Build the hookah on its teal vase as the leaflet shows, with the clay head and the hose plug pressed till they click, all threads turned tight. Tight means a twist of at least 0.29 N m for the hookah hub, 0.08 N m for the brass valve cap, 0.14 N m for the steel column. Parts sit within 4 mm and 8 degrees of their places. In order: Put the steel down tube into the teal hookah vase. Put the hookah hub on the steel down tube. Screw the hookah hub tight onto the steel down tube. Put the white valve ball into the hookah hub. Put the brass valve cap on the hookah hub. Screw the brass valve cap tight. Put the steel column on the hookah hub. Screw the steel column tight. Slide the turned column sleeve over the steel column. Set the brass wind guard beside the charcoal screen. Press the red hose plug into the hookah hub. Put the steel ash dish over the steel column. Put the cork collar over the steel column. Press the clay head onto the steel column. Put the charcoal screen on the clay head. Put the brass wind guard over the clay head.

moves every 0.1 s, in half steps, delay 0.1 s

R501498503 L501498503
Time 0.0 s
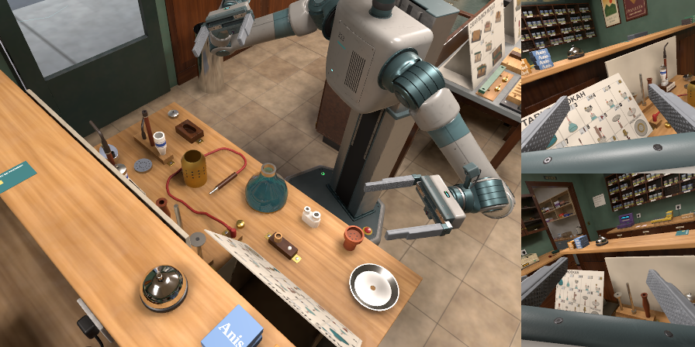C550 R476640477484507402410539518128e470702593 L572673370401507486487507599128e688723421

R501494503 L501494503
R501482503e500486500 L501482503e501484498
R501466503e502468501 L501466503e500468500
R501448503e500452500 L501448503e499452497
R503438503e497442497 L501436503e500442494
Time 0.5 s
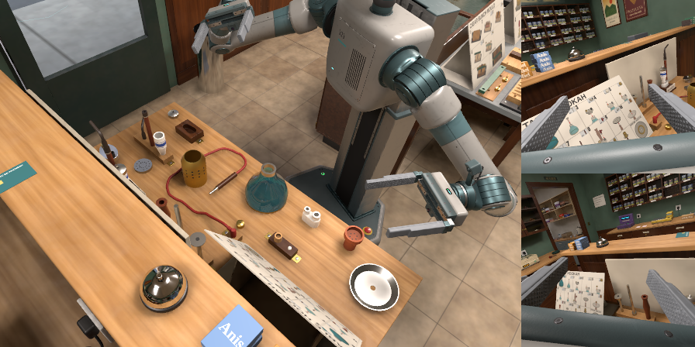C550 R476635477484507402410539518128e469697593 L572669370401507486487507599128e689719421

R503434503e495438496 L501432503e502440490
R501440503e497444497 L501440503e500442494
R501448503e500450500 L501448503e500450500
R501450503e502452501 L501450503e499450502
R501446503e502450501 L501446503e500448500
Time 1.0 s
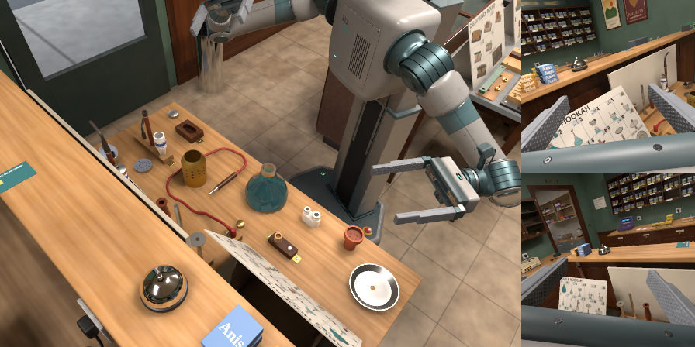C550 R476622477484507402410539518128e469684592 L572656370401507486487507599128e689706420

R501446503e500448500 L503444503e500446500
R501448503e502452501 L503448503e500450500
R503458503e505460504 L501458503e498456506
R503474503e507474505 L501474503e497470507
hold
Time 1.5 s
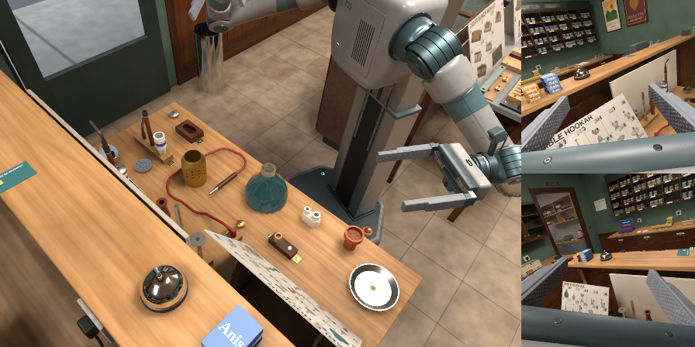C550 R476612477484507402410539518128e469674593 L572646370401507486487507599128e689696421

hold
hold
hold
hold
hold
B500498503
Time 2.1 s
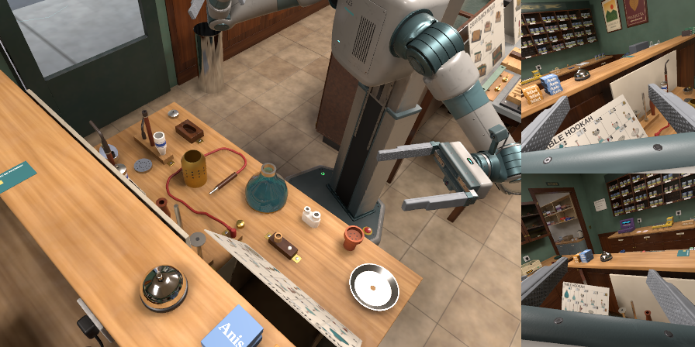C550 R476612477484507402410539518128e470674593 L572646370401507486487507599128e688696421

B501493511
R500498504 B502486522
B503479533
B505473543
B506468552
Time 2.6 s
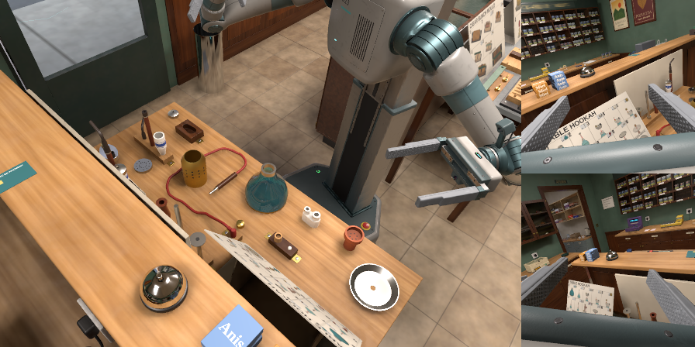C550 R477612472493507401408539509128e459674587 L582646374403507477477507597128e693696436

B507463560
B508459567
B509455573
B509452578
B510451581
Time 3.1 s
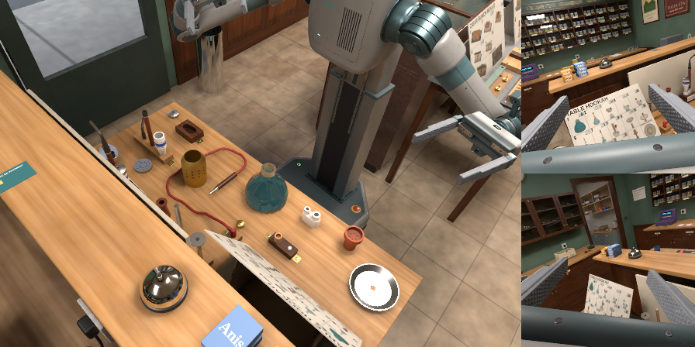C550 R479612458518507402409539486128e434674565 L606646390412507454454507589128e698696477

B511450582
L500498500 B511450582
B510450580
B509453577
B509455573
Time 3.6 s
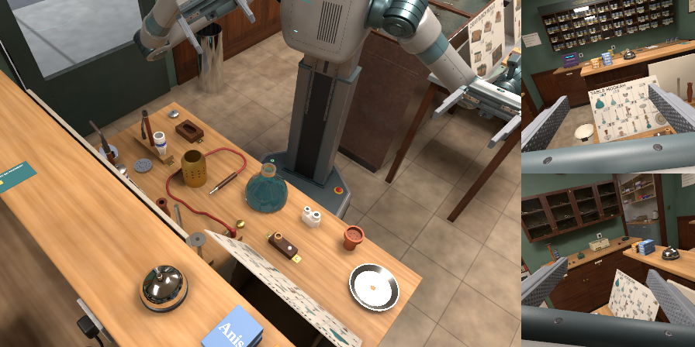C550 R486612444546507411417539460128e412674532 L628646415429507430430507571128e690696526

B508459568
B507463560
B506468552
B504473543
B503480533
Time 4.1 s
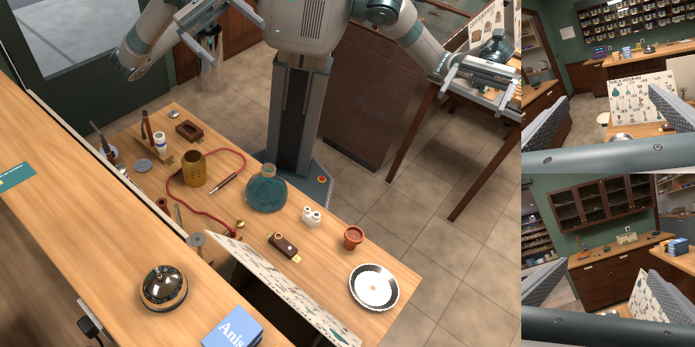C550 R494612435564507423427539444128e403674506 L638645437446507416417507555128e676696558

B502487523
B501493512
hold
hold
hold
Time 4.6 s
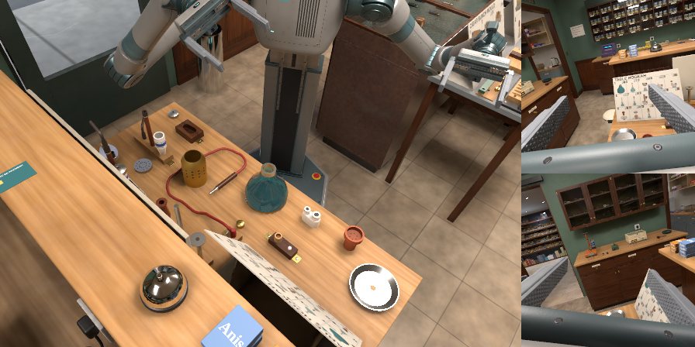C550 R496612433567507426430539440128e402674500 L640646441449507414414507551128e673696564

hold
hold
R496514494507502503460 L483516500503504499482
R493534485516506504460 L466536493504508495500
R490558470525510507460 L445562487507514494500
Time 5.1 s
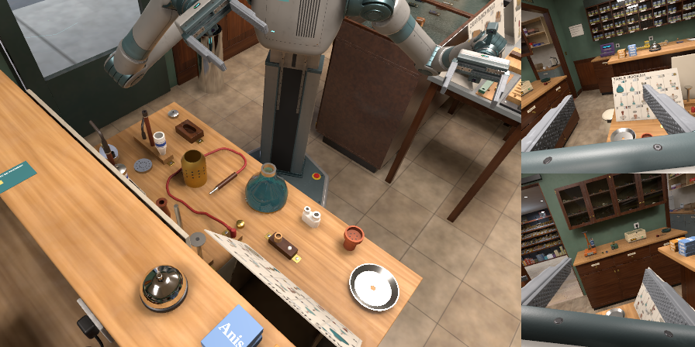C550 R496615432566511425428540443088e402673500 L638648441448509415416507553110e672696564

R486574463531514508482 L429578484509518493500
R482584457536516512500 L416588485511522494500
R481588454539518511500 L408590488512524492500
R481590454538520512500 L402588493509524493500
R480590456538524512500 L399586496509524493500
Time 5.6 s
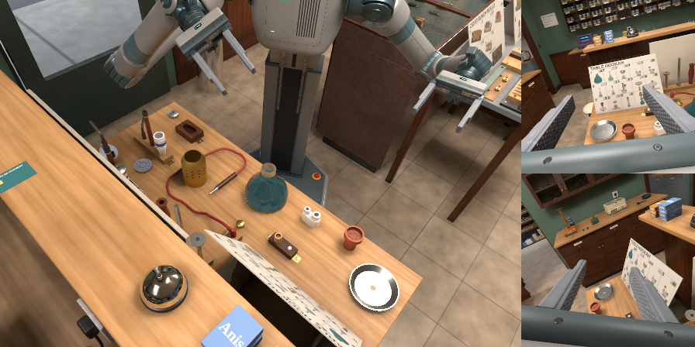C550 R493633422555535424420547464070e404672496 L620667437436517425425507566110e671699560

R480590456536526514500 L397582499508524495500e501508470
R480590456534526513500 L394578502508524495500e500510466
R478590455532528512500 L392574508508524497500e495514464
R478590457531530514500 L389570511505524498500
R478588457531532514500 L387566515505524498500
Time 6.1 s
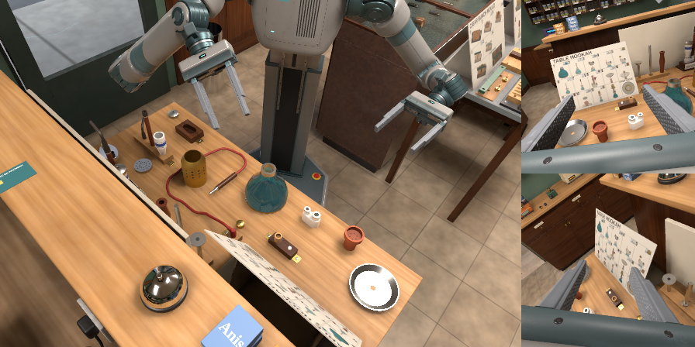C550 R489654411535559428411545493070e410671490 L596685437424523439439505579110e669703553

R478586457528532515500 L387564517504524500500
R478586457527534514500 L386560519504524500500
R476588457524534516500e541498466 L386560519504522501500
R476586457521536517500e530480466 L385558520503522503500
R477584459519536518500e520462465 L383558520503522503500
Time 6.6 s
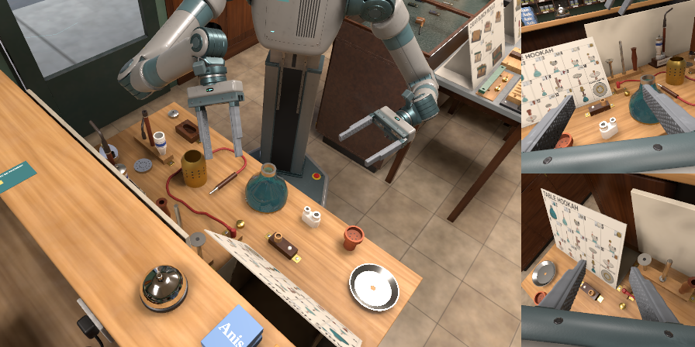C550 R484674401510576436409533525070e418670482 L571699440414524454453503588110e661711544

R475582458516538519500e519450462 L383558520501524503500
R475582458516538519500e524448460 L383558520500524504500
R476582457514538518500e533448457 L388562517500524506500
R477582459512538519500e542454456 L390564514502522507500
R477580459509536521500e552454453 L398566508500520506500
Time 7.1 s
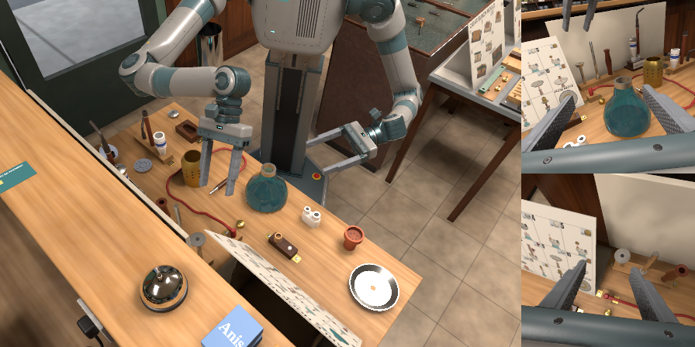C550 R479693391481583447417515554070e424659473 L546713443407520470470501595110e647721536

R476578461509536521500e561456453 L407566503500516506500
R476576461507534520500e567460455 L428560498499510504500
R477574465504532519500e571478461 L449548498
R478566472501520513500 L473528498501502498500
R484554481500510506500
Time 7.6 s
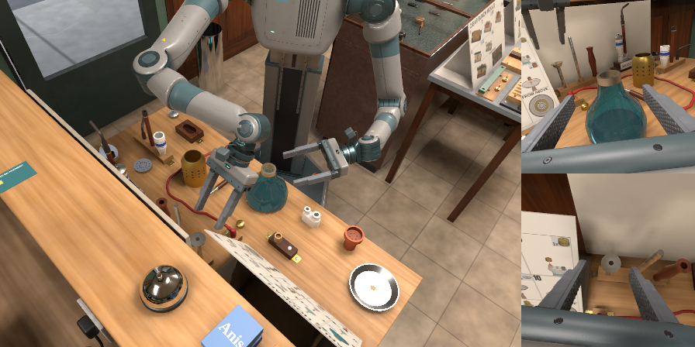C550 R474710382457580459432500573070e438652464 L531725443404517478477500597110e635727532

R488532491
R494514498
hold
hold
R501498503
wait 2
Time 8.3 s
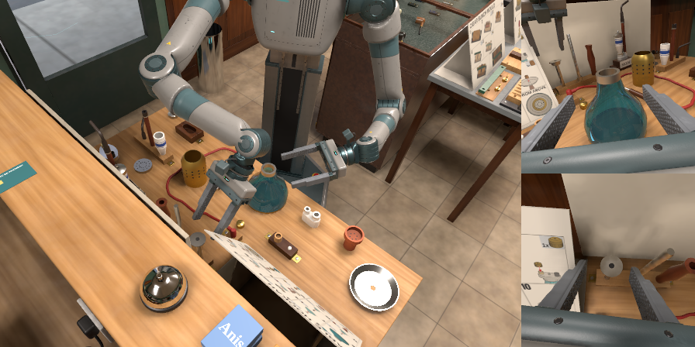C550 R473715381456580460433500574070e439654464 L530725443404518478477500597110e635727532

L499498504
R500496504
hold
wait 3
R487510499 L481500499
R476524495 L461504496
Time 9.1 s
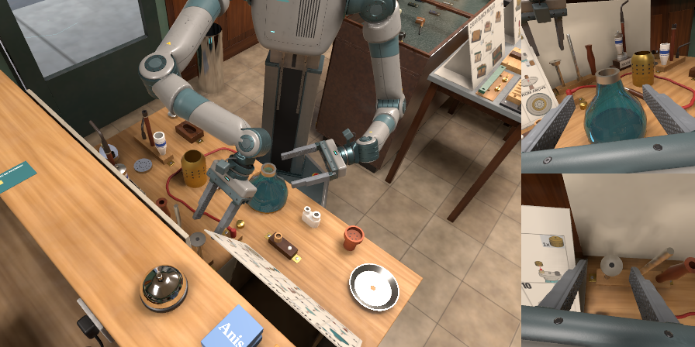C550 R472715381456580460433500574070e439654464 L530726443404518478477500597110e635727532

R467538492 L437510491
R468542488 L427514489
R473540487 L423512488
R479532488 L427512489
R488518491 L438508489
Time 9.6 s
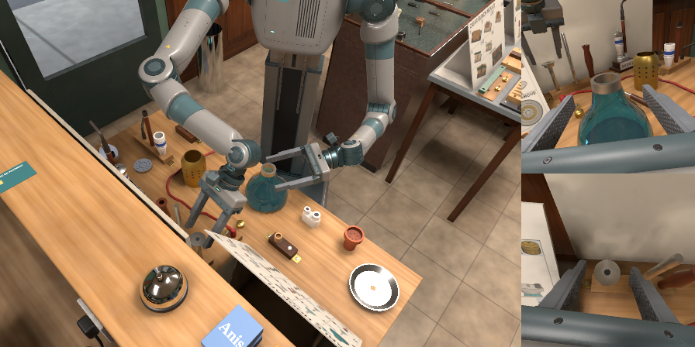C550 R466724378456580460433500574070e438658466 L515728440404517478478500597110e624730527

L450508492e451510483
L470504495
hold
L497500501
R499498502
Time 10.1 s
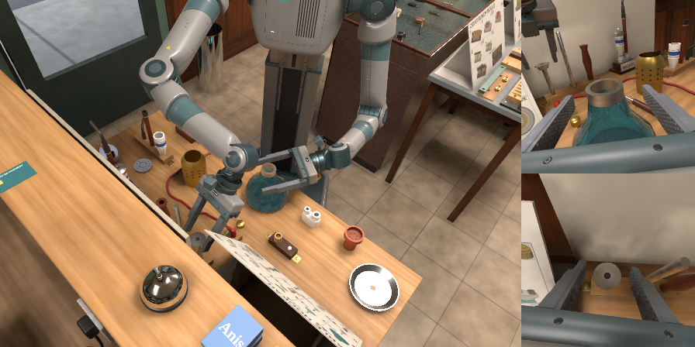C550 R466725377456580460433500574070e438659466 L508730439404518478477500597110e617732525

hold
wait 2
L499498502500500500460
L499498502500500500460
L499498502500500500460
L499498502500500500460
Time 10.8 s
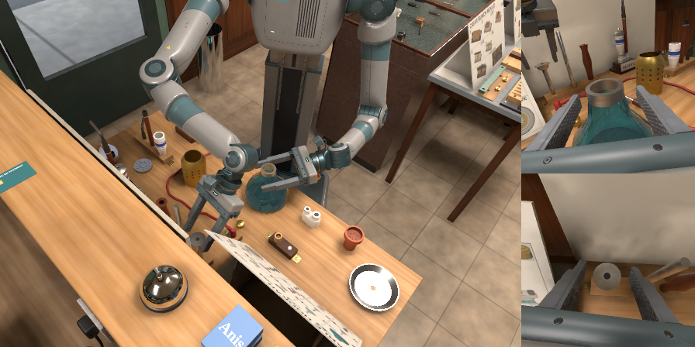C550 R465725377456580460433500574070e438659466 L508730439404518478477500597065e617732525

L499498502500500500460
L501498503500500500490
L501498503500500500490
L501498503500500500490
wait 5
R501498503500500500460
R501498503500500500460
R501498503500500500460
hold
hold
hold
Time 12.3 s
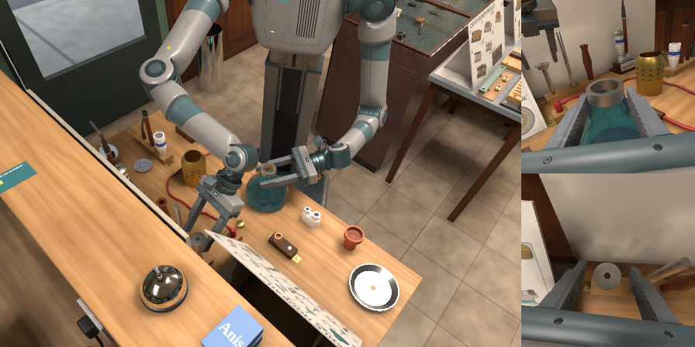C550 R465725377456580460433500574062e438659466 L508730439404518478477500597060e617732525

R499498502500500500460
R499498502500500500490
R499484502498500499490
R500460504498500499490
R510434514500494500500
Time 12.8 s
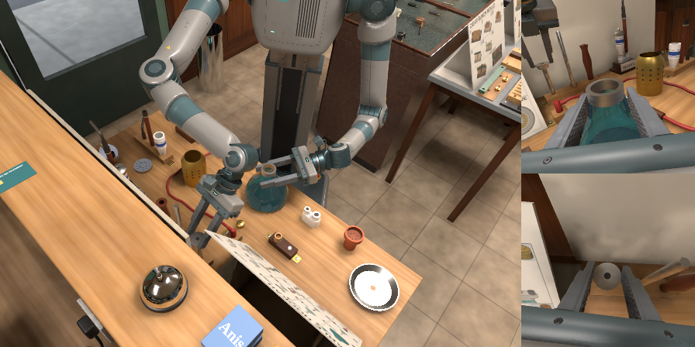C550 R465723377456580459433501574044e437658466 L508730439404518478477500597060e617732525

R528422534505480498500
R543420555510468497500
R555424568510460495500
R561428575510456495500
R564432578508454495500
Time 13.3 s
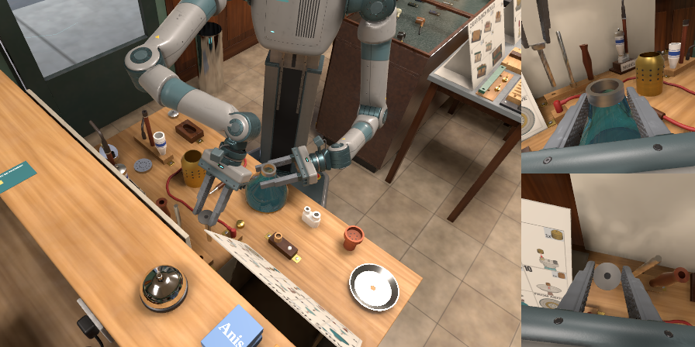C550 R475706388468583455418499557044e428650468 L508730439404517478477500597060e617732525

R566436581508454495500
R567438581506454496500
R569442584503452497500e470466512
R570444585501452496500e474472512
R572448587499452497500e477474510
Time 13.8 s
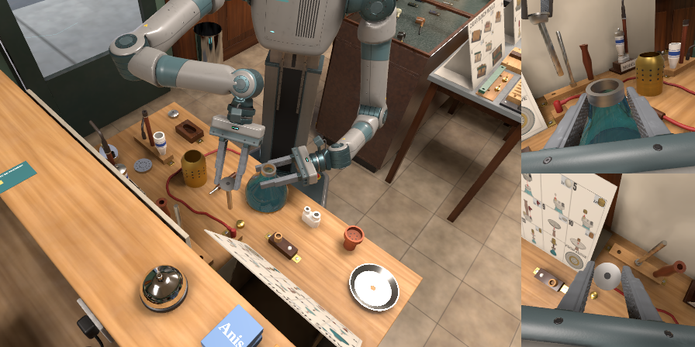C550 R489693405487585449403500524044e419643472 L508730439404518478477500597060e617732525

R573450588497452497500
R575456591496452499500
R575462591494452500500
R576466593492454499500
R576468593489454500500e501488496
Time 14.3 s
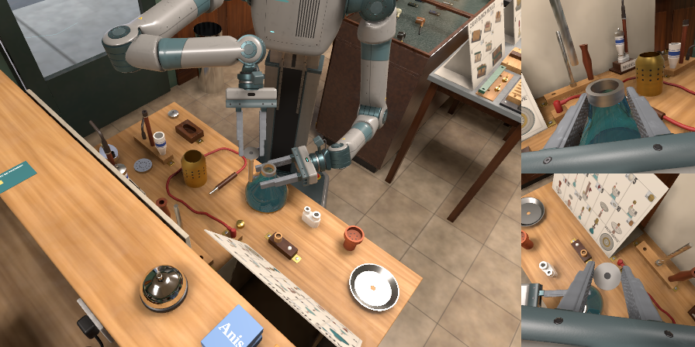C550 R505684425507583444401501488044e417640473 L508730439404518478477500597060e617732525

R570480587489462500500
R556502571494474500500
R539532549498486499500
R520558527
R508578512
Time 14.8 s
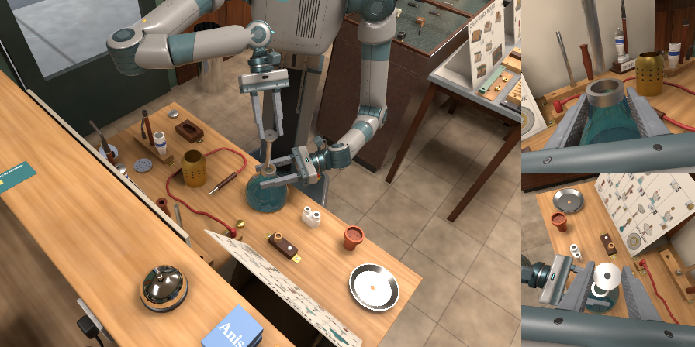C550 R516686438518580443405500470044e420643471 L508730439404518478477500597060e617732525

R502596505e495570519
R499604502e493570523
R499606502e494574528
R499596504e496568526
R500576504e496554522
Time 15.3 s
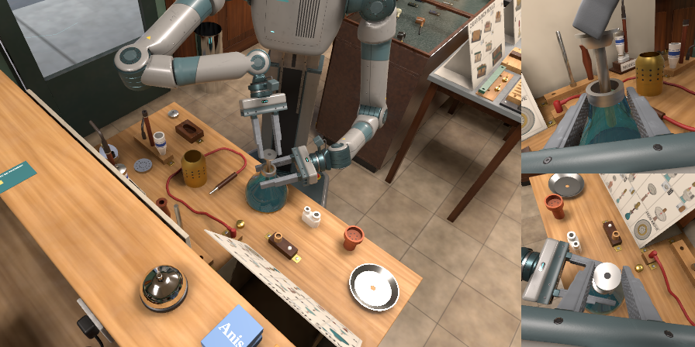C550 R516709438518580443405500470044e420659476 L508730439404518478477500597060e617732525

R501556503e498538516
R501542503e495526513
R501528503
hold
hold
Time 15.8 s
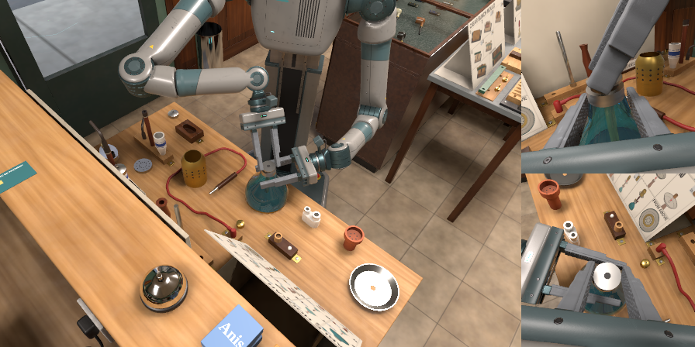C550 R516718438519580443405500469044e419665479 L508730439404518478477500597060e617732525

hold
R499498504
hold
R499498504500500500540
R499498504500500500540
R499498502500500500527
hold
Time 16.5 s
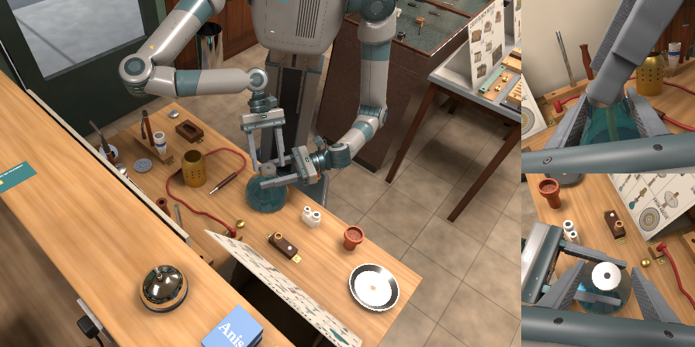C550 R516718439519580443405500469085e419665479 L508730439404518478477500597060e617732525

R501486503
R499462502
R475450503501498503500
R436456505506496507500e440444522
R396472508510494508500e408434550
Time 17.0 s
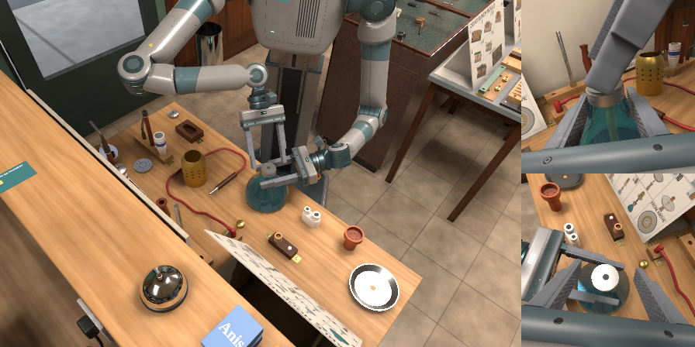C550 R514713439518580443405500469086e415660479 L508730439404518478477500597060e617732525

R374484510514492509500e391434572
R366492513514490509500e392438587
R366494513514490509500e400444594
R365496517514490509500e408444600
R366498521515492510500e419448600
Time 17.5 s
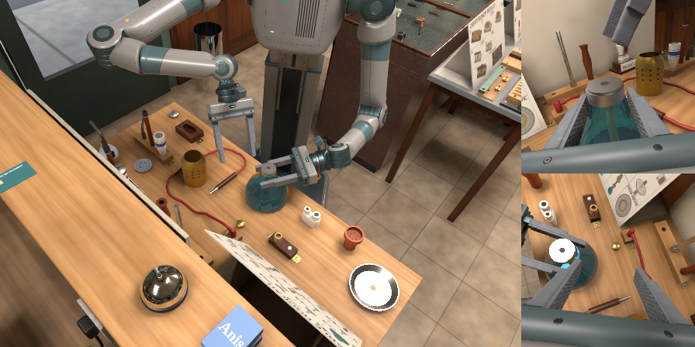C550 R486710440516586452407496462086e392646498 L508730439404518478478500597060e617732525

R368500527515492510500e427452601
R370502532515492510500e435458602
R372506539514490509500
R371510545514490509500
R372512550514490509500
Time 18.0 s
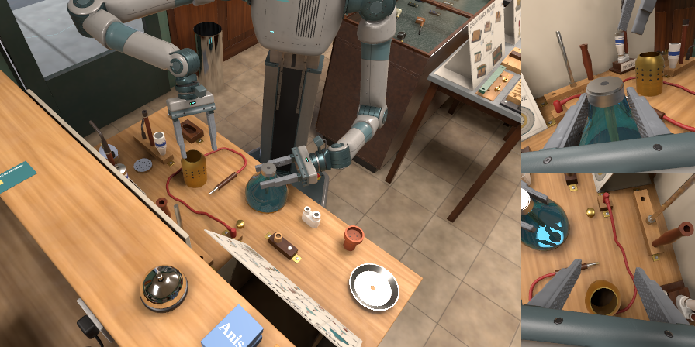C550 R457711447512592463411494455086e378638522 L508730439404518478478500597060e617732525

R375514553515490510500
R376514555515490510500
R380514557515490510500e477478588
R377514558514490508500
R378514556514490508500
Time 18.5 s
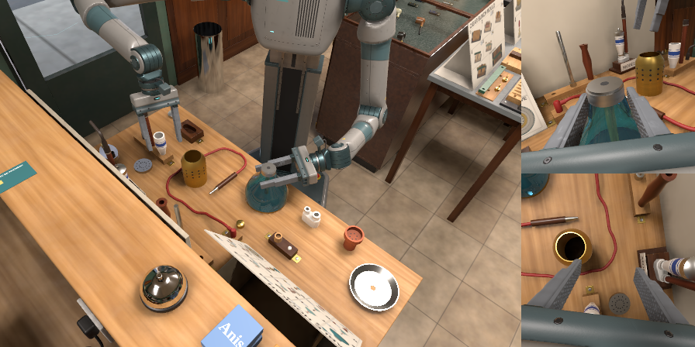C550 R429715458509596474415494448086e371633544 L508730439404518478477500597060e617732524

R377516558516490508500
R379516559516490508500
R380518557516490508500
R380524557514490508500
R382536551514490508500
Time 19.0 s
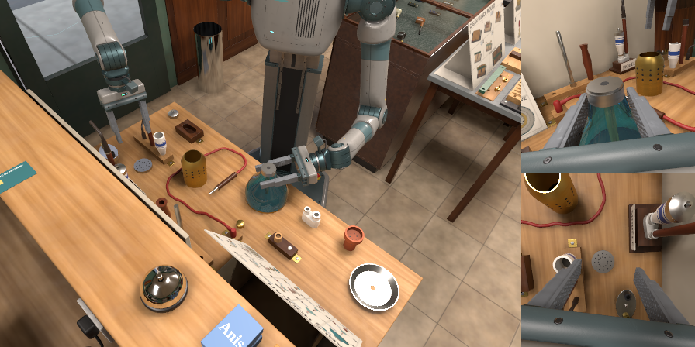C550 R401719470505599486420496440086e370632559 L508730439404518478477500597060e617732524

R386550546516490508500
R395566539516490508500
R408580533514490508500e500510477
R431580525510492506500
R456570515507496505500
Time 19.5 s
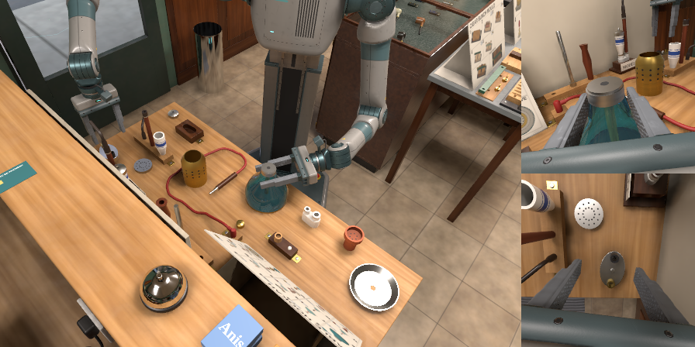C550 R377733479502600498425500434086e370634559 L508730439404518478477500597060e617732525

R480550507
R494526504
hold
hold
hold
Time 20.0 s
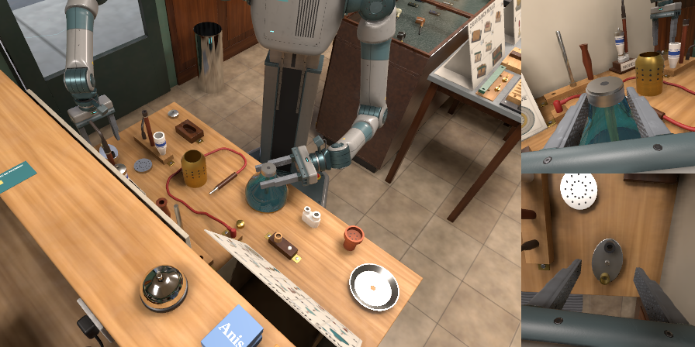C550 R373741481500600500426500433086e370636557 L508730439404518478477500597060e617732525

hold
hold
R503496499
R503496497
hold
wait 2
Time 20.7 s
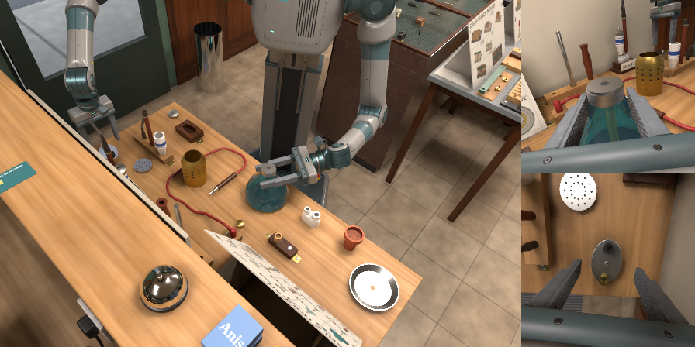C550 R373741480500600500426500433086e370636556 L508730439404518478477500597060e617732525

R505516504
R507534505
R507550505
R505552504
R504548501
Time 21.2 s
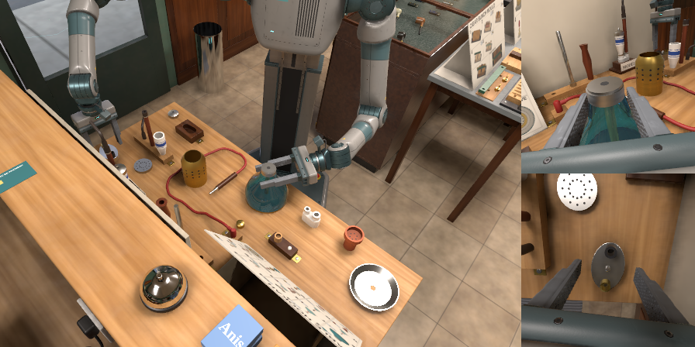C550 R374749480500600500426500433086e371638554 L508730439404518478477500597060e617732525

R501542503
R502526501
hold
hold
hold
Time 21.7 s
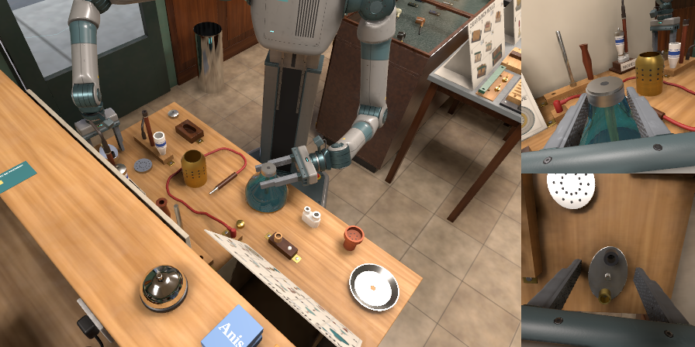C550 R374755480500600500426500433086e371640552 L508730439404518478477500597060e617732525

R501496503500500500460
R501496503500500500460
R502496501500500500460
R502498501500500500490
R502494501500500500490
R504474501500500500490
R511450500499502502500
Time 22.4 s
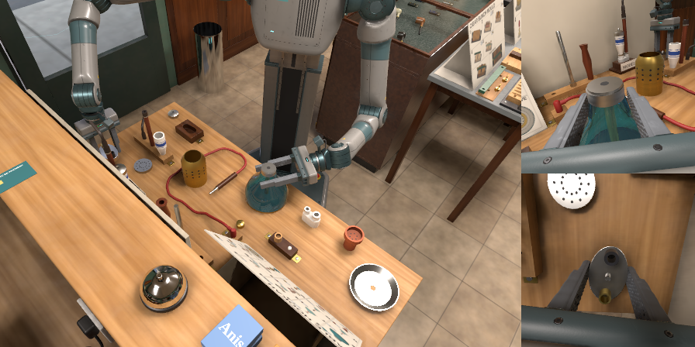C550 R374755481500600500426501433057e371640552 L508730439404518478477500597060e617732525

R534426494497516501500
R563416487500532500500
R584412483500544500500
R593412482501548498500
R595412481500550500500e500482478
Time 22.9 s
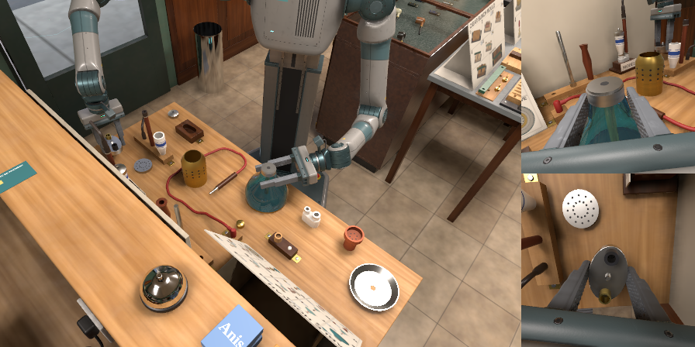C550 R384739478499600500414499449057e370636555 L508730439404518478477500597060e617732525

R597414481501550498500
R597414481500550500500
R597416481501548498500
R600422480500548500500
R600430478501548498500
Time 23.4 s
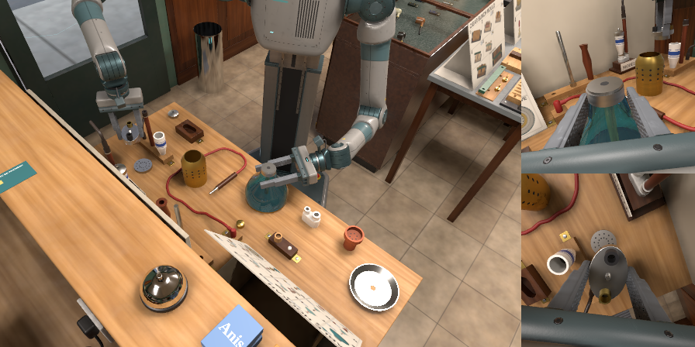C550 R405721474500600500401500484057e371633548 L508730439404518478477500597060e617732524

R605440478500550500500
R607448479500550500500
R610460480500550500500e521492412
R613468479501548498500e526490405
R618480477501548498500
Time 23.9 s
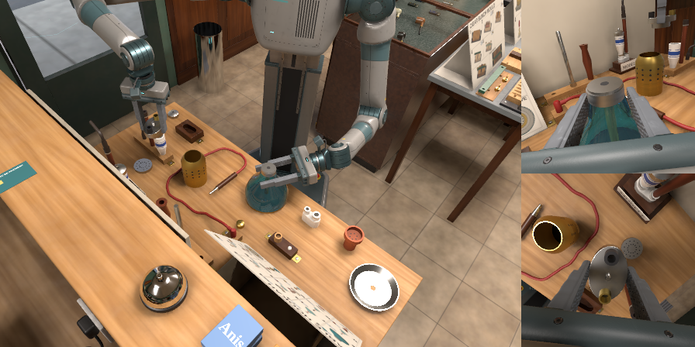C550 R428709469499600500403499522057e374631531 L508730439404518478477500597060e617732525

R620490477500550500500
R623496476500550500500
R623502476500550500500
R625504475499548497500e568514385
R625506475498548499500e571514388
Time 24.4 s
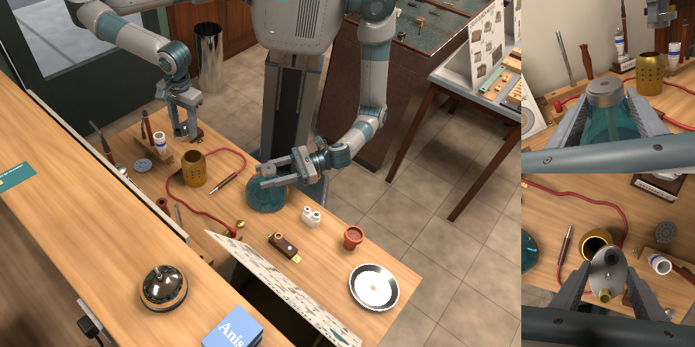C550 R454709463499600500418499557057e385633506 L508730439404518478477500597060e617732525

R625504475498550499500e578514391
R625502475500550500500e586518394
R625500475500550500500e592518398
R625500475500550500500e597516404
R624500477498550499500e600514412
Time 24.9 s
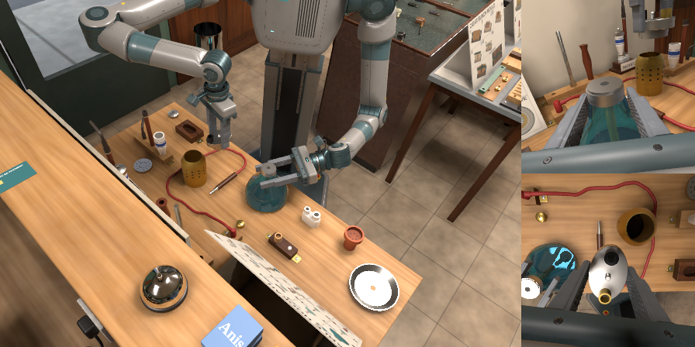C550 R482710457499600500445499583057e405637482 L508730439404518478478500597060e617732525

R625496475498548499500e604510418
R625496475498548499500e610512424
R621496475499546497500e609512434
R599498482499540497500
R576498486499530497500
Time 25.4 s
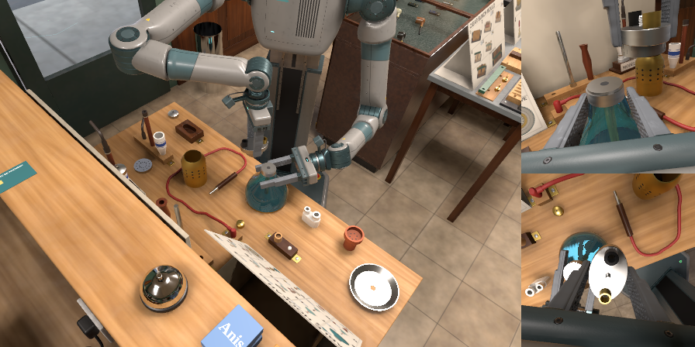C550 R509710451500600500479500598057e428639466 L508730439404518478478500597060e617732525

R557500490500522500500
R553502490500518500500e552568488 L499498502
R545512494500512500500e548592497
R536524496
R520522497
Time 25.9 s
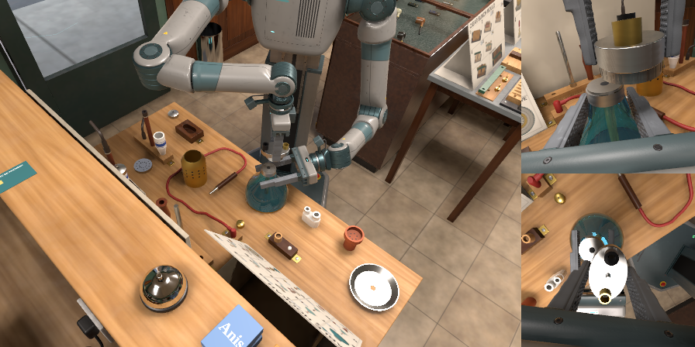C550 R522712449500600501494499600057e440651463 L508730439404518478478500597060e617732525

R509512499
hold
hold
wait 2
R499498504
R496498505
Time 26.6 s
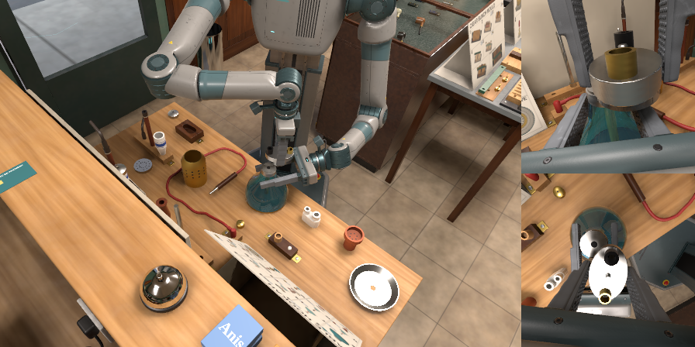C550 R524715448500600500494500600057e441653463 L508730439404518478478500597060e617732525

hold
hold
hold
R485496488
R471496474
R459496461
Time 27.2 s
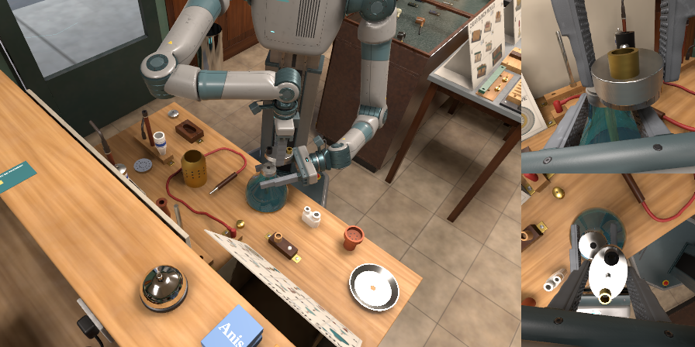C550 R522715447500600500494500600057e439653464 L508730439404518478478500597060e617732525

R459498461
R470504471498500499500
R484508485
hold
R499502502
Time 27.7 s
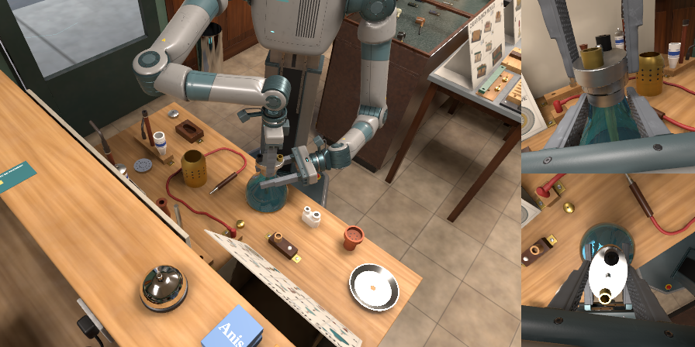C550 R516716441500600500494500600057e435653466 L508730439404518478478500597060e617732525

hold
hold
hold
R500500500
R500502500
R500504500
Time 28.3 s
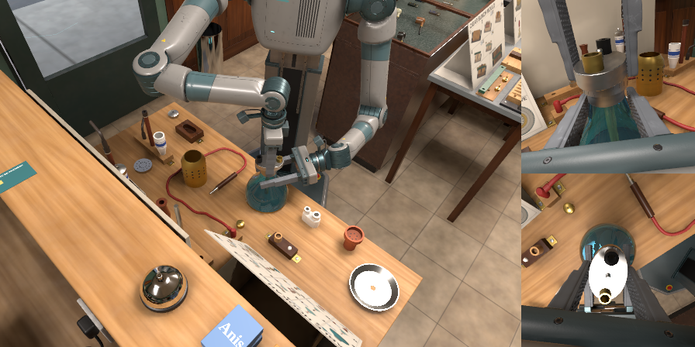C550 R516717440500600500494500600057e435653466 L508730439404518478478500597060e617732525

R499504502
hold
hold
hold
R501502503
R501506503
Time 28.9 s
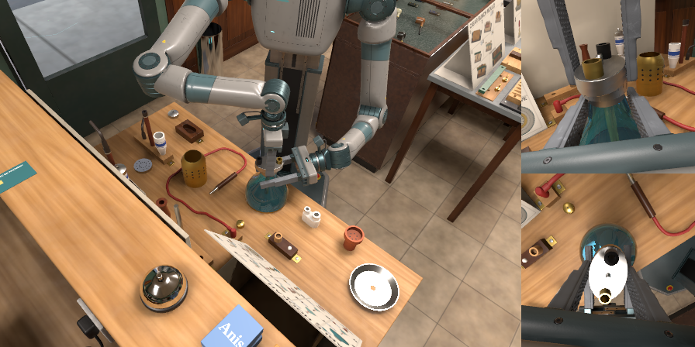C550 R516718440500600500494500600057e435654466 L508730439404518478478500597060e617732525

R499506502
R499504502
R499504502499502502500
hold
hold
R499504502500502500500
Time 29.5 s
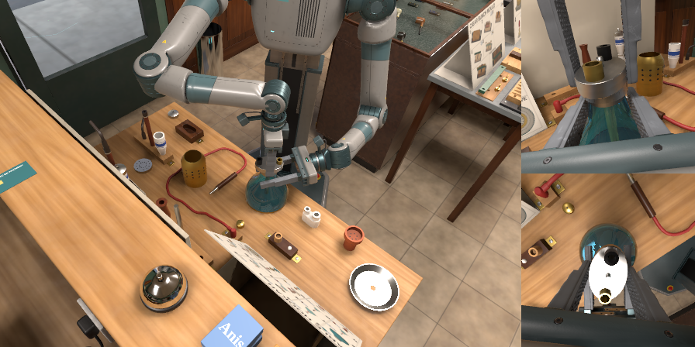C550 R516719440500600500495500600057e435654466 L508730439404518478478500597060e617732524

hold
hold
R499506502500502500540
R499506502500502500540
R499504502500500500538
hold
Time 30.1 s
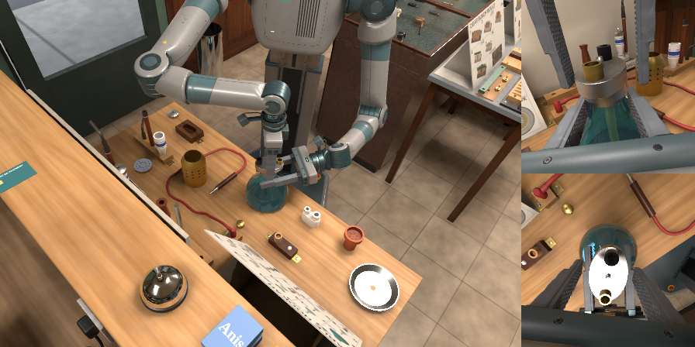C550 R516720440500600500496500600098e435655466 L508730439404518478478500597060e617732525

hold
hold
R499498502500488500500
R499498502500468500500
R499498502500438500500
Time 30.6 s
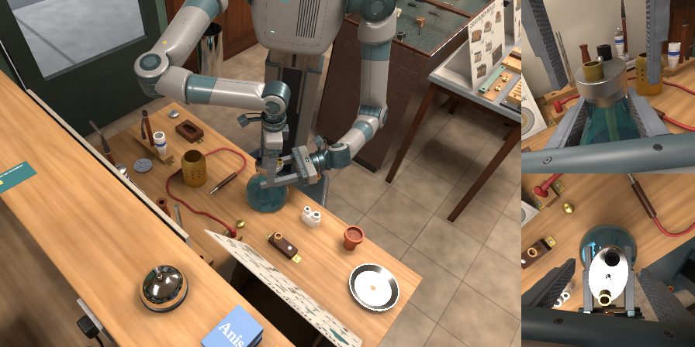C550 R516720440500600500488500599104e435654466 L508730439404518478478500597060e617732525

R499498502500408500500
R499498502500386500500
R501498503500376500500
R499498504500372500500e496468494
R499496502500372500500
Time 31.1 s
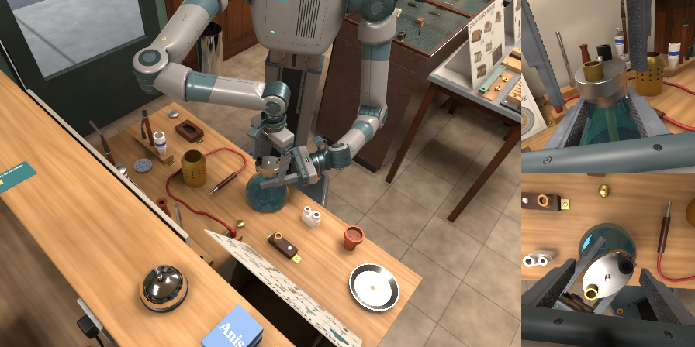C550 R516720440500600500419500559104e435650465 L508730439404518478478500597060e617732525

R499498502500372500500
R499496502500372500500
R499498502500372500500
R499496502500372500500
R499498502501374498500
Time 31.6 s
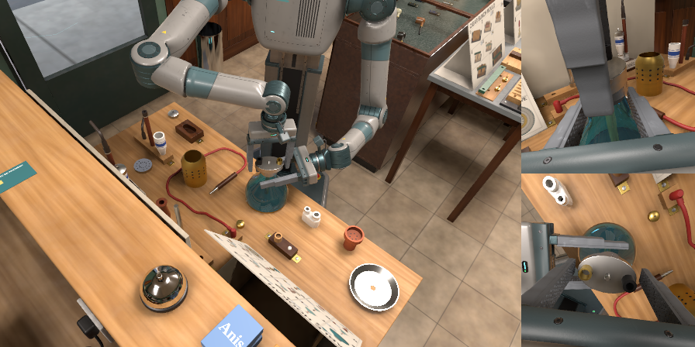C550 R516719440500600500406499465104e435644464 L508730439404518478478500597060e617732525

R499498502501374498500
R499498502500372500500
R499498502500372500500
R501498503500372500500e504478495
R501498503500374500500
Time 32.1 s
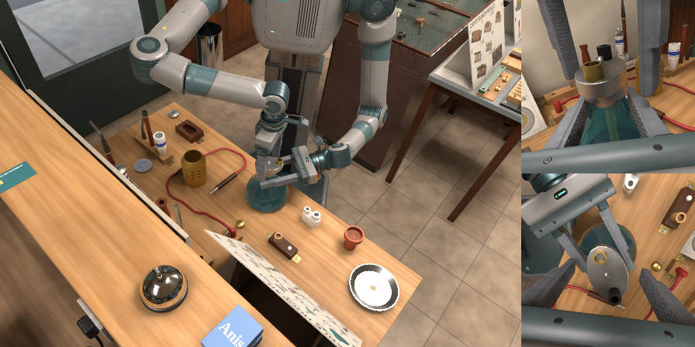C550 R516719440500600500477500403104e435640463 L508730439404518478478500597060e617732525

R501496503500372500500
R499496502500372500500
R499498502500372500500
R499498502500374500500
R499498502500372500500
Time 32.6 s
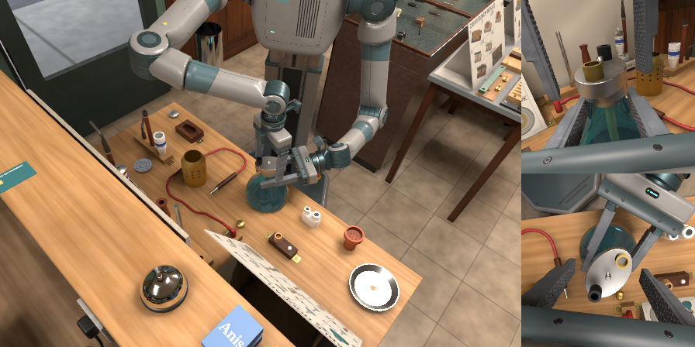C550 R516719440500600500568500427104e435637463 L508730439404518478478500597060e617732524

R499496502500372500500
R499498502500384500500e503482497
R499498502500406500500
R499498502500436500500
R499498502500466500500
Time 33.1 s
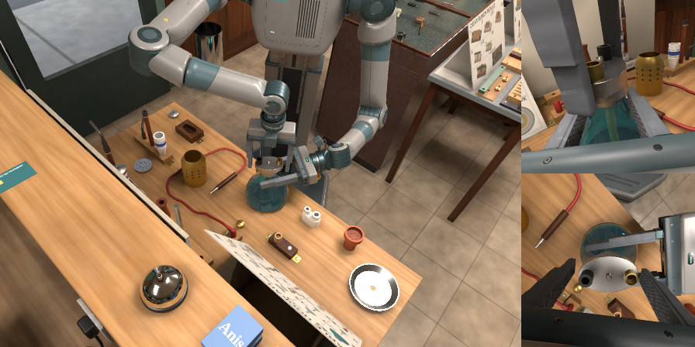C550 R516719440500600500600500499104e436634462 L508730439404518478478500597060e617732524

hold
hold
hold
R501498503500502500460
R501498503500500500460
R499498502500500500460
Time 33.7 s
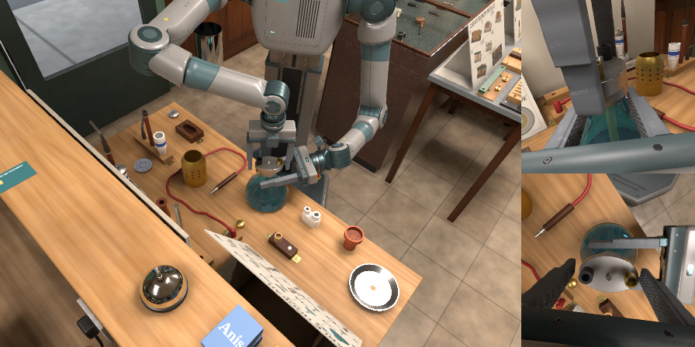C550 R516719440500600500600500504087e436633462 L508730439404518478478500597060e617732524

R497498501500500500490
R499498502500504500490
R499498502500524500490
R499498502500550500500
R499498502500586500500
R499498502500614500500
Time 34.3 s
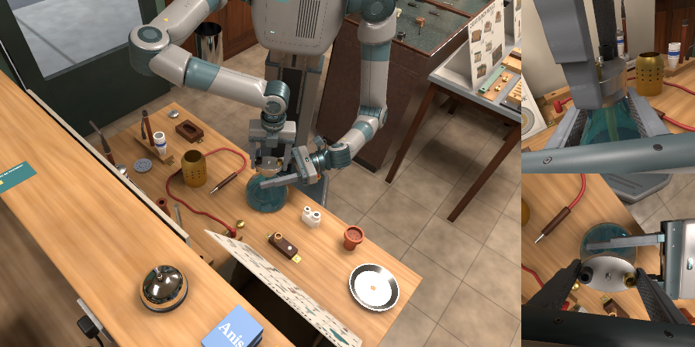C550 R516719440500600500599500486087e436634462 L508730439404518478478500597060e617732524

R499498502500632500500
R499498502500636500500
R499498502500638500500
R499498502500638500500
R499498502500638500500e499512502
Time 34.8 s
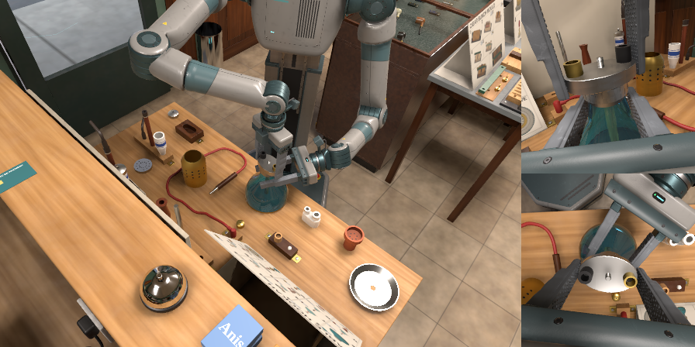C550 R516719440500600500541500409087e435639463 L508730439404518478478500597060e617732524

R499498502500638500500
R499498502500638500500
R499498502500638500500
R499498502500638500500
R499498502500638500500
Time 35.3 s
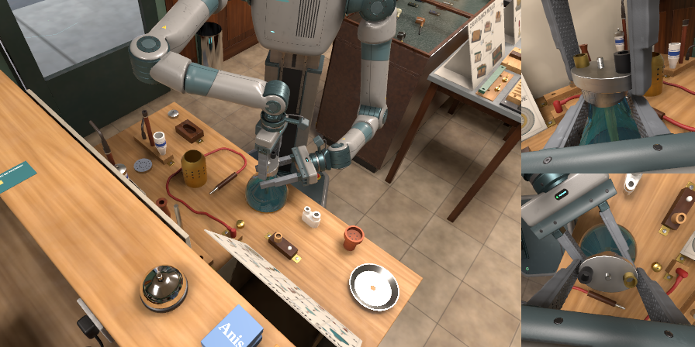C550 R516719440500600500441500420087e435642463 L508730439404518478478500597060e617732525

R499498502500638500500
R499498502500638500500e499518504
R499498502500638500500
R499498502500638500500
R499498502500638500500
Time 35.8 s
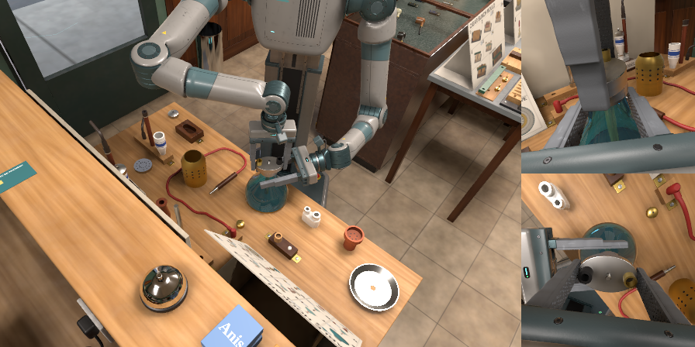C550 R516719440500600500401500513087e435647464 L508730439404518478478500597060e617732525

R499498502500638500500
R497498501500638500500
R497498501500634500500
R497498501500614500500e500518504
R497498501500588500500
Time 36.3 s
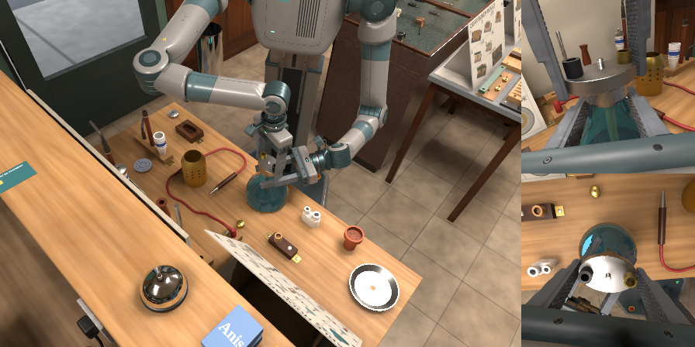C550 R516720440500600500461500592087e435653466 L508730439404518478478500597060e617732525

R497498501500552500500
R497498501500524500500
hold
hold
hold
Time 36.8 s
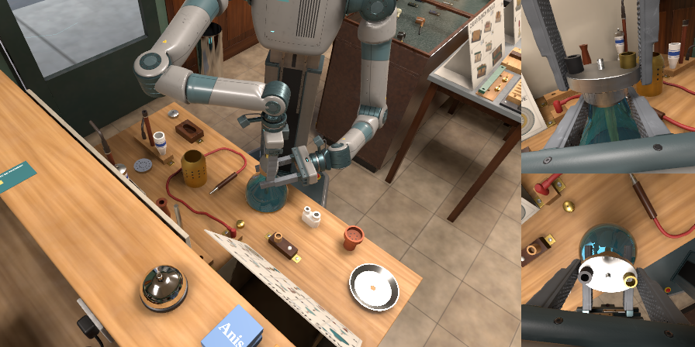C550 R516720440500600500492500600087e435654466 L508730439404518478478500597060e617732525

R497498501500500500517
hold
hold
hold
R501498503498488499500
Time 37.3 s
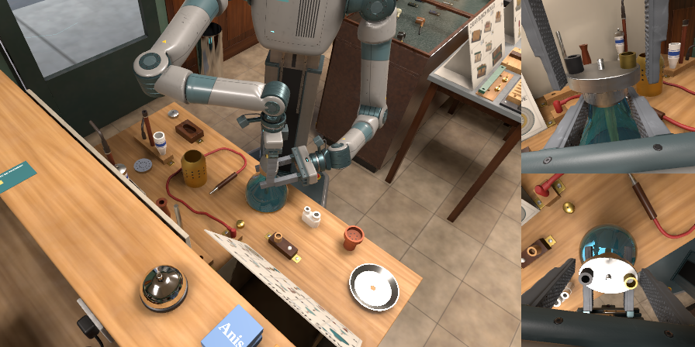C550 R516720440500600500492500600104e435654466 L508730439404518478478500597060e617732525

R501498503498466499500
R501498503500436500500
R501498503500406500500
R501498503500386500500
R499498502500376500500
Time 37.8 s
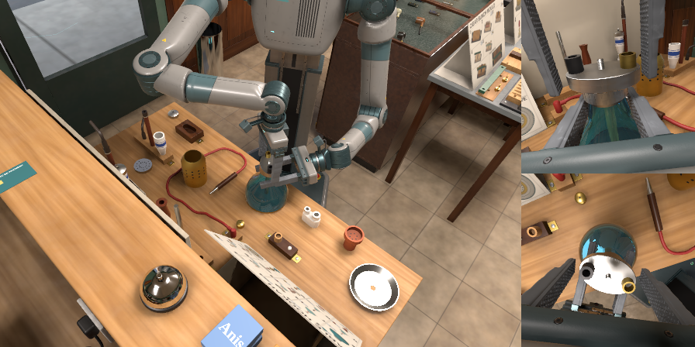C550 R516720440500600500452500588104e435651465 L508730439404518478478500597060e617732525

R499498502500374500500
R499498502500372500500e500472494
R499498504500372500500
R499496502500372500500
R501498503500372500500
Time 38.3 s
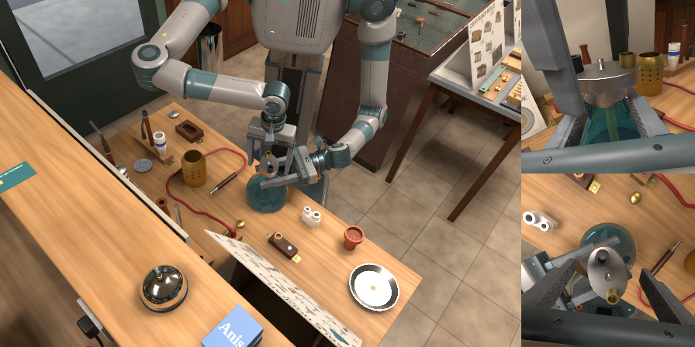C550 R516720440500600500400500509104e435646464 L508730439404518478478500597060e617732524

R501498503500372500500
R499500502500372500500
R499498502500374500500
R499498502500374500500
R499498502500372500500e501478496
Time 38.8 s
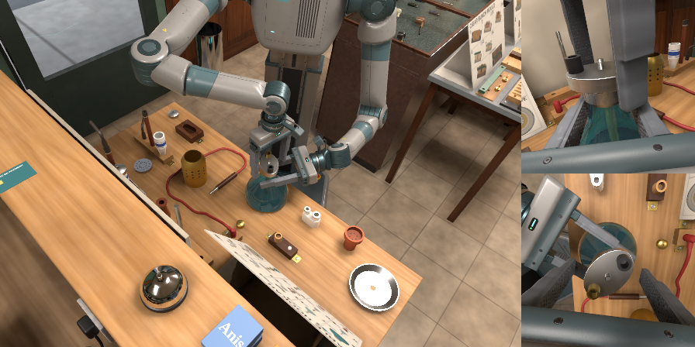C550 R516720440500600500437500422104e435642463 L508730439404518478478500597060e617732524

R499498502500372500500
R499498502500372500500
R499498502500374500500
R499498502500372500500
R501498503500372500500
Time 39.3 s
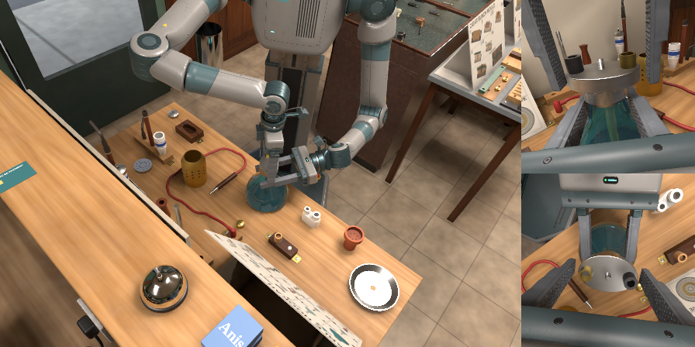C550 R516720440500600499529499404104e435638463 L508730439404518478478500597060e617732524

R499498502500372500500
R499498502500374500500
R499498502500374500500e503480497
R499498502500384500500
R499498502499404502500
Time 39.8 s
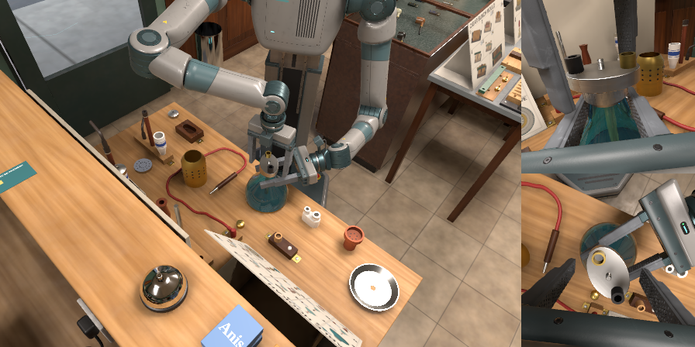C550 R516720440500600499596499471104e435634462 L508730439404518478478500597060e617732524

R499498502500436500500
R501498503500466500500
hold
hold
hold
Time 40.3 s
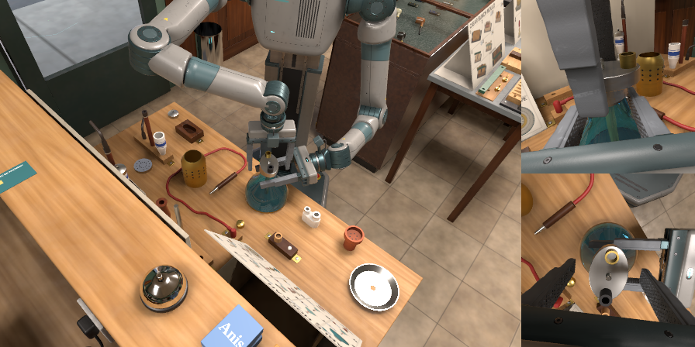C550 R516720440500600500600500509104e436633462 L508730439404518478478500597060e617732524

R499498502500500500460
R499498502500500500460
R499498502500500500460
R499498502500502500460
R499498502500502500460
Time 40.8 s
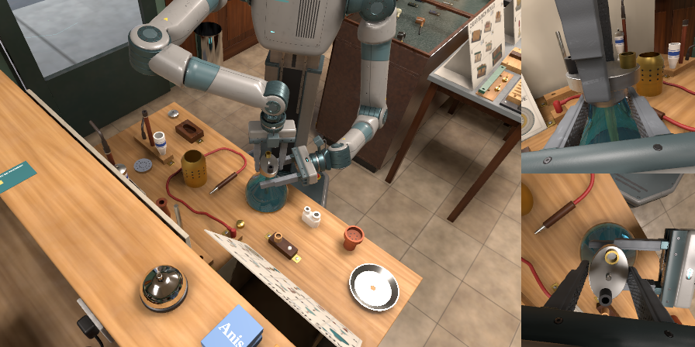C550 R516720440500600500600500509057e436633462 L508730439404518478478500597060e617732524

R499498502500500500490
R499498502500504500490
R499498502500522500490
R499498502500546500500
R499498502500578500500
R499500502500604500500
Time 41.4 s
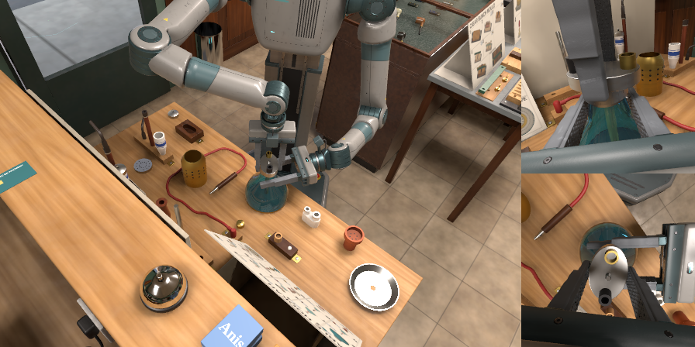C550 R516720440500600500600500491057e436634462 L508730439404518478478500597060e617732524

R499500502500622500500
R499500502500628500500
R499500502500628500500
R499500502500628500500e499514502
R499500502500626500500
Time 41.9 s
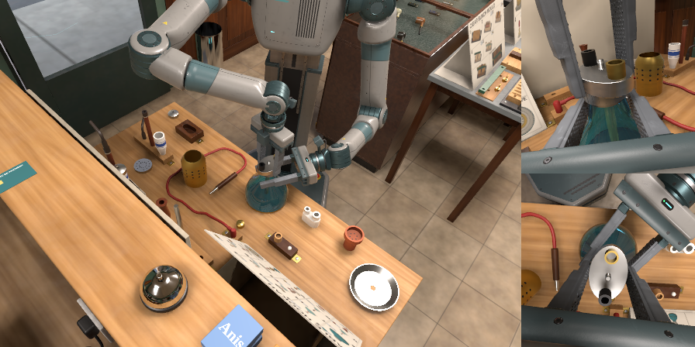C550 R516720440500600500553500415057e435638463 L508730439404518478478500597060e617732524

R499500502500628500500
R499500502500628500500
R499500502500628500500
R499500502500628500500e497514503
R499500502500628500500
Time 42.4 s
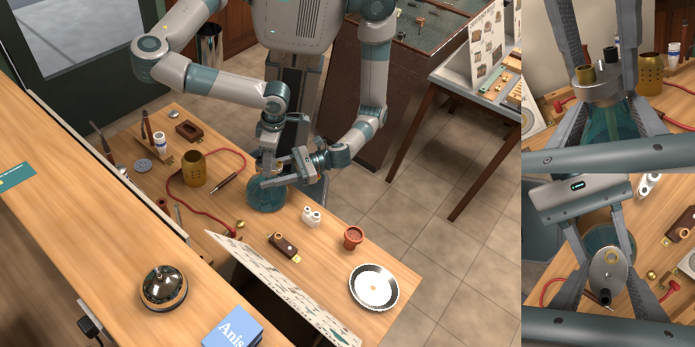C550 R516720440500600500459500409057e435641463 L508730439404518478478500597060e617732524

R499500502500628500500
R499500502500626500500
R499500502500626500500
R499500502500628500500
R499500502500628500500
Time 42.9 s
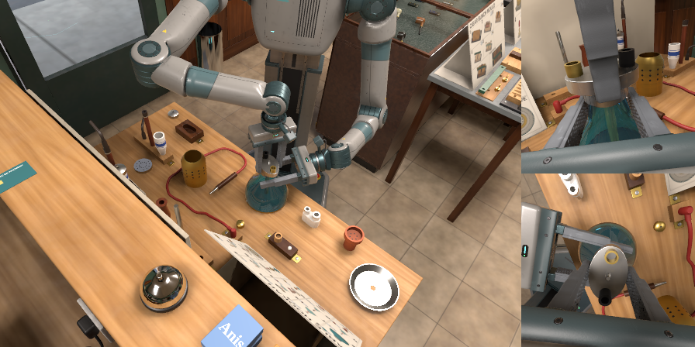C550 R516720440500600500401500483057e435646464 L508730439404518478478500597060e617732524

R499500502498628499500
R499500502498628499500e498522506
R499500502498628499500
R499500502498628499500
R499500502498624499500
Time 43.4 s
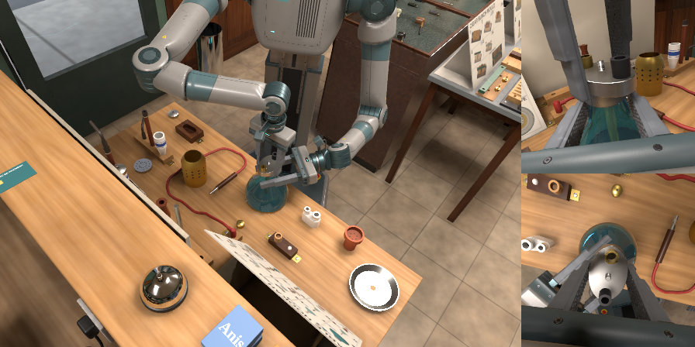C550 R516720440500600500432500573057e435651465 L508730439404518478478500597060e617732524

R499500502498606499500
R499500502498580499500
R499500502498548499500
hold
hold
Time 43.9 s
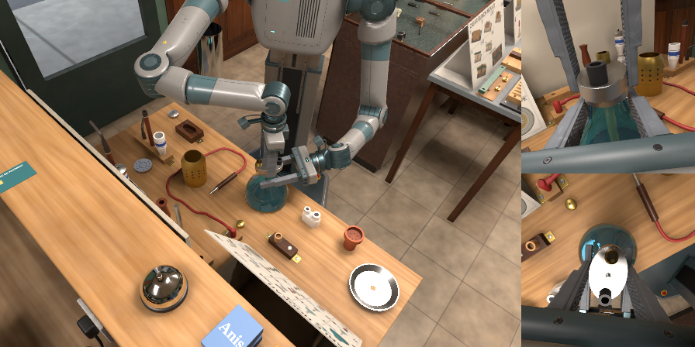C550 R516720440500600500490500600057e435655466 L508730439404518478478500597060e617732524

hold
hold
R499498502498500499540
R499498502498500499540
R499498502498500499540
R499498502500500500510
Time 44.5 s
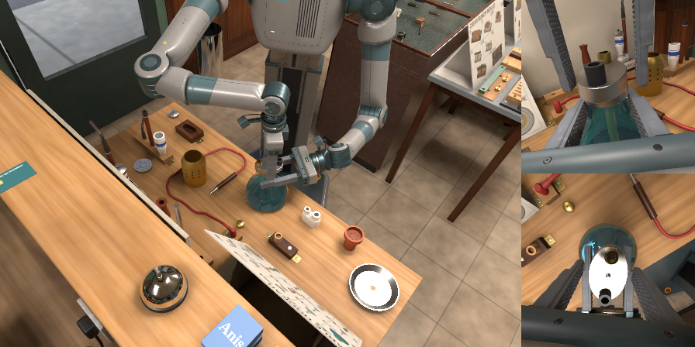C550 R516720440500600500491500600097e435655466 L508730439404518478478500597060e617732524

hold
hold
R499498502500488500500e499490497
R499498502500468500500
R499498502500438500500
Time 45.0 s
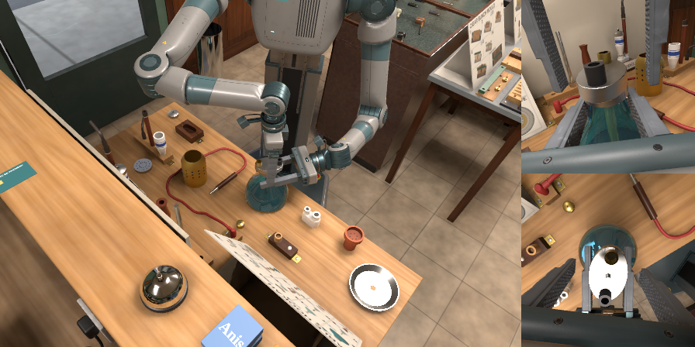C550 R516720440500600500487500599104e435654466 L508730439404518478478500598060e617732524

R502498501498406499500
R501500503498384499500
R499498502500376500500
R499498502500374500500
R499498502500372500500
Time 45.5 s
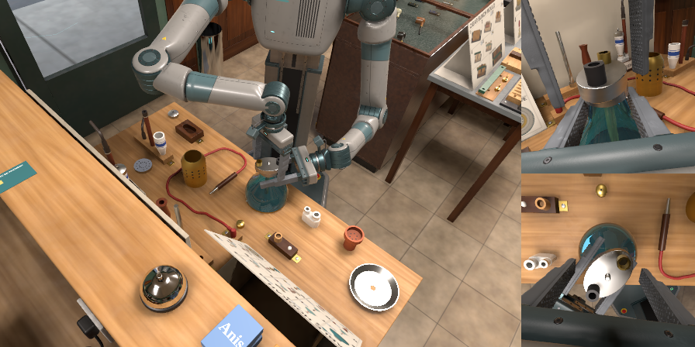C550 R516720440500600500422500563104e435649465 L508730439404518478478500598060e617732524

R501498503500372500500e502476494
R499498502500372500500
R499498502500372500500
R499498502500372500500
R499498502500374500500
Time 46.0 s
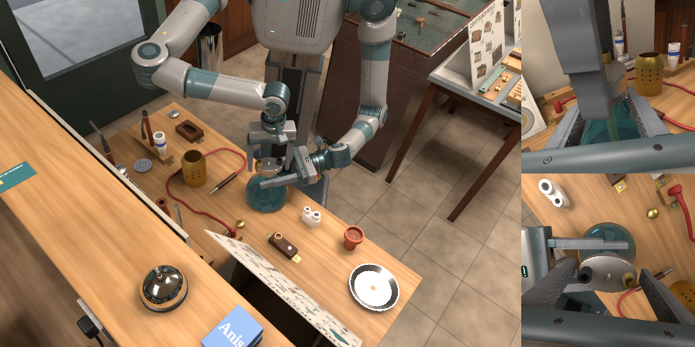C550 R516720440500600500405500470104e435644464 L508730439404518478478500597060e617732524

R501498503500374500500
R501498503500372500500e501480496
R499498502500372500500
R499498502500384500500
R499498502500406500500
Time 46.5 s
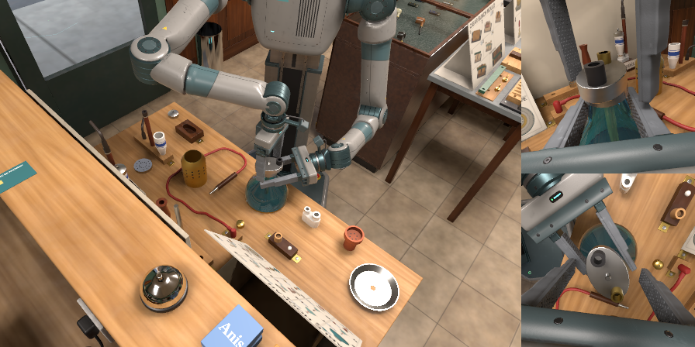C550 R516720440500600500472499404104e435640463 L508730439404518478478500598060e617732524

R499498502500436500500
R499498502500466500500
hold
hold
hold
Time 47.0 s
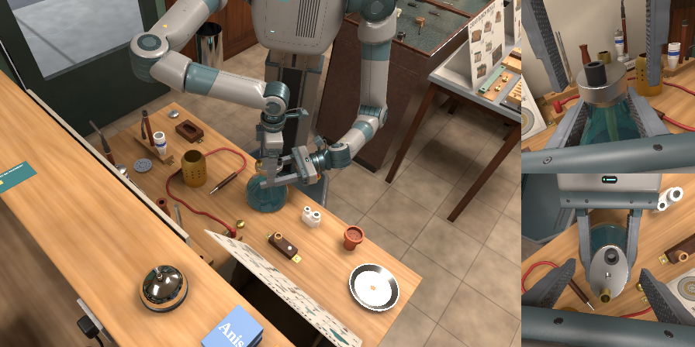C550 R516720440500600500509500400104e435639463 L508730439404518478478500598060e617732524

R499498502500500500460
R499498502500500500460
R499498502500500500460
R499498502500502500460
R501498503500500500460
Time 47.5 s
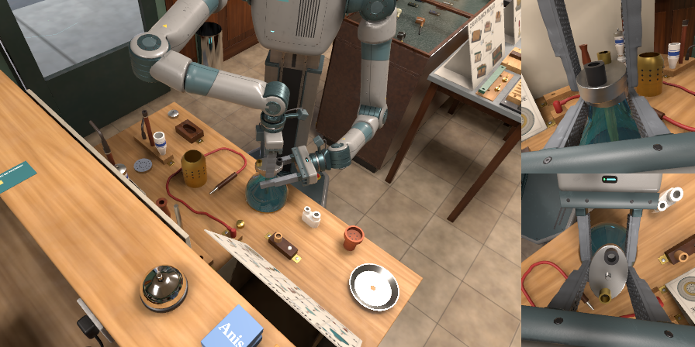C550 R516720440500600500509500400057e435639463 L508730439404518478478500597060e617732524

R501498503500500500490
R501498503500504500490
R501498503500522500490
R501498503500546500500
R501498503500580500500e500504500
R499498502500606500500
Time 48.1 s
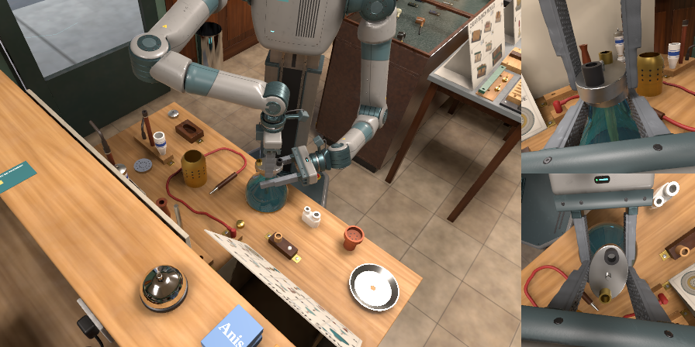C550 R516720440500600500492500400057e435640463 L508730439404518478478500597060e617732524

R500498500500622500500
R500498500500626500500
R500498500500628500500
R500498500500628500500
R500498500498628499500
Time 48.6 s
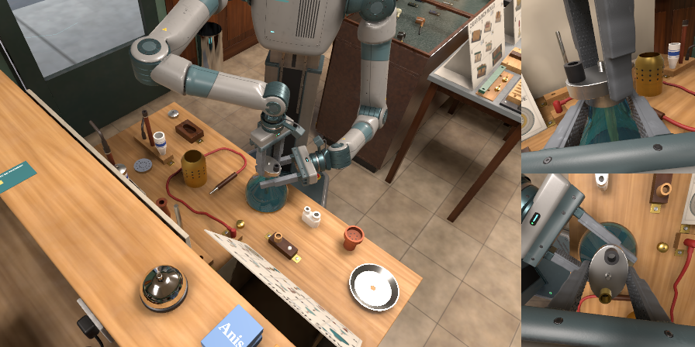C550 R516720441500600500415500447057e435644464 L508730439404518478478500597060e617732524

R500498500498628499500
R500498500498628499500
R498498499498628499500e500520504
R498498499498628499500
R498498499498628499500
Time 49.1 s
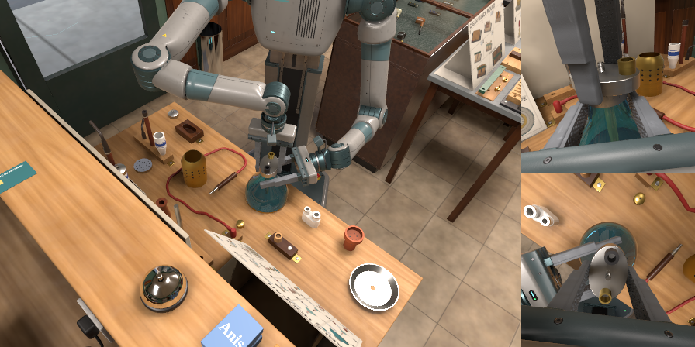C550 R516720441500600500409500541057e435649465 L508730439404518478478500597060e617732524

R498498499498628499500
R498498499500626500500
R497498501500606500500e500518504
R497498501500582500500
R497498501500548500500
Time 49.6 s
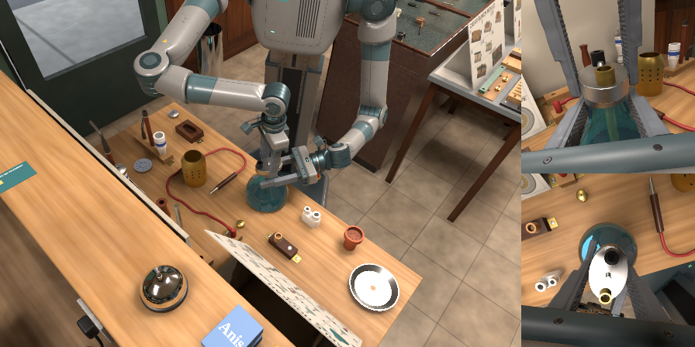C550 R516721440500600500477500597057e435654466 L508730439404518478478500597060e617732524

hold
hold
hold
R497498501500500500540
R497498501500500500540
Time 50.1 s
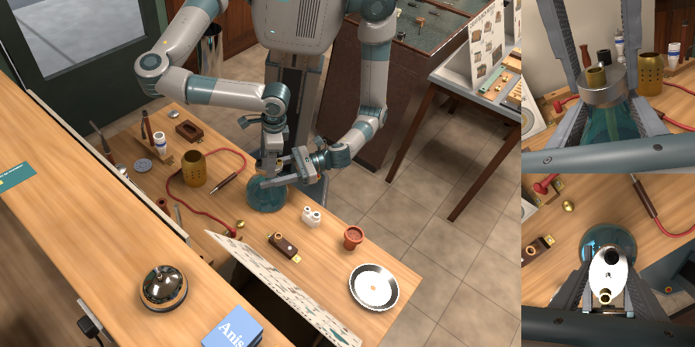C550 R516721440500600500492500600057e435655466 L508730439404518478478500597060e617732524

R497498501500500500538
hold
hold
hold
R501498503500496500500
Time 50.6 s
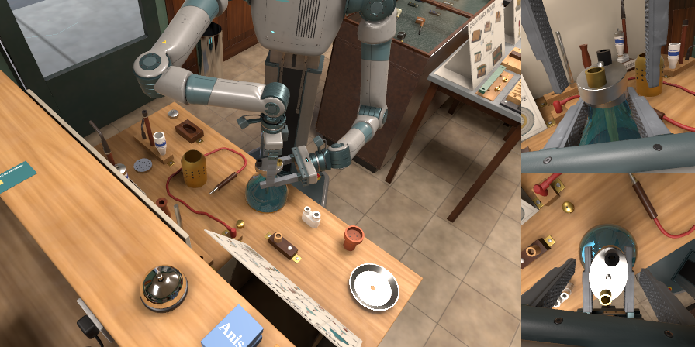C550 R516721440500600500492500600104e435654466 L508730439404518478478500597060e617732524

R501498503500478500500
R501498503498454499500
R499498502498420499500
R499498502500394500500
R499500504500378500500
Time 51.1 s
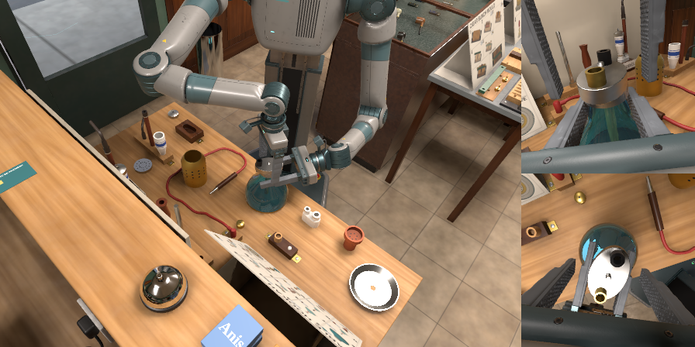C550 R516720440500600500452500588104e435652465 L508730439404518478478500597060e617732524

R499498502500374500500
R499498502500372500500e500472494
R499498502500372500500
R501498503500372500500
R499498502500374500500
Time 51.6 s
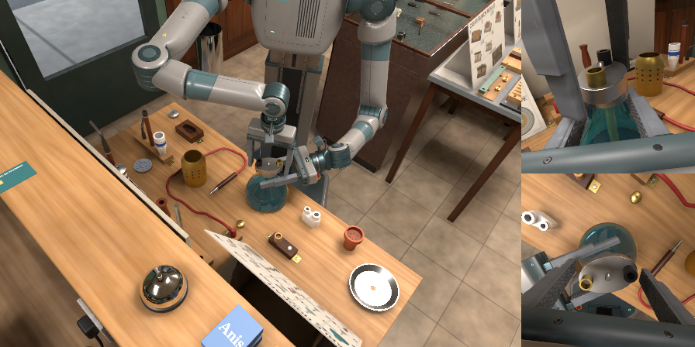C550 R516721440500600500400500509104e435647464 L508730439404518478478500597060e617732524

R501498503500374500500
R499498502500372500500
R499498502500372500500e500474496
R499498502500372500500
R499498502500372500500
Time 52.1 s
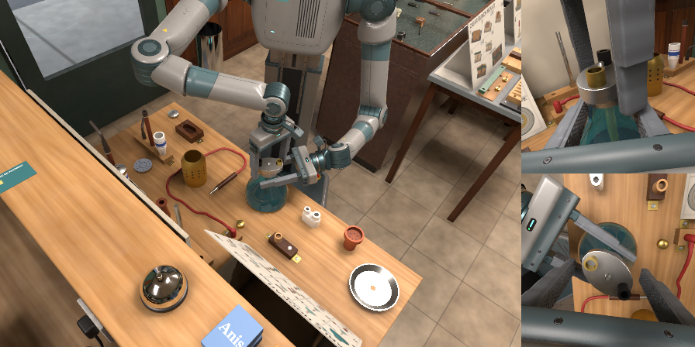C550 R516721440499600500437500422104e435642463 L508730439404518478478500597060e617732524

R501498503501376498500
R499498502501394498500
R499498502500420500500
R499498502500452500500
hold
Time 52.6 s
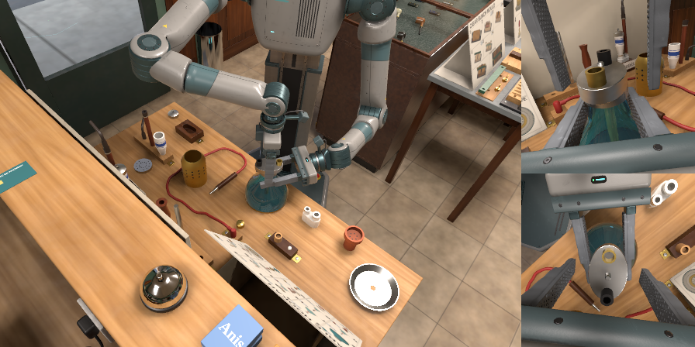C550 R516721440500600500506500400104e435639463 L508730439404518478478500597060e617732524

hold
hold
hold
R499498502500500500460
R499498502500500500460
R499498502500500500460
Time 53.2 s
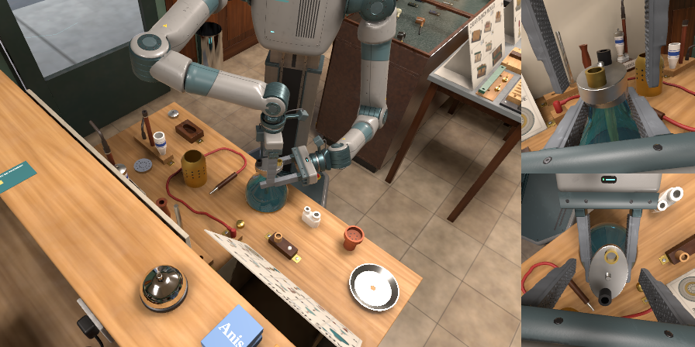C550 R516721440500600500508500400071e435639463 L508730439404518478478500598060e617732524

R499498502500500500460
R499498502500500500460
R499498502500500500490
R499498502500510500490
R499498502500526500490
R499498502500540500500
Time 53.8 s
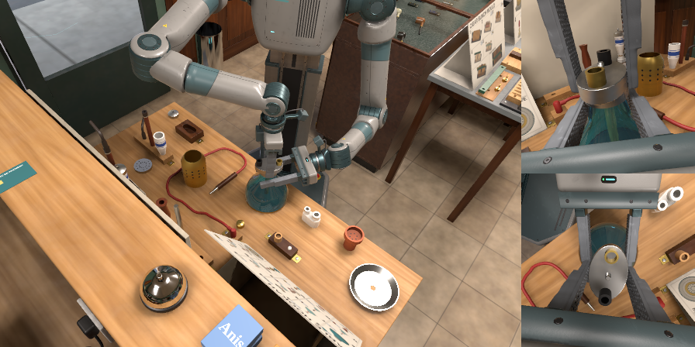C550 R516721440500600500505500400057e435639463 L508729439404518478478500597060e617732524

R499498502500548500500
R499498502500542500500
hold
hold
hold
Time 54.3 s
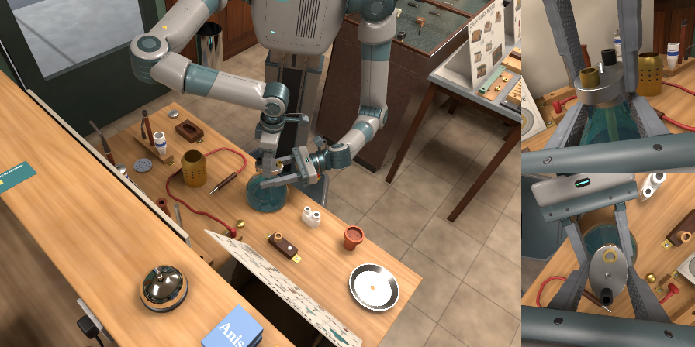C550 R516721440500600500480500402058e435640463 L508729439404518479479500598060e618732524

hold
R499498502500506500518
hold
hold
hold
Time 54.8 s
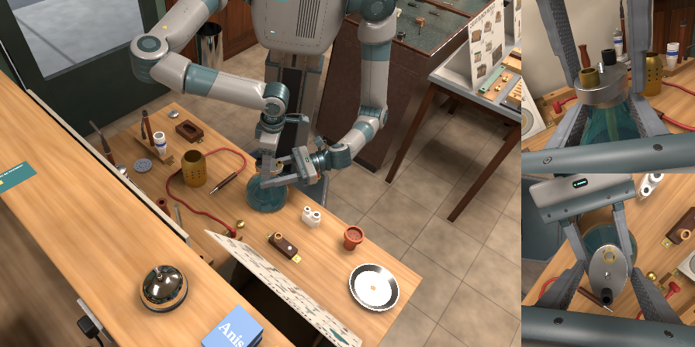C550 R516720440500600500478500402076e435640463 L508729439404518479479500598060e618732524

R501488503
R501468503
R501440496498502499500
R505418487494508498500
R512412468489518496500
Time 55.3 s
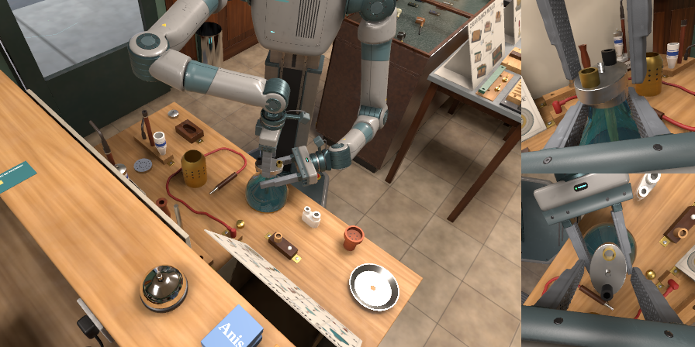C550 R516714440500600500477500403076e434636463 L508729439404518479479500598060e618732524

R520420443483530494500e507450494
R525446424478540490500 Le496500505
R528474416475546486500
R527506418474546484500
R526538422473546481500
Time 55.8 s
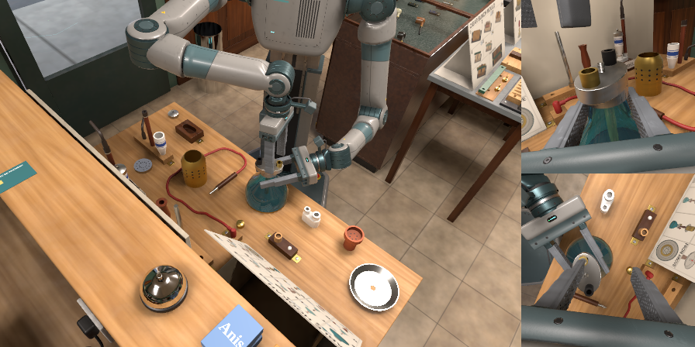C550 R521701426505599485452489413076e437630462 L508729439404518479479500598060e617732524

R524562426474546479500
R523576429474546477500
R524580432475544476500
R523584434476544474500
R522584436477542472500
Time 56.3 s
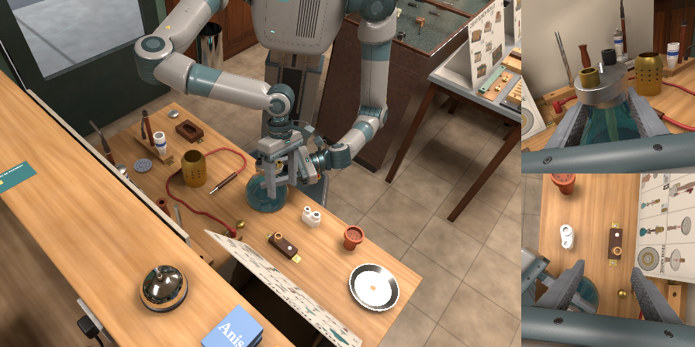C550 R526716409512593464423486438076e439646462 L508730439404518479478500598060e617732524

R519586439475542469500
R520586443477540470500
R518586447479536471500
R517576455483526476500
R511564466489516485500
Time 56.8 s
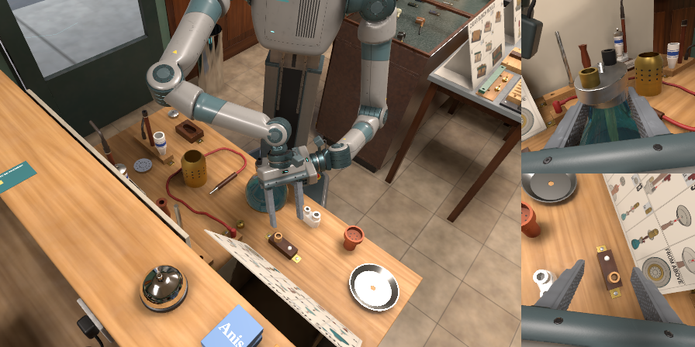C550 R530734395517583447406497466076e443668467 L508730439404518479478500598060e617732524

R508544479494506493500
R503524493
hold
hold
R499500502
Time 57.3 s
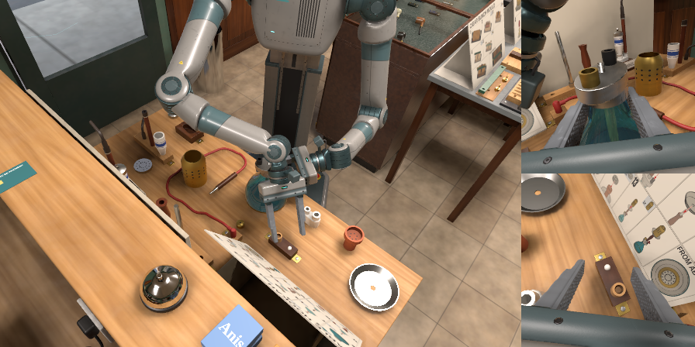C550 R532742391518580443405500470076e445673469 L508730439404518479478500598060e617732524

hold
R501508496500500500460e508498497
R506522485500500500460e519504494
R507536475500500500460e530510494
R509542471
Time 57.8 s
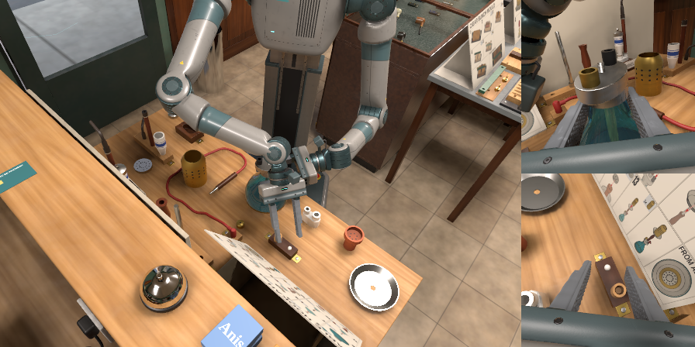C550 R532744390518580443405500470036e448673468 L508729439404518479478500598060e617732524

R507532477
R504516489
hold
hold
R499498502
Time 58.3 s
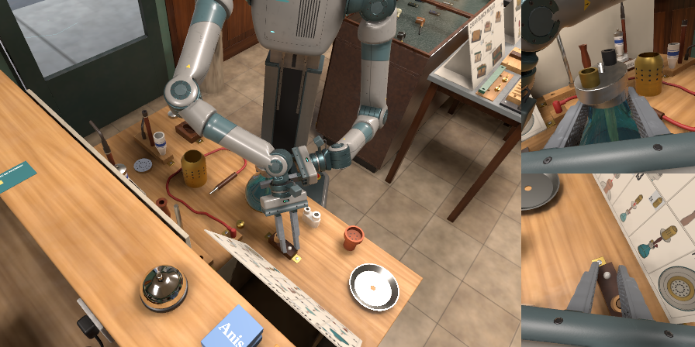C550 R534750386518580443405500470030e451675468 L508729439404518479478500598060e617732524

hold
hold
hold
R499498502500500500470
hold
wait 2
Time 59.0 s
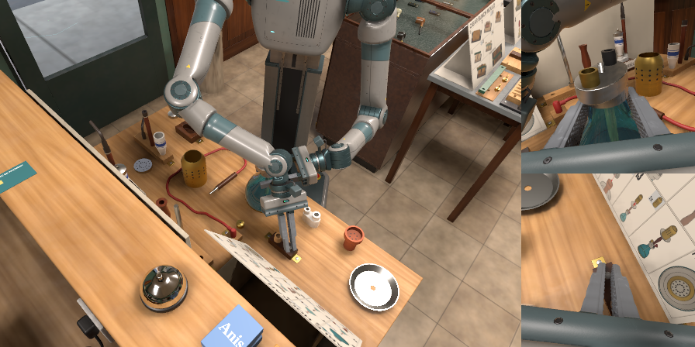C550 R533750386518580443405500470010e451675468 L508729439404518479478500598060e617732524

R500486504
R500464506
R496436522
R490418543
R487406568e447460499
R485400578e446456501
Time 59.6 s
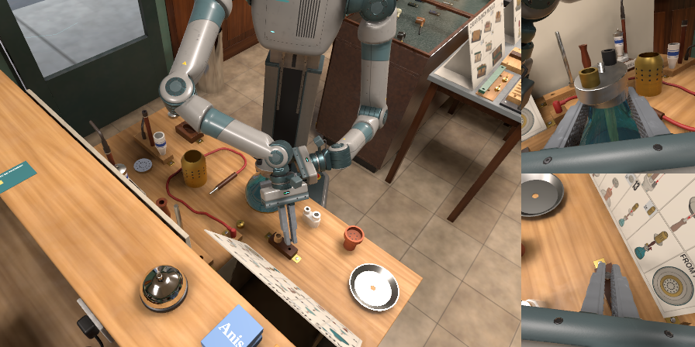C550 R533739390518580443405500470010e445670468 L508729439404518479478500598060e617732524

R484400586e448454502
R484404588e452458503
R484408592e456460503
R483410596e463462503
R482412598e467460502
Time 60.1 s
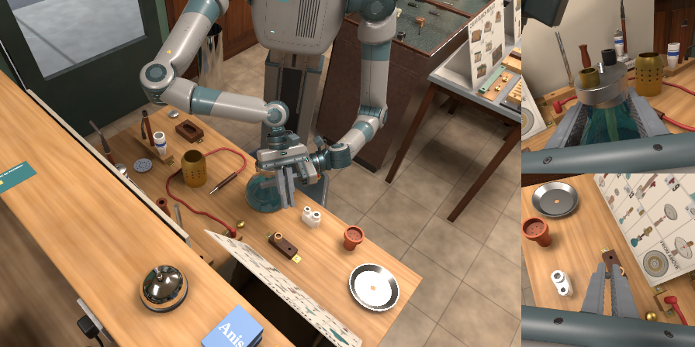C550 R529718409519580443405500470010e434661469 L508729439404518479478500598060e617732524

R482412598e471460502
R481430600e478468502
R482456604e481486506
R484490592e486506510
R489518569
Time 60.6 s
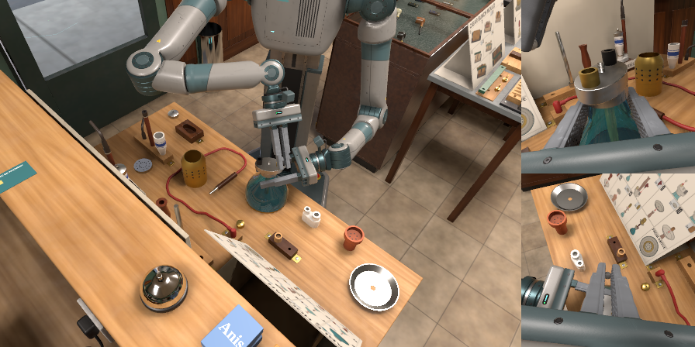C550 R525703431519580443405500470010e428656470 L508729439404518479478500598060e617732524

R493526540
hold
hold
hold
R499500502
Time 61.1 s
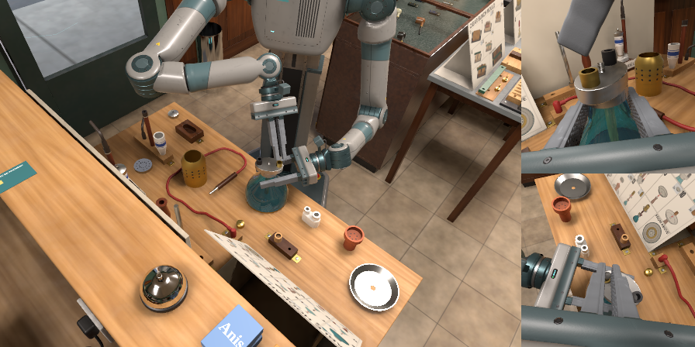C550 R524707438518580443405500470010e428659471 L508729439404518479478500598060e617732524

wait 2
R501506503
R501514503
R503518503
R501514503
hold
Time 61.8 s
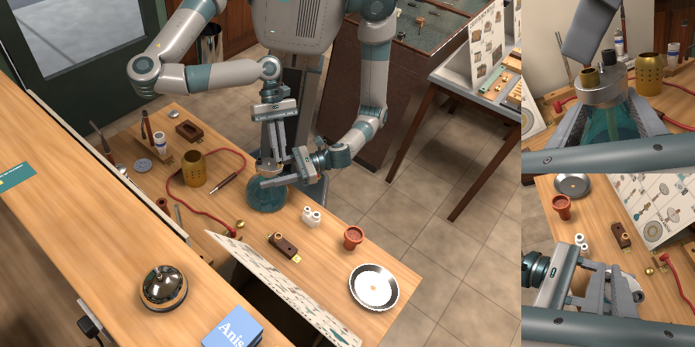C550 R524709438518580443405500470010e428661472 L508729439404518479478500598060e617732524

R499502502
hold
hold
hold
R501498503500500500535
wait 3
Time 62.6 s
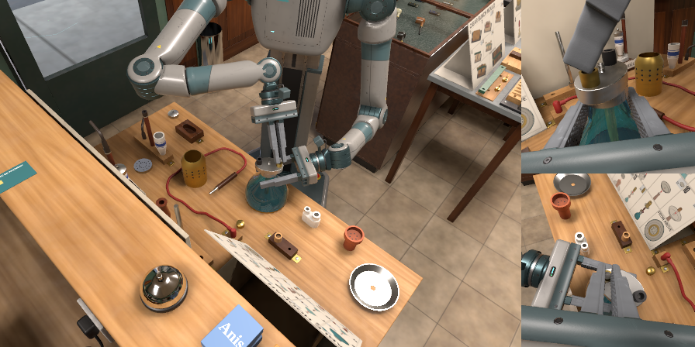C550 R524710438518580443405500470010e428661472 L508729439404518479478500598060e617732524

hold
R499498502
hold
hold
R498486499
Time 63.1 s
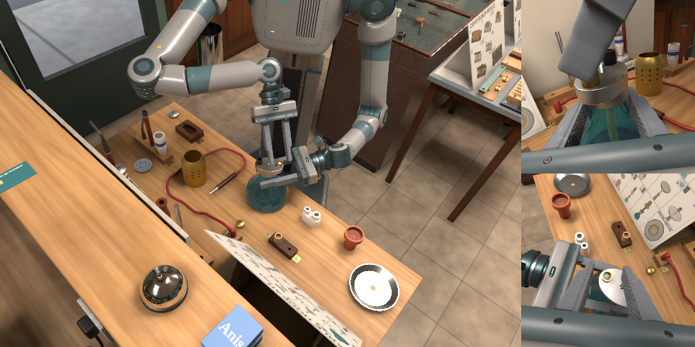C550 R524710438518580443405500470045e428661472 L508729439404518479478500598060e617732524

R496466499499498502500
R484448485501484513500
R466444470505458532500e473392486
R449456453509434549500
R442474446513418554500
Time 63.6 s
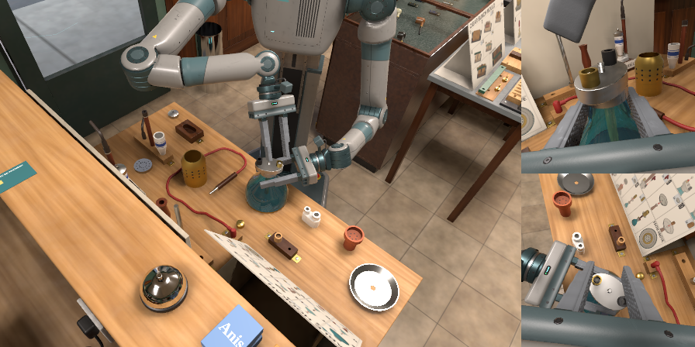C550 R519701433516584448414486451045e424646470 L508729439404518479478500598060e617732524

R441506447515412555500
R442540450517410551500
R447566454516408547500
R447578454517408541500
R450580457518408537500e517486489
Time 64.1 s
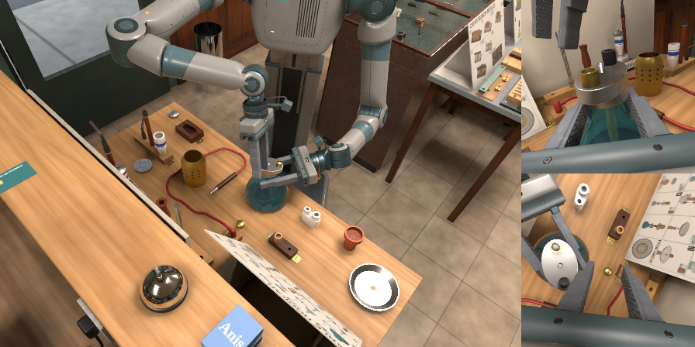C550 R507710421510595469474472407045e421633469 L508729439404518478478500598060e617732524

R452582458519406533500e528490483 Le497500501
R457584462519406529500e538504478
R460592470520404525500e543528478
R468594477523406519500
R474598484522410515500
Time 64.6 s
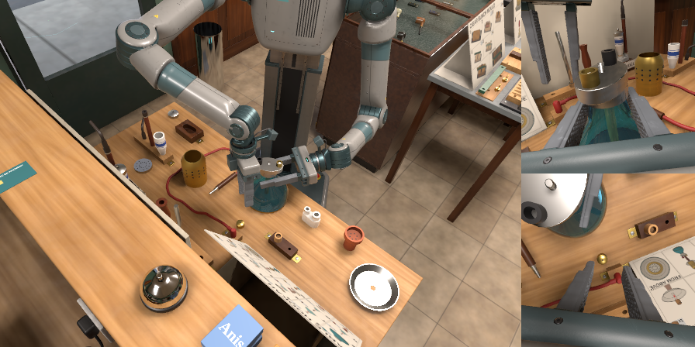C550 R498730413504599490547490412045e429635465 L508729439404518478478500598060e617732524

R481594488519422512500
R487580495512450507500
R494558498
R497532501
hold
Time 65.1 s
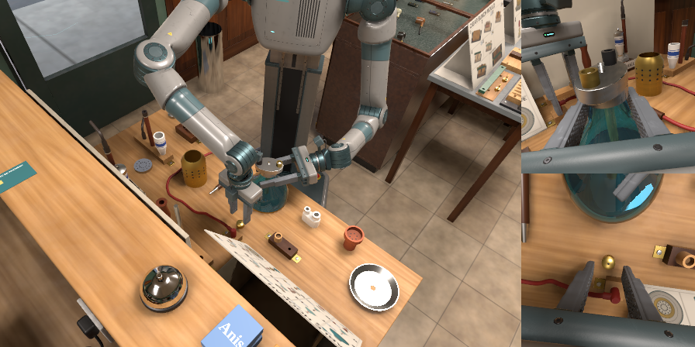C550 R495747411500600501575500434045e437645463 L508729439404518478478500598060e617732524

hold
hold
R500516500
R500534500
R499548502
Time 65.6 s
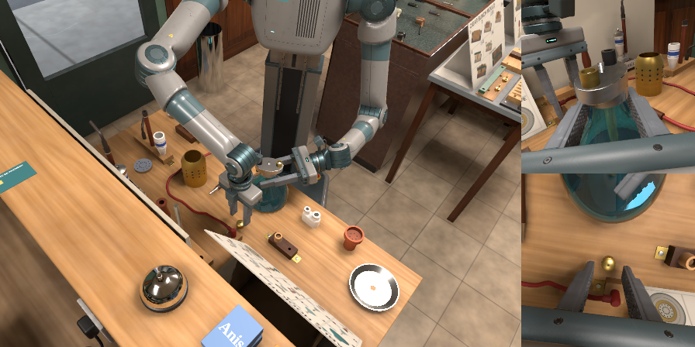C550 R495749411500600500575500434045e437647463 L508729439404518478478500598060e617732524

R499544502
R499528502
hold
hold
hold
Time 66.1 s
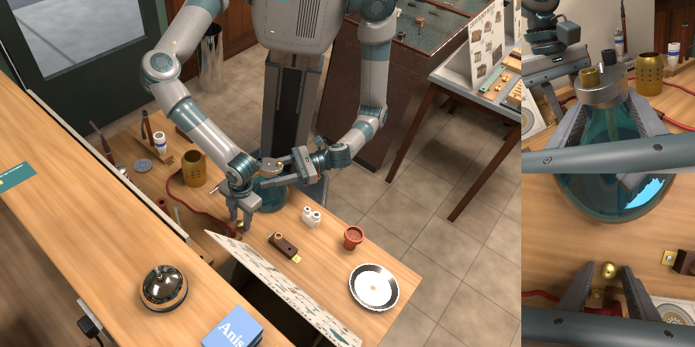C550 R495756411500600500575500434045e439651464 L508729439404518478478500598059e617732524

R499498502498500499460
R499498502498500499460
R499498502500500500467
hold
R502494501
R501476503500498500500
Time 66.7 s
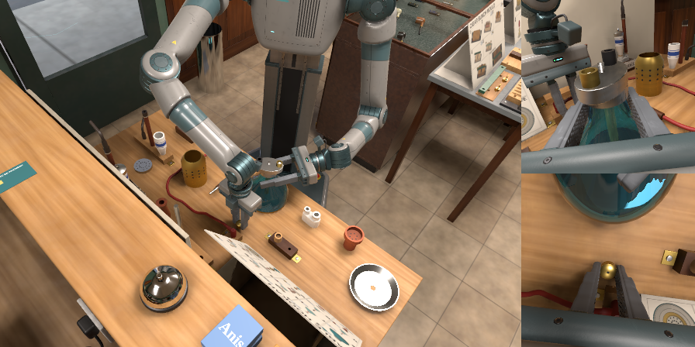C550 R495756411500600500575500434025e439651464 L508729439404518478478500598059e617732524

R502452505500492500500
R508426512500474500500
R518412520500454500500
R526402527500438500500
R532400534500432500500e497432492
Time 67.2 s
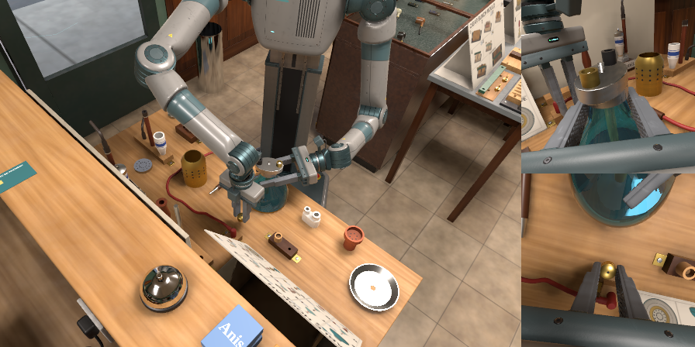C550 R497743413500600500586500448025e435641463 L508729439404518478478500598059e617732524

R535400537502430501500
R538400540502430501500
R538402540502430501500
R539402543500430500500
R537404542500430500500
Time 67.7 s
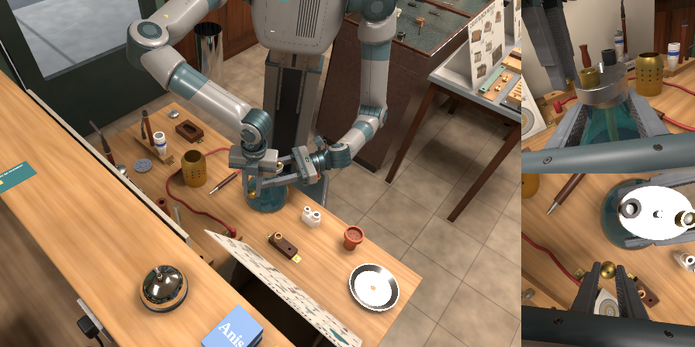C550 R505721421500600500600500500025e435627462 L508729439404518478478500598059e617732524

R541406544500430500500
R546414548502432501500
R552426554502432501500
R558446561502436501500
R560466561502444501500e534476489
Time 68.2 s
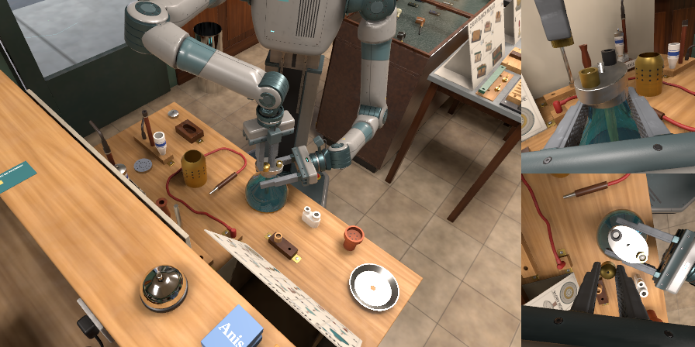C550 R515702431500600499586500551025e438616461 L508729439404517478478500598059e617732524

R549494551500464500500
R534516534
R514520518
hold
R500502504
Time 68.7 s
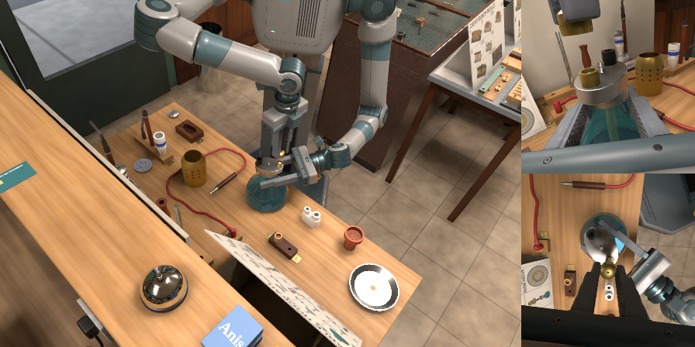C550 R523702439500600499574500568025e443616460 L508729439404518478478500598059e617732524

hold
hold
hold
R499516502502500501500
R501534503
R501540503
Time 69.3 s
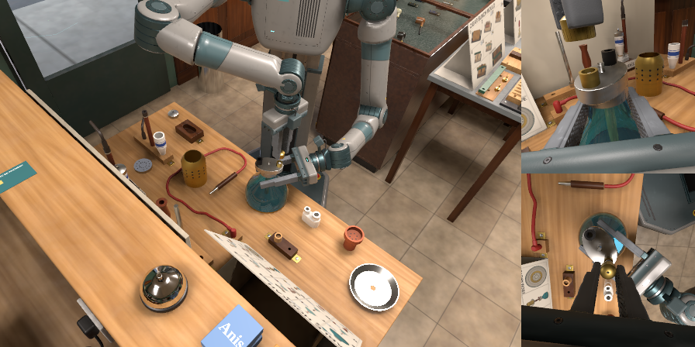C550 R524704440500600500574500567025e444618459 L508729439404518478478500598059e617732524

R502530501
hold
R499504502
hold
hold
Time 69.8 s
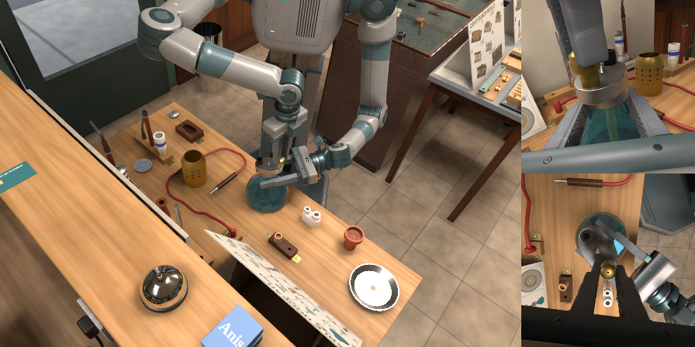C550 R524709439500600500574500567025e444621459 L508729439404518478478500598059e617732524

R497502501
R497506501
R499508502
R499508504
hold
hold
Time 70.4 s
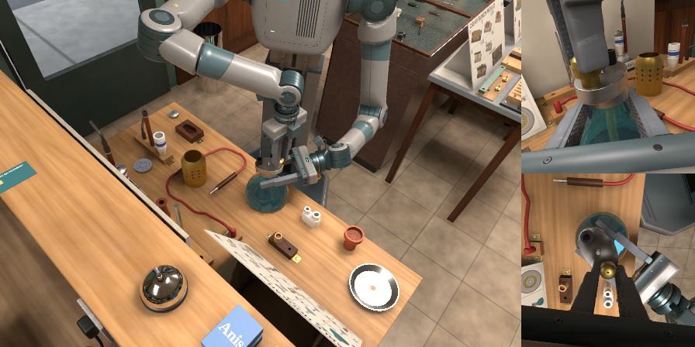C550 R524711439500600500574500567025e444622459 L508729439404518478478500598059e617732524

hold
R499504502
R499508502
hold
R499504502500502500500
R499504502500522500500
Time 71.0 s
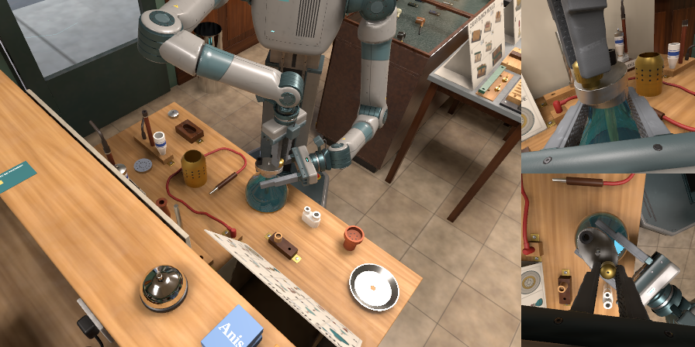C550 R524712440500600500574500567025e444622459 L508729439404517478478500598059e617732524

R499504502500548500500
R499504502500584500500
R497504501500610500500e500502500
R497504501500628500500
R497504501500634500500
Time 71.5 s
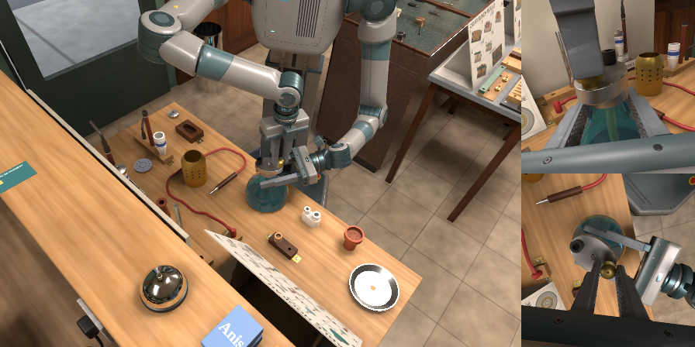C550 R524712440500600501598500522025e444622459 L508729439404518478478500598059e617732524

R497504501500636500500
R497504501500636500500e500504500
R497504501500636500500
R497504501500634500500
R497504503500634500500e500502500
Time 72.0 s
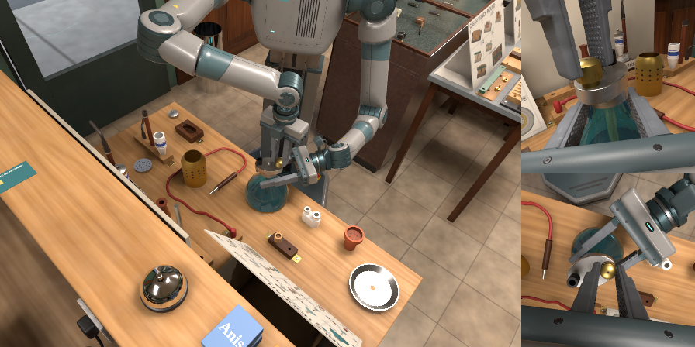C550 R524712440501600500569500428025e444622459 L508729439404518478478500598059e617732524

R497504503500636500500
R497506503500636500500
R497506503500636500500
R497504503500634500500e500502500
R497504503500636500500
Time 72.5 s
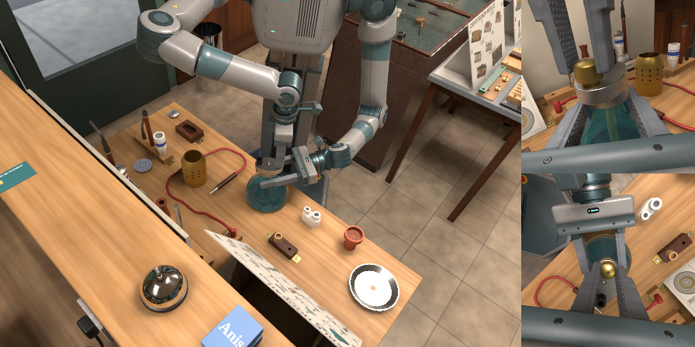C550 R524712439501600500474500403025e443622459 L508729439404518478478500598059e617732524

R497506503500636500500
R499504504500636500500
R499504504500634500500e503502499
R499504504502634501500
R499504504502634501500
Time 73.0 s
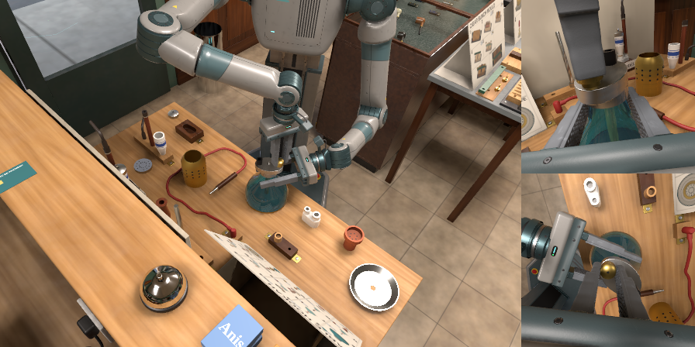C550 R524712439501600499404500472025e444622459 L508729439404518478478500598059e617732524

R499504504502636501500
R499504504500636500500
R499504504500636500500e503504499
R499504504500636500500
R499504504500632500500
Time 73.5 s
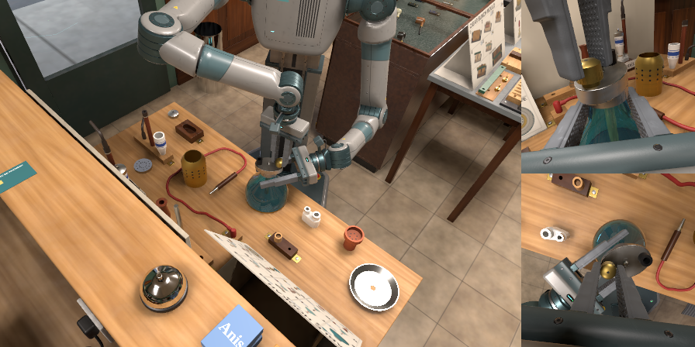C550 R524712439500600499427500568025e444623459 L508729439404518478478500598059e617732524

R499504504500612500500
R499504502500586500500
R499504502500552500500e503502499
hold
hold
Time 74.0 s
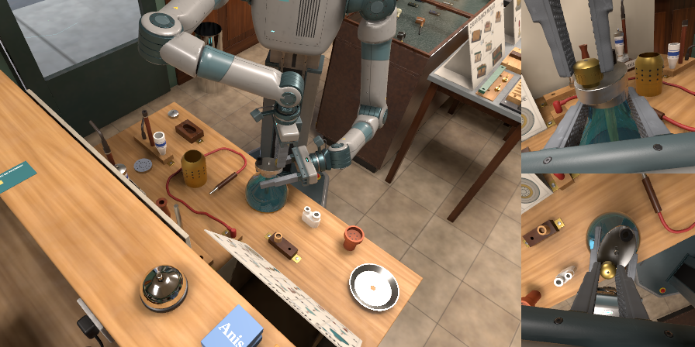C550 R524712440499600500487500599025e444623459 L508729439404518478478500598059e617731524

hold
hold
R499504502500500500511
hold
hold
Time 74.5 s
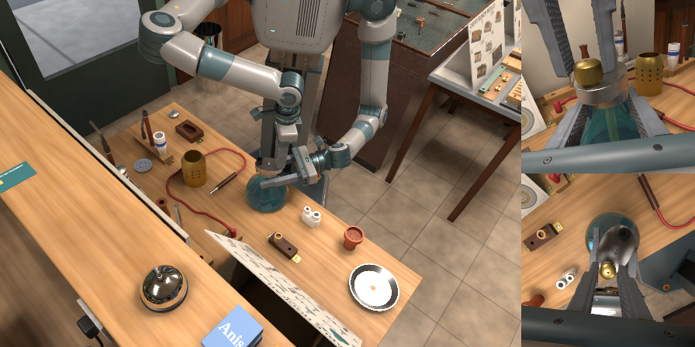C550 R524713440499600500488500599036e445623459 L508729439404518478478500598059e617731524

hold
R500498504500488500500
R499498504500466500500
R499498504500434500500
R499498502500402500500
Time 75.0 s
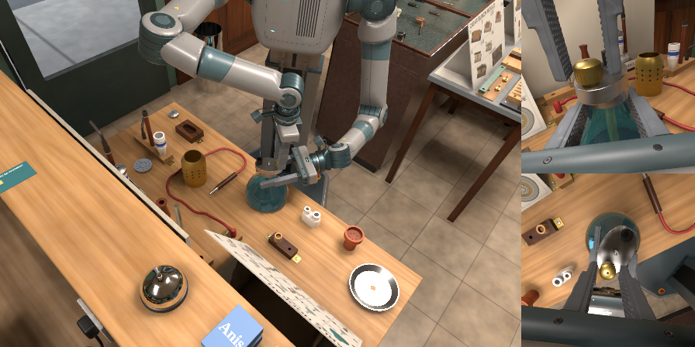C550 R524713440499600500470500595036e444623459 L508729439404518478478500598059e617731524

R499498502500380500500
R499498502500370500500e497496501
R499498502500366500500
R499498502500364500500
R496498499500364500500
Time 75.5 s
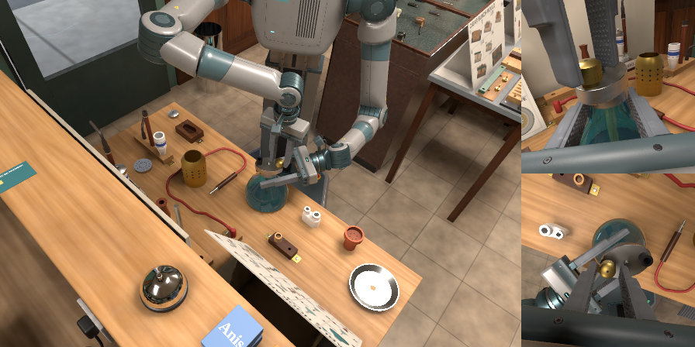C550 R524712440499600499404500529036e444623459 L508729439404518478478499597059e617732524

R498500499500364500500
R497498501500366500500e500498500
R499498502500366500500
R499498502500366500500
R501500503501364498500
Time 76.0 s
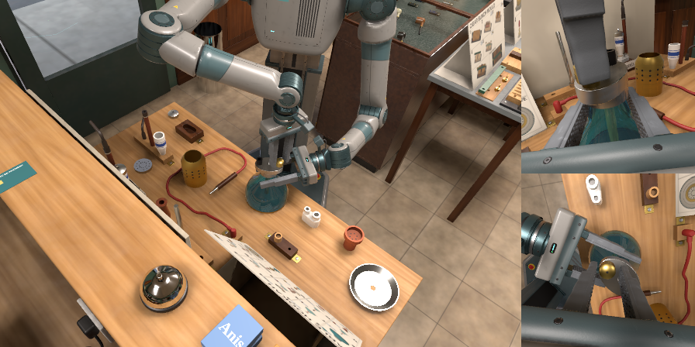C550 R523713440500600500426499433036e444623459 L508729439404517478478499598059e617732524

R499498502501364498500e497500501
R499498502500364500500
R499498502500366500500
R501498503500366500500
R499498502500366500500
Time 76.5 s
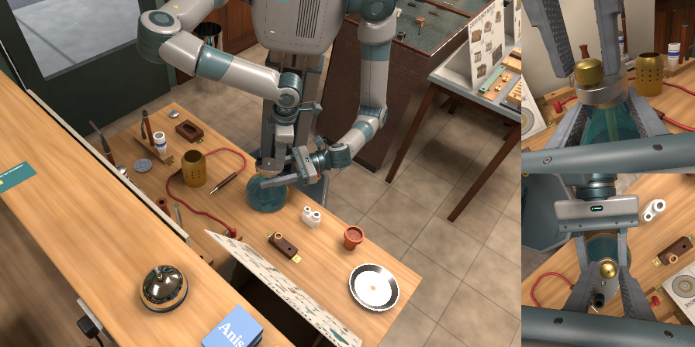C550 R523713440500600500520500402036e444623459 L508729439404517478478500598059e617732524

R499498502500366500500e500498500
R499498502500364500500
R499498502500364500500
R501498503500364500500
R499498502500366500500e500498500
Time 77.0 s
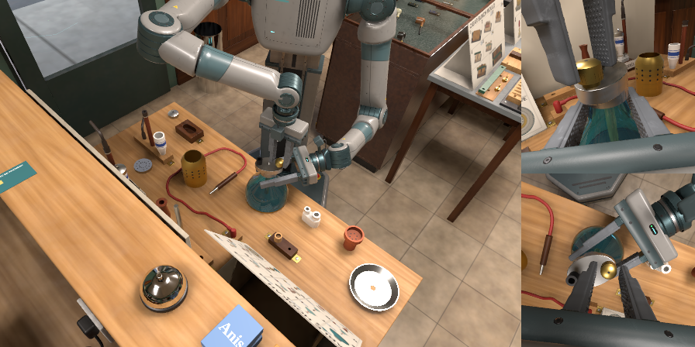C550 R523712439500600500595500468036e444623459 L508729439404517478478500598059e617732524

R499498502500366500500
R499498502500366500500
R501498503500366500500
R499498502498366499500e500498500
R499498502498378499500
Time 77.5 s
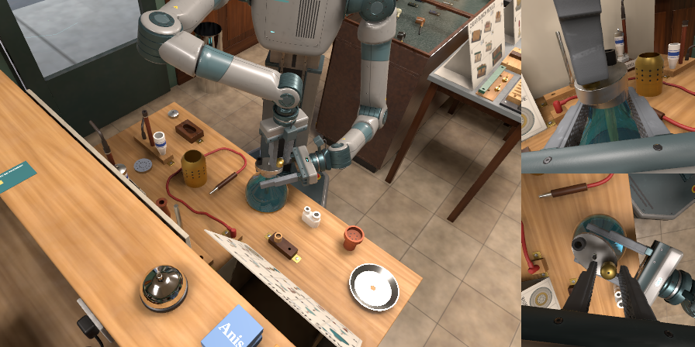C550 R524712439500600500577500564036e444623459 L508729439404517478478500598059e617732524

R499498504498398499500
R499500504499430502500
R499500502
R499498502500488500500
hold
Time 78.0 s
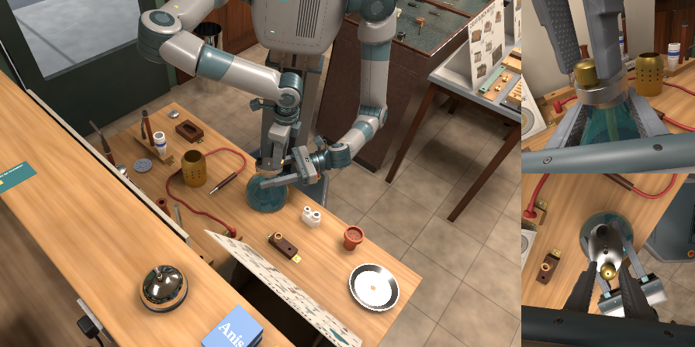C550 R524712440500600500536500593036e444622459 L508729439404517478478500598059e617732524

R499498502
hold
hold
R499498502500500500464
hold
R499498502
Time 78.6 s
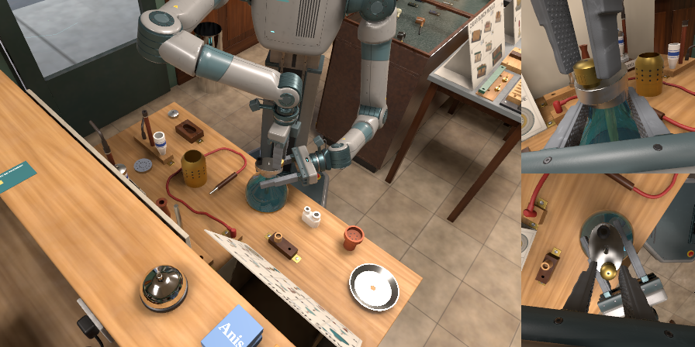C550 R524712440500600500536500593025e444622459 L508729439404517478478500598059e617732524

hold
R499498502500504500500
R499498502500522500500
R499498502500548500500
R499498502500584500500
R499498502500612500500
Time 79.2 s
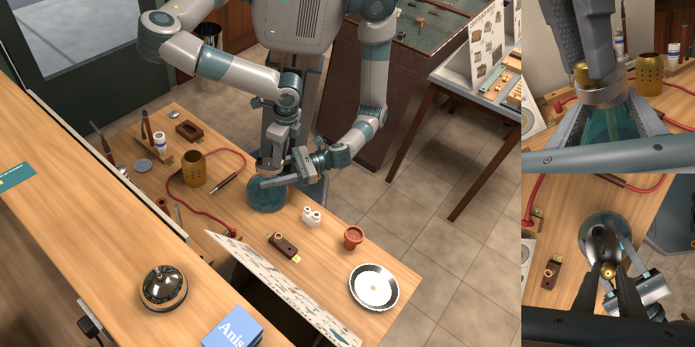C550 R524712440500600500559500581025e444623459 L508729439404517478478500598059e617732524

R499498502500628500500e500496500
R499498502500634500500
R499498502500634500500
R497498501500634500500
R497498501500634500500
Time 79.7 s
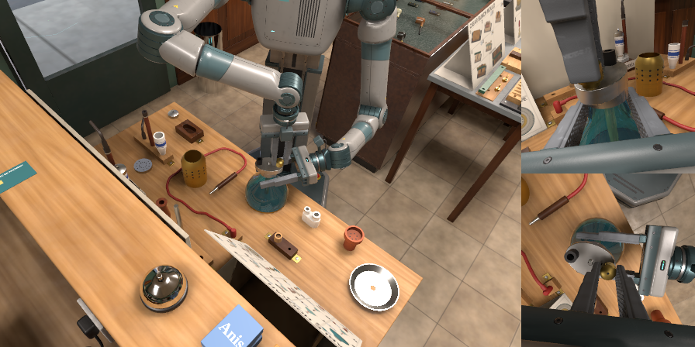C550 R524712440500600500600500494025e444622459 L508729439404517478478500598059e617732524

R497498501500636500500e500498500
R497498501500636500500
R497498501500636500500
R497498501500634500500
R497498501500634500500
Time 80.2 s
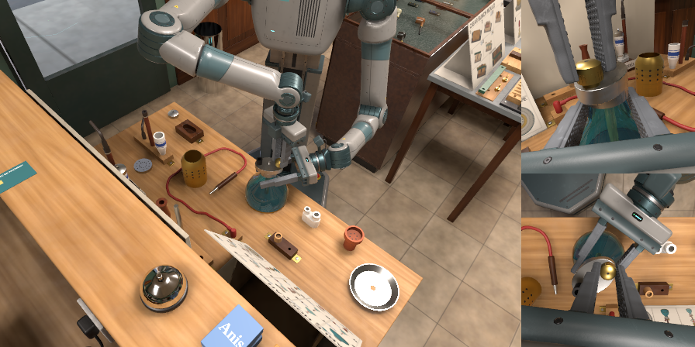C550 R524713440500600500546500411025e444623459 L508729439404517478478500598059e617731524

R497498501500634500500e500500500
R497498503500636500500
R497498503500636500500
R497498503500636500500e500498500
R497498503500634500500
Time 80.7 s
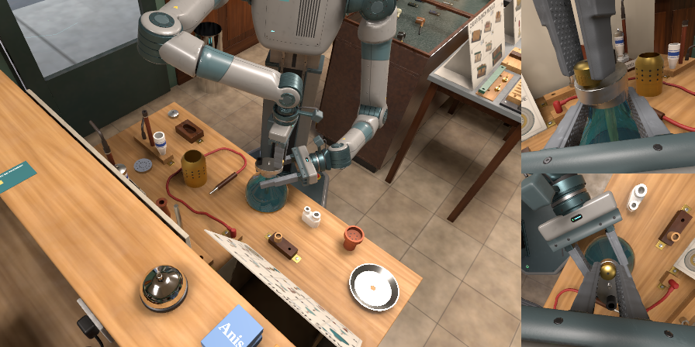C550 R524713439500600500447500415025e444623459 L508729439404517478478500598059e617731525

R497498503502634501500
R497498503502634501500
R497498503500636500500e500502500
R497498503500636500500
R499498504500636500500
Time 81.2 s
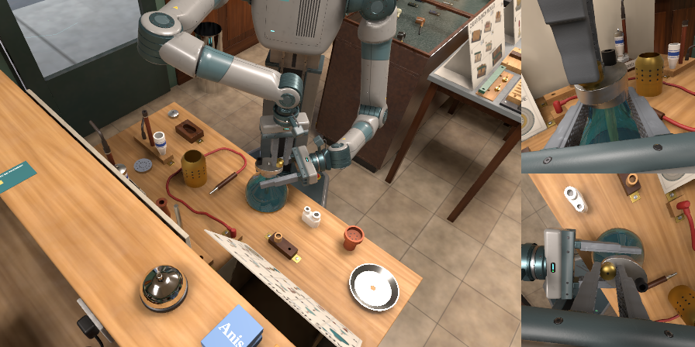C550 R524713439500600500400500503025e444623459 L508729439404517478478500598059e617731525

R499498504500634500500e500500500
R499498504500634500500
R499498504500634500500
R499498504500632500500e500500500
R499498504500612500500
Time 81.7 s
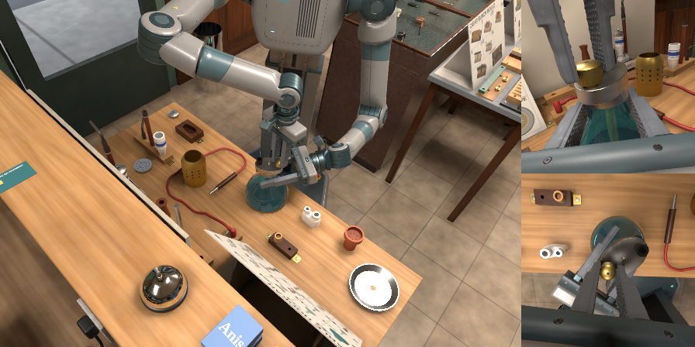C550 R524713439500600500451500587025e444623459 L508729439404518478478500597059e617732524

R499498502500586500500
R499498502500550500500
R499498502500524500500
hold
hold
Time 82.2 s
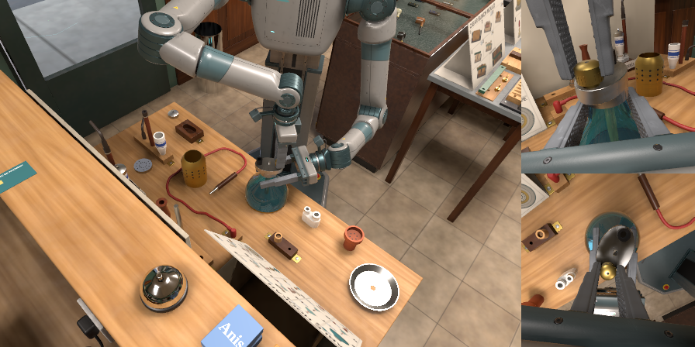C550 R524713440500600500488500599025e444623459 L508729439404517478478500598059e617732524

hold
R499498502500500500511
hold
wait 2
R499498502500488500500
R499498502500468500500
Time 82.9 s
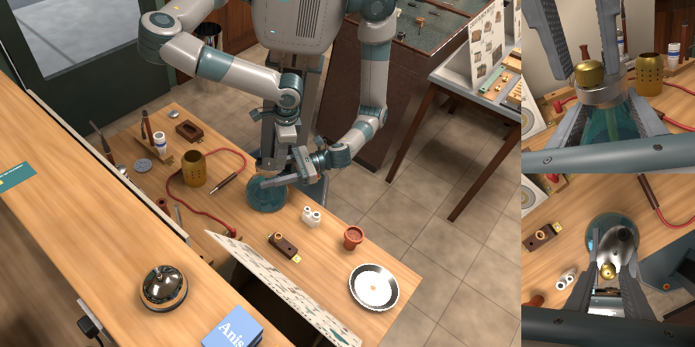C550 R523713439500600500488500599036e444623459 L508729439404517478478500598059e617732524

R499498502500438500500
R499498504500408500500
R499498502500386500500e500498500
R499498502500376500500
R499498502500374500500
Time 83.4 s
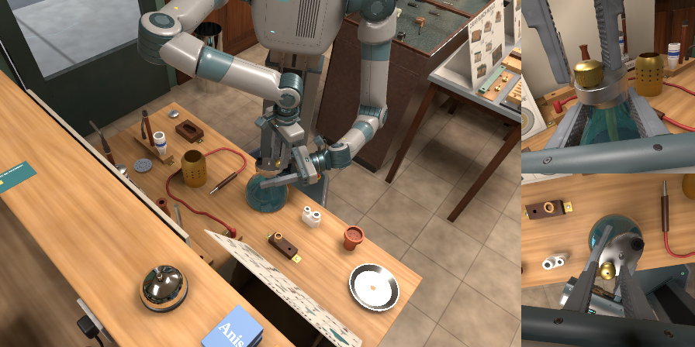C550 R523713440499600500434500575036e444623459 L508729439404517478478500598059e617732524

R501500503501374498500
R501500503501374498500e500502500
R499500502500374500500
R497500501498384499500
R499500502498406499500
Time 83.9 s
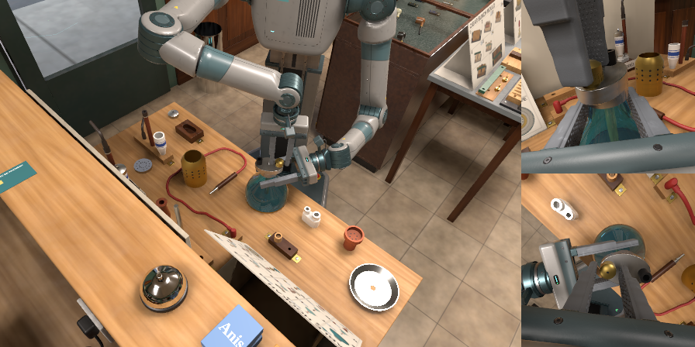C550 R524713440499600500401500489036e444623459 L508729439404517478478500598059e617732524

R499500502500436500500
R500500500500466500500
hold
hold
hold
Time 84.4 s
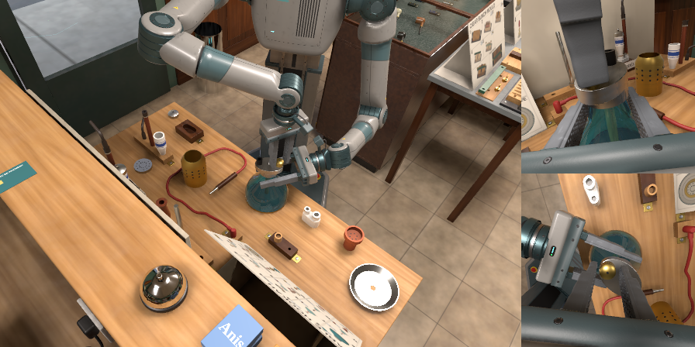C550 R524713439500600500412500453036e444623459 L508729439404517478478500598059e617732524

R499498504500500500464
hold
R499498502
hold
R497498501500504500500
R497498501500522500500
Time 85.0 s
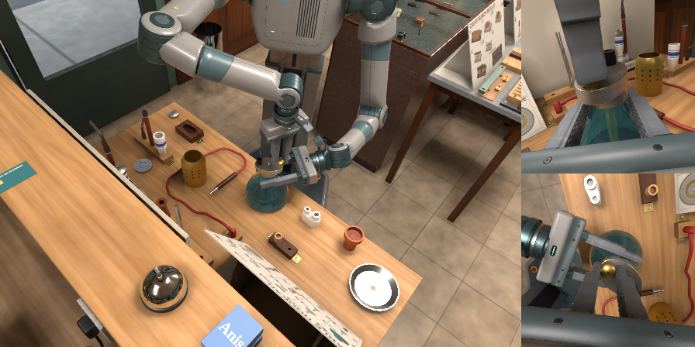C550 R524713440500600500412500453024e444623459 L508729439404517478478500598059e617732524

R497498501500544500500e500498500
R497498501500576500500
R497498501500600500500
R497498501500616500500
R497498501500622500500e500500500
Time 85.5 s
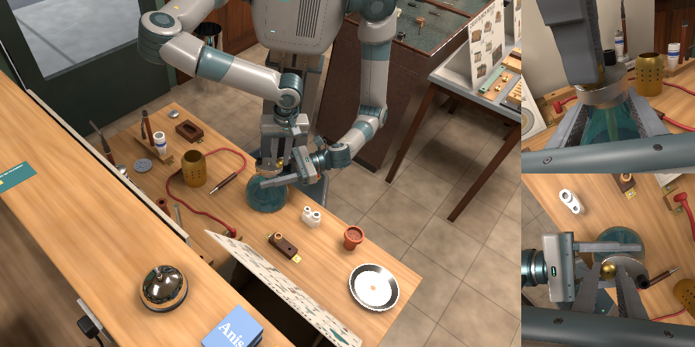C550 R524713440500600500400500508024e444623459 L508729439404517478478500598059e617732524

R497498501500624500500
R497498501500624500500
R497498501500624500500
R497498501500620500500e500500500
R497498501499602502500
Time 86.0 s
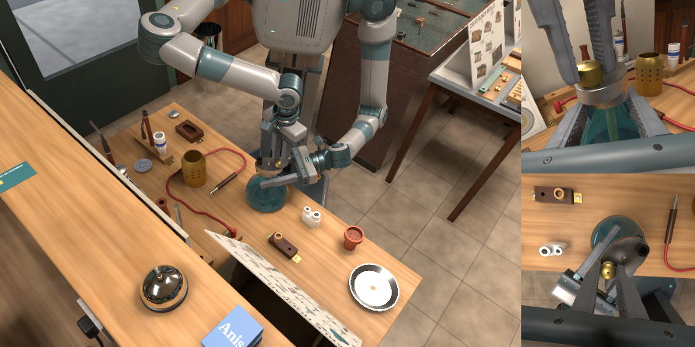C550 R524713440500600500447500585025e444623459 L508729439404517478478500598059e617732524

R497498501499580502500
R500498504500548500500
R499498502500524500500
hold
R499498502
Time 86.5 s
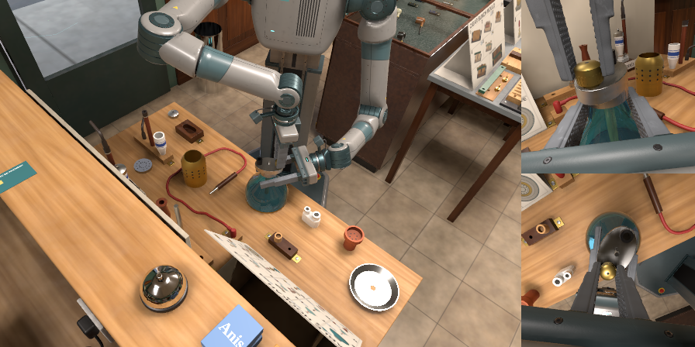C550 R523713440500600500481500598025e444623459 L508729439404517478478500598059e617731524

hold
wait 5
R499498502500502500500
R499498502500506500500
R499498502500510500500
R499498502500512500500
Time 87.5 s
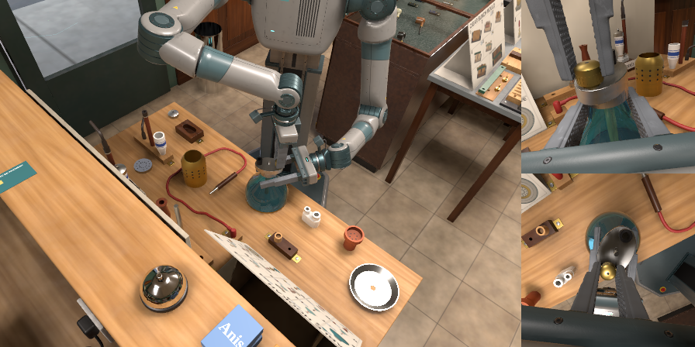C550 R523713440500600500484500599025e444623459 L508729439404517478478500598059e617731524

hold
hold
hold
R501498503500502500512
hold
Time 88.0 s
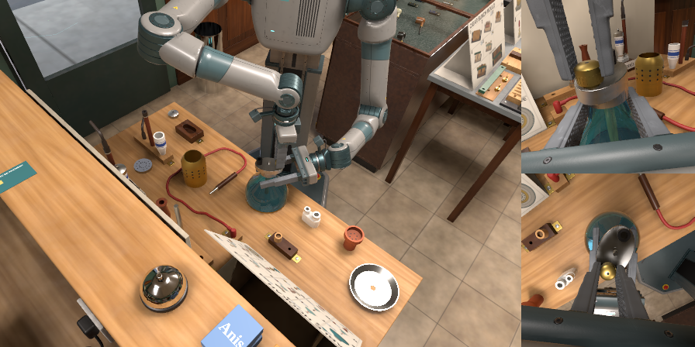C550 R523713440500600500488500599026e444623459 L508729439404517478478500598059e617731524

hold
R499498502
R499498502498496499500
R499498502498480499500
R499498502500460500500
R499498502500430500500
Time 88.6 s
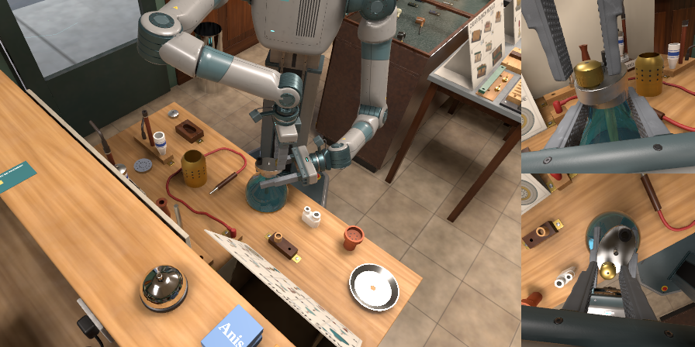C550 R524713440500600500478500597037e444623459 L508729439404517478478500598059e617731524

R499498502500408500500
R497500503500394500500
R497500503500392500500e497496501
R499498502500406500500
R500498500500428500500
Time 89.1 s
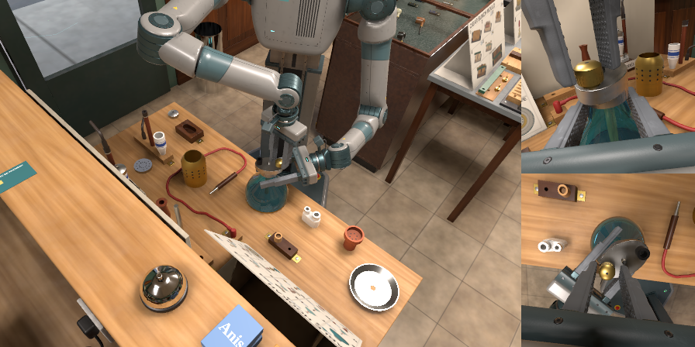C550 R523713440500600500418500557037e444623459 L508729439404518478478500598059e617732524

R500496500500458500500
R500498496498480499500
hold
hold
hold
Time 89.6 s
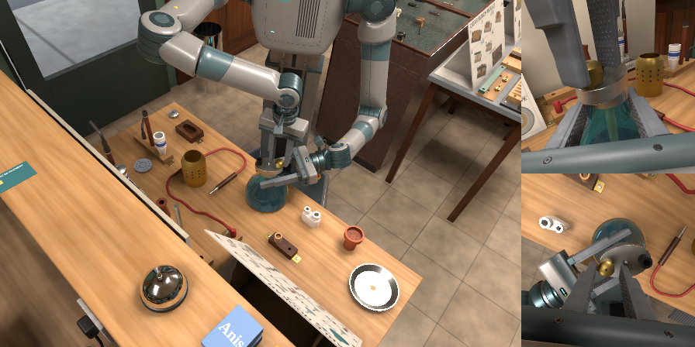C550 R523713441500600501408499540037e444623459 L508729438404517478478499597059e617732524

R498498493496500500463
hold
hold
hold
R495498496498512499500
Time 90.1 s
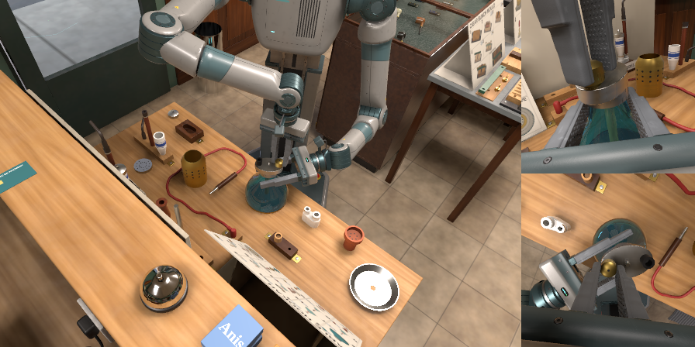C550 R524713440500600501408500539025e444623459 L508729438404517478478499598059e617732524

R495498496498528499500
R495498496497554501500
R495498496499582502500
R494498498499600502500
R495498502500608500500e500500500
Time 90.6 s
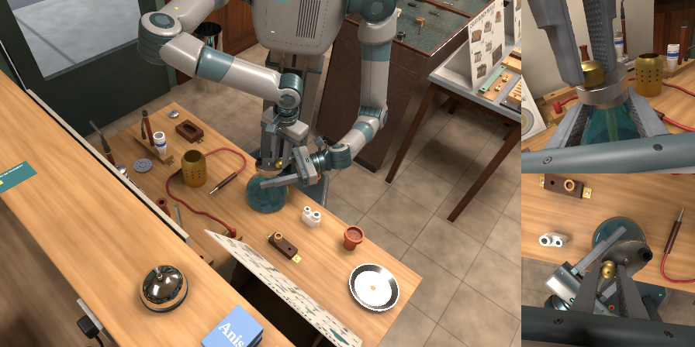C550 R524713439500600500432500573025e444624459 L508729438404517479479499598059e617732524

R497498503500600500500
R497498503500582500500
R499498504500558500500
R499498504
hold
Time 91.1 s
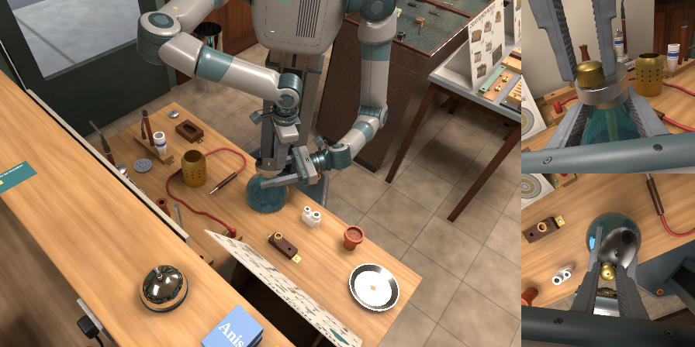C550 R523713439500600500481501598025e443623459 L508729438404517479478499598059e617732524

hold
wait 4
R499498504500502500500
R499498504500504500500
R499498504500508500500
R499498504500510500500
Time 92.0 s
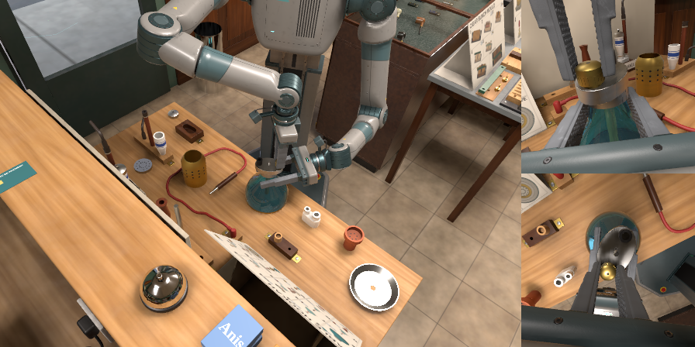C550 R523713439500600499483501599025e443623459 L508729438404517478478499598059e617732524

R499498504502510501500
hold
hold
R499498504500502500500
hold
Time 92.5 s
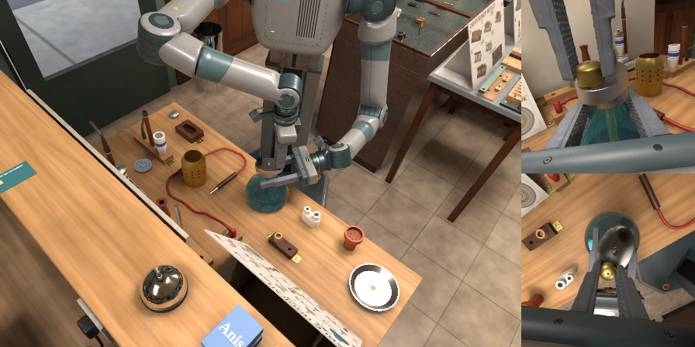C550 R523713439500600500487500599025e444623459 L508729438404517478478499598059e617732524

hold
R499498504500502500512
hold
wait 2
R500498500500496500500
R499498502500480500500
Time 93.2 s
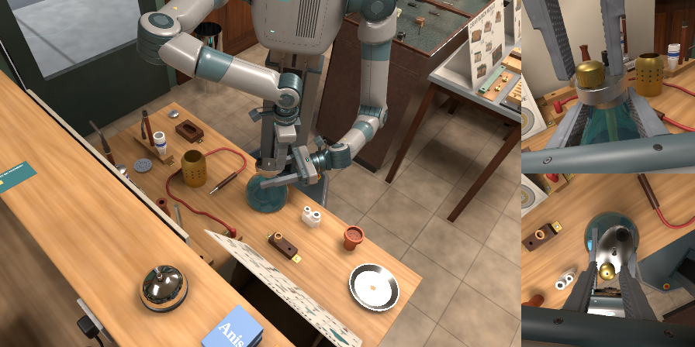C550 R523713440500600500488500599037e444623459 L508729438404517478478499598059e617732524

R499498502500458500500
R497498501500430500500
R497498501500406500500e500498500
R497498501500392500500
R499498502498390499500
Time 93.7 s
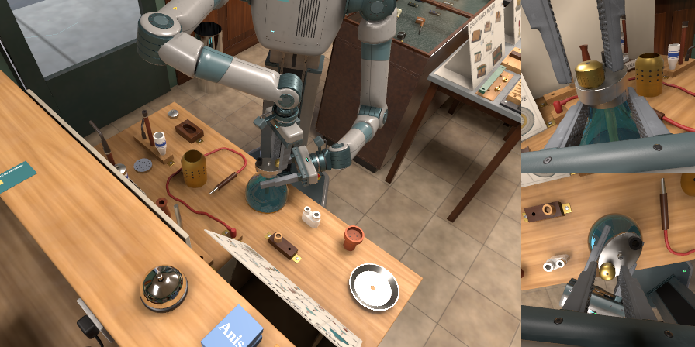C550 R523713439500600500438500579037e444623459 L508729438404517478478499598059e617732524

R499498502498406499500
R499498502500428500500
R498498499500458500500
R498500495
hold
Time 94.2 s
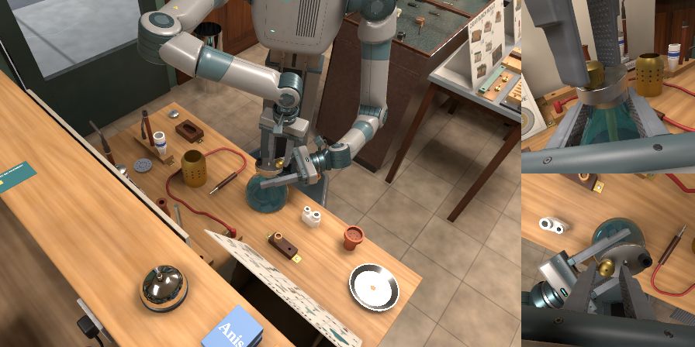C550 R523713441500600501408500540037e444624459 L508729438404517478478499597059e617732524

hold
R497500492496500500463
hold
hold
hold
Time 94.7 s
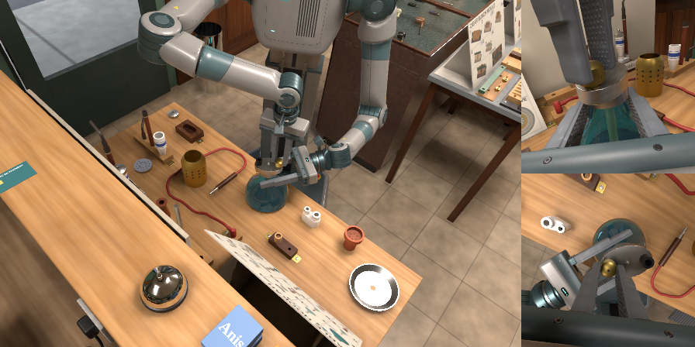C550 R524713440500600501408500539025e444624459 L508729438404517478478499598059e617732524

R493500495497504501500
R493500495497518501500e500496500
R493500495497540501500e497494501
R493500497497570501500e497494501
R493500497499594502500
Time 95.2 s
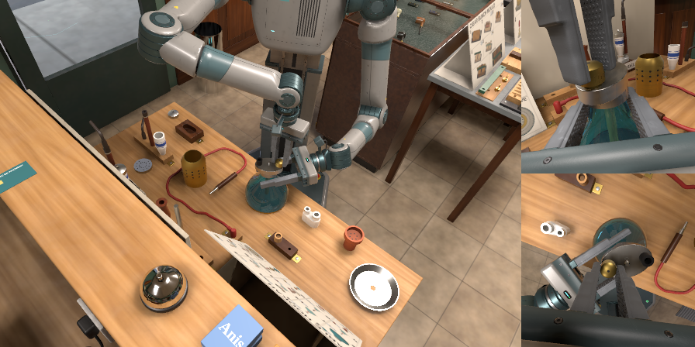C550 R524713440501600500417500555025e444623459 L508729438404517479478499598059e617732524

R494500500499606502500
R495500502500606500500
R498500506500592500500
R499500504500572500500
R499500504500544500500
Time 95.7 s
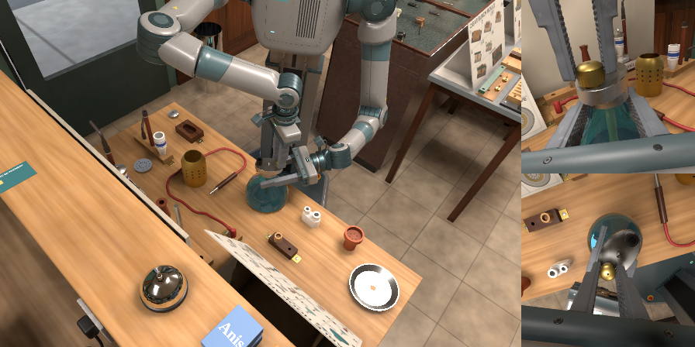C550 R523713439500600500474500596025e443623459 L508729438404517479478499598059e617732524

hold
hold
hold
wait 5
R499500504500504500500
R499500504500506500500
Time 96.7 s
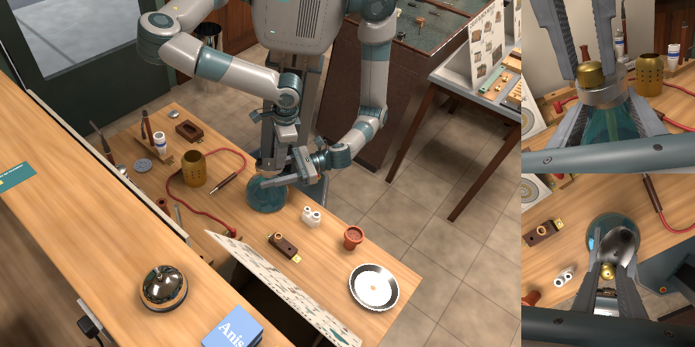C550 R523713439500600500482500598025e443623459 L508729438404517479478499598059e617732524

R499500504500510500500
R499500504502510501500
hold
hold
R499500504500502500500
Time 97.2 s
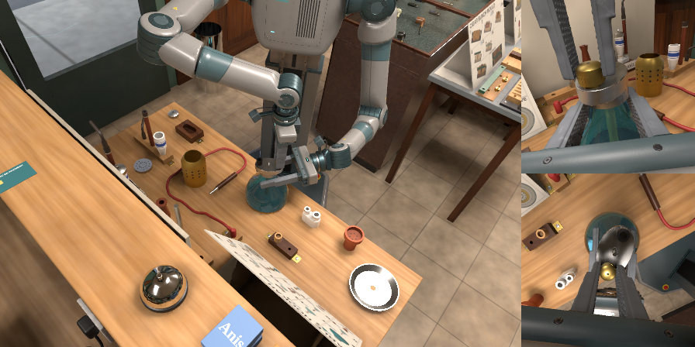C550 R523713439500600500487500599024e444624459 L508729438404517479478499598059e617732524

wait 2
R499500504500502500512
hold
R499498502
hold
R500498500500496500500
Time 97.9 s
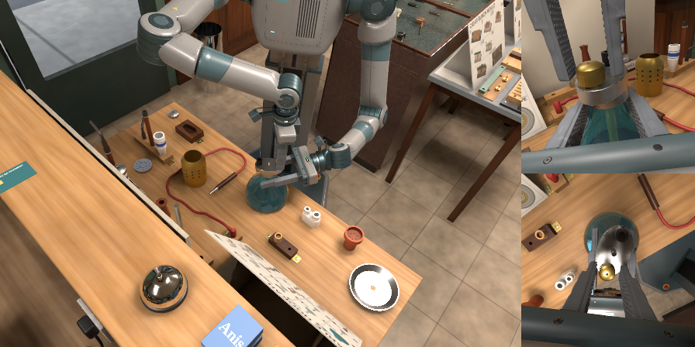C550 R523713440500600500488500599036e443624459 L508729438404517478478499598059e617732524

R499498502500480500500
R499498502500460500500e500496500
R499498502500430500500
R497498501500406500500
R499498502500392500500
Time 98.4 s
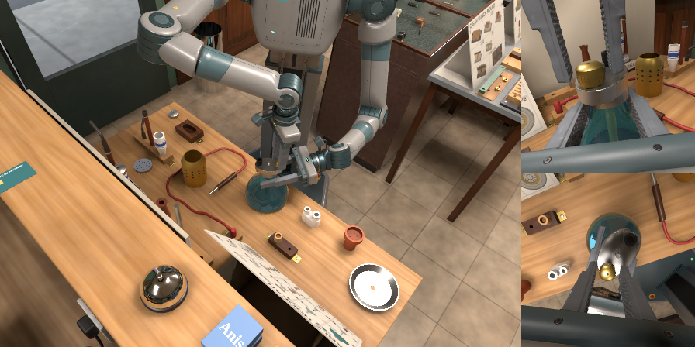C550 R523713439500600500453500588036e444623459 L508729438404517478478499598059e617732524

R499498504498392499500
R499498502498406499500e500498500
R497498501500428500500
R497498501500458500500
hold
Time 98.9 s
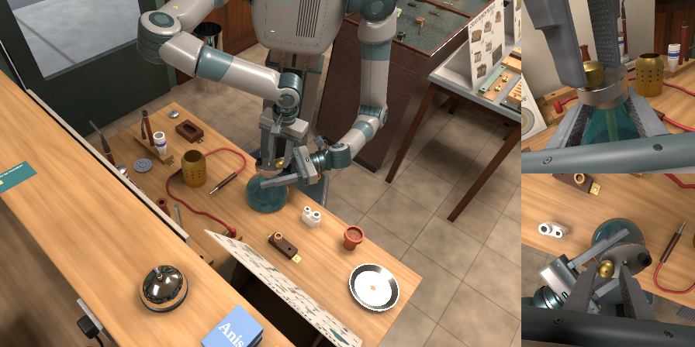C550 R523713441500600501409500542037e444623459 L508729438404517478478499598059e617732524

R496498494498494499500
R497498492
hold
hold
R497498492496500500463
hold
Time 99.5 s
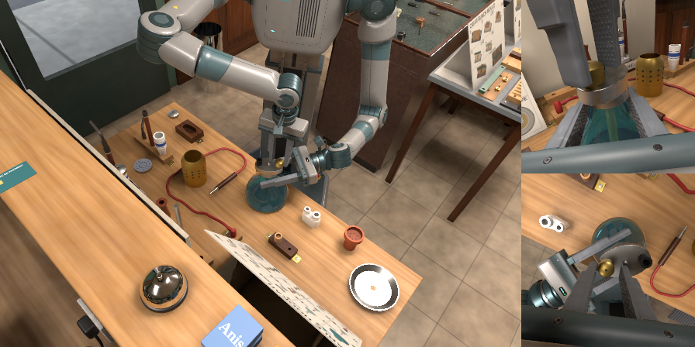C550 R523713441500600502408500539037e443623459 L508729438404517478478499597059e617732524

hold
hold
R493500495497504501500
R493500495497520501500
R493500495497540501500
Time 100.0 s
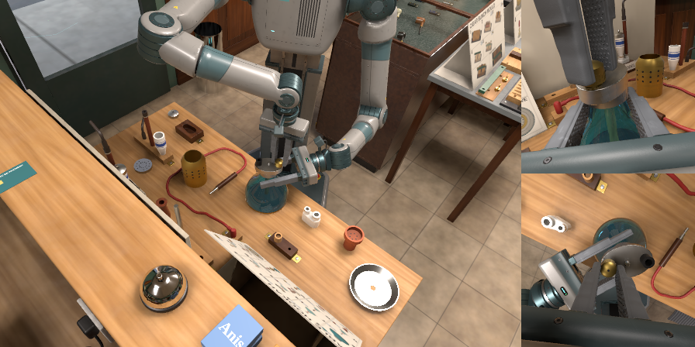C550 R524713440501600501408500539025e444623459 L508729438404517478478499598058e617732524

R493500495497570501500
R493498497499594502500
R492498499499606502500e500496500
R495498502499608502500e500496500
R497498503499592502500
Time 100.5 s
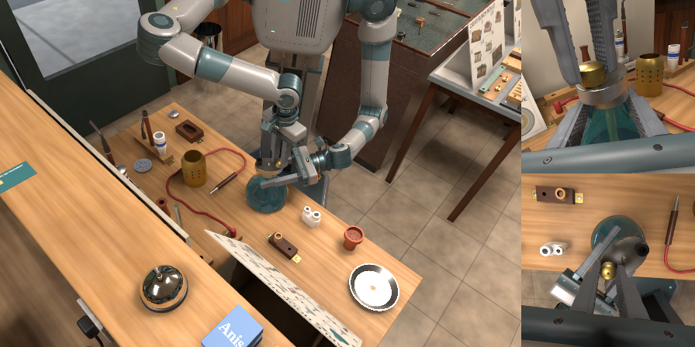C550 R523713439501600500444501583025e443623459 L508729438404517479478499598058e617731524

R499498504502574501500
R499498504502544501500
hold
hold
hold
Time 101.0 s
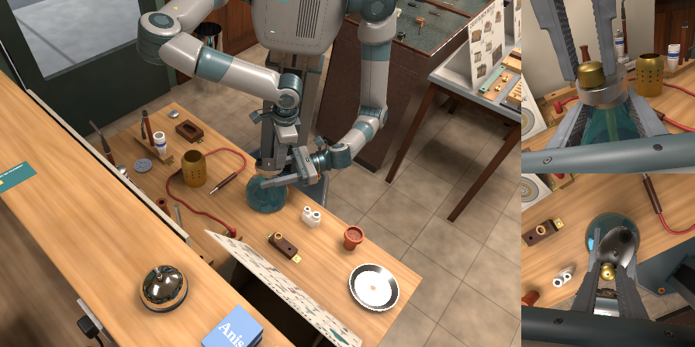C550 R523713439500600500481500598025e444623459 L508729438404517479478499598058e617732524

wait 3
R499498504500502500500
R499498504500506500500
R499498504500508500500
R499498504500512500500
R499498504500512500500
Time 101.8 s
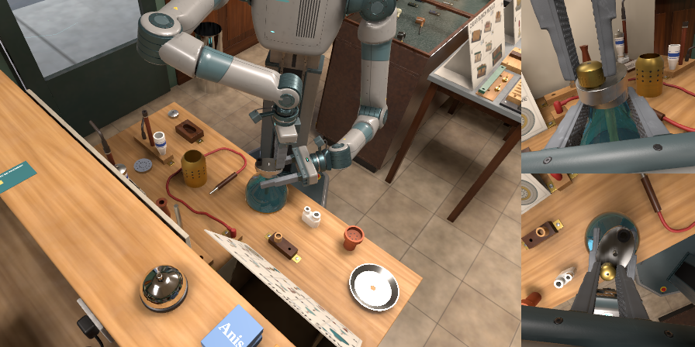C550 R523713439500600500485500599025e444623459 L508729438404517478478499598058e617732524

hold
hold
hold
R497498503500502500512
hold
hold
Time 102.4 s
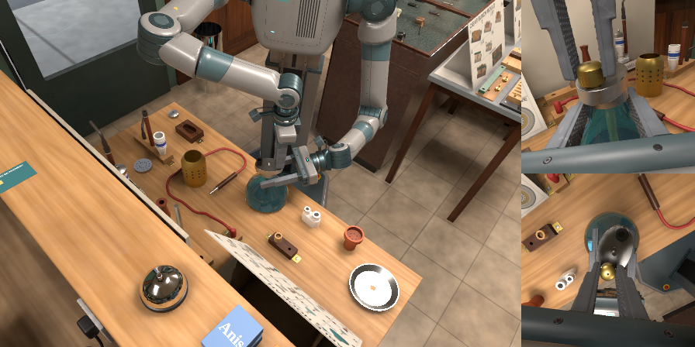C550 R523713440500600500488500599037e443623459 L508729438404517478478499598058e617732524

R499498502
R500500500500498500500
R499500502500482500500
R499498502500460500500
R499498502500430500500e500496500
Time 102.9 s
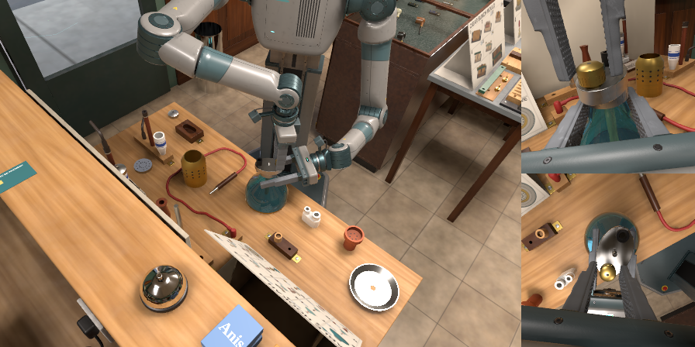C550 R523713440500600500479500598037e443624459 L508729438404517478478499598058e617732524

R499498502500406500500
R499498502500392500500
R499498502500392500500
R499498502500406500500
R499498502500428500500
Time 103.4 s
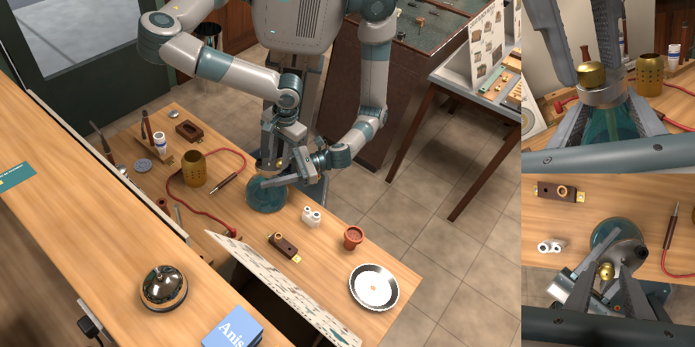C550 R523713439500600500418500557036e444623459 L508729438404517478478499597058e617732524

R497498501498458499500
R496498499498480499500
hold
hold
hold
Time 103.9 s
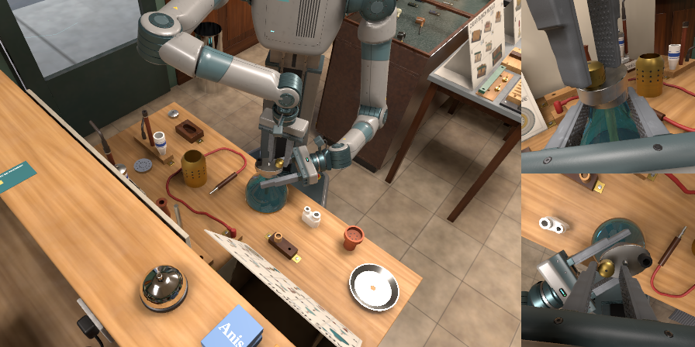C550 R523713441500600501408500540037e444624459 L508729438404517478478499597058e617732524

R497498492497502501463
hold
hold
hold
R491498496497504501500
R491498496497518501500e497492501
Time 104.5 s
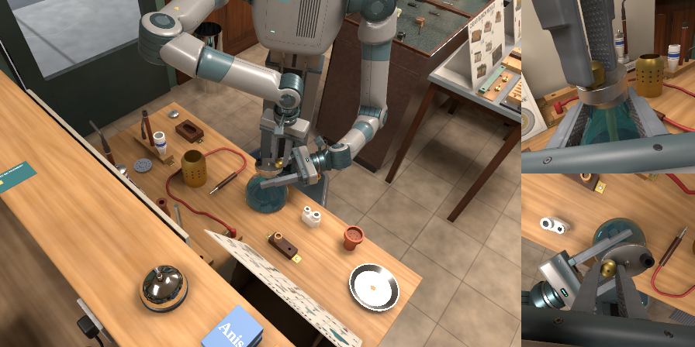C550 R524713440500600501408500540025e444624459 L508729438404517478478499598058e617732524

R491498495497540501500
R493498497497570501500
R493500497497592501500
R494498500499604502500
R493498502499606502500
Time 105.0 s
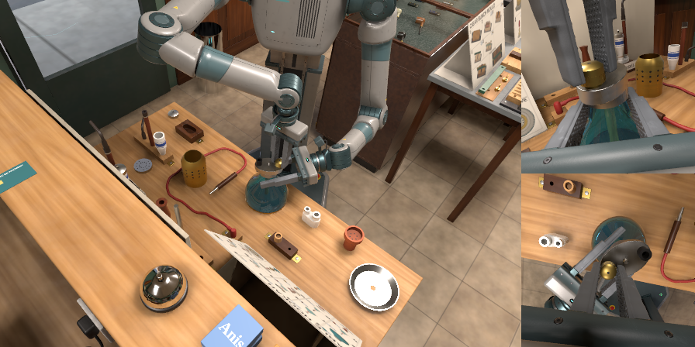C550 R524713439500600500432500573025e443623459 L508729438404517478478499598058e617732524

R496498505500592500500e500498500
R496498505500572500500
R499498504500542500500
hold
R499498504500506500500
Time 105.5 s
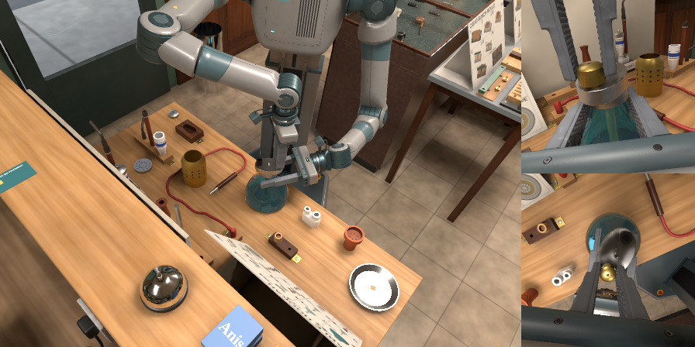C550 R523713439500600500481500598025e443623459 L508729438404517478478499598058e617732524

hold
hold
R499498502500500500511
hold
hold
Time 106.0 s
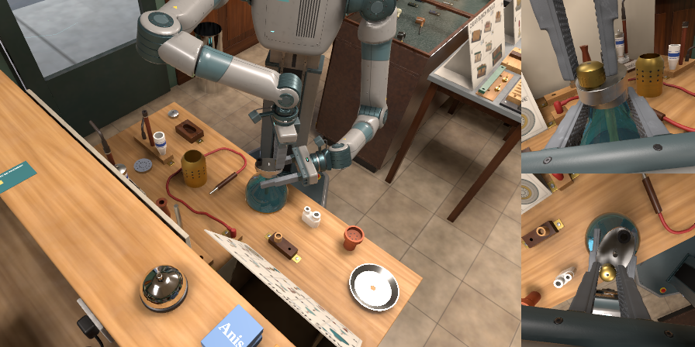C550 R523713439500600500482500598036e443623459 L508729438404517478478499598058e617732524

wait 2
R501496503
R503494503500498500500
R503494503500478500500
R501496503500454500500
R499498502500420500500
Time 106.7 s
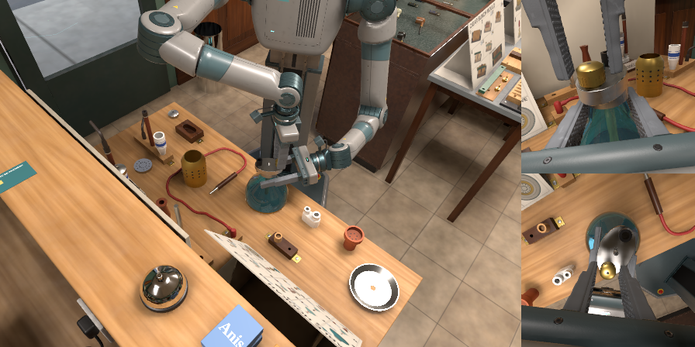C550 R524712440500600500471500596036e444623459 L508729438404517478478499598058e617732524

R499498502500394500500
R499498502500376500500
R499498502500370500500e500498500
R499498504500370500500
R499498504500370500500
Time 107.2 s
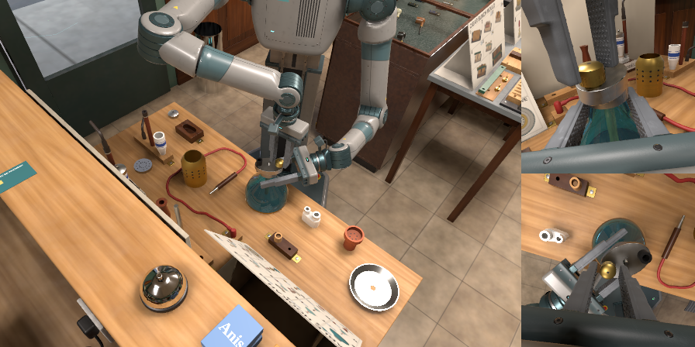C550 R524712439500600500407500537036e444622459 L508729438404517478478499598058e617732524

R499498504500370500500
R499498502500370500500
R499498502500370500500e500498500
R499498502500370500500
R499498502500370500500
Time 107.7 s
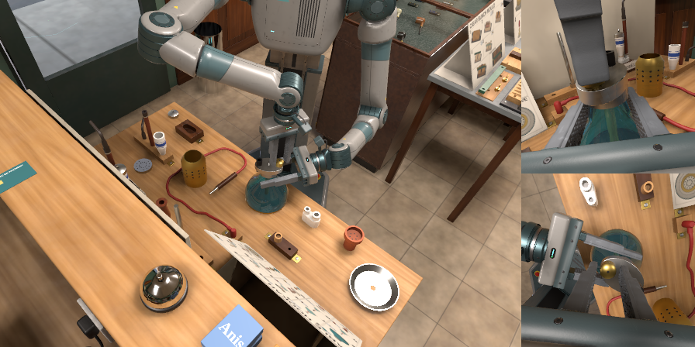C550 R524712440500600500419500442036e444622459 L508729438404517478478499598058e617732524

R499500502500374500500
R499502502500392500500
R499502502500418500500
R499500502500452500500
R499500502500478500500
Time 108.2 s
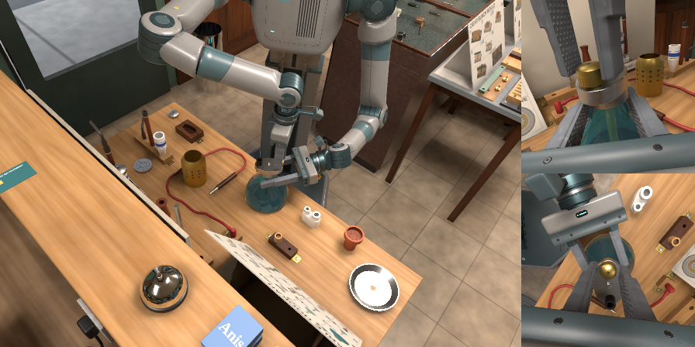C550 R524713440500600500480500402036e444623459 L508729438404517478478499597058e617732524

hold
hold
hold
R497498501500500500465
hold
R499498502
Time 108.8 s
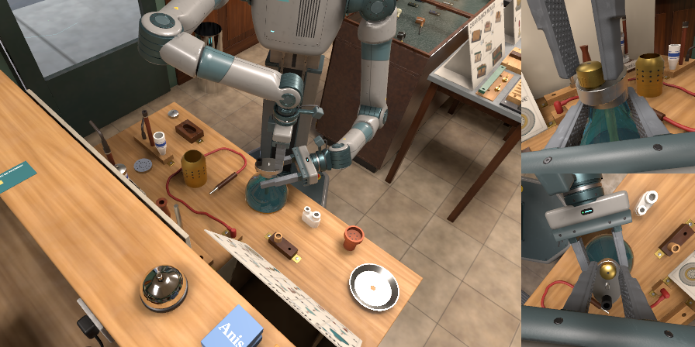C550 R524713440500600500483500401025e444623459 L508729438404517478478499597058e617732524

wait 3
R499498502500504500500
R499498502500522500500e500496500
R499498502500544500500
R499498502498576499500
R499498502498602499500
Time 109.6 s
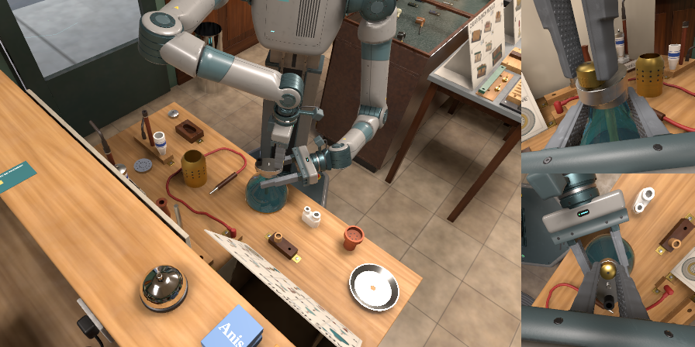C550 R524713440499600500467500405025e445623459 L508729438404517478478499597058e617732524

R499498502498618499500e500500500
R499498502501624498500
R499498502500622500500
R499498502500622500500
R499498504500624500500e500502500
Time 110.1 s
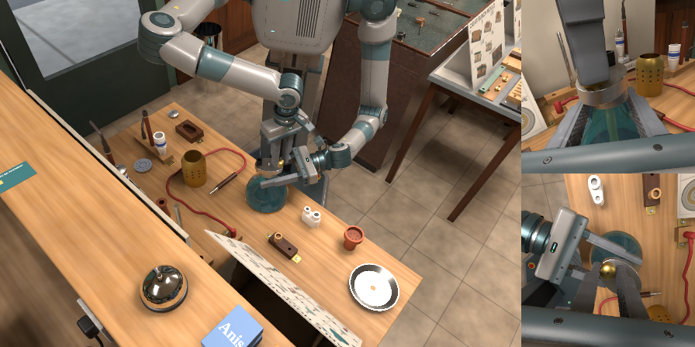C550 R524713439500600500407500464026e444623459 L508729438404517478478499597058e617731524

R499498504500624500500
R499498504500624500500
R499498502500624500500
R499498502500624500500e500500500
R499498502500620500500
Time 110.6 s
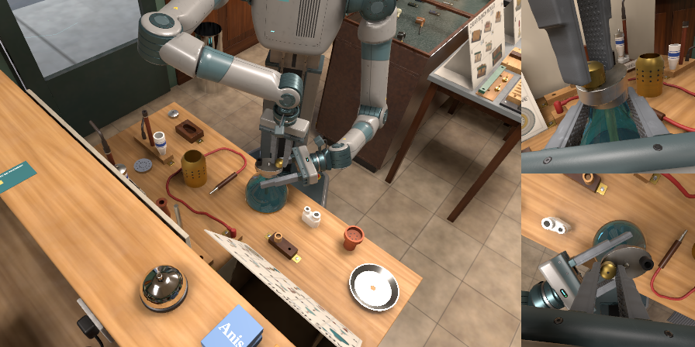C550 R524713440500600500416500554026e444624459 L508729438404517478478499597058e617732524

R499498502500604500500
R499498502500578500500
R499498502500548500500
hold
hold
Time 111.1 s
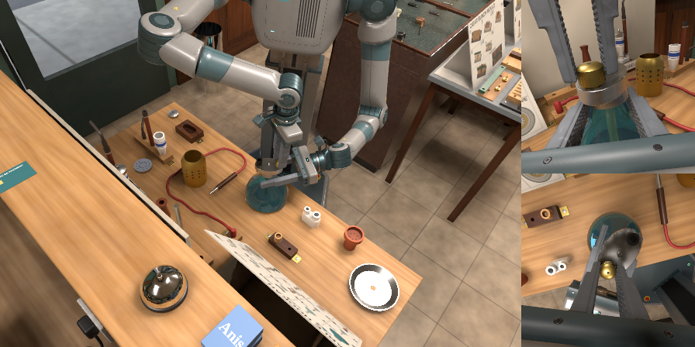C550 R524713440500600500464500593025e444624459 L508729438404517478478499597058e617732524

hold
R499498502500502500540
R499498502500502500540
R499498502498502499540
R499500502498500499521
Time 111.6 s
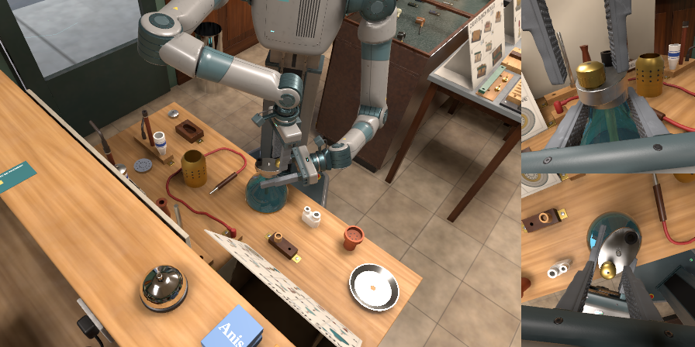C550 R524713440500600500466500594066e444624459 L508729438404517478478499597058e617732524

hold
hold
R499496502
R499488502
R497480503500496500500
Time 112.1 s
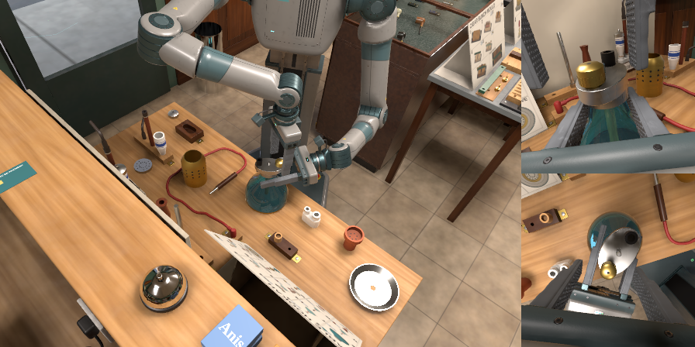C550 R524712439500600500466500594082e444623459 L508729438404517478478499597058e617732524

R495476502500478500500
R492478503500454500500
R490486503500422500500
R488492504500396500500e492492503
R486498503500380500500
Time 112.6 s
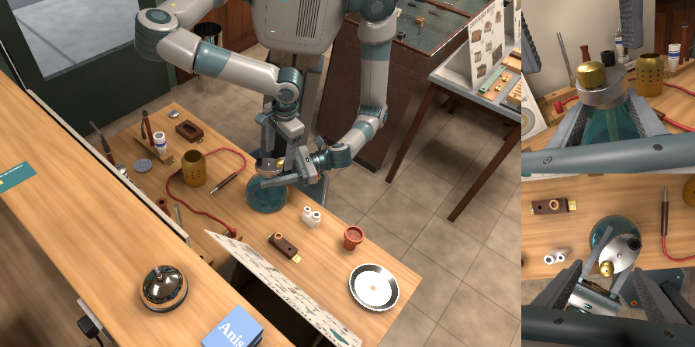C550 R522709440500600500431500572082e442621460 L508729438404517478478499597058e617732524

R484498502500376500500
R484498502500374500500
R483498504500374500500
R483498504500374500500
R484498502498374499500e490498505
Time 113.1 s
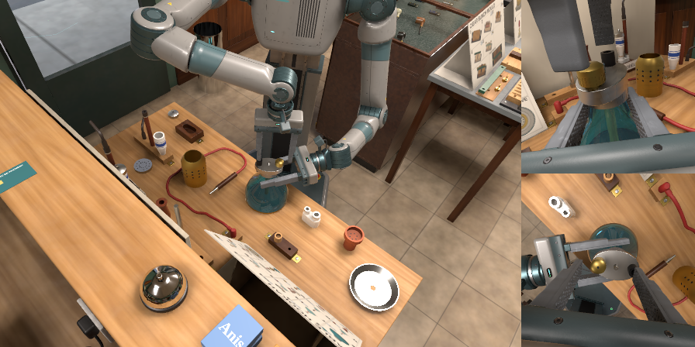C550 R519709440500600500401500484082e439621461 L508729438404517478478499597058e617732524

R484498502498374499500e490496505
R484498502500374500500e490494505
R488498504500374500500
R490500503500376500500
R495508502500394500500
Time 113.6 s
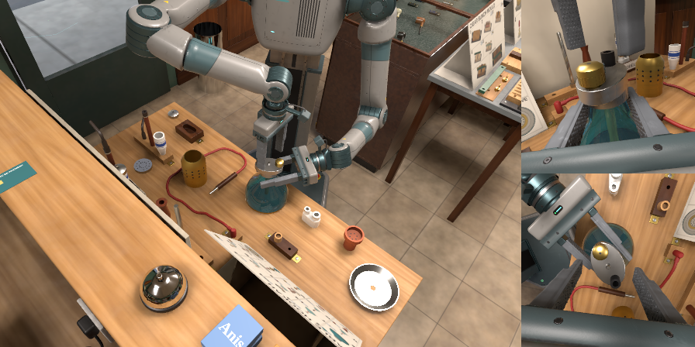C550 R516709440500600500457500410082e436621462 L508729438404517478478499597058e617732524

R497516503500420500500
R499532502500452500500
R501544503
R499548502
R499542502
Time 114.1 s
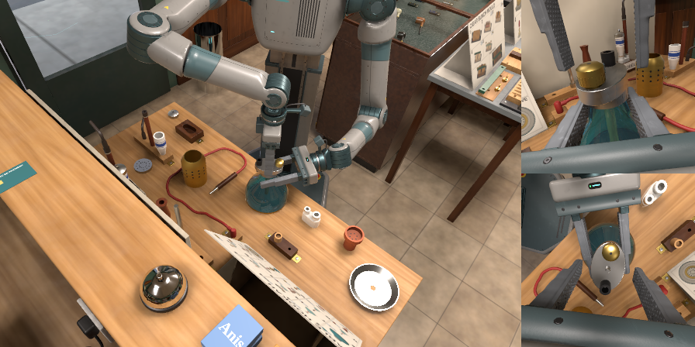C550 R516716440500600500493500400082e437626461 L508729438404517478478499597058e617732524

R499530502
R499518502
R499508502
hold
hold
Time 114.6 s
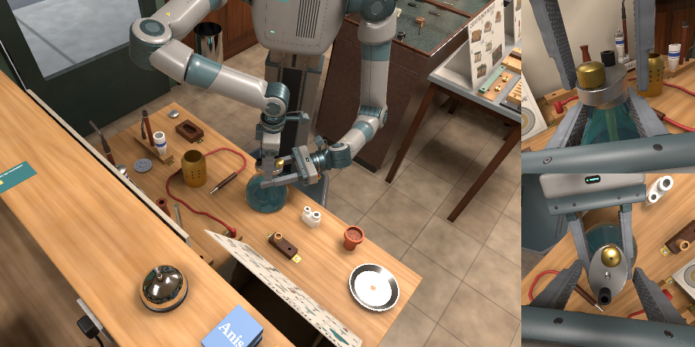C550 R516720440500600500493500400082e437629461 L508729438404517478478499597058e617732524

hold
R501498503500500500460
R503498503500500500460
R503498503500500500460
R501498503500500500460
R501498503500500500490
R501498503500502500490
R501498503500506500490
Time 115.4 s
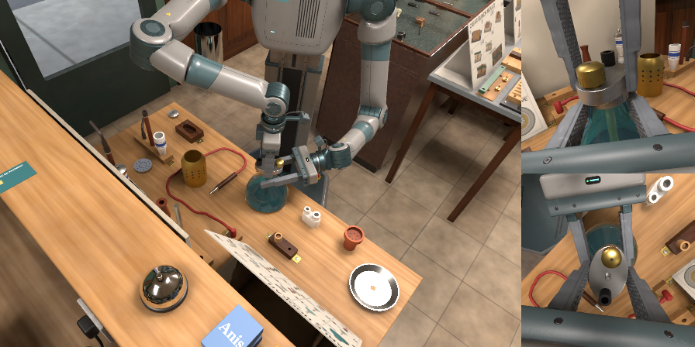C550 R516720440500600500493500400057e437629461 L508729438404517478478499597058e617732524

R501498503500512500500
R501498503500520500500
R501498503500524500500
R499498502500524500500
R499498502500524500500e503496499
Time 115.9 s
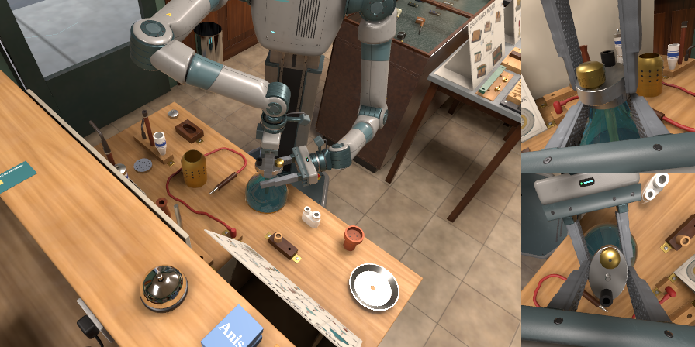C550 R516720440500600500484500401058e438629461 L508729439404517479479499598058e617732524

hold
L499502502498496499500
hold
hold
hold
R499498502500510500517
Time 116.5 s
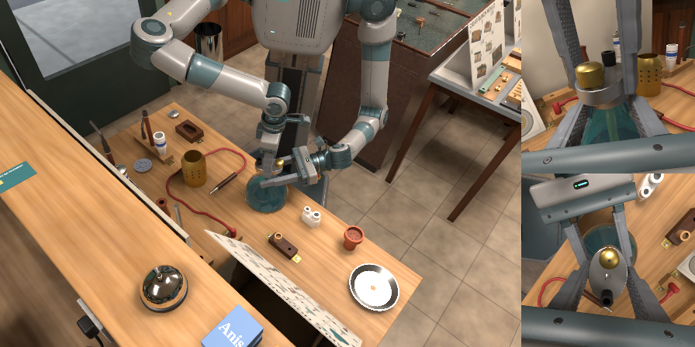C550 R516720440500600500480500402058e438628461 L508729439404517480480499598058e618732523

hold
hold
hold
R499488502
R499466502
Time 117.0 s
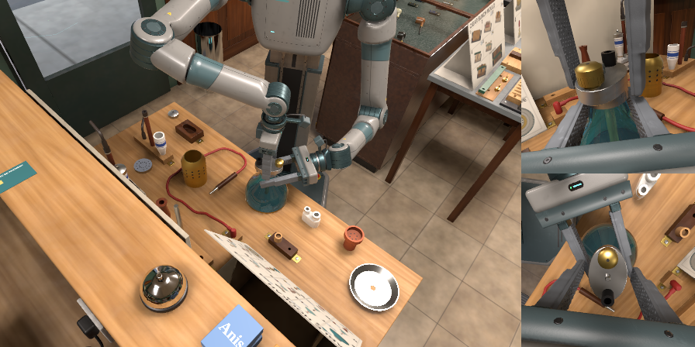C550 R516720440500600500475500403075e438628461 L508729439404517479478499598058e617732524

R494442498498496499500
R484424492498492499500
R466428476500482500500
R441446458502472501500
R423466443502462501500
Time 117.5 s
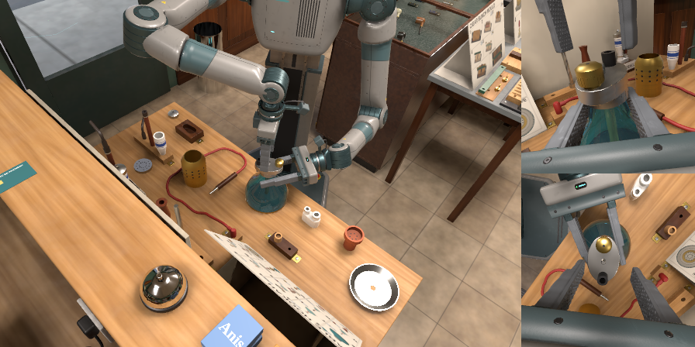C550 R511707436500600500485500401075e433620463 L508729439404517479478500598058e617732524

R414476435500458500500
R413480437500458500500
R413480437500458500500
R413480437500458500500
R414480435498456499500
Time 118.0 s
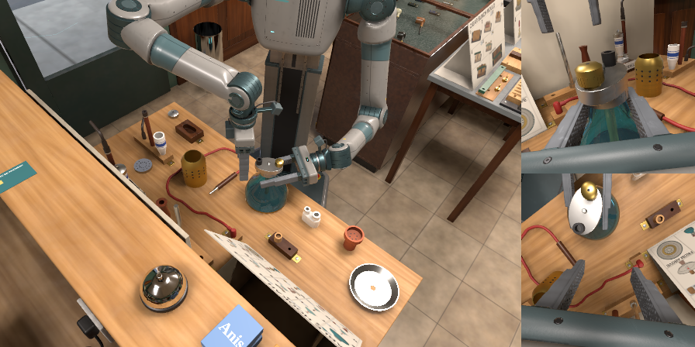C550 R492702422500600501517501401075e423619469 L508729439404517479478500598058e617732524

R414480435497456501500e477492515
R414480435497456501500
R414480435499458502500
R414480435500458500500
R414480435499456502500
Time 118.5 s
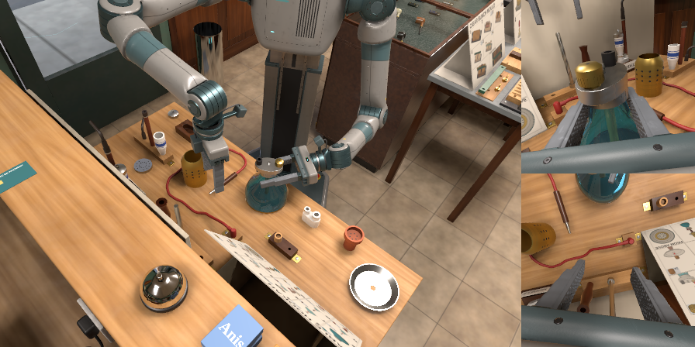C550 R473698407500600501548500412075e419619471 L508729439404517479478500598058e617732524

R414480435497456501500
R418484439497458501500
R424492445499460502500
R442506456499468502500
R463524473499480502500
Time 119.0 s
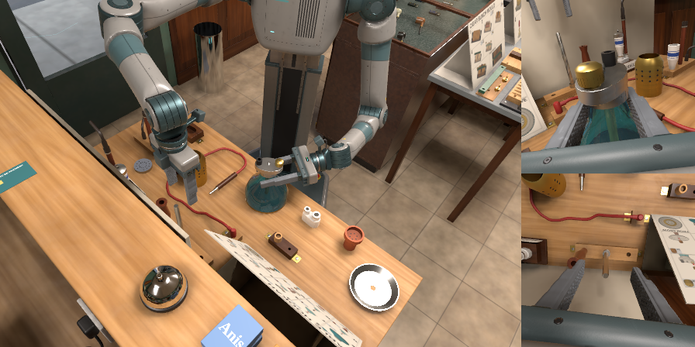C550 R456696393500600501573500431075e420620470 L508729439404517478478500598058e617732524

R482530487
hold
R498508499
hold
hold
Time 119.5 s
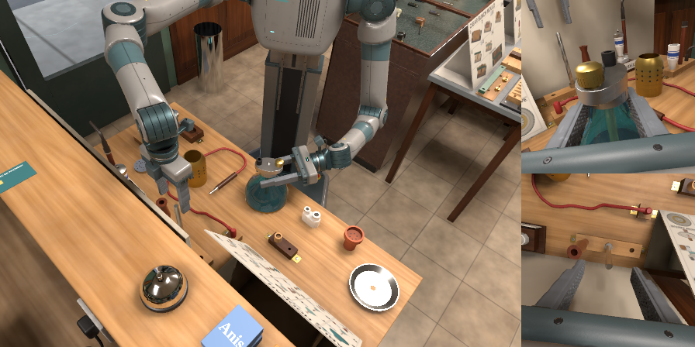C550 R453700391500600500575500434075e421623470 L508729439404517478478500598058e617732524

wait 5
R502518501500500500461
R502538501
R502554501
R499550502
R501534503
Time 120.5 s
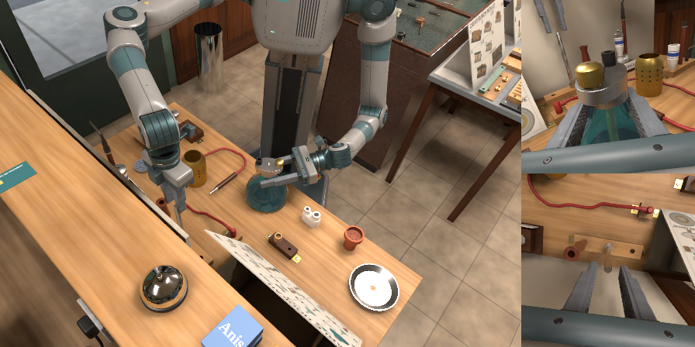C550 R453706391500600500575500434036e422627469 L508729439404517478478500598058e617732524

hold
hold
hold
R499500502500500500464
hold
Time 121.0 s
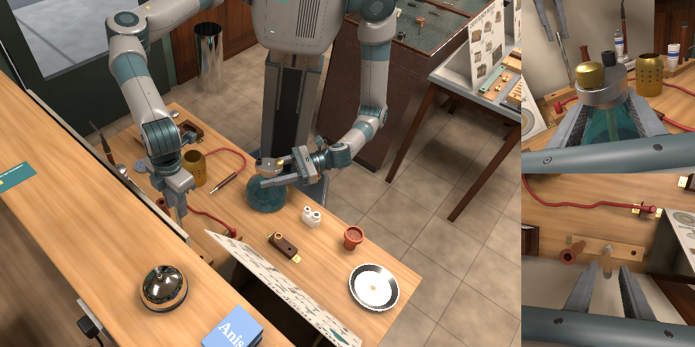C550 R454710391500600500575500434035e422629469 L508729439404517478478500598058e617732524

R499498502
hold
R501494503
R501474503
R504452506498498499500
R521432519498486499500
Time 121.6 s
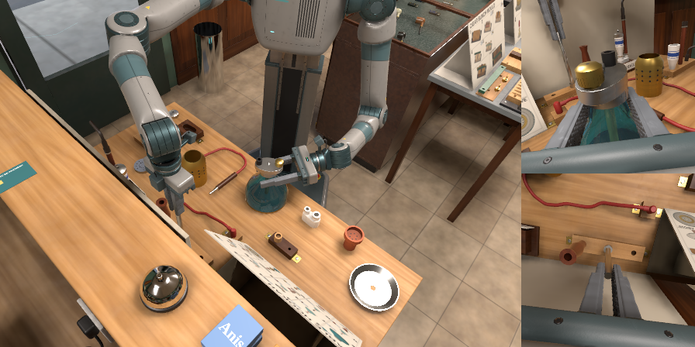C550 R453708391500600500575500434013e421627469 L508729439404517478478500598058e617732524

R544428536500472500500
R564430552500458500500
R574434558502450501500e495456509
R577436562503448499500
R577436562503446499500
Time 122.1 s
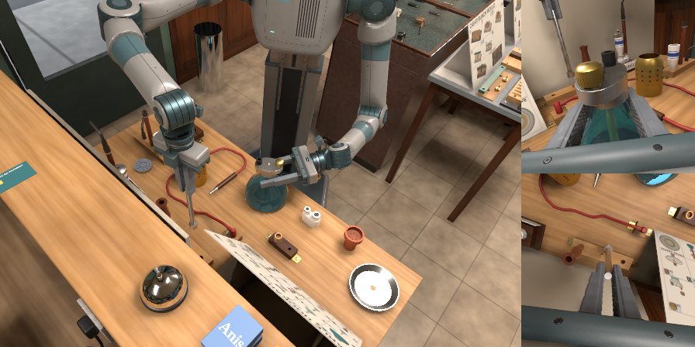C550 R465693400500600499590500456013e418617472 L508729439404517478478500598058e617732524

R576438563501446498500
R578438564500446500500
R578436564500448500500
R579436562502448501500
R579436562503446499500
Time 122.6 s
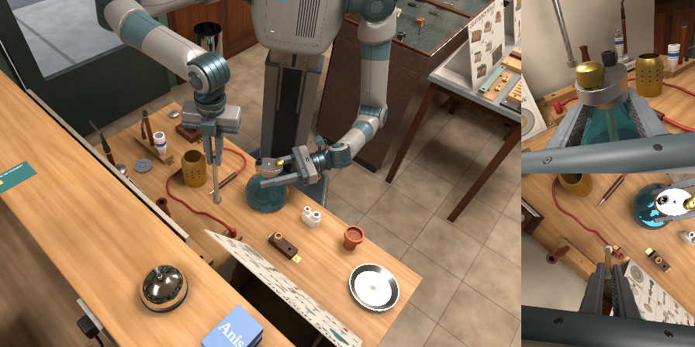C550 R482680413500600499600500495013e420609472 L508729439404517478478500598058e617732524

R577436562503446499500
R577436562500446500500e531462491
R577438562500448500500e536460490
R579442562500448500500e538462489
R578450564503448499500
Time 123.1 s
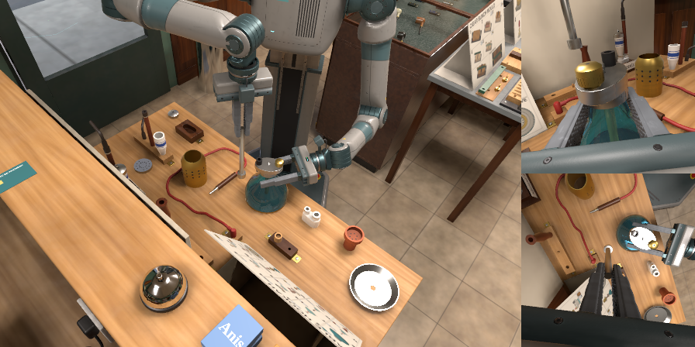C550 R499666427500600499593501536013e427601470 L508729439404517478478500598058e617732524

R578472564502450501500
R575496563500456500500
R559520548500472500500
R538530534501486498500
R517524517
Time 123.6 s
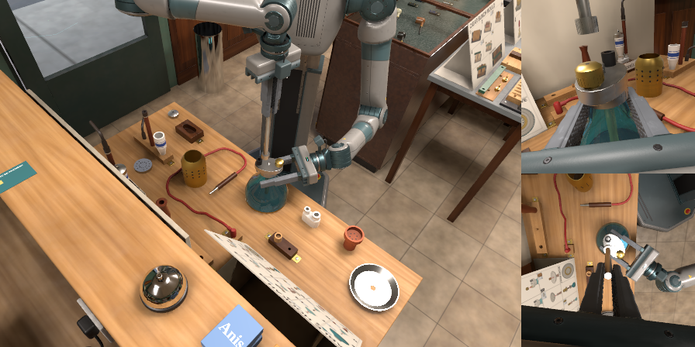C550 R515663439499600499577501563013e435600466 L508729439404517478478500598058e617732524

hold
hold
hold
R500508504
R500518504
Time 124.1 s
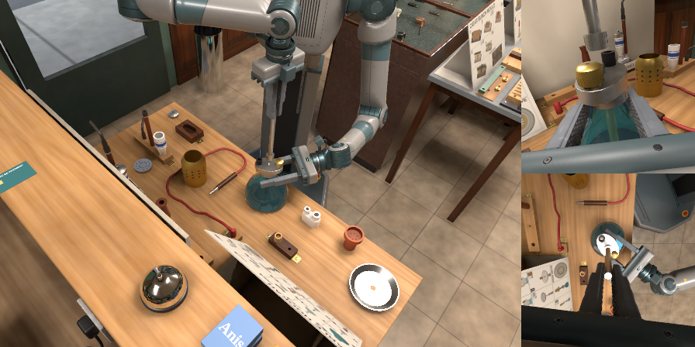C550 R516666440500600500577500564013e435601466 L508729439404517478478500598058e617732524

R500522504
R499518502
R499512502
R499510502
hold
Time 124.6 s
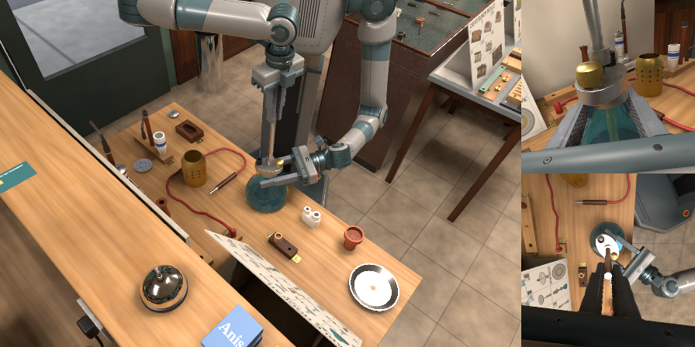C550 R516670441500600500577500564013e435604465 L508729439404517478478500598058e617732524

hold
R497500501
R497498501
hold
hold
hold
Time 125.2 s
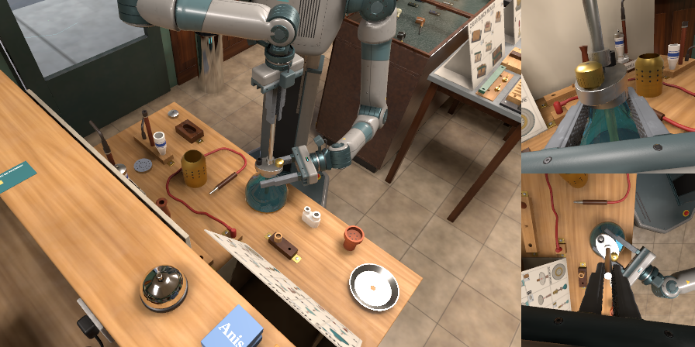C550 R516670441500600500577500564013e435604465 L508729439404517478478500598058e617732524

hold
R499498502
hold
R501498503
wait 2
R499498504
hold
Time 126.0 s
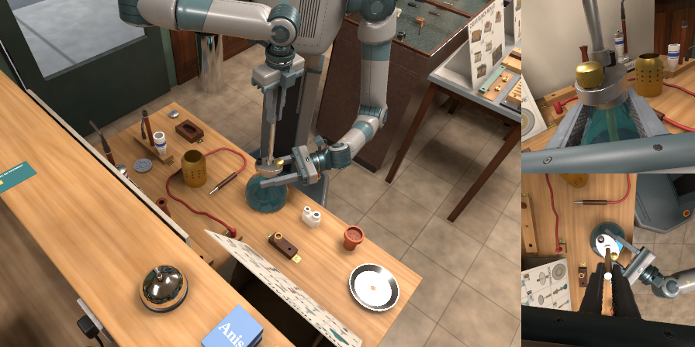C550 R516670441500600500577500564013e435604465 L508729439404517478478500598058e617732524

hold
R497498503
hold
R497498501
hold
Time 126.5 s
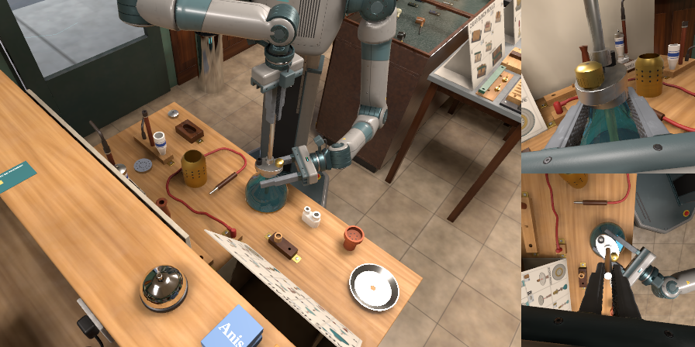C550 R516670441500600500577500564013e435604465 L508729439404517478478500598058e617732524

R500498500
hold
hold
R501498503
R501500503
R500502504
R499502504
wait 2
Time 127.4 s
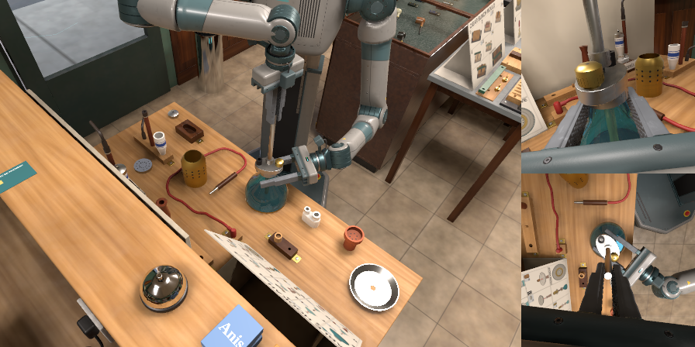C550 R516671441500600500577500564013e435604465 L508729439404517478478500598058e617732524

R499498502
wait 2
R499504502
R499508502e503500499
R499508504
R501504503500504500500
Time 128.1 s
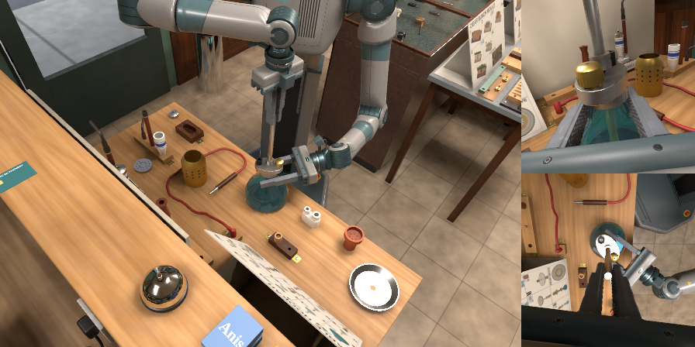C550 R516672441500600500577500564013e435604465 L508729439404517478478500598058e617732524

R500500504500522500500
R500498504500548500500
R500500504500584500500
R501500503500612500500e505480504
R501500503500628500500
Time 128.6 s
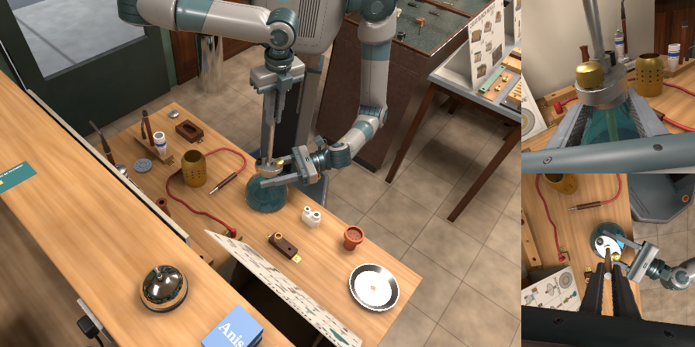C550 R516672441500600500594500535013e435602466 L508729439404517478478500597058e617732524

R501500503500634500500
R501500503500634500500e504472506
R501500503500634500500
R501500503500634500500
R501500503500634500500e508470507
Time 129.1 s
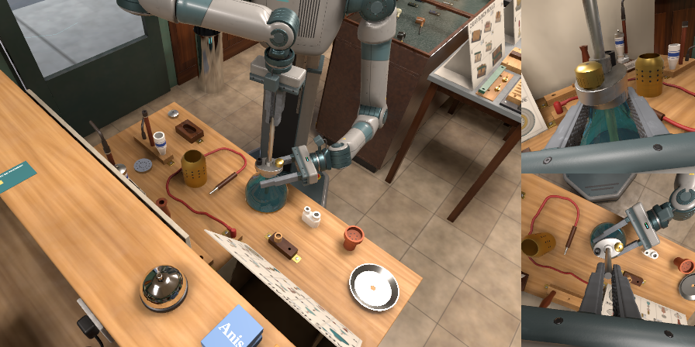C550 R516672440500600500579500438013e436596467 L508729439404517478478500597058e617732524

R501500503500634500500
R501500503500634500500
R501500503500634500500e512466509
R501500503500634500500 L499504502
R501500503500634500500
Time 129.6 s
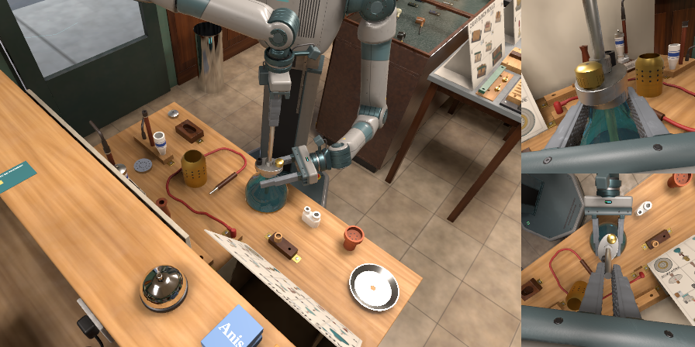C550 R516673440500600500488500401013e438588469 L508729439404517478478500597058e617732524

R501500503500634500500e515462510
R499500504500634500500
R499500504500634500500
R500500504500634500500e522458515
R500500504500634500500
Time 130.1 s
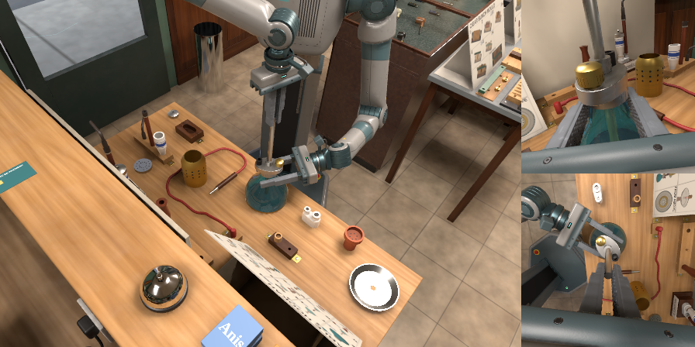C550 R516673440500600499409500459013e441579472 L508729439404517478478500597058e617732524

R500500504500634500500
R500500504500632500500e530454516
R500500504500632500500
R500500504501634498500
R500500504500634500500
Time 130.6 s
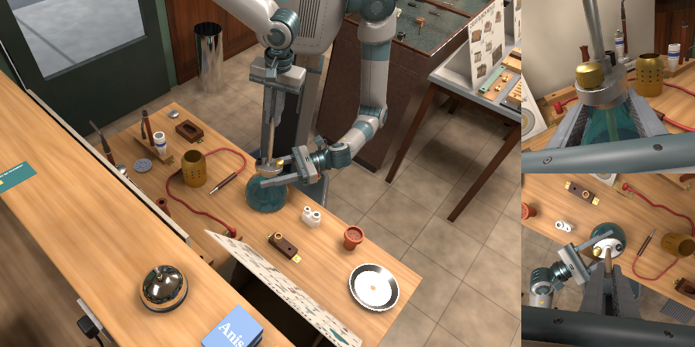C550 R516673440500600499418500557013e448568476 L508729439404517478478500597058e617732524

R500500504500630500500e545452522
R500500504500610500500
R500500504500586500500
R500498504500552500500
hold
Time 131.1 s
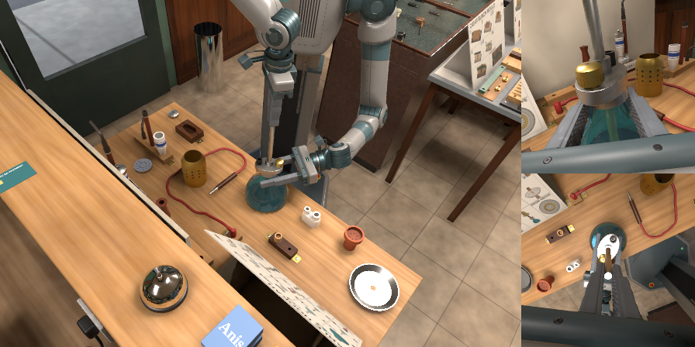C550 R516673440500600500488500599013e456560480 L508729439404517478478500597058e617732524

hold
hold
R500500504500498500512
hold
hold
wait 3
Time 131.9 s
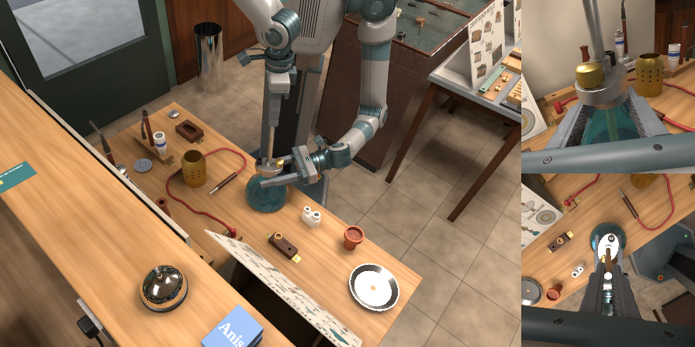C550 R516673441500600500494500600018e456560481 L508729439404517478478500597058e617732525

R499498502500496500500
R497498501500476500500
R497498501500450500500
R499498502500414500500
R499498502500386500500
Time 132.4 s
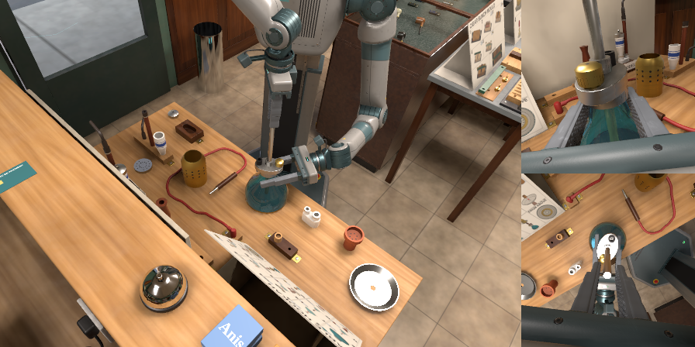C550 R516673441500600500476500597025e453563479 L508729439404517478478500597058e617732525

R500498500500370500500
R500498500498364499500
R499498502498362499500e465550478
R499500502500362500500
R499500502500362500500
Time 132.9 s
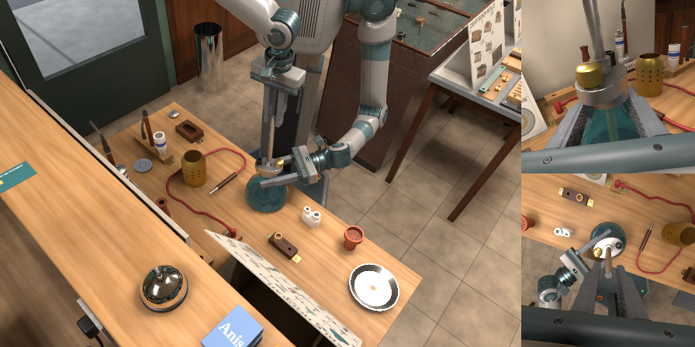C550 R516673441500600500405500532025e444573474 L508729439404517478478500597058e617732525

R499500502500364500500
R499498502500364500500e478546485
R499498502500362500500
R501498503500362500500
R499498502500362500500e484544485
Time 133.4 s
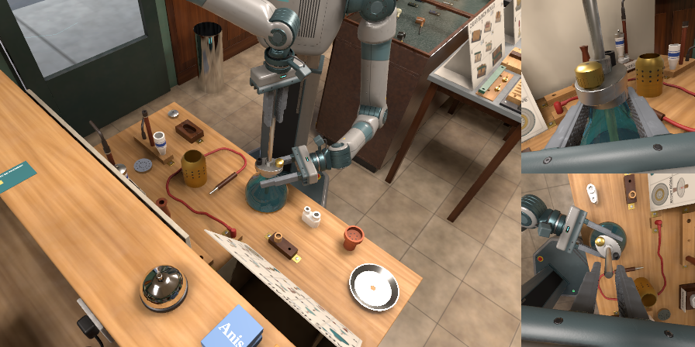C550 R516672441500600500426500433025e439584470 L508729439404517478478500597058e617732524

R499498502500362500500
R499498502500362500500
R501500503500362500500e492538488
R499500502500364500500
R499498502500364500500
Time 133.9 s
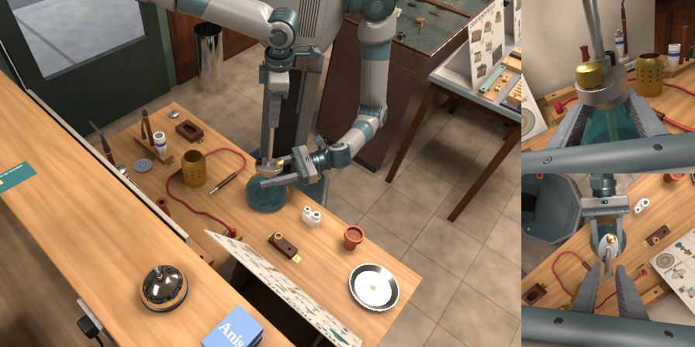C550 R516672441500600500522500402025e437592468 L508729439404517478478500597058e617732525

R499498502500362500500e495536490
R499498502500362500500
R499500504499362502500
R499498502500362500500e499532491
R499498502499362502500
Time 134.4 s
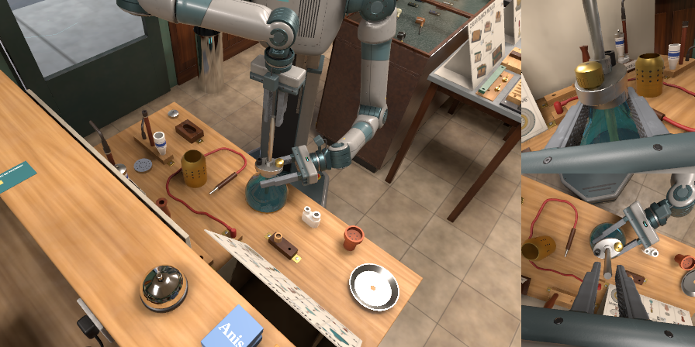C550 R516672441500600500596500471025e435600466 L508729439404517478478500597058e617732525

R499498502500362500500
R499500502500366500500e500524494
R499500502500386500500
R499498502500412500500
R501498503500448500500
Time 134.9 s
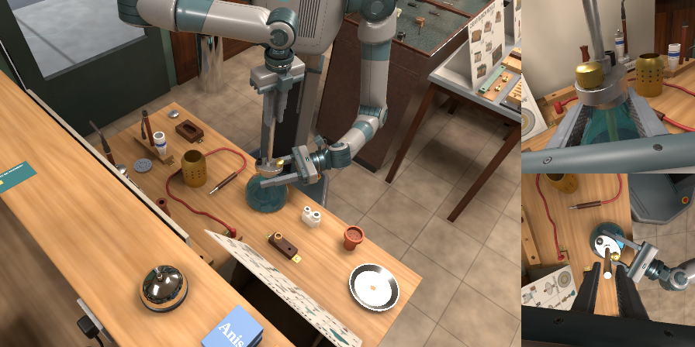C550 R516672441500600500577500563025e435605465 L508729439404517478478500597058e617732525

hold
R499498502
hold
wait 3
R497500501
hold
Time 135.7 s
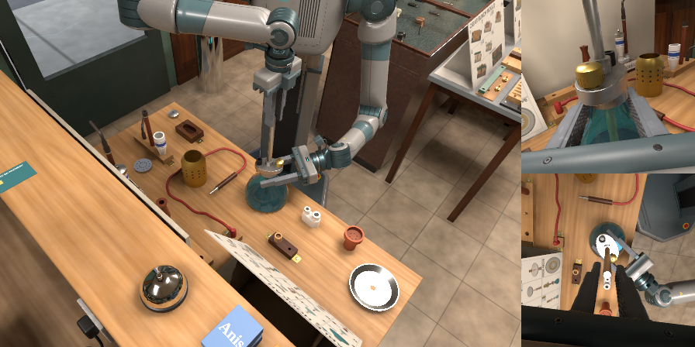C550 R516672441500600500566500575025e435605465 L508729439404517478478500597058e617732525

hold
hold
R499498504500500500476
hold
hold
R501498503
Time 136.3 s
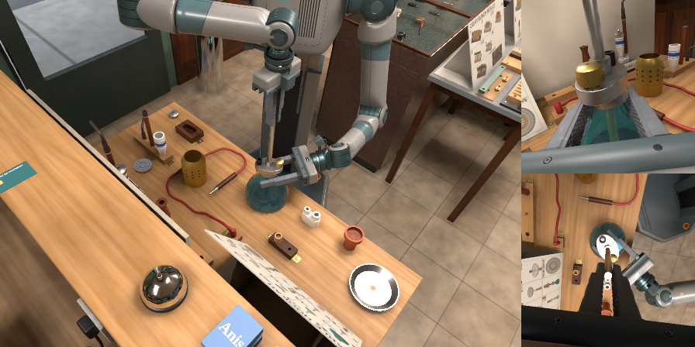C550 R516672441500600500566500575013e434606465 L508729439404517478478500597058e617732525

R501498503500504500500
R501498503500522500500
R501498503500550500500
R501498503500586500500
R499498502500614500500e502476505
R499498502500630500500
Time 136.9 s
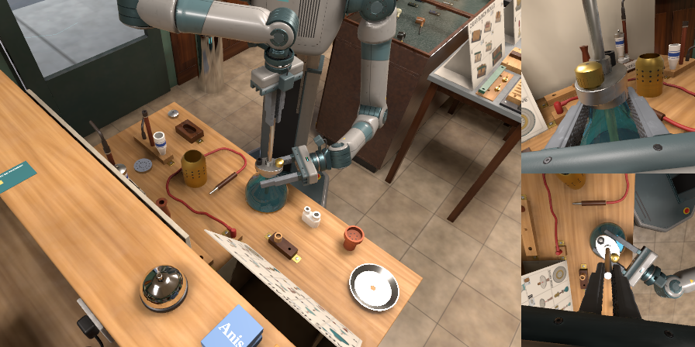C550 R516672441500600500588500547012e435603465 L508729439404517478478500597058e617732525

R499498502500636500500
R499498502500638500500
R499498502500638500500e506470507
R499498502500638500500
R499498504500638500500
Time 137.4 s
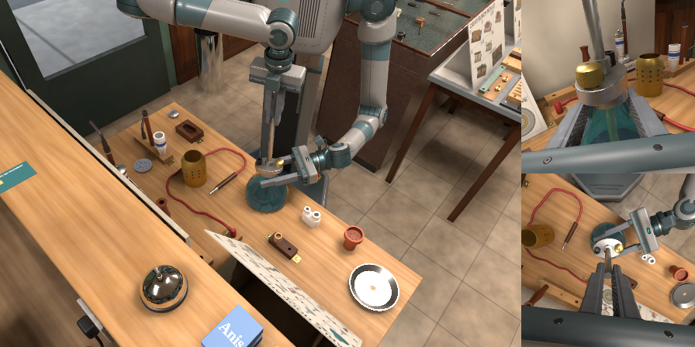C550 R516672441500600500585500448012e435597467 L508729439404517478478500597058e617732525

R499498504500638500500e510466508
R499498504500638500500
R499498504500638500500
R499498504500638500500e514464509
R499498504502638501500
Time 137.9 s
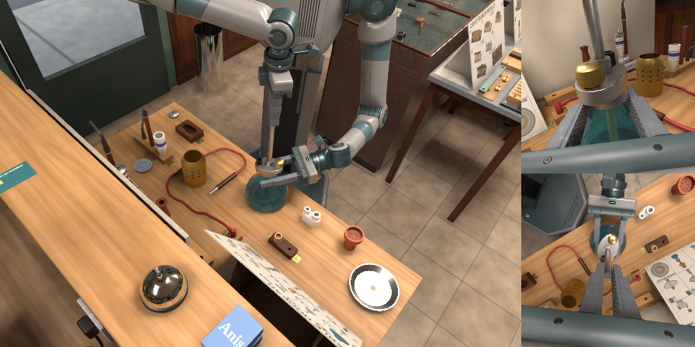C550 R516672440501600500496500400012e437589469 L508729439404517478477500597058e617732525

R499498504502636501500
R499498504502636501500e519458512
R498498506502638501500
R498498506501638503500
R498498506501638503500
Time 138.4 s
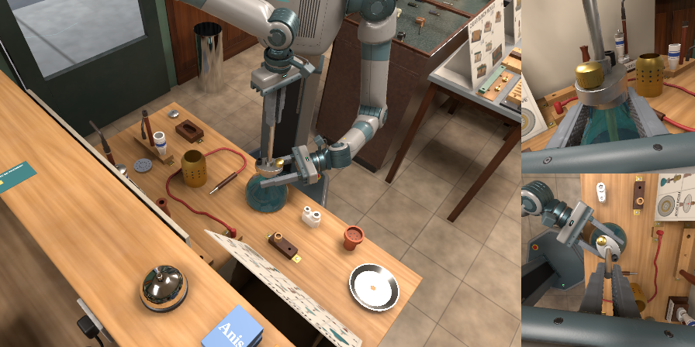C550 R516672440501600500411500454013e441580472 L508729439404517478477500597058e617732525

R498498506500638500500
R498498506500638500500e530452516
R500498506500638500500
R500498504502638501500
R500498504502638501500
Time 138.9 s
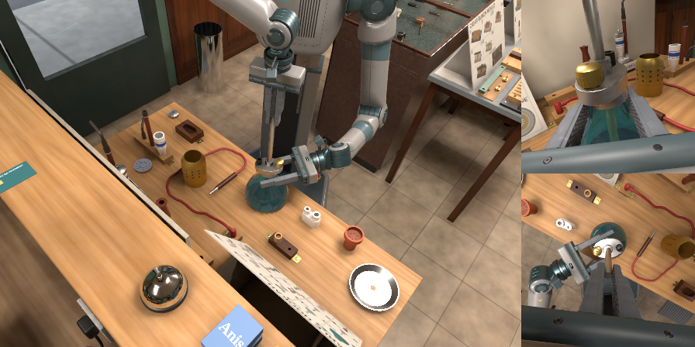C550 R516673440500600500416501555013e447569476 L508729439404517478477500597058e617732525

R500498504500634500500e547450522
R500498504500614500500
R500498504499588502500
R500498504499552502500
hold
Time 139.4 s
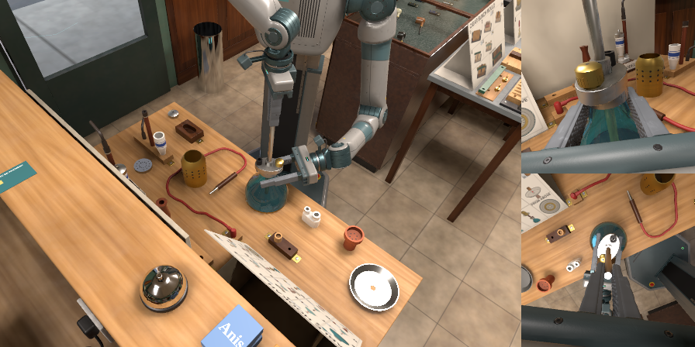C550 R516673440500600500488500599013e455560480 L508729439404517478477500597058e617732525

R500498504500506500500
hold
hold
R500498504500498500512
hold
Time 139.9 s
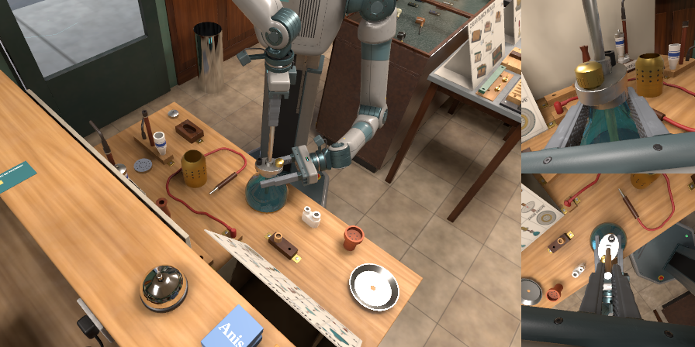C550 R516673440500600499495501600012e455560480 L508729439404517478477500597058e617732525

hold
hold
R499500502500486500500
R499500502500464500500
R499498502500432500500
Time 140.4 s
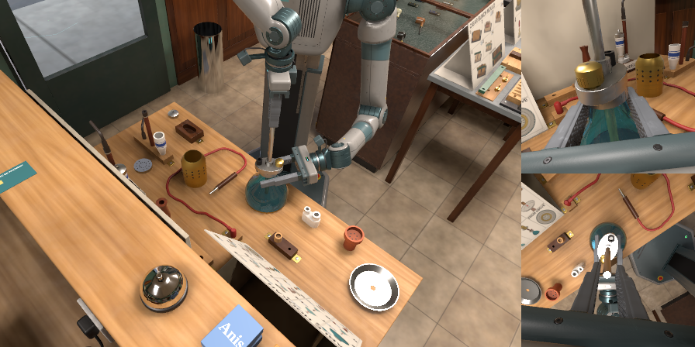C550 R516673441500600500490500599024e454561480 L508729439404517478477500597058e617732525

R497498501500400500500
R497498501500376500500
R497500501500366500500
R499500502500362500500
R499500502500362500500e469550480
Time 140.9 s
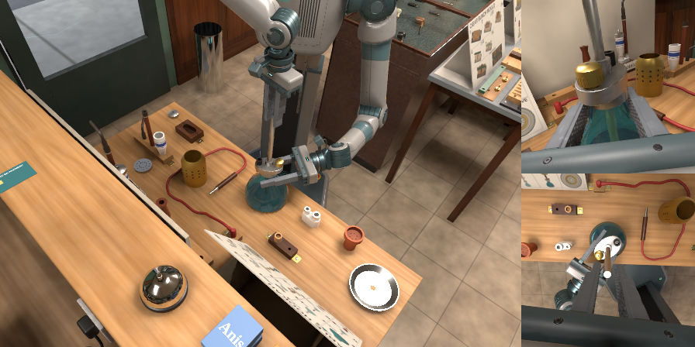C550 R516673441500600500420500560024e446571475 L508729439404517478477500597058e617732525

R501500503500362500500
R499498502500362500500
R499498502500362500500
R499500502500362500500e480546484
R499500502500364500500
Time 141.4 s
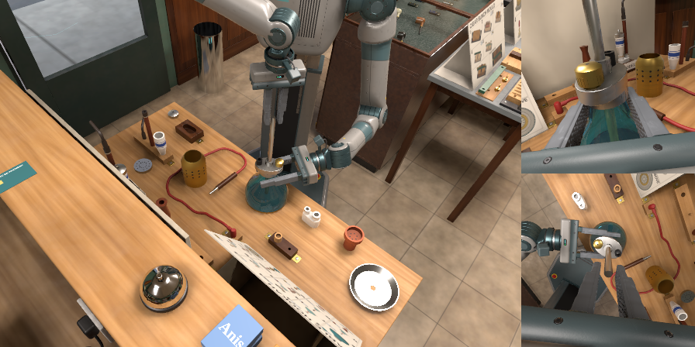C550 R516672441500600500409500459024e440582471 L508729439404517478477500597058e617732525

R499500502500362500500
R499498502500362500500
R499500502500362500500e488542487
R499500502500362500500
R499498502500362500500
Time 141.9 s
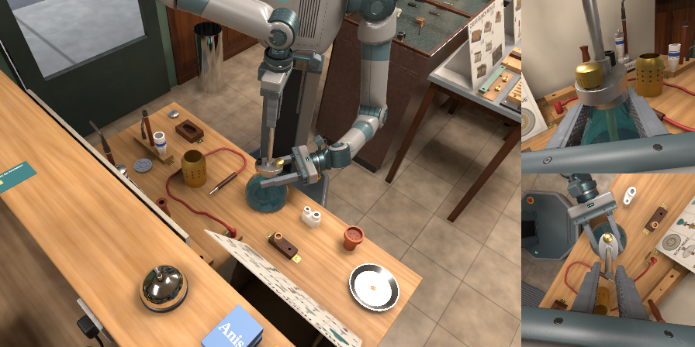C550 R516673441500600500491500400024e437591468 L508729439404517478477500597058e617732525

R499498502500362500500e493534491
R499498502500362500500
R499500502500362500500
R501500503500362500500e497532490
R499500502500362500500
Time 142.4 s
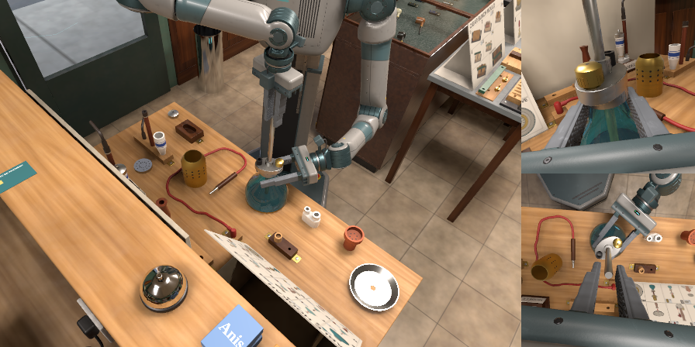C550 R516673441500600500582500443024e435599467 L508729439404517478477500597058e617732525

R499498502499362502500
R499498502500362500500
R499500502500362500500e500526494
R499500502500376500500
R499500502499398502500
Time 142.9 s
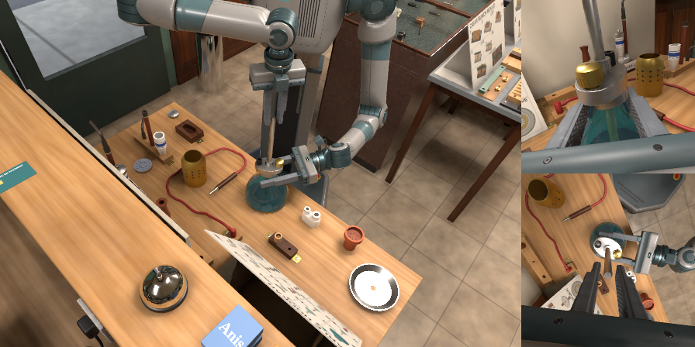C550 R516673441500600500590500544024e434604465 L508729439404517478477500597058e617732525

R501498503500430500500
R501498503500462500500
R499498502
hold
hold
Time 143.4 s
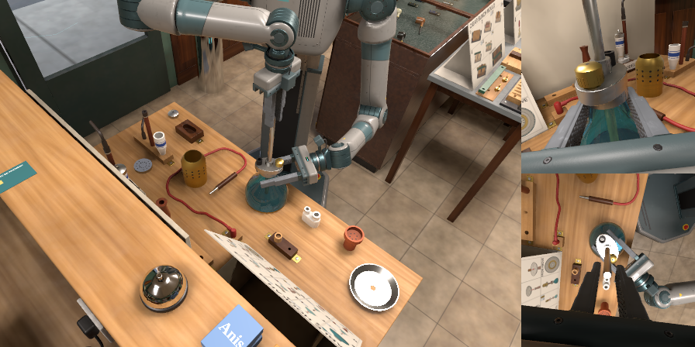C550 R516673441500600500565500576024e435606465 L508729439404517478478500597058e617732525

R499498502500502500476
hold
hold
hold
R501500503500504500500
R499500502500522500500
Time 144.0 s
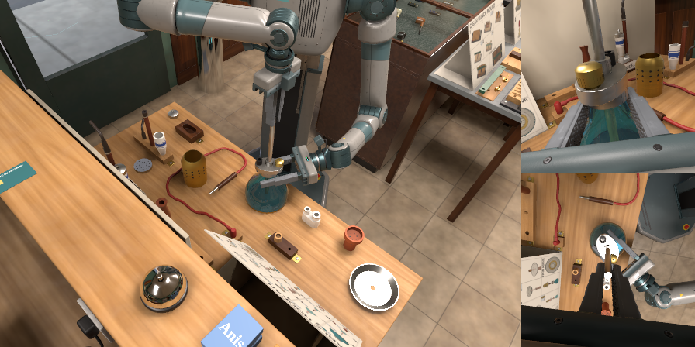C550 R516673441500600500566500575013e435606465 L508729439404517478477500597058e617732525

R499500502500550500500
R499500502500586500500
R499500502500614500500e502476505
R499500502500630500500
R499500502500636500500
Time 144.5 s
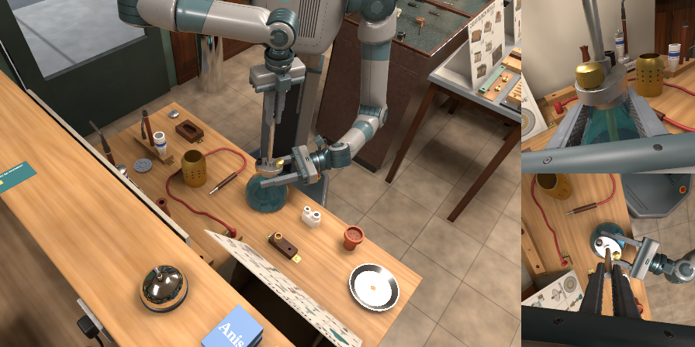C550 R516673441500600500598500520013e435602466 L508729439404517478477500597058e617732525

R499500502500638500500
R499500502500638500500e503468508
R499500502500638500500
R499500504500638500500
R499500504500638500500
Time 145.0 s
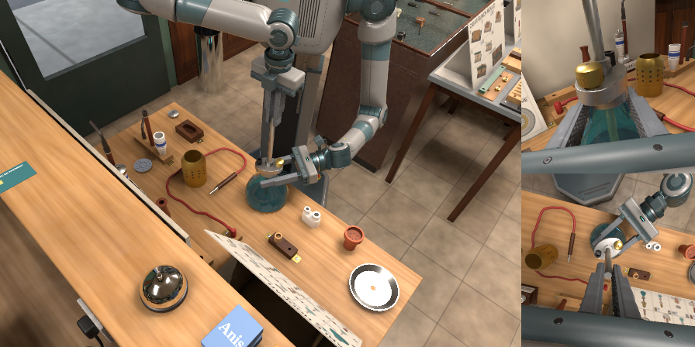C550 R516673441500600500566500425013e436596467 L508729439404517478477500597058e617732525

R499500504500638500500e508470507
R499500504500638500500
R499500504500640500500
R499500504500640500500e515462510
R499500504500638500500
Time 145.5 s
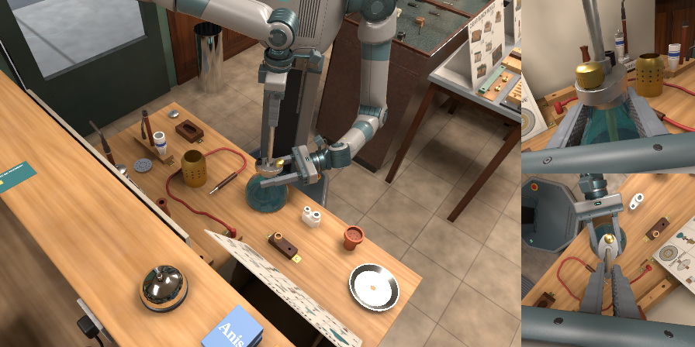C550 R516673440501600500466500406013e437589469 L508729439404517478477500597058e617732525

R499500504502638501500
R499500504502638501500e519458512
R499500504502638501500
R498500506502638501500
R498500506502638501500
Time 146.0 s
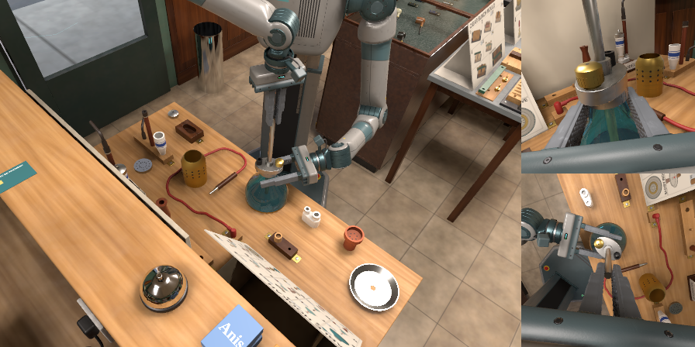C550 R516673440500600499401500484013e441579472 L508729439404517478477500597058e617732525

R498500506502638501500e530454516
R500500506500638500500
R500500504500638500500
R500500504500638500500
R500500504500634500500
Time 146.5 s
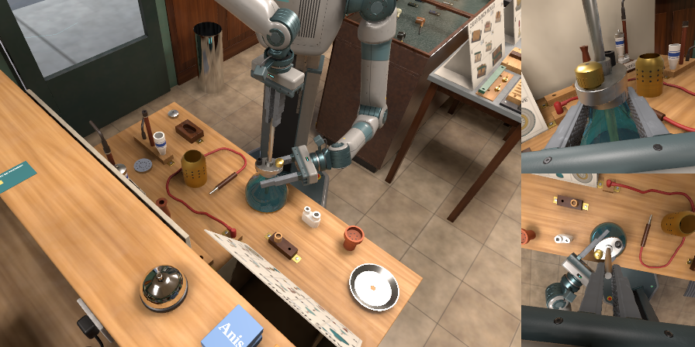C550 R516673440500600500438500578013e448568476 L508729439404517478477500597058e617732525

R500500504500614500500
R500498504500588500500
R500498504500552500500
R500498504500524500500
hold
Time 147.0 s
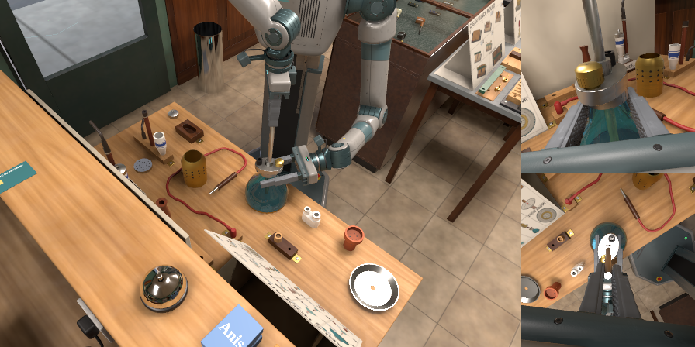C550 R516673440500600500494500600013e454562480 L508729439404517478477500597058e617732525

hold
hold
R500498504500500500512
hold
R499498502
hold
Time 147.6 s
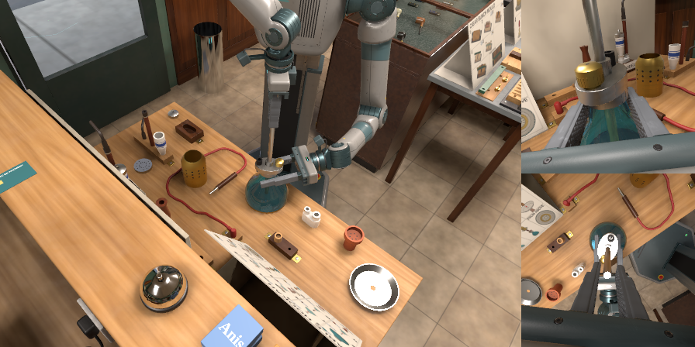C550 R516673441500600500495500600025e454561480 L508729439404517478477500597058e617732525

R497500501500486500500
R499500502500464500500
R499500502500432500500
R499498502500402500500
R497498501500380500500e465544478
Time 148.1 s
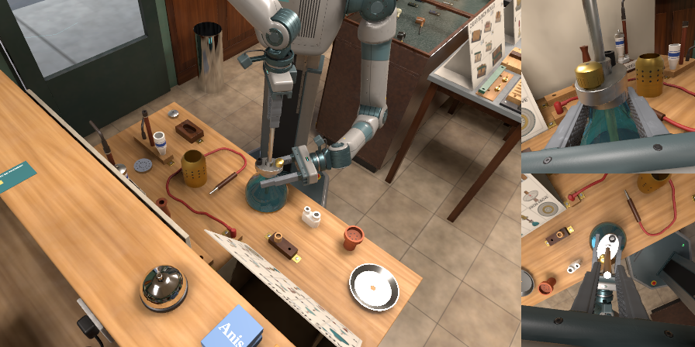C550 R516673441500600500469500595025e450566478 L508729439404517478477500597058e617732525

R499498502500370500500
R499500502500366500500
R499500502500366500500
R499500502500364500500
R499500502498366499500e476546484
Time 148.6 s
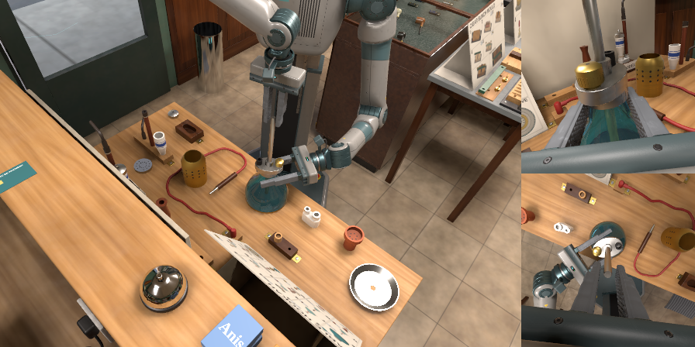C550 R516673441500600500403500525025e443576473 L508729439404517478477500597058e617732525

R499500502498366499500
R499498502500366500500
R499498502500364500500
R499500502500366500500e486542486
R499500502500366500500
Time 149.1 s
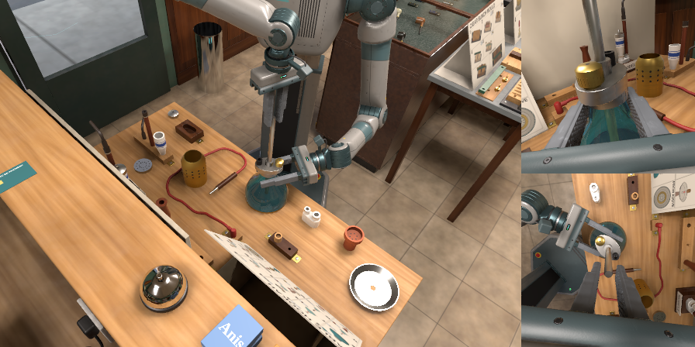C550 R516673441500600500429500430025e438586470 L508729439404517478477500597058e617732525

R501500503500366500500
R499500502500366500500
R499498502500366500500e491536490
R499498502500366500500
R499498502500364500500
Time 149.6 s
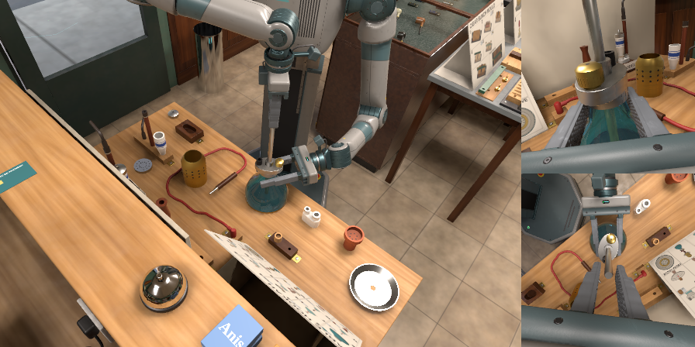C550 R516673441500600500524500403025e436594468 L508729439404517478477500597058e617732525

R499500502500364500500e495532492
R499500502500366500500
R499500502499366502500
R499498502499366502500
R499498502500378500500e500522494
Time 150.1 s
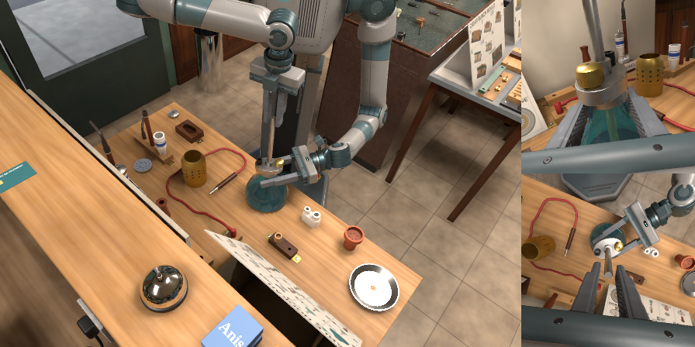C550 R516673441500600500596500471025e435601466 L508729439404517478477500597058e617732525

R499498502500400500500
R499500502500432500500
R499500502500464500500
hold
hold
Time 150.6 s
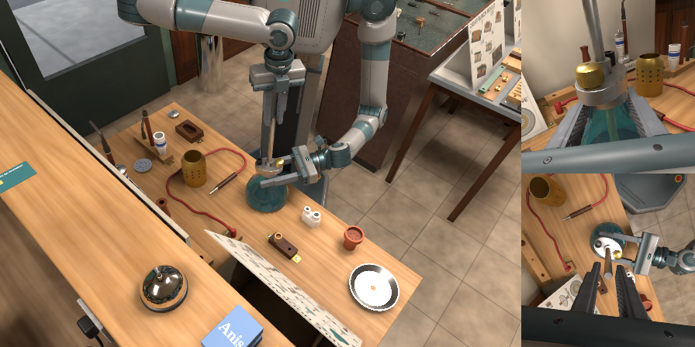C550 R516673441500600500596500530025e435603465 L508729439404517478477500597058e617732525

hold
R499498502500500500476
hold
hold
hold
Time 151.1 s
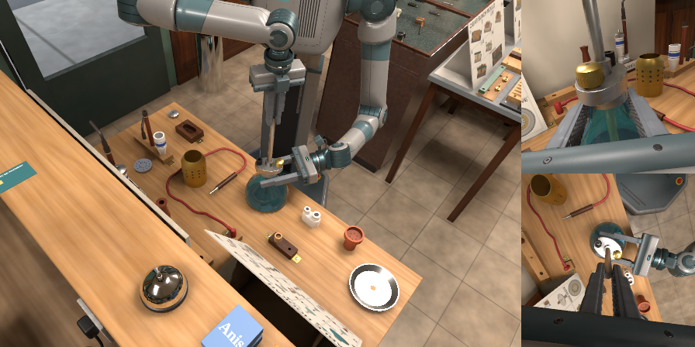C550 R516673441500600500595500530012e435603465 L508729439404517478477500597058e617732525

R499498502500504500500
R499498502500522500500 L499504502501500498490
R499498502500544500500
R499498502500576500500
R499498502500602500500
R499498502500618500500e504474506
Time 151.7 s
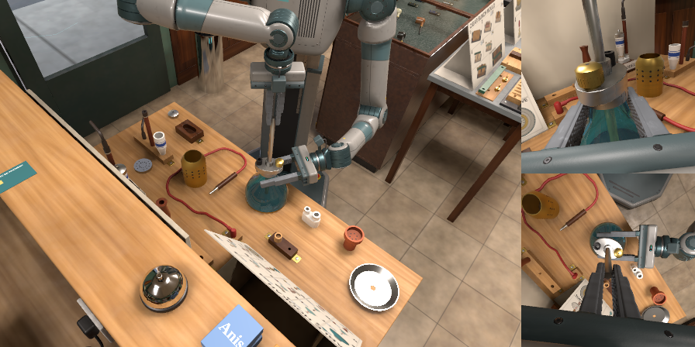C550 R516673441500600500600500490012e435602466 L508729439404517478477500597058e617732525

R499498502500622500500
R499498502500624500500
R499498504500624500500
R499498504500624500500e508468507
R499498504500624500500
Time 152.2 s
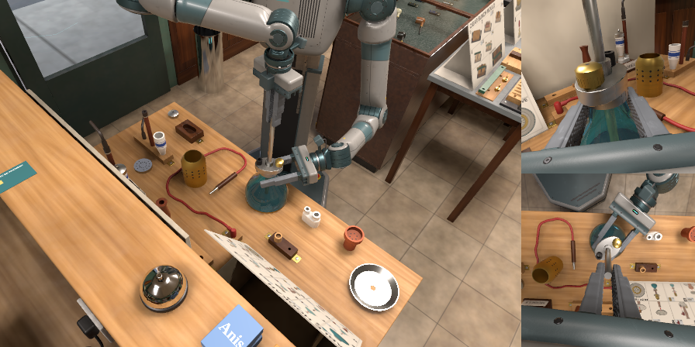C550 R516673441500600500550500414012e436596467 L508729439404517478477500597058e617732525

R499498504500624500500
R499498504500624500500
R499498504500624500500e512468507
R497498503500620500500
R499498504502604501500
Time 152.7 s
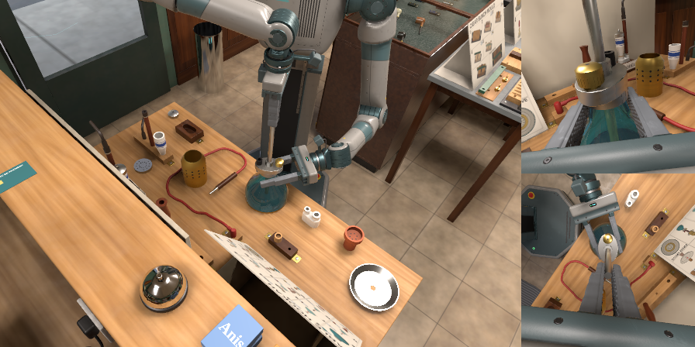C550 R516673440500600499459500409013e438588469 L508729439404517478477500597058e617732525

R499498504502580501500
R499498504500548500500
R499498504500522500500
hold
R499498502500502500500
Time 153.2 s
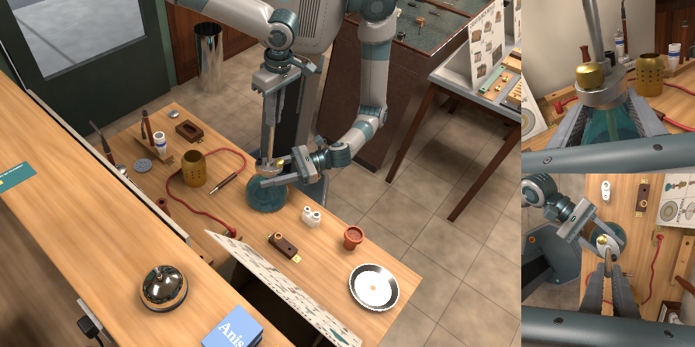C550 R516673441500600500429500429013e438586470 L508729439404517478477500597058e617732525

hold
R499498502500500500524
hold
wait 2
R499502502
R499512504496490494500
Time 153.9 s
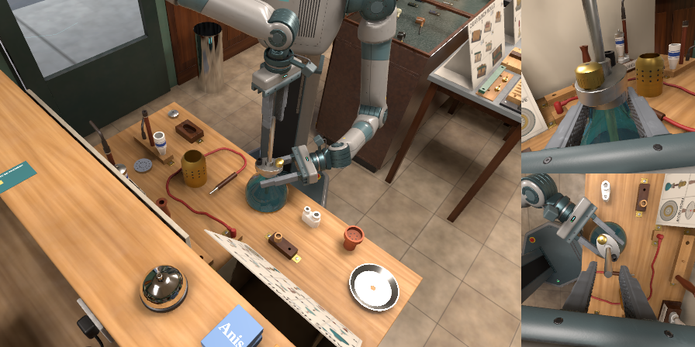C550 R516673441500600500429500429037e438586470 L508729439404517478477500597058e617732525

R497528507490478488500
R495546509483462478500e435544514
R493560508479450471500e416566519
R493568506479442464500e401590524
R495572502481440461500e397610529
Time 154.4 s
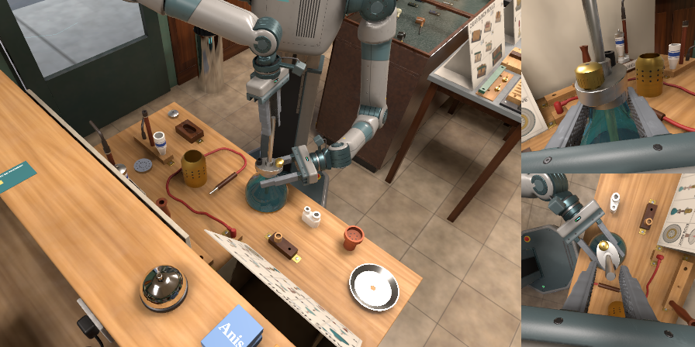C550 R515683442518598491452500412037e425596473 L508729439404517478477500597058e617732524

R496572499483440459500 L499504502500500500500
R499572497488440459500
R503572497492440459500
R508574497496442455500
R511572498497454456500
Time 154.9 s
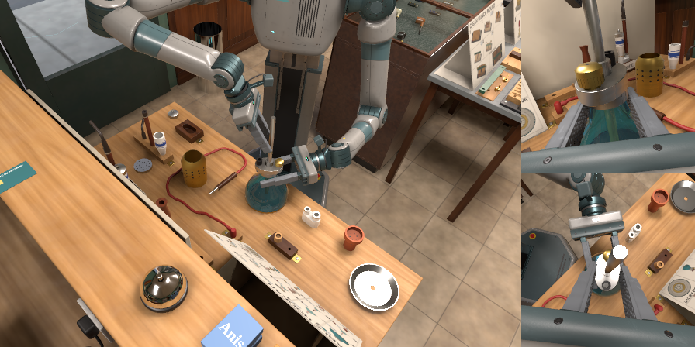C550 R515700441550586499497501400037e407624479 L508729439404517478477500597058e617732525

R513566499499470459500
R513556501500486466500
R510546502500494472500
R506528502500500483500
hold
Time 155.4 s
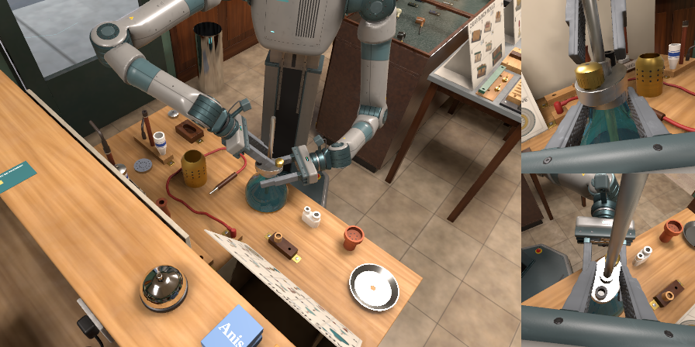C550 R517712441570571508511500401037e404647485 L508729439404517478477500597058e617732525

hold
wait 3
R502498501
R504498501
hold
hold
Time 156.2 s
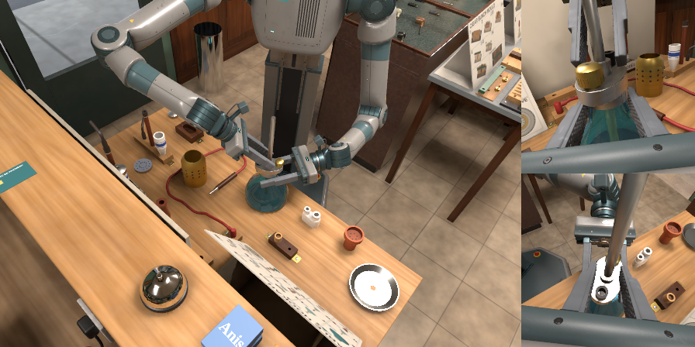C550 R518712441570571507510500401037e404647485 L508729439404517478477500597058e617732525

hold
R502498501500500500464
hold
hold
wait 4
R500498500500508500500
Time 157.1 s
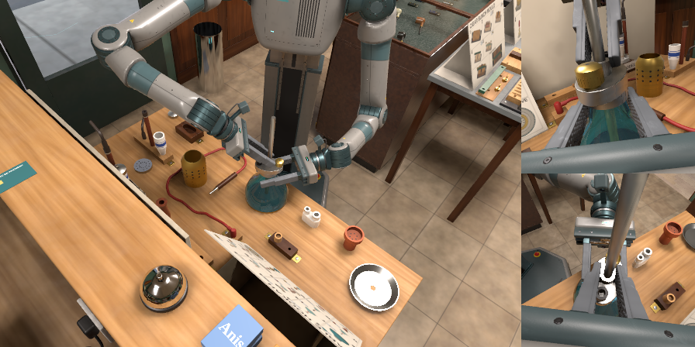C550 R518712441570571507510500401023e404647485 L508729439404517478477500597058e617732525

R500500500500520500500
R500500500500532500500e482476513
R500500500500538500500
R498500499500540500500
R500500500502540501500
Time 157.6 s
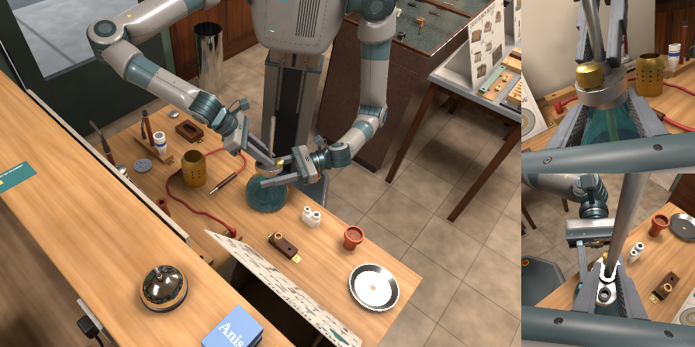C550 R518712440570571492489499401024e400643488 L508729439404517478477500597058e617732525

R500500500502538501500
R500500500502536501500
R501498503501526498500
R501498503e496506505
hold
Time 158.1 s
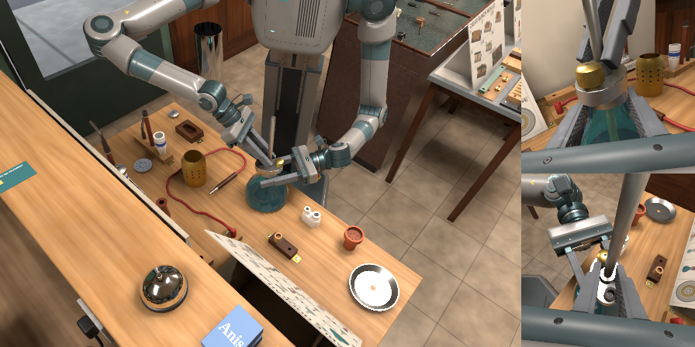C550 R518712440566571475466500406023e398642490 L508729439404517478477500597058e617732525

hold
hold
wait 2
R503498503500498500530
hold
R501498503
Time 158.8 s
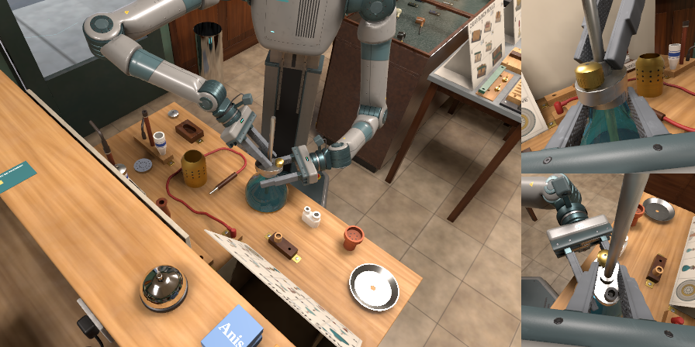C550 R518712440567570476466500406053e398641490 L508729439404517478477500597058e617732525

hold
R492490503
R477474510
R455458513501504503500
R432448510505510504500
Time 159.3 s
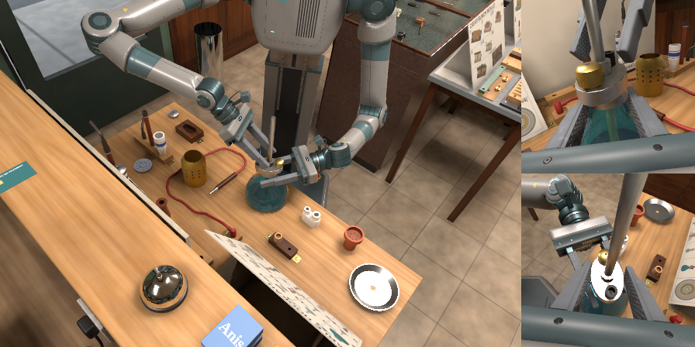C550 R514709441566571476466500406053e395638492 L508729439404517478477500597058e617732525

R415456498512524509500e459448546
R405478479518540513500e472456534
R401496462521552517500e483464521
R399506451521560517500
R396506447519564518500
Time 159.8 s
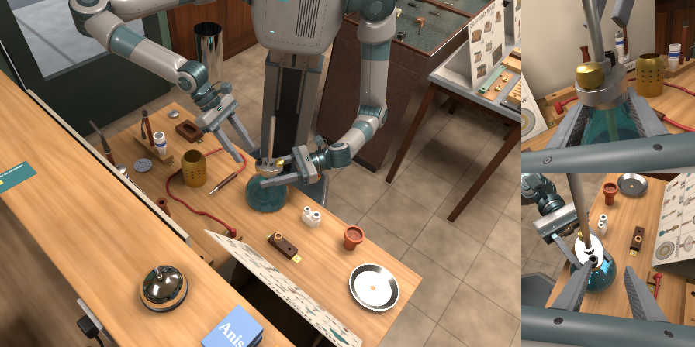C550 R494704436551580468439506421053e389630500 L508729439404517478477500597058e617732525

R395506449515566516500
R395506449511566515500
R395506449506566513500e499496504
R395504449502568511500e499496504
R395502449498568510500
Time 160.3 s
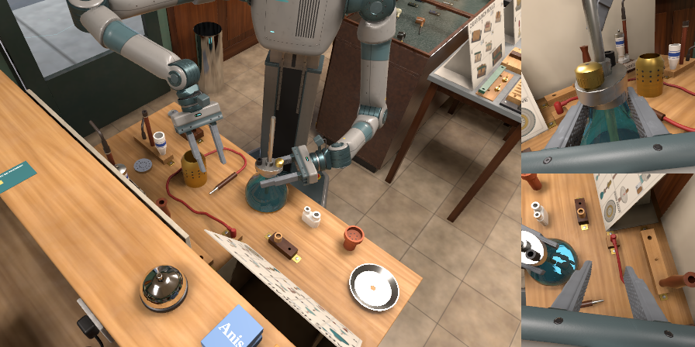C550 R470705424523587456408504461053e387628502 L508729439404517478477500597058e617732525

R395502449495568507500
R395502449491568507500
R398504453487566506500
R406508454483564504500e505524493
R426518459484550502500e508526490
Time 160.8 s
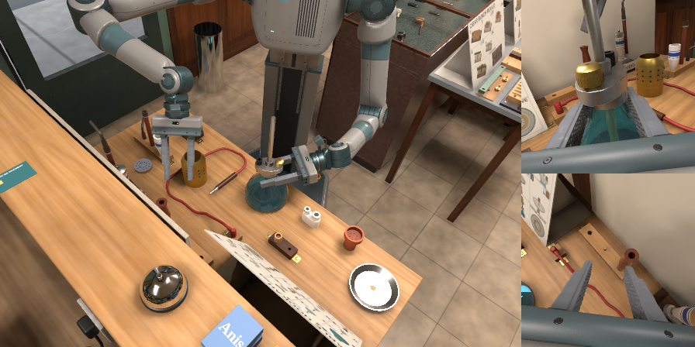C550 R447706413494584446401500511053e387632502 L508729439404517478477500597058e617732525

R451530466489530502500e508526490
R474532477e508520490
Re504512495
hold
hold
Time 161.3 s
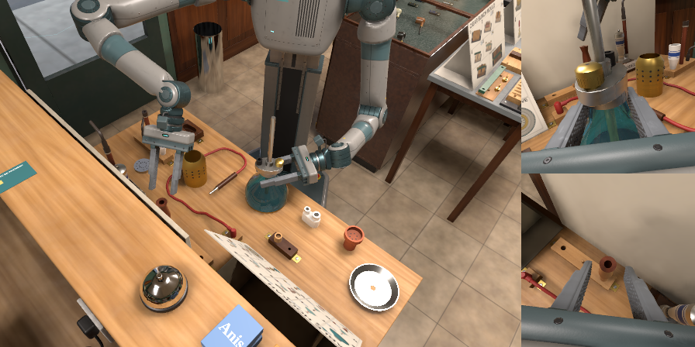C550 R440712408486581443403500524053e388636501 L508729439404517478477500597058e617732525

hold
hold
R499512491
R496526481
R495538474
R494540472
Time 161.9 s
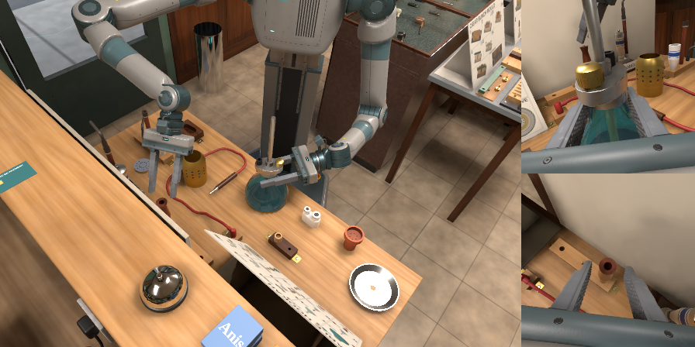C550 R440716405486581443403500524053e390638500 L508729439404517478477500597058e617732525

R495538474
R495532479
R497518486
hold
hold
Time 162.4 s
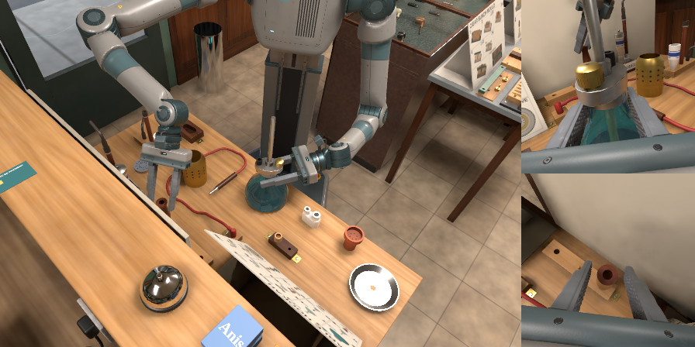C550 R439722401486581443403500524053e392642498 L508729439404517478477500597058e617732525

hold
R502500501500500500460
R501500503500500500460
R501500503500500500460
R501498503500500500490
R502494501500500500490
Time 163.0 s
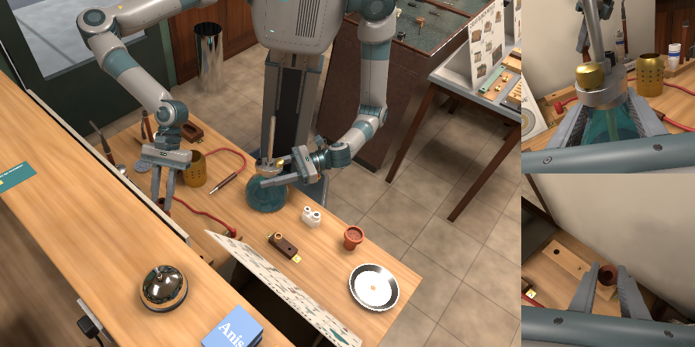C550 R439722401486581443403500524029e392642498 L508729439404517478477500597058e617732525

R502474501500500500490
R506450502500498500500e496468499
R524422511500494500500e497454497
R548406520502490501500e498446495
R568400530502486501500e504444489
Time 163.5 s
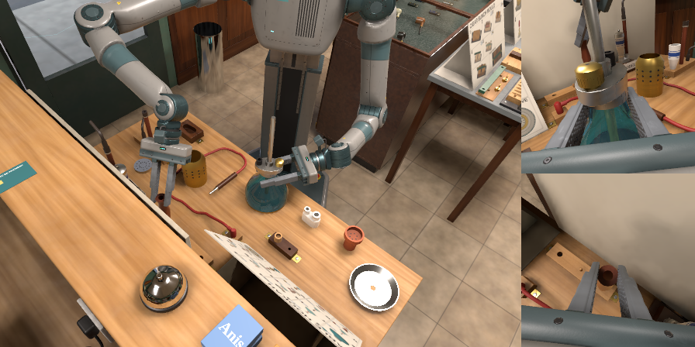C550 R441713402487581443402500522029e391635498 L508729439404517478477500597058e617732525

R581400535503484499500
R585402537503482499500
R587402535503482499500
R588402538504482501500
R589402536502482501500e525442473
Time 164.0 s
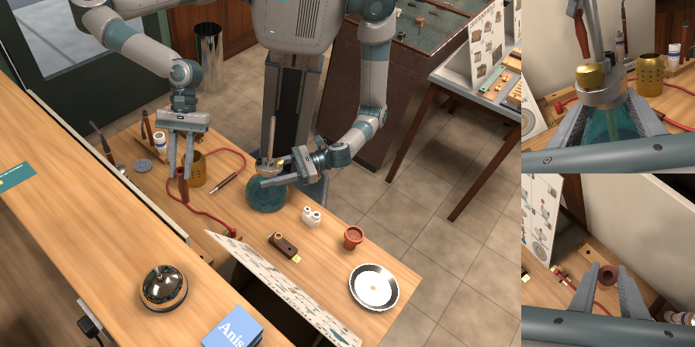C550 R458691409495582443400500509029e393623495 L508729439404517478477500597058e617732525

R588402538502480501500e526436476
R588402538501480498500e528434478
R586402537501482498500
R586402537501482498500
R586402537500482500500
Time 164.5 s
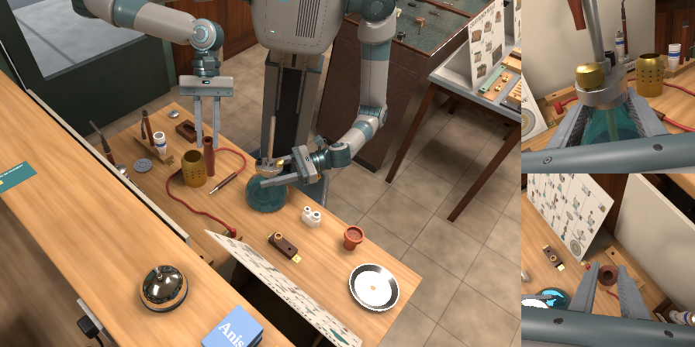C550 R477670417503582443400500495029e399609490 L508729439404517478477500597058e617732525

R588402538500480500500
R586402537500480500500e544430480
R586402537500482500500
R586402537498482499500
R586402537498482499500
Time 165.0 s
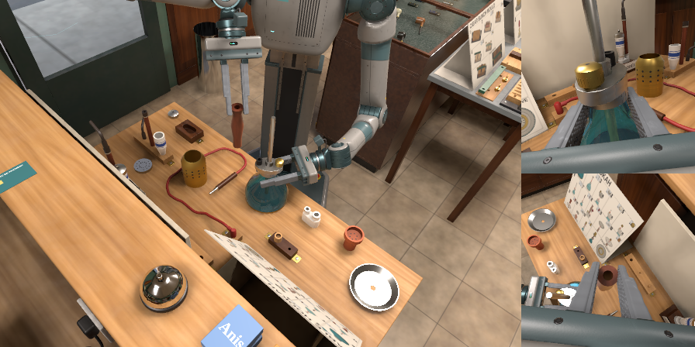C550 R496648426511582444402500481029e409594485 L508729439404517478477500597058e617732525

R585410537498482499500
R581424535498484499500
R564464529498488499500e542466486
R543500521
R522516510
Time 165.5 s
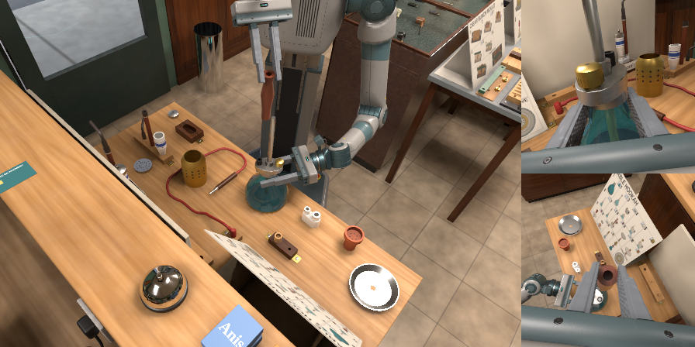C550 R513633433517581444405500470029e419584482 L508729439404517478477500597058e617732525

R509512505
hold
hold
hold
R504504517
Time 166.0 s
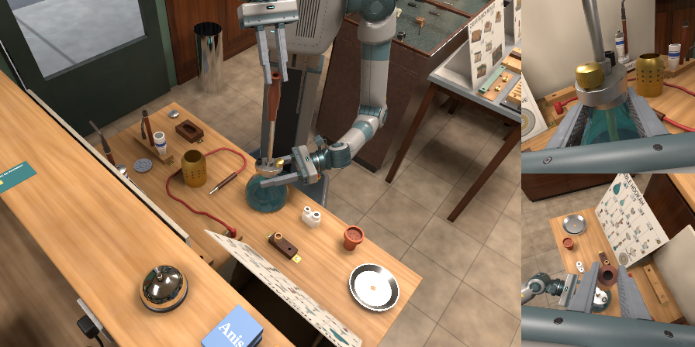C550 R515635433518581444405500469029e420585481 L508729439404517478477500597058e617732525

R509508531
R509514531
R506514519
R502516507
R501514503
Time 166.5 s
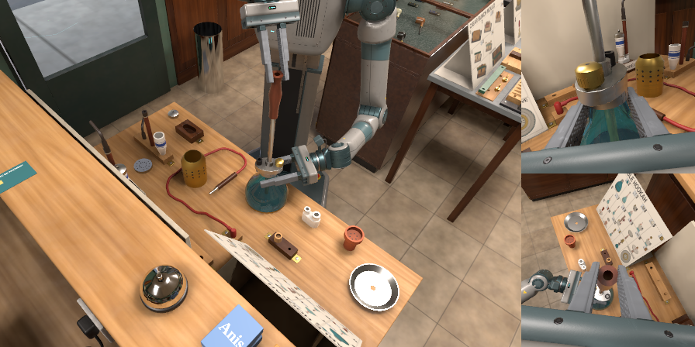C550 R517638438518581444405500469029e420585481 L508729439404517478477500597058e617732525

R501510503
hold
hold
hold
R499518502
R499542502
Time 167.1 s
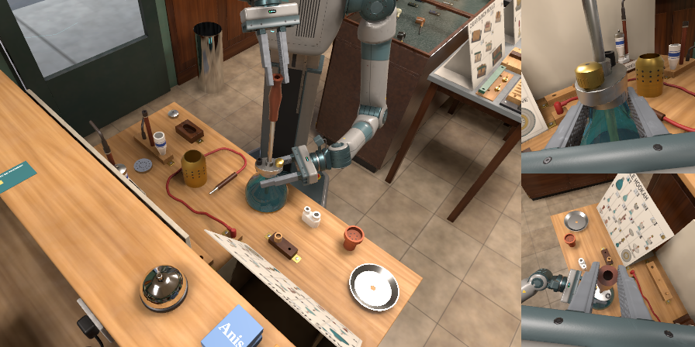C550 R517639438518581444405500469029e420586480 L508729439404517478477500597058e617732525

R499570502e498542482
R499588502e498552478
R501596503e501560475
R500600504e499566474
R500600504e501570475
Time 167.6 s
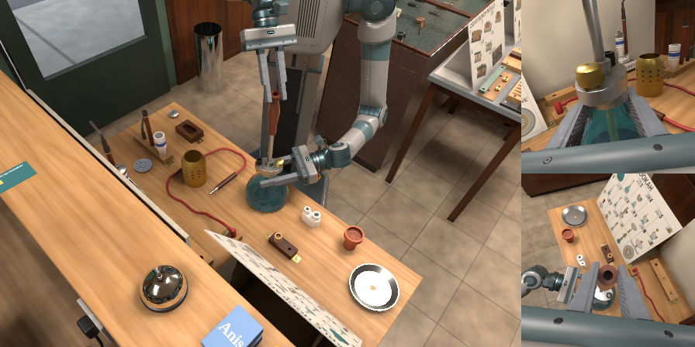C550 R517657438518581444405500469029e421597475 L508729439404517478477500597058e617732525

R499598502e502572477
R499590502e501570481
R499582502e499568485
R500562504e500552489
R501544503e498534493
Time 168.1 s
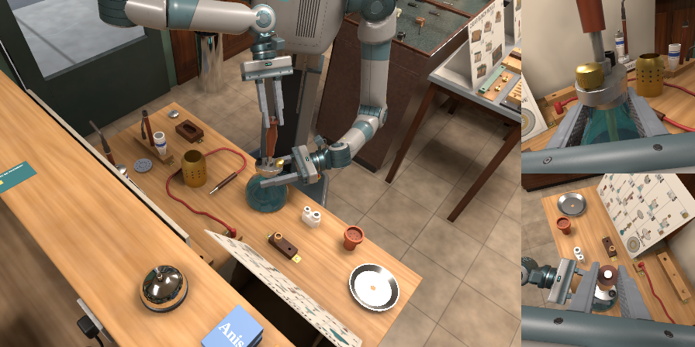C550 R517677438518581444405500469029e421612471 L508729439404517478477500597058e617732525

R501522503
hold
hold
R499498502
hold
hold
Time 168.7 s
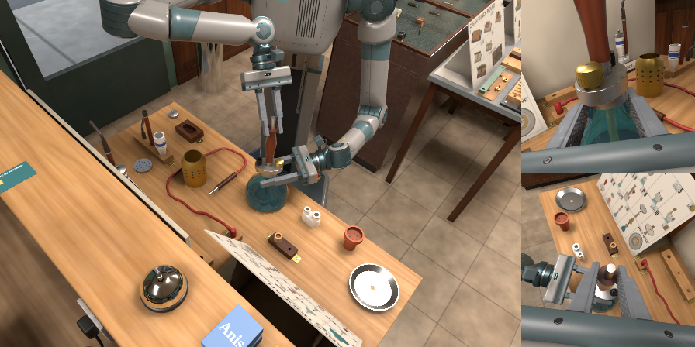C550 R517681438518581444405500469029e421614470 L508729439404517478477500597058e617732525

hold
R499498502500500500518
hold
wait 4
R499498502504500501500
R499496502509500504500
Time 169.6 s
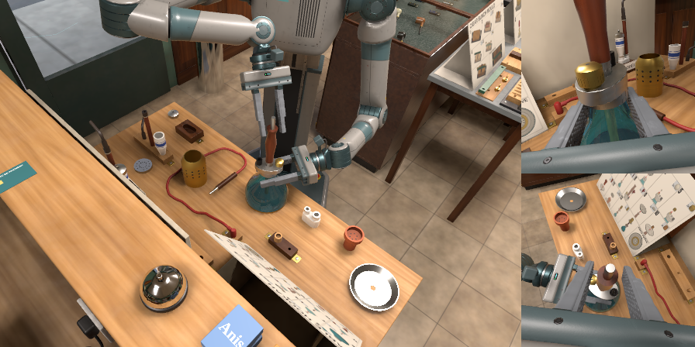C550 R517681438518582445405500469047e421614470 L508729439404517478477500597058e617732525

R499492502519500505500
R500488506529500509500
R500486506534502511500
R499482508538500512500
R499482508540500513500
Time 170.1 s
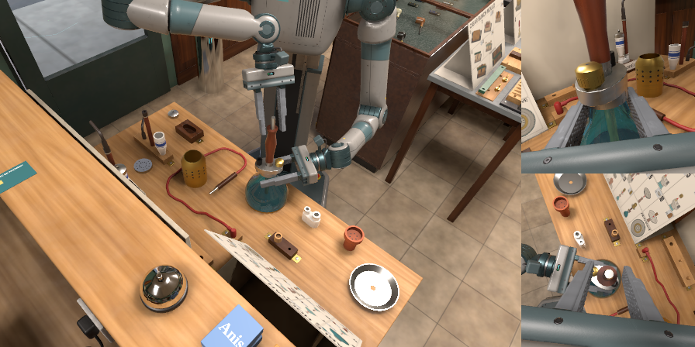C550 R516679439511592463405500470047e425607469 L508729439404517478477500597058e617732525

R498480510540500513500
R498480510541500511500
R498480510538500512500
R499482508534500511500
R500484506527500508500e530490488
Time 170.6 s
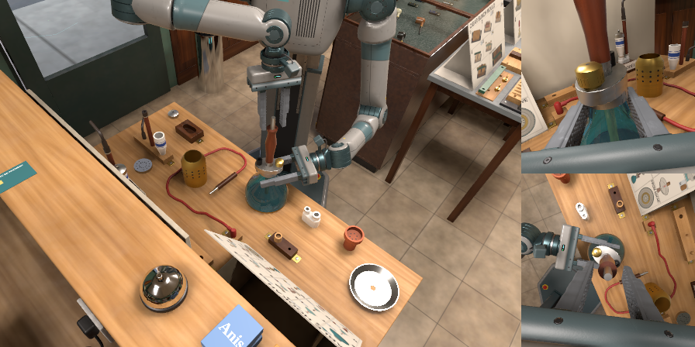C550 R516675440502600492405500469047e432603466 L508729439404517478477500597058e617732525

R500490504518500505500
R499494504
hold
hold
hold
hold
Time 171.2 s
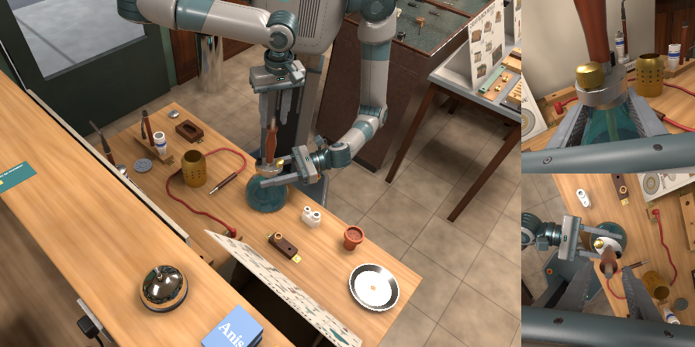C550 R516674441500600500405500469047e435602466 L508729439404517478477500597058e617732525

hold
R500500500500500500460
R498498499500500500460
R498498499500500500460
R497498501500500500484
R499498502
R499498502500504500500
R499498502500520500500
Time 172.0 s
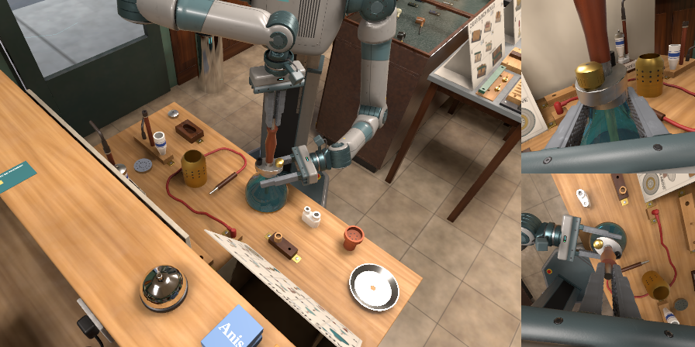C550 R516674440500600500405500470012e435602466 L508729439404517478477500597058e617732525

R499498502500540500500
R499498502500568500500
R499498502500586500500
R499498502500584500500
R499498502500568500500
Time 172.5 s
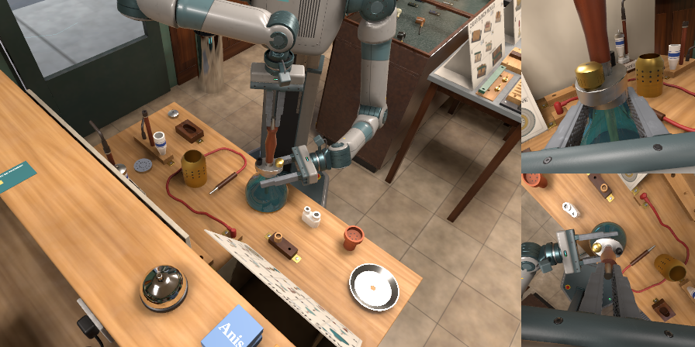C550 R516674440500600500401500517013e435600466 L508729439404517478477500597058e617732525

R499498502500542500500
hold
hold
R499498502500502500500
hold
R499498502500502500540
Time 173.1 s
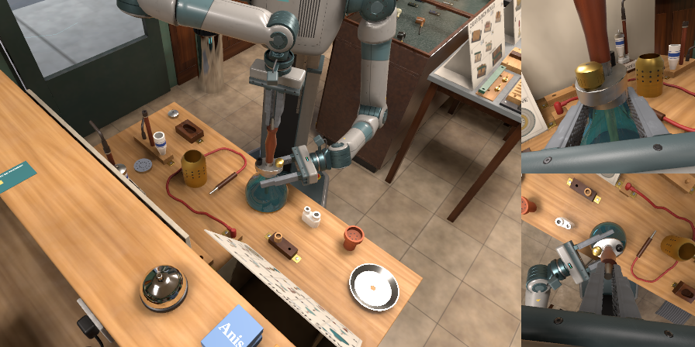C550 R516674440500600500406500534013e435599466 L508729439404517478477500597058e617732525

R499498502500502500540
R499498502500500500540
R499500502500500500514
hold
hold
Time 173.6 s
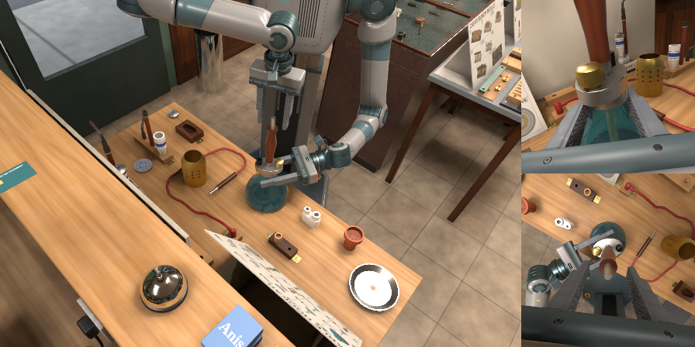C550 R516674440500600500406500535060e436599466 L508729439404517478477500597058e617732525

R499494502
R499474502
R494452504
R473432513496508505500
R447432527491516512500e473438537
R423472539487522517500
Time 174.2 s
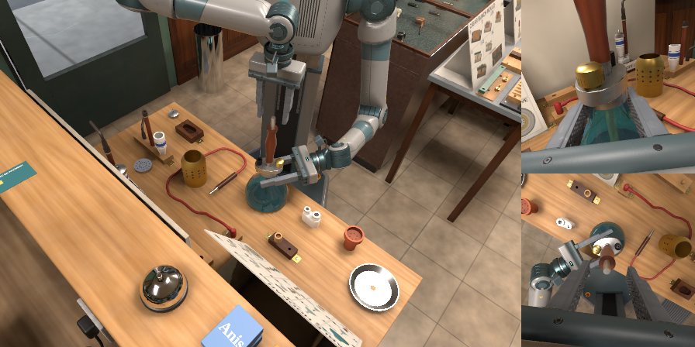C550 R514666441499600499407499537060e433592470 L508729439404517478477500597058e617732525

R407522546487526518500
R400562548487528518500
R403576546485528518500
R407582546484528520500
R413586544482528519500
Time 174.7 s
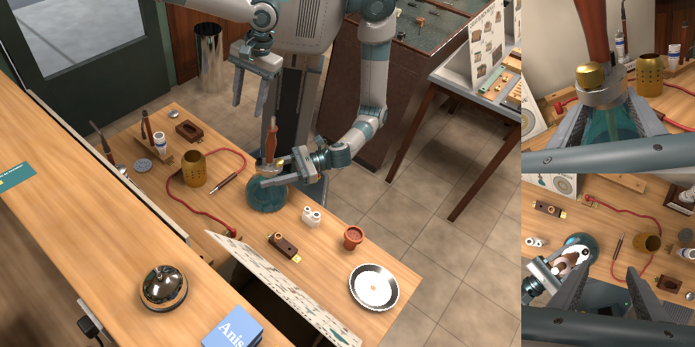C550 R493673451484598489417493556060e422591476 L508729439404517478477500597058e617732525

R418592541482526519500
R424598537481526516500e484548492
R431604534481526516500e494558483
R437608530479526516500e503572475
R442612527479526516500e511588470
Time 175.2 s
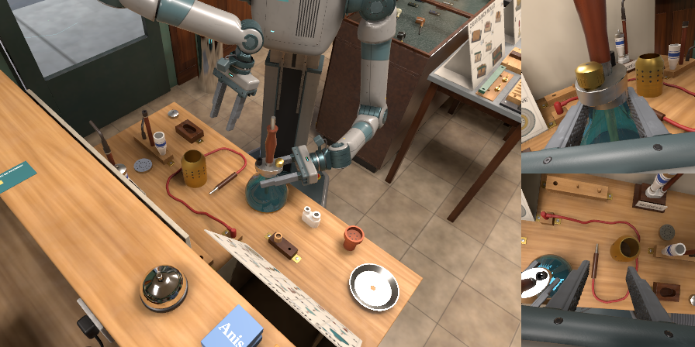C550 R476695459469593480432492573060e419602474 L508729439404517478477500597058e617732524

R445612526477524515500e509598471
R448610523478522513500e509610478
R452604518479520511500e490628492
R464586510486514508500e483614504
R475566503e481580510
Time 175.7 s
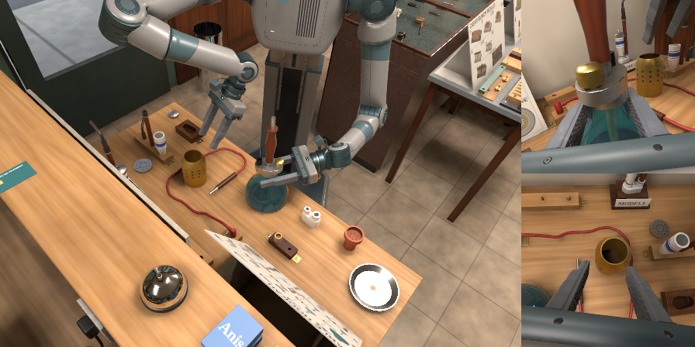C550 R464720463456585472446499584060e419627471 L508729439404517478477500597058e617732525

R485538501e488538508
Re497510503
hold
hold
hold
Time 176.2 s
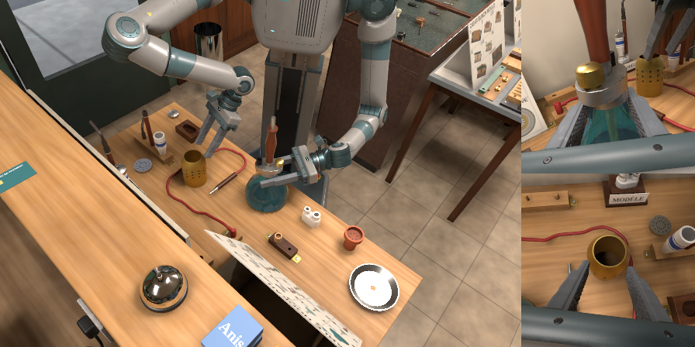C550 R462726463454584472448500585060e418631472 L508729439404517478477500597058e617731525

R502498501500500500540
R502498501500500500540
R502498501500500500537
hold
R497502501
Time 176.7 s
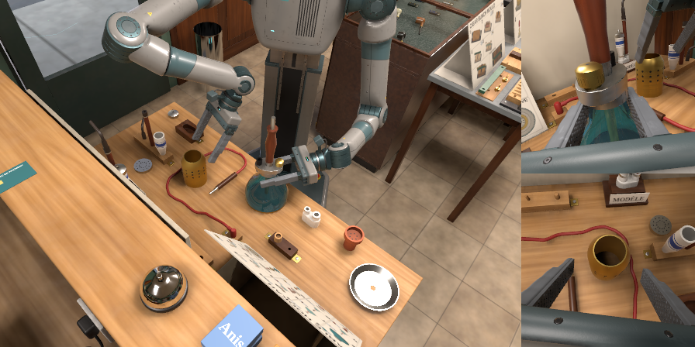C550 R462726463454584472448500585108e418631471 L508729439404517478477500597058e617731525

R491516496e482524513
R483532489e469548525
R476546484e465556530
R472550483e466556532
R472552483e468554533
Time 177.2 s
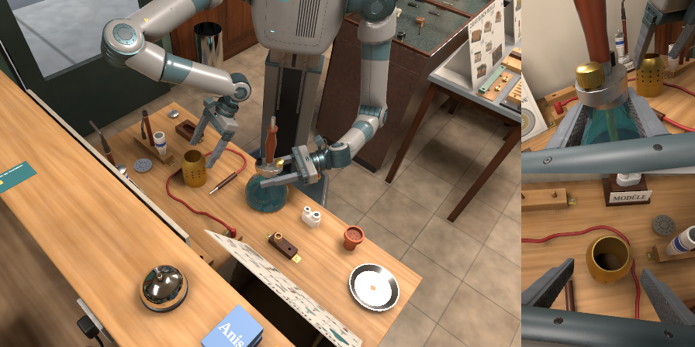C550 R458734461454584472448499585108e413640476 L508729439404517478477500597058e617732525

R473548486
R475544486
R479538488
R486524492
hold
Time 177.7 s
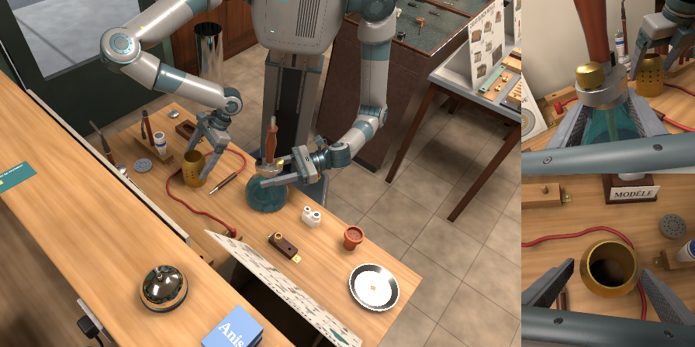C550 R453743457454584472448499585108e409647480 L508729439404517478477500597058e617732525

hold
hold
R502498501498500499460
R502500501500500500460
R502500501500500500460
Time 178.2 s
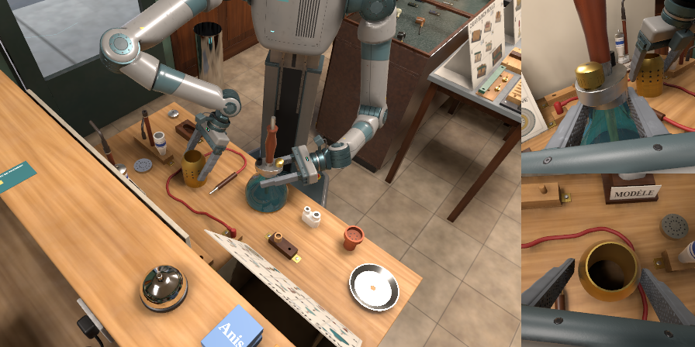C550 R453743458454584472448500585081e409647481 L508729439404517478477500597058e617732525

R500500500500500500460
R500496500500500500490
R496478500500500500490
R487458501500498500490
R458442503500496500500e456448530
R428438504500494500500
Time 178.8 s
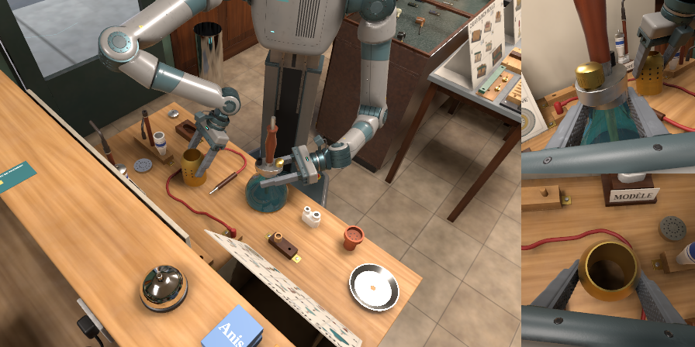C550 R451739457455584472447500585081e405643483 L508729439404517478477500597058e617732525

R400448509500492500500e403456598
R388460513500490500500
R380470518500490500500
R378474518497490501500
R378476516497492501500e420482647
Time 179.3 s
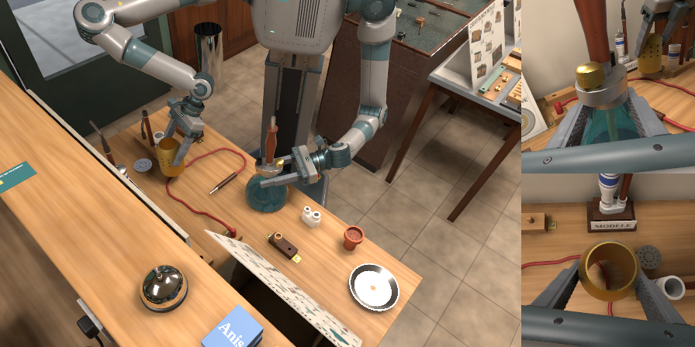C550 R428730460457585469441500581081e384634508 L508729439404517478477500597058e617732525

R380482516499492502500
R378492516500492500500
R378506516500490500500
R382524517499490502500e471512622
R385536516499490502500e481512600
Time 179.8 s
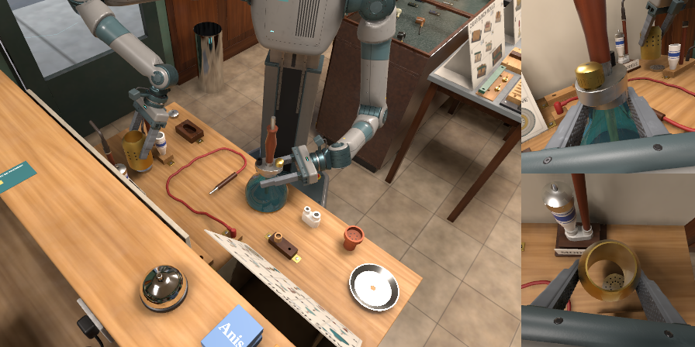C550 R401728463460585466436500577081e372633539 L508729439404517478477500597058e617732524

R392546514499490502500
R400546511497492501500
R424546509
R448542508
R477534504
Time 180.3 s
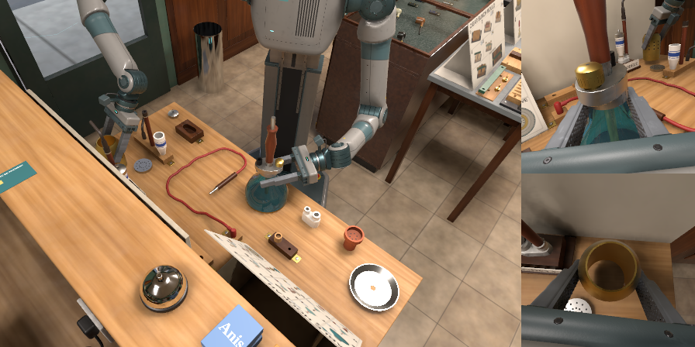C550 R379739465461584463431500573081e371635551 L508729439404517478477500597058e617732524

R492524503
R501512503
hold
hold
R502498501
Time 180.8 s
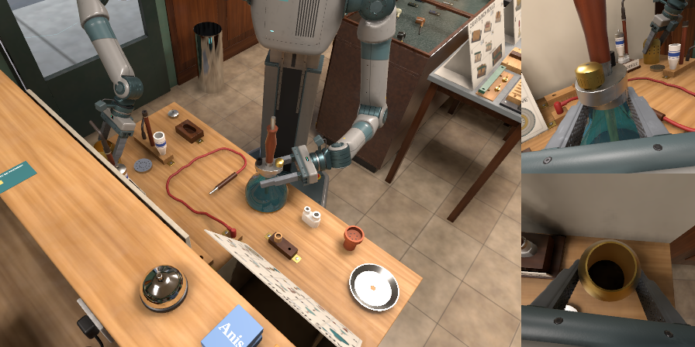C550 R377743466461584463431500573081e371636551 L508729439404517478477500597058e617732524

hold
R502500501500498500521
hold
R502500501500500500500
hold
R504494501
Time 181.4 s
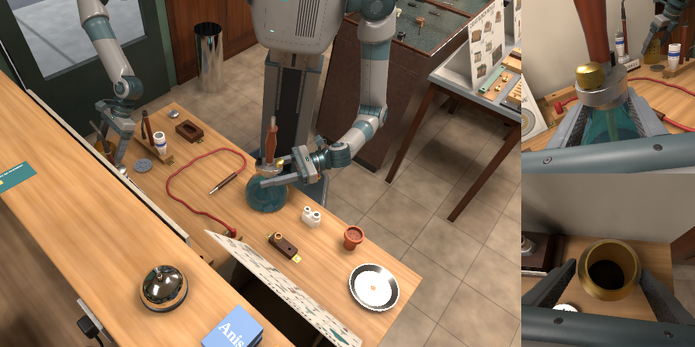C550 R377744466461584463431500573102e371636551 L508729439404517478477500597058e617732524

R512476509
R521454519
R533426532
R544410536500498500500
R563412515505488498500
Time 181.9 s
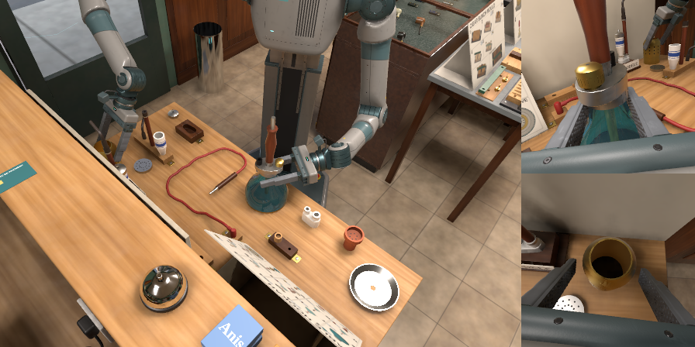C550 R382733470461584463431500572102e370634558 L508729439404517478477500597058e617732524

R576430486510476497500
R587454456513464494500
R594472439513458494500
R596490434513456494500e507490415
R598502433511454494500e509486409
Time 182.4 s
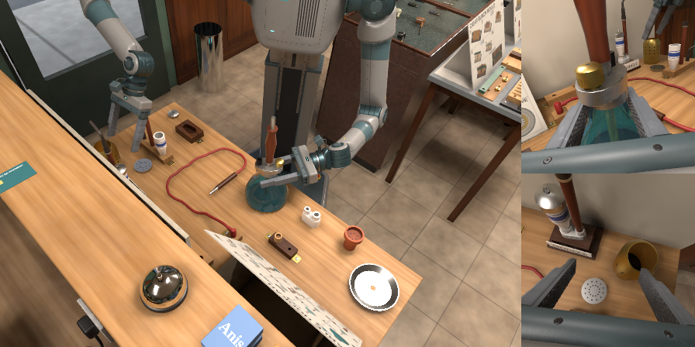C550 R400723462474589462415498553102e371631550 L508729439404517478477500597058e617732524

R598510433509454493500
R598514435507454494500
R598514433505454493500
R600514433505454493500e523496410
R598514433502454494500e528494410
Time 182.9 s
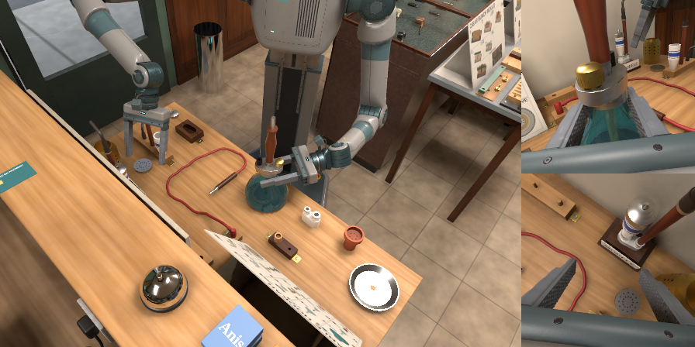C550 R422726447492592461402500520102e374630530 L508729439404517478477500597058e617732524

R598512433500454494500
R600514435498454495500
R600514435496454494500
R598512433494454493500e539502421
R598512433494454493500
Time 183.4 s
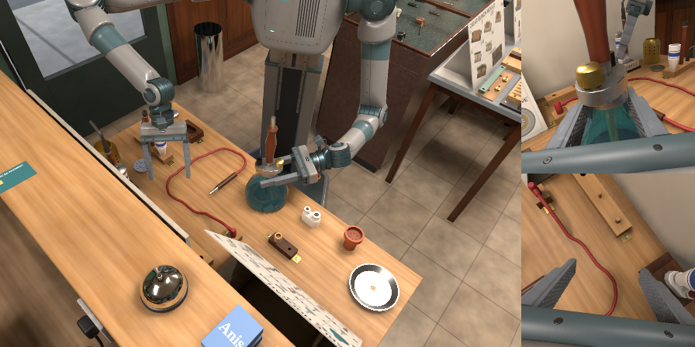C550 R443730432509591460401503484102e382631511 L508729439404517478477500597058e617732525

R598512433491454495500
R598512435490454494500
R598512435488454493500e552506426
R596510434487456495500
R597508432485456494500
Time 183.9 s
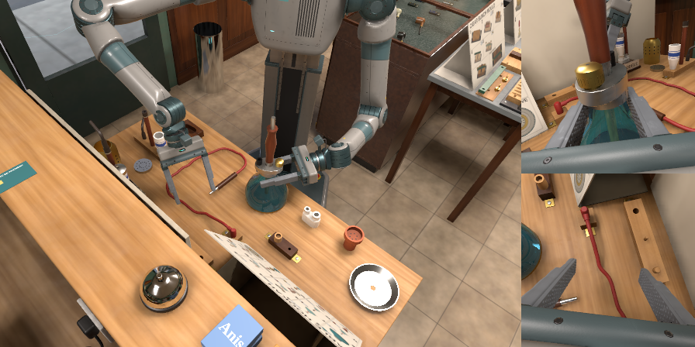C550 R465733417527588461413505451102e393631494 L508729439404517478477500597058e617732525

R596508434483456494500
R593512437481458495500e560516437
R584516442481464495500e561516440
R564526456486476497500e552524453
R541534471
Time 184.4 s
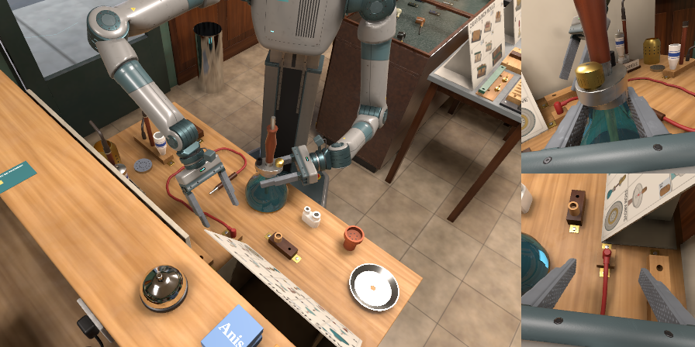C550 R484736403542582461431500427102e406635481 L508729439404517478477500597058e617732525

R520526486498496499500
hold
hold
R501498503
hold
R502502501500500500460
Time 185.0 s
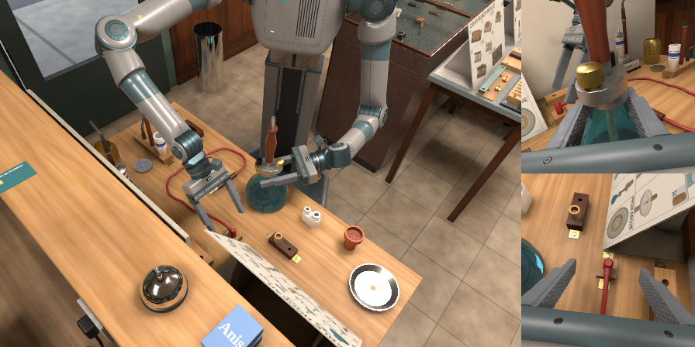C550 R487740401543581461433500426102e409638479 L508729439404517478477500597058e617732525

R509516493500500500460
R518532486500500500460
R524540481500500500473
R524538481
R515526489
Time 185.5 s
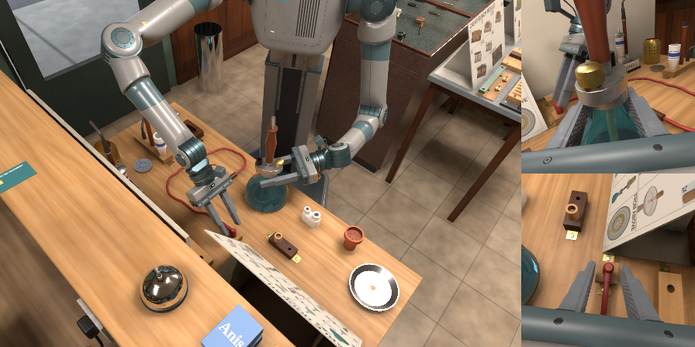C550 R490746398544581461433500426042e414643476 L508729439404517478477500597058e617732525

hold
hold
hold
R499500502500500500460
R500500500500500500460
R502498501500500500470
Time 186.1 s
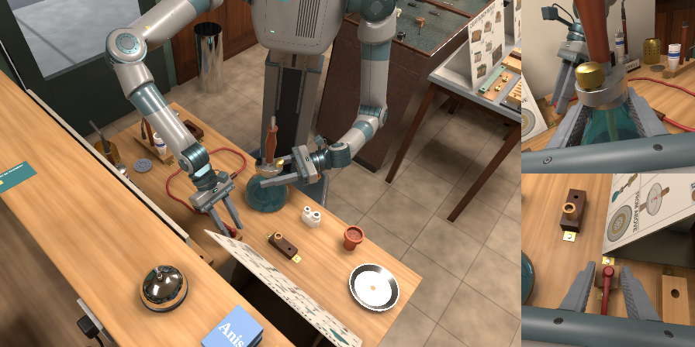C550 R491748397543581461433500426018e415644475 L508729439404517478477500597058e617732525

R501498503
R501496503
R501478503
R502456505
R506430524499492502500e480448507
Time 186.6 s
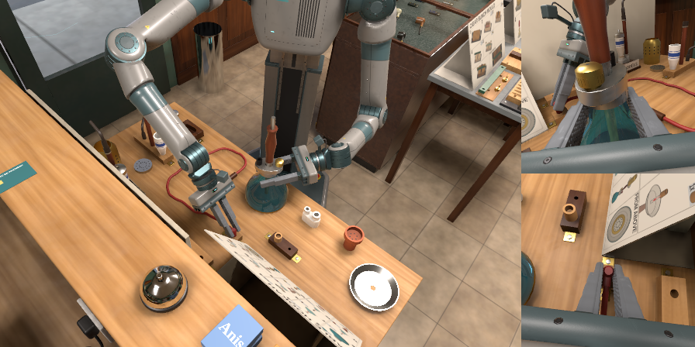C550 R491745397543581461433500426017e414642475 L508729439404517478477500597058e617732525

R512416547501480503500e474436512
R516408570503470503500
R520408583503464503500
R522406588503462503500
R524406588504460501500
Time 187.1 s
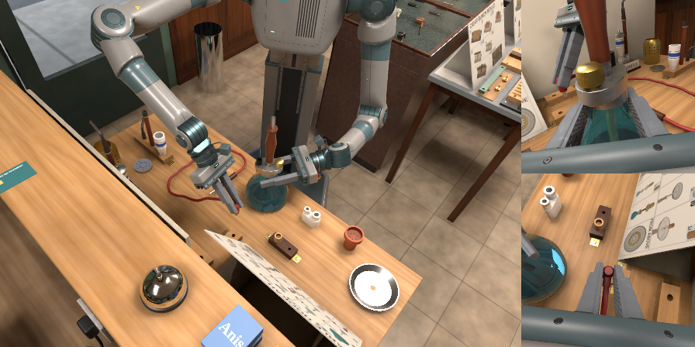C550 R494726411548583470449499414017e406628480 L508729439404517478477500597058e617732525

R524406588503460499500
R522406588503460499500
R521408590501460496500e467468535
R521408590501462496500
R522418588500464496500
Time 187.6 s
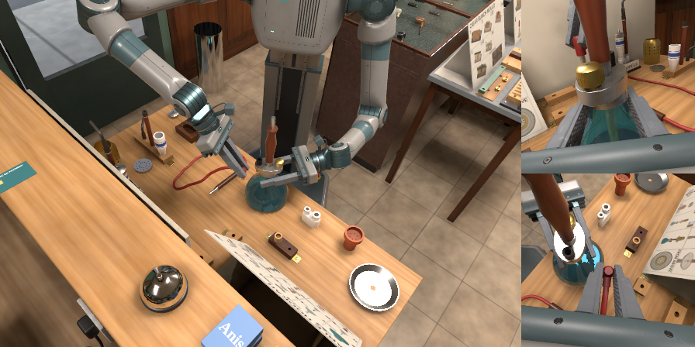C550 R498706430555582486476500403017e399620488 L508729439404517478477500597058e617732525

R521434581500470496500
R516472564501478496500
R511504543
R507516522
R503510510
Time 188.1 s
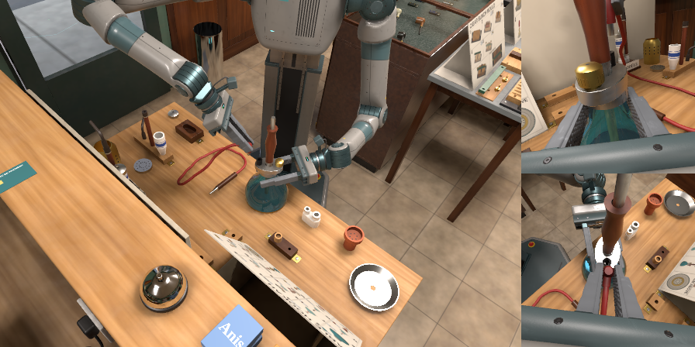C550 R501700442558581495490500400017e396619492 L508729439404517478477500597058e617732525

R501502503
hold
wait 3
R518500498
R534500496
R545500494
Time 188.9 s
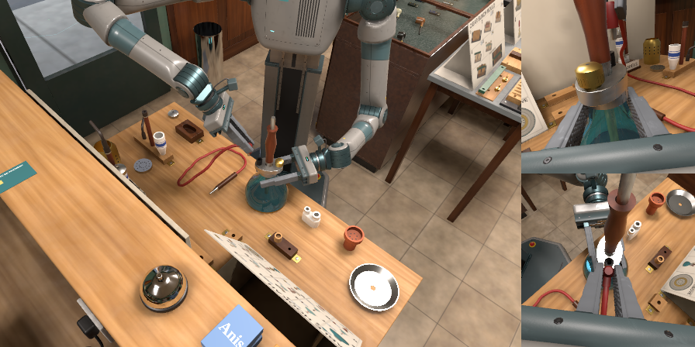C550 R503701442558581495490500400017e397619490 L508729439404517478477500597058e617732525

R541502494e529492470
R529506496
R515510499
hold
hold
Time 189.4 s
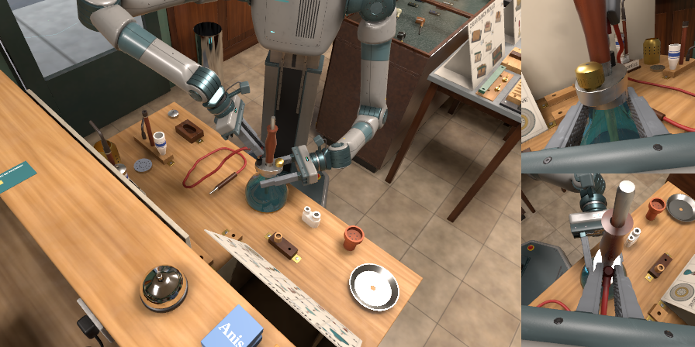C550 R510702441558581495490500400017e402619485 L508729439404517478477500597058e617732524

R499500502
hold
hold
R499502502
R499506502
R499510502
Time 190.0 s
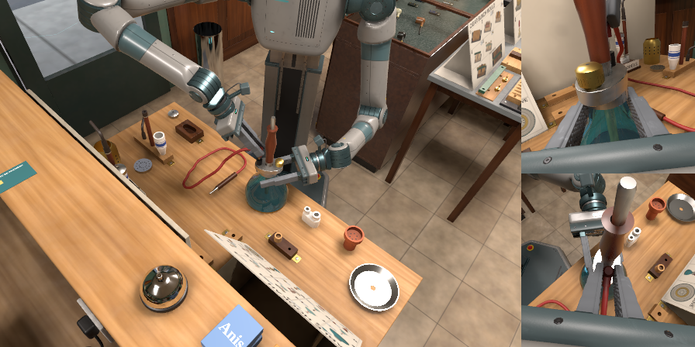C550 R509703441558581495490500400017e402619485 L508729439404517478477500597058e617732524

R501510503
hold
hold
hold
R499508502
R499516502
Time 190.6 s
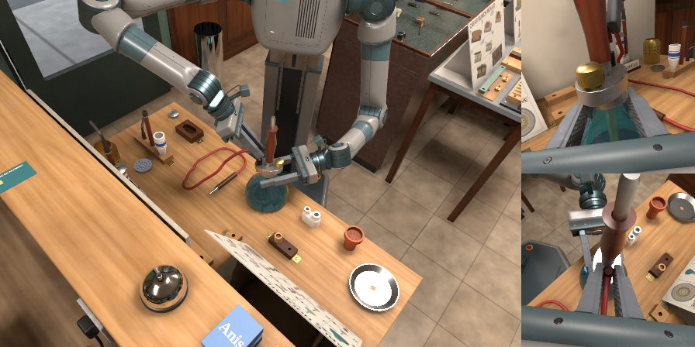C550 R509704441558581494490500400017e402620485 L508729439404517478477500597058e617732524

R499520502
R499522502
R499520502
R501524503
hold
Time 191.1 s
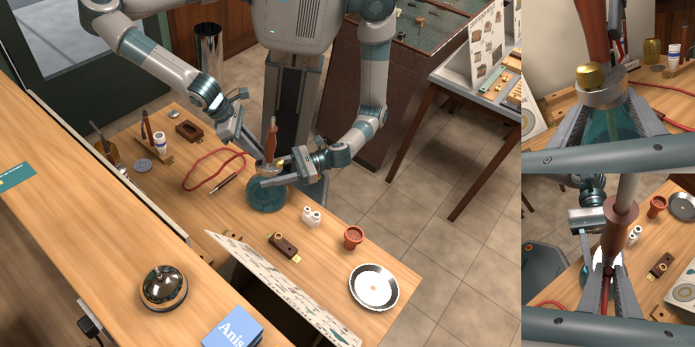C550 R509706441559581494490500400017e401622485 L508729439404517478477500597058e617732524

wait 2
R499510502
R499506502
R499500502
R499496502
hold
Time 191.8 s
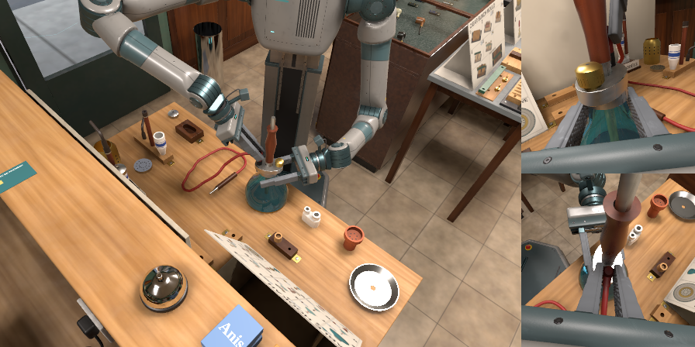C550 R509707441559581494490500400017e402622485 L508729439404517478477500597058e617732524

hold
R499496502500500500523 L499504502501500498540
L499504502501500498540
L499504502500500500540
hold
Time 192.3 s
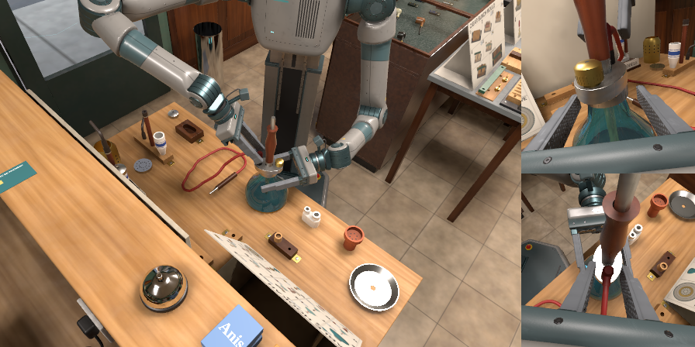C550 R509707441559581494490500400040e401622485 L508730439404518478477500597100e617732524

R501494503 L506496502
R497474503 L527494508
R486452503499502502500 L553490514
R460440508503508503500e475460531 L586484522
R433448517510516506500e462458548 L607478524499500497500
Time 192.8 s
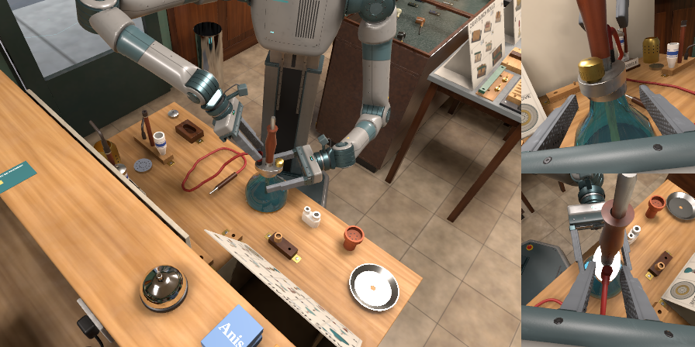C550 R506701441558581494489500401040e399618488 L515728440404517478477500597100e624731527

R412480524520532510500 L614484505498500489500
R400518532529546513500 L602494479498498478500
R397542534532556517500 L588504450498498467500e566466444
R395550533531558518500 L577510433497498458500e553464422
R395550533530560518500 L573510425496498454500e546460408
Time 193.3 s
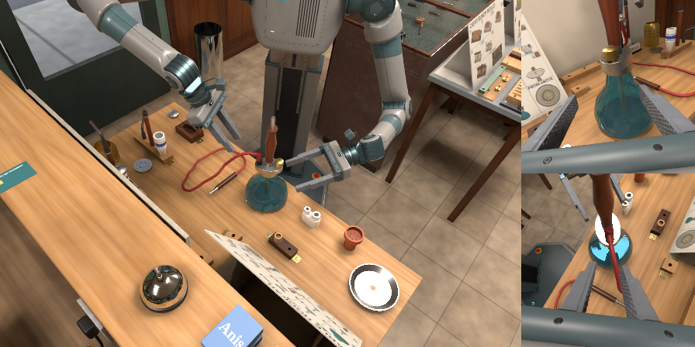C550 R485703447547588493456516412040e390612500 L537727435409534476477506597100e641723522

R395550535528562517500e470502546 L574508423497498452500e542456402
R394548537525562518500e466518549 L575506426497498452500e536454400
R396548537523562517500e465534553 L576506424497498452500
R395548535521564519500e467540554 L576504424497498452500
R395550535519566518500e469536554 L576504424497498452500
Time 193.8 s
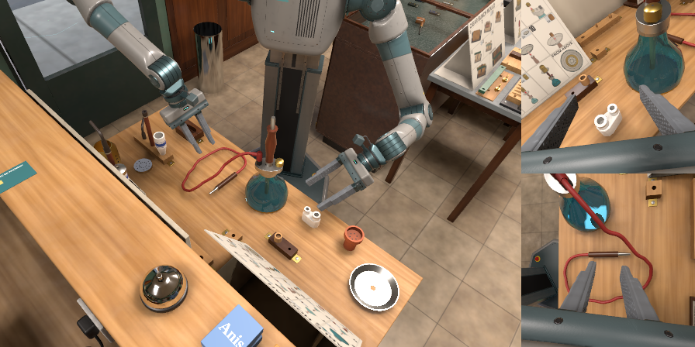C550 R462714454532594491418523447040e382616512 L553729418427563474480516597100e650713501

R395548535517566517500e469544559 L578504425499500452500
R395548535515566516500 L578502425499500452500
R395548535513566518500 L580502426499500452500
R395548535511566517500 L580500426497500452500
R395548535508568518500 L580500426499500452500
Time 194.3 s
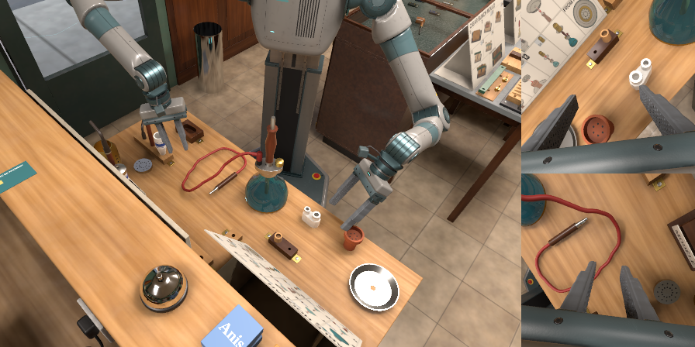C550 R438725461515598490401515496040e376623525 L571731401454585473487523596100e652701482

R395546535504568517500e482532553 L580500426500500451500
R395546535502568516500e483534556 L579508427500502451500e482468446
R395546535501568515500 L576518430500502451500e469464437
R402548533498566516500 L568534438501502453500e465472446
R415550527496560516500 L559546446501500458500
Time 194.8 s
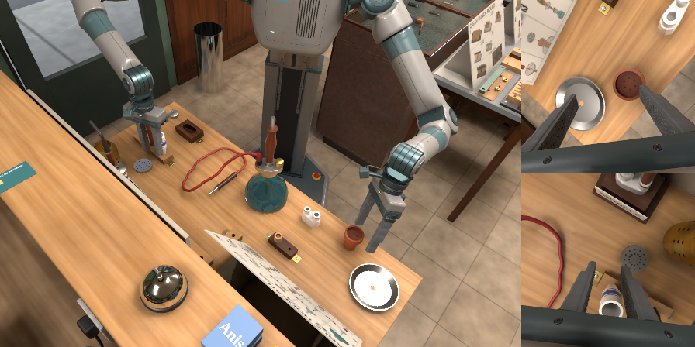C550 R415736469498599489412503547040e372630538 L588734385487596474497526597100e647691467

R439554520496542511500 L540556462501500470500
R463552512 L523554474
R484538502 L507554488
hold
hold
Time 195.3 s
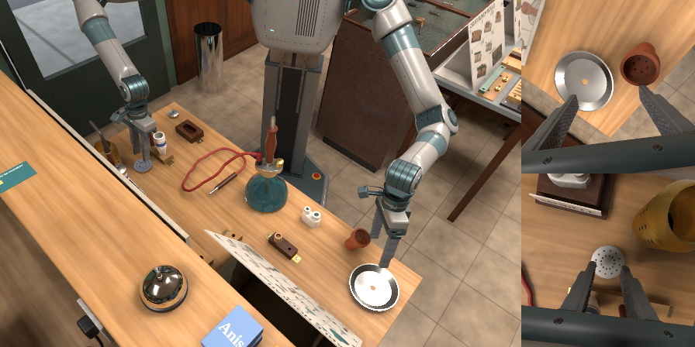C550 R406746471491599489422500562040e373634538 L596738379501597477502523597098e643688462

hold
L480540503
hold
R500498500
R499498497 L480540503
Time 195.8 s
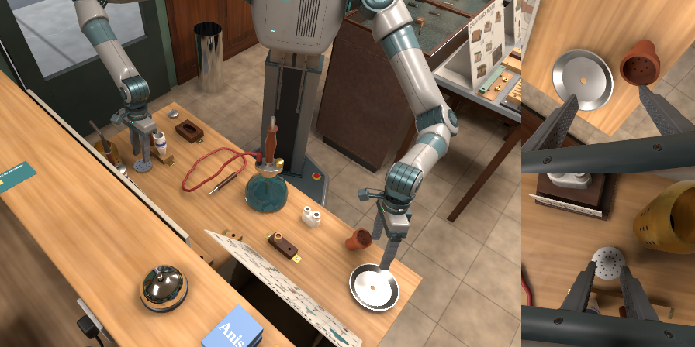C550 R406746471491599488422500562040e373634538 L596738379502598479503521598099e642688461

hold
R499498497
hold
hold
L475564499488494508460
L470588495488494510460
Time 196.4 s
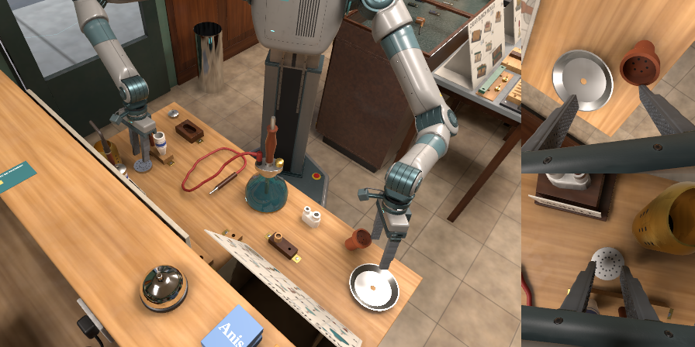C550 R406746471491599488422500562040e372634539 L594741379501598479503521598081e642689461

L474594490485496511460
R501496503500500500500 L485568490488498510464
L490562492
L495554492e474522507
L497536492
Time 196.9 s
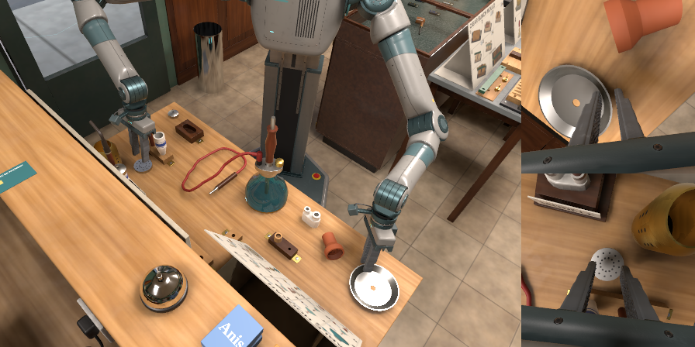C550 R406745471491599489422500562040e372634539 L590756376496596473500527596023e639695466

R501502498 L498534493
hold
hold
hold
hold
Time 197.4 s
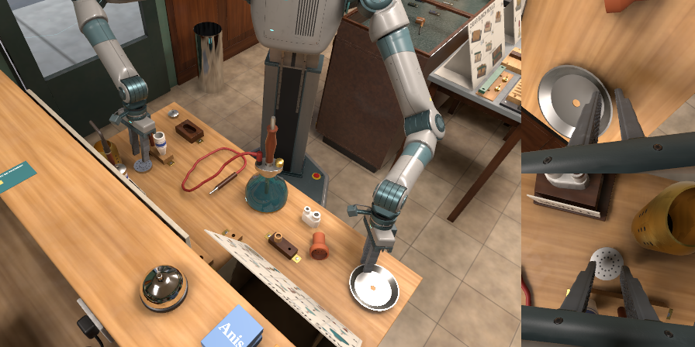C550 R406746471491599489422500562040e373634538 L590757376497597474500526597023e638695465

hold
hold
hold
hold
hold
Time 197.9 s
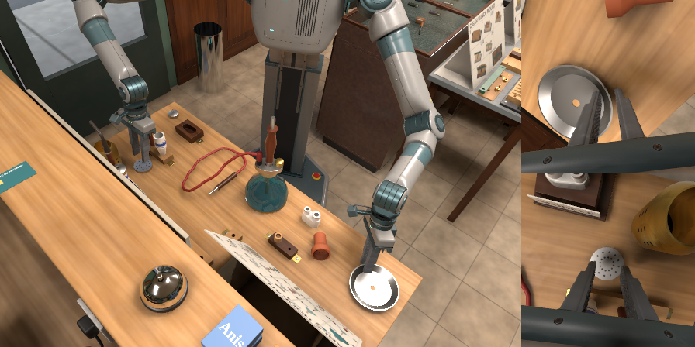C550 R406746471491599489422500562040e373634538 L590757376497597474500526597023e637695465

hold
hold
hold
hold
hold
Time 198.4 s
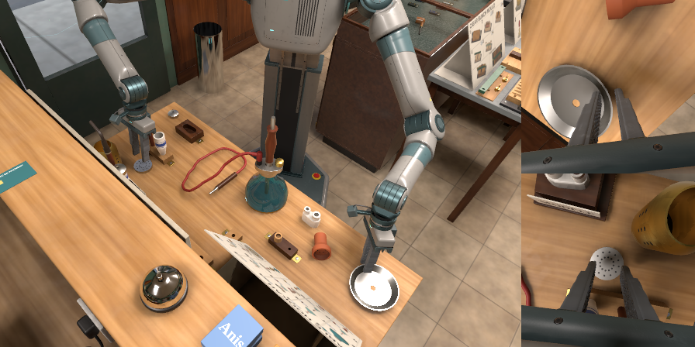C550 R406746471491599489422500562040e373634538 L590757376497597474500526597023e637695465

hold
hold
hold
hold
L500534494495500502477
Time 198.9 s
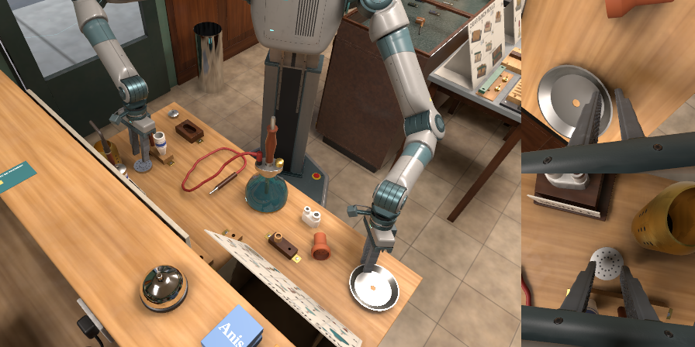C550 R405746471491599489422500562040e373634538 L590757376497597474500526597023e637695465

hold
L500532489
hold
hold
L502528501500504504500
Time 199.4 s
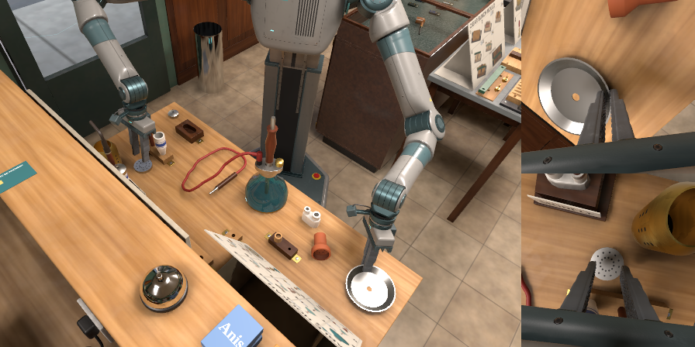C550 R406746471491599489422500562040e373634538 L590757375497595470500530595008e638696466

L504522501495510507500
L509514499488516510500
L515504499481522512500
L519492501474524512500
L520482503470526510500
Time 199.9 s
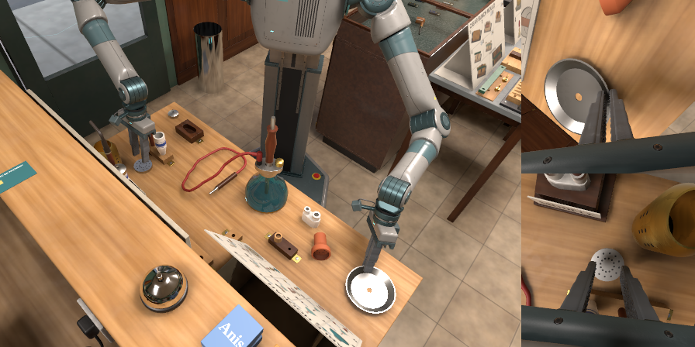C550 R406746470491599489422500562040e372634539 L592756374487590458508543590006e647697474

L518472503469526509500
L516466504467524509500
L516466502465524508500
L516466502464522505500
L514462503464522505500
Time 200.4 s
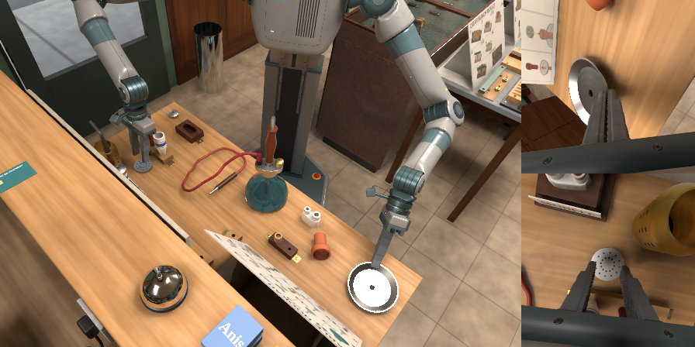C550 R406746471491599489422500562040e372634539 L595750374472575440520566572001e661696486

L510454508464522504500
L493438525474524501500
L466420545489528496500
L446406558500530494500
L439400564507532492500
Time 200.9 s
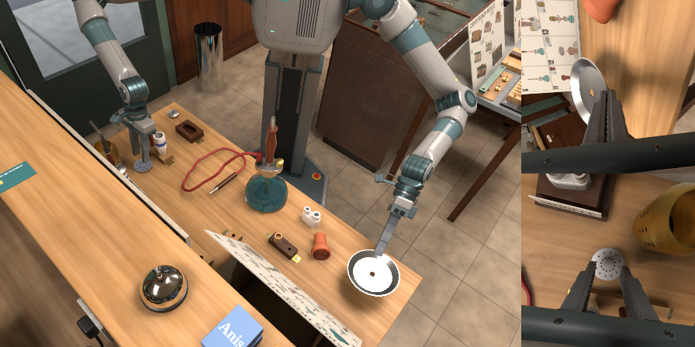C550 R406746471491599489422500562040e372634539 L592735380460565435533576556001e671688491

L438398566507534494500
L440396567507534494500
L439396569506534496500
L439394569506534496500
L440394567505534498500
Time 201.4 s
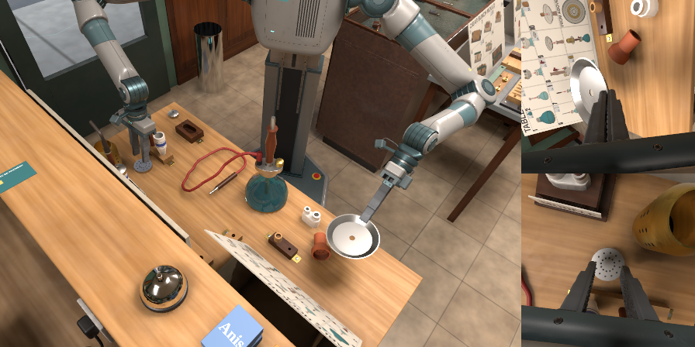C550 R406746471491599489422500562040e372634539 L578713395449570450550572549001e676675485

L440394567503534499500
L440394567502536501500
L440394567501536503500
L440392567501536503500
L439394569500534504500
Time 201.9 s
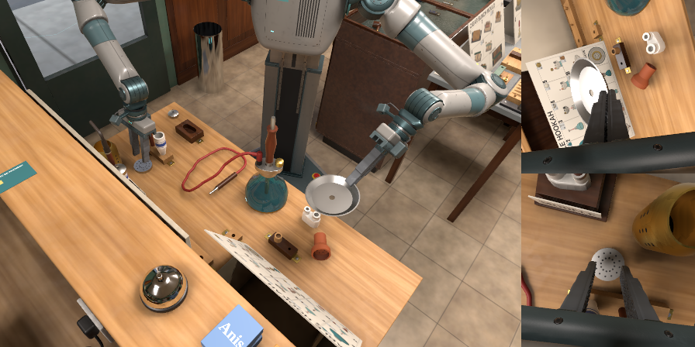C550 R406746471491599489422500562040e372634539 L565690409438571465561571536001e675667477

L437394570499534504500
L436396572498534506500
L434398573497534507500
L433400575497534507500
L430402576496534509500
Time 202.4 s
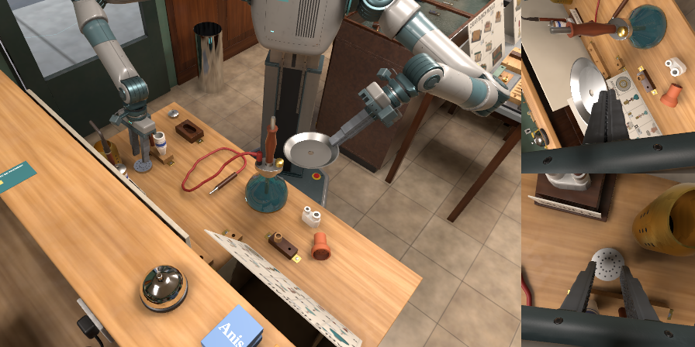C550 R406746471491599489422500562040e372634539 L551668424429568481566573518001e668662466

L430404576496534511500
L430412576496532511500
L433422575496528511500
L445454560496520509500
L462492543
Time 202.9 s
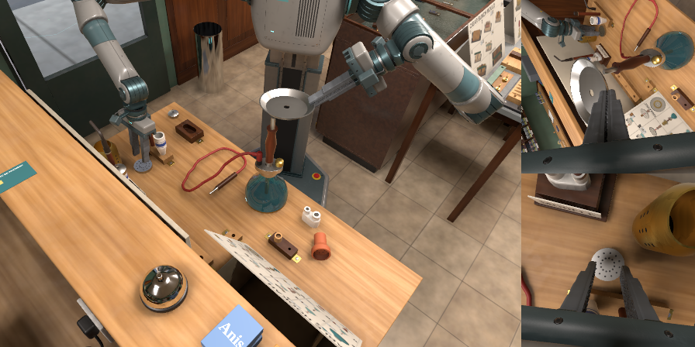C550 R406746471491599489422500562040e372634539 L536650440422563496563578501001e655659453

L480514524
L493512512501502503500
hold
hold
L502498501499500502500
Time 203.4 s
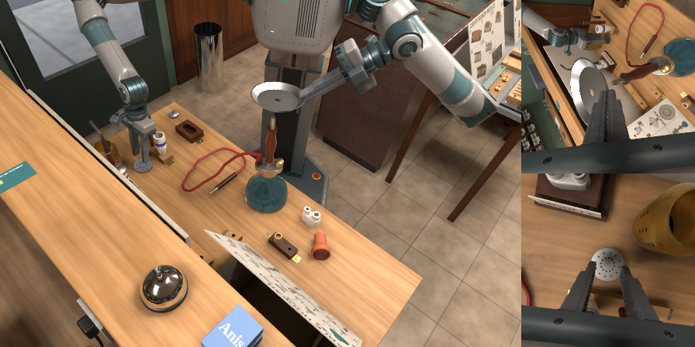C550 R406746471491599489422500562040e372634539 L533652443421562498562579500001e654661453

hold
hold
L499512502504500500500
L497532503510500497500
L493550502517500496500
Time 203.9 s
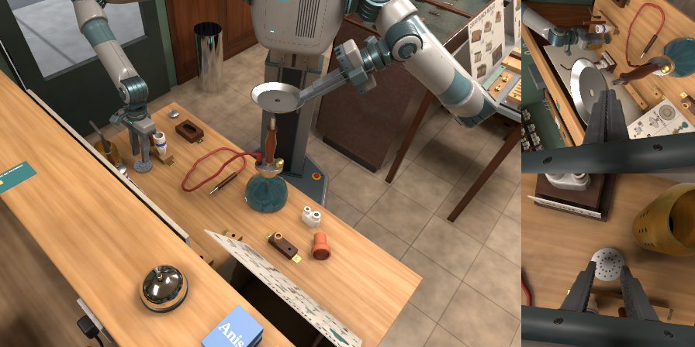C550 R406746471491599489422500562040e372634539 L532654442422562499562578502001e654662453

L491558501519500496500
L493552502514500497500
L497540503
L501528503
L503522503
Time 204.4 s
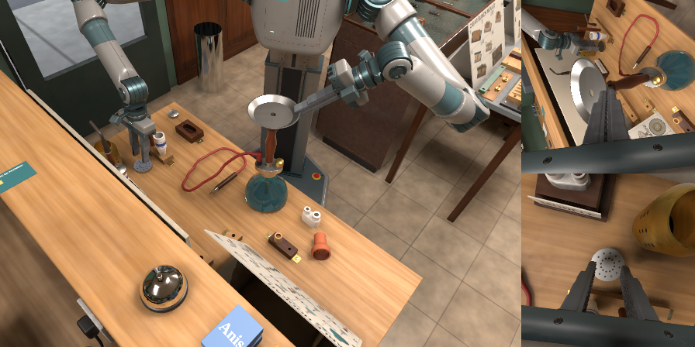C550 R406746471491599489422500562040e372634539 L531665442423564505564576509001e653668455

L504514501500500500500
hold
hold
L501498503
hold
hold
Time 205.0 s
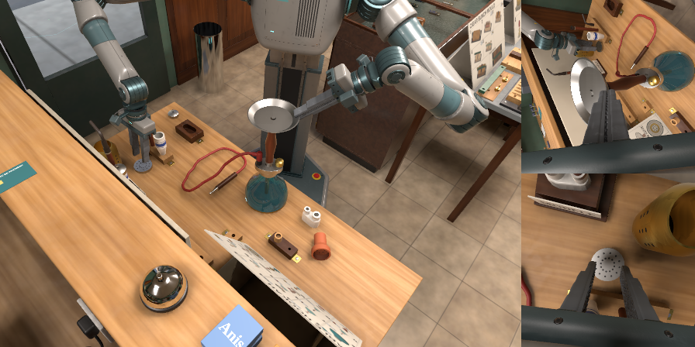C550 R406746471491599489422500562040e372634539 L531667442423564505564576509001e653669456

hold
hold
L504498501
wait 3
L501518503
L501538503
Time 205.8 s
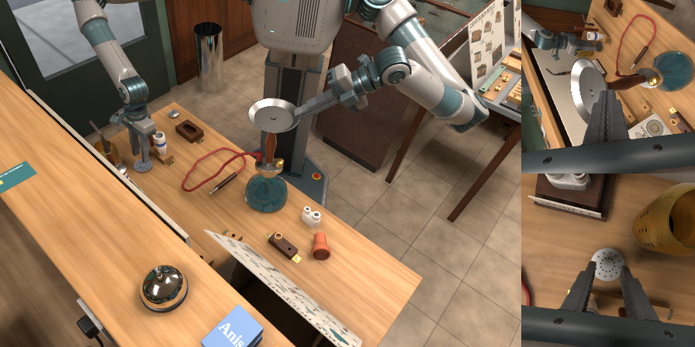C550 R406746471491599489422500562040e372634539 L531668442423564505564576509001e653669456

L501548503
L503540503
L503524503
hold
hold
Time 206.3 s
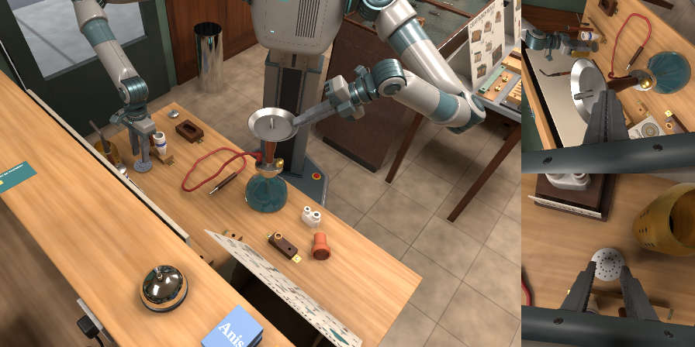C550 R406746471491599489422500562040e372634539 L531676442423564505564576509001e655673460

hold
L502498501500500500540
L502498501500500500540
L501498503500500500535
L501498503
L504496501
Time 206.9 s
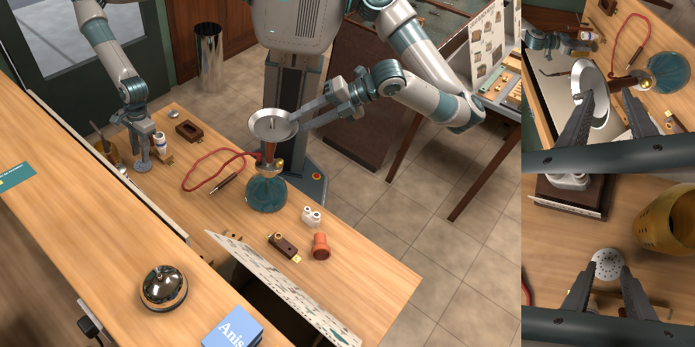C550 R406746471491599489422500562040e372634539 L531676442423564505564576509045e655673460

L519482501
L536468495502498501500
L543460476510486497500
L538466452521472491500
L510492424535450486500
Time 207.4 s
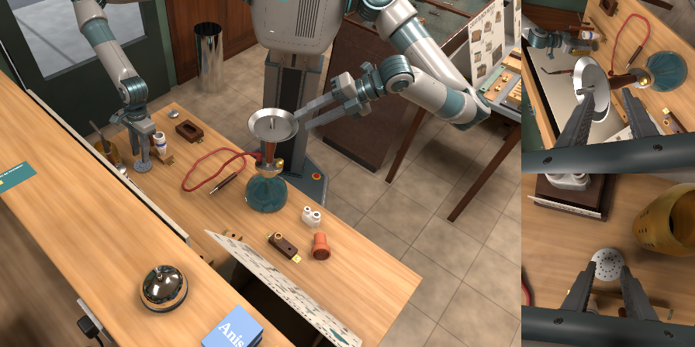C550 R406746471491599489422500562040e372634539 L537671440424565504564575514045e658668460

L483522406547434484500
L468556400551422485500
L466576404550418487500
L472596421549414491500
L480606435545412494500
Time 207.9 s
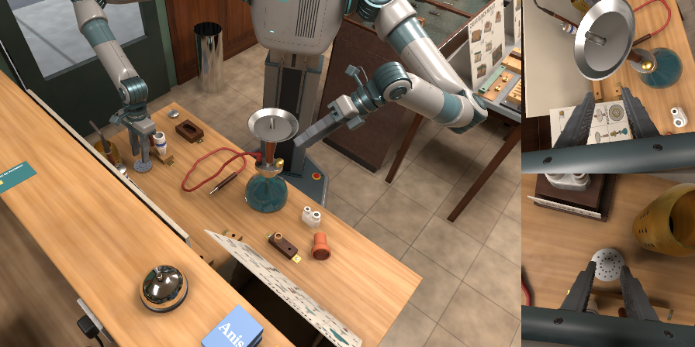C550 R406746470491599489422500562040e372634539 L533680419433574491549553569045e647670453

L487618450542410497500
L490624458539410500500
L492628465537408503500
L491628467534406507500
L493628467532406512500
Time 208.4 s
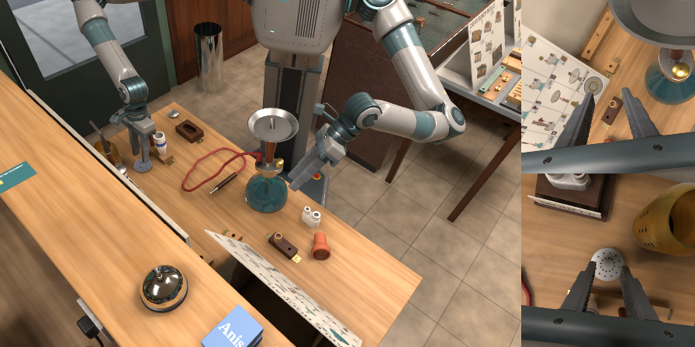C550 R406746471491599489422500562040e372634539 L530706408446580474490524597045e638685456

L493628467528406515500e439604554
L493624467523410517500e434604560
L491618469519418518500
L490596475510444512500
L492572482
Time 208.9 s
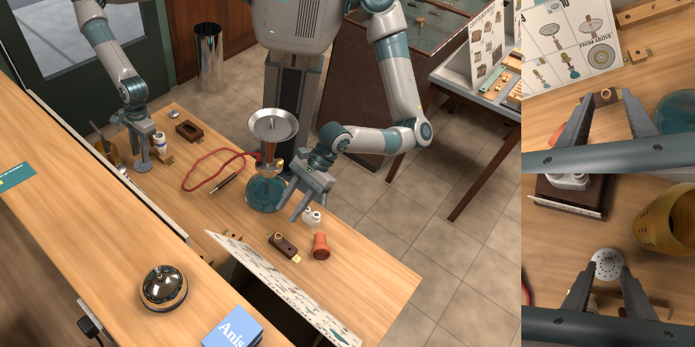C550 R406746471491599489422500562040e372634539 L527733400459581459430501572045e625705468

L495542490
hold
hold
hold
hold
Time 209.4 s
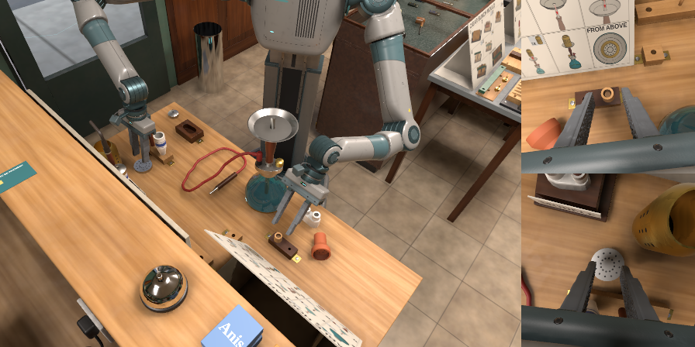C550 R406746471491599489422500562040e372634539 L526741398461581457425499567045e623707470

L496516494
L492532488501498498500
L486544482
L486538482
L490526488
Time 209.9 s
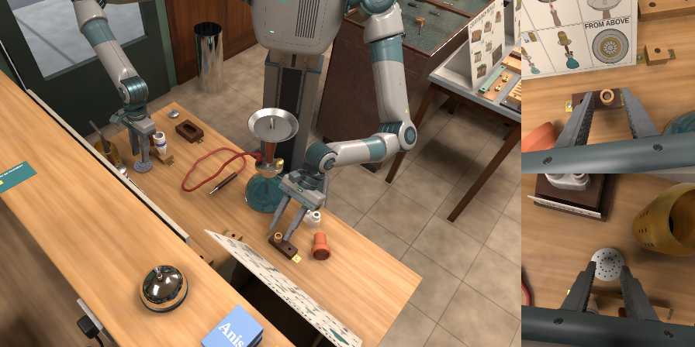C550 R406746471491599489422500562040e372634539 L524747396462582457425500566045e620709470

hold
hold
hold
L502498501499500502460
L502498501499500502460
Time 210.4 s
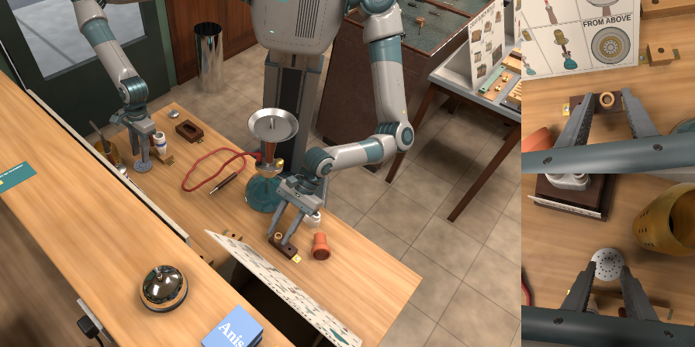C550 R406746471491599489422500562040e372634539 L523749395462581456425500566027e619709470

L502498501500500500473
hold
L502494501
L504472501
L507446498
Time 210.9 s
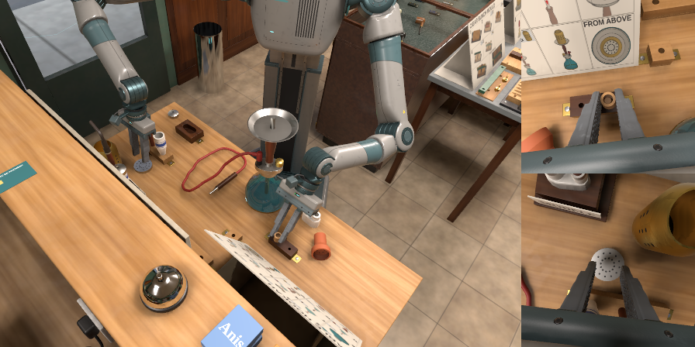C550 R406746471491599489422500562040e372634539 L523748395462582456425500566023e619709470

L520414493
L534394483
L546380479
L548374480
L542370490500498500500
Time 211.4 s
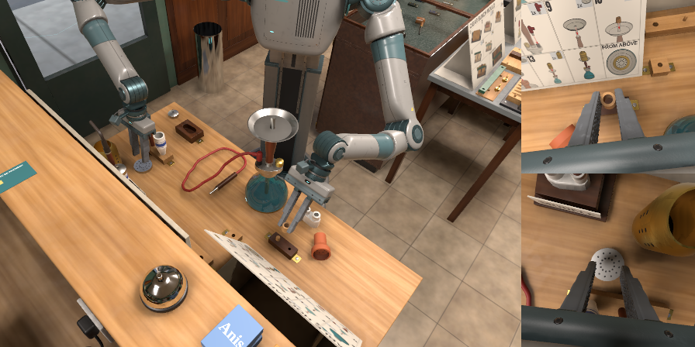C550 R406746471491599489422500562040e372634539 L530725391462581456425500566023e624700462

L532368506
L519368524
L507370539
L495374552502498501500
L487378561e476440450
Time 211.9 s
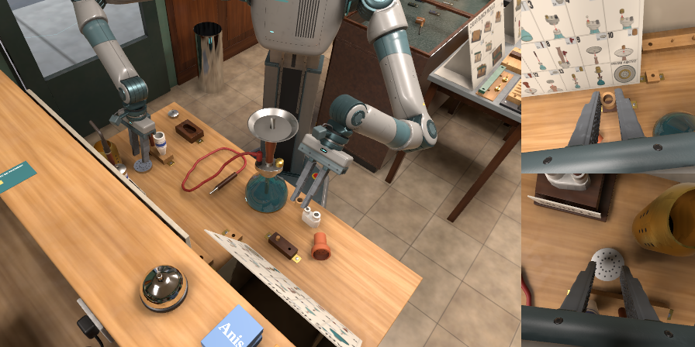C550 R406746471491599489422500562040e372634539 L534697396462581456424500565023e625689453

L480380569e487412439
L474384574e496384432
L465394581e494368431
L456404586502500501500e484360436
L447416593e466358442
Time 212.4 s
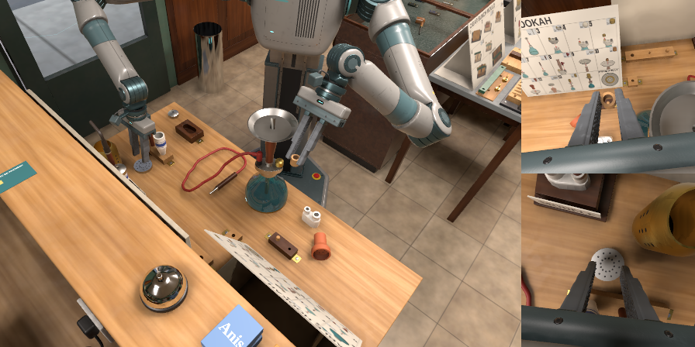C550 R406746471491599489422500562040e372634539 L527672412462581455423500564023e623665439

L441424599e453356448
L436436600502500501500e442358456
L439450597e437362468
L456482575e458394482
L477510553503500499500
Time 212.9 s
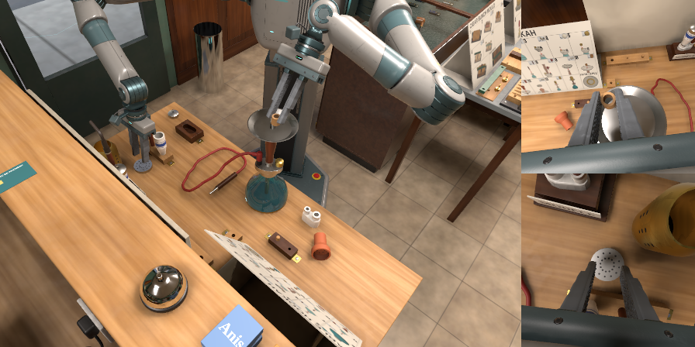C550 R405746471491599489422500562040e372634539 L514660432463581454423500564023e611635430

L494520528
L499512513502500501500
hold
L501500503
hold
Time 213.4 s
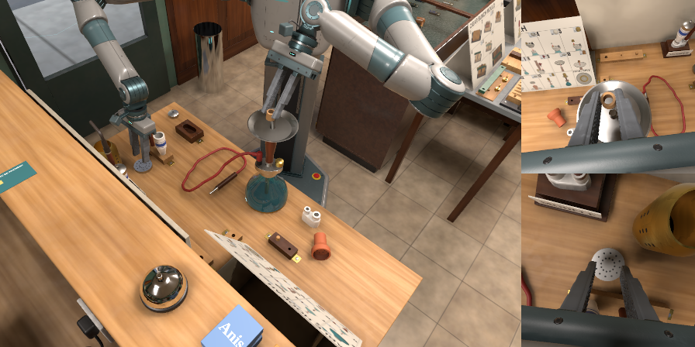C550 R406746470491599489422500562040e372634539 L513662435463581455423500564023e610633430

L504500506
L511502517e508482501
L517508528e515472501
L516510525e512472502
L511514517e506494502
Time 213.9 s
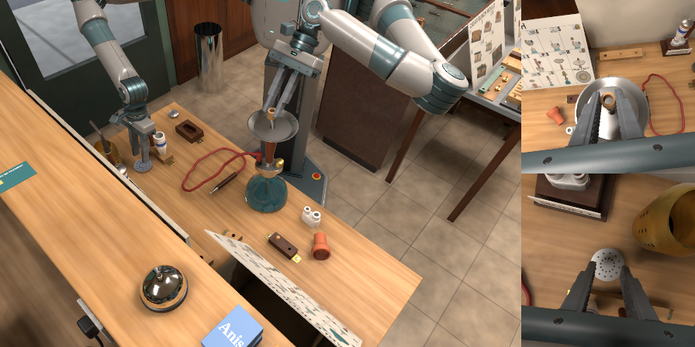C550 R406746471491599489422500562040e372634539 L514664439463581455423500563023e611630430

L505514508
L503514503
hold
L502504501
L501500503500500500500
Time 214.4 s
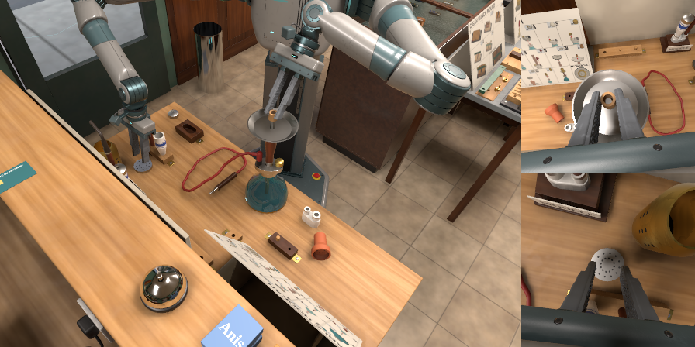C550 R406746471491599489422500562040e372634539 L515667439463581455423500564023e612631430

hold
hold
L501518503
L503538503
L503548503
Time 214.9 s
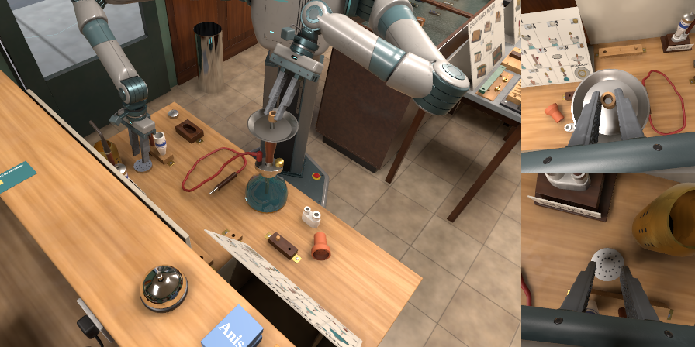C550 R406746471491599489422500562040e372634539 L515669439463582455423500563023e612633430

L502538501
L502522501
hold
L503502503
hold
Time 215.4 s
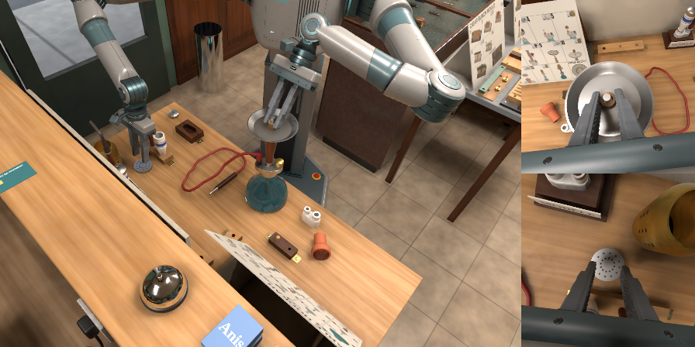C550 R406746471491599489422500562040e372634539 L515675439463581455423500563023e612637430

hold
L503500503500500500540
L503500503500500500540
L501498503500500500534
L502498501
hold
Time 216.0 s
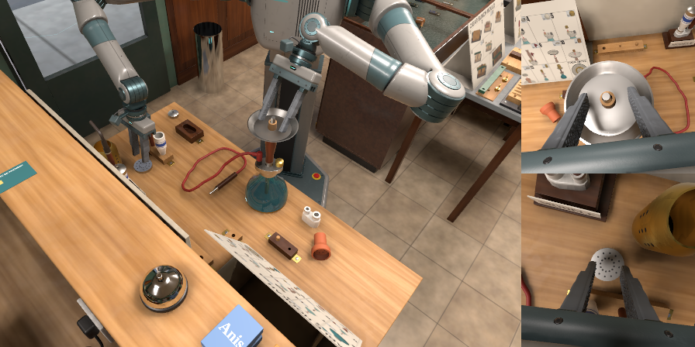C550 R406746471491599489422500562040e372634539 L515675440463582455423500563072e612637430

hold
L504486501
L504464501
L511436494500498500500
L522414481500496500500
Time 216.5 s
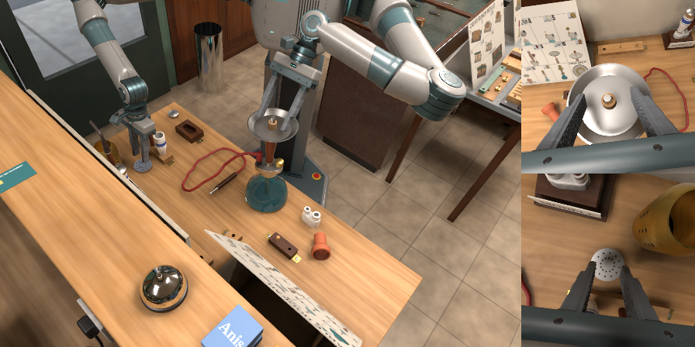C550 R406746471491599489422500562040e372634539 L515670439463582455423500563072e612634430

L547424462503490499500e548444508
L575456445503484499500e582472516
L597496436503482499500e601502528
L608528436503480499500e613526535
L611544440503480499500
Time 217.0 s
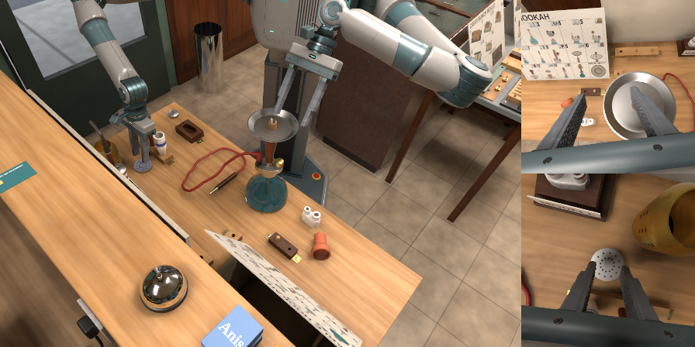C550 R406746471491599489422500562040e372634539 L531662428469583453416499555072e629629434

L609554443501480498500
L607562449501480498500
L604570452500478500500
L597580454500478500500
L591590458500478500500
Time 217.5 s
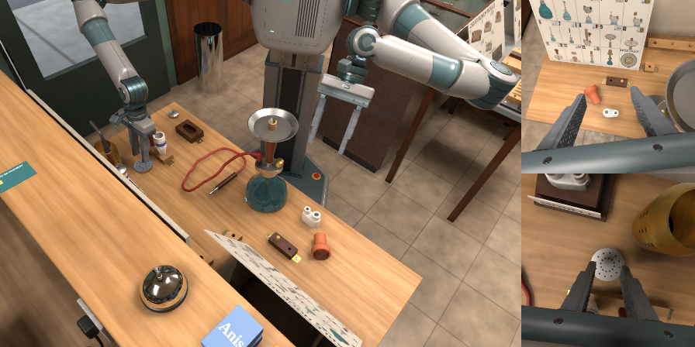C550 R406746471491599489422500562040e372634539 L553677416477583450409499541072e652639446

L583598463498478499500e562544550
L573604470498478499500e551544545
L565610476498478499500
L559614480498478499500
L557618481498480499500
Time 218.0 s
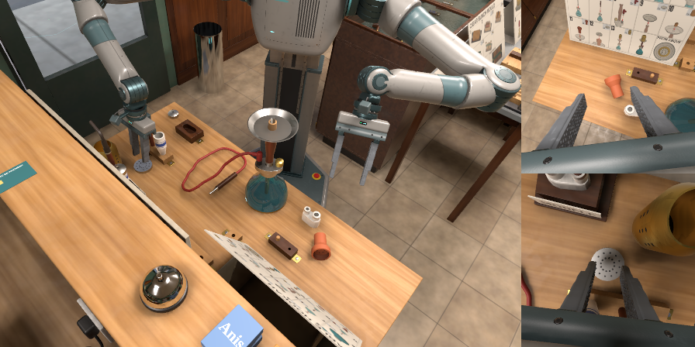C550 R406746471491599489422500562040e372634539 L569700408486583447403500525072e663650456

L557618481498480499500
L555616480497480501500
L548614480497480501500e509546527
L537600482497486501500e501538520
L522580483498492499500e496530509
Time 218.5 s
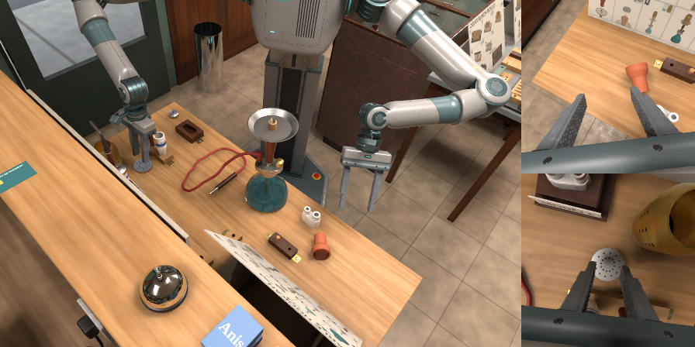C550 R406746471491599489422500562040e372634539 L580726403494583444401500510072e666661463

L509552486
L503526493
hold
hold
hold
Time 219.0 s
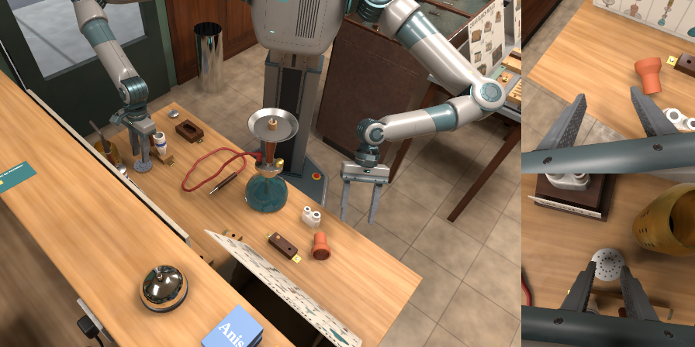C550 R406746471491599489422500562040e372634539 L581733401495583444400500509072e665664464

L493500497506500500515
L485502490517500500500
L475504482529500498500
L468504477537500497500
L462504475542500497500
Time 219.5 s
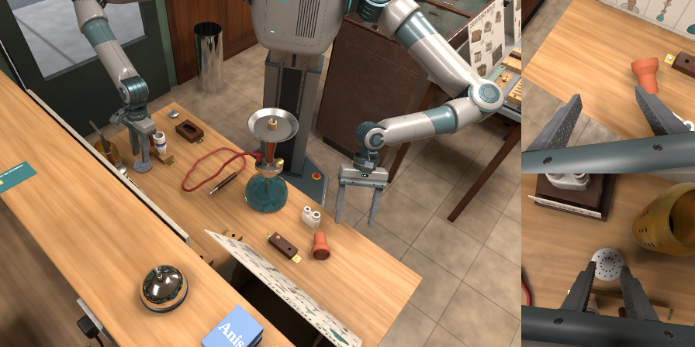C550 R406746471491599489422500562040e372634539 L578734399496590456400500509087e660662458

L459504474545500496500
L459502474545500496500
L459502474545500496500
L461502474545500496500
L461500474545500496500
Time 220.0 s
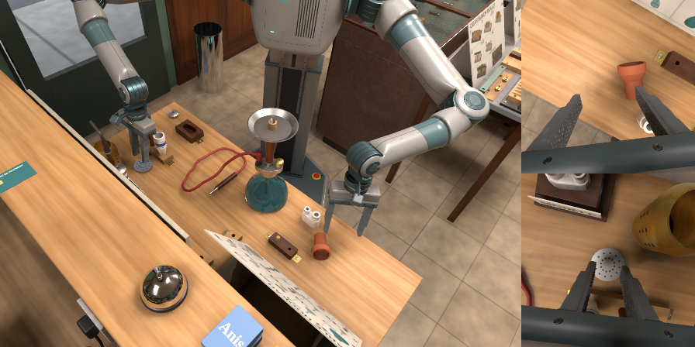C550 R406746471491599489422500562040e372634539 L569736392499599489400500509087e641660445

L461498474545500496500
L458498475543500495500
L460498476540500496500
L464498478538500495500
L471498480531500497500
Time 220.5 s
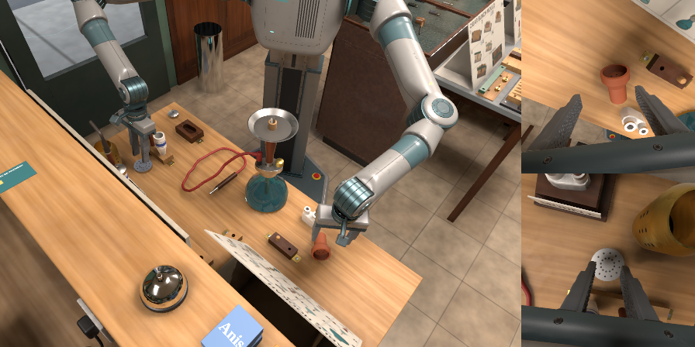C550 R406746471491599489422500562040e372634539 L559736386502597523400500509087e614659435

L480496486524500499500
L490498494513500499500
hold
hold
L504498501
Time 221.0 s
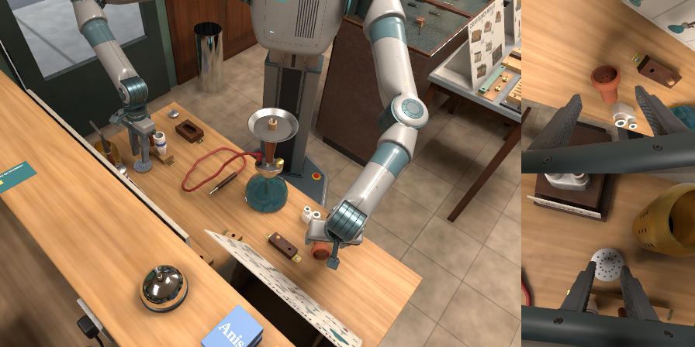C550 R406746471491599489422500562040e372634539 L556736384503594534400499509087e599658433

hold
L501500503
L502516505
L503534508
L505552510
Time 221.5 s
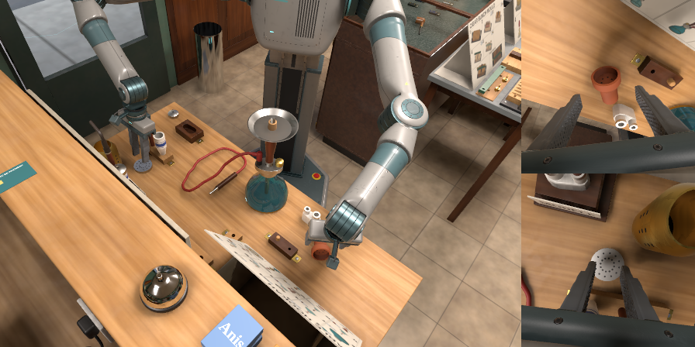C550 R405746471491599489422500562040e372634539 L556738385503594534400500509087e599659433

L505558510
L505560510
L503556510500502500500
L503546508
L502538505
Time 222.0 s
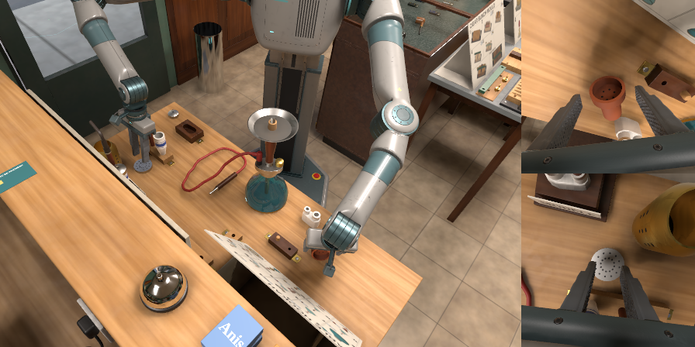C550 R406746471491599489422500562040e372634539 L556751386503594535400500510087e595665435

L503524503
hold
hold
hold
L503498503498500499460
L503498503500500500460
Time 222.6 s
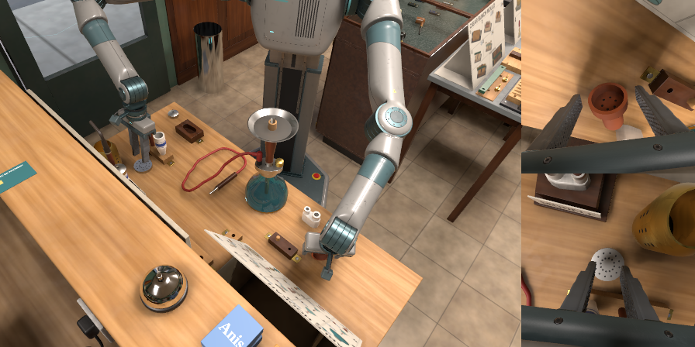C550 R406746471491599489422500562040e372634539 L557754386503594534401500510087e593666436

L503498503500500500460
L501498503500500500460
L501494503500500500490
L501476503500500500490
L501450503499500502490
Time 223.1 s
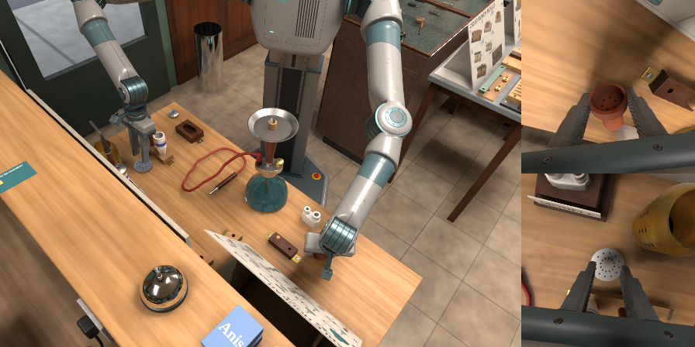C550 R406746471491599489422500562040e372634539 L557754386504594534401500510056e593666435

L500420506498502506500
L498402512498508512500
L489396517497516520500
L483400523496522528500
L479404528493526534500
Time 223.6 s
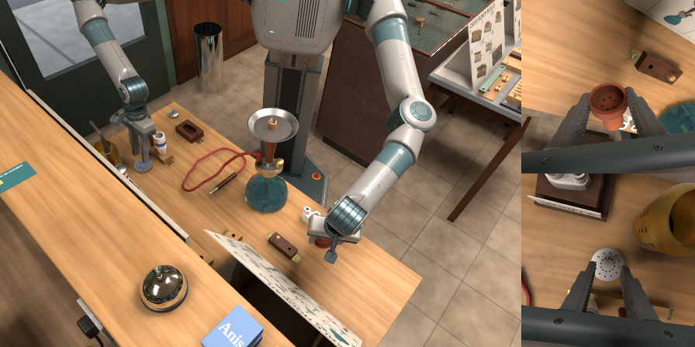C550 R406746471491599489422500562040e372634539 L554734388497595531402491518056e609659434

L478406530493528536500
L479404528491528535500
L477404527489528534500
L477406527487528534500
L477406527485528533500
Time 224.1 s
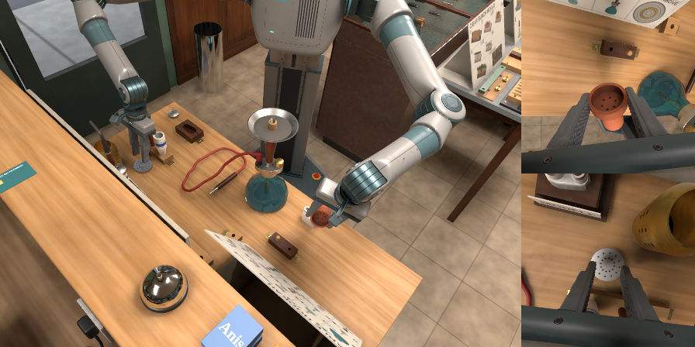C550 R406746471491599489422500562040e372634539 L549714394478594525414470540056e625654436

L477406527485528533500
L477404526485528533500
L477406527483528532500
L476406529482528531500
L475408533479528533500
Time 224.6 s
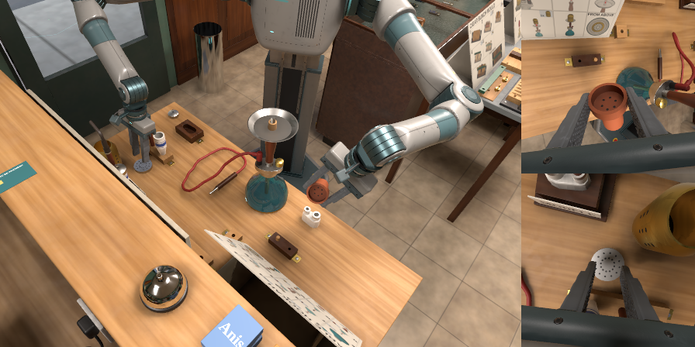C550 R406746471491599489422500562040e372634539 L543694399461590519433458562056e635651439

L474408535479526533500
L471410536477526532500
L471410538478524530500
L469412542476524529500
L469412542474524529500
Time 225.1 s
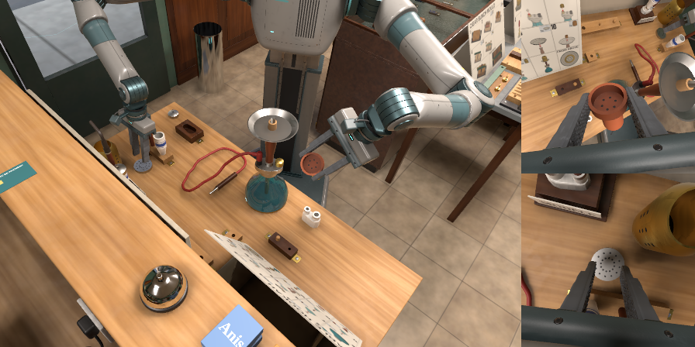C550 R406746471491599489422500562040e372634539 L537674407444582513457458580056e642649442

L466414545474524529500
L465414547472524528500
L464418548471522530500
L463424552470520529500
L461436558470520529500
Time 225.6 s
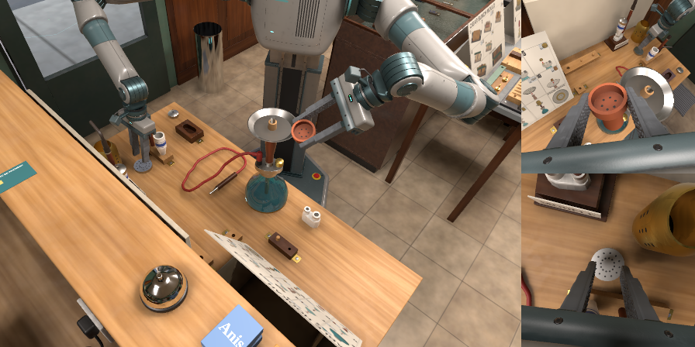C550 R406746471491599489422500562040e372634539 L528656417429570507480471594056e645649443

L457450563468520526500
L452466569468518526500
L448478574468518526500
L447490578469516525500
L450498575472514523500e491538507
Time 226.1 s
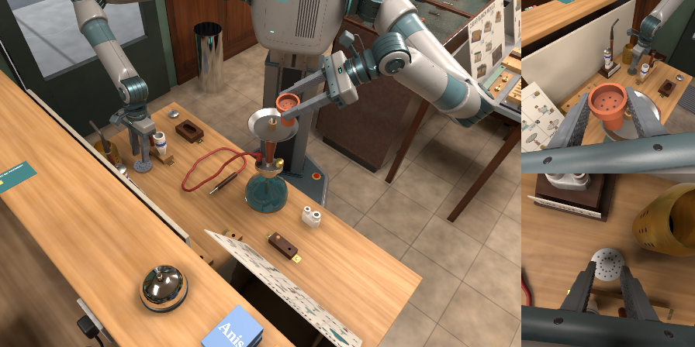C550 R406746471491599489422500562040e372634539 L517649432417556502497493600056e644655445

L462514560481508516500
L475524542
L489524524
hold
hold
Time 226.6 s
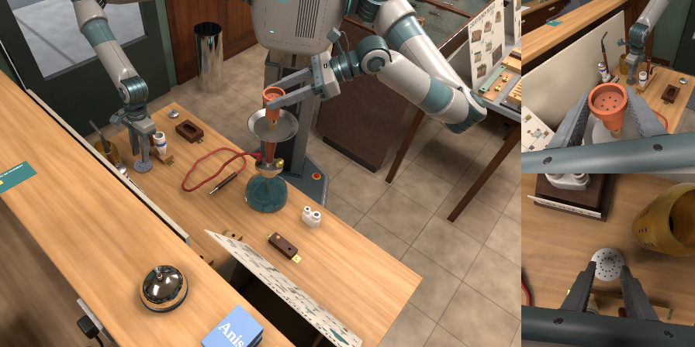C550 R406746471491599489422500562040e372634539 L511653440413550500501501600056e643661446

hold
L505512504499500502500
L509526505499500504500
L509532505
L507524503
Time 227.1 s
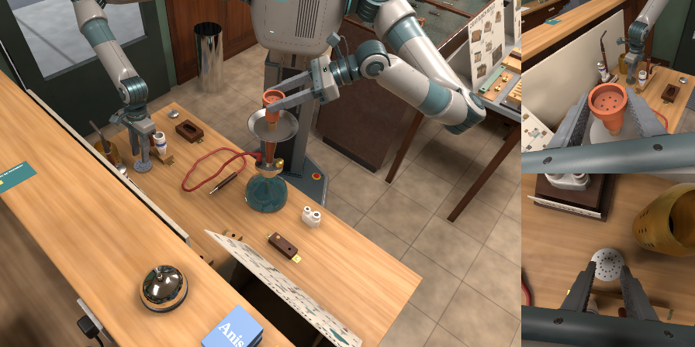C550 R406746471491599489422500562040e372634539 L512657441413549500501502600056e645664448

L504516501
L502514501
L501514503
L503512503
L503508503
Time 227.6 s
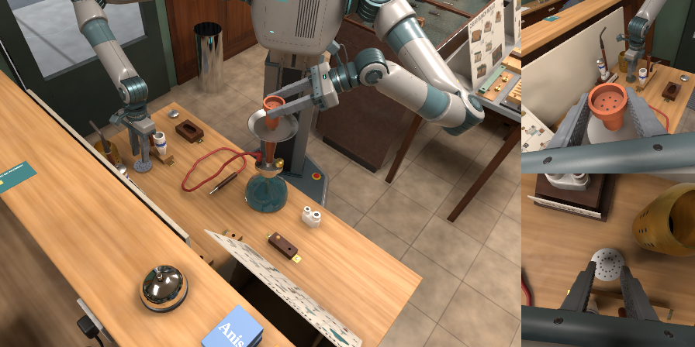C550 R406746471491599489422500562040e372634539 L512660441413549500501502600056e646666450

hold
hold
hold
L502506501
L502512501
L503516503
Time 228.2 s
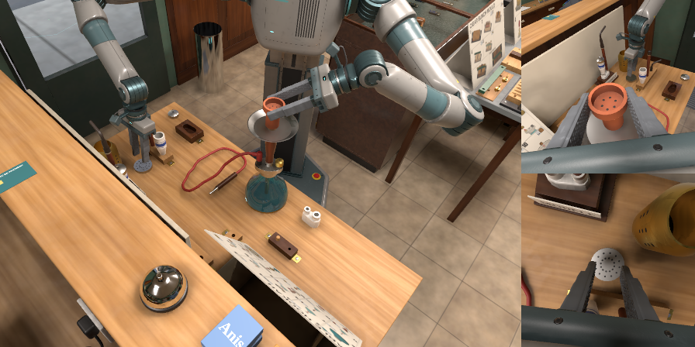C550 R406746471491599489422500562040e372634539 L512662441413549500501502600056e646667450

L503516503
L503514503
L501512503
L501514503500502500500
hold
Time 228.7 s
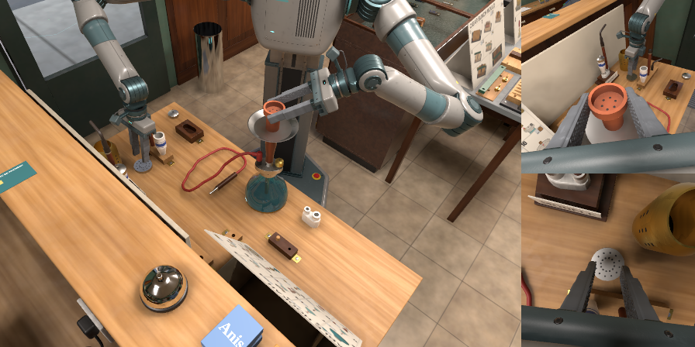C550 R406746471491599489422500562040e372634539 L512664441412548500501503600056e647669452

hold
hold
L501506503
L500498504
L500496504
hold
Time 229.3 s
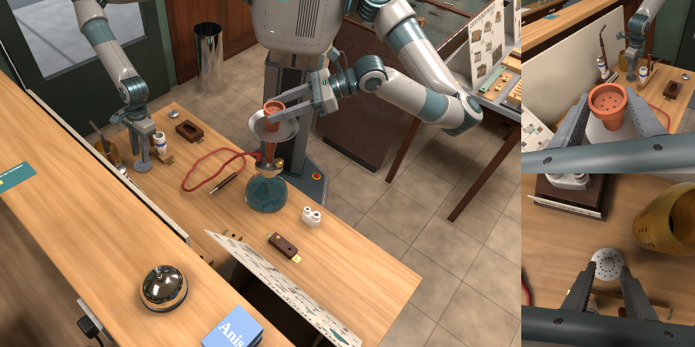C550 R406746471491599489422500562040e372634539 L512664441412548500501502600056e647668451

hold
hold
hold
L501496503500500500520
hold
hold
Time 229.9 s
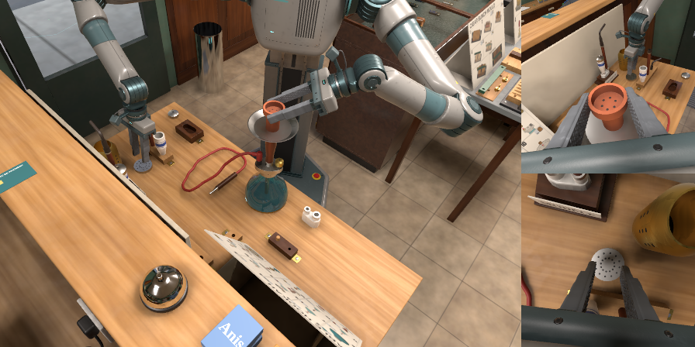C550 R406746471491599489422500562040e372634539 L512663441413549500501502600076e647668451

hold
L502486501
L502464501
L506440500501498498500
L515424495502494494500
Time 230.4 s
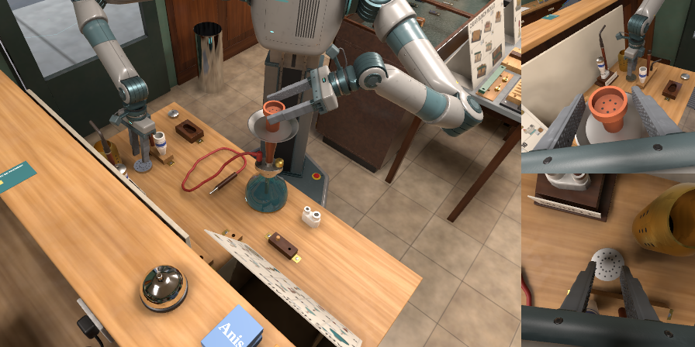C550 R406746471491599489422500562040e372634539 L512660441413549500501502600076e646665449

L534430483507484488500
L560456467515472478500
L581484456520462471500
L592498450520456469500e537428503
L595502448518452469500
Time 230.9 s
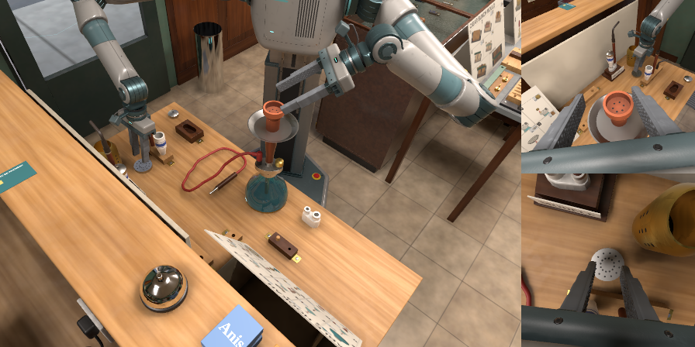C550 R406746471491599489422500562040e372634539 L523650434421561490483494598076e650650447

L593502448517448472500
L593500448514446473500
L593500446511444476500
L595498446507444477500
L595496446503442480500
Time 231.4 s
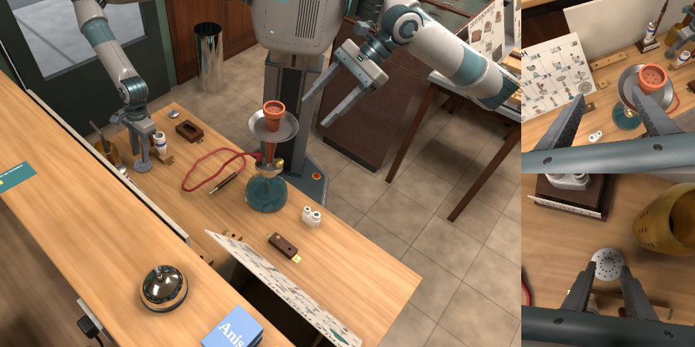C550 R406746471491599489422500562040e372634539 L543650422443577471444490583076e656638449

L592496450500442483500
L589496451499444487500
L581496456496450488500
L565496465495460492500
L543496478496472494500
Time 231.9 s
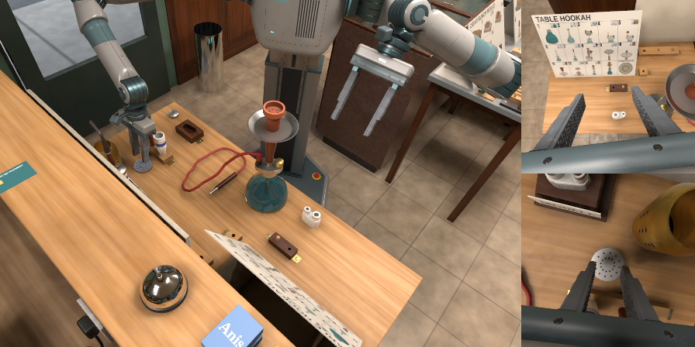C550 R406746471491599489422500562040e372634539 L562650411468582452415498553076e659633450

L523496491
L509498499
hold
hold
hold
R501498503500500500540 L501498503
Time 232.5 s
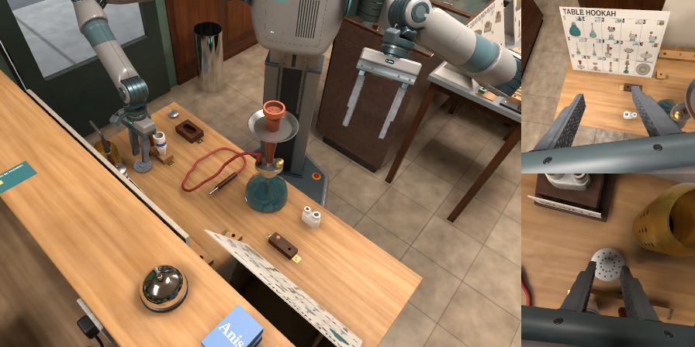C550 R406746471491599489422500562040e372634539 L566650409474582449411500545076e659632450

R501498503500500500540
R501498503500500500540
R502498501500500500512
hold
hold
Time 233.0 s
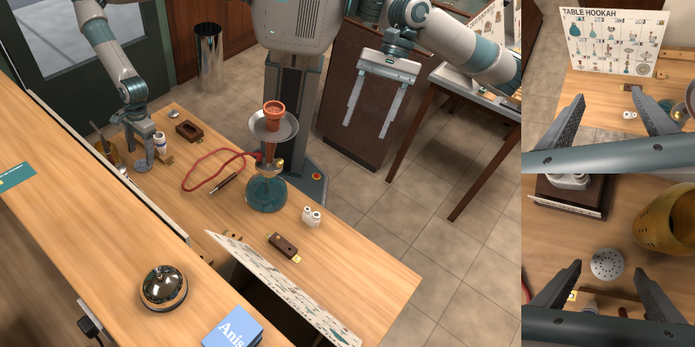C550 R406746471491599489422500562085e372634539 L566650409474582449411500545076e659632450

R500500500
R500512500
R498526499
R499538497
R497542497e508516473
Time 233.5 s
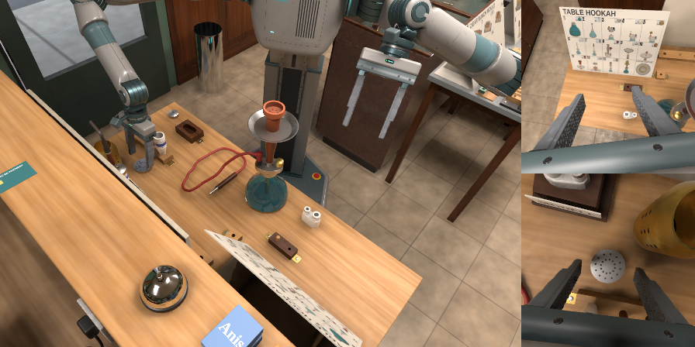C550 R405750470491599489422500562085e373636537 L566649409474582449411500545076e659632450

R497540497e508514473
R498534499e507510477
R500522500
hold
hold
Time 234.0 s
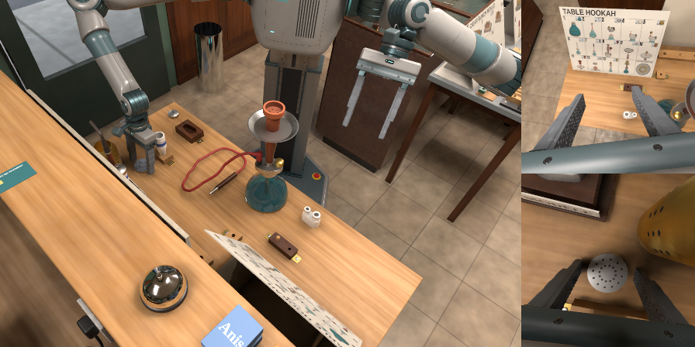C550 R405757469491599489422500562085e374638534 L566650409474582449411500545076e659632450

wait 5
R503498503
hold
hold
hold
R502498501500500500460
R502498501500500500460
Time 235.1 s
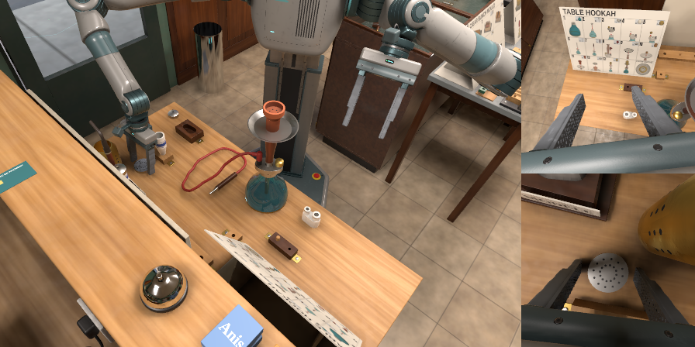C550 R405757470491599489422500562085e374638534 L566650409474582449411500545076e659632450

R500498500500500500460
R499498502500500500460
R501494503500500500490
R504474501500500500490
R509448499500498500490
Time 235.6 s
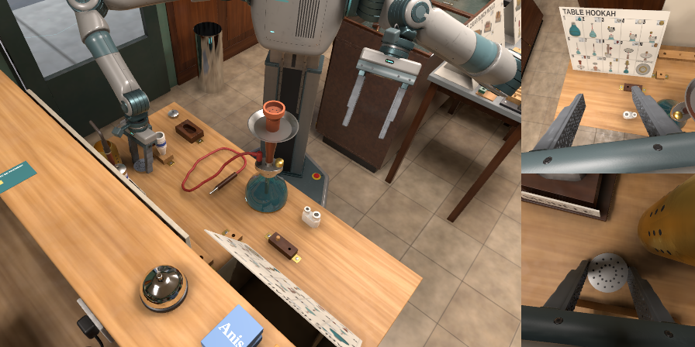C550 R405756470492599489422500562063e374638534 L566650409474582449411500545076e659632450

R528422494500492500500
R551404490500484500500
R568396485502478501500e503462480
R577394482502476501500e505458470
R580394481503476499500e508458462
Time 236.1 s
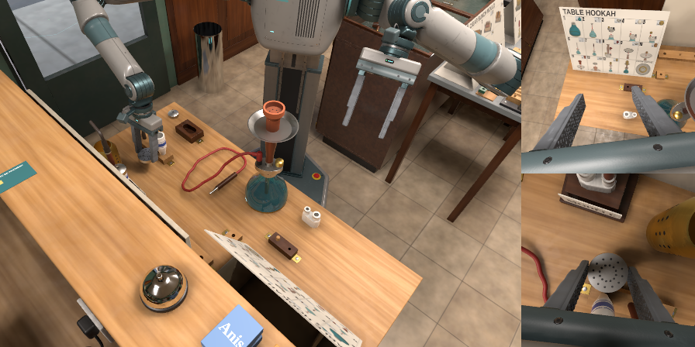C550 R416736467492599488415500553063e373630534 L566649409474582449411500545076e659632450

R582398482503476499500e511458459
R584398481503476499500e514456452
R586400482501474498500e521454444
R586398482501474498500
R586398482500476500500
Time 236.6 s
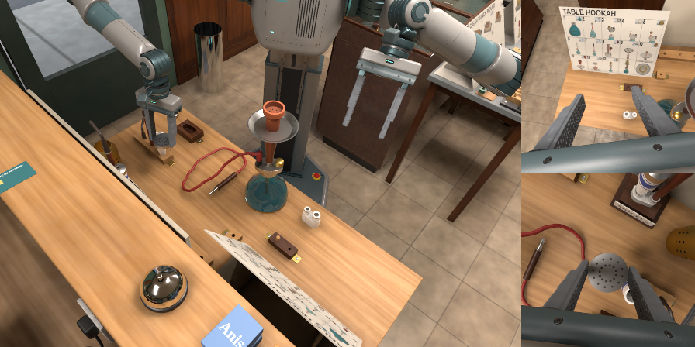C550 R434714462495599488407500535063e377620524 L566649409474582449411500545076e659632450

R587400480500476500500
R587400480500476500500e538438433
R585400479503474499500
R584400481503476499500
R584398481501476498500
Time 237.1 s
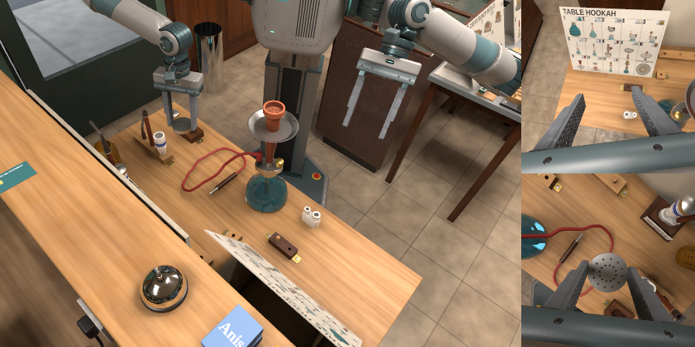C550 R453692457498599488401500517063e384607511 L566650409474582449411500545076e659632450

R586400482500476500500
R589402480500474500500
R591406479500474500500e563434443
R596412479498474499500e566436444
R601418476498476499500e572442442
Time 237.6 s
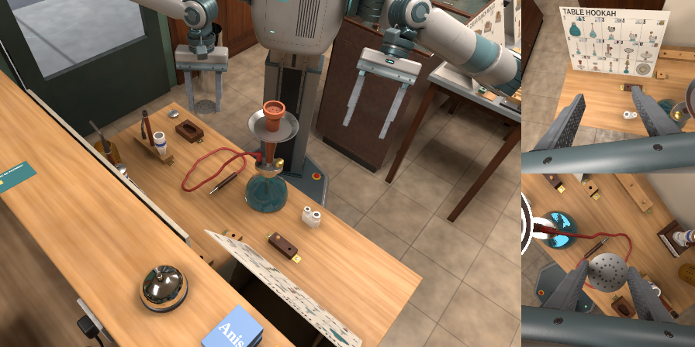C550 R473670453500599487400500498063e397593499 L566650409474582449411500545076e659632450

R607428477498476499500e577452437
R613436474499474497500e587458435
R618444472499474497500
R620450473499476497500
R617460474498478499500
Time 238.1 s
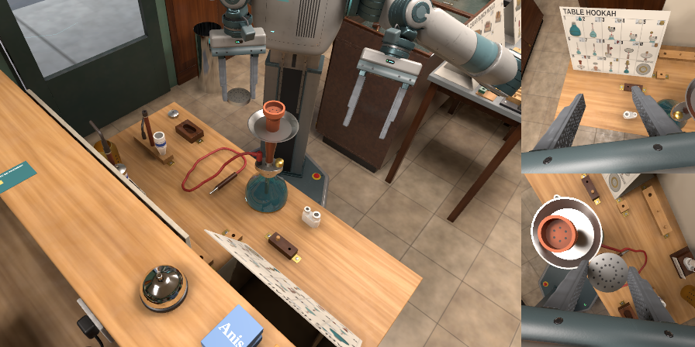C550 R498657446503599487402500479063e416583485 L567650409474582449411500545076e659632450

R608470475498480499500
R582494482498486499500
R551516490
R520520497
R504512501
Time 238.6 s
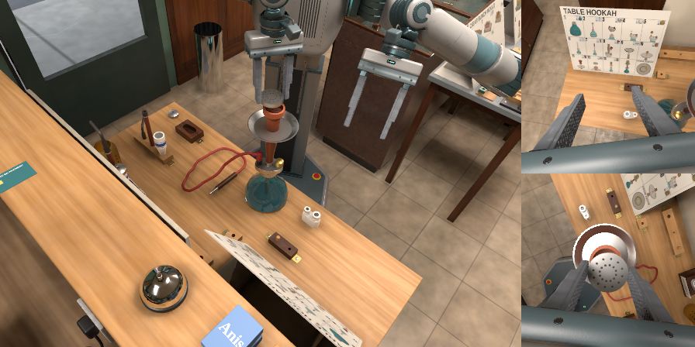C550 R515656442504599487405500470063e431582476 L567650409474582449411500545076e659632450

hold
hold
hold
hold
hold
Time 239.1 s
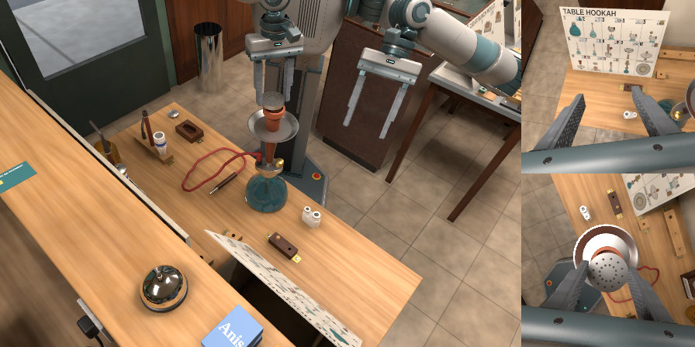C550 R515656442504599487405500470063e431582475 L567650409474582449411500545076e659632450

R497498503
R496498505
R496498505
hold
hold
R505504493
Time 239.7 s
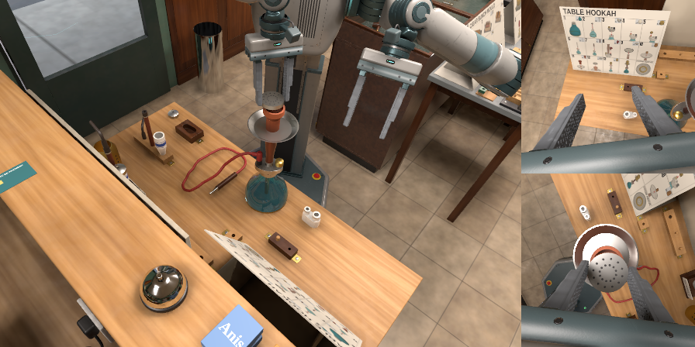C550 R514656442504599487405500470063e430582476 L567650409474582449411500545076e659632450

R510510485
R508516486e512510490
R503518493e505510493
R499520502e500510496
R499518504
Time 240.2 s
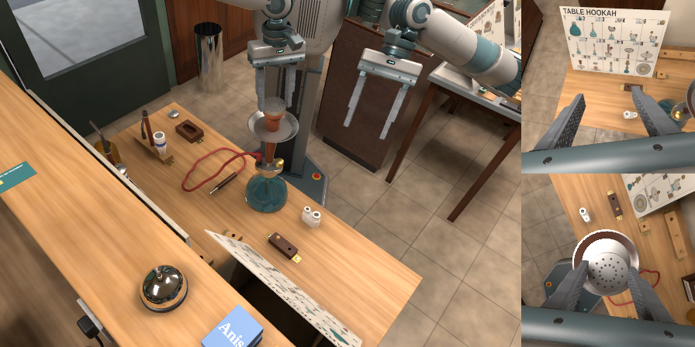C550 R516660440504599487405500470063e432584474 L567650409474582449411500545076e659632450

R499512504
hold
hold
R499502504500500500540
R499502504500500500540
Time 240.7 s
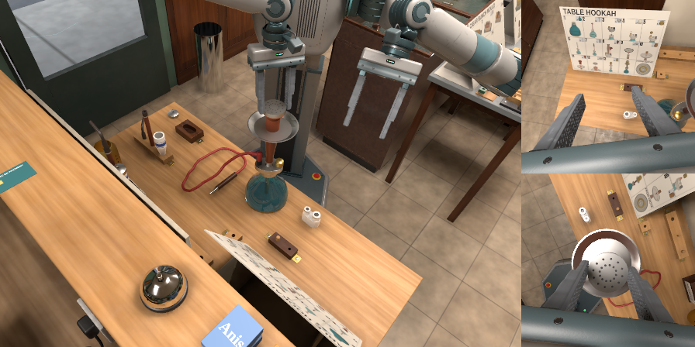C550 R516661440504599487405500470078e432584474 L567650409474582449411500545076e659632450

R499500504500500500530
hold
R499494504
R497474501
R492450503
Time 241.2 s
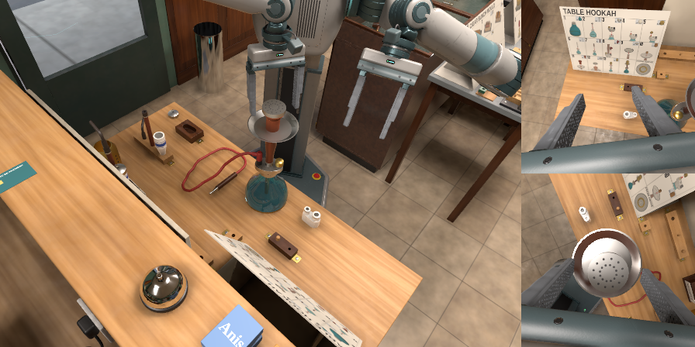C550 R516660440504599487405500470108e432584474 L567650409474582449411500545076e659632450

R462436511497508501500
R427440523497516503500
R391464529493524506500
R373494529493528508500e416492562
R371530524493530508500e418510557
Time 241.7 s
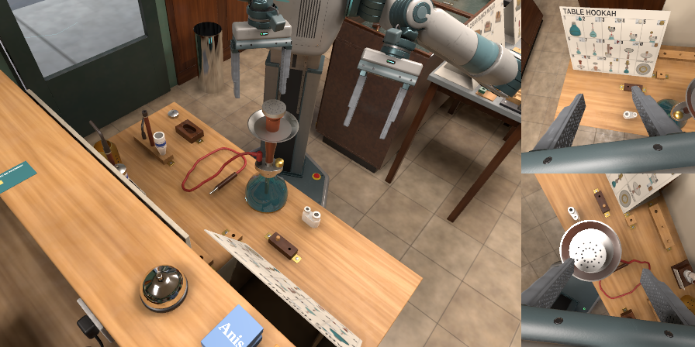C550 R500651444500599483402496482108e420579484 L567649409474582449411500545076e659632450

R376552517493530508500e421524549
R379566514493528508500e425536546
R379568514493528508500
R381568515491528507500
R381568515491528507500
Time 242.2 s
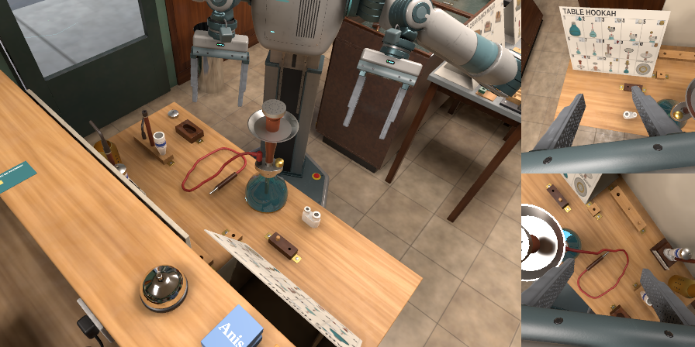C550 R473664446490597478400491504108e403586496 L567650409474582449411500545076e659632450

R381568515489528506500
R379568514489528506500e435552559
R381568515488528504500
R383568515488528504500
R384568518487528506500
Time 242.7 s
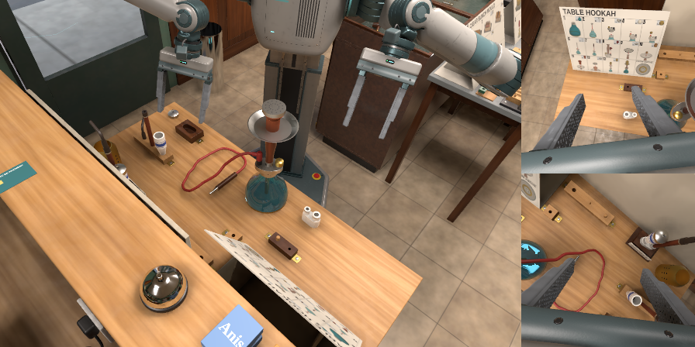C550 R446680449482595473404489526108e387598510 L566650409474582449411500545076e659632450

R384570522487528506500e447558572
R384570529487528506500
R388570534485528505500
R390570541485526505500
R394570547483526504500
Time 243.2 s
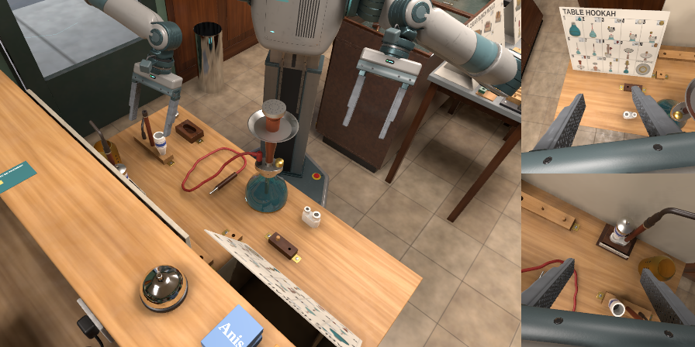C550 R421696455473591469412490547108e376613528 L566650409474582449411500545076e659632450

R396572554483526504500e469556597
R401572558483526504500e475560600
R404570562484526502500e478562607
R406570562482526502500
R407572559482526502500
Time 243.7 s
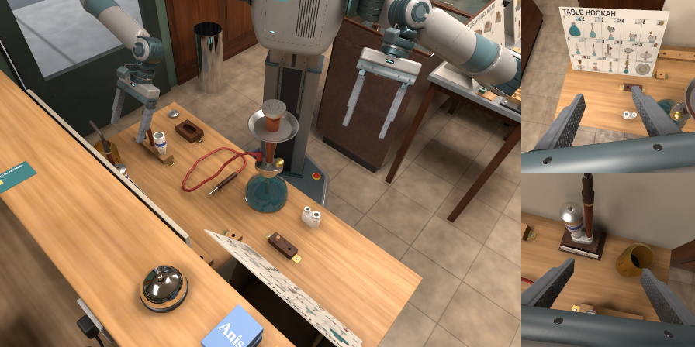C550 R399712467464586464424495564108e370627552 L566649409474582449411500545076e659632450

R414572553482524502500
R436566533489516502500
R459556517
R482536502
hold
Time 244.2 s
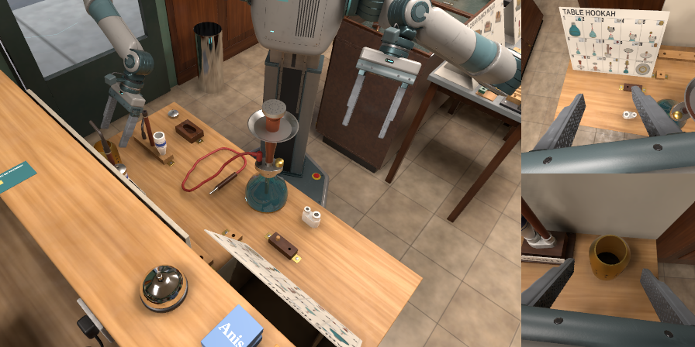C550 R385727473459583462431500573108e370632562 L566649409474582449411500545076e659632450

hold
hold
hold
hold
hold
R504496500
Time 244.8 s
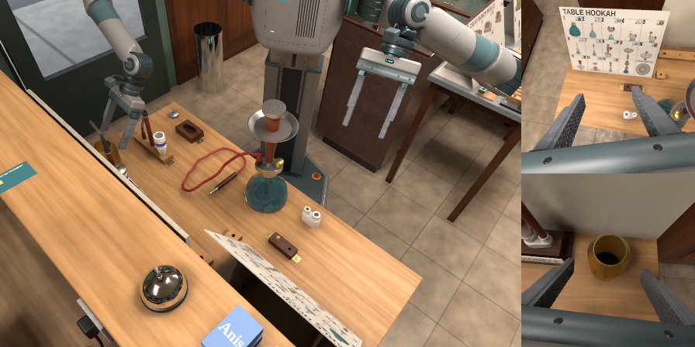C550 R385727473459583462431500573108e370632562 L566649409474582449411500545076e659632450

hold
hold
hold
R494514493
R484530485
R477546481
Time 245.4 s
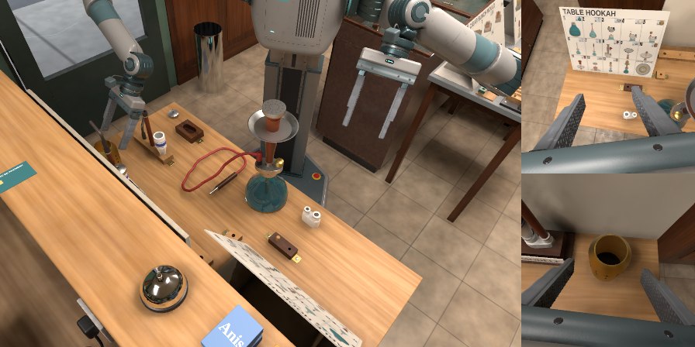C550 R385728472459583462431500573108e370632560 L566649409474582449411500545076e659632450

R474548477
R476548478
R478546479
R481542482e503522475
R482534485e503522480
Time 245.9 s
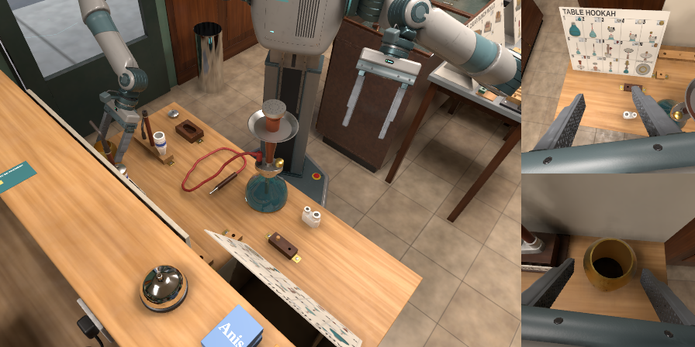C550 R379739467459583462431500573108e371635553 L566650409474582449411500545076e659632450

R488522491e502518488
hold
hold
hold
R502496501500500500460
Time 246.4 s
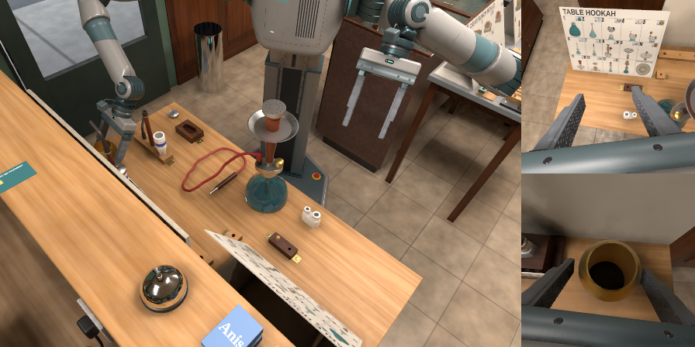C550 R377743465459583462431500573108e371638552 L566649409474582449411500545076e659632450

R502498501500500500460
R502498501500500500460
R501498503499500502490
R501494503499500502490
R503476503500500500490
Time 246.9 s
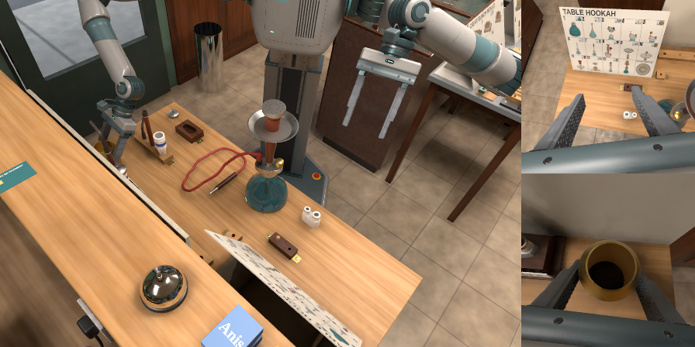C550 R377743465459583462431500573081e371638552 L566650409474582449411500545076e659632450

R506450500
R525420497501492498500
R546400492503486499500
R564392488505480498500
R576392486505478498500
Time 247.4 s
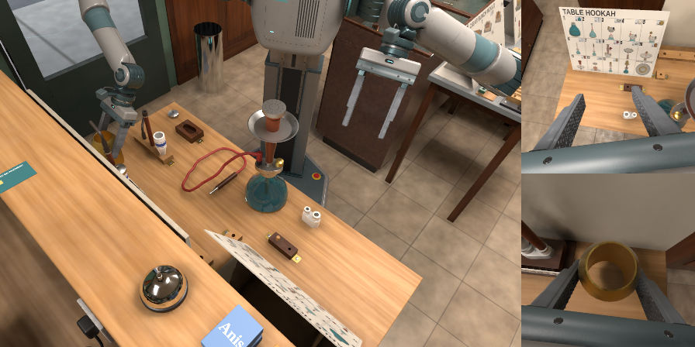C550 R383727464463584460427499568081e370633557 L566649409474582449411500545076e659632450

R583396485505476498500e498474495
R587398484505474498500e498470482
R594404483505474498500
R601410483503474497500
R606416481503476497500
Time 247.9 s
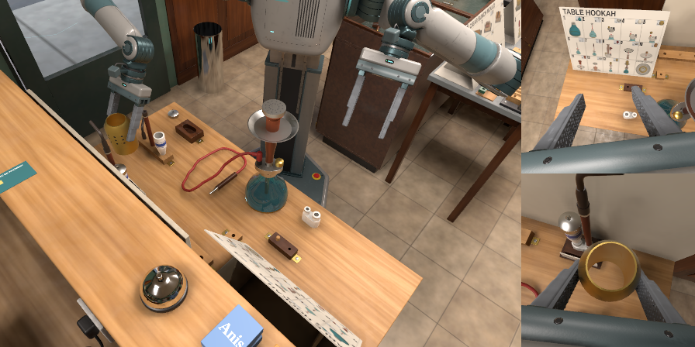C550 R403705460472586457415499553081e370628554 L566650409474582449411500545076e659632450

R608418481503476497500
R610420480503474497500e511462425
R610420480501474496500e513460426
R609420479501474498500e517454421
R608420481501476498500e523450417
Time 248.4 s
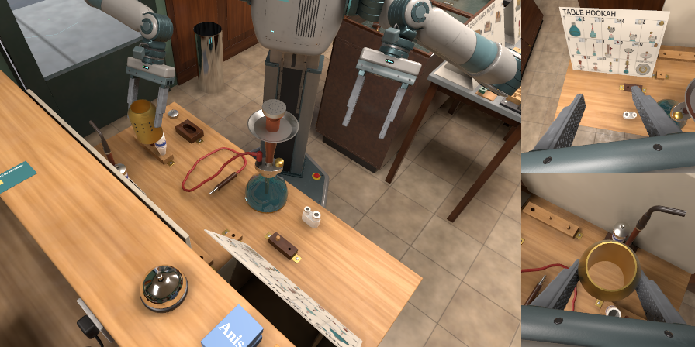C550 R426688456482587454406500535081e372620539 L566650409474582449411500545076e659632450

R608420481501476498500e528448414
R610420482501474498500e531442418
R610422482499474497500
R608420481498474499500
R608420481498476499500
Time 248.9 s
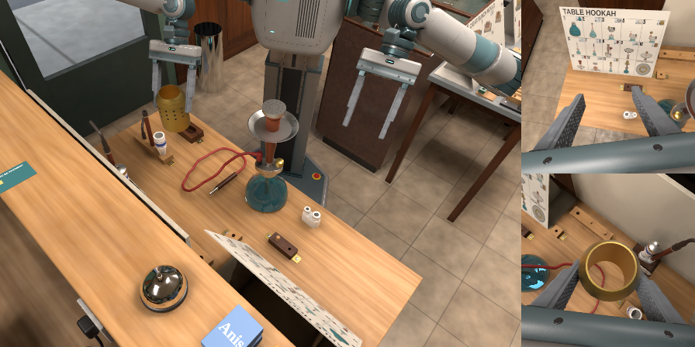C550 R450671451492587452401500517081e380607521 L566650409474582449411500545076e659632450

R608420481498474499500e549436427
R610420482496474499500e554434433
R610420482496474499500e557436436
R609420484496476499500e558440439
R607418483494476498500e560444444
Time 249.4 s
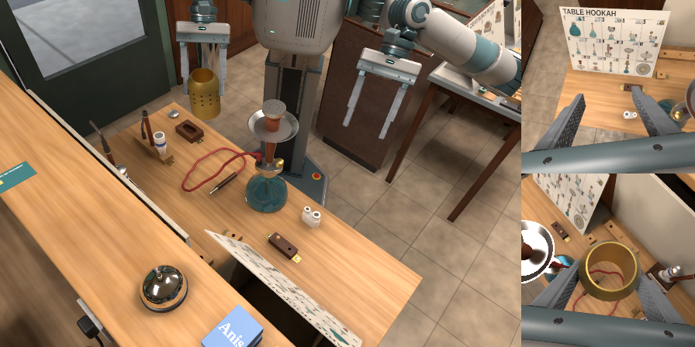C550 R474653447502587450400501498081e392593506 L566650409474582449411500545076e659632450

R607420483494476498500e562444449
R608422481494474498500e566448450
R614434481494474500500e570454445
R619452479492474499500e577466439
R621476480492476499500e581478434
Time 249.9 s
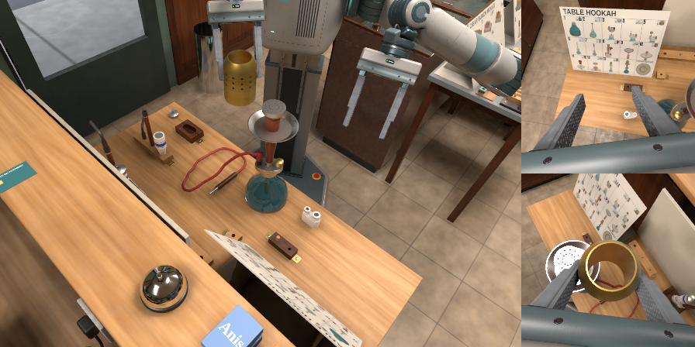C550 R499638442512584448402500479081e408581494 L566650409474582449411500545076e659632450

R615496480492480499500e579490434
R586516488e564504443
R553528495498494499500e542514458
R522524500e517514479
hold
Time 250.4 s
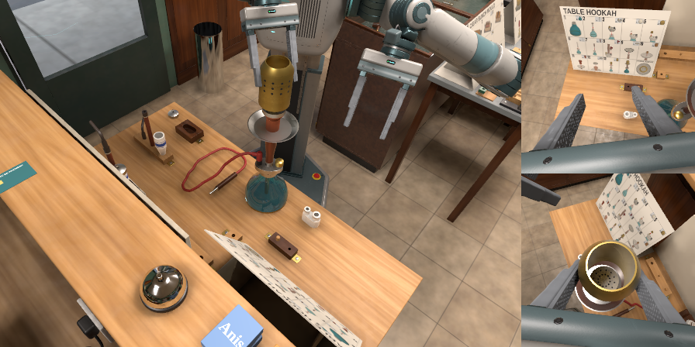C550 R517641439517583447405500470081e421580483 L567650409474582449411500545076e659632450

hold
hold
hold
hold
hold
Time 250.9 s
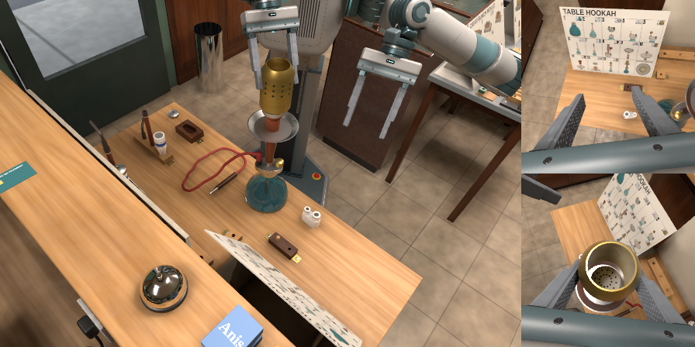C550 R517642439517583447405500470081e421580483 L567650409474582449411500545076e659632450

R497498503498500499500
R496498505
hold
hold
hold
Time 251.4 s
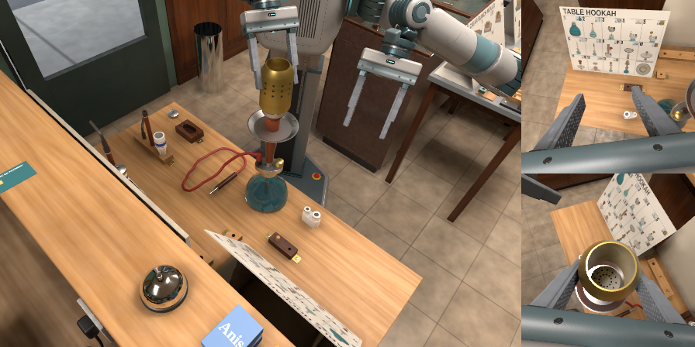C550 R516642439517583446405500470081e421580483 L567650409474582449411500545076e659632450

R499518504502500501500
R499540504
R499564504
R499576504
R499576504e499548476
R499568504e502542479
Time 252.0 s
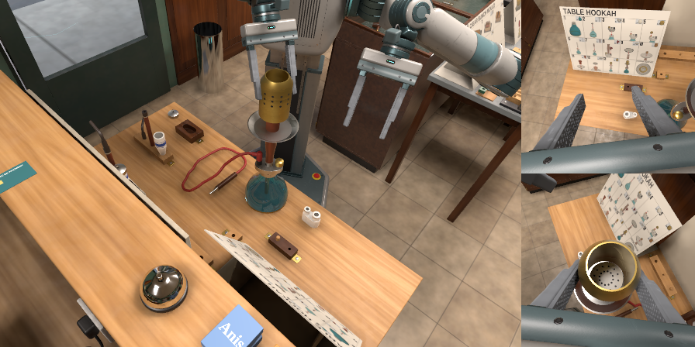C550 R516653439517583447405500470081e421588478 L567650409474582449411500545076e659632450

R499550504
R500534504
R499518504
R499506504
hold
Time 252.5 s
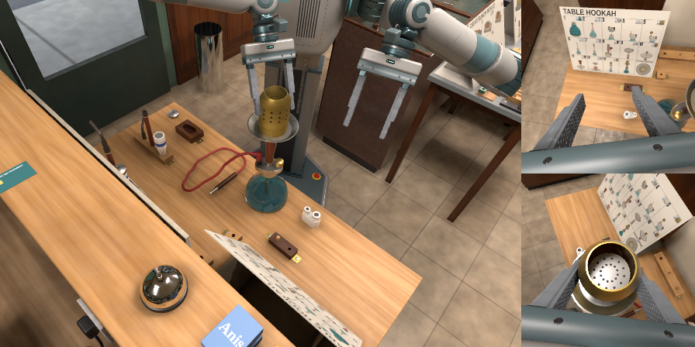C550 R517663439517583447405500469081e422593476 L567650409474582449411500545076e659632450

hold
R499500502500500500529
hold
hold
hold
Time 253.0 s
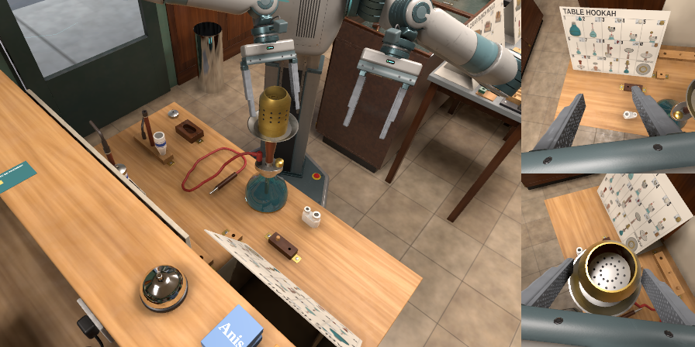C550 R517663439517583447405500469110e422593476 L567650409474582449411500545076e659632450

R496496505
R495482513
R491464522
R488438536
R484422547e480444542
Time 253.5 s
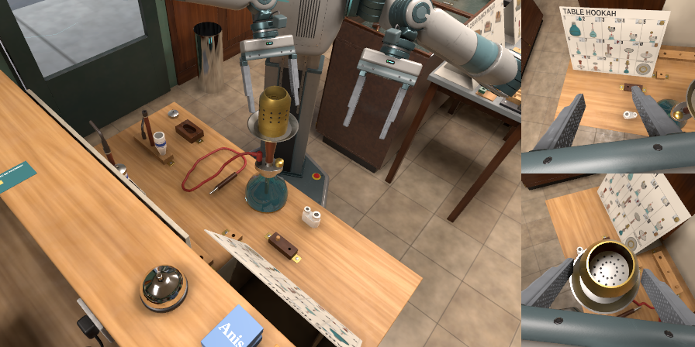C550 R516658442517583447405500470110e420590478 L567650409474582449411500545076e659632450

R482414553e480438548
R483414551e479440550
R486428542e482456540
R490448531e487470529
R493472519
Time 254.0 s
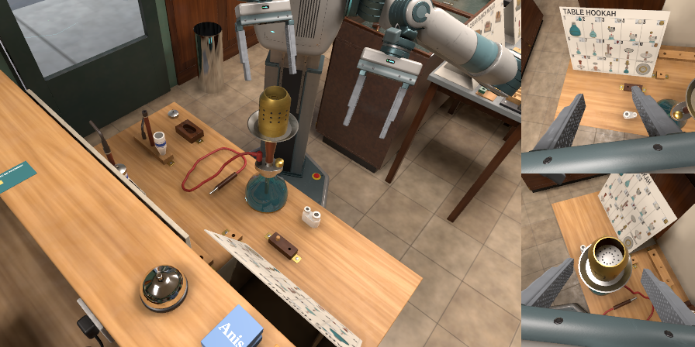C550 R512641452517583447405500469110e417577488 L567650409474582449411500545076e659632450

R496486509
hold
hold
hold
hold
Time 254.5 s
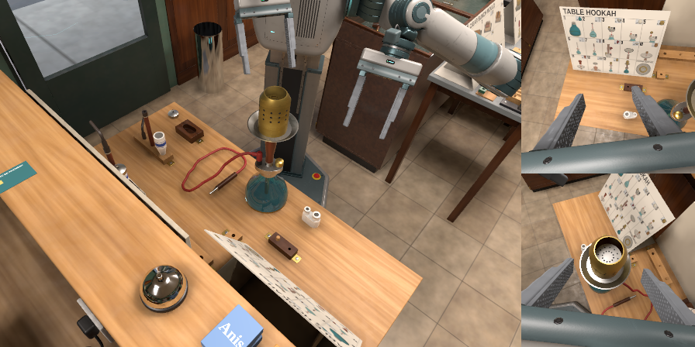C550 R512640452517583447405500470110e416576489 L567650409474582449411500545076e659632450

hold
hold
hold
hold
hold
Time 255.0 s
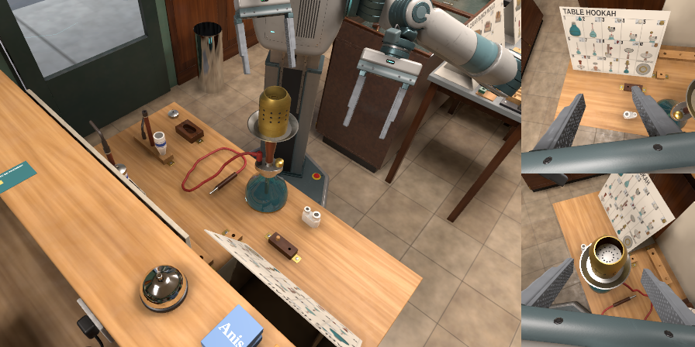C550 R512640452517583447405500470110e416576489 L567650409474582449411500545076e659632450

done
